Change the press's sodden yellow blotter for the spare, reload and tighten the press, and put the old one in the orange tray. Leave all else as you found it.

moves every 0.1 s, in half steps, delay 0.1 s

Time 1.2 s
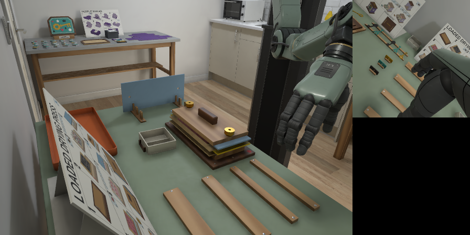C526 R576570372500600500423500436115t519487648i527625649m505626650r484626645e596540476

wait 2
Ri501500500m501500500r500488501
Ri502500500m502500500r500451492
Ri503500500m502500500r502430465
Rm502500500r503440438
Rr504472445
hold
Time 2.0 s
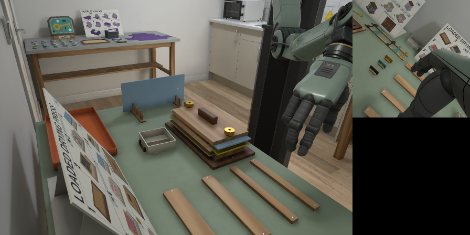C526 R576570372500600500423500436115t519487647i530625649m507626650r485554611e596540476

Rr500500491
Ri500499500
R492502512500504500500t500504501i500494501m500496500
R480504530500512500500t500507501i500491501m500493500
R466508549500522500500t500510501i500489500m500490500
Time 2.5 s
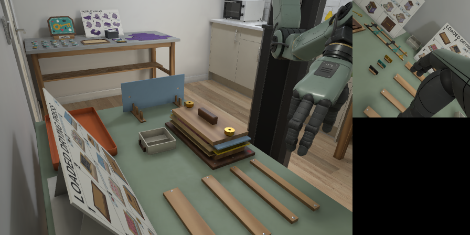C526 R576570373500600500422500437115t520488648i530623650m508625650r487548580e596540477

R456512564500528500500t500510500i500489500m500489500
R451514576500532500500t500510500i500490500m500489500
R447514582500536500500t500510500i500490500m500489500
R444514583502538501500t500511500i500489500m500489500
R444514583502538501500t500511500i500489500m500489500
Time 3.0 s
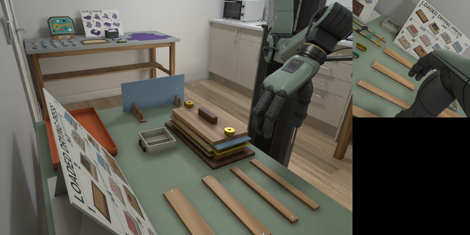C526 R563573392500600499408500461084t520504649i530605650m508608650r487548580e594547488

R444514583502536501500t500511500i500496500m500489500
R443514585503536499500t500503500i500496500m500495500
R446514580503536499500t500503500m500496500
R452512571502532501500t500503500
R461510556502526501500t500505500i500498500m500497500r500500499
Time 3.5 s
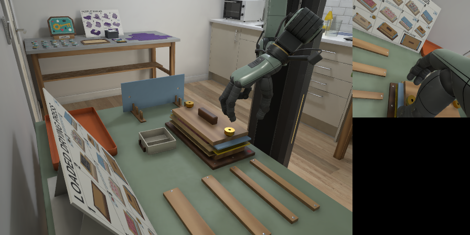C526 R548577415500600499400500495061t520515649i530595650m508595650r487548580e590552499

R471508541502518501500t501516498i500492499m500492498r500500497
R482504524502510501500t499500500i500499500m501500500r500501500
R495502508502504501500t499497500i501502500m500502500r500500501
hold
Rt500497500i500502500
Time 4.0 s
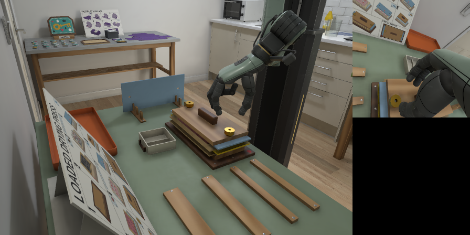C526 R541578424500600499401500510051t519521648i530592650m508592650r487549579e589553504

R500500500
R502510501500506500500
R503526502500512500500
R506538502500518500500
R507544500500522500500
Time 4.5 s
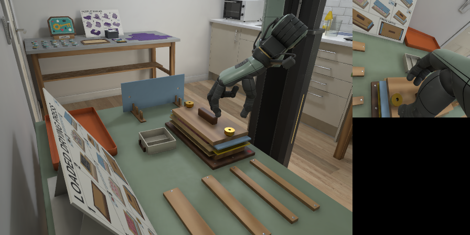C526 R542581424500600500401500515056t519519649i530594650m508593650r487548580e589553503

R507544500500518500500
R504538500500510500500
R502524501
R500508500
hold
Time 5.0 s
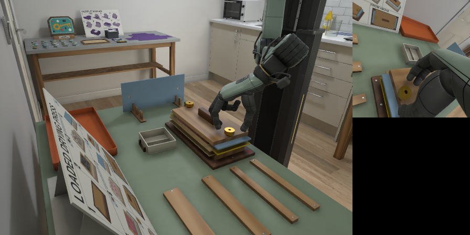C526 R543592425499600500404499528056t519519649i530594650m508593650r487548580e590553503

hold
R500500500
R497504501
R496508500
R497512501
R500512500
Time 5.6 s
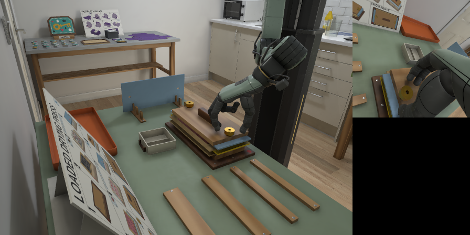C526 R543593424500600500404500528056t519519649i530594650m508593650r487548580e590553503

R500510500
R500510500
R500512500
R500512500
R500500500
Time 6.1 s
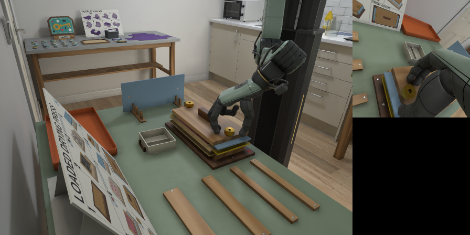C526 R543596424499600500404499528055t519519649i530593650m508593649r487548580e590553503

Ri501501500m501501501
hold
hold
Rm500501500
hold
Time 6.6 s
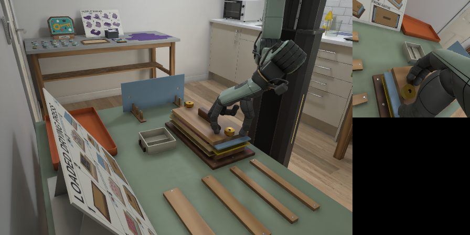C526 R543595424499600500404499528056t519519648i531594650m509593650r487548580e590553503

R500500500t500503500i500497500m500497500
R502496501501500498500t500505500i500495500m500495500
hold
R502496501t501509499i499496500m500497499r500500499
Rt500499500i499500500m500499500r499500500
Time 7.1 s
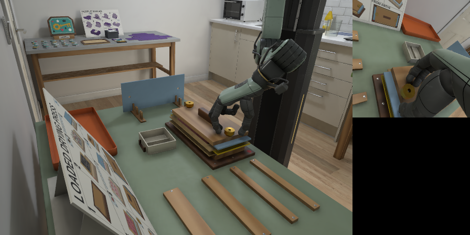C526 R543595425500600500404500528047t519523649i531589650m508589650r487548580e590553503

R500500500t500502500i500498500m500498500r500500499
Rt499497500i501500500m500501500r500500501
Rt500501500i500498500m500499500
Rt500504500i500496500m500496500
hold
Ri500496500m500496500r500500499
Rt500503500i500496500m500496500
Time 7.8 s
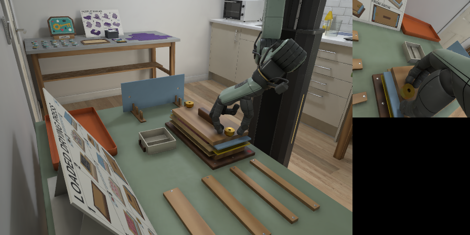C526 R543595425500600500404500528038t520528648i531585650m508585649r487548580e590553503

Rt500503500i500496500m500496500
Rt500503500i500496500m500496500
Rt500503500i500496500m500496500
Rt500503500i500496500m500496500
Rt500503500i500501500m500496500
Rt500504500i500501500m500496500
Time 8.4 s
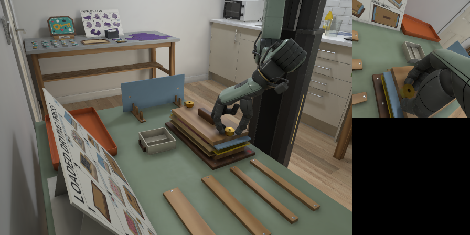C526 R543595425500600500404500528026t520533648i531579650m508577649r487548579e590553503

Rt500499500m500499500
Rt501512497i499492498m499495498r500500499
Rt503529490i498483495m499487494r500500497
Rt505543481i497477492m499479490r500500496
Rt505538484i497480493m499483492
R498498499498492499500t505536485i497480493r500500497
R499498497498474499500t507539482i496476492m499483492r500500497
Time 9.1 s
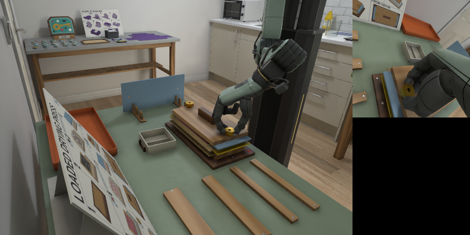C526 R543595425500600500404500528018t518538647i532578650m508572648r487548576e590553503

R499498497500454500500t508544478i496474490m500483491r500500497
R499498494500434500500t508545477i495472489r500501497
R500498493498422499500i495470488m500487493r500501497
R499500490498422499500t505545477m500490495r500501497
R502500489498426499500i495468487m500492496r500501497
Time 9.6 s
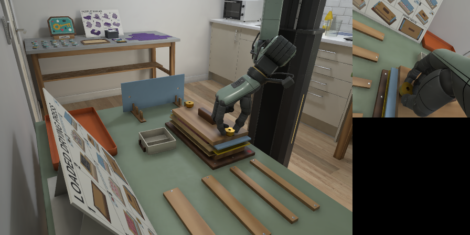C526 R543595426501600501402501481013t522539647i531580650m507564645r487549571e591556517

R505500489498430499500
R507500490498434499500
R509500489498436499500t505544477m499492496r500502499
R509500489498438499500
R511500490498438499500
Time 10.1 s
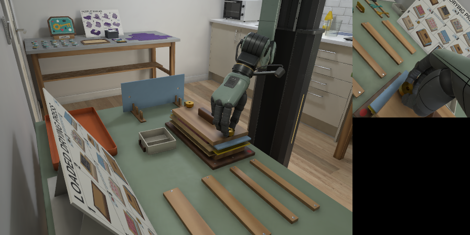C526 R542595426500600501433501426013t521540647i530580650m507564645r487551568e592558527

R513500491500438500500
R513500491501452498500
R513500494499476497500i497470489m500488493
hold
hold
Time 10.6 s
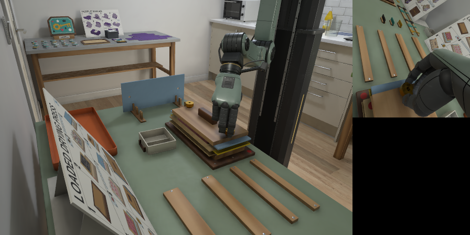C526 R541595425499600500472500404013t519540647i529580650m506564645r487552567e590557526

hold
R508500484501502498500t504524492i500484496m501494497
R506500476501504498500t501500500i501500500m501500500
R505500474501504498500i499502500m500501500
R501500477500504500500t503502499i499504500m500502500
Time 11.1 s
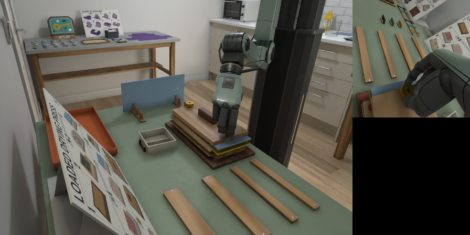C526 R541595424499600501470501405015t515536648i530577650m505564645r487552567e590557525

R484502477500506500500i499504500
R464502474498506499500t505508498m500502500
R463500464498506499500t506509498i500505500m499506501r500500501
R476500456498508499500t507504499i501507500m501514503r500498505
R504500457499508502500t508496500i501510500m502518504r500497508
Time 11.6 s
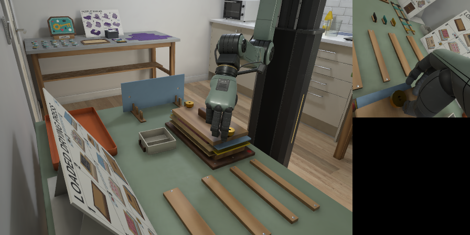C526 R535595418500600501466501406025t514531648i529583650m505568645r487552568e586556518

R525498469499506502500t503489501i501510500m503518503r500497508
R538498486500506500500t501487502i501509500m502514502r500499506
R541500503500506500500t501486502i501504500m501509501r500500504
R534502522500506500500t501484501m501505500r500500503
R519504536500506500500t500484501i500498500m501502500
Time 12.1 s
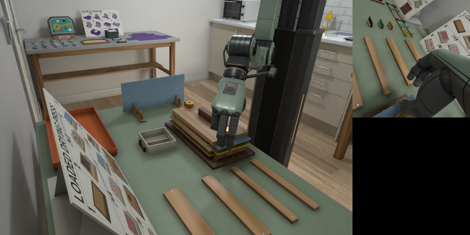C526 R541594411500600501460501409048t521527648i530597650m507592650r487549578e586556515

R494502539500506500500t497486500
R472500532500506500500t496492500i500497500
R459500516500506500500
R453500498500506500500t497502500
R461500482500506500500t498505500
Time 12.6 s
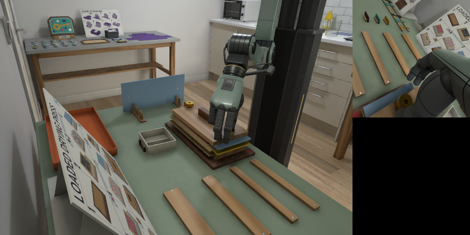C526 R538594419500600500454500411066t520509649i531594650m508594650r487548580e588557521

R476498470500506500500t499509500
R500498467500506500500t502510500
R522498469500506500500t504511500
R541500481500508500500t508509500
R551500495500508500500t512505501
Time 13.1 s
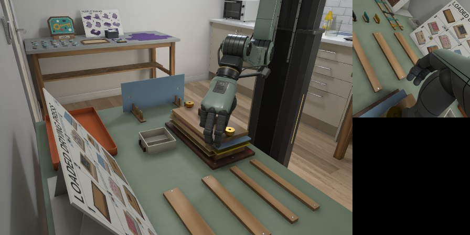C526 R534594413500600501450501414057t510518648i531594650m508594650r487548580e585555515

R547500516500508500500t514496502
R530504534500508500500t510490502
R503504540500508500500t504488501
R479502536501506498500t499489501
R461500520501506498500t497493500
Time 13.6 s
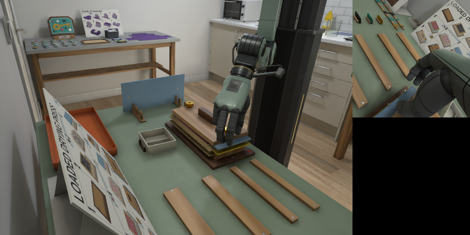C526 R542594417500600500444500417053t527521649i531594650m508594650r487548580e589557520

R452500505500506500500t493497500
R455500488499506502500t491504500
R468498472499506502500t491512500
R492498464500506500500t496515500
R514498464500506500500t501515500
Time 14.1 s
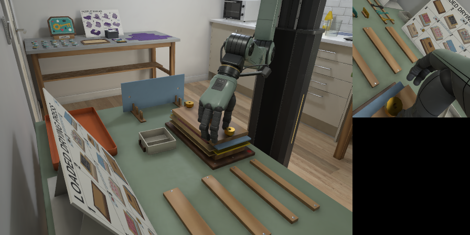C526 R532594418500600500439501421067t516508649i531594650m508594650r487548580e586556517

R516498475t506511500
Rt509506500
Rt508501500
Rt507498501
R507502500t505495501
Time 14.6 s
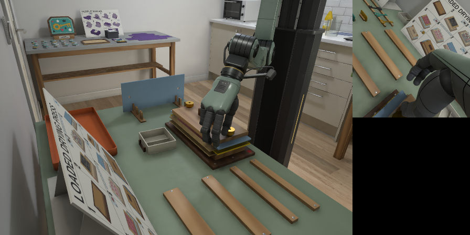C526 R533594413500600501437501422048t518526648i531594650m508594650r487548580e585555514

R524502499500504500500t504493501
R540502500500506500500t502491501
R542502513500506500500t501490501
R529502528500506500500t499489501
R505502537500506500500t497490500
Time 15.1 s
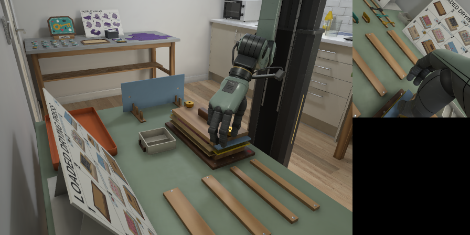C526 R540594413500600500434500425051t524524649i531594650m508594650r487548580e588556516

R482500536500506500500t496495500
R463500524500506500500t495499500
R455500511502506501500t494504500
R457498493502506501500t495508499
R465498477500506500500t497511499
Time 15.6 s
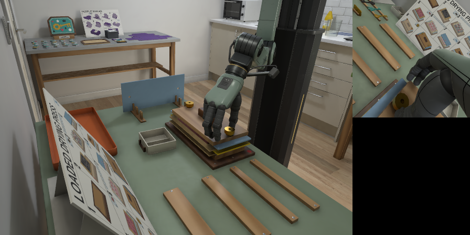C526 R535594421500600501430501429066t520508649i531594650m508594650r487548580e589557520

R487498465500506500500t501512499
R512498463500506500500t503510500
R535498472500506500500t506506500
R546500484499506502500t508501501
R546502503500506500500t508494502
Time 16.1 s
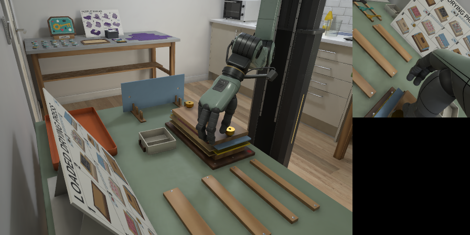C526 R533594414500600501426501433046t514528647i531594650m508594650r487548580e586555514

R535502523500508500500t506489502
R513502535500508500500t502486502
R488502540500506500500t498486501
R468502534501504498500t495489501
R455500521501504498500t491495500
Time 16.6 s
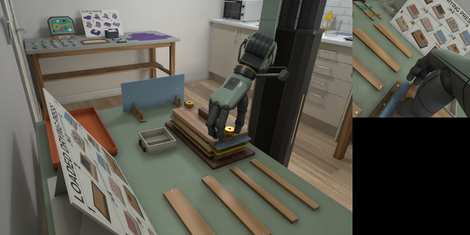C526 R539594419500600500422500438057t529518649i531594650m508594650r487548580e590557519

R454500501500506500500t490503500
R461500482499506502500t492509499
R483498468499506502500t497511499
R506498461500506500500t501511499
R529498466500506500500t505509500
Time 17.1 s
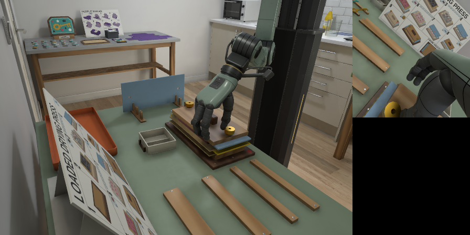C526 R530594419501600501419501442062t512513648i531594650m508594650r487548580e587556516

R544498476499506502500t510505501
R548500493500508500500t513497502
R543504514501508498500t512488503
R523506531500506500500t507482503
R495506544500506500500t501481502
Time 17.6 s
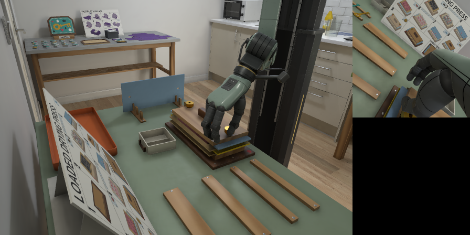C526 R538593415500600500415500447042t523533647i531594650m508594650r487548580e589556514

R471502541500508500500t497486501
R466502530t492492500
R509500515500502500500t491501500
R556500505t494506500
R552500500t497507500
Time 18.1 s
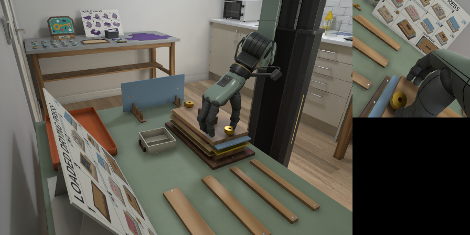C526 R536594424501600500413501451065t522510649i531594650m508594650r487548580e590557520

Rt499506500
Rt501505500
R496502500501500498500
Ri500498500m500498500
Rt500504500i500495500m500495500
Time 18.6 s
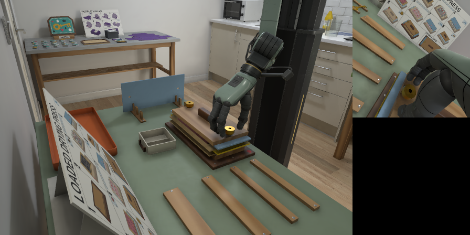C526 R543594424500600500413501451057t519518649i531594650m508594650r487548580e592557522

Rt500505500i500495500m500495500
Rt500505500i500494500m500495500
Rt500505500i500494500m500495500
Rt500504500i500494500m500495500
Rt500505500i500494500m500495500
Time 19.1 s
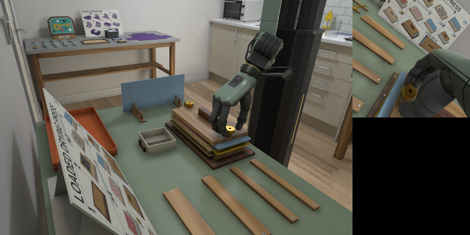C526 R543594424501600501413501451044t520523649i531586650m508587650r487548580e592557522

Rt500505500i500494500m500495500
Rt500505500i500494500m500495500
Rt500505500i500494500m500495500
Rt500506500i500494500m500495500
Rt500506500i500499500m500499500
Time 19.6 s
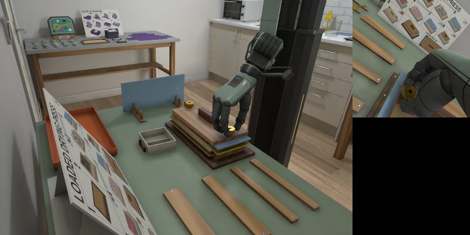C526 R543594424500600501413501451029t520531649i531578650m508579650r487548580e592557522

R502500501t500506499
Ri499495499m500497499
Rt500510497i499490498m500493498r500500497
Rt501516495i498487496m499489496r500500496
Rt501517495
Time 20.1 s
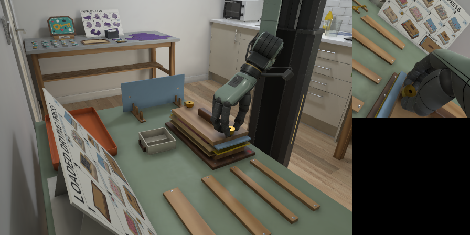C526 R543594424500600500413501451023t520535649i531576651m508578650r487548579e592557522

R502496501t502518495i498488496m499490496r500500497
R502492501r500500497
R502490501r500500497
R502492501r500501497
R502494501r500501497
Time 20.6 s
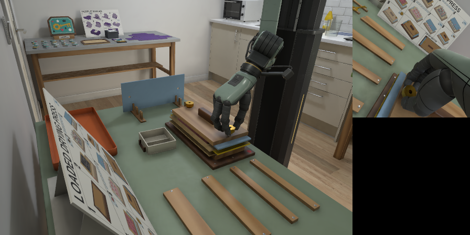C526 R543593424500600500413501451021t520535649i531575650m507577650r487549573e592557522

hold
Rr500501497
hold
R498498499
R500490500r500501498
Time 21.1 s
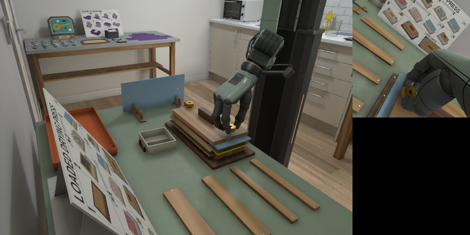C526 R543592424500600501413501451021t520535649i531574650m507576650r487550569e592557522

R501482503
R507482514
R517486530
R525494542
R529504547
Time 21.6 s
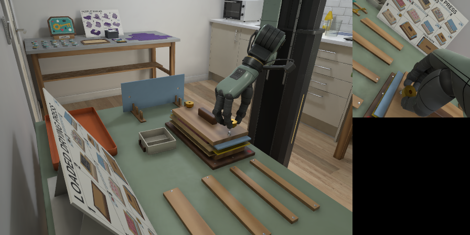C526 R545588427500600501413501451021t520535649i531574650m507576650r487551567e593557524

R522516536
R511524519
R505526508
R502526501
R500516500
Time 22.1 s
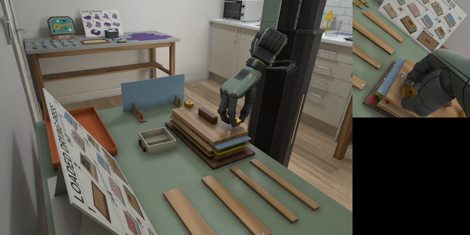C526 R549593435500600500413501451021t520535649i531574650m507576650r487551567e596558534

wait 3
Rt501514496i498492498m500494498
Rt500505499i499497499m500498499
Rt500499500i500501500m500501500
hold
Rt500499500i500501500m500501500
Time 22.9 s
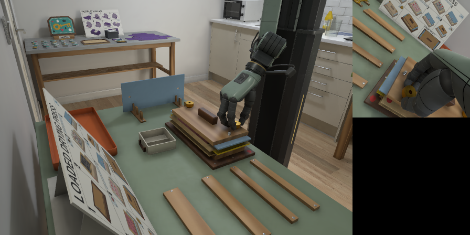C526 R549595435500600501413501451024t519533649i531576650m507578650r487551567e596558534

hold
Rt500497500i500503500m500503500
Rt500494500i500509500m500507500r500499504
Rt500491500i500512500m500510500r500497507
Rt500494500i500509500m501507500r500497508
Ri500504500r500499507
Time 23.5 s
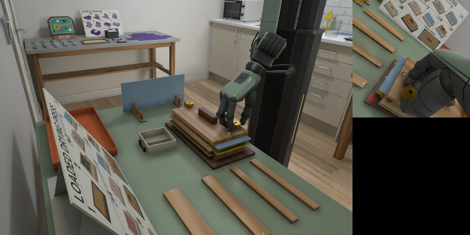C526 R549595435500600501413501451038t519527649i531584651m507585650r487550571e596558534

Rr500500505
R500498500r500500504
R500490500
R500482500t500501500
R500476500
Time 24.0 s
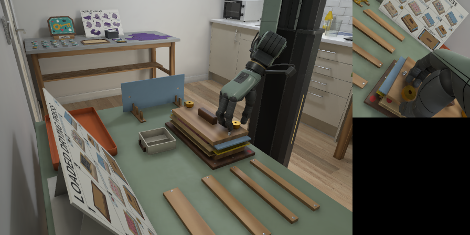C526 R549594435500600500413501451045t519524649i531588651m508588650r487548579e596558534

R497472501500502500500
R489468510500506500500
R478470524500514500500
R464480541500524500500
R453494555500530500500
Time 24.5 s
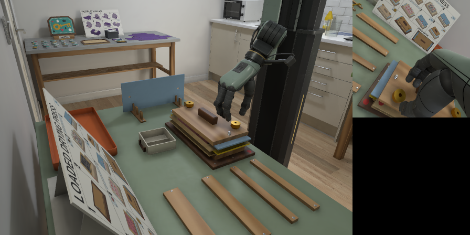C526 R547586438500600500410500456044t519525649i531588651m508588650r487548579e595558533

R446500561502534501500
R445500562502534501500
R445500562502534501500
R445500562502536501500
R445500562502536501500
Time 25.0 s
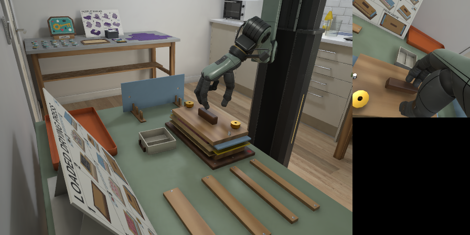C526 R533585454501600500401501486044t519525649i531588651m508588650r487548579e596558536

R445500562502534501500
R448500559502532501500
R454502553502532501500
R463508543502526501500
R473514530502518501500
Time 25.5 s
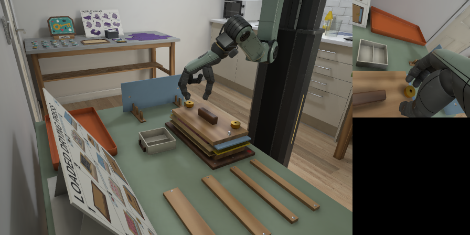C526 R518585471501600500402501519044t519525649i531588651m508588650r487548579e596558535

R485524516
R494534506502502501500
R499536502
R502530501
R500516500
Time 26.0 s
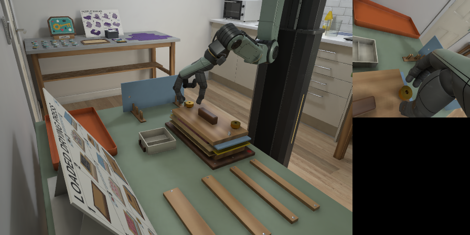C526 R514593476501600500404501527044t519525649i531588651m508588650r487548579e596558535

hold
R500500500
R500500500
Rt500502500i500496500m500498500
Rt500506500i500493500m500495500
Ri500493500m500495500
Rt500505500i499493500m500495500
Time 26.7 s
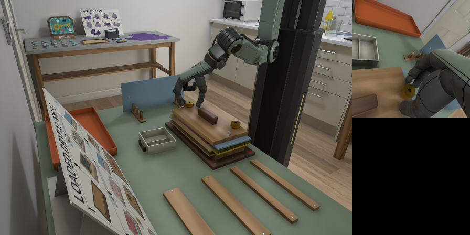C526 R514595476501600500404501527039t519527649i531585651m508586650r487548579e597558536

Rt500505500i500493500m500495500
Rt500505500i500493499m500495500
Rt500505500i500498499m500495500
Rt500500499m500495500
Rm500495500
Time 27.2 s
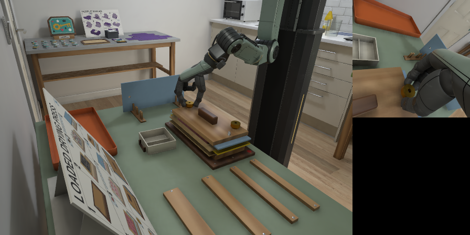C526 R514595476501600500404501527025t519534649i531579651m508578650r487548579e597558536

Rt501511497i499492498m500496498
Rt503531490i497483495m499487494r500501497
Rt506547480i496475491m498478489r500500496
R500500500500498500500t506541483i497477492m499481491
R500498500500482500500r500500497
R500498500500462500500t508544479i496474490m500480490r500500497
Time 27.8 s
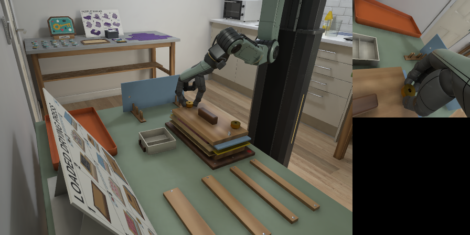C526 R514595476501600501404501526019t517538648i531577650m507575649r487548576e597558536

R499500497498448499500t509548475i495472488m499478488r500500497
R500498496497442501500m499479489r500501497
R502498494499438502500i495471488m499481490r500501497
R503498492499440502500m497481490r500501497
R504498491500442500500
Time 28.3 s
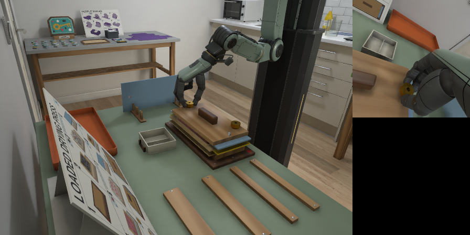C526 R514595477501600501402501480018t522538648i534578650m510573649r487549571e604557542

R505498492498442499500t505547475i494470488r500501498
R504500493498442499500
R505500496498444499500
R505498496500444500500r500502499
R506500494500442500500
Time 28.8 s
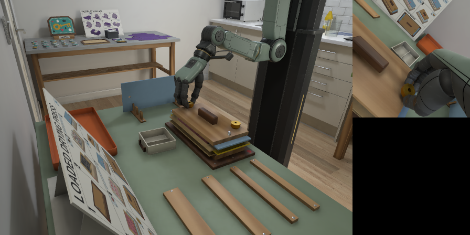C526 R513595476500600501426501433018t517539648i530578650m508574649r487550568e606557540

R508500495498438499500
R507500497499434497500
R507498497501452498500
R508498498501478498500t511547475
hold
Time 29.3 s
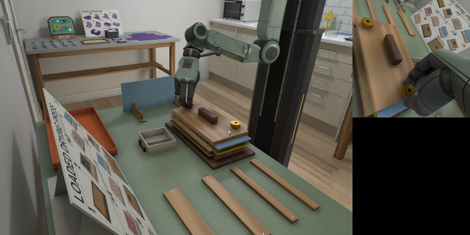C526 R513595476499600501471500404018t516539648i530578650m508574649r487552568e596558535

hold
R505500489501502498500t507533487i498480493m500486494
R501500479501504498500t502508498i500495499m500496499
R501500479498506499500t500501499i500502500m500501500
R496500481497506501500t501503499m500503500
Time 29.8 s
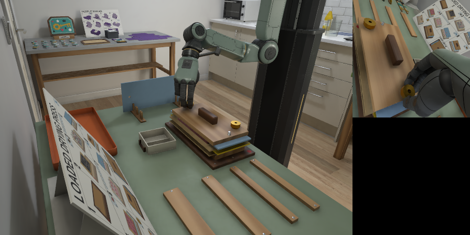C526 R513595475500600501471501404020t515535648i531575650m508573649r487552568e595558534

R478500479500506500500t502505499i500505501
R460500474500506500500t503507499m500503500
R461500465498506499500t503509498i500505500m500504500
R478500457500506500500t506504499i500507500m500508501r500498504
R504500460499506502500t507497500i500509500m500511501r500497508
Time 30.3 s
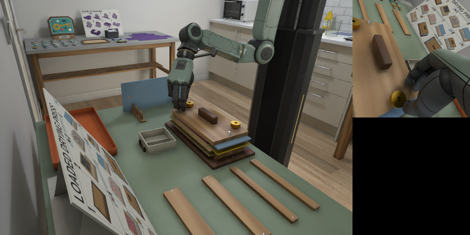C526 R506595469501600501465501406029t514531648i531580650m508577649r487552568e589558532

R527498470499506502500t503490501i500510500m500512501r500497508
R538498486499506502500t501487501i500510500m500512501r500499506
R541500503500506500500t501485501m500507500r500499504
R534502522500508500500t502484501i500502500m500503500r500500503
R520502535500506500500t501482501i500499500
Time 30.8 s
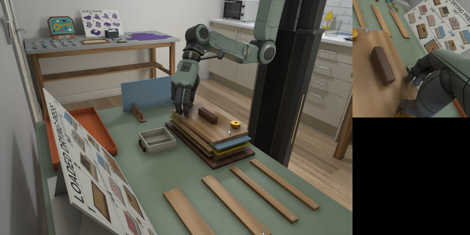C526 R512594463500600501460501408046t520529648i531595650m508594650r487549577e592558533

R496502540498506499500t497483500r500500501
R472502532498506499500
R457502515501506498500t498501500
R452500497503506499500t499506500
R461498482502506501500t499509500
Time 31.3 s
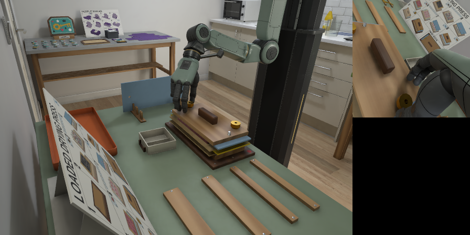C526 R509595470500600500454500411066t520509649i531594650m508594650r487548579e594558534

R476498470499506502500t499512500
R500498467499506502500t502513500
R522498469500506500500t504511500
R541498481500506500500t506508500
R552502498500508500500t508502501
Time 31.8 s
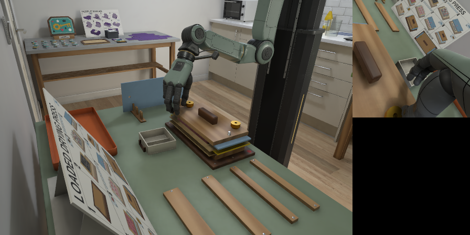C526 R505594464500600501450501414052t514522648i531594650m508594650r487548579e589558531

R544504517500508500500t508495501
R527502532500506500500t506490502
R502502537498506499500t501488501
R478502534498508499500t498488501
R460502522500508500500t494490500
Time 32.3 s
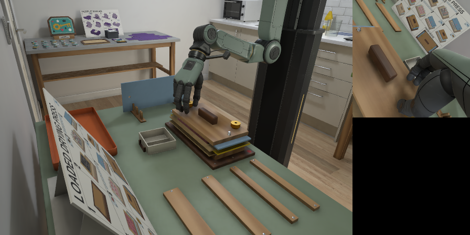C526 R513594468500600500445500417050t527524649i531594650m508594650r487548579e598558536

R450500508502506501500t490495500
R454498490502504501500t489504500
R467498474500504500500t492511500
R491498466499506502500t497513500
R514498467499506502500t501512500
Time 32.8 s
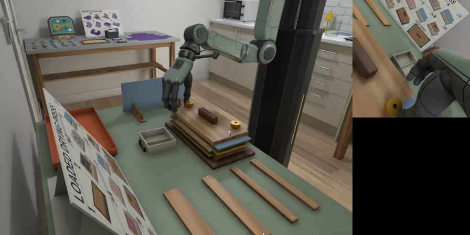C526 R503594469501600501440501420065t515509649i531594650m508594650r487548579e591558532

R519498479t505510500
R511500490500502500500t508505500
R506502499t509500500
Rt508497500
Rt507495501
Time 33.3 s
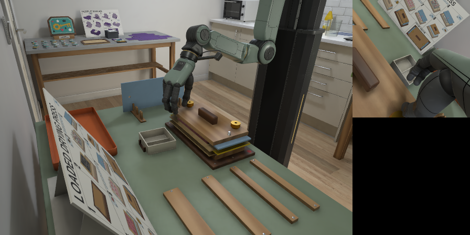C526 R504594464500600501438501422049t516526648i531594650m508594650r487548579e591558532

Rt506494501
Rt505492501
R512502500500502500500t504491501
R532502499500504500500t503490501
R544502505500506500500t502488501
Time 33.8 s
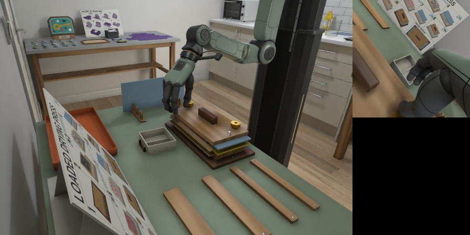C526 R504594464500600501437500422049t521525648i531594650m508594650r487548579e592558532

R542504520500506500500t501486501
R525502531500506500500t497486501
R498500537500506500500t495491500
R477500532500506500500t496502500
R461500520500506500500t497506500
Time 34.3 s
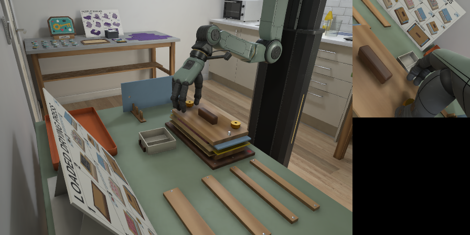C526 R511594469500600501433500426063t522511649i531594650m508594650r487548579e600558537

R456500505500506500500t498508500
R460500488500506500500t498511500
R472498473500506500500t500513499
R495498463500506500500t503513499
R518498464500506500500t505510499
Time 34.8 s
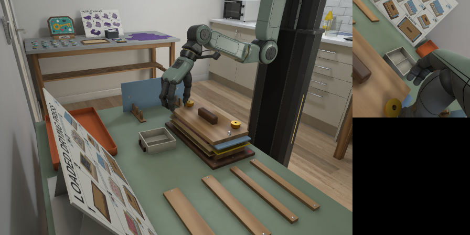C526 R502594470501600500429501430059t515515649i531594650m508594650r487548579e593558533

R540500476500506500500t506505500
R549502491500508500500t506499501
R543502511500508500500t505493502
R528502527500506500500t503489502
R505504537500506500500t499487501
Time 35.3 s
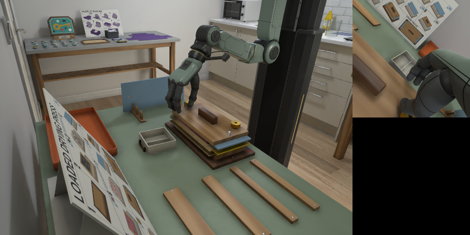C526 R509593465500600500424501435044t523531647i531594650m508594650r487548579e597558536

R483504537500506500500t496487501
R463500531500506500500t491490500
R453500517502506501500t488497500
R453500496502504501500t488505499
R468500477500504500500t494510500
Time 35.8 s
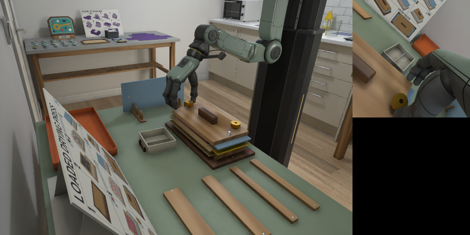C526 R505594473500600500420501440068t521507649i531594650m508594650r487548579e598558536

R491498466500506500500t499511500
R516498465502506501500t501508500
R536498471499506502500t506506500
R546500484498508499500t510501501
R546502503501508498500t511493502
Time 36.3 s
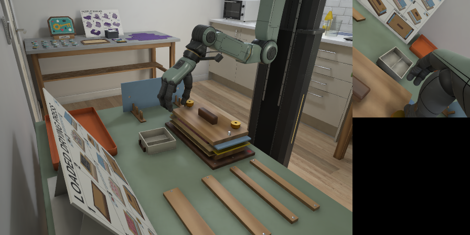C526 R503593466500600501418500443047t510528647i531594650m508594650r487548579e594558534

R535506523500508500500t509486502
R516506539500506500500t503482502
R491502544501506498500t498484501
R469500537500506500500t494489500
R476502525500504500500t493498500
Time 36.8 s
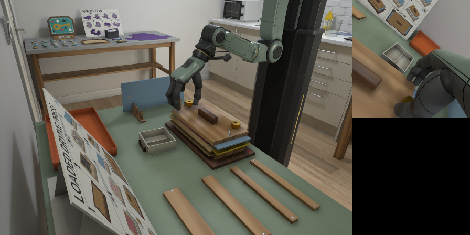C526 R509593472501600500414501449061t527514649i531594650m508594650r487548579e600558538

R526502512t494504500
R560500503t496506500
R544498502t499506500
Rt501505500
Rt501504500
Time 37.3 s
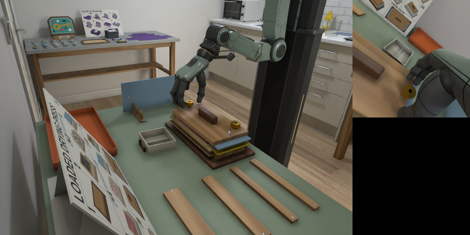C526 R514593476500600501413500451060t518515649i531594650m508594650r487548579e606557542

hold
hold
hold
R504498500
hold
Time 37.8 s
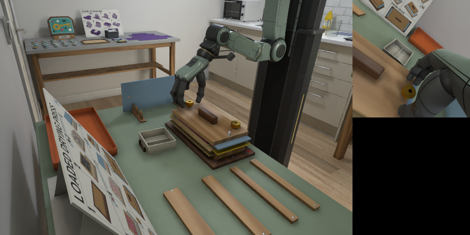C526 R514593475501600500413501451056t519518649i531594650m508594650r487548579e606557542

hold
Ri500498500m500499500
Rt500504500i500495500m500495500
Rt500505500i500494500m500495500
Ri500494500m500495500
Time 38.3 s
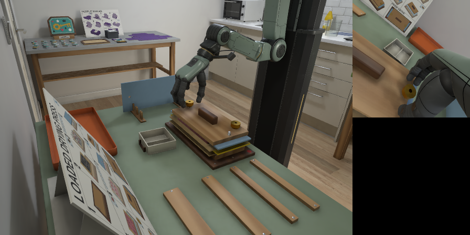C526 R514593475501600500413501451054t519519649i531592650m508592650r487548579e606557542

Rt500504500i500494500m500495500
Rt500504500i500494500m500495500
Rt500504500i500493500m500495500
Rt500504500i500493500m500495500
Rt500505500i500493500m500495500
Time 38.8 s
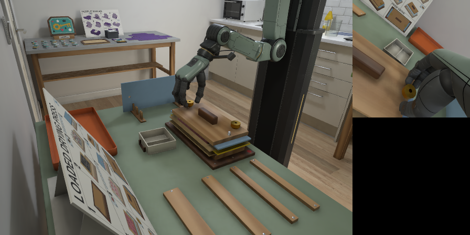C526 R514593475501600500413501451038t519526649i531582650m508584650r487548579e606557542

Rt500505500i500493500m500495500
Rt500505500i500499499m500495500
Rt500505500m500500499
Rt500505500m500501499
Rt500505500
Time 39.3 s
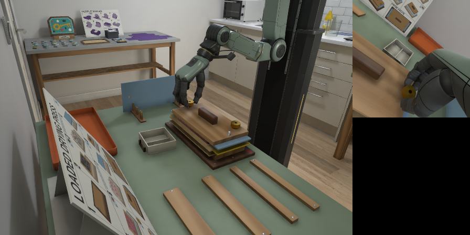C526 R514593475500600500413501451026t520533649i531578650m508579650r487548579e606557542

Rt500505500
Rt500505498i499497499m500497499
Rt501510496i499493498m500494498r500500497
Rt502516495i499490498m500491497r500500496
R500500500
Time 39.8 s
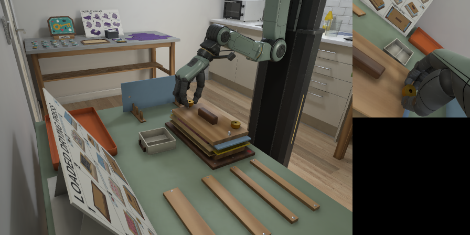C526 R514593475501600501413501451023t520537648i531578650m508580649r487548578e606557542

R500498500r500500497
R500494500r500500497
R500492500i498492497r500500497
R500490500r500501497
Rr500501497
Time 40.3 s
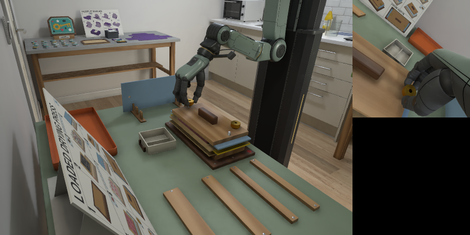C526 R514592475501600501413501451022t520537648i531577650m508579649r487549573e606557542

hold
Rr500501497
hold
hold
Rr500502499
hold
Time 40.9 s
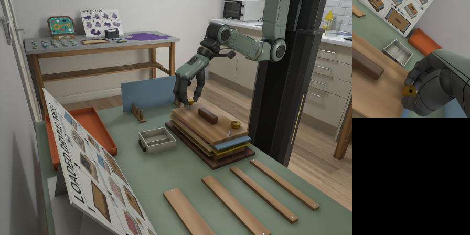C526 R514592475501600501413501451022t520537648i531577650m508579649r487551568e606557541

hold
R497498501
hold
R500500500
hold
R500496500
R500488500
R497482493
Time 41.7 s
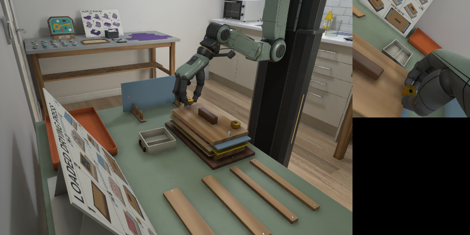C526 R514592475501600501413501451022t520537648i531577650m508579649r487552568e605557541

R489482481
R480488468
R474498455
R474508455
R482518469
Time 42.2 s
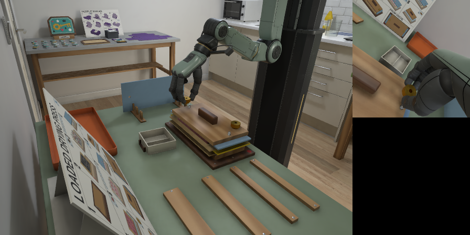C526 R510588469501600501413501451022t520537648i531577650m508579649r487552568e598558537

R491522485
R498524496
R502522501
R502512501
hold
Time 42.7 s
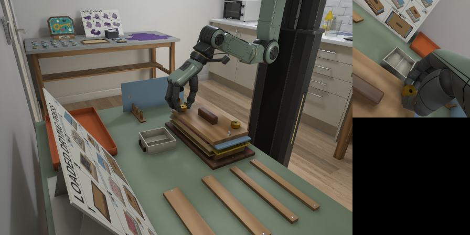C526 R507594464501600501413501451022t520537648i531577650m508579649r487552568e596558535

hold
R500500500t501513496i499493498m500493498
Rt500506498i500497499m500497499
Rt500499500i500501500m500501500
hold
Ri500501500m500501500
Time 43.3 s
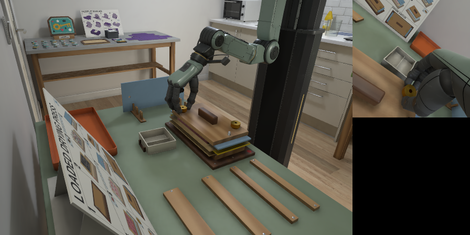C526 R507595464501600500413501451024t520535648i531578650m508580649r487552568e596558535

Rt500499500i500501500m500501500
Rt500498500i500503500m500502500
Rt500492500i500507500m500507500r500499502
Rt500490500i500508500m500508500r500497507
Rm500506500r500497508
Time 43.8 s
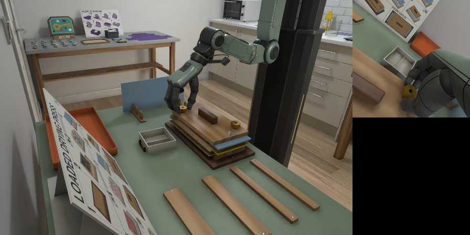C526 R507595464501600500413501451035t519530648i531584650m508585650r487551569e596558535

Rt500496500m500501500r500498508
Rr500499505
Rr500500503
R500492500r500500502
R500482500
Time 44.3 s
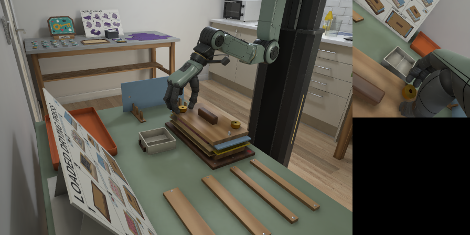C526 R507595464501600501413501451044t519524648i531588650m508588649r487549579e596558535

R500480500
R500480500
R513474492
R529466481
R550474463
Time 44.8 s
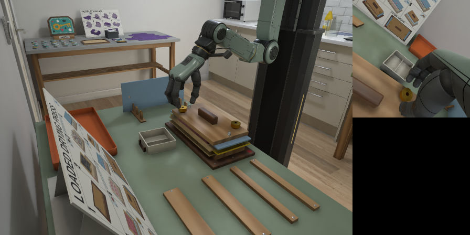C526 R509588463500600500413501451044t519524648i531588650m508588649r487548580e595558534

R569492452
R572502451
R560506458
R543516471
R523530484
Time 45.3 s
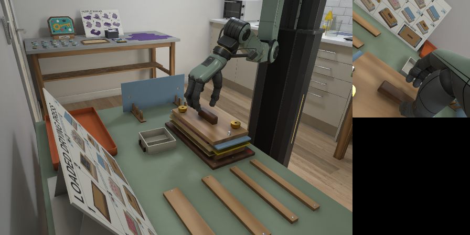C526 R526587451500600501413500451044t519524648i531588650m508588649r487548580e597558536

R510536492
R504534498
R502522501
hold
hold
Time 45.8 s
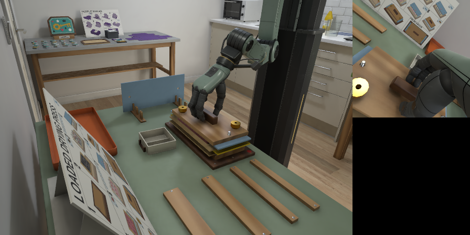C526 R528595450501600501413501451044t519524648i531588650m508588649r487548580e598558538

Rt500501500
Rt500504500i500496500m500496500
Rt500505500
Ri500496500m500496500
Rt500504500i500496500m500496500
Rt500503500i500496500m500496500
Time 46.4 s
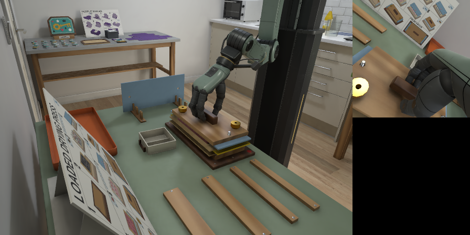C526 R528594450501600501413501451035t519529648i531584650m508583649r487548580e598558538

Rt500503500i500496500m500496500
Rt500503500i500496500m500496500
Rt500504500i500496500m500496500
Rt500504500i500496500m500496500
Rt500504500i500496500m500496500
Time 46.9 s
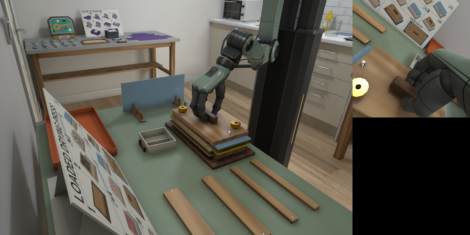C526 R528594450501600501413501451024t520534649i531577650m508577650r487548580e598558538

R500500500t500504500i500501500m500501500
Rt500504500m500501500
Rt500499500i499499500m500499500
Rt501514496i499491498m500491497r500500499
Rt503533486i497481494m499482492r500500496
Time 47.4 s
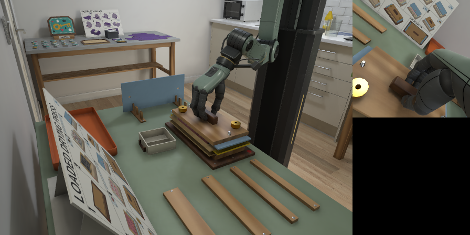C526 R528594450501600501413501451020t520537649i531577650m508577650r487548580e598558538

Rt506547475i496474489m498475487
Rt506547475r500500496
Rt507546475i497474489m500476488r500500497
R499498502500502500500r500500497
Rr500500497
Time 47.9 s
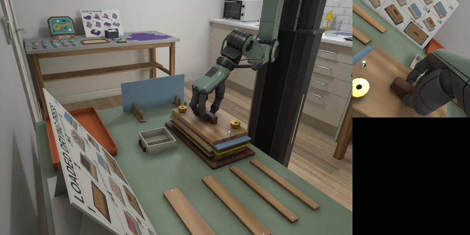C526 R528595450500600500413501450015t519541648i531575650m503575649r487549574e598558538

Rm503476488r500501497
R501492498
R501484498r500501497
R500472500
R500458500
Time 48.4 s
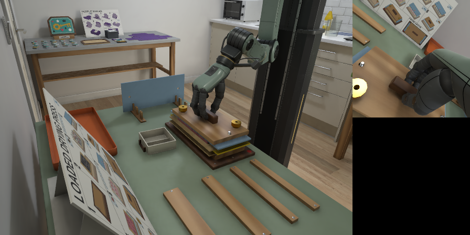C526 R528593450501600501413501451015t521540648i533574650m509575649r487550570e598558538

R500454500t504546475r500502498
R502452497
R501450484
R500448467500498500500
R499464442503498499500
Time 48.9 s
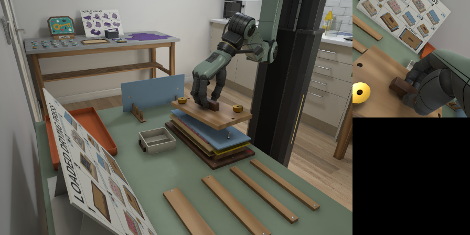C526 R528581448501600500413501451015t519541648i533574650m509575650r487552567e595558534

R496482419
R494494406
R496498400
R498498401t507546475
R498496401
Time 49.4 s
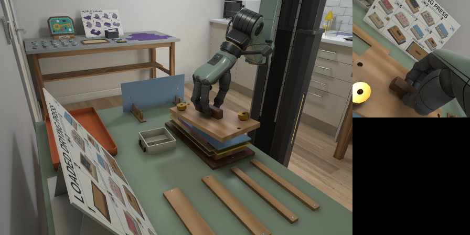C526 R527579424501600502413502451015t519541648i533574649m509575650r487552567e586556515

R496498402
R495498401
R496498400
R496498402
R496496402
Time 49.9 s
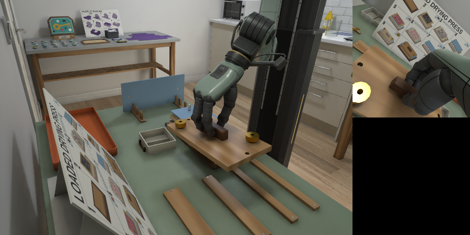C526 R526579396501600502413502451015t519541648i533574650m509575650r487552567e579548493

R495496401
R496504407t508546475
R497512417
R497526431
R498546451
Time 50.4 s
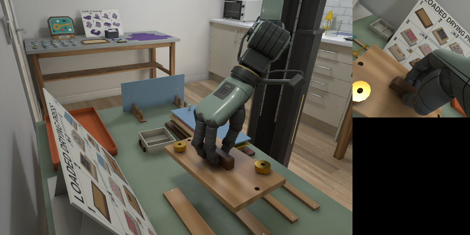C526 R525582370501600502413502451015t520540648i533574650m509575650r487552567e575533471

R499564468
R498572484
R498572496
R499560502
R498542503
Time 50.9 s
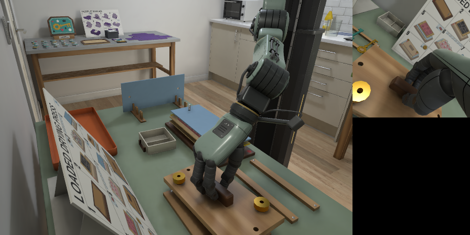C526 R525601364501600502413502451015t520540648i533574650m509575650r487552567e573525462

R499530502
R499524502
R499512502
hold
hold
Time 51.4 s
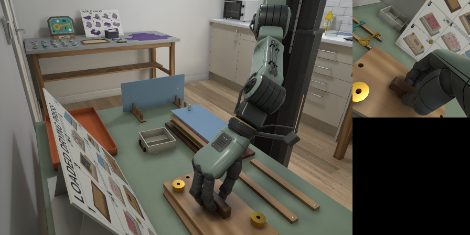C526 R525608364500600501413501450015t520540648i533574650m509574649r487552567e572521459

R499502502t506536483i495480492m498482492
Rt502513496i498493498m499494498
Rt500499500i501500500m501500500
Ri501501500m501501500
Rm500501500
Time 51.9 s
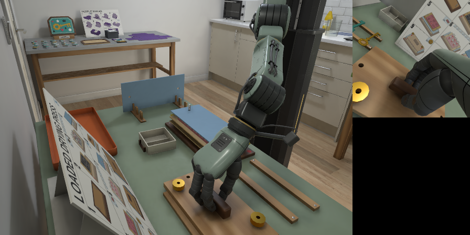C526 R525608364501600501413501451018t520537648i533575650m509575649r487552567e572521459

Rt500501500i500501500m500501500
Rt500499500i500503500m500503500
Rt500493500i499507500m500507500r500499504
Rt499488500i499510500m499510500r500498506
Rt499488500i498510500m499511500r500499506
Rt499493500i499506500m499506500r500499507
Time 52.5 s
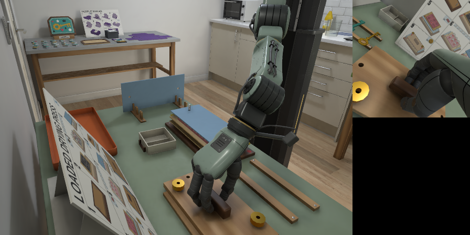C526 R525609364501600501413501451032t520531648i532582650m509583649r487551571e572521459

Rt500498500i499502500m500502500r500499506
R500498500m500499500r500498505
R500490500
R500482500
R502478501
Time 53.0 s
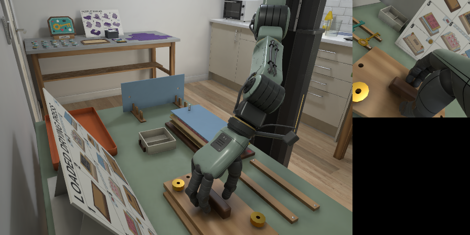C526 R525608364501600501413501451044t519524648i531588650m508588649r487548579e572522460

R501474503
R502466511
R503456521
R506460535
R511474553
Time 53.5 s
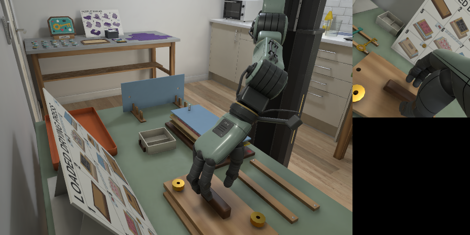C526 R525599366501600501413501451044t519525648i531588650m508588649r487548579e574529466

R514484564
R514484571
R514484578
R517484585
R518482593
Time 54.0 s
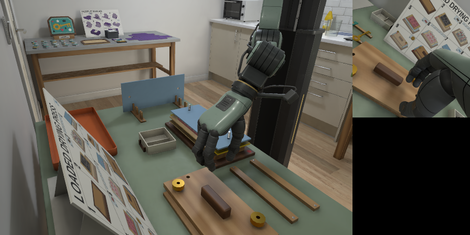C526 R529592384501600500413501451044t519525648i531588650m508588649r487548579e579543484

R521480600
R520480601
R516482601
R509488601
R500494603
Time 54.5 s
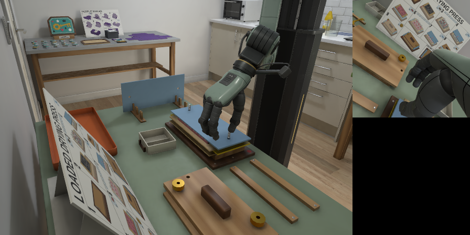C526 R534587411500600500413500450044t519525648i531588650m508588649r487548579e586554508

R490500603502500501500
R481506600
R477508590499502502500
R481508573
R487508556
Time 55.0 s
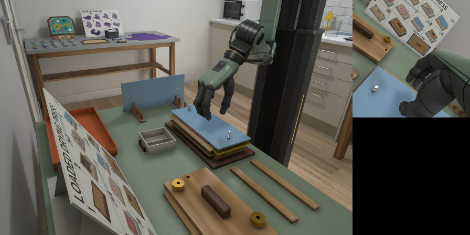C526 R531586439500600499413499451044t519525648i531588650m508588649r487548579e593558530

R491504537502500501500
R495502516
R498502503
hold
hold
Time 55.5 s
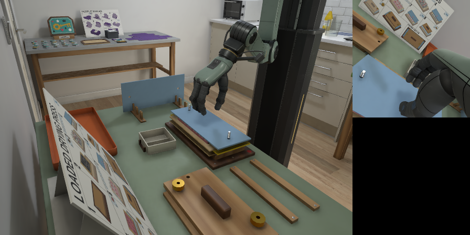C526 R529588448499600499413499451044t519525648i531588650m508588649r487548579e597558536

Rt500499500i500501500
Rt500489502i500515500m500507501r500500503
Rt499465499i499538494m499522499r499504521
Rt499447488i497556482m498550488r496538551
Rt498448480i496549478m497555480r494583549
Rt500465479i497529483m498538483r495596521
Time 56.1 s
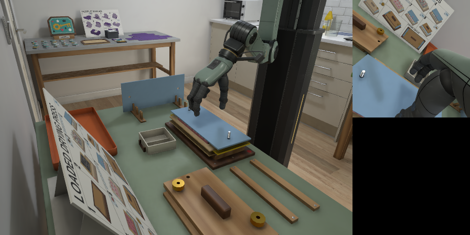C526 R529588447499600500413499451107t519492648i530625644m508612648r485554605e597558536

Rt501484487i499512491m499518490r501566495
Rm499509494r503528490
Rt501498497r503513492
Ri500501499r501508495
R500504500t500502500i500498502m500497503r500500502
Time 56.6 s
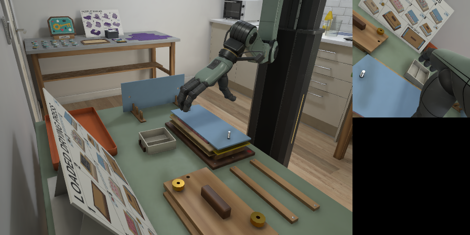C526 R529588447499600500413499451115t519457627i527655626m505655628r484651626e597558536

R500518500t500506504i500494506m500492507r500493508
R500530500t500509509i500491509m500489510r500489510
R500534500t500511510i500489510m500489510r500489509
R500536500t500511509m500495504r500494505
R502534501t500502502i500494504m500495503r500496503
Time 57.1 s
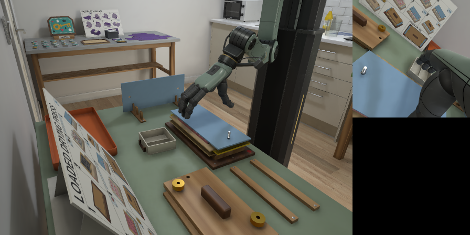C526 R529593447499600500413499451115t519465634i527646635m505645637r484645633e597558537

R502532501t500499500i500496503m500497502
R500528500t500498499
R500522500t500501500
R500520500t500503500
R500518500t500501500i500499500
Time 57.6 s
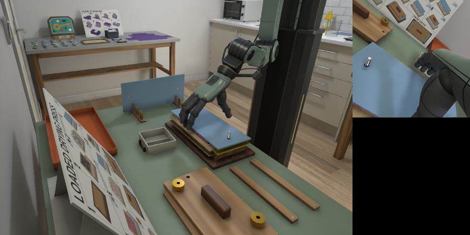C526 R529602447499600500413499451115t520469637i527639640m505640641r484641636e598558539

Rt500505502i500496501m500498500
Rt500501501i501500500m501500500
Ri500502500m500501500
R500500500m500501500
Rt500502501i500499501m500498501r500497502
Rt500505503i500494503m500495503r500495504
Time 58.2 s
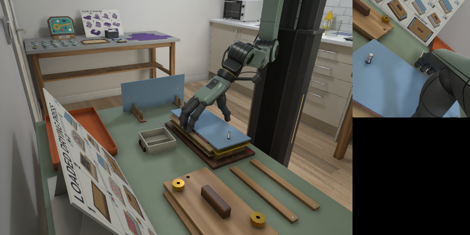C526 R529604447499600500413499451115t520473639i527640641m505640641r484641636e599558539

Ri500493504
Rm500496503r500495503
Rt500502501i500496503m500496503r500494503
Rt500501501i500496503m500496503r500494503
Rt500501501i500495503m500495503r500495503
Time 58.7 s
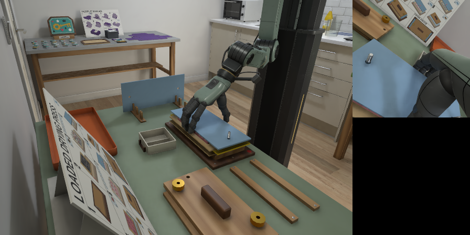C526 R529604447499600500413499451115t519478642i527632645m505634646r484632642e599558539

Rt500503502i500493503m500494503r500496503
Rt500504503i500497501m500493503r500496502
Rt500505503m500498500r500495501
Rt500503500i500498501m500497500
Rt500506501i500495502m500496500r499500500
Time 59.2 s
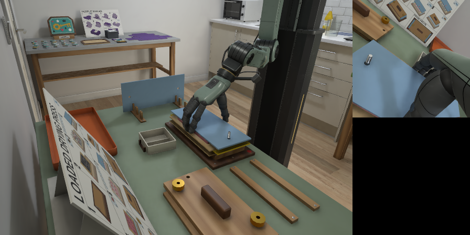C526 R529604447499600499413499451115t519480645i527629647m505632648r484627645e599558539

Rt500509502i500492503m500494501
hold
Rm500493501r500498501
hold
Rr501497501
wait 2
R502500501
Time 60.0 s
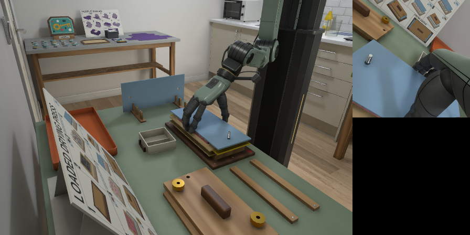C526 R529604447499600499413499451115t520483645i527629647m505632647r484628645e598558539

R502498501
R500494500
R500490500t498506501i500491503r500497501
hold
hold
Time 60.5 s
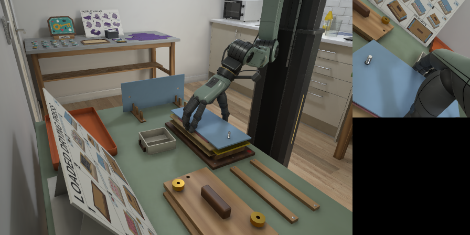C526 R529602447499600500413499451115t520483645i527629648m505631647r484628645e598558539

R502498501
hold
hold
R502498501499500502500
R501496503
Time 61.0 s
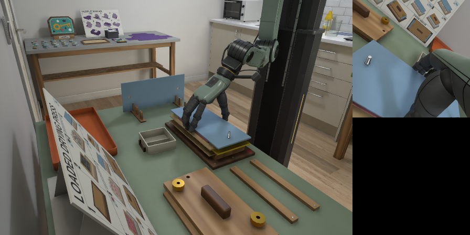C526 R529602447499600500413499451115t520483645i527629648m505631647r484628645e598558539

R501484503499500502500
R502472501
R502468501t498505501m500498501r500495501
R500468500
R500468500
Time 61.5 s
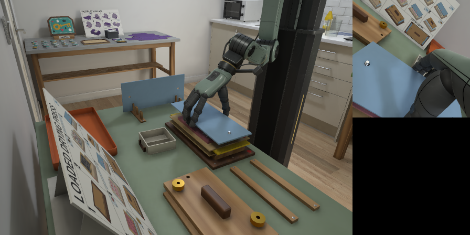C526 R529597448498600499413498451115t520483645i527629648m505628648r484627645e598558539

R501466498
R504458493
R512454482
R528470454
R543490426
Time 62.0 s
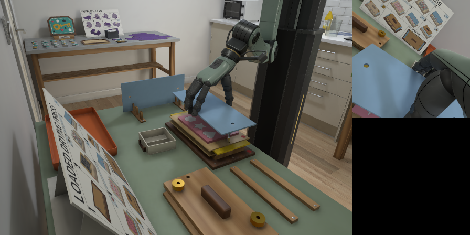C526 R531586444498600499413498451115t519483645i527628648m505628648r484627645e596558536

R553500415
R555502412
R555502412
R554502413
R555502412
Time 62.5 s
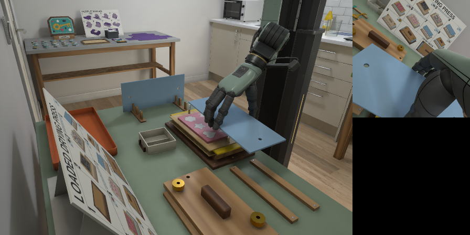C526 R546586420498600499413498451115t519483645i527628648m505628648r484627645e592557520

R555502412
R555502412
R555502412
R554506413
R552514417
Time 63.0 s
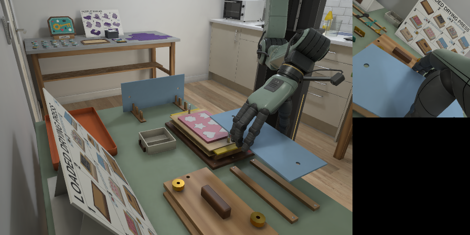C526 R561587395498600500413498451115t519483645i527628648m505628648r484627645e593552500

R542542432i499492502r501496501
R530570450
R516584475
R504582493
R499568502
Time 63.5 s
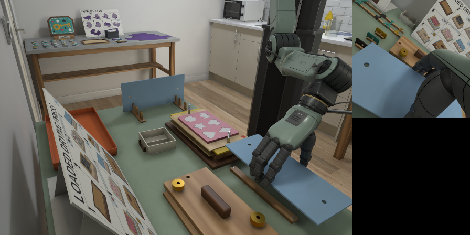C526 R570603381498600500413499451115t519483645i527628648m505628648r484627645e596546486

R498552503
R499540502
R499530502
R499514502
R499504502
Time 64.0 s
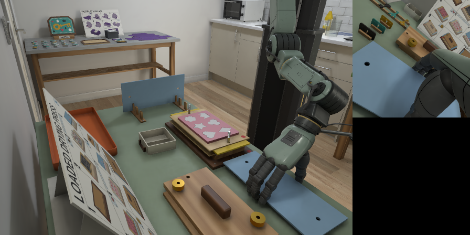C526 R570615381498600499413498451115t519483645i527628648m505628648r484627645e596545485

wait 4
Rt499502500i500496501m500499500r500498501
Rt501500500i500499500m500500501r499500500
Rt500499500i500501500m500501500r500501500
Ri500501499m500501499r500501499
Rt499499499i500501499m500502498r501501499
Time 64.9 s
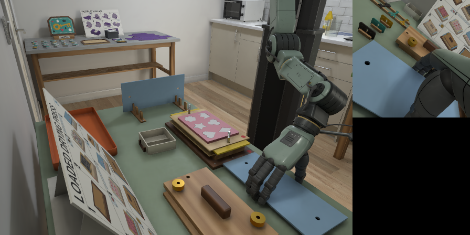C526 R570616381498600499413498451115t520481645i527629647m505629649r484628645e596545486

Ri500501499r500502499
Rt499495496i500506497m500505497r500505497
Rt500493495i500509494m500509494r500510493
Rt501490494i500511492m500511492r500512491
Rt497491495i500509493m500510493r500510493
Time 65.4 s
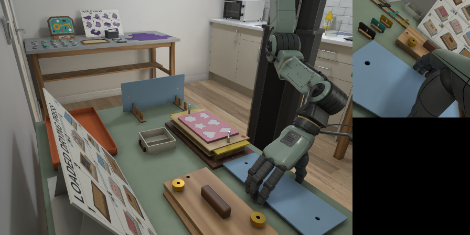C526 R570616381498600499413498451115t519476641i527635644m505635645r484634641e596545486

Rt500495497r500507495
hold
R500488500
R500466500
R500440500
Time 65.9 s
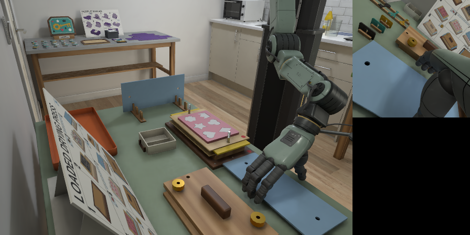C526 R570615381498600499413498451115t519468637i527644637m505644638r484645633e596545486

R499420502
R492410512
R479410529501500498500
R465428551
R451458573502500497500
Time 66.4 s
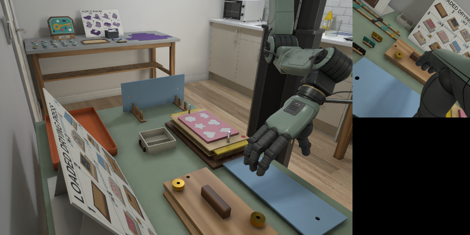C526 R568593384499600498413498451115t519469637i527644637m505644638r484645633e595547489

R442482586505500496500
R440494590
R441498591504502498500
R441500591502502497500
R441500588502500497500
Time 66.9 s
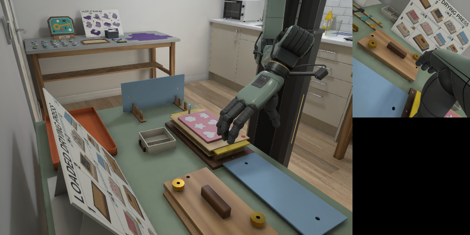C526 R553587407502600501413502451115t519469637i527644637m505644638r484645633e591554507

R441500588504500498500
R441498588504500498500
R441498588504500498500
R444506587504500498500
R445518586504502498500
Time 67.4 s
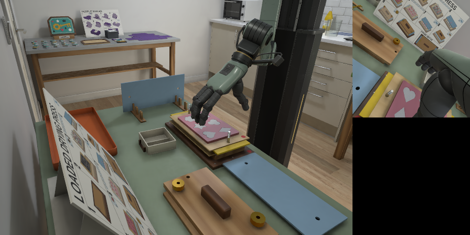C526 R537586432505600502413506451115t519469637i527644637m505644638r484645633e591557523

R455538569504502498500
R474564540
R489572517
R498560503
R500546500
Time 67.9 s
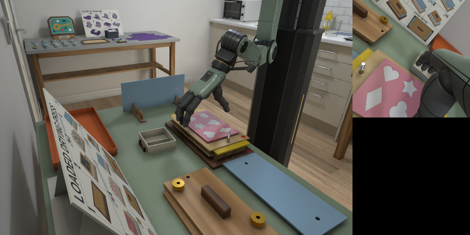C526 R527599448508600504413509451115t519469637i527644637m505645638r484645633e594558533

R500536500
R500524500
hold
hold
Rt500498499
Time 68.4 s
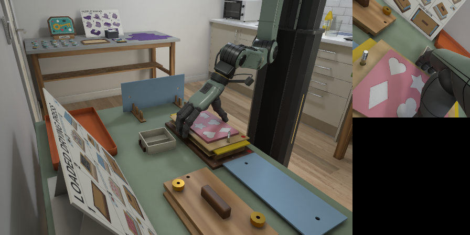C526 R527608448507600505413508451115t519469637i527644637m505645638r484645633e595558534

hold
Rt500504502i500497503m500496503r500496503
Rt500508505i500493506m500493506r500493505
Rt500511507i500490507m500490507r500490507
Rt500510506i500489507m500489507r499489507
Ri500493504m500489506r499489507
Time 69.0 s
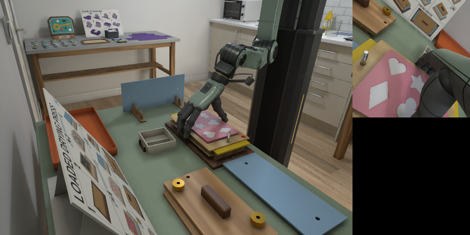C526 R527607448507600504413508451115t519471639i527638642m505638643r484638638e595558534

R500504500t500504502i500496501m500499500r499500500
Rt501508502i500491503m500498499r500498501
Rt501522506i500484504m500495499r501495501
Rt501533509i500478506m500490501
Ri499477506m500489501
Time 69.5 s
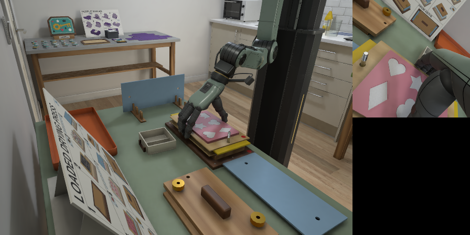C526 R527607447507600504413508451115t520474641i527635644m505633645r484634641e595558534

Rt500536508i499474508m500486504
hold
Rt501537508
hold
hold
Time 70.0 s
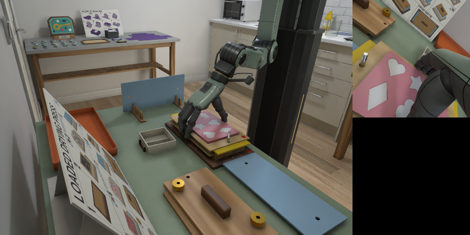C526 R527607447507600504413508451115t520474641i527634645m505631647r484633642e595558534

R502500501
R502494501
R502486501
R502480501t499536507
hold
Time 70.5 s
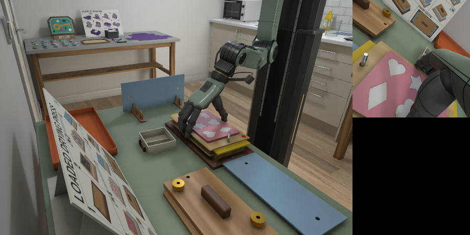C526 R527606447507600504413508451115t520475642i527635644m505632647r484634641e595558534

R500492500
hold
hold
R497490501503502502500
R497484501
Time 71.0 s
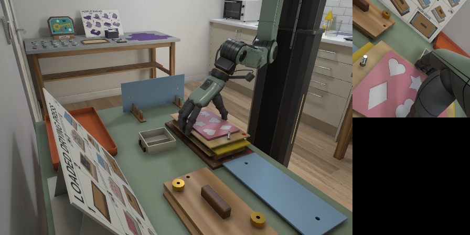C526 R527604447507600504413508451115t520476642i527635644m505632647r484634641e595558534

R498476499504500500500
R500468500t497535507i500472508r501494502
R500464500
R499462502t495535506
R498460503
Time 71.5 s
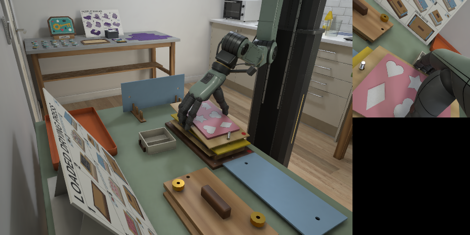C526 R527598447506600507413509451115t522476642i528635645m505632647r485634641e594558532

R498460503t493536507m501487502
R501454498
R511456486t502517502i499487503m500492502r499497501
R528472456t503480499i500514497m499506500r499498502
R536492445i500518497m499508500
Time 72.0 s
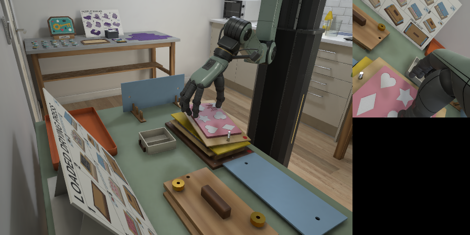C526 R527586446506600506413508451082t517511649i527607653m506618650r485628643e591558528

R521500468500500500500t501479498i501517496
Rt500492498
hold
R499500502500500500500
R501500498t500499500
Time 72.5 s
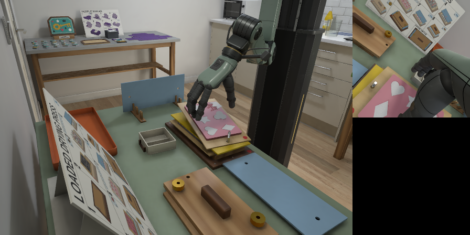C526 R532585438506600506413508451115t519488648i528625649m505626650r484627645e590557524

Rt500496498i500504498m500504498r500504498
Rt500492496i500507496m500507496r500507496
Rt500489494i500510494m500510494r500510494
Rt500488493i500511493m500511493r500511493
Rt497489493i500511492m500511492r500510493
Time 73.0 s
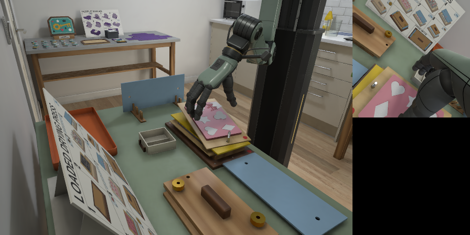C526 R532585438506600507413508451115t519479643i528632645m505632646r484633641e590557524

Ri500509494m500508494r500508494
Rt501496496
R500502504502502501500
R499512513505506503500t502499500
R498524522509510504500
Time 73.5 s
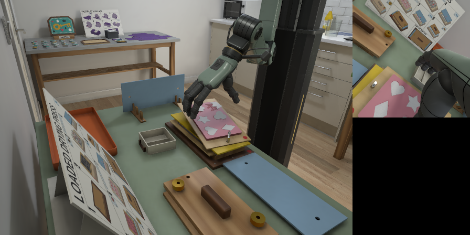C526 R532585439505600507413508452115t517469637i528644637m505644638r484645633e590557524

R497534531514514504500
R494538534513516506500
R495540530511512505500
R498538522508508503500
R497532512503504502500
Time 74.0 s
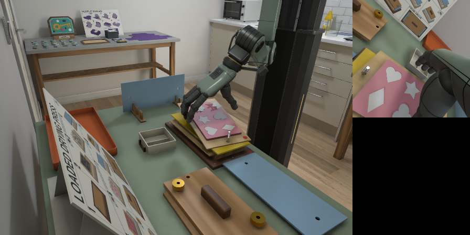C526 R531594447503598517407509464115t519468637i528644637m505644638r484645633e592558527

R498528506
R498524503
R498516503
R501508503
hold
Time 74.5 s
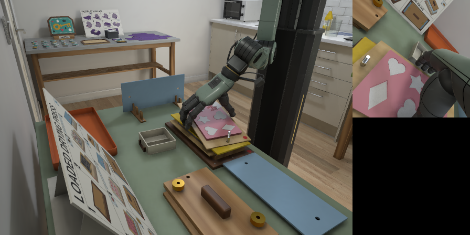C526 R530602449502598519406509466115t519468637i528644637m505644638r484645633e593558529

R500500500
hold
Rt500503501i500496503m500498502r500498502
Rt500506503i500492505m500494504r500494505
Rt500510505i500490507m500491507r500491507
Rt500511506i500489507m500489507r500489507
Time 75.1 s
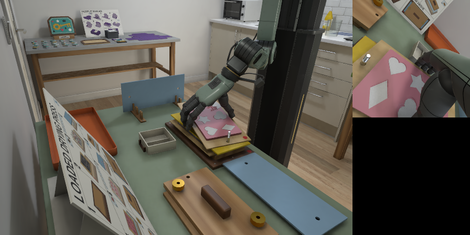C526 R530602449502598519406509466115t519471638i528639641m505640641r484641636e593558529

Ri500500499m500489507r500489507
Rt501503502i499496501m500500499r500499500
Rt501510503i499489504m500498499r500496501
Rt501524507i499481507m500494499r500493502
Rt501533508i500477507m500490501r500494502
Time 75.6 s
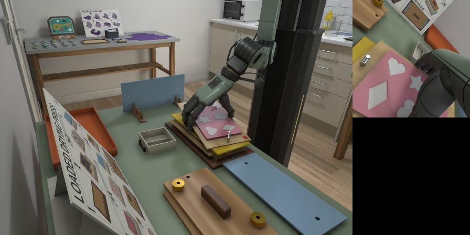C526 R530602449502598519407509465115t520475641i527636643m505634645r484635641e593558529

hold
Rt500536508i500474508m500488504
hold
hold
R503498499502500501500
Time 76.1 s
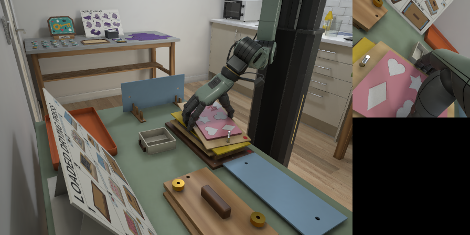C526 R530601449502598518407508465115t519475641i528635644m505632646r484634641e593558529

R501494498
R501488498500500500500
R500484500497500501500
hold
Rt498536507m501490501
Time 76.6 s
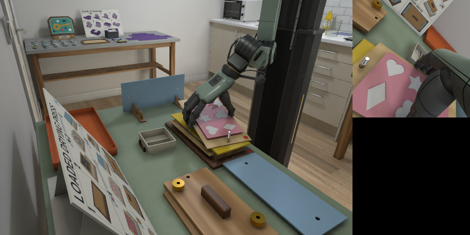C526 R530599449502598518407508465115t521475641i528634645m505631647r484633641e593558529

hold
hold
R498496499498500499500t496536507r501496501
R497496498496500500500
R497496501492500497500
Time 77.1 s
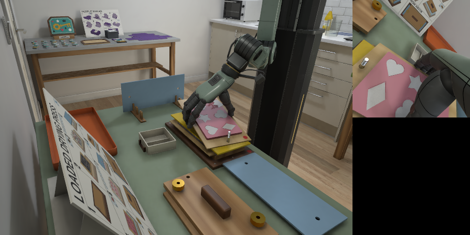C526 R530599449502599517407508465115t520476642i528635644m505632646r484634641e593558529

R498496503491500496500
R499496502494500498500
R500496500
hold
hold
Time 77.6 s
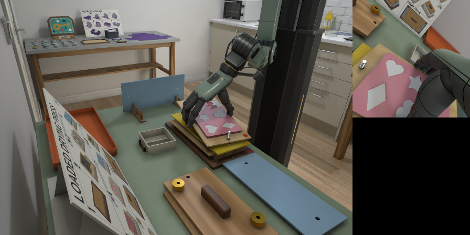C526 R530599449504599512407508465115t519476642i528635645m506632646r485634641e594558531

R499496502497500498500
R499494502492500495500
R500492504491500496500
R500490504492500497500t500536507
R499490502492500497500
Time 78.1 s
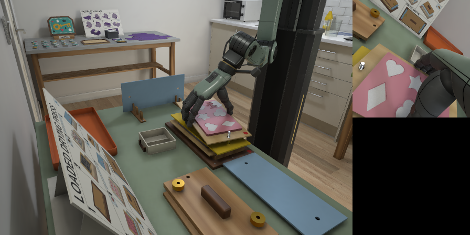C526 R530598449506600506407508464115t519476642i528635645m506632646r485635641e595558533

R499490502494500498500
R502494501497500498500
hold
hold
R499492502498500499500
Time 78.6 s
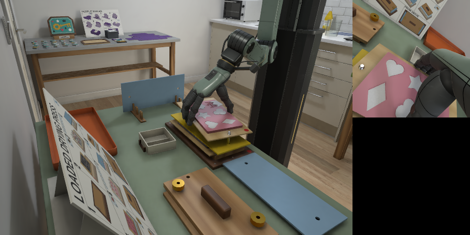C526 R530597449508600502407508464115t519476642i528635644m506632646r485634641e595558534

R498486503495500497500
R498482503495500497500
R499480502495500497500
R500476500494500498500
R500476500496500500500
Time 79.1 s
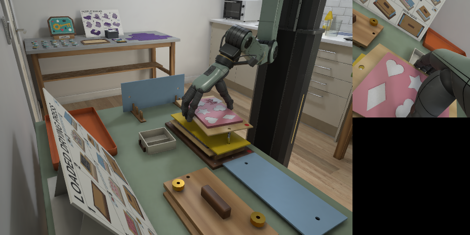C526 R529593449510599498407509463115t519476642i528635644m506632646r485634641e596558534

R503472495498500499500
R510468485
R520478465501498498500
R528490446500496500500m500489502r500494502
R536498433500496500500
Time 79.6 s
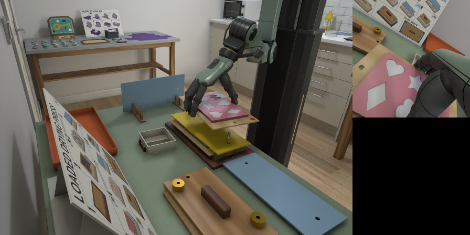C526 R533587444511599496408509462115t519476642i528635644m506632646r485634641e594558531

R542500427500496500500
R542500427500496500500
R541500426498496499500
R542498425498496499500
R541498426498496499500
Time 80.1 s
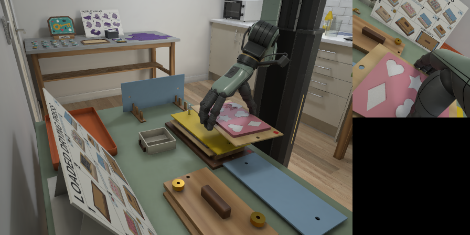C526 R544587423510599497409508459115t519476642i528635644m505632646r485634641e590557520

R541498426498496499500
R541498426498494499500
R542498427
R542498427500496500500
R541498426500496500500
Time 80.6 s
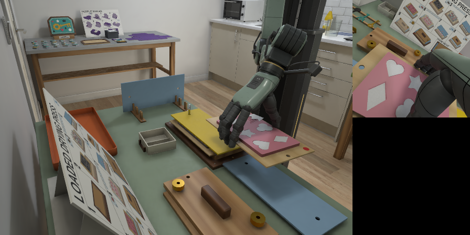C526 R556588402511599497411508456115t519476642i528635644m505632646r484634641e590553504

R541502426498496499500
R540516431498496499500
R535532439498496499500
R523550458
R514566475498498499500
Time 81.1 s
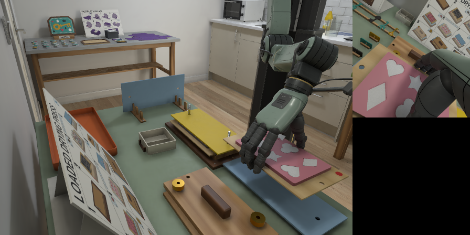C526 R566594383511599498413509452115t519476642i528635644m505632646r485634641e592547489

R504566491
R501558498
R499544502
R498534503
R499526502
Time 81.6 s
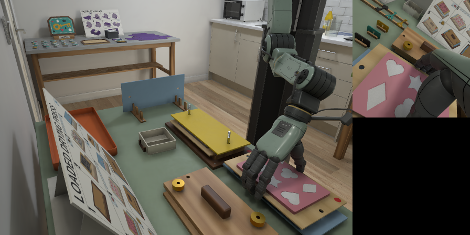C526 R568610381512599498413509452115t519476642i528635644m505632646r484634641e592546486

R499520502
R499510502
hold
hold
R500500500t501529507i499480506m500492501r500495502
Rt500509503i500494503m500497501r500498501
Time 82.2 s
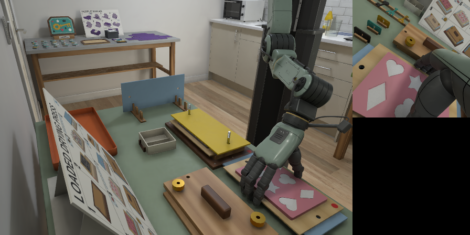C526 R567614381512599497413509452115t519476642i528635644m505632646r484634641e592546487

Rt499500500i500501500m500501500r500501500
Rt499499500r500501499
Rt499499499i500499499m500501499r500501499
R499498502t499499499i500500499r500501499
Rt499498497i500502497m500503497r500503497
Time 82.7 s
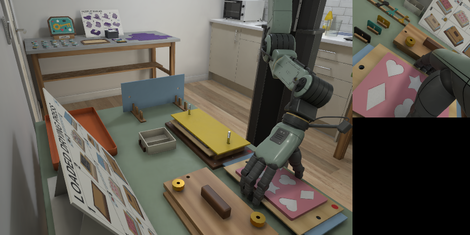C526 R567614381511599497413509452115t520473641i528637643m505635646r484636640e592546486

Rt503495495i500507494m500507493r500506495
Rt499492494i499508493m500511490r500509493
Rt500496497i499506495m500508494r500506496
Rt499499499i499502498m500503498
Rt500502501m500500501
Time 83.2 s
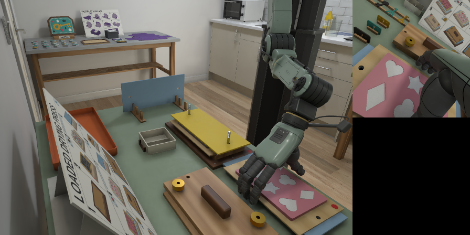C526 R567614381512599497413509452115t519466635i527645636m505645636r484644633e592546486

Ri500499501m500499501
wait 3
R500498500
R500490500
R500482500
R500476500
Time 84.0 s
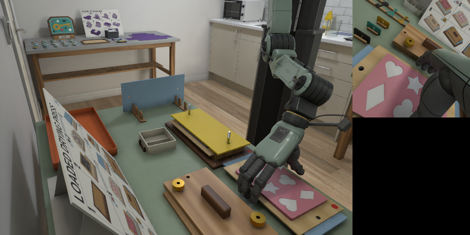C526 R567612381512599497413509452115t519468636i527644637m505644637r484645633e592546487

R502470501
R500456504
R499448513501500503500
R494460534501500506500
R493480555503500507500
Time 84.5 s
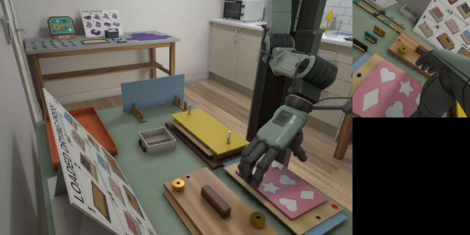C526 R567601383510599497413507452115t519468636i527644637m505644637r484645633e592547488

R493494567503500507500
R493502567503498507500
R493506567503498507500
R492506564503500507500
R492504552503500507500
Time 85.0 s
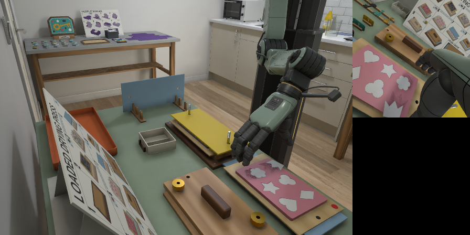C526 R565600402503600499413502451115t519468636i527644637m505644637r484645633e593553504

R494502539501500506500
R499502521
R500502504502500501500
hold
R500500500
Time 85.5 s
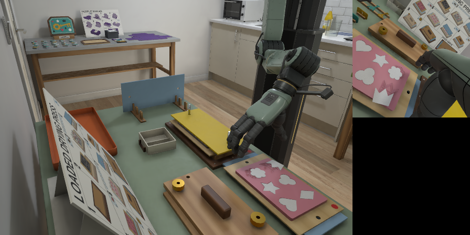C526 R564601408500600500413500451115t519468636i527644637m505644637r484645633e594556513

hold
Rt500502502i501498502m500499501r500498501
Rt500507506i502492507m501495505r499479504
Rt501513509i503490509m502488509r500427493
Rt501515508i503484509m503484510r502412464
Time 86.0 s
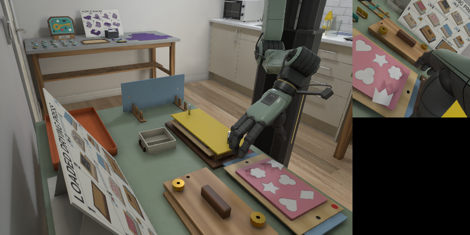C526 R564601409500600500413500451115t519472640i529640641m505641641r484630637e594555512

Rt501513505m502487507r503435445
Rt500508503r503474455
Ri500501500r501495479
Rr500499493
hold
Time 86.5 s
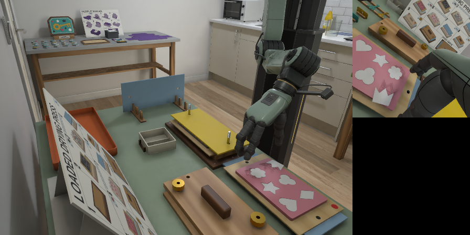C526 R564601409500600500413500451115t520487648i531622650m508626649r486548582e594555512

hold
R522502500502492497500t500505501i500498500m500497500
R545502500504482493500t500509501i500495500m500493500
R558502499505476492500t499511501i500492500m500491501
R560506499507476490500t499511500i500494499m500490501
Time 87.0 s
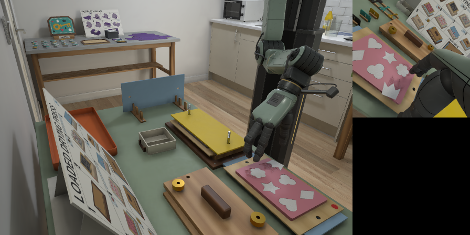C526 R570601409503600502418504443105t520494649i530617652m508621649r486548580e595556513

R550510499505480492500t500511500i500495498m500489500
R534512498504486493500t500510500i500495499m500489500
R516508498t500510500i501493500m500489500
R503502499t500511500i501490500m500489500
Rt500510500i500489500m500489500
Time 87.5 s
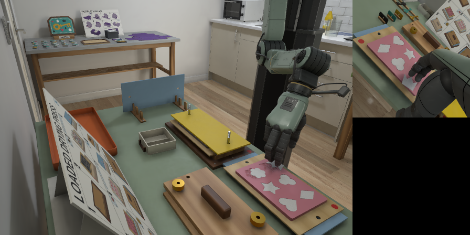C526 R580603408508599507426511433076t519511649i531607650m508604650r486548580e596556513

R499500502500500500500t500509500i500489500m500489500
R500500500t500502500i500490500m500495500
Rt500501500i500495500m500495500
Rt500502500i500496500
Rt500510498i499495499m500494498r500500498
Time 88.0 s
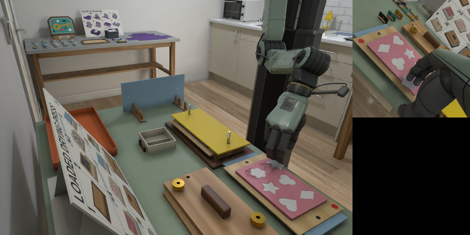C526 R580604409508599507426511433054t520519649i531593650m508592650r486548580e596556513

Rt500500499i500498500m501499500r501500500
R500506500t500499500
R500512500m500502501r500500501
R501514498
R501510498
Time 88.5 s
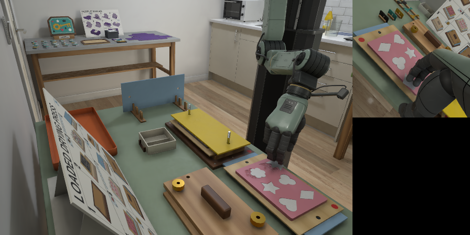C526 R580605408508599507426511433050t519521649i531590650m508590650r487548580e596556513

R500504500
hold
hold
R500502500
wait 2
R499502502498498496500
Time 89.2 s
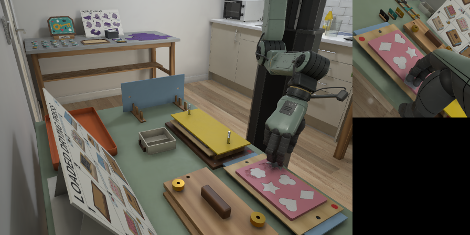C526 R580606408508599507426510433050t519521649i531590650m508591650r487548580e596556513

R498502503494498494500i500501500
hold
R499502502498502499500
hold
hold
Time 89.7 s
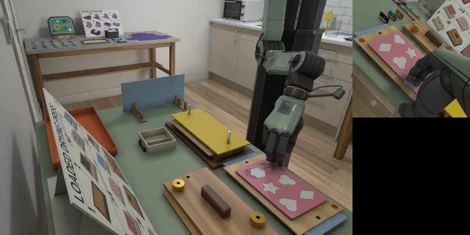C526 R580606408510599504427510433050t519521649i531591650m508590650r487548580e595556515

R500502500
hold
Rm501501501
Ri500499500
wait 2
Rm500502500
hold
Ri500501500
Rm500502501
R501502498502500501500
R499502497503504502500
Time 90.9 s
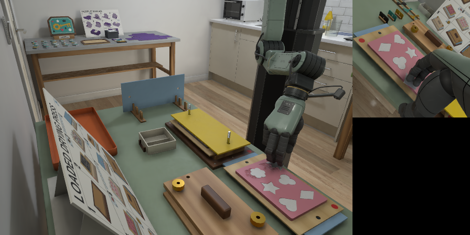C526 R580606409510599504427510433050t519521649i531590650m508590649r487548580e595556515

R496502495503510499500m500502501
R494502494501514498500
R493504493500518500500
R493504493500518500500
R492502495501516498500m500503501
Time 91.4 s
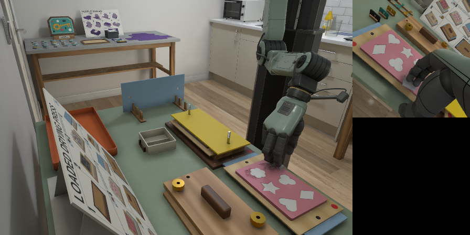C526 R579606407510599503419510442050t519521649i531591650m508590650r487548580e596555512

R492502495503514499500
R494502494502512501500
R498502496500510500500
R498502499
hold
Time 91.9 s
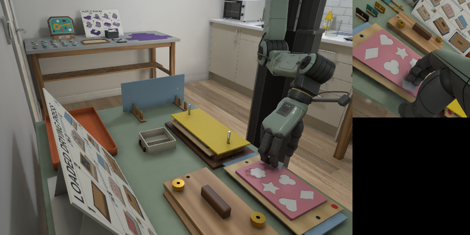C526 R578607406510599503413510452051t519521649i531591650m508592650r487548580e596555508

hold
Rm499500500
hold
Rm500499500
hold
Rm500498500
Rm500498500
R501498498
R502492501
R506484506500494500500
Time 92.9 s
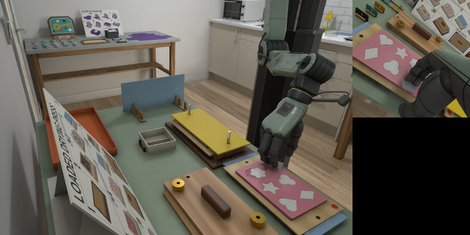C526 R578606406510599503413510452050t519521649i531591650m508591650r487548580e596554508

R513482513500488500500
R525488524500478500500
R533496531500472500500
R528506527500476500500
R520514517501482498500
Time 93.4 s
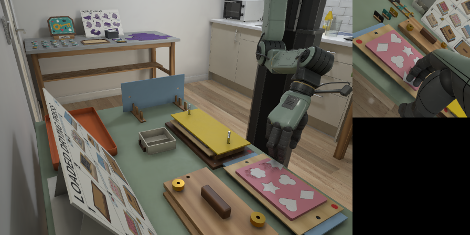C526 R583603411509599505423510437050t519521649i531591650m508590650r487548580e596556515

R511512509501490498500
hold
hold
hold
R497506498
R496512495
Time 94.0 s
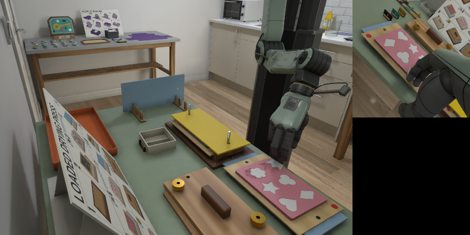C526 R585605413509599506427511433050t519521649i531591650m508590650r487548580e596557519

R496510495
R493504496
R494500494500506500500
R495500492500514500500
R497500491500516500500
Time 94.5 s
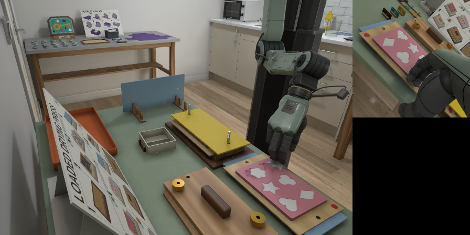C526 R584607412510599506426511434050t519521649i531591650m508590650r487548580e596556517

R497500491500514500500
R495500492499514502500
R494500491500516500500
R494500491500516500500
R494500491500514500500
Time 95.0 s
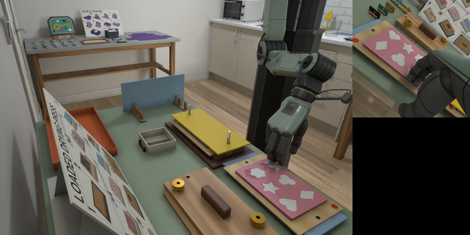C526 R583607409510599504416511446050t519521649i531591650m508590650r487548580e597556513

R498500496500508500500
hold
hold
R497500498500502500500
R495502497502504501500
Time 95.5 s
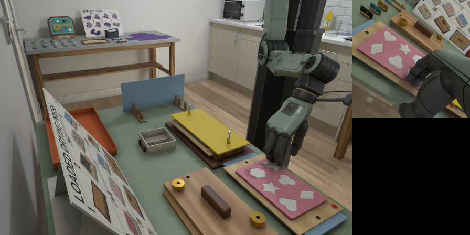C526 R582607408510599503413511452050t519521649i531591650m508590650r487548580e597555510

R495502497502506501500
R495502497500508500500
R493500496m500501500
R492500497
hold
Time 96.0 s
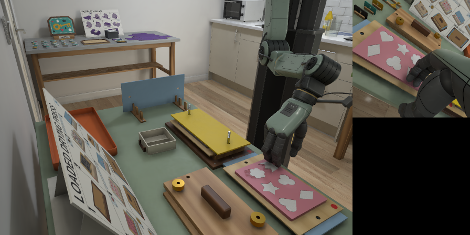C526 R580607407510599503411510456050t519521649i531591650m508590650r487548580e597554508

hold
Rm501501500
hold
hold
R500496500m500501500
R499492497
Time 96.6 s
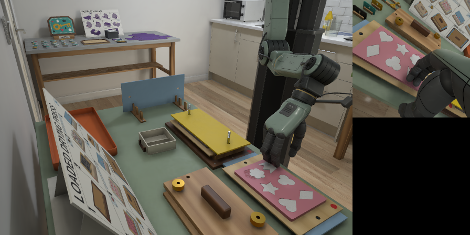C526 R580607407510599503411510456051t519521649i531591650m509591650r487548580e597554508

R499486494500504500500
R497482491500510500500m500499500
R493488481500520500500
R489496474500530500500
R487500468500534500500
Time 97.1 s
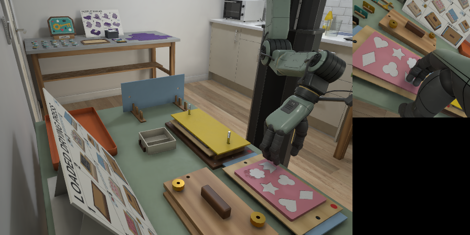C526 R579604404511599501406510467050t519521649i531591650m509591650r487548580e597553504

R486500467500534500500
R486500467500536500500
R487500468500536500500
R487498468500534500500
R489498469500532500500
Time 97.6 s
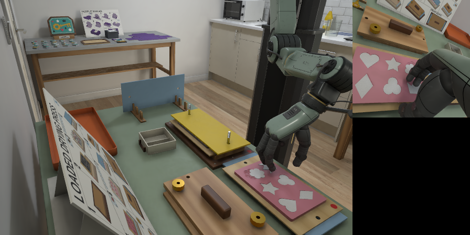C526 R575604394511599498401511501050t519521649i531591650m509591650r487548580e597546487

R492502476500526500500
R492506483500518500500
R495510492500510500500
R499514497
R500510500500500500500
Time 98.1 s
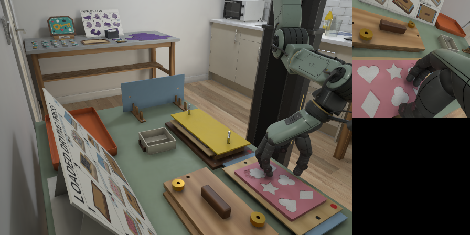C526 R573606389510599496402511519050t519521649i531591650m509591650r487548580e597539476

R500504500
hold
hold
R496500502
R492502502
R491500503500492500500
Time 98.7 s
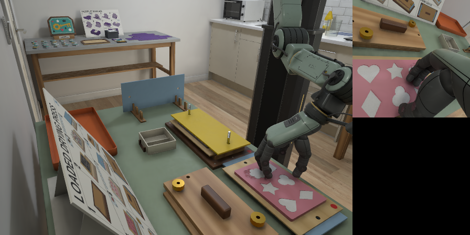C526 R572607389510599496402511519050t519521649i531591650m509591650r487548580e597539475

R490500508500486500500
R491500511500484500500
R491500511500484500500
R492500509500484500500m499501500
R493500507500486500500
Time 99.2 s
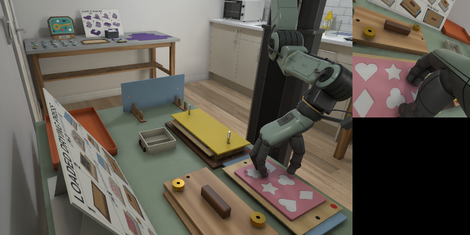C526 R570607392511599498401511506050t519521649i531591650m509590650r487548580e595542480

R493500503500492500500
R495502504
hold
Rm501500500
R498500499
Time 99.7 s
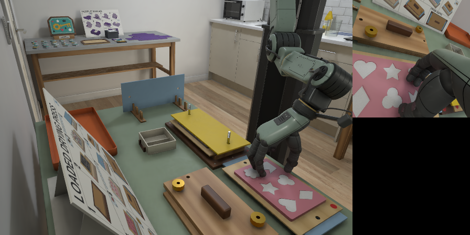C526 R569607393511599498401511501050t519521649i531591650m508591650r487548580e595544484

hold
hold
hold
R500494500t500497500i500504500m500504500
R500488500t500493500i500507500m500507500
R500484500t500490500i500510500m500510500
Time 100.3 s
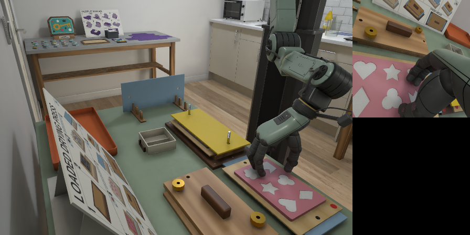C526 R568606392511599498401511501054t519520649i531593650m509593650r487548580e595544483

R500478500500498500500t500489500i500511500m499511500
R500460500t500489500i500511500m499511500
R498438503t500489500i500511500m500511500
R492424516499492502500t500488500i500510500m500511500
R481424533500484504500t500488500i500510500m500511500
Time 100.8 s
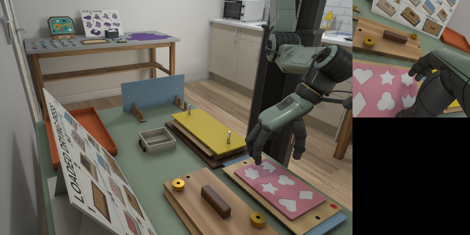C526 R568595393511599498401511499088t519503649i531610650m508610650r487548580e595544484

R467450555500474507500t500489500i500510500m500511500
R459480571500466507500t500490499m500511500
R457496577500464507500i500506499m500507500
R457498574499464509500
R460500569501468510500
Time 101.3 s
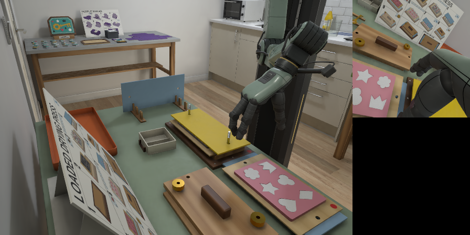C526 R558585410505600499404504471115t519488648i531624650m508625650r487548580e593553502

R465500561500472507500
R473500545500478504500
R482500531500486504500
R490500515501494503500
hold
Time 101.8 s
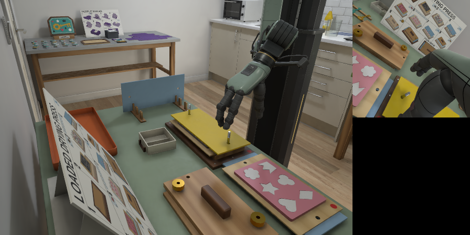C526 R550585423499600499413499451115t519487647i531625649m508626650r487548580e593557521

R500500500
hold
hold
Rt500496499i499506498m500502499r500500501
Rt499486494i498516491m499511494r499503517
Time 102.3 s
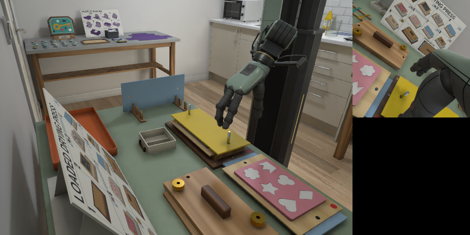C526 R550585423499600499413499451115t519487647i531625649m508626650r487548580e593557521

Rt499478487i497523485m498521486r497531548
Rt503476483i497524480m498521483r495582549
Rt503483485m498519484r497600523
Rt501491491i499508491m499512490r501568498
Rt497496495r502528491
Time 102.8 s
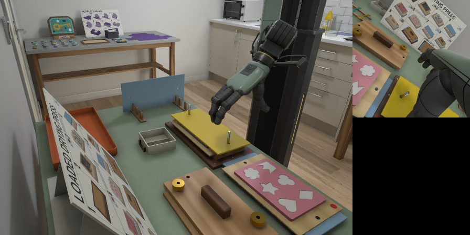C526 R550585423499600499413499451115t521458629i527654628m506652630r482636633e593557521

Rt498499498m500502498r501512493
R499500502t499502500i500498502m500497502r500505499
R489500514t501506504i500494506m500493506r500498504
R473502530t500508509i500491509m500490509r500491509
R460504548t500510510i500489510m500489510r500490509
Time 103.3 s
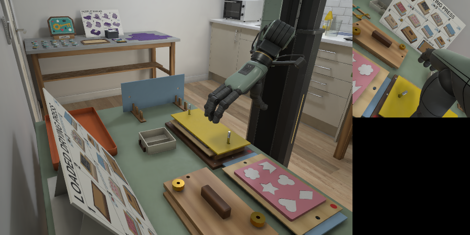C526 R548585425499600499413499451115t519460629i527651630m506651631r484651628e593557522

R450502558t500509507i500494505m500495504r500495504
R443506566t500503502i500494504m500495504r500496503
R440510566
R446532561t500499500r500499501
R459554549t500501500
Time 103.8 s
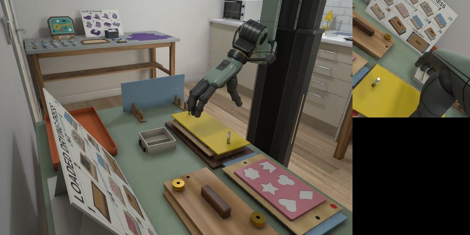C526 R534587442500600499413499451115t519469637i527641639m506642640r484642636e595558533

R477566528t500502501
R492566509t500501500i500499501m500499500
R499558502t500505503i500496502m500498501
R500542500t500501500i500501500m500501500
R500532500m500501500
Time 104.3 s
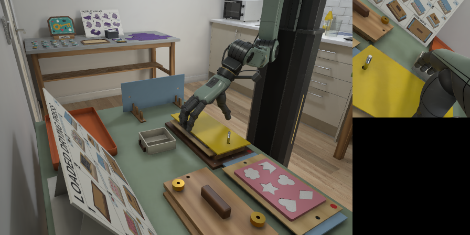C526 R529604447499600499413499451115t519472639i527638640m506640641r484642636e598558539

R500524500
R500514500
hold
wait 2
Rt500503502i500495503m500496502r500496503
Rt500505503i500493504m500494503r500495504
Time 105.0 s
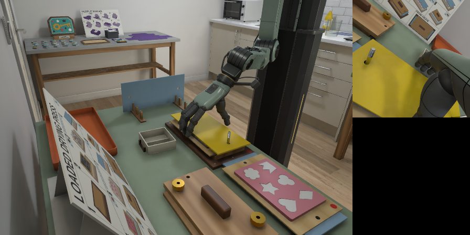C526 R529608447499600499413499451115t519472638i527641639m506641640r484642636e599558540

Ri500494504m500495504r500494504
Ri500495503m500496503r500494504
Rt500502501i500496503m500496503r500494503
Rt500501501i500495503m500495503r500495503
Rt500502502i500495503m500495503r500495503
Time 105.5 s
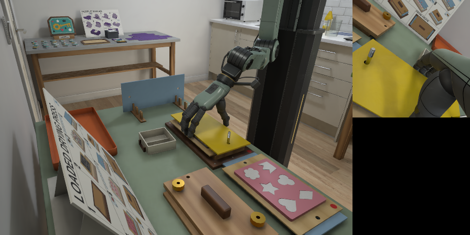C526 R529608447499600499413499451115t519477641i527633645m506634645r484633642e599558540

Rt500503502i500494503m500495503r500496503
Rt500504503i500494503m500499500r500495502
Rt500505503i501499500r500494501
Rt500501501i500498501m500497501
Rt500505501i500495502m500496502r500501500
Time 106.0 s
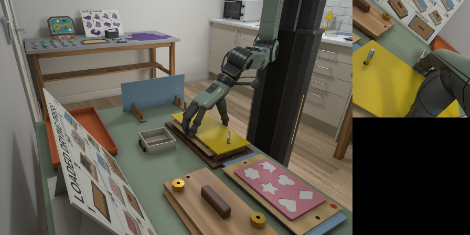C526 R529608447499600499413498451115t519480644i527629648m506631647r484627645e599558540

R503504502t500509502i500493502m500495501r500498501
Rt500511502i500493502r500497501
Rt500508502m500494501r500498500
Ri500492502m500493501
R500502500500500500500i500491503
hold
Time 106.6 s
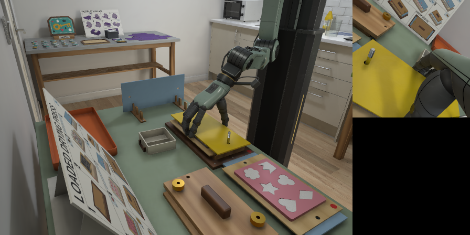C526 R529608447499600499413499451115t520483645i527628647m506632647r484628644e599558540

hold
R502498501
R502492501
R501484498t498505501r500498501
R501480498
R500486500m500498501
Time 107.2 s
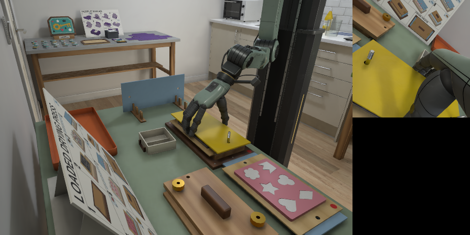C526 R529606447499600499413499451115t520483645i527629648m506628648r484628644e599558540

R500494500r500496501
hold
hold
R499494502
R497490501
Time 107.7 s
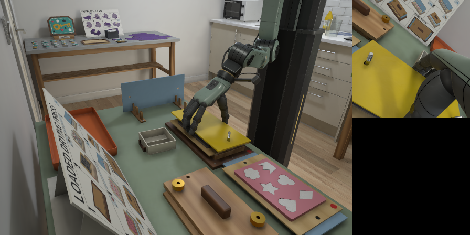C526 R529605448499600499413499451115t519483645i527629648m506628649r484628645e599558540

R497490501
R498492499
hold
R500496500
hold
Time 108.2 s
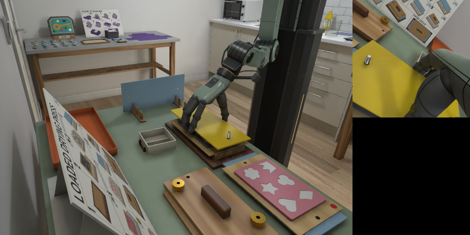C526 R529603448499600499413499451115t519483645i527629648m506628649r484628645e599558539

hold
R500500500499500502500
R502498501497500501500
R502486501
R500472500
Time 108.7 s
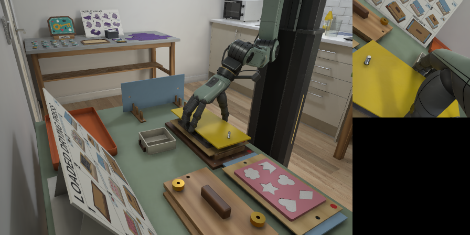C526 R529602448499600498413498451115t519483645i527629648m506628649r484628645e599558540

R500466500
R500468500
R500468500
R498466499
R493458503
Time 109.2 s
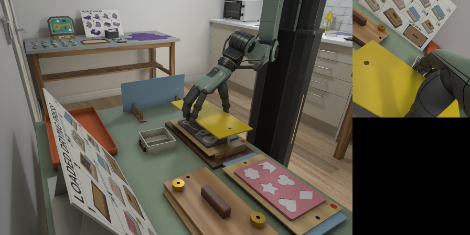C526 R529593448499600498413498451115t519483645i527629648m506628649r484628645e598558539

R484452511i500490503r501496501
R458460525
R431470536
R418476542
R413480546
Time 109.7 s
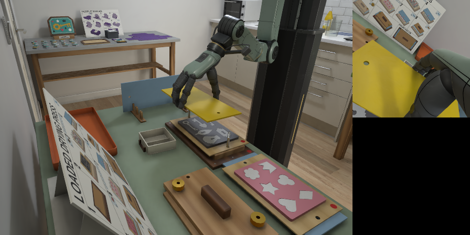C526 R517583454499600497413498451115t519482645i527628648m506628649r484627645e596558534

R412480548
R413480546
R414480544
R412478543
R410480537
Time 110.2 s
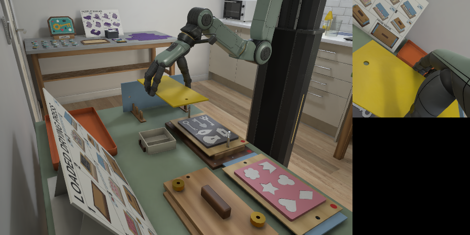C526 R493578467499600497413498451115t519482645i527628648m506628649r484627645e585557528

R404482526
R401484512
R403488499
R405492484
R406492472501502503500
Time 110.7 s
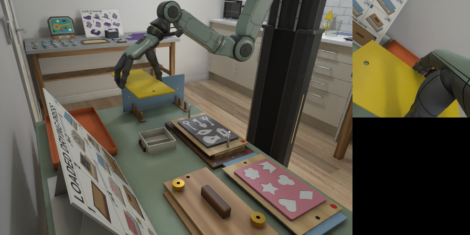C526 R466574471500600498413499451115t519482645i527628648m506628649r484627645e565552522

R408494462
R409496453
R410498451
R413498454
R419498455
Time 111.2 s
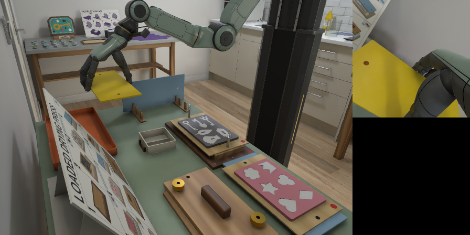C526 R439573460500600498413499452115t519482645i527628648m506628649r484627645e543540513

R426498457
R432498461
R437498464
R445498467
R458498473
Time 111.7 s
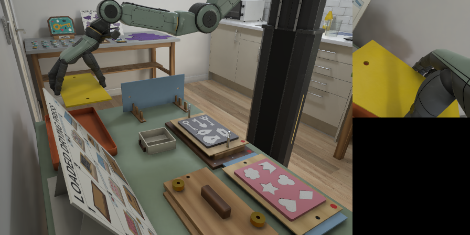C526 R419573450500600498412499452115t519482645i527628648m506628649r484627645e524522504

R474498481
R490498489
hold
hold
hold
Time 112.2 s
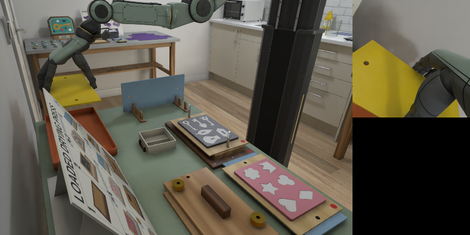C526 R414573447499600498412498452115t519482645i527628648m506628649r484627645e518513501

hold
hold
R501504498
R500516500e500516500
R500530500e500534500
R500544500e500542500
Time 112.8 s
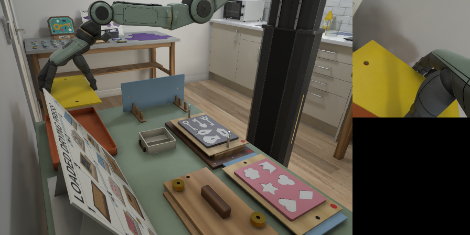C526 R414575447498600498412497452115t519482645i527628648m506628649r484627645e518515501

R500550500e500540500
R500546500e500538500
R500538500e500538500
R500534500e500540500
R502536501e500542500
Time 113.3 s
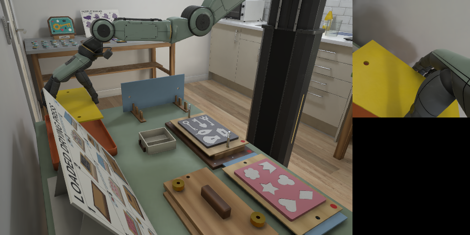C526 R414587447498600498412497452115t519482645i527628648m506628649r484627645e518526501

R500536500e500540500
R500538500e500538500
R500536500e500538500
R502536501e500540500
R500534500e500540500
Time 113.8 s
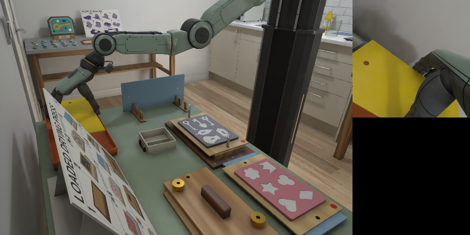C526 R414598447498600498412498452115t519482645i527628648m506628649r484627645e518537501

R500526500e500540500
R500512500e500526500
Rt499505501i500490503m500499500r499496501
hold
hold
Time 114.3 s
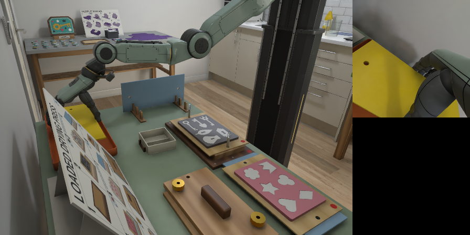C526 R414604447498600498412497452115t519482645i527628648m506628649r484627645e518545501

hold
R499518502
R498536503503500499500
R498540503
R497534501
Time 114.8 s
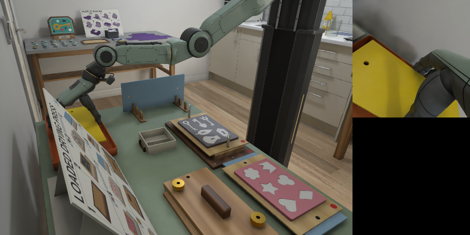C526 R414608448499600499412498452115t520482645i527628648m506628649r484627645e518544501

R500528500
R500522500
hold
hold
R502504501t499504501i500493502r501497501
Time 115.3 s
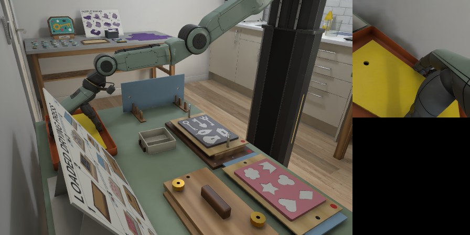C526 R414615448498600499412498452115t520482645i527628648m506628648r484627645e516541500

Rt500501500i500498501r500499500
Rt500499500i500501500m500500499r500501500
Rm500501500
Rt500499499i500500499m500501499r500501499
Ri500501499m500502500r500501499
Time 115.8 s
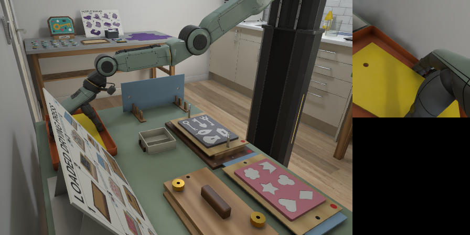C526 R414615448498600499412498452115t520480645i527629648m506629648r484628645e517542501

Rt500497498i500503498m500503498r500503498
Rt500498499i500506496m500503498
Rt500499500i500508495m500503498
Rt500501500i500509494m500501500
R498498499i500505495
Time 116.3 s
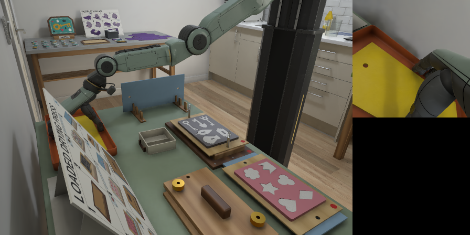C526 R414616448498600499412498452115t520478643i527630647m506632646r484631643e516542501

R498488499t500501500i500501499r500502499
R500480500r500503499
R502476501m500501500
R500472500r500501499
R500472500
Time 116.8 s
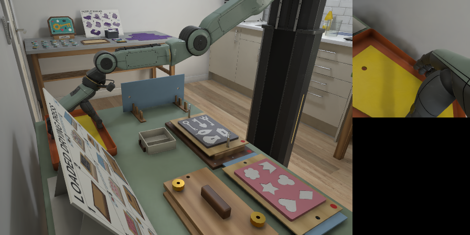C526 R414612448499600499412498452115t520479643i527633644m506633646r484633642e517543501

R500468500
R501454498
R503436499
R517430499
R532432499
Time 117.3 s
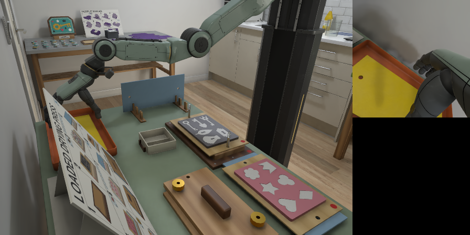C526 R414600448498600499412498452115t520479643i527633644m506633646r484633641e518544501

R546444499
R560462499
R572476499
R584480499
R595482497
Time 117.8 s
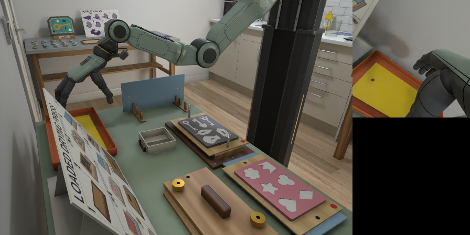C526 R428586447498600499412497452115t520479643i527633644m506633646r484633641e527556502

R599482498
R601480499
R601480499
R599482498
R599482498
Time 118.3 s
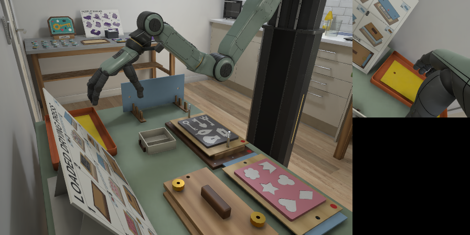C526 R455580447497600499412497452115t520479643i527633644m506633646r484633641e544569504

R599480498
R590482497
R580486497
R560490499
R542492498
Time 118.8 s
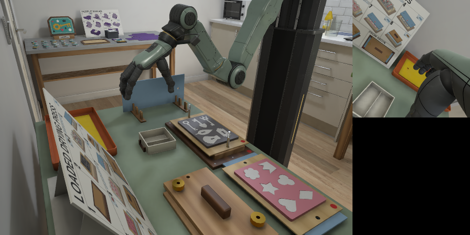C526 R481575447497600499412497452115t520479643i527633644m506633646r484633641e557576505

R522496500
hold
hold
hold
R501500498 B500500499
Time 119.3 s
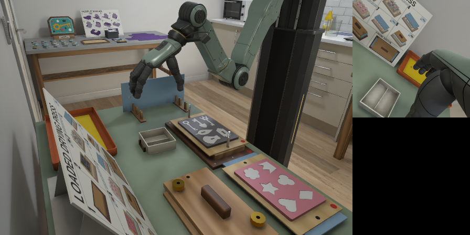C526 R487574447498600499412498452115t520479643i527633644m506633646r484633641e559577504

B500500496
R500500500 B500500492
B499500487
B499500483
B499500479
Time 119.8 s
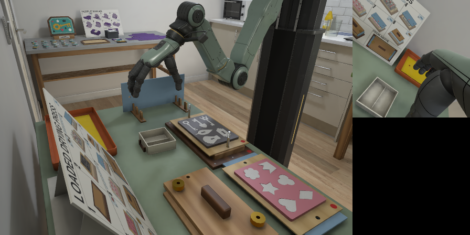C526 R485574449499600499411498454115t520479643i527633644m506633646r484633641e558577506

R499500502 B499500475
B498500470
B498500466
B498500463
B498500460
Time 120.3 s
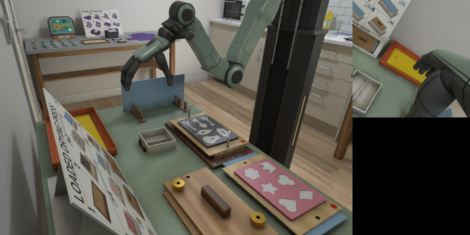C526 R476574464499600499407498463115t520479643i527633644m506633646r484633641e555577512

B497500456
B497500453
B497500449
B497500446
R499500502 B497500444
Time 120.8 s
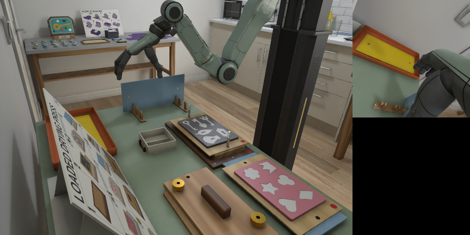C526 R464574490498600500402498480115t520479643i527633644m506633646r484633641e550577523

B497500442
B497500439
B496500437
B496500436
B496500434
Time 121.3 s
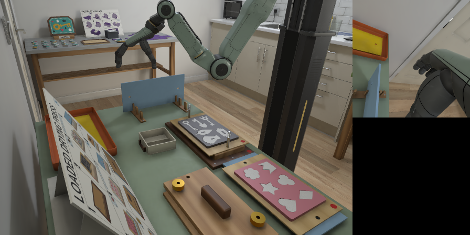C526 R456574526498600500400498503115t520479643i527633644m506633646r484633641e548577539

B496500432
B496500431
B497500431
B496500431
B496500431
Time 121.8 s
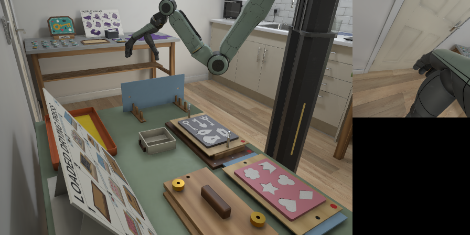C526 R458574569498600500404498529115t520479643i527633644m506633646r484633641e550577557

B496500430
B496500431
B496500432
B496500433
B496500434
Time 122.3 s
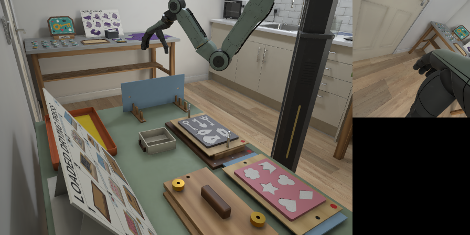C526 R472574610499600501416498554115t520479643i527633644m506633646r484633641e557577574

B496500436
B497500438
B497500440
B497500442
B496500444
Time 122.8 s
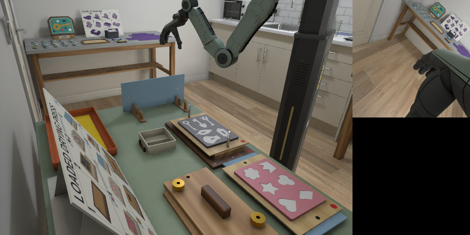C526 R493574644499600501432498573115t520479643i527633644m506633646r484633641e567577588

B497500447
B497500450
B497500453
B497500457
B498500460
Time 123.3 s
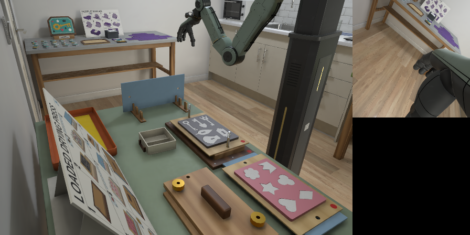C526 R516574667499600501448498585115t520479643i527633644m506633646r484633641e577577597

B498500464
R498500499 B498500467
B498500472
B499500476
B499500480
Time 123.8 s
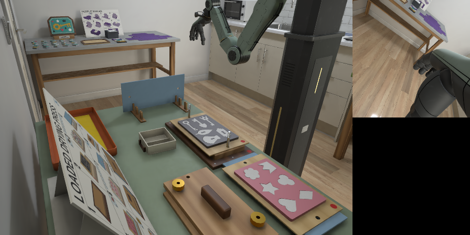C526 R534574679499600501460498592115t520479643i527633644m506633646r484633641e585577602

B499500484
R498500499 B499500488
B499500493
hold
B496500503
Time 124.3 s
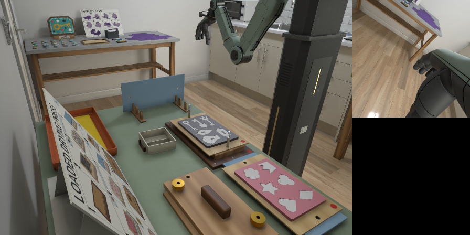C526 R542574683499600501465498594115t520479643i527633644m506633646r484633641e589577604

B488500510
B479500519
B471499526
R501496494 B463499532
B456499537
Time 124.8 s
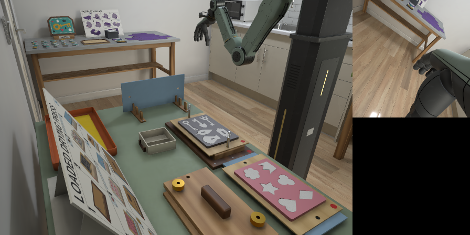C526 R539574672499600501460499592115t520479643i527633644m506633646r484633641e590577594

B450498542
R501498498 B446498548
B443498549
B441497551
R500500500 B440497553
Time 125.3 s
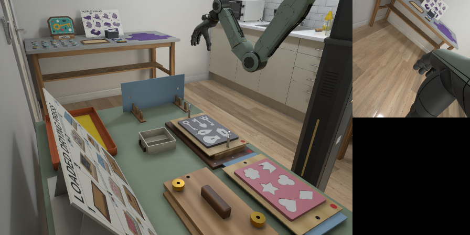C526 R535574632499600501445498584115t520479643i527633644m506633646r484633641e599577565

B441497550
B444498548
B449498545
B453498541
B459498535
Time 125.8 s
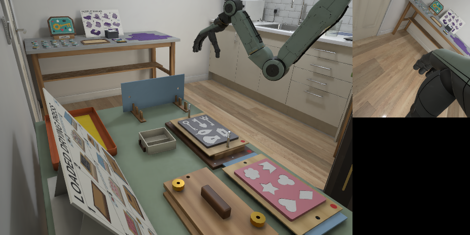C526 R539573587499600501430498572115t520479643i527633644m506633646r484633641e614577534

R500500503 B467499529
B475499521
B483499514
R498502504 B492499507
hold
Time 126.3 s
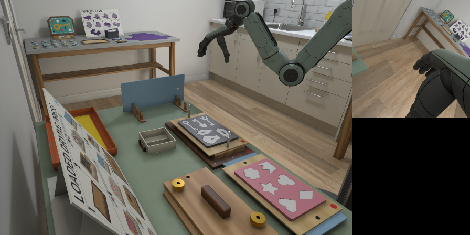C526 R545573565498600501423498564115t520479643i527633644m506633646r484633641e625577519

hold
R498502501
hold
hold
hold
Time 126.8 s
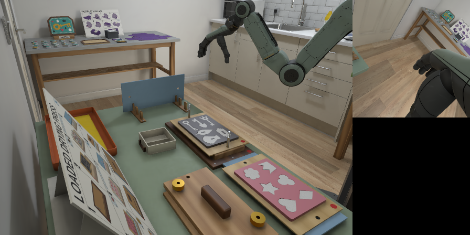C526 R545574565499600501423498564115t520479643i527633644m506633646r484633641e625577519

hold
B500500500 E504499
E523496
E554492
E587487
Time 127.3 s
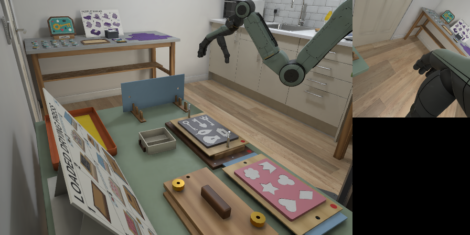C526 R545574564499600501423498564115t520479643i527633644m506633646r484633641e625577519

E612483
E622481
E614482
E590486
E555492
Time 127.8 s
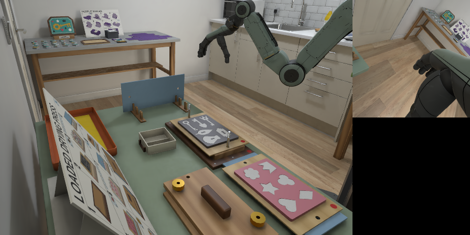C526 R545574564499600501423498564115t520479643i527633644m506633646r484633641e625577519

hold
hold
hold
hold
hold
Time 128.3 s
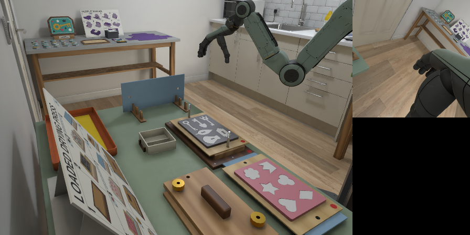C526 R545574564499600501423498564115t520479643i527633644m506633646r484633641e625577519

hold
R482500487500502500500t500501501i501499501m500498501r500499501
R462500473500506498500t500505503i501496503m500494503r500496503
R444500460500508498500t500508505i500493505m500491504r500492504
R431500452502510498500t500510505i500490505m500489503r500490503
R422498447502512498500t500511503i500489503m499489501r500489502
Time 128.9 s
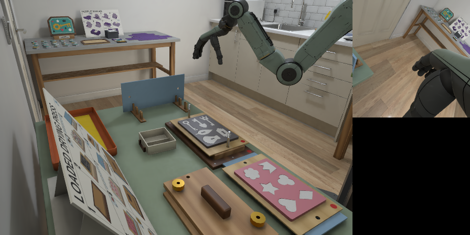C526 R535574558500600501426499567115t520485646i527628648m506626649r484628644e620575516

R418498442500512498500t500511502i500489502m499489500r500490501
R416498442500512498500t500511501i500490500m500489500r500490500
R416500442502512498500t500508500i500491500m500489500r500489500
R416500442502512500500i500491500m500489500r500489500
R416498442502514500500t500503498i500490500m500489500r500489500
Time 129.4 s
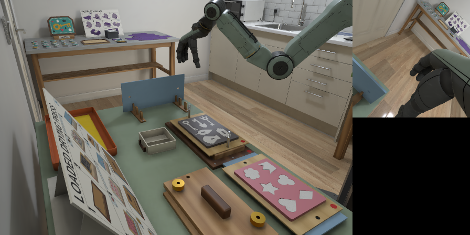C526 R512574542503600502435500576089t519501651i527611650m505608650r484610645e604567509

R416498442502514498500t500503498i500490500m500489500r500489500
R418498442502512498500t500506500i500489500m500489500r500489500
R424500447500510500500t500509500i500489500m500489500r500489500
R429498452500510500500t500510500i500489500m500489500r500489500
R436498457502510500500t500511500i500489500m500495500r500494500
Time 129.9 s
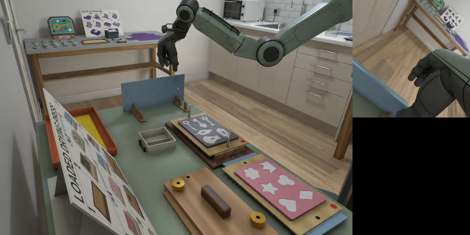C526 R490574526506600503445501583064t520509649i527594650m505591650r484593646e588551499

R442498460502508502500t500511500i500494500m500495500r500495500
R451504466500506502500t500511500i500495500r500496500
R467514478500506500500t500511500
R481520491t500507499i500493499m500497499
R492512497t500499500i500499500m500499500
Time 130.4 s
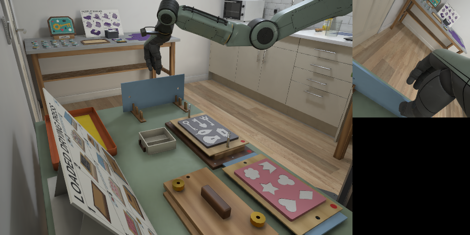C526 R477575517507600504451500587039t520526649i527584650m505584650r484585646e576534493

Rt500501500
Rt500507499i500498499m500499500
Rt500501500i500501500m500501500
R500506502t500501500i500499500m500498500r500497500
R498520500t500501500m500499500
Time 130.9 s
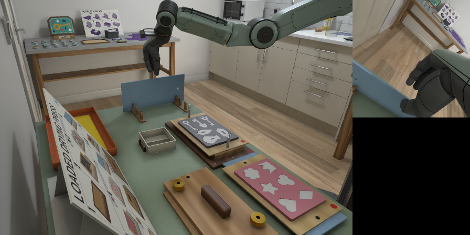C526 R476576517506600503451500587034t520529648i527582650m505583650r484585646e576533493

R498532498t501512498i500494499m500496499
R498538498t500501500i500499500m500499500
R498538500t500502500i500498500m500499500
R500532500t499496502i500502501m500501501
R502524500t500498501
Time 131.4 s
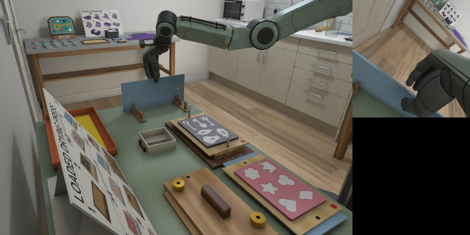C526 R476585517507600503451500587027t520533648i527579650m505580650r484582646e576534493

R502512500i500501500
hold
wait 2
Rt500503500i500498500m500497500r500497500
Rt500506500i500495500m500494500r500495500
Rr500495500
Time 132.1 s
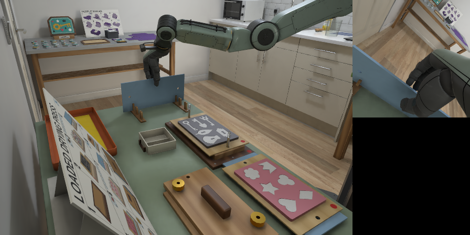C526 R476588517506600503451500587029t520532649i527580650m505581650r484581646e577535493

Rt500505500i500495500m500494500r500495500
Rt500505500i500495500m500494500r500495500
Rt500505500i500495500m500494500r500495500
Rt500505500i500495500m500494500r500495500
Rt500505500i500495500m500494500r500495500
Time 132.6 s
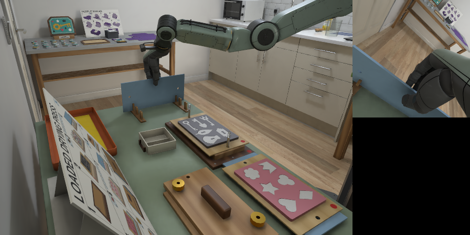C526 R476588517506600503451500587012t520540649i527572650m505571650r484573646e577535493

Rt499505500i500495500m500494500r500495500
Rt499505500i500495500m500495500r500494500
Rt500500499i500494500m500499499r500494500
Rt501515495i500493497m500495497r500493500
Rt504534485i499483492m501489494r501495498
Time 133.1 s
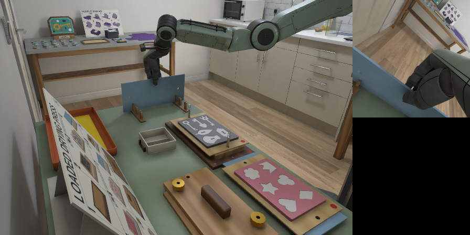C526 R476588517506600503451500587002t519544650i527566651m505565651r484565646e577535493

Rt507549472i498475486m501484492r501492496
Rt508550470i498474486m501484492r501490495
Rt508550470i498473485r501491496
hold
Rr502491496
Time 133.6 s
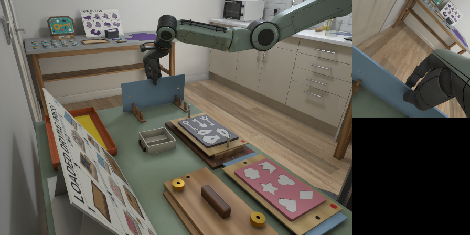C526 R476588517506600504450500587000t519547648i528564649m501564650r483564646e577535493

hold
R500494500
R500476500m505484491
R500456500
R502442500
R502436500496506499500
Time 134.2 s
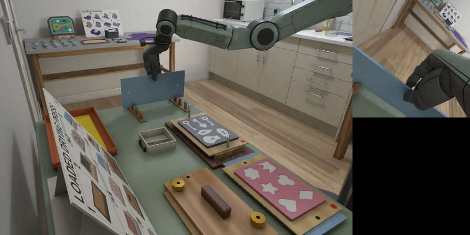C526 R476582517506600504450500587000t520547648i527564649m503564650r483564646e577535493

R502444502490512500500
R503460507483516503500t506548472i498469484m503485492r501495498
R503474509477520504500
R505482509475524504500
R506484503473524506500
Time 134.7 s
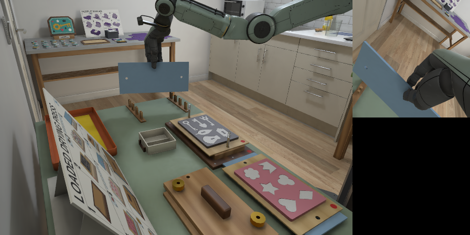C526 R476570517503599488463512592000t521548648i527566650m503562649r484559645e574529496

R507484497472524508500
R509484493472522510500
R512486488474522510500t505547472i498468483
R515488484474522512500
R516490478473522514500
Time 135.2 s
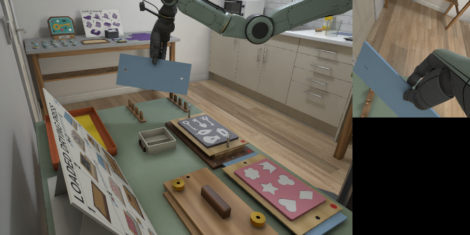C526 R478565514488593464482534592000t521548648i527566650m503562649r484559645e575531501

R517492472473522514500
R518496464474522512500
R521500459476520512500
R526502452475520514500t504547472m504485492
R531506446473522514500
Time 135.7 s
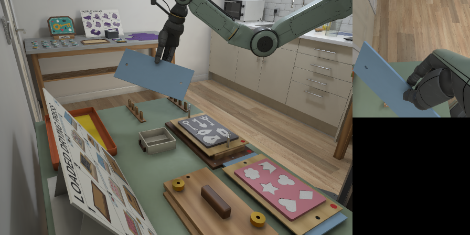C526 R482564504466578448495554584000t521548648i527566650m503562649r484559645e582543502

R536510441474522512500
R545516434473522514500
R554524428473522514500
R565530425476522512500
R570532428476520512500
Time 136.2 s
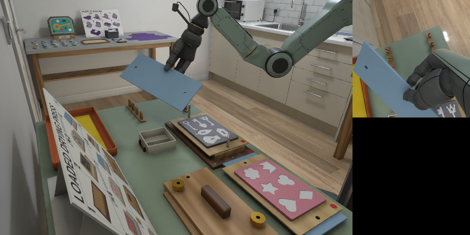C526 R494567485444558441504573569000t521548648i527566650m502562649r484559644e596561497

R576538433474518510500
R579540440472518508500t503547472i498468482m504484491r500497499
R582542446472518508500
R585542451474516508500
R589544454474514508500t502547472m499487493r501495498
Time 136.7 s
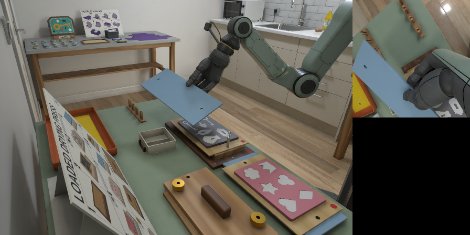C526 R515577468428538442508588548000t521548648i527566650m508563650r484560645e623579491

R586542459475514506500
R578538466477512506500
R569534473479510505500m502485492
R552526480483508503500
R534516487489504502500m500486492
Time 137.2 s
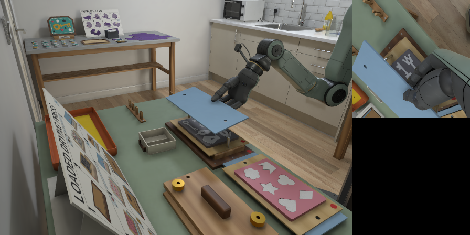C526 R537587458419521445507596527000t521548648i527566650m509563650r484559645e654588493

R515508494m495489495
hold
Rm500486492
hold
R500500500
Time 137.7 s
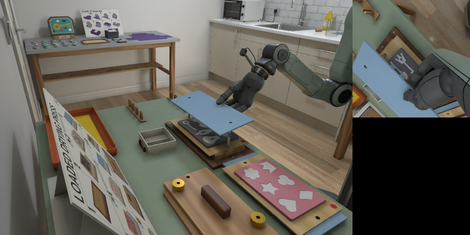C526 R539588457418519445507597524000t520548648i527566650m505563650r484559645e660589494

R500506500500500502500
R500512500
R502516500502500500500
R502514500
R502514500
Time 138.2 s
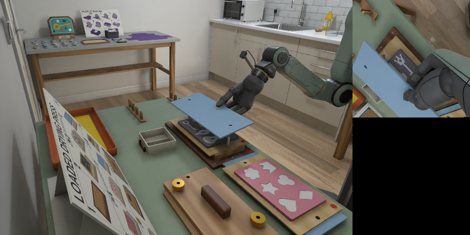C526 R540591457418519446506597524000t520548648i527566650m505563650r484559645e662589494

R500514500502500500500
R500512500
R500510500
R500512500
R502512500
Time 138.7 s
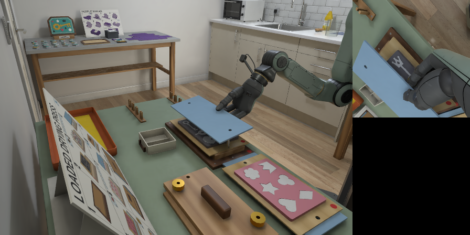C526 R540595457418519446506597525000t520548648i527566650m505563650r484559645e663589495

R502510500
R500506500
R500508500
R500508500
hold
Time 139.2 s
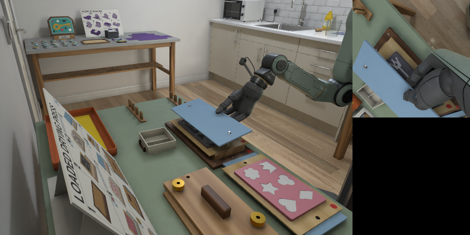C526 R540597457418519446506597525000t520548648i527566650m505563650r484559645e665589495

Rt502547473i498467482m502485492r501495497
hold
Rm500486492
R500500500m497489494
R500502500500502502500
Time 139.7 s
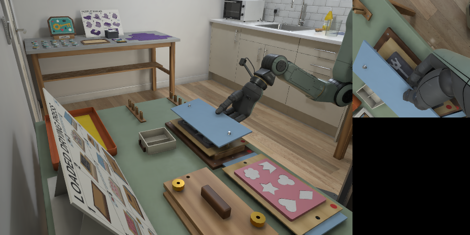C526 R540598457418519446506597525000t521548648i527566650m506563650r484559645e665589495

R502502500500502500500m501486492
R500502500503500496500
R498502500505500493500
R498504498506500489500
R498502498506500487500
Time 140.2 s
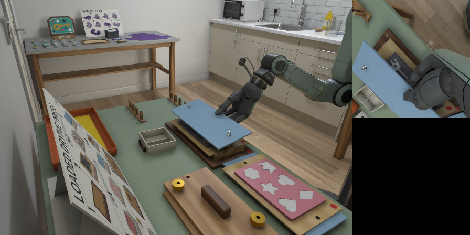C526 R540599457418524447510596528000t520548648i527566650m506563650r484559645e663589495

R498500498506500489500
R498500500506500491500
hold
hold
hold
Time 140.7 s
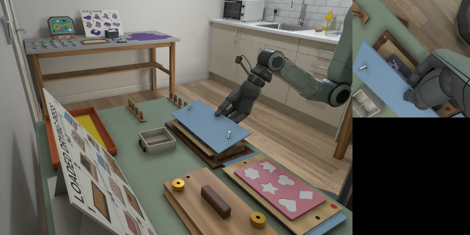C526 R539599457421532449517593532000t520548648i527566650m506563650r484559645e657589493

Rt501542477i498470484m500488493r501496498
Rt499521492i499486494m500494497r500498499
Rt500499500i500501500m501500500r499500500
Rm500501500r500501500
Rm500501500
Rt500500499i500500499r500501500
Rt500499500i500501500m500502500r500502500
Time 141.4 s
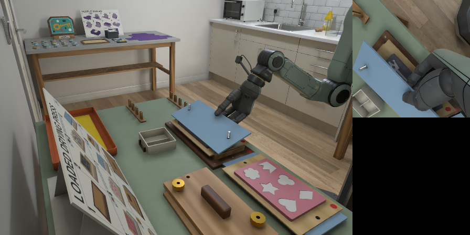C526 R539599457421532449517593532002t521545648i527568650m506565650r484561645e657589493

Rt499495500i500505500m500507500r500507500
Rt499494500i500506500m500508499r500510500
Rt499496500i500506499m499505499r500509500
Rt499499500i500502500m499502500
R506502503
R513504506i500498500m499502501
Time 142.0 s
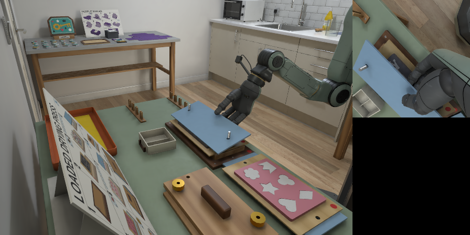C526 R539599457420532449517593532014t520540648i527575650m506571649r484572645e657589493

R517506509t500501500i500497500
R517508509
R519512509
R522516512m500499500
R524514514
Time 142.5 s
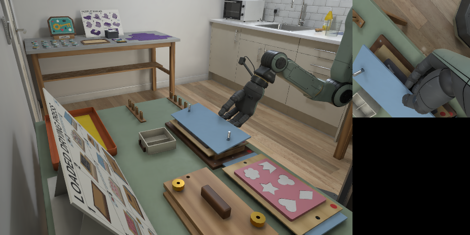C526 R544601459421532449517593532013t519541648i527573650m505572650r484572645e663589494

R528510515i500499500
R520506511
hold
hold
hold
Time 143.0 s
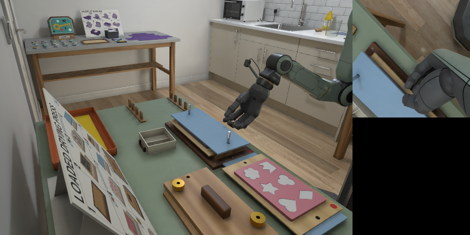C526 R549604462420532448517593531012t519541648i527572650m505571650r484572645e669589496

hold
R502492500504492503500t500497500i500502500m500503500r500503501
R504484499510486504500t500494500i500506500m500506500r500506501
R504476499513480506500t500491500i500509500m500509500r500509500
R505470497515474509500t500489500i500511500m500511500r500511500
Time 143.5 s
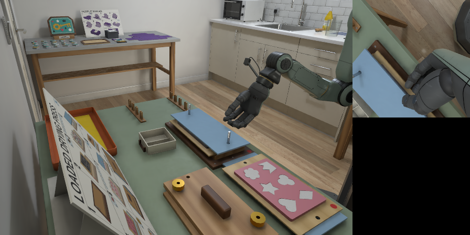C526 R549602462423533445514592536017t519538648i527574650m505574650r484575646e669589496

R507466497517472509500t500489500i500511500m500511500r500511500
R507464497519470509500t500489500i500511500m500511500r500511500
R507466493519468509500t500489500i500511500m500511500r500511500
R508470487517470509500t500488500i500511500m500511500r500511500
R510476477517470509500t500488500i500511500m501511500r500511500
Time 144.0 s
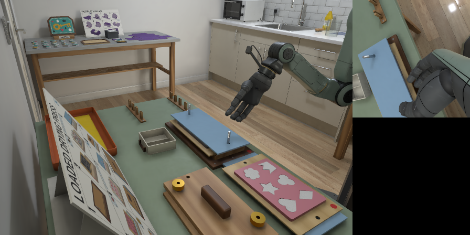C526 R552593460437537432494585552050t519522649i527591650m505591650r484592646e666589495

R511480467519470509500t500488500i500511500m501511500r500511500
R512484463519470509500t500489500i500511500m500511500r500511500
R512488461517468509500t500489500i500511500m500511500r500511500
R513488460517468509500t500489500i500511500m500511500r500511500
R513486460519470509500t500489500i500510500m500511500r500511500
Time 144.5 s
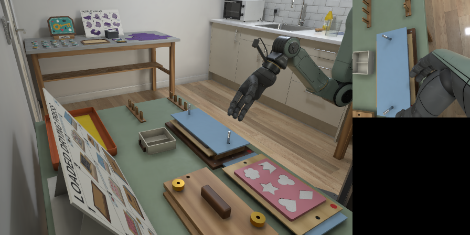C526 R556588451456546423470574561086t519504649i528609650m505609650r484610646e663589494

R513484460519470509500t500489500i500510500m500511500r500511500
R513486458517470509500t501489498i500510498m500511499r500511499
R515488458517468507500t501490496i500510496m500511497r500510497
R513486460517468509500t500489495i500510495m500511495r500510495
R513486460517470509500t500488494i500511494m500511494r500511494
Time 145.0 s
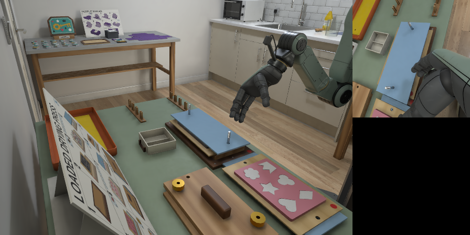C526 R561585439475557422446559560115t520487647i528626648m505627649r484627645e658589492

R513488458519470509500t499489494i500511493m500511493r500511493
R511490455519468509500t502489493i500511492m500511492r500510493
R509494455517468507500t500492495r500507494
R506498452517470509500
R504502450517470509500
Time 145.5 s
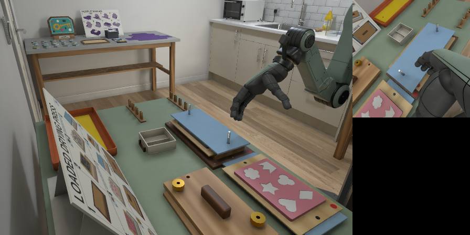C526 R565582428492569428425543550115t521470638i528642638m505643638r484643635e652588487

R502506450517470509500
R500508447519470509500
R500510447519470509500
R500510447517468509500
R500510447517468509500
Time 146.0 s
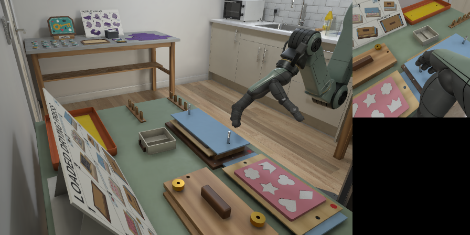C526 R566585414505581442410528532115t520468637i528644637m505645637r483645633e646586480

R502510448517470509500
R502510448517470509500
R501510445517470509500
R501510445517470509500
R502512448519470509500
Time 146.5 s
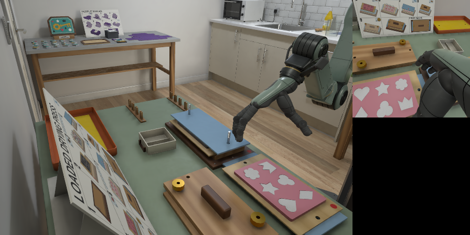C526 R566588399513591460402517506115t520468637i528644637m505645637r483645633e641583472

R503510446519470509500
R502510448517470509500
R504514450517470509500
R503518456516470511500
R501524468516470511500
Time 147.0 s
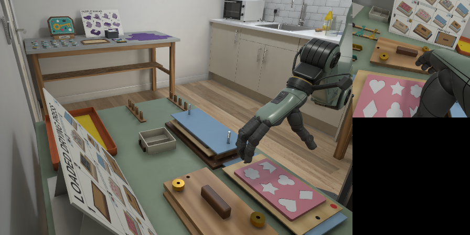C526 R567592385514597481403510479115t520468637i528644637m505645637r483645633e637579462

R503532480517470509500
R502534488515474509500
R503532496513478508500
R502528498509482506500
R500518500508488503500
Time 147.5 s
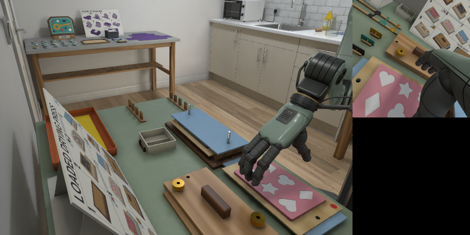C526 R567601381508600500411508455115t520468637i528644637m505645637r483645633e637577459

R500508500504494501500
R500502500
hold
hold
R500520500
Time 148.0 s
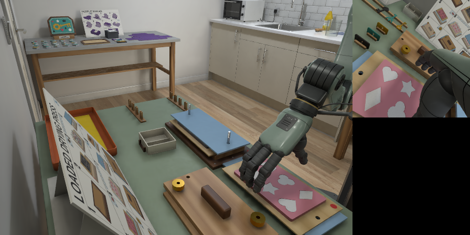C526 R567604381507600504414508450115t520468637i528644637m505645637r483645633e637578459

R500538500
R500542500
R500536500
R500532500
R500524500
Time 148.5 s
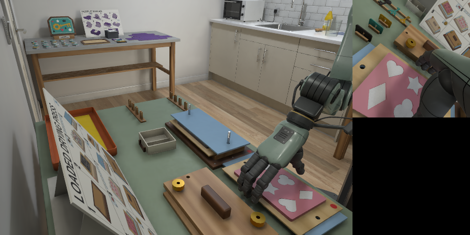C526 R567613380507600504414508450115t520468637i528644637m505645637r483645633e639579461

R500514500
hold
R502500502
hold
Rt500502500i500498501m500498501r500499501
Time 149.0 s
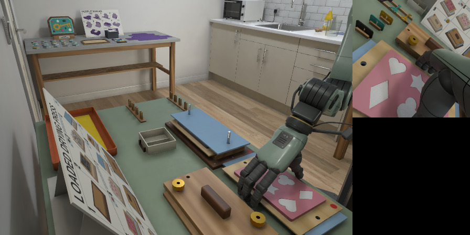C526 R567616381507600504414508450115t520468637i528644637m505645637r483645633e639579462

Rt500506503i500495504m500495504r500495504
Rt500508505i500492507m500492507r500492506
Rt500510506i500490507m500490507r500490507
Rt500511506i500489507m500489507r500489507
Rt500508504i500499499m500489506r500495503
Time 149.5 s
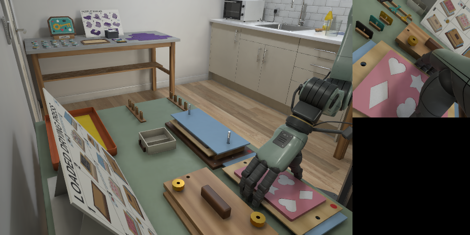C526 R567615381507600504414508450115t520473640i528637643m505636644r484636640e639579461

Rt500506503i499493503m500498500r500499500
Rt500515504i499486504m500495499r500496501
Rt500529507i499478507m500490500r501495502
Rt501533508i500476506m500490501r501495502
Rt500535508i500473508m500486503r501494502
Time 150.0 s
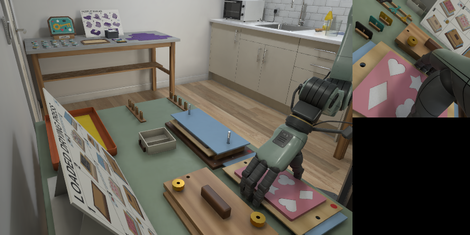C526 R567615380507600504414508450115t520475641i527634644m505633645r484634641e639579461

Rt500537508r500494502
hold
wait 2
R502500500
R502488500
R502468500
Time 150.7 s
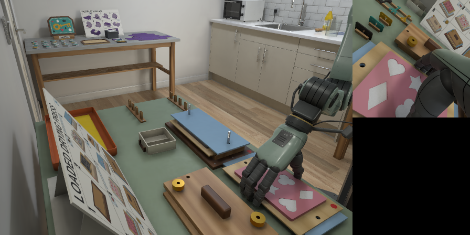C526 R567615380507600503414508450115t520475641i528634645m505632646r484634641e639579461

R500450500
R500440500
R500438500
R497434504t498538508
R492430513
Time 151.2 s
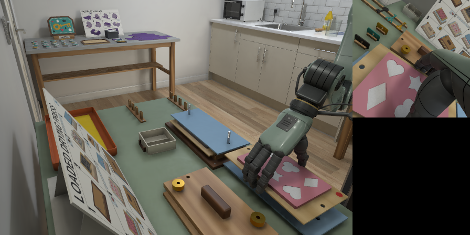C526 R567602381507600504414508450115t521474641i528634645m505632646r484633642e637577459

R476434537500500500500
R461446563
R453470579498500500500
R448490585
R447500589498502500500
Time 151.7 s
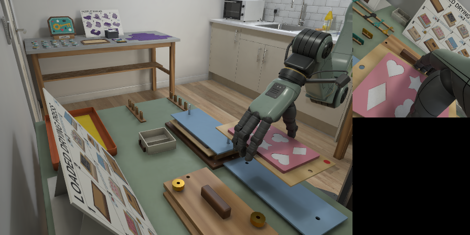C526 R560588393506600502414507450115t520474641i528634645m505632646r484633642e631576461

R447500587
R447500587500500500500
R447498587500500500500
R447498587
R447498589498502500500t497539508i499475507m501488502
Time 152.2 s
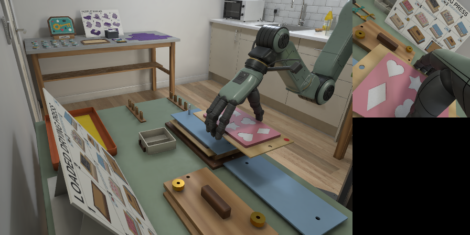C526 R545588417507600501414506450115t520474641i528634645m505632646r484633642e626577472

R447498589
R450498585
R453500577500500502500
R461504565
R475514542
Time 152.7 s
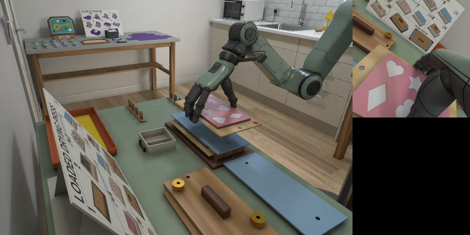C526 R530588441507600499413505450115t519475641i528634645m505632647r484634642e619576481

R489522520500502500500t500539508
R497516506
hold
hold
hold
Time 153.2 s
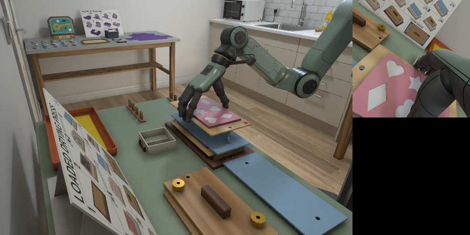C526 R527592447507600498413505451115t519475641i528634645m505632647r484634641e619577484

R500504500498500498500
R500512500497502495500
R500512502t501540508
R500508502
R500510500
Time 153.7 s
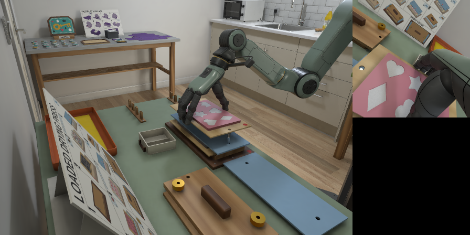C526 R526595447509600497413506452115t519475641i528634645m505632647r484634642e619577485

R502514500
R502520500
R500526500
R500532500
R500530500
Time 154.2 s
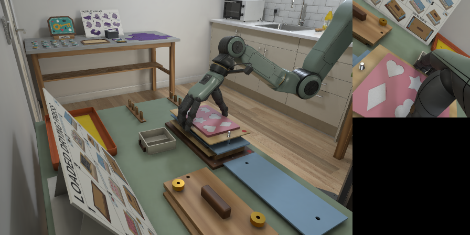C526 R526601447509600497413506452115t520475641i528634645m505632647r484634641e621578485

R500522500
R500512500500500500500
hold
hold
hold
R502498500t500520506i500488504m500494501r500498501
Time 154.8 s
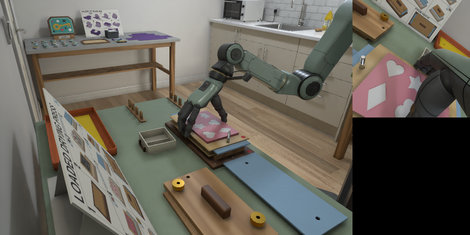C526 R526606447509600497413506451115t520475641i528634645m505632647r484634641e623579486

Rt501500500i500500501m500500501r500500501
Rt500499500i500501500m500501500r500501500
R500498500t500499499m500500499r500500499
Rt500499499i500499500m500500499r500501499
Rt498500499i500500499m500501499r500501498
Rt500497496i500505495m500505496r500505496
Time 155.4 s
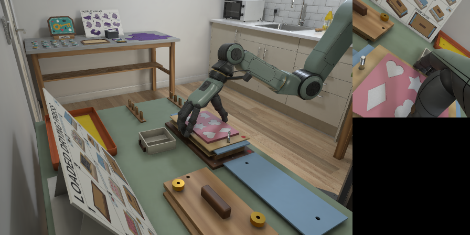C526 R526606447509600497413506451115t521472640i528636645m505635646r483636641e623579486

Rt505493494i500510490m500509492r500507494
Rt499492493i500511487m500509492r500508494
Rt498497497i500506494
Rt499501501i499501500m500502499
Rt500503503i499498503
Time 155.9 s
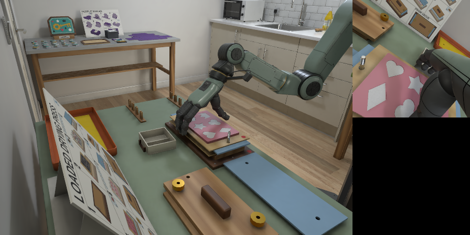C526 R527606447509600497413506452115t520465634i528646634m505645637r483644633e623579486

hold
hold
R500496500
R500486500
R500476500
R500470500
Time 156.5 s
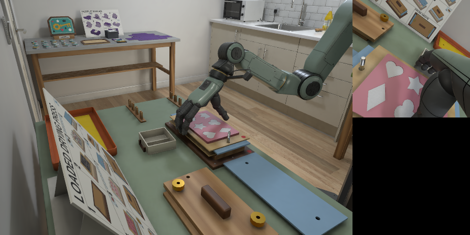C526 R526604447509600497413506452115t520468636i527644636m505645638r483645633e623579485

R499464506
R497456516
R495462530502500502500
R491478545501498504500
R491492557501498504500
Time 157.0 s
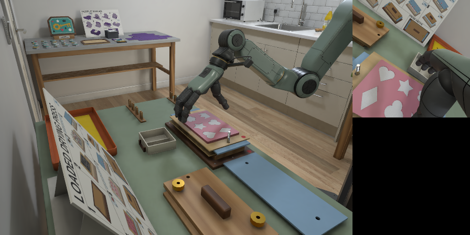C526 R526594451508600497413505452115t520468636i527644636m505645638r483645633e619577486

R488494559503500507500
R488496559503500507500
R489496557503500505500
R492496551501500504500
R494496539501500504500
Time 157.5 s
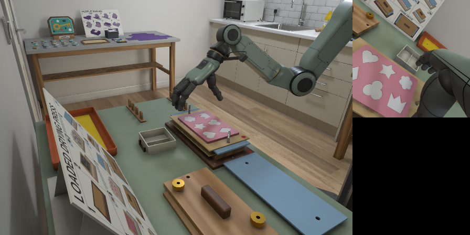C526 R522593467502600499413502451115t520468636i527644636m505645638r483645633e619577492

R496498526
hold
hold
hold
hold
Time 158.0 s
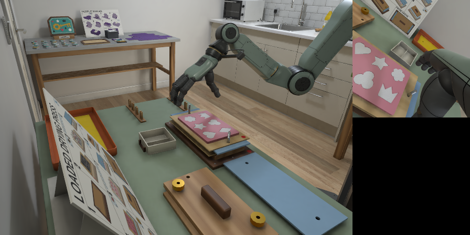C526 R521592473500600500413500451115t520468636i527644636m505645638r483645633e619577494

R507496481
R515492458
R522488439
R529486424
R534488414
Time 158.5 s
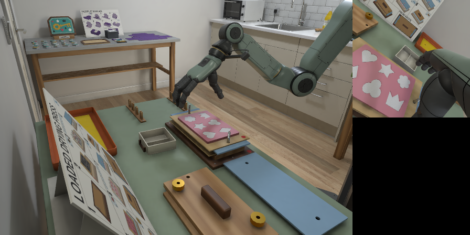C526 R524591465500600500413500451115t520468636i527644636m505645638r483645633e621578491

R541494411
R547496412
R549498413500500502500
R551502413
R550502415
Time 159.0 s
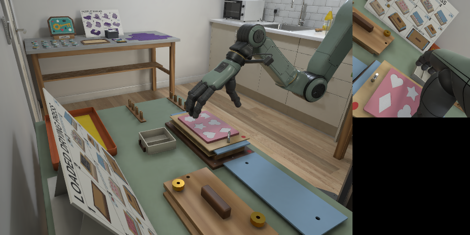C526 R536589440500600500413500451115t520468636i527644636m505645638r483645633e627580482

R548500415
R550502415
R551502413
R551500413
R550500415
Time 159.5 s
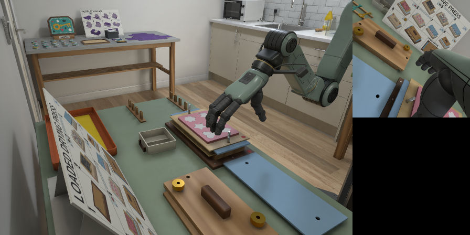C526 R550589416499600501413500451115t520468636i527644636m505645638r483645633e633581473

R550502415498500500500
R549502413
R548502415498498502500
R544514426
R536532439
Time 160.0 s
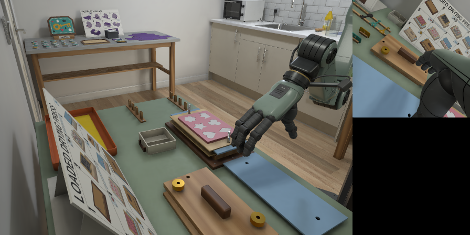C526 R564590391499600500413499451115t520468636i527644636m505645638r483645633e638579463

R525546459
R514554476
R506550489
R502538498
R500520502
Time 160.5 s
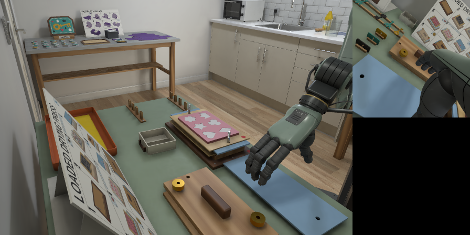C526 R570602381499600500413499451115t520468636i527644636m505645638r483645633e642580462

hold
hold
hold
R502520500t500503501i500496503m500496503r500497503
R502538502500502500500t500504502i500495504m500495504r500496503
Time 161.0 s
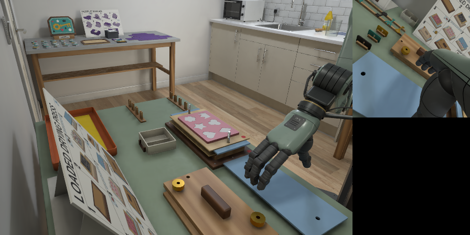C526 R570605381499600499413498451115t520468637i527644636m505645638r483645633e643581463

R502542502t500504502m500496503
R502534500t500503501i500498501m500498500
R502530500t500511504i500494502m500497500
R500526502t500500499i501500500m500500501
R500516502t500500501i500499501m500499501
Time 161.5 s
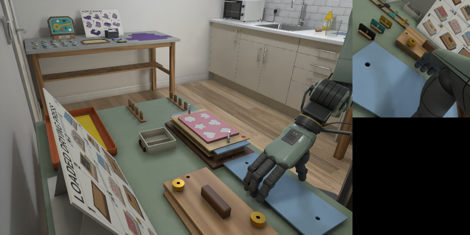C526 R571615381499600500413499452115t520477640i527637641m505638641r483641636e645582466

Rt500495499i500503499m500501500
hold
hold
Rt500503502i500497503m500497503r500497502
Rt500505503i500495503m500495503r500495503
Rt500505503i500494504m500495504r500496503
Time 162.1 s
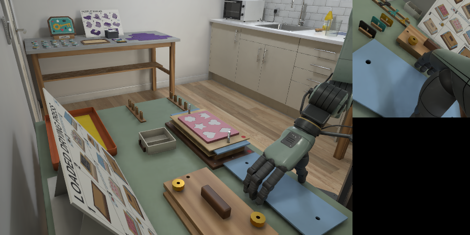C526 R570616381499600499413499452115t520473640i527639641m505639642r483640637e645583467

Ri500493504m500494504r500496503
Rm500495503r500496503
Rt500501500i500494503m500494503r500495503
Rt500503502i500495503m500494503r500495503
Rt500505503i500495503m500494503r500495503
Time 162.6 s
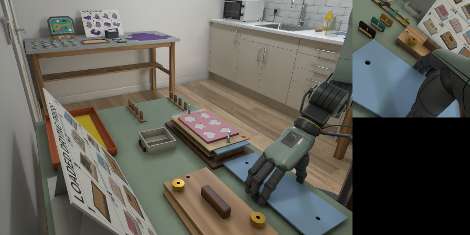C526 R570616381498600499413498452115t520479643i527630646m505632647r484633642e645583467

Rt500505503i500498501m500493502r500496503
Rt500500499i500499500m500493501r500495502
Rm500493501r500494501
Rr500494500
Rm500495501r500501500
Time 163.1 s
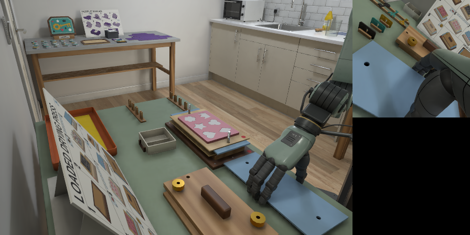C526 R570616381498600499413498452115t520479643i527628648m505627649r484626645e645583467

hold
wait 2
Rt500502501i500499500m500499500
Rt500506502i500497501m500498500r500499500
Rt500510503i500495502m500497501
Ri500494502m500496501
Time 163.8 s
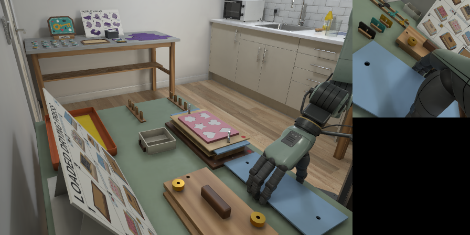C526 R570616381498600499413497452115t520481644i527628648m505627649r484627645e646583467

Ri500492502m500494501r500498501
Rt499505501
Rt498505501i500492503
Rr500497501
hold
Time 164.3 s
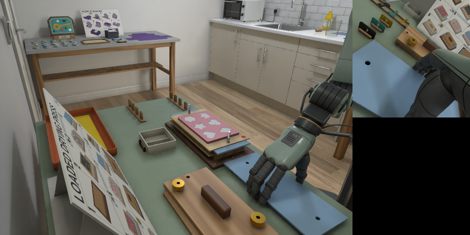C526 R570616381498600499413498452115t520483645i527628648m505627649r483627645e645583467

R500500500
R500492500
R500476500
R500456500
R500444500
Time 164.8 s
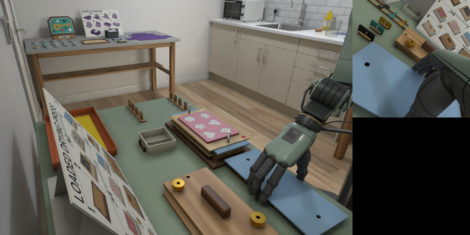C526 R570612381499600499412498452115t520482644i527628648m505627649r483627646e645582466

R500440500
R500438502
R497432508
R484432524
R468440547t497505501r501497501
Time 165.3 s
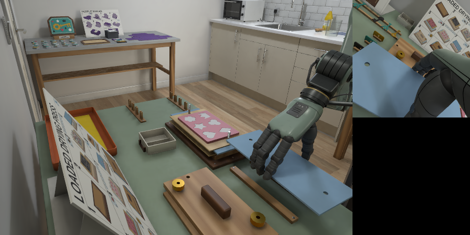C526 R570595383498600499413498452115t520482644i527628648m505627649r483627646e641580462

R456460570
R448484583
R445498586
R447502587
R448502585
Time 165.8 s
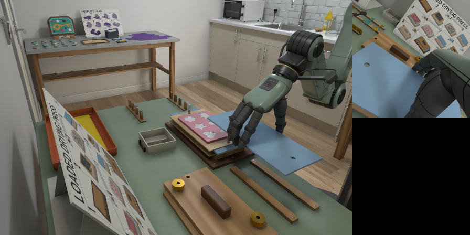C526 R557588403499600499413498451115t519482644i527627648m505626649r484626646e635580467

R446500584
R445500586
R445500586
R445502586
R445502586502500502500t499505501
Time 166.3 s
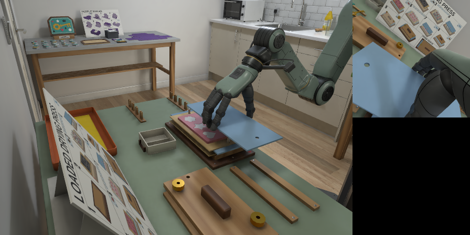C526 R541588427499600499413499451115t519482644i527627648m505626649r484626646e630580477

R450502581
R456502572
R467510553
R481522529500500500500
R492522511
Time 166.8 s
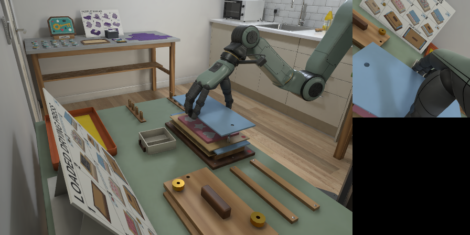C526 R530590446498600499413498451115t519481644i527627648m505626649r484626646e625579484

R499510504
hold
hold
hold
R498508498496500499500t500505501m501495501r499498500
R498516498492500499500
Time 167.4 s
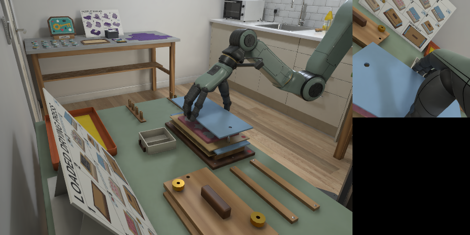C526 R529592447498600499413498451115t519481644i527627648m505626649r484626646e625580485

R498514500
R498510500
R500512500
R502514500
hold
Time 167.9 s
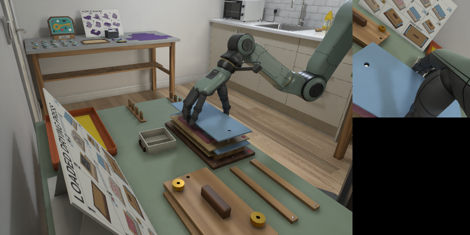C526 R529596447499600496413497451115t520481644i527627648m506626650r483626645e627581486

R500504502
R500506502
R500508500
R500506500
hold
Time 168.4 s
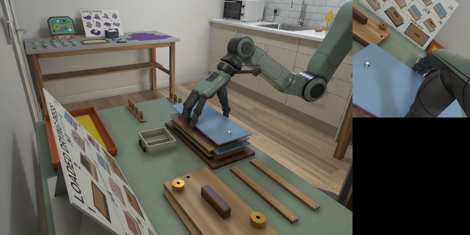C526 R529599447499600496413497451115t520481644i527627648m506626650r483626645e628581486

hold
hold
R500500500498498500500
R500502502t498505501r501497501
R500504502
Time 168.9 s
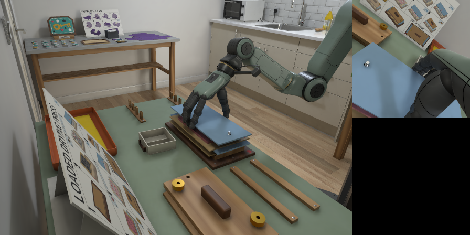C526 R529599447499600495413497450115t520481644i527627648m506626650r483626645e628581486

R500506500
R500508500
R500512500
R500512500
R500508500
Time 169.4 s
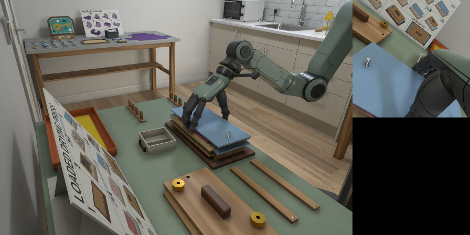C526 R528602447499600495413497450115t520481644i527627648m506626650r484626646e629581487

R500504500
hold
hold
Rt498504501i500495501m500497500r500499500
Rt499501500i500498500m500499500
Rt500499500i500501500m500501500r500501500
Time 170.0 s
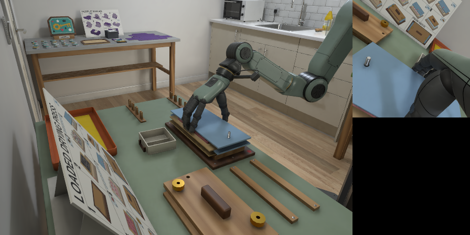C526 R528603447499600495413497450115t520481644i527626648m506626650r484626646e629582487

Rr500501500
R502500500500498500500t500500499i500501499m500501499r500501499
Rt500500499i500501499m500501499r500501499
Rt499497498i500504498m500503498r500503498
Rt499494496i500509494m500508495r500509495
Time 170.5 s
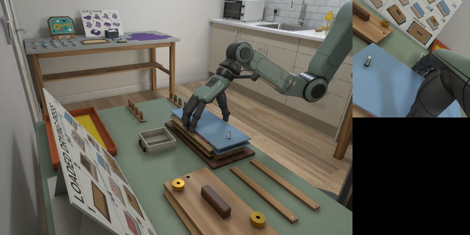C526 R529603447499600495414497450115t520479642i527628647m506628649r484627645e629582487

Rt503492496i500509494m500511493r500511493
Rt500496497
Rt500500499
Rt498502501
R500498500t500501501
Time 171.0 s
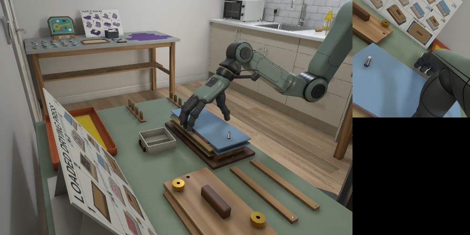C526 R529603447499600495414497450115t520473639i527638641m506639642r484639638e629582487

R500490500
R500482500
R500478500
R500474500t499500500
R500464500
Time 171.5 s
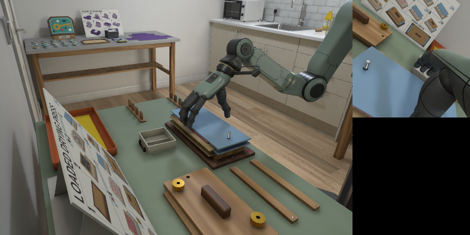C526 R529599447499600495414496450115t520474640i527638641m506639641r484639637e628581487

R500458500
R500460500
R500470500
R500484500
hold
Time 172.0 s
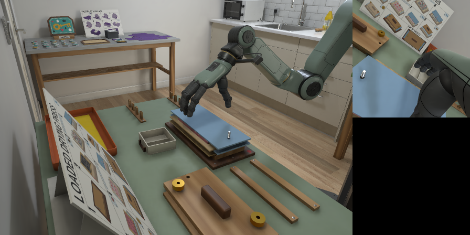C526 R529589447499600495414496450115t519474640i527638641m506639641r484639637e624579486

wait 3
Rt501503502i501497503m500498502r500490503
Rt501507505i502492506m501494504r500451501
Rt502512507i503485508m502489507r501418472
Rt502511505i502490505m502489506r502428448
Rt500507503r502461445
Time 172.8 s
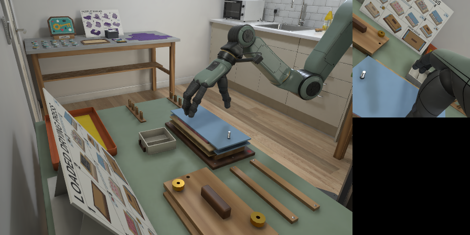C526 R529589447499600495414497450115t520480644i530631647m507633646r485587636e623579486

hold
Rr501498489
Rt499500500r500500496
hold
hold
R500498478t500506501i500496501m500498500
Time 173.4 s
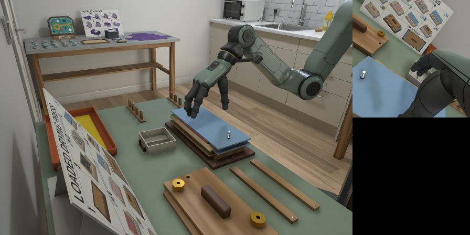C526 R529589447499600495414497450115t520487647i530626649m508626649r486548580e623579486

R498498451t500509501i500492501m500494500
R495500428t500512501i500489501m500491500
R496502412502500500500t500511500i500489500m501490500
R498500402502500500500t500511500i500490500m501489500
R496498398502500500500t500511500i500490500m500489501
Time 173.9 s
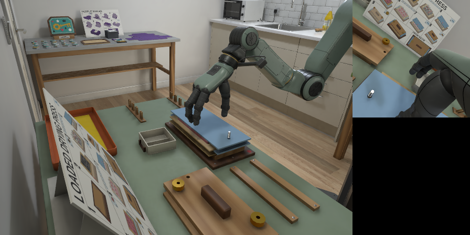C526 R528589432499600496414497450096t520500649i530614650m508617649r486548580e621577479

R497498396502500500500t500511500i500490500m500489500
R497498394t500511500i500489500m500489500
R497500394500500500500t500511500i500489500m500489500
R497500396502498500500t500509500i500489500m500489500
R497500396t500502500i500495500m500494500
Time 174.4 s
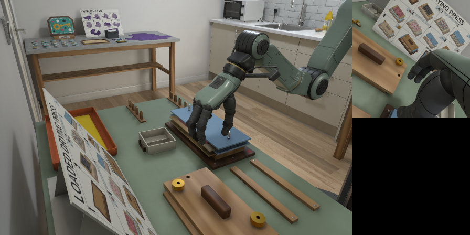C526 R527589403500600498414499450062t520517649i530597650m508599650r486548580e616570464

R495498396t500502500i500496500m500495500
R495498396500500502500t500498500i501500500m500499500
R496500398t500510499i500494499m500495499r500500498
R498514413500500500500t499500500i500499500m500499500r501500500
R497526433t500503500i500498500m500498500
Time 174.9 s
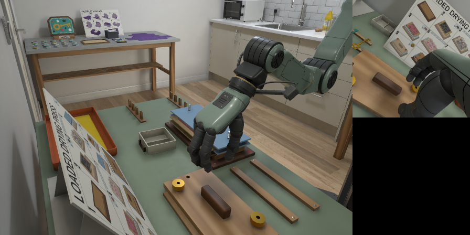C526 R526589374500600500414500449050t520522649i531590650m508591649r486548579e611557447

R496534461500500502500t500498501i500502501r500500501
R498534486t500499500i500501500
R500522500
R499508504
hold
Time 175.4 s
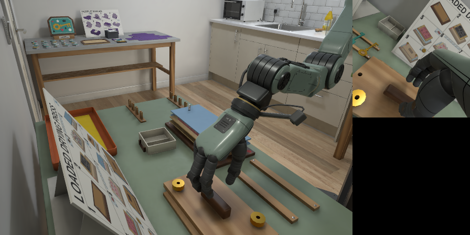C526 R525597363500600501414501449047t519523649i531589650m508589649r487548580e610553441

hold
R500518500t500502500i500499500m500499500
R500536502t500504500
R500538502500502500500t501512498i500495499m500495499r500500498
R500532500t500501500i500499500m500500501r501500500
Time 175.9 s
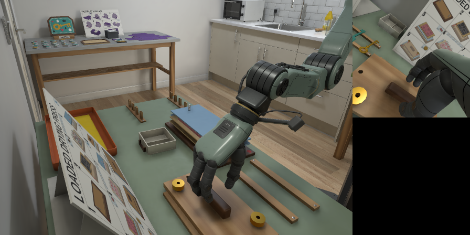C526 R525601364500600500414500449045t519524649i531589650m508589649r486548580e611553442

R502528500m500500501r500500501
R500524500r500500501
R500514500
Rt500499500
hold
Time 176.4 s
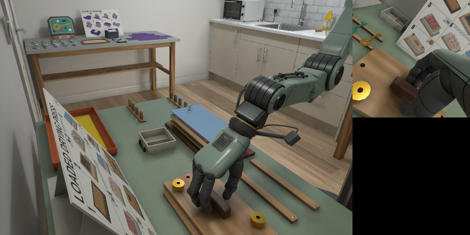C526 R525608364500600500414500450043t519525649i531587650m508588650r487548580e611554442

hold
Rt500504500i500497500m500496499
Ri500496500m500494499
Rt500504500i500496500m500495500
Rt500504500i500496500m500496500
Ri500496500m500496500
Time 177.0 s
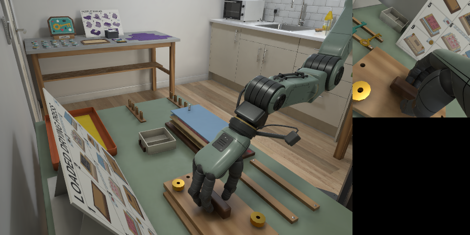C526 R525608364500600500414500450035t519529648i531583650m508582650r487548580e611554442

Rt500503500i500496500m500495500
Rt500503500i500496500m500495500
Rt500504500i500496500m500495500
Rt500504500i500496500m500501500
Rt500504500i500496500m500501500
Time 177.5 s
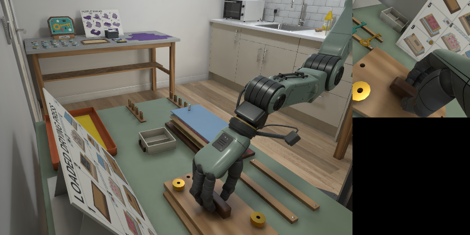C526 R525608364500600500414500450023t520534649i531577650m508577650r487548580e611554442

Rt500504500i500495500
Rt500504500i500501500
Rt500508498i499496499m500496499
Rt503527490i498486495m499486494r500500497
Rt505542479i497476490m499478489r500500496
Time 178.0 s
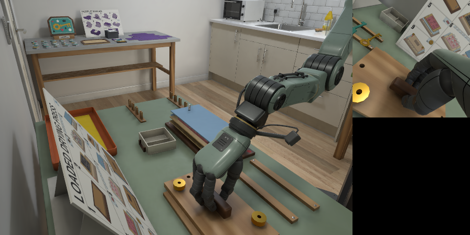C526 R525608364500600500414500450018t520539648i531576650m508576650r487548580e611554442

Rt507547475i496473489m499477489
Ri496473489m498477489r500500496
hold
Rr500500497
Rr500501497
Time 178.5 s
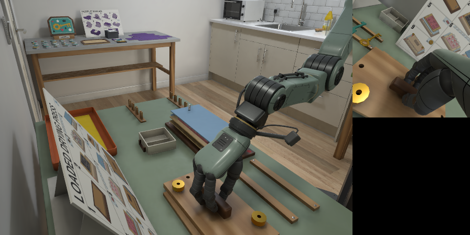C526 R525608364500600500414500450015t520540648i535574650m507575649r487548574e611554442

hold
R500496500r500501497
R500488500
R500472500t507547474i491473488r500501497
R500452500
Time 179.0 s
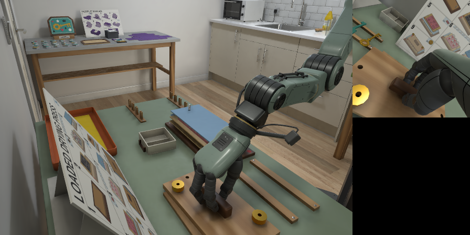C526 R525607364500600501414501450015t520540648i535573650m506575649r487550569e611554442

R500440502
R500434502r500501499
R500432502
R501428506
R502432527
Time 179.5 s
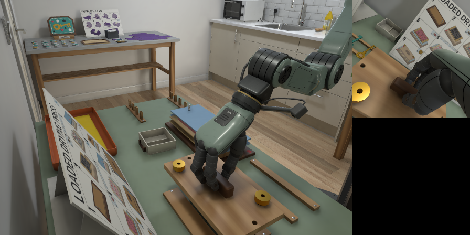C526 R525591364500600500414500450015t519540648i532574650m505575649r487551567e610553441

R503438555
R503456580
R503478594
R504494600
R504500600
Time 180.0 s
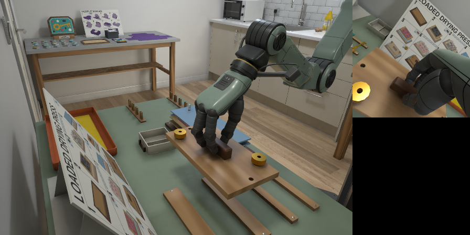C526 R526580383500600500414500450015t519540648i532574650m505575649r487551567e610558449

R504500600502502498500
R504500600
R504498602t507546475i495471487
R504500602
R504500600
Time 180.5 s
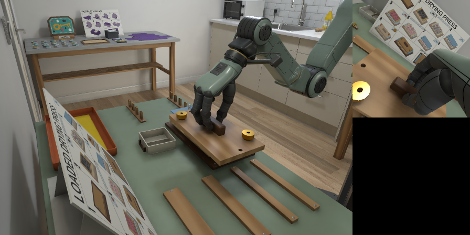C526 R527580411500600500413500450015t520541648i524575650m505574649r487551567e614568464

R504500598500502500500t506546475i505472489
R504498598t502546475m502482491
R504500600
R505500594t499546475i500471488m500482491
R503502584
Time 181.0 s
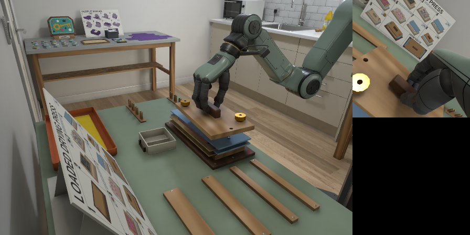C526 R528581438499600500413499451014t524540648i529575650m510573649r487551567e617575478

R502508559
R503518533
R502518512t504547475i494474488m498477488
R501508504
R500498502502502500500
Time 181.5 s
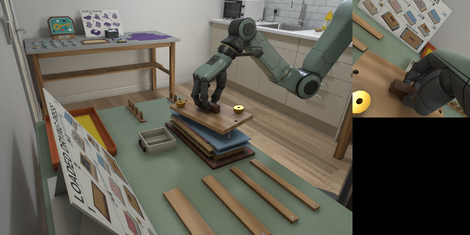C526 R528585449500600500413500451014t516540648i537570649m508576650r487551567e621577485

Rt510547475i489478489m499475487
Rt514547475i488481490m499473486
R500496498500504502500
R502494498499512504500t518545476i491480490m494475487
R502494498499518506500t522545476i497479490m492476488
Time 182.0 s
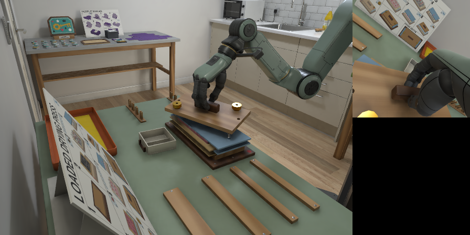C526 R528585449499600500411499454011t507542646i528569648m514576649r487551567e621578484

R502494498496522510500
R504496499496524510500t524546476i499479491m494475488
R504496499498524510500
R503496496499522508500t518547474i499474489
R502494498499518506500t512548474i500471488m501480489
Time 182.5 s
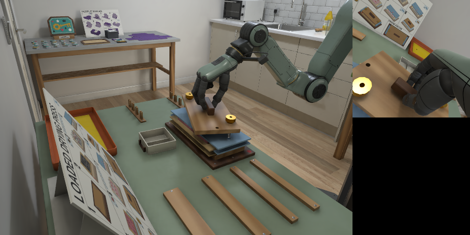C526 R528585449491600499404491474015t521539648i526575650m505571648r487551567e627580483

R502496498499512504500t505548474i499470487m502485492
Ri493469485m502487493
hold
Rt502549473i489471486m499481490
Rt503548474i497472488m498482491
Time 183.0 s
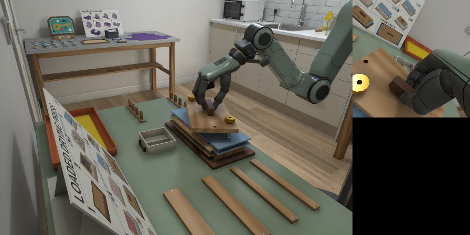C526 R528585448489599499402489481014t525539648i527574650m509571648r487551567e630581482

R500496500502496500500t500545477i500474489m498487493
R500496502502488500500t499542480i501476491m499488495
R499494504500480498500t497539481i502476491m500490495
R499494504500476498500t496538482i498477491
R499496504502474498500t498537483i498478491
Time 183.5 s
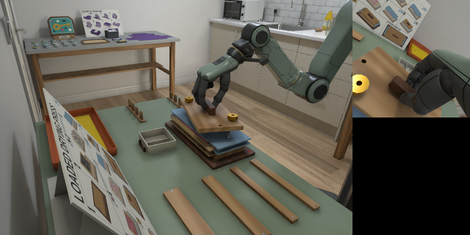C526 R528584449489599499405489471015t524540648i529574650m509573649r487551567e629581483

R499496504502474498500t498536484
R499494504502474498500t498535484
R497494504502474498500
R497496504500478498500t498535485i498480492m499486494
R499496504500482498500
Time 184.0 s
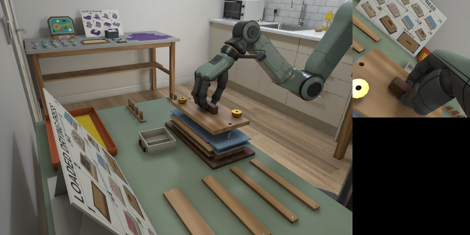C526 R528584450491600499415492447015t523539648i529574650m509574649r487551567e625579486

R502494502500488500500m499486494
R500494500500496500500t499535485
hold
hold
R502496500
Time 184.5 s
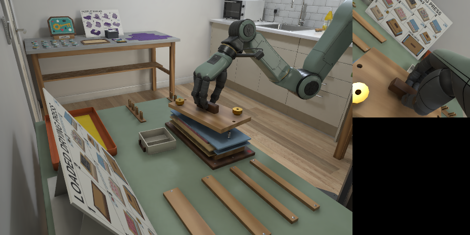C526 R527584450492600499419493442016t521539648i529573650m509574649r487551567e623579487

hold
hold
R502496500
hold
R502496500t499535485i499481493
R502496500
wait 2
R502496500502510500500
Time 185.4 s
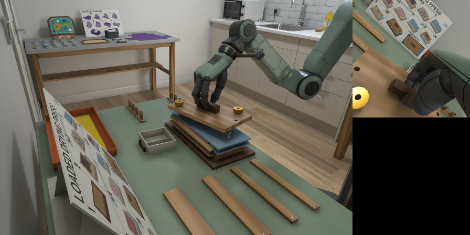C526 R528584450492600498419493442016t518539648i530572649m509575649r487551567e623579487

R502496498502518500500i498484494
R505494497502520502500
R505494497502518502500
R502496498502510500500t504534485m498483492
hold
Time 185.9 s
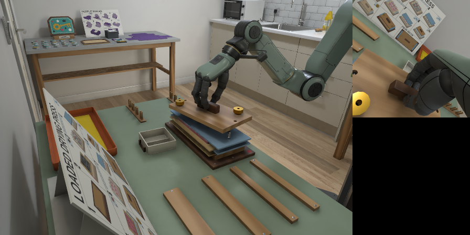C526 R528584450491600501412493454016t516539648i531572649m509576650r487551567e625580485

hold
hold
Rt505535486
hold
R500494500502508500500
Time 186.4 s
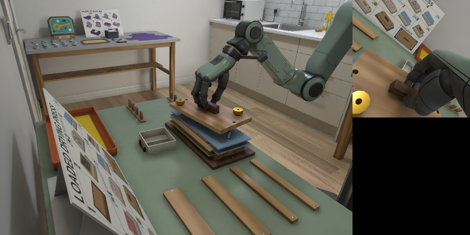C526 R528584450491600502411493455016t517539648i531572649m508576650r487551567e625580484

R500492498502516500500t506535485
R502492498502516502500
R502494498502514502500
R502494500502508500500
R500494500
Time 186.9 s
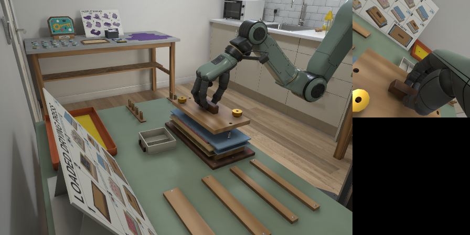C526 R528584449491600504406493465016t517539648i531572649m508576650r487551567e626580483

hold
hold
R502500498500498502500
R502506498
R502508500500496502500
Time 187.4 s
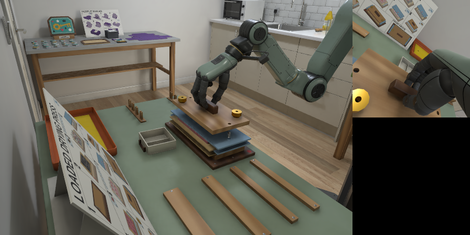C526 R528584449491599504406493466016t518539648i531572650m508576649r487551567e626580483

R502506500t507535485
hold
hold
hold
hold
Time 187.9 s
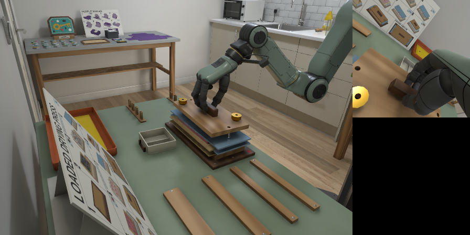C526 R528586449490599504407492464016t519539648i531573650m508575649r487551567e628580483

hold
hold
R500496500
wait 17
R500496500498498500500
hold
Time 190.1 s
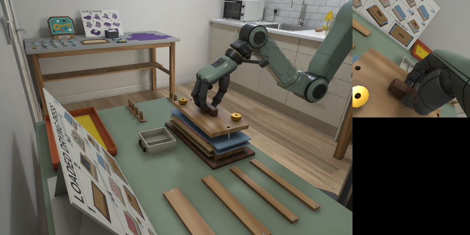C526 R528586449490599504407492464016t519539648i531573650m508575649r487551567e628580483

R502496502500498500500
R502496502500498500500
R500496502500496500500
R500496502500496500500
R500496502500496498500t506536484i497482493m499485493
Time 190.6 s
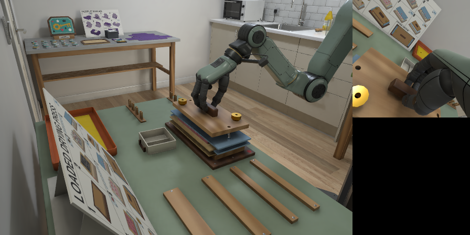C526 R528586449490599503408492461016t519539648i531573650m508575649r487551567e627580484

R502496500500496498500
hold
R502496500500498500500
hold
hold
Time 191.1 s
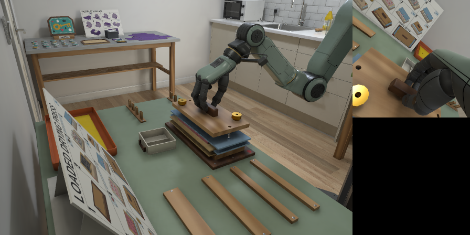C526 R528586449491600503409493459016t519539648i530573650m508575649r487551567e627580484

hold
R500496500498498500500
R500500500
R500504502
R502508500
R502510500
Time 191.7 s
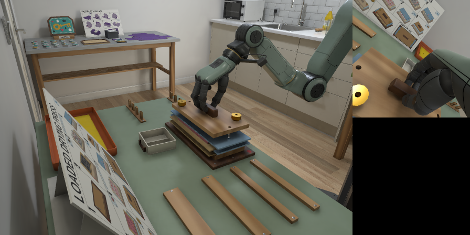C526 R528587450491600502410493458016t519539648i530573650m508575649r487551567e627580484

R502508500
R502506500
hold
hold
hold
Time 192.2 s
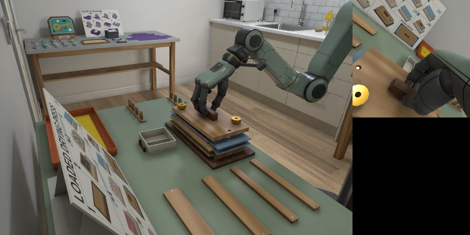C526 R528590449491600502410493458016t519539648i530573650m508575649r487551567e628581485

R500496500502500502500
R500498500503500505500
R502502498
R502506500
R500508500
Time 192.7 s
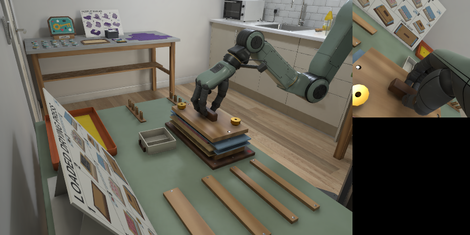C526 R528591449489599504410492458016t519539648i530573650m508575649r487551567e629581485

R500508500
R502504500
R502500500
hold
hold
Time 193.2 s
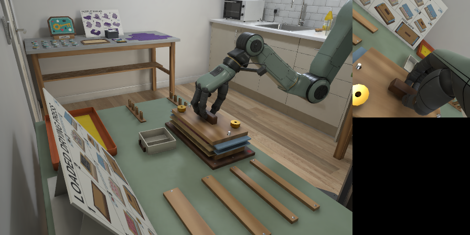C526 R528593449489599504410492458016t519539648i530573650m508575649r487551567e631582485

R500500500t503519494i499491497m500492497
Rt500499500i500499500m500499500
Ri500501500m500501500
R502500500
Rt500500499i500501500m500501500
Ri500501500m500501500
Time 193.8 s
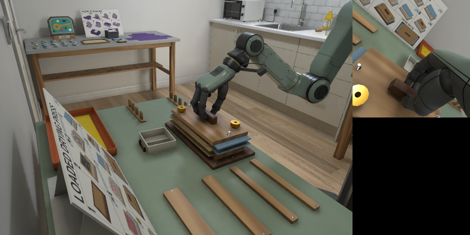C526 R528593449489599504410492458020t519537649i531575650m508577650r487551567e631582485

Rt500496500i500505500m500505500r500500501
Rt500491500i500509499m500509499r500498506
Rt500489501i500511500m500511500
Rt500490500i500509500m500509500r500499506
Rm500504500r500499507
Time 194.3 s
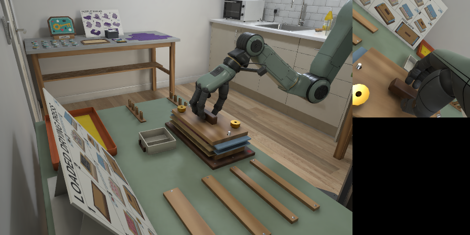C526 R528593449489599504410492458036t519529648i531584650m508586649r487550572e631582485

Rt500498500
Rm500499500r500499504
hold
R500494500r500500501
R500484500
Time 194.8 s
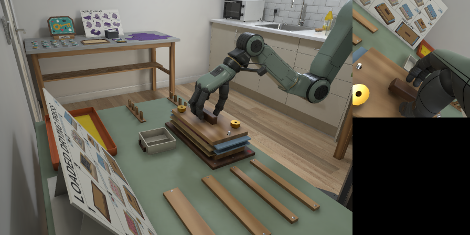C526 R528593449489599504410492458046t519524649i531589650m508589649r487548579e631582485

R500478500
R500478500
R507474495500498500500
R523468485498496498500
R541472472497496493500
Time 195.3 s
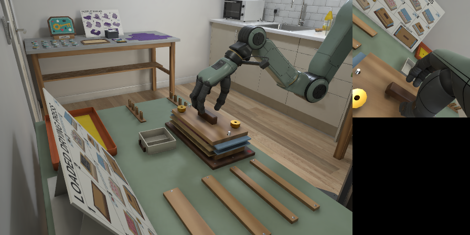C526 R529587448489599503410492457046t519524649i531589650m508589649r487548580e628581484

R561488459498494489500
R571500453498492488500
R566502456498494489500
R550506466497496491500
R532512479499496494500
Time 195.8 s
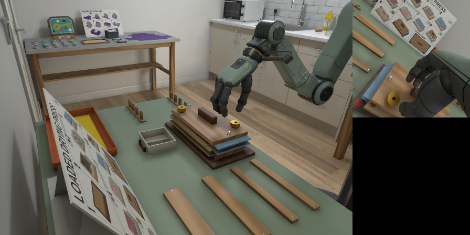C526 R546584437497600500412498452046t519524649i531589650m508589649r487548580e632582481

R516512490
R505506497
hold
R500500500
hold
R500510502t500501500
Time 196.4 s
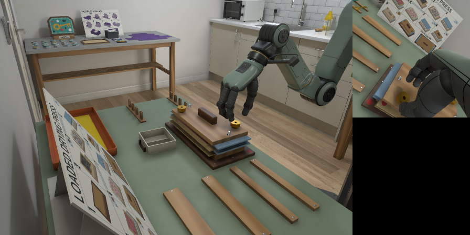C526 R550587435500600500413500451046t519524649i531589650m508589649r487548580e635583481

R501526504t501506500i500497500m500498500r500500499
R503534507t500501500i500499500m500500501r499500500
R501534506t500499500m500499500r500500501
R501524504r500500501
R502512502
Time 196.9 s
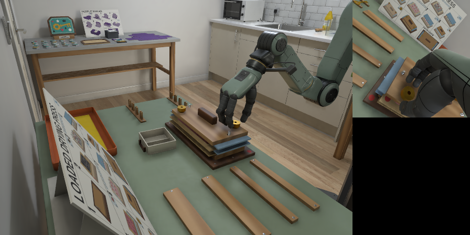C526 R550594436500600500413500451043t519525649i531587650m508588650r486548580e639584483

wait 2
Rt500502500i500499500m500499500
Rt500505500i500495500m500496500
Rm500496500
Rt500504500i500495500m500496500
Rt500504500i500495500m500496500
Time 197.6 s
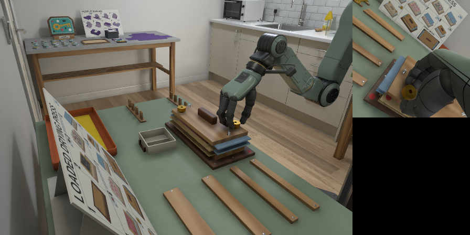C526 R550595436500600500413500451035t519529649i531583650m508584650r486548580e640585484

Rt500504500i500495500m500496500
Rt500504500i500495500m500496500
Rt500504500i500495500m500496500
Rt500504500i500495500m500495500
Rt500501500i500499500m501500500
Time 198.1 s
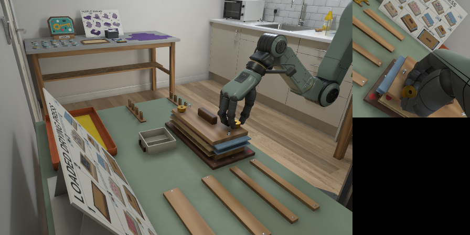C526 R550595436500600500413500451025t520533649i531576650m508579650r486548580e640585484

Rt501507498i499498499m500498499r500500498
Rt501514496i499495498m500495498r500500496
Rt502518495i499492497m499492497
Rr500500496
Ri499491498m499491497r500500497
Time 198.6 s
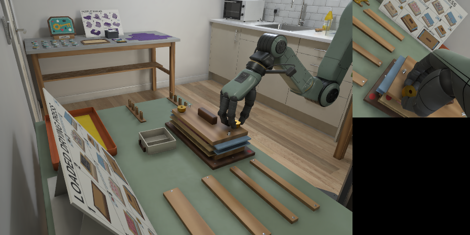C526 R550595436500600500413500451022t520536648i531575650m508578650r487548576e640585484

Rr500500497
Rr500501497
R500498500
R500490500t501517495r500501497
R498482498
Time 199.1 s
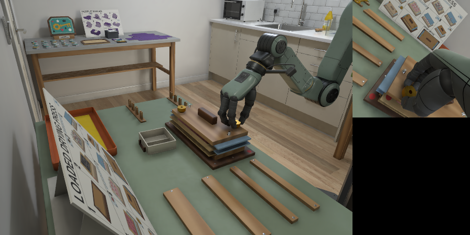C526 R550594436500600500413500451021t520535648i531575650m508578650r486549572e640585484

R492478487r500501497
R486480473500500498500
R478490460
R473498453i498492497r500501498
R477500458
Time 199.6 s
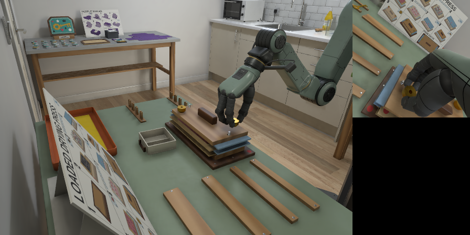C526 R546590429501600501413501451021t520536648i531575650m508578650r486551568e634582480

R485500467
R493500483
hold
hold
hold
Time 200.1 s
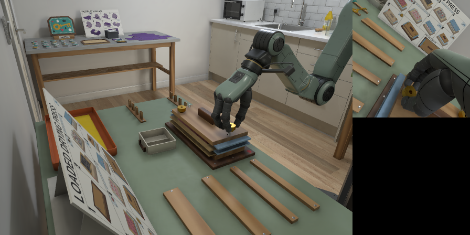C526 R543590424501600501413501451021t520536648i531575650m507578650r486551567e630580476

R498502500
R498506500
R498508500
R500508500
R500508500
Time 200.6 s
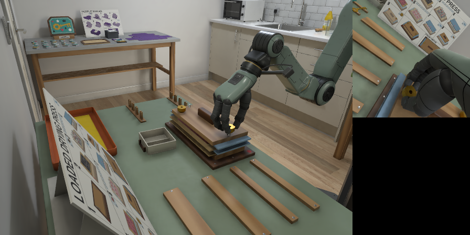C526 R543592423500600500413501451021t520536648i531575650m507578650r486551567e630580476

R500508500
R500506500
hold
hold
R492500497t500508498i499496499m500496499
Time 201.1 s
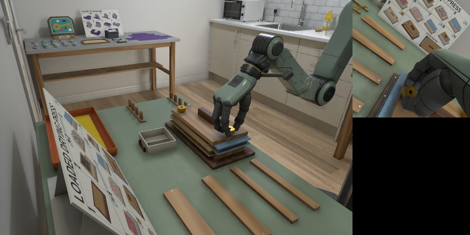C526 R543593423500600500413500451021t520535648i531575650m507577650r486551567e631581477

R487498496t500499500i500499500m500499500
R485498495i500501500m500502500
R487500492i500503500
R488500474t500505499i500503500m500503500
R485500457t500506499i500503500m500502500
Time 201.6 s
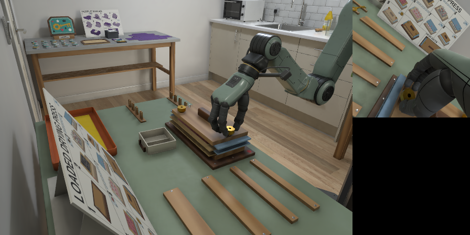C526 R541593422501600501413501451032t519525650i530575649m507578649r486551567e629580476

R473502455t501507498i500506500m500505500r500500501
R458502469t500506498i500510500m500508500r500498506
R458500499t497500498i500512500m500511500r500497509
R464498524t496492499i500512500m501511500r500498509
R479498539t496490500i500508501r500499506
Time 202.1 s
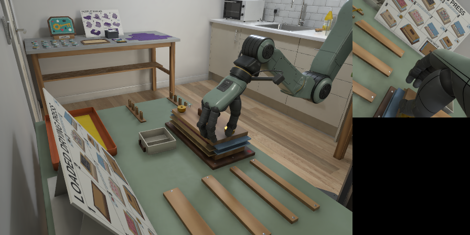C526 R533594415501600501413501451041t524528648i530588649m508589649r487549574e623576471

R497502546t494487501r500500504
R516504541t493484501
R532504526t495480502
R538504500t499482501
R534502477t502490501
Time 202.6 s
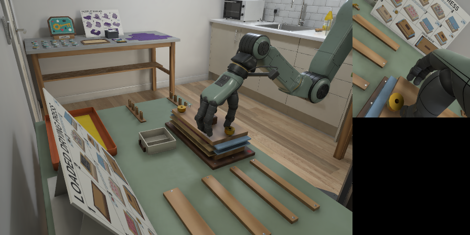C526 R534593424500600500413500451060t515515648i530594650m508594649r486548579e625578475

R517502460500500500500t503502501
R499502455t503508500
R482500463t503510500
R469498477t503514500
R463498502t500514500
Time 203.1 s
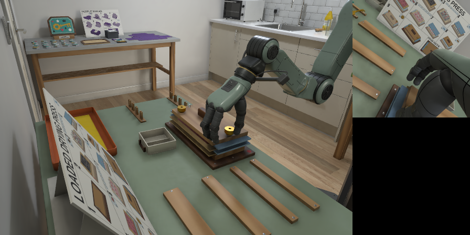C526 R536594414500600500413501451064t522511649i530594650m508594649r486548579e626577471

R468500525t497511499
R481500543t495507499
R498500552t492501500
R517504545t492494501
R532506528t494488501
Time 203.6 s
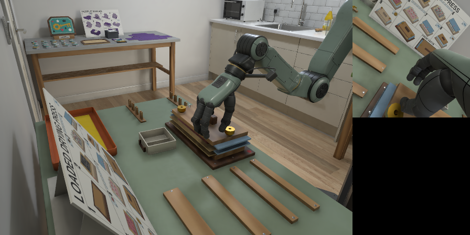C526 R531593422500600500413500451042t520532647i530594650m508594649r486548579e622576473

R536504502t498485501
R533502481t501486501
R521502481t505490501
Rt508496501
R500500498t508500501
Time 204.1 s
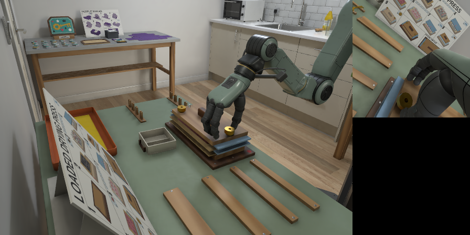C526 R538594421500600500413500451062t514513648i530594650m508594649r486548579e628579475

Rt507503501
Rt504505500
Rt502506500
Rt501506500
R498500500t501507500
Rt500508499
Rt500509499
Rt499509499
Rt499510499
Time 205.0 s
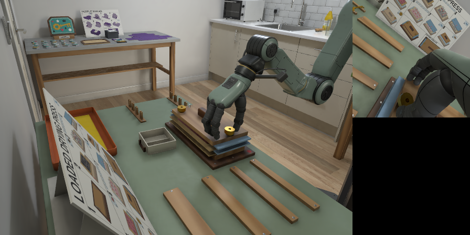C526 R538594421500600500413500451060t521514649i530594650m508594649r486548579e628579475

R496500487t499510499
R493500466t499511499
R485498457t500513499
R470498463t501516499
R461500488t498515499
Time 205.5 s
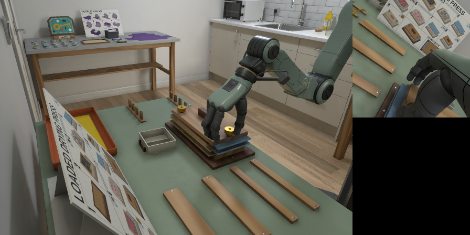C526 R537594415500600500413501451058t522517649i530594650m508594649r486548579e626578472

R465500515
R478500535t499496501
R493498545t498491501
R509502542t498488501
R527504533t498485501
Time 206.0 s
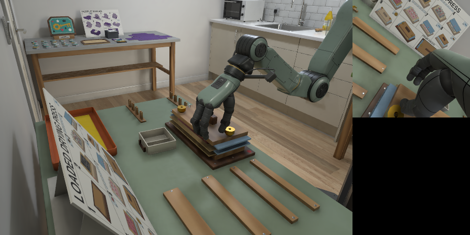C526 R530594421500600500413500451045t520529648i530594650m508594649r486548579e622576473

R539504512t500484501
R538502488t502486501
R526502466t504492501
R510502451t504498500
R491500456t504503500
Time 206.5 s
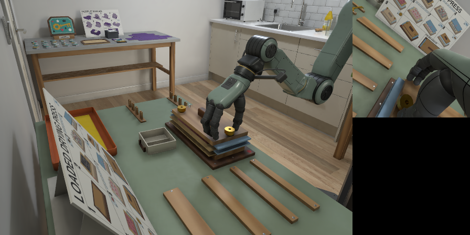C526 R538594419500600500413500451067t517508649i530594650m508594649r486548579e627579475

R475498470t503507500
R467500491t501510500
R466500513t498512500
R474500534t495511500
R488500551t490508499
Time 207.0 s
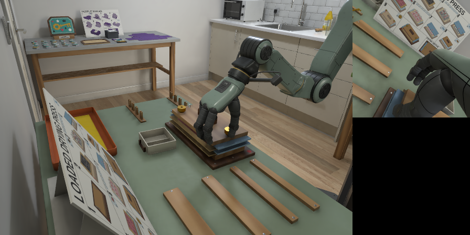C526 R531594415501600500413501451057t530518649i530594650m508594649r486548579e623576471

R506502552t487501500
R525506545t486491500
R537508520t491486501
R538504488t496485501
R526502464t500490501
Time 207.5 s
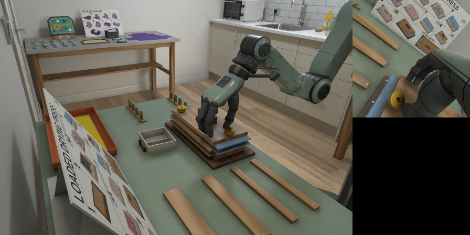C526 R535594424500600500413500451053t513522648i530594650m508594649r486548579e626578476

R510502453t504494501
R512502478t509501501
R530500525t511508501
R533500546t508510501
R520500530t503506500
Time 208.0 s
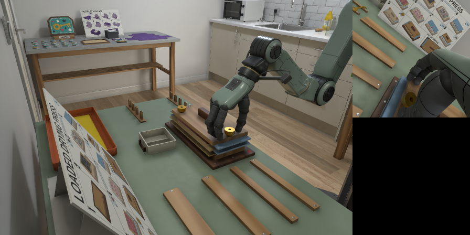C526 R541595422500600500413500451061t518514649i530594650m508594649r486548579e630580475

hold
hold
hold
hold
hold
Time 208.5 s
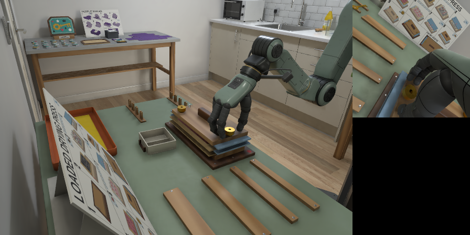C526 R543595424500600500413500451056t520519649i530594650m508594649r486548579e632581477

R502498502
hold
hold
R500490500t499501500i500498500m500499501
R500480502t499504500i500495500m500496501
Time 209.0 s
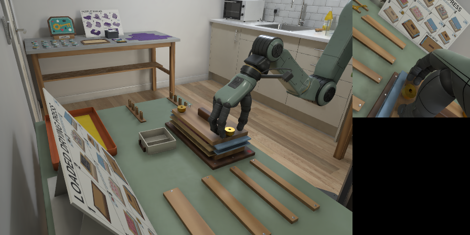C526 R543594424500600500413500451056t520519649i530594650m508594649r486548579e632581477

R500476500m500495500
R500476502t500504499i500497499m500497499
R492468511t501516497i500492498m499492497r500500498
R480460521t500501500i501500500m500499500r500500501
R461472542t500506500i500496500m500496500r500500499
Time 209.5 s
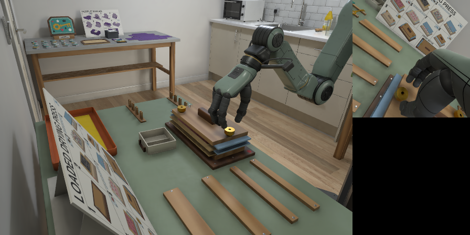C526 R542586426500600500413500451037t520530647i530585649m508586648r486549578e629580476

R446492560t500493502i500504501m500503502r500500501
R438500569m500502501
R436500571r500500501
R438500569t500498500i500501500
R438500569
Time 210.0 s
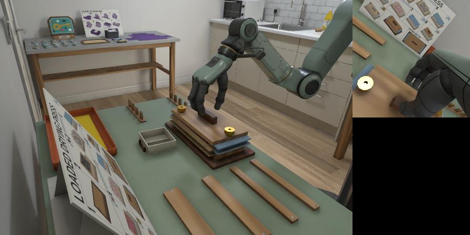C526 R526584443501600500413500451045t520524649i531589650m508588650r486548579e619576481

R438500569
R440500567
R448502560
R455502549
R468506535
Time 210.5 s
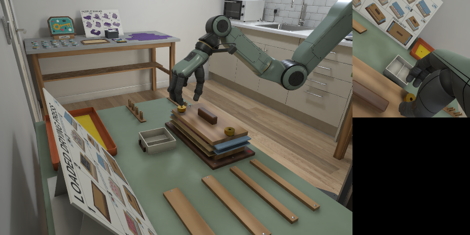C526 R510585461501600500413501451045t520524649i531589650m508588650r486548580e608570488

R482512521
R493510507
hold
R502500500
hold
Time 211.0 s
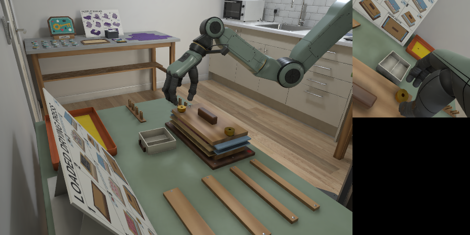C526 R506587465500600500413500451045t520524649i531589650m508588650r486548580e606569490

R500502500t500501500i500499500m500499500
R500516500
R500532498
R502536498
R502532500
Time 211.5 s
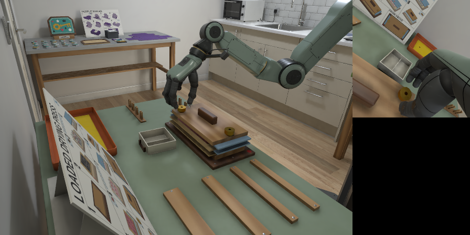C526 R506591465500600500413500451044t520525649i531588650m508588650r486549580e607570491

R500518500
R500504500
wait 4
R500500500
hold
hold
Rt500504500i500496500m500496500
Rt500505500i500495500m500495500
Rt500505500i500495500m500495500
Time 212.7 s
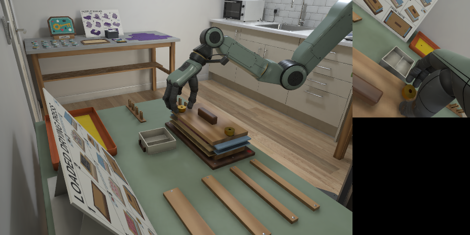C526 R506595465500600500413500451042t520525649i531587650m508587650r486548580e609571491

Rt500505500i500495500m500495500
Rt500504500i500495500m500495500
Rt499504500i500495500m500495500
Rt499505500i500495500m500494500
Rt500505500i500495500m500498500
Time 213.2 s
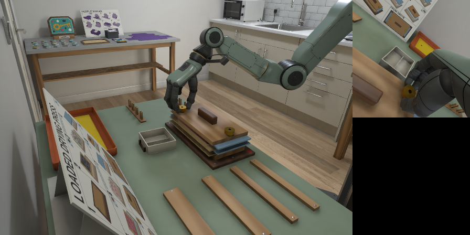C526 R506595465500600500413500451027t520533649i531579650m508579650r486548580e609571491

Rt500501500i500499500
Rt501508498i500497499m500496498r500500499
Rt501514496i499494498m500492497r500500496
Rt502519494i499491497m500490496
Rr500500496
R500500498t501518495i498491497m499489496r500500497
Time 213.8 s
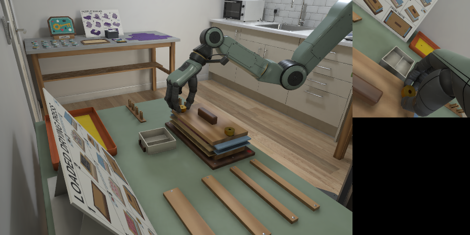C526 R506595465500600500413500451022t520535649i531576650m508577650r486549576e609571491

Rr500500497
R500500500r500501497
hold
R500494500r500501497
R500486500
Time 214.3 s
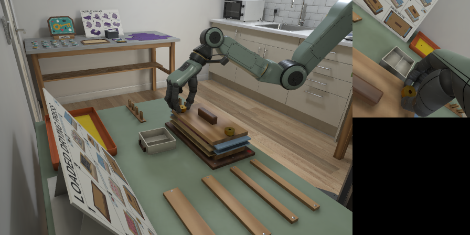C526 R506595465500600500413500451022t520535649i530575650m508576650r486549572e609571491

R503480507r500501497
R512478516
R520484528
R526494539r500501499
R528500539
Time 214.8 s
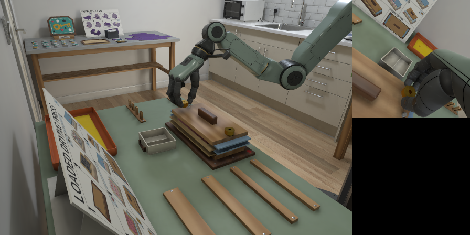C526 R509590468500600500413500451022t520535649i530575650m508576650r486551568e609571492

R523502532
R515502521
hold
hold
hold
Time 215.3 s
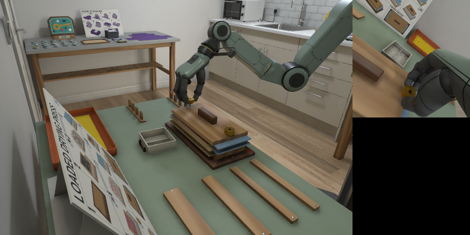C526 R514591475500600500413500451022t520535649i530575650m508576650r486551568e614574495

R498500502
R498504502
R498506502
R500508500
R500510500
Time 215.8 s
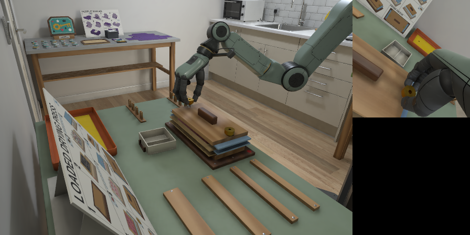C526 R513592475500600500413500451022t520535649i530575650m508576650r486551568e613574495

R500510500
hold
hold
R494500497500498500500t500514496i499494498m500493497
R489500492500494500500t500505499i500498499m500498499
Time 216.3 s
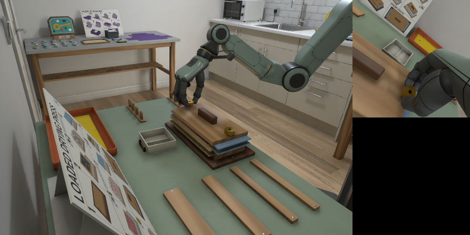C526 R513593475500600500413500451022t520535649i530575650m508576650r486551568e614574495

R487500492500494500500t500501500i500501500m500501500
R488500488500494500500t500502500i500502501m500502501
R489500470500494502500t500503499i500503501m500503501
R487502453500494502500t500505499i500503500m500503500
R477502452500492500500t502508498i500504500m500504500
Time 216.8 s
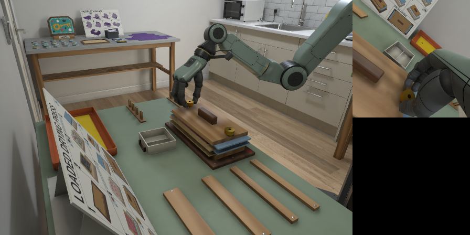C526 R512593472500600501415501447034t518523650i530576650m508577650r486551568e612573494

R465500464500492500500t501509498i500507500m500507500r500499503
R459500491498494502500t497505498i500510500m500509500r500498507
R463500516498494502500t496496499i500511500m500511500r500497508
R478500533500494500500t498490500i500510500m500510500r500498508
R491500543500494500500t496487500
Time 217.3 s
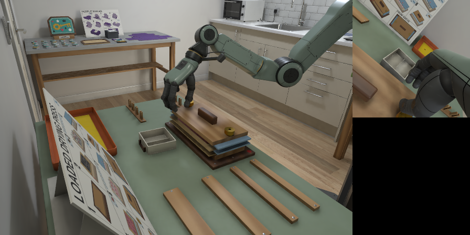C526 R503594466500600500419500441039t522529648i530587650m508587650r486549574e605568492

R512502540500492500500t496484501r500500503
R530504529500492500500t496481501
R540504505500494500500t500482501r500500501
R538502480500494500500t502488501
R525502461500494500500t502501501
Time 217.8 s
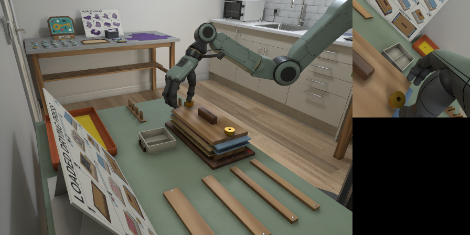C526 R507594474500600500423500437060t517514648i530593650m508594650r486548579e606569496

R510502453500494500500t503506501
R490500460500494500500t502510500
R477500470498494500500t502513500
R467500493500494500500t499513499
R465500515500492500500t497511499
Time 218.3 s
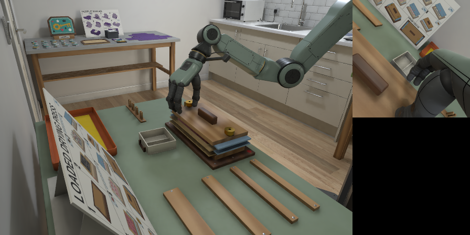C526 R508594464500600500426500432061t523513649i530593650m508594650r486548580e606569492

R472498536500492500500t494507499
R486500548500494500500t492501500
R507502546500494500500t492494501
R525504534500492500500t494488501
R537504512500494500500t499485502
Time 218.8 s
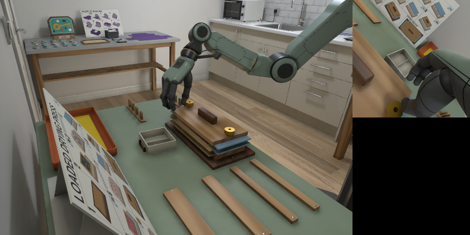C526 R503593471500600501431501428042t517532647i530593650m508594650r486548580e601565496

R538504488500494500500t502486501
R532502467498494500500t506490501
R520502453498494500500t509496501
R499500453500494498500t510503501
R481500465500494498500t507509501
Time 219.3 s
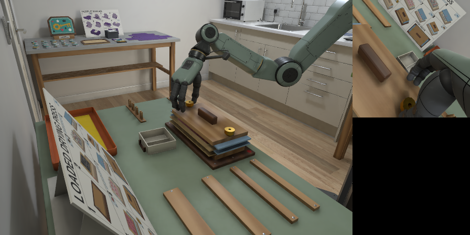C526 R511594467500600500435500424067t516507648i530593650m508594650r486548580e607569495

R468500487500494500500t503512500
R465500506500494502500t499512500
R476498510t495509499
Rt491505499
Rt491500499
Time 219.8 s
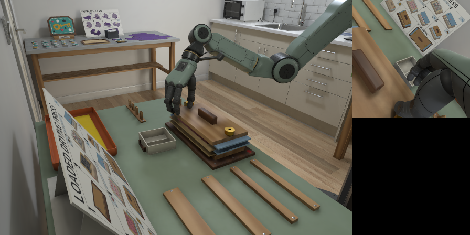C526 R506594463500600501439501421052t527522649i530593650m508594650r486548580e601565493

R497500508t492497500
R497500506t492495500
Rt493493501
Rt494492501
R498500510t496491501
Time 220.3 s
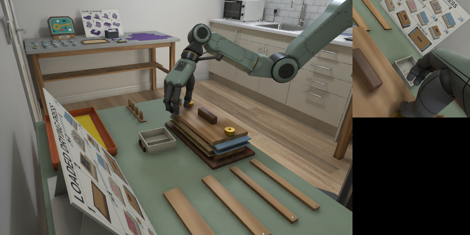C526 R505594463500600500439500421049t519525648i530593650m508594650r486548580e601565493

R493502529500496500500t497490500
R493502545500494500500t498488500
R506502548500494498500t498485500
R525504534498494498500t501484501
R537502510498494500500t503489501
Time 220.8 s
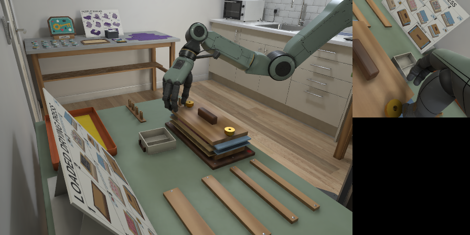C526 R504594470500600501442501419054t514520648i530593650m508594650r486548580e599564496

R536500488500494500500t504498500
R529500468502494500500t503506500
R517500458500494500500t503508500
R501500458498494498500t503511500
R483500467500494498500t501513500
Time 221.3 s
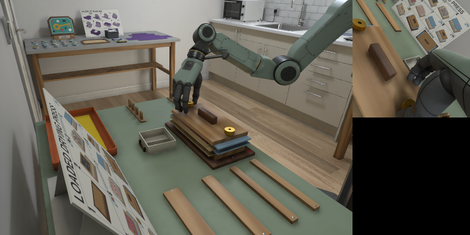C526 R513594466500600500447500415066t519509649i530593650m508594650r486548580e605568495

R468500487500492500500t499512499
R460500508500492502500t497509499
R465500531500494502500
R479500543500494500500t493499500
R497502544500494500500t493492501
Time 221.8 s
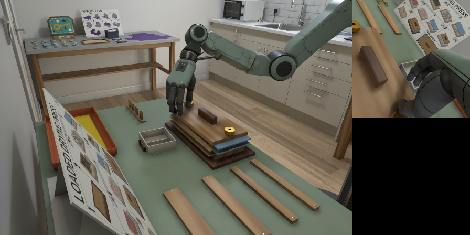C526 R506594464500600500452500412045t524530647i530593650m508594650r486548580e598562494

R516504539500494500500t495487502
R535504520500494500500t499484502
R543502495500494500500t503485502
R539500472500494500500t507490501
R527502458500494498500t510497501
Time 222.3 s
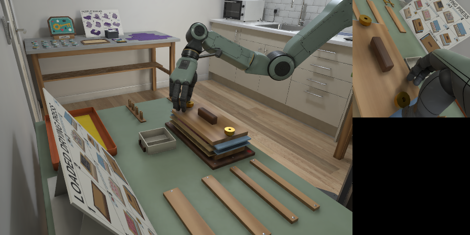C526 R510594470499600500457500410059t511515648i530593650m508594650r486548580e601565497

R507502457500494498500t509504500
R488502464500494500500t506509500
R470500483498494500500t502511500
R463498504498494500500t498511500
R462498524500494500500t493508500
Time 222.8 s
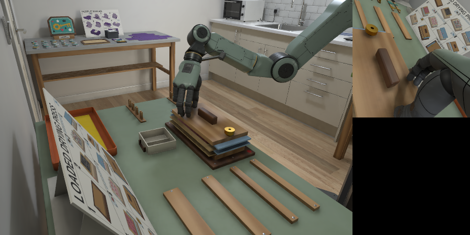C526 R512595461500600500463500407060t528514649i530593650m508594650r486548580e600564494

R469500540500492500500t490502500
R488502547500492502500t487494500
R511504546500494502500t488487501
R532506530500494500500t493482501
R544504505500494498500t500481502
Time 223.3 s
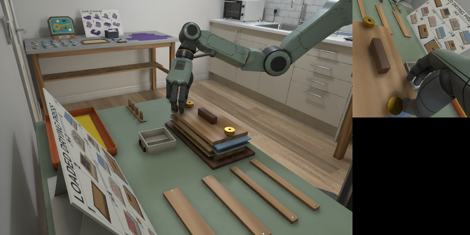C526 R507594469499600500468500405043t515532647i530593650m508594650r486548580e595559497

R544500477500492498500t505488501
R532500477500494500500t508495501
R509500522t510503501
R491500557t508507501
R491500545t503507500
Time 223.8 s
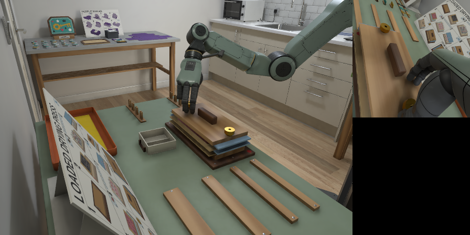C526 R515595470499600501473500404064t517510649i530594650m508594650r486548580e600564498

R497502516t500506500
Rt499505500
hold
hold
hold
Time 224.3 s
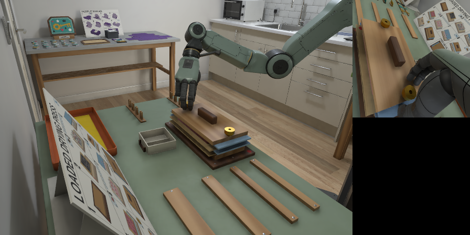C526 R514595475500600500473500404056t520518649i530594650m508594650r486548580e599563500

R500500502
R500500502
hold
hold
Rt500502500i500498500m500497500
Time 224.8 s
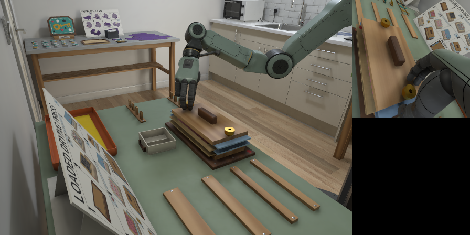C526 R514595476500600500473500404056t519518649i530594650m508594650r486548580e599563501

Rt500505500i500495500m500495500
Rm500495500
Rt500505500i500496500m500495500
Rt500504500i500496500m500495500
Rt500505500i500496500m500495500
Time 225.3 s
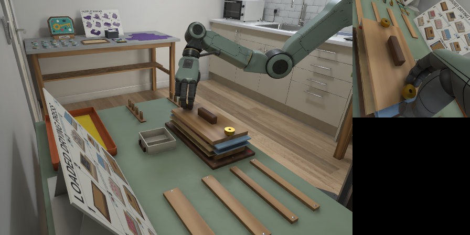C526 R514595476500600500473500404046t520523649i530589650m508588650r486548580e599563501

Rt500505500i500496500m500495500
Rt500505500i500496500m500495500
Rt500505500i500496500m500495500
Rt500505500i500496500m500495500
Rt500506500i500496501m500495500
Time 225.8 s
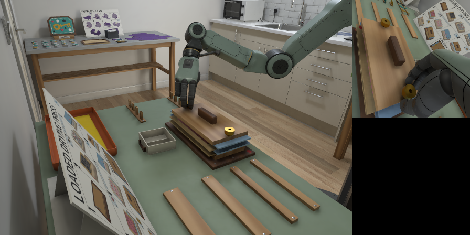C526 R514595476500600500473500404032t520530649i530582650m508580650r486548580e599563501

Rt500506499i500496500m500500499
Rt500505500i500499500
Rt501513496i500493498m500492497r500500499
Rt503529489i498484495m500483494r500500497
Rt504536485i497479493m499479492r500500496
R500498500500506500500m499481492
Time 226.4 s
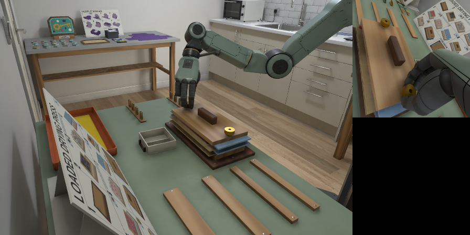C526 R514595476500600500473500404021t520537648i531578650m508578650r486548578e599563501

R500498500500530500500t504539483i497479493m499480491r500500497
R500498500500554500500t505543479i497477491m500478490r500500497
R500498500500568500500t505540481i497479492m500480491r500500497
R500498500500564500500t504535486i497482494m500482493r500501497
R500498500500536500500t504536485m499481492r500501497
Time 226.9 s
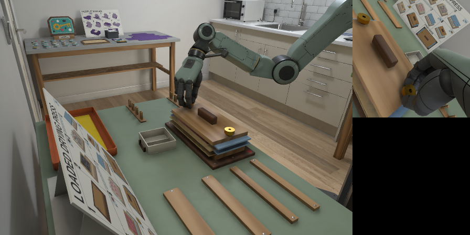C526 R514595476500600500440500420020t520538648i532577650m508577649r487548573e607570499

Rt504535485m499482492r500501497
Rt505539483i496480493m498480491r500501497
Rt506543479i495478491m498477489
R500498500500508500500t507548475i495475490m499475488r500501498
R498498502500532500500r500502499
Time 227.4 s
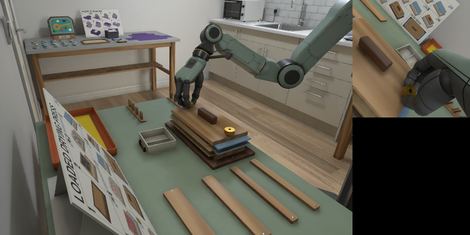C526 R514595476500600500429500430019t520538648i532577650m507576649r486550569e610572498

R498498502502554500500
R502498500502562500500t507548474
R500498500500556502500t507545477i495477491m496477489r500500499
R500498500500532502500t506539483i496480493m496480491r500500499
R500498502t506537484i496481493m498482492
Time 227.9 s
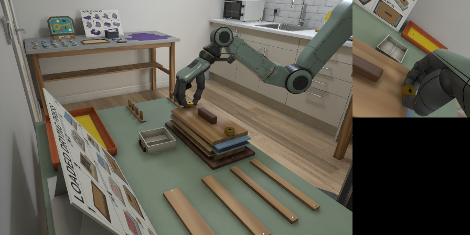C526 R514595475500600500405500468020t519537648i532577650m510576650r486552567e617576493

Rt507541481i496479492m500480491
Rt507545477i495476491m500477489
R498498502500508500500t507548475i495474490m499476488r500500501
R498498502500532498500
R500498502500554498500t507548474
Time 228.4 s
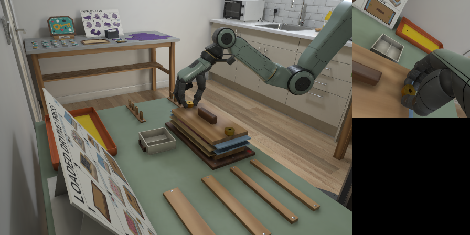C526 R514595475500600500403500475020t521538648i531577650m509576650r486552567e618577493

R500498502500562500500
R500498502502556500500
R500498502502530500500
R498498502500510500500
R499498504
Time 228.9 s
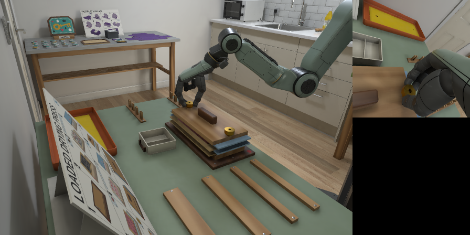C526 R514595475500600500402500519020t519537648i531577650m510576650r486552568e620577487

hold
R499498504500502500500
R500498502500510500500
R500498502500516498500t510549474
R500498502500520498500
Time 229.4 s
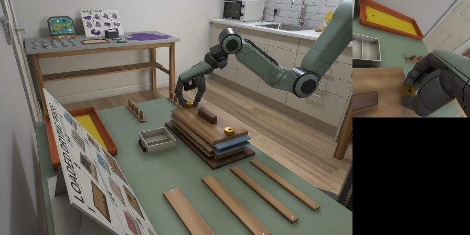C526 R514595475500600500403500524020t519537648i531577650m510576650r486552568e620577487

R500498502500518500500
R500498502500510500500
hold
hold
Rt508535486i498483494m497484493
Rt502509498i499496499m499496499
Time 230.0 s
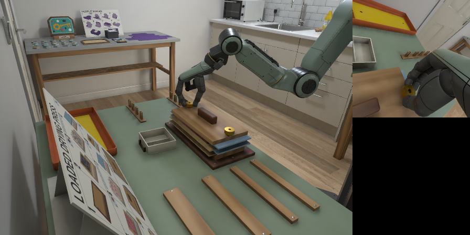C526 R514595475500600500406500535020t518537648i531577650m510576650r486552568e619577485

Rt500499500i500501500m501500500
Rm501501500
Ri500501500
Rt500501500i500501500m500501500
R500500500t500498500i499504500m500504500
Rt501493500i499508500m499508500r500498504
Rt502489499i500510500m498509500r500499506
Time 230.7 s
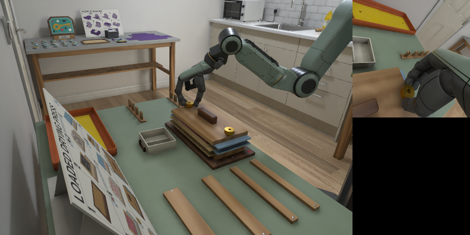C526 R514595476500600500406500535027t517533649i531580650m511578650r486552568e619576485

Rt502490500i500510500m498509500r500499506
Rt501494500i501506500r500499507
Rt500498500i500502500
R500500500500490500500i500498500r500498505
R500500500500462500500i500498500m499500500
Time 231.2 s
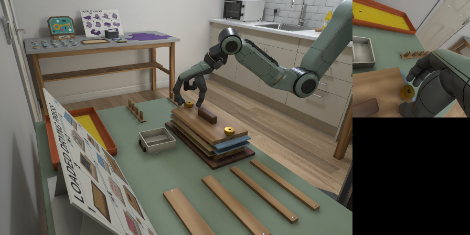C526 R514595476500600500406500535049t519522649i531592650m509590650r487549577e619576485

R500500500500436500500
R500500502500428500500
R500500502500426500500
R500498500498424500500
R500498500498422500500
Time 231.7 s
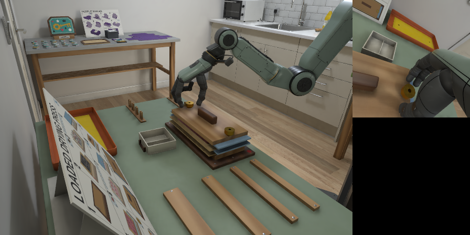C526 R514595476500600501402501481048t519522648i531590650m508590650r487548580e618577492

R500500502498420500500
R500500502498420500500
R500498500498418500500
R500498500498416500500
R498498500498430500500
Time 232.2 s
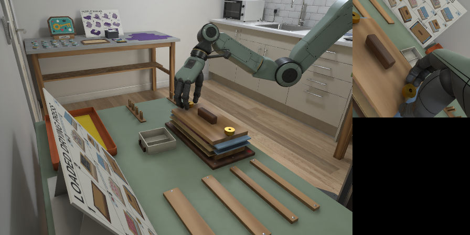C526 R514595476500600501443501418048t519522648i531590650m508590650r487548580e606569499

R500498500500462500500
hold
R502498500
hold
hold
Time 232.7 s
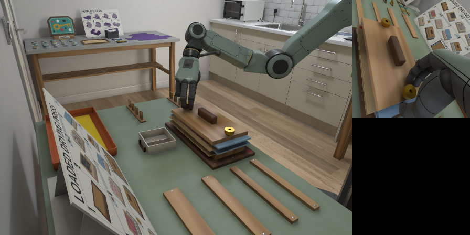C526 R514595476500600501473500404048t519522648i531590650m508590650r487548580e599563500

hold
R498500498
hold
hold
hold
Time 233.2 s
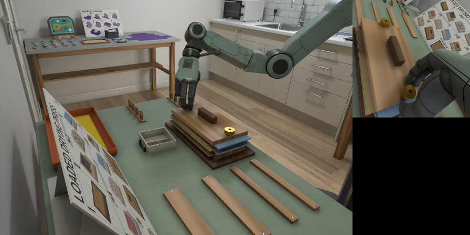C526 R514595475500600500473500404048t519522648i531590650m508590650r487548580e599563500

Rt500502501i500497500m500497500
Rt500504501i500495500m500495500
Rt500505500i500495500m500495500
Rt500506500i500495500m500495500
Rt500505500i500495500m500495500
Rt500505500i500495500m500495500
Rt500505500i500495500m500494500
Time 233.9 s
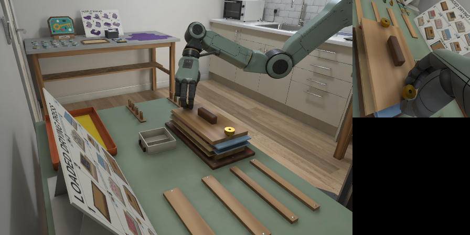C526 R514595475500600500473500404034t519529649i531582650m508583650r487548580e599563500

Rt500505500i500495500m500494500
Rt500505500i500494500m500494500
Rt500502500i500499500m500499500
Rt501516495i499492497m500493496r500501499
Rt504535486i497483493m499484492r500500497
Rt507550475i496474489m499475487r500500496
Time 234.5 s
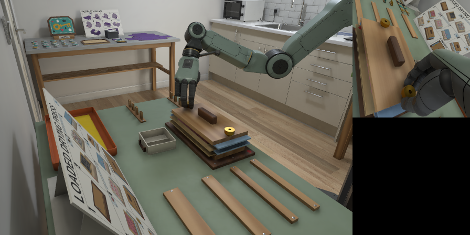C526 R514595475500600500473500404023t519534649i531577650m508577650r487548579e599563500

Ri496474490
R500498500500508500500i496473490m499475488r500500496
R502498500500532500500t507548475m497475488
R504500499500554500500r500500497
R504500499500568500500r500501497
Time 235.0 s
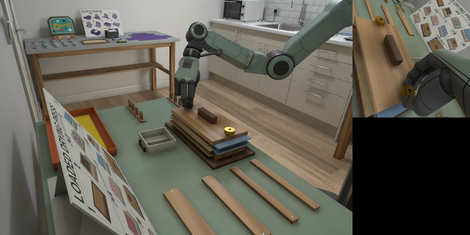C526 R513595475500600500462500407020t518536648i532576650m512576650r487548574e601565500

R500498500500562500500
R498498502500534500500t516548476i496476490m498473487r500501497
hold
Rt517548475m502476487r500501498
Ri492473488m506487493r500501498
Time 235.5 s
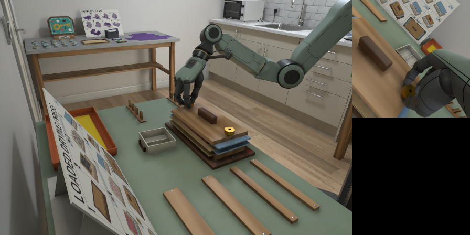C526 R514595476501600500429500430013t514539647i534575650m501567647r487549570e610572498

R501498496502506500500
R505498493500520500500t515544477i492469487r500502499
R507498493500530500500
R508498491500534500500t511544477i501470489m499484491
R508498489500530500500
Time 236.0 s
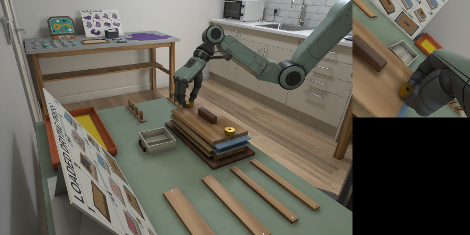C526 R513595477500600500419500441012t515542647i522578650m507567647r486552567e612573497

hold
Rt514541478i496467488m500489496
hold
Rt514542477m499488494
R505498497500500500500t515544476i494466486m498487493
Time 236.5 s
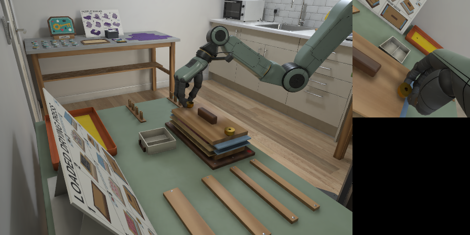C526 R512595477499600500411499453002t511547645i532577651m508560644r486552567e615575496

R505498497
hold
Rt515544476i494466486m498486493
R505500497
R502498500500500500500
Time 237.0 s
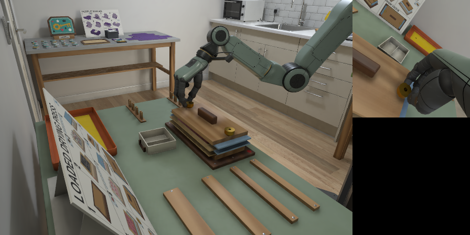C526 R512595478498600499411498455002t511547646i532576651m508560645r486552567e615575496

Rt514545475i492466486m498485492
R505500497t514544475m498486492
Rt514544474i491466485
Rt514543474i488466485
Rm498486492
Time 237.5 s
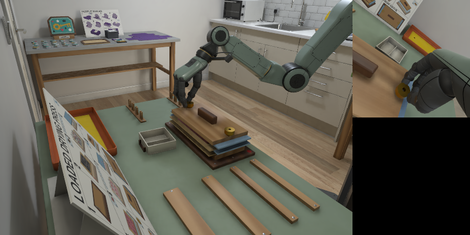C526 R511595478498600499410498456000t512548646i536574652m508560646r486552567e615575496

Rt515542474
Rt514537478i491471488m498489493
Rt506515492i495486496m498498498
Rt501494499i499500500m500505502
Ri501500500m502507503
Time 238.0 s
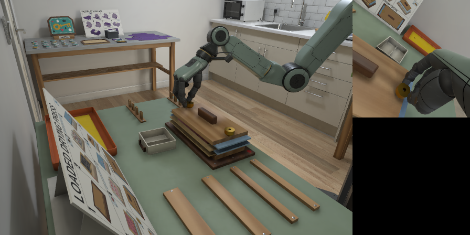C526 R511595478498600499410498456001t511548645i535575652m504560645r486552567e615575496

Rt502494499i500500499
Rt501497500i500500499m501503500
Ri499500499
Rt501496502i499503499m501505500r500499502
Rt504492503i498503498m501510502r500498506
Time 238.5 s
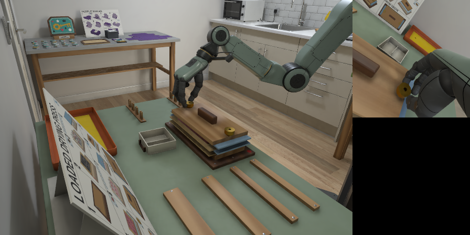C526 R512595478498600499411498455012t513541644i536578652m507567647r486552567e615575496

Rt506489503i498505498m500514502r500499506
Rt505489502i496506499m500514502r500499507
Rt503489501i497508500m500513501r500499506
Rt501489501i498509501m500512501r500498505
Rt501491501i500508501m500509501
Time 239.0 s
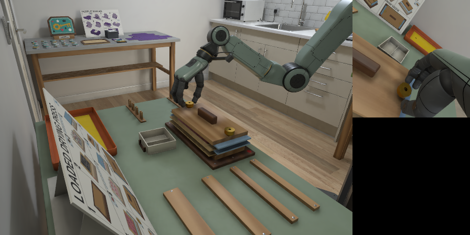C526 R512595478498600499411498455039t519527648i531586650m508585650r487550576e615575496

Ri500505500m500506500
Rm500502500r500500501
hold
hold
R500500498
R503494492500498498500
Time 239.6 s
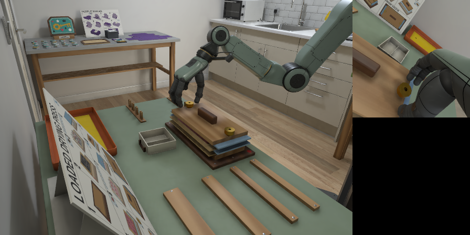C526 R512595478498600500411498455057t520518649i531594650m508594650r487549580e615575496

R510484487501494496500
R510476489
R505474495
R506472489500496500500
R512466478500490500500
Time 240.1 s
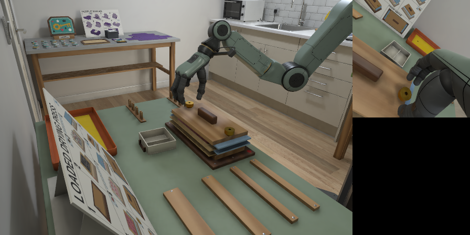C526 R514589475500600500412500452057t520518649i531594650m508594650r487549580e614574495

R523476457500480500500
R534490439500472498500
R540500428500468498500
R543500424500466500500
R543500426500466500500
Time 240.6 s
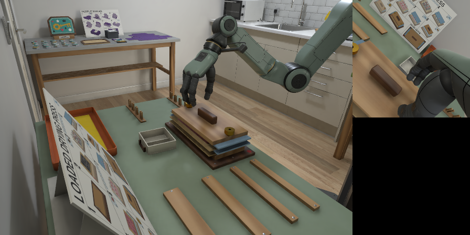C526 R522585460500600500426500432057t520518649i531594650m508594650r487549580e613574491

R541500426498466500500
R543500424498466498500
R543500424500468498500
R541500426500468500500
R540500428498468500500
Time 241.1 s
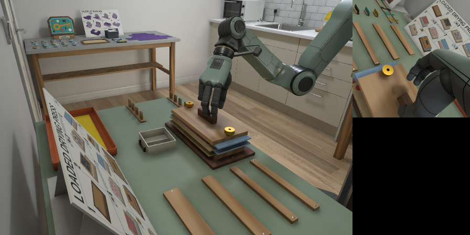C526 R534585439500600501452501412057t520518649i531594650m508594650r487549580e615574484

R537502437498470498500
R531506448498476500500
R520518465498484500500
R509534483
R503538494500498500500
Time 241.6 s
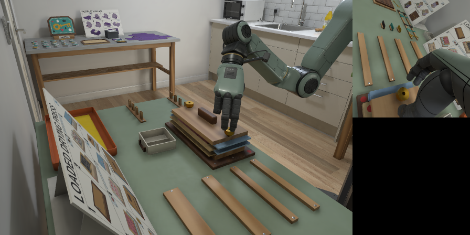C526 R542588424500600500473500404057t520518649i531594650m508594650r487549580e616574478

R500536500
R500524502
hold
hold
hold
hold
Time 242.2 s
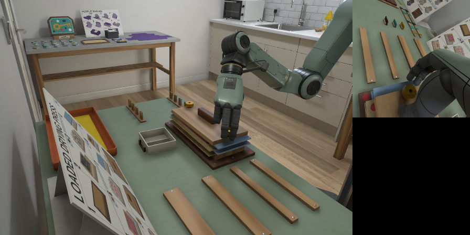C526 R542595424500600500473500404057t520518649i531594650m508594650r487549580e619576479

hold
R502498500
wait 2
R494500477
R491500456
R506500452
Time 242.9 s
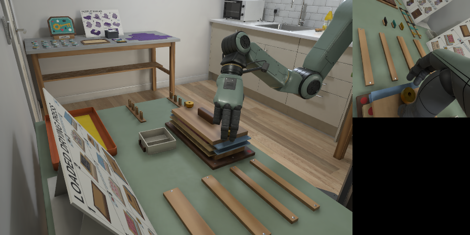C526 R542595421500600500473500404057t520518649i531594650m508594650r487549580e618575478

R521500459t500502500
R515498458t502509500
R497498459498500500500t501513500
R474500473t499514500
R460500496t497510499
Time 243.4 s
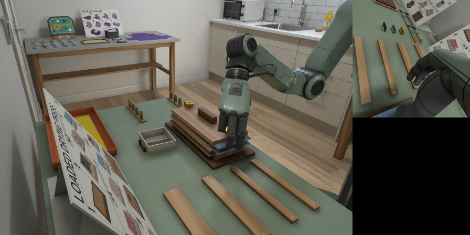C526 R543595410500600501473501404057t523517649i531594650m508594650r487549580e618574473

R460500520t495505499
R465500539t494500500
R482500546t493494501
R503502543t495488501
R526504529t498484501
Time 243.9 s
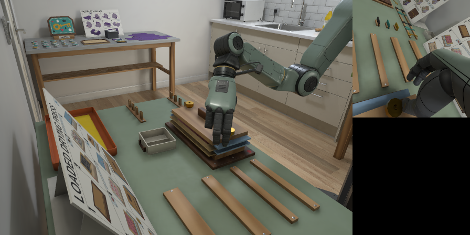C526 R535594416500600500473500404043t516532647i531594650m508594650r487549580e612571474

R541502509t502485501
R545500485t506488501
R539500474t510495501
R516502511t511503501
R495502554t509509501
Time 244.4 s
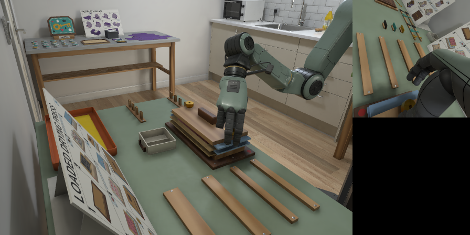C526 R544594416500600500473500404067t517508648i531594650m508594650r487549580e618575476

R490500549t503507500
R496500522t499505500
Rt497504500
R500500498
Rt499501500
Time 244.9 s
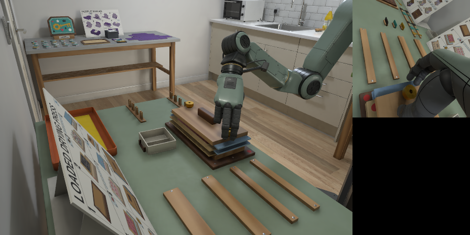C526 R543595424500600500473500404057t520518649i531594650m508594650r487549580e619576479

hold
Rt500503500i500497500m500496500
Rt500505500i500495500m500495500
R500500500i500495500m500495500
R500500500t500504500i500495500m500495500
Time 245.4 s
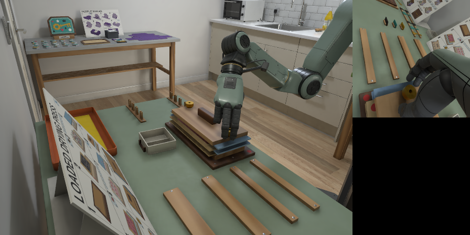C526 R543595424500600500473500404049t520522649i531590650m508590650r487549580e619576479

Rt500504500i500495500m500495500
Rt500504500i500495500m500495500
Rt500504500i500495500m500495500
Rt500504500i500495500m500495500
Rt500504500i500495500m500495500
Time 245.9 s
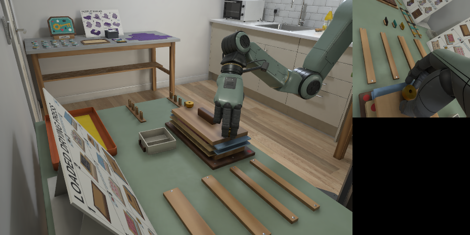C526 R543595424500600500473500404036t520527649i531583650m508582650r487549580e619576479

Rt500505500i500495500m500495500
Rt500505500i500495500m500498500
Rt500505500i500495500m500500499
Rt499505500i500498500
Rt499500500m500499500
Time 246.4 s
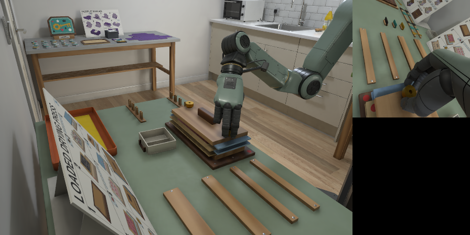C526 R543595424500600500473500404025t520534649i531577650m508580650r487549580e619576479

Rt501518495i498490497m500489497r500500498
Rt504537485i497480493m499480492r500500496
Rt507549475i496473489m499474488
Rt505543480i497478491m499478490r500500496
R500498500500514500500t504537484i496480492m499480491r500500497
R500498500500538500500t503535486i496481493m499481492r500500497
R500498500500558500500r500501497
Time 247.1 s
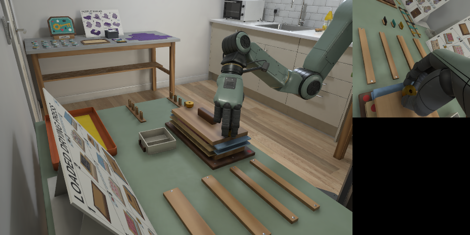C526 R543595424500600500469500405019t520537648i532574650m508578650r487549574e620576479

R500498500500568500500
R500498500500556502500t506538484i495480493m499479491r500501497
R500498500502528502500t507542480i495478491m498477489r500501497
Rr500501497
Rt507538484i496480492m499479491r500501498
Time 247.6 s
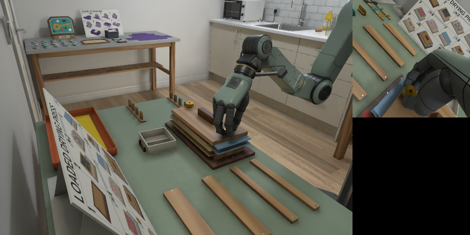C526 R543595424500600500428500430019t518537648i532574650m508578650r487550570e629580479

Rm501482492r500501498
R498498502500514500500t507544478i494476490m501479490
R500498502500540500500t508549474i494474488m501477488
R500498500500556500500i495473488m500477489
R500498502500562500500t507546477i496473489m500478490
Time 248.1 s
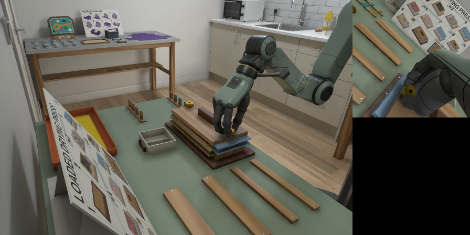C526 R543595424500600500419500441019t520537648i531575650m507576649r486551567e631581478

R500498502500548500500
R498498500502522500500t508547475i491473488m501478489
R498498500502506500500
hold
hold
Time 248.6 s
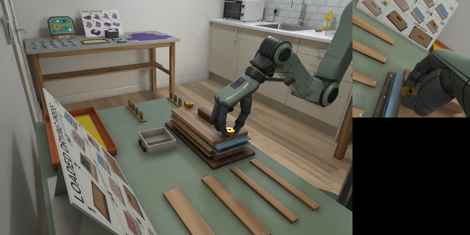C526 R543595424500600500404500472019t522537648i527577651m507574649r486551567e634581475

R502498498500526500500i502467486m500481490
R503498496500554500500t501546476i504468487m499483491
R503498496500562500500
R501500494500556500500t504549475m499483492
R499496492500534500500t514544477
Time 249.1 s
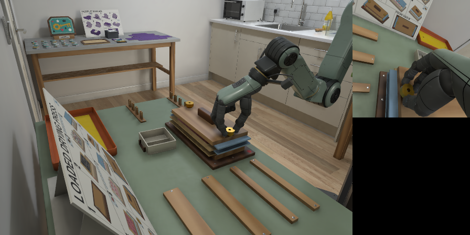C526 R543595425500600500400500505010t513541646i542571649m507569647r486551567e634581472

R499496492500512500500t520540479i485475488m500485493
hold
Rt524539479i485473487m498483492
R500500498500500500500t525539479i485472486
hold
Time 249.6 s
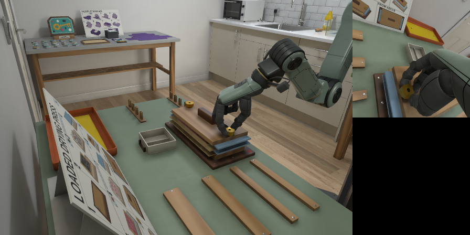C526 R543595425500600500402500521005t507546644i540571649m508570647r486551567e633580469

Rt527541477i490467483m501486493
hold
R498502500t525543476m501489494
hold
Rm500491495
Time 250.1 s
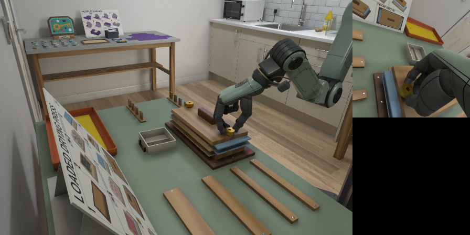C526 R543595425499600499402500521011t514542646i532579651m507566647r486551567e633580469

Rt520545475i494461482m500494496
Rt513531487i496473490m500497498
R495502491t502508498i499493499m500501500
Rt499500500i499500500m500502501
Ri500501500m500502501
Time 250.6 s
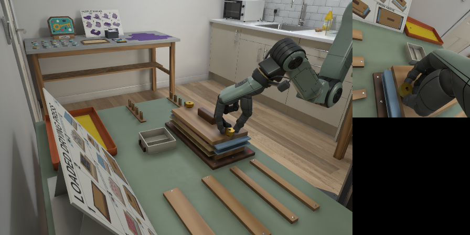C526 R543595426500600500402500521012t517540647i531580651m507563645r486551567e633580469

R497504493t500501499m500503501
Rt501501499i500501500
Rt501498499i499504499m500507501
Rt503493500i499506499m501515503r500498505
Rt504489501i500507499m501522504r500498506
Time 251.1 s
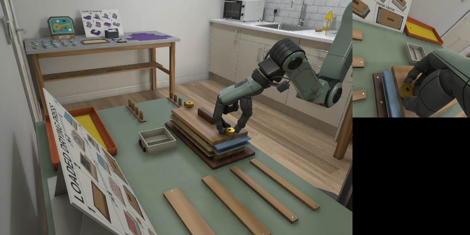C526 R543595425500600500402500521018t515537647i531582651m507565645r486551567e633580469

Rt504487502i500508500m502525504r500499506
Rt502491501i500506500m501516502r500499507
Ri500503500m501504501r500499506
R500500502i500500499r500499505
R500500502i500498500m500497500
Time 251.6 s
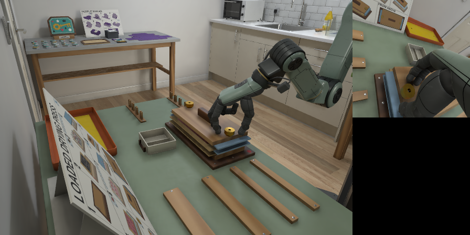C526 R543595425500600500402500521051t520523648i531592650m508593650r487549577e633580469

R500500500500490500500i500498500
R501498496500460498500
R501496494500434498500
R501498496500424500500
R500500500500422502500
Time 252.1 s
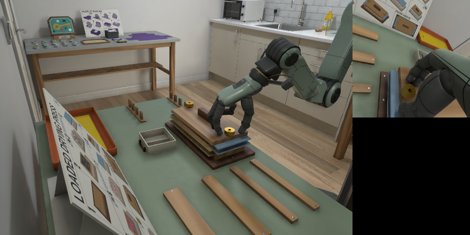C526 R543595424501600500400501493049t520522648i531590650m508590650r487548579e633581472

R500500500498424500500
R500498500498424500500
R500498500498422500500
R500500502498424500500
R498498502498450500500
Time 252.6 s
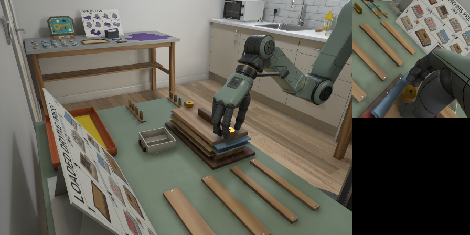C526 R543595424500600501431501427049t520522648i531590650m508590650r487548579e628580479

hold
hold
R502500500500500500500
hold
Ri500498500m500498500
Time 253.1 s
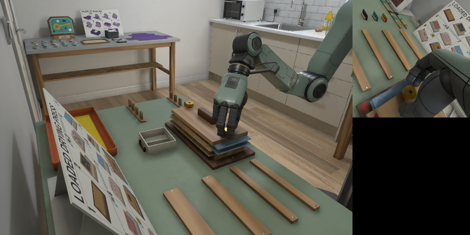C526 R543595424500600500449500414049t520522648i531590650m508590650r487548579e624578479

Rt500504500i500495500m500495500
Ri500495500m500495500
Rt500504500i500495500m500495500
Rt499503500i500495500m500495500
Rt499503500i500495500m500495500
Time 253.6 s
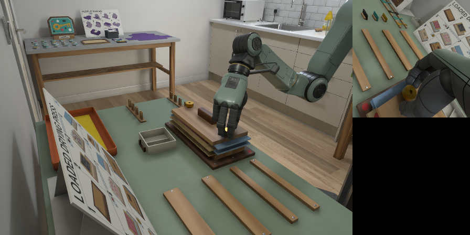C526 R543595424500600500449500414040t520526648i531584650m508585650r487548579e625579479

Rt500503500i500495500m500495500
Rt500504500i500495500m500495500
Rt500504500i500495500m500498500
Rt500504500i500494500m500500499
Rt500504500i500499500m500500499
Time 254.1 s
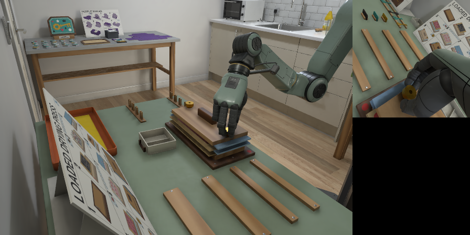C526 R543595424500600500449500414028t519530648i531577650m508579651r487548579e624578479

Rt500504500
Rt500504500
Rt500499500i500498499
R500500500t501509498i499492498m500495498r500500499
Rt502520494i498487496m499489496r500500497
R500500500500502500500t503531489i497483494m499485494r500500496
R500498500500518500500
R500498502500536500500t503531488i497483494m499486494r500500497
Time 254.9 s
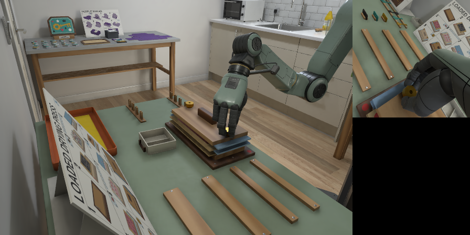C526 R543595424500600500449500414021t520536648i531574650m508578649r487548577e625579479

R500498502500546500500m499485494r500500497
R500498502500550500500t504531488r500500497
R500498502500534502500t504532488i497482494m500484494r500501497
R500498502r500501497
Rr500501497
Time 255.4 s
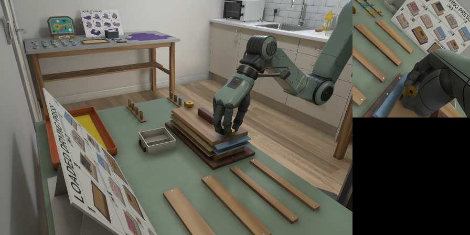C526 R543595423500600500421500439020t519537648i531574650m508578649r487549572e631581478

Rr500501497
R500498502500502498500
R500500502500522498500
R500500502502546500500r500502499
R500498502502556500500
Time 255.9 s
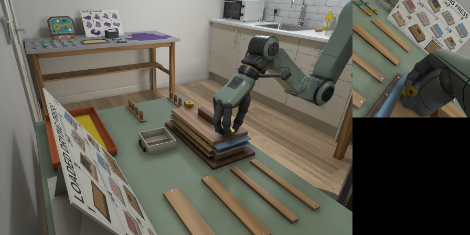C526 R543595423500600499416500445020t519537648i531574650m508578649r487550568e632581478

R500500502500556500500
R499500504500536500500
R499498506502514500500
Rt511532488i497485494m498481492
R499498508
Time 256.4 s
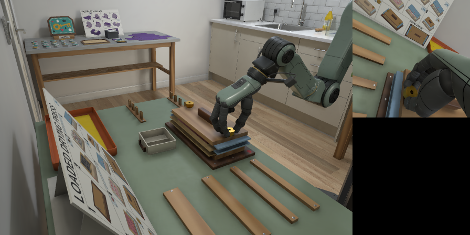C526 R543595423500600499402500480019t514537648i531572650m509580650r487552567e634581474

hold
R499498508500512498500t512532488i497484494m500483493
R499498508500524498500
R499498508502528500500
R499498506502528500500t514532488
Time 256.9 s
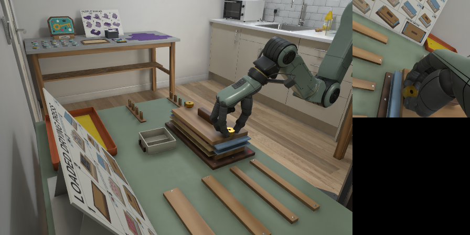C526 R543595423500600499401500488018t514538648i532572650m508579650r487552567e634581473

R499498508502520500500
hold
R499498508500504498500t517532487m499482492
hold
hold
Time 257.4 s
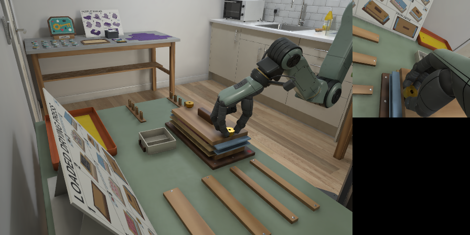C526 R543595423500600500400500500018t513538647i533571649m508579650r487552567e634581471

R499498508502514500500t519532487i495485494
R499498508502528500500
R499498508500532498500
R498498510500530498500t520532487i495484494m499480492
R500498512502520498500t497529488i496484494
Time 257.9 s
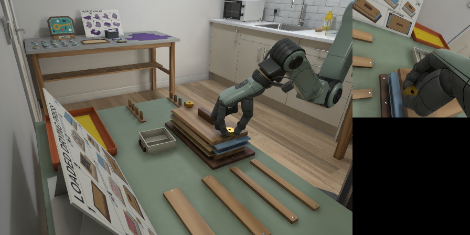C526 R543595422500600499401500514015t525541647i531570649m508580650r487552567e633580469

R505498517502510498500t491517493
hold
R510500516t490514494m499482493
Ri498485494
R510500516502508498500t490515493m500481492
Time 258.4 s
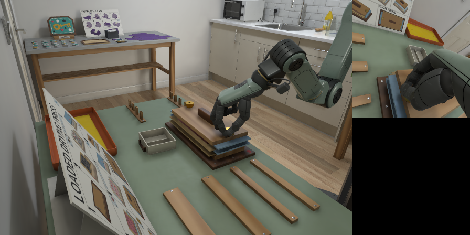C526 R542595422499600499403500523000t534556642i530568649m507577650r487552567e632579467

R510500516502514498500
R510500514500518498500i496484494
R510502514500518498500m498481492
R512502514t490516493
hold
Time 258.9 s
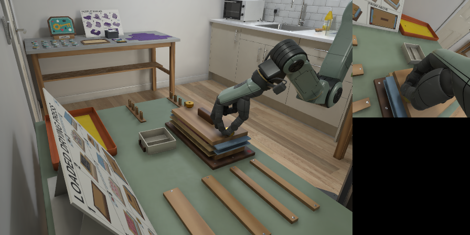C526 R541594422499600499406500534000t534556642i530567649m509576650r487552567e631578465

Ri497483493m499480491
Rt490516493
R512502512t493515493
R511496510503502496500t493504498i499492496m499489494r500499503
R511490506t489482504i500509500m499504498r500497508
R512484504t486467506i501521500m499514499r500498507
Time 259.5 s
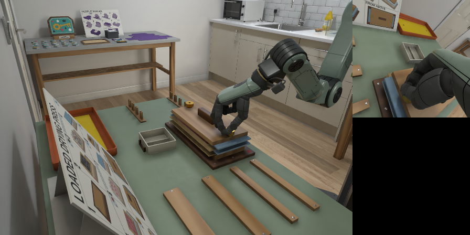C526 R541594422499600499406500535000t534556643i530569649m509575650r487551569e630577465

R510478504502498498500t485463506i501520501m500516500r500497508
R506476503502488498500t486470503i500514501m500512501r500499506
R500478500500478498500t496490500i500505500m500504500
R498480500500470500500t499500500
R500482500500468500500t502504500
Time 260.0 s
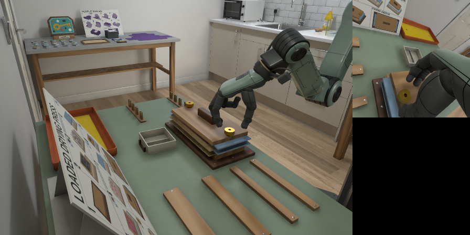C526 R542588423500600500403500524053t518518649i531590650m508591650r487548579e629577465

R502488500500480500500
R500494500500492500500
R500500500
hold
hold
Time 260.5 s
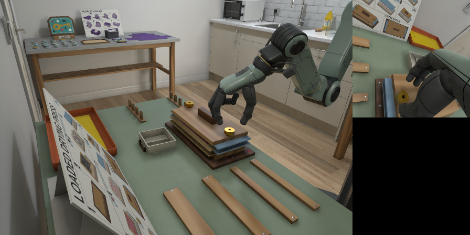C526 R543586423500600500401500511050t519521649i531590650m508591649r487548580e629577467

hold
R500502500500494500500t500503500i500497500m500497500
R500506500500486500500t500505500i500498500m500498500
R500508502500480500500t501517497i499492499m500493498r500500497
R499508504500474500500t500501500i500499500m500499500r500500501
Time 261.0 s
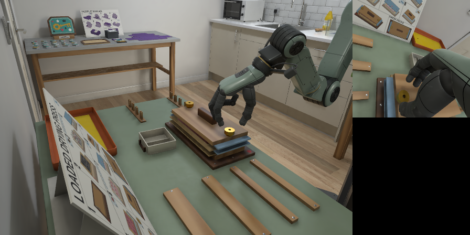C526 R543586423500600500400500504044t519525649i531588650m508589649r487548580e630578468

R501510504500470500500r500500501
R502512502498468500500
R502512502498468500500
R502510502500470500500
R500508502500476500500
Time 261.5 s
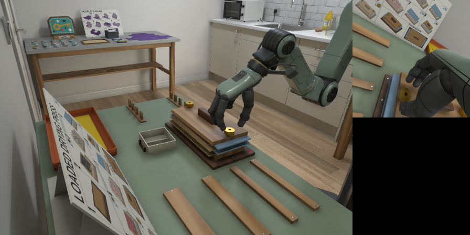C526 R543590424500600500403500475043t519525649i531587650m508588649r487548580e631580473

R500508502500480500500
R500510502500484500500
R500510500498488500500
R502512500498488500500
R502512500500488500500
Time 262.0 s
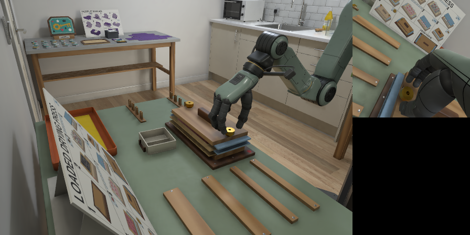C526 R543592424500600500409500458043t519525649i531587650m508588649r487548580e632581476

R500512500500490500500
R500510500500490500500
hold
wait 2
Rt500504500i500497500m500497500
Rt500505500i500496500m500496500
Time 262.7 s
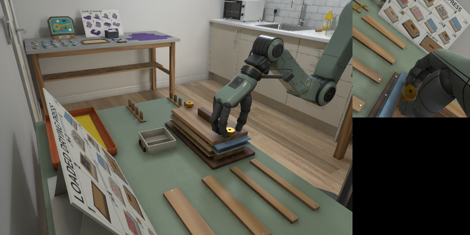C526 R543595424500600500413500451043t519525649i531587650m508588649r487548580e632581477

Rt500505500i500496500m500496500
Rt500504500i500496500m500496500
R500500500t500504500i500496500m500496500
Rt500504500i500496500m500496500
Rt500504500i500495500m500496500
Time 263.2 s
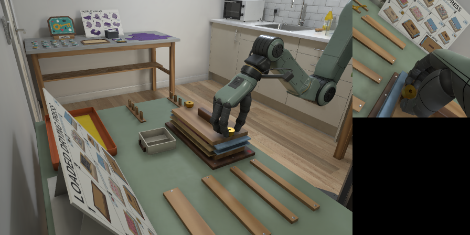C526 R543595424500600500413500451031t520532649i531581650m508582649r487548580e632581477

Rt500504500i500495500m500496500
Rt500499500i500499500m500501500
Rt501512496i499495498m500495498r500500498
Rt502525491i498489496m500489495r500500496
Rt504534487i498483495m499484494
R500500500500510500500t504532488i498483495r500500496
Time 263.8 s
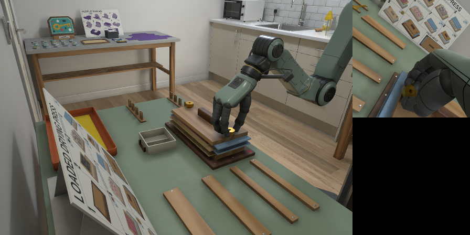C526 R543595424500600500413500451023t519536648i531578650m508578649r487548578e632581477

R498498500500528500500m499485494r500500497
R500498500500542500500r500500497
R500500500500550500500t504532487r500501497
R500498502500542500500
R500498502r500501497
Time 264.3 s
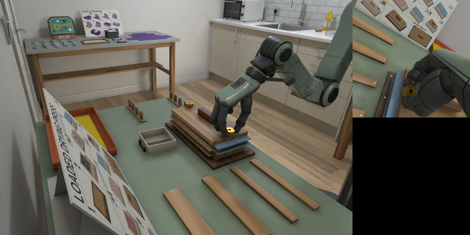C526 R543595424500600500402500479021t519537648i532577650m507577649r487549573e634581474

R500498502502504500500
Rr500501497
R500498502500500500500
R500500502500510500500
R500500502500526500500t504531488i496483494r500501499
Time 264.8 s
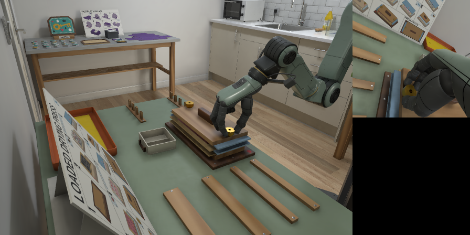C526 R543595423500600500401500487021t519537648i532577650m507577649r487550569e634581473

R500500502500536500500
R499500504500540498500
R499498504502532498500t508532488
R499498504502516500500
R499498508
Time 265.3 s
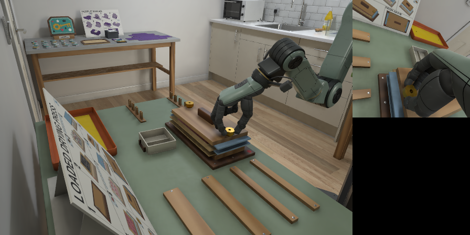C526 R543595423500600500401500516021t515537648i531576649m508579649r486551568e633580469

Rt512532488i497485495m499483494
R499500506
R499500504500510498500
R501500506500522498500
R501500506500522500500
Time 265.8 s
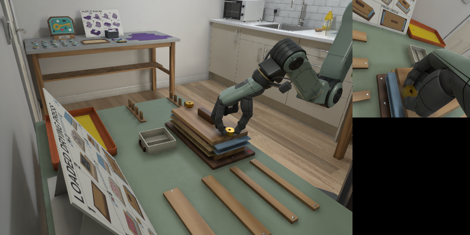C526 R543595423500600500402500520021t517537648i531575649m507579650r487551568e632579468

R501500506502512500500
R503500509
Rt506531488m500482492
R503500509500502498500
R502498502500500500500
hold
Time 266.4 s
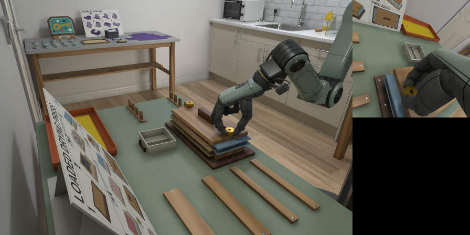C526 R543595423500600500404500529019t521538648i531574649m508579650r487551568e632578466

hold
hold
R500500500500500500500
hold
hold
hold
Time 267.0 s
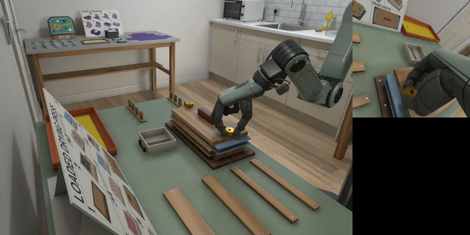C526 R543595423499600500404499528019t520538648i530574649m508579650r486551568e632578466

Rt503522492i499491497m499487495
Rt501507498i500497499m500496499
Rt500499500i500501500m501500500
Rm500501500
Ri499501500
R502500500t501500500i500501500m500501500
Rt500497500i500503500m500503500
Rt500491500i500508500m500507500r500499504
Rt499488500i500513500m500510499r500499506
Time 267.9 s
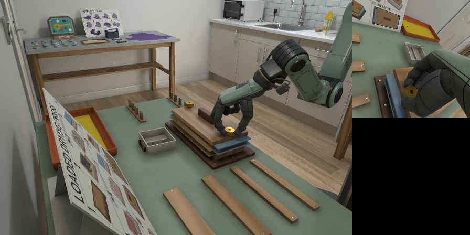C526 R543595423499600500404499529027t520534648i531578649m508583650r487551568e632578466

Rr500499506
Rm500503500r500499506
Ri500501500m500499500r500499505
R500496502r500499505
R501488506500502498500m500499500r500499503
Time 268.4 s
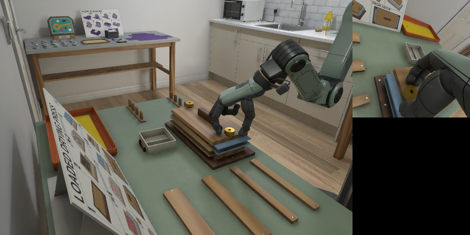C526 R543595423499600500404499529048t519523648i531590650m508590650r487549577e632578466

R501482508500504498500
R499476504
R500474502
R500470500
R500472500
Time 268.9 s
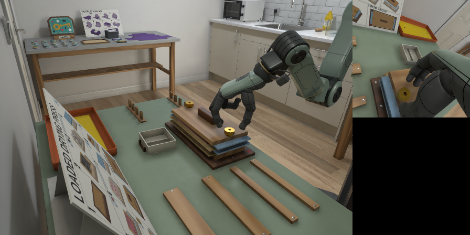C526 R543589424500600500405500530047t519523648i531589650m508590650r487548580e630577465

R500484500
hold
hold
R489496518t500501500i500499500m500499500
R480492537500496500500t500504500m500498500r500500499
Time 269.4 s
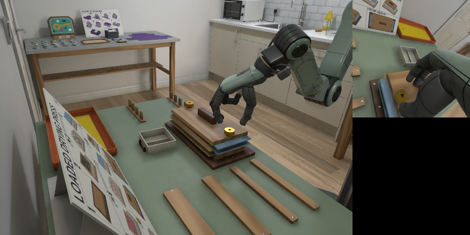C526 R543586424500600500405500530047t519523648i531589650m508590650r487548580e628576464

R476494545500486500500t500501500m500499500r500500501
R476498545500474500500t500504500i500499500m500498500r500500499
R474500544500468500500t500498500i500500501m500500501r500500501
R475500542500464500500
R477500543500464500500m500501500
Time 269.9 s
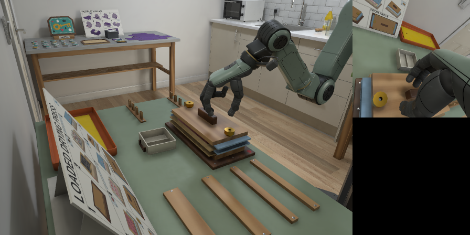C526 R536585436500600500400500510044t519525648i531588650m508588650r487548580e627578471

R476500545500464500500
R476500545498464502500
R477500543498466500500
R475500542500466500500
R475498542500464500500
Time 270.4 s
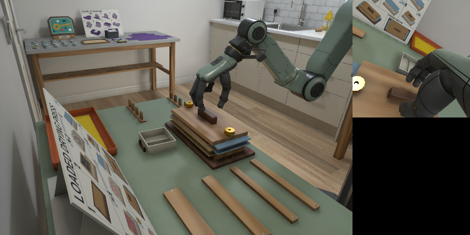C526 R529585448500600500403500475046t519523648i531589650m508589650r487548580e623578481

R477500543500464500500
R477500543500464500500
R476500545500464500500
R474500544500466500500
R475500542500466500500
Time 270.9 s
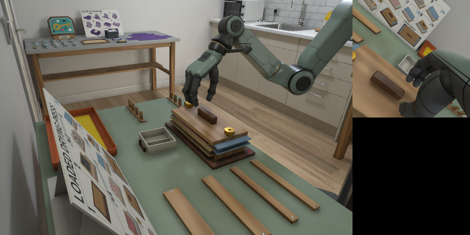C526 R522585461500600501418501442046t519523648i531589650m508589650r487548580e616575489

R477500543498464500500
R477498543498466500500
R477498541500468500500
R480504533500472500500
R486512526500478500500
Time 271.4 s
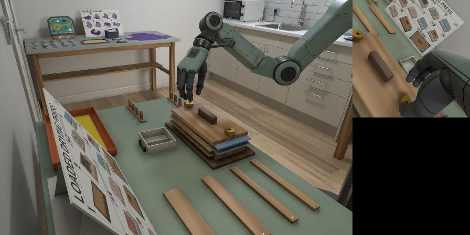C526 R516585472500600500441500419046t519523648i531589650m508589650r487548580e606569497

R491526517500486500500
R497536508
R500538502
R500534500
R500520500
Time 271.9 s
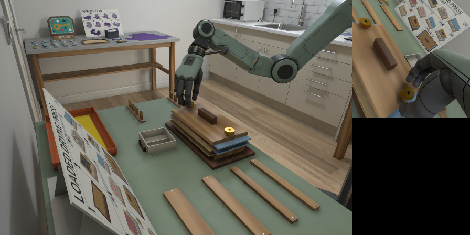C526 R514593475501600500449500414046t519523648i531589650m508589650r487548580e604567499

hold
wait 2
Rt500503500i500495499m500497500
Rt500504500i500493499m500495500
Rt500504500m500495500
Rt500504500i500496500m500495500
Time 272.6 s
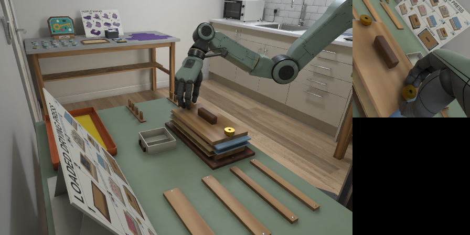C526 R514595475500600500449500414040t519526648i531584650m508586650r487548580e605568499

Ri500496500m500495500
Rt500503500m500495500
Rt500503500i500496500m500495500
Rt500504500i500496500m500495500
Ri500496500m500500499
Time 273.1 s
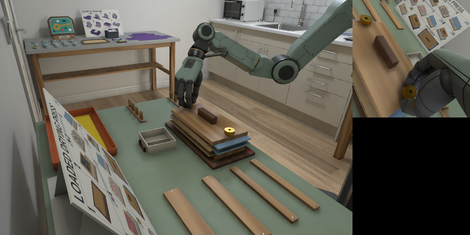C526 R514595475500600500449500414029t520530648i531578650m508579650r487548580e605568499

Rt500504500i500501500m500501499
Rt500504500
Rt499500500i500499500m500499500
Rt500508498i499492499m500494499r500500498
Rt501517495i498488497m499489497r500500496
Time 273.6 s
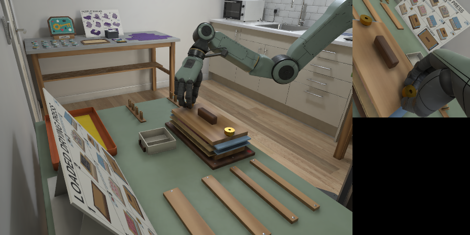C526 R514595475500600500449500414026t520534649i531578650m508580650r487548580e605568499

Rt502519494i498488496m499489496
Rt502522493i498488496m499489496r500500496
R500498502500508500500r500500497
R500498500500524500500t502523493i498488496r500500497
R500498500502538502500t503526491i498486495m500487494r500500497
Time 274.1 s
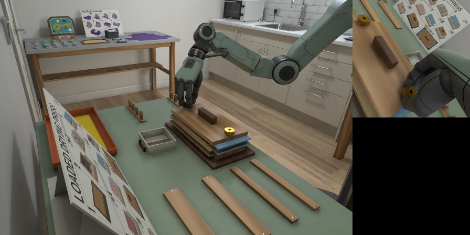C526 R514595475501600500444500417021t519536648i530575650m508577649r487548574e606569499

R500498502502544502500t505530489i498485495m500485494r500501497
R499498504500536500500t507531488m499484493r500501497
R497498504r500501497
Rt509530489m498482492r500501497
hold
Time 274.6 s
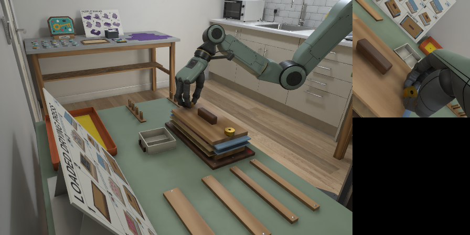C526 R514595475500600500424500434020t515537647i531572649m508579650r487550570e612573497

hold
R497498506500514500500t510530488r500502499
R497498506500524500500
R497498506502518500500
hold
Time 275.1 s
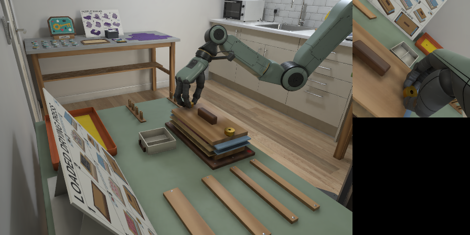C526 R514595475500600500419500442019t515537647i531572649m508579650r487552567e613574496

Rt511529489i497487495m500481492
hold
R500500502500500500500
hold
Rt512530489
hold
R500500500500500500500
hold
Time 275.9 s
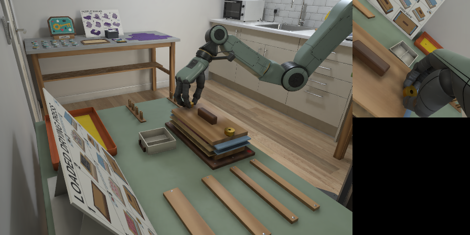C526 R514595475500600500418500442019t517537647i532572649m508579650r487552567e614574496

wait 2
Rt511529489
Rt506514496i498494498m499491497
Rt499500500i500501500m500499500
Rt500499500m500501500
Ri500501500
Rt501500500m500501500
Rt501499500i500501500m500501500
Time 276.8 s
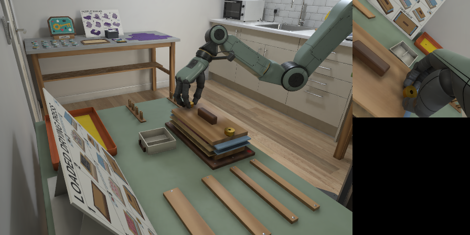C526 R514595475500600500419500442024t517535648i532574649m508581650r487552567e614574496

Rt501495500i500506500m500505500r500499501
Rt502490500i500513500m500509499r500498506
Rt501489500i499516500m500511499r500497508
Rt501489501i499513500m500511500r500497508
Rt501491501i499509501m500508501r500499506
Rr500500504
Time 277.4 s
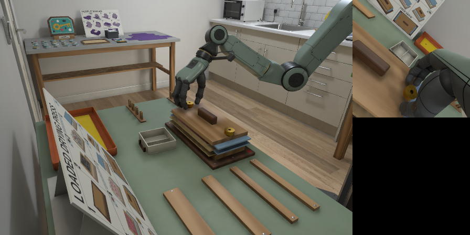C526 R514595475500600500418500442050t519523648i531591650m508593649r487549575e614574496

Rm500501500
Ri500501500m500498500
Rr500500501
hold
R500492502
R497482504500504500500
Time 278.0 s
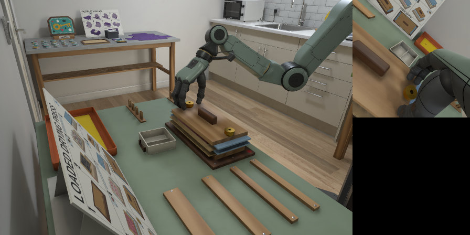C526 R514595475500600500418500442060t520517649i531596650m508596650r487549580e614574496

R497476504
R500476502
R502464500
R504446501
R517434509
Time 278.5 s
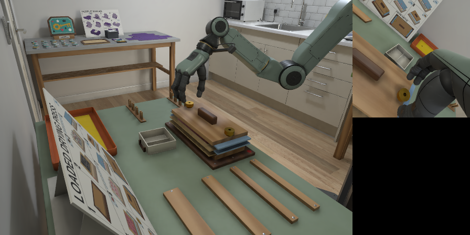C526 R514586475500600500417500444060t520517649i531596650m508595650r487549580e611573496

R537430522
R550438528
R554450531
R546466526
R535476522
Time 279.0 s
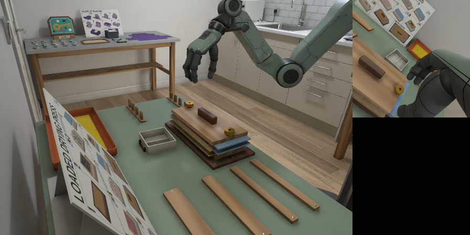C526 R525570482499600500417499444060t520517649i531596650m508595650r487549580e610572499

R520486511
R507496505
R502500502
hold
hold
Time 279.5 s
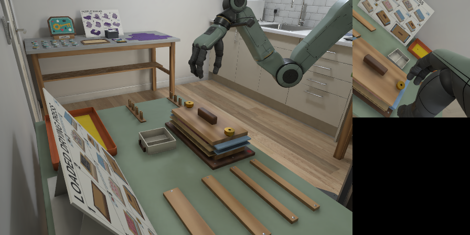C526 R529567484500600500417500444060t520517649i531596650m508595650r487549580e610572500

hold
hold
hold
hold
hold
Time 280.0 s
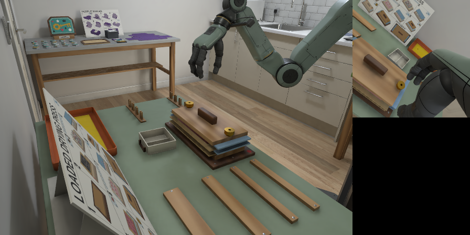C526 R529567484500600500417500444060t520517649i531596650m508595650r487549580e610572500

hold
hold
hold
hold
hold
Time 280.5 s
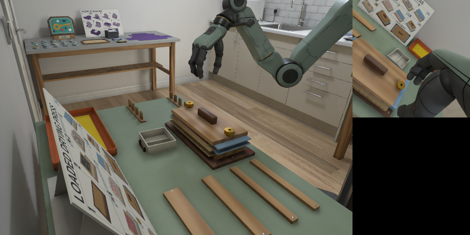C526 R529567484500600500417500444060t520517649i531596650m508595650r487549580e610572500

done
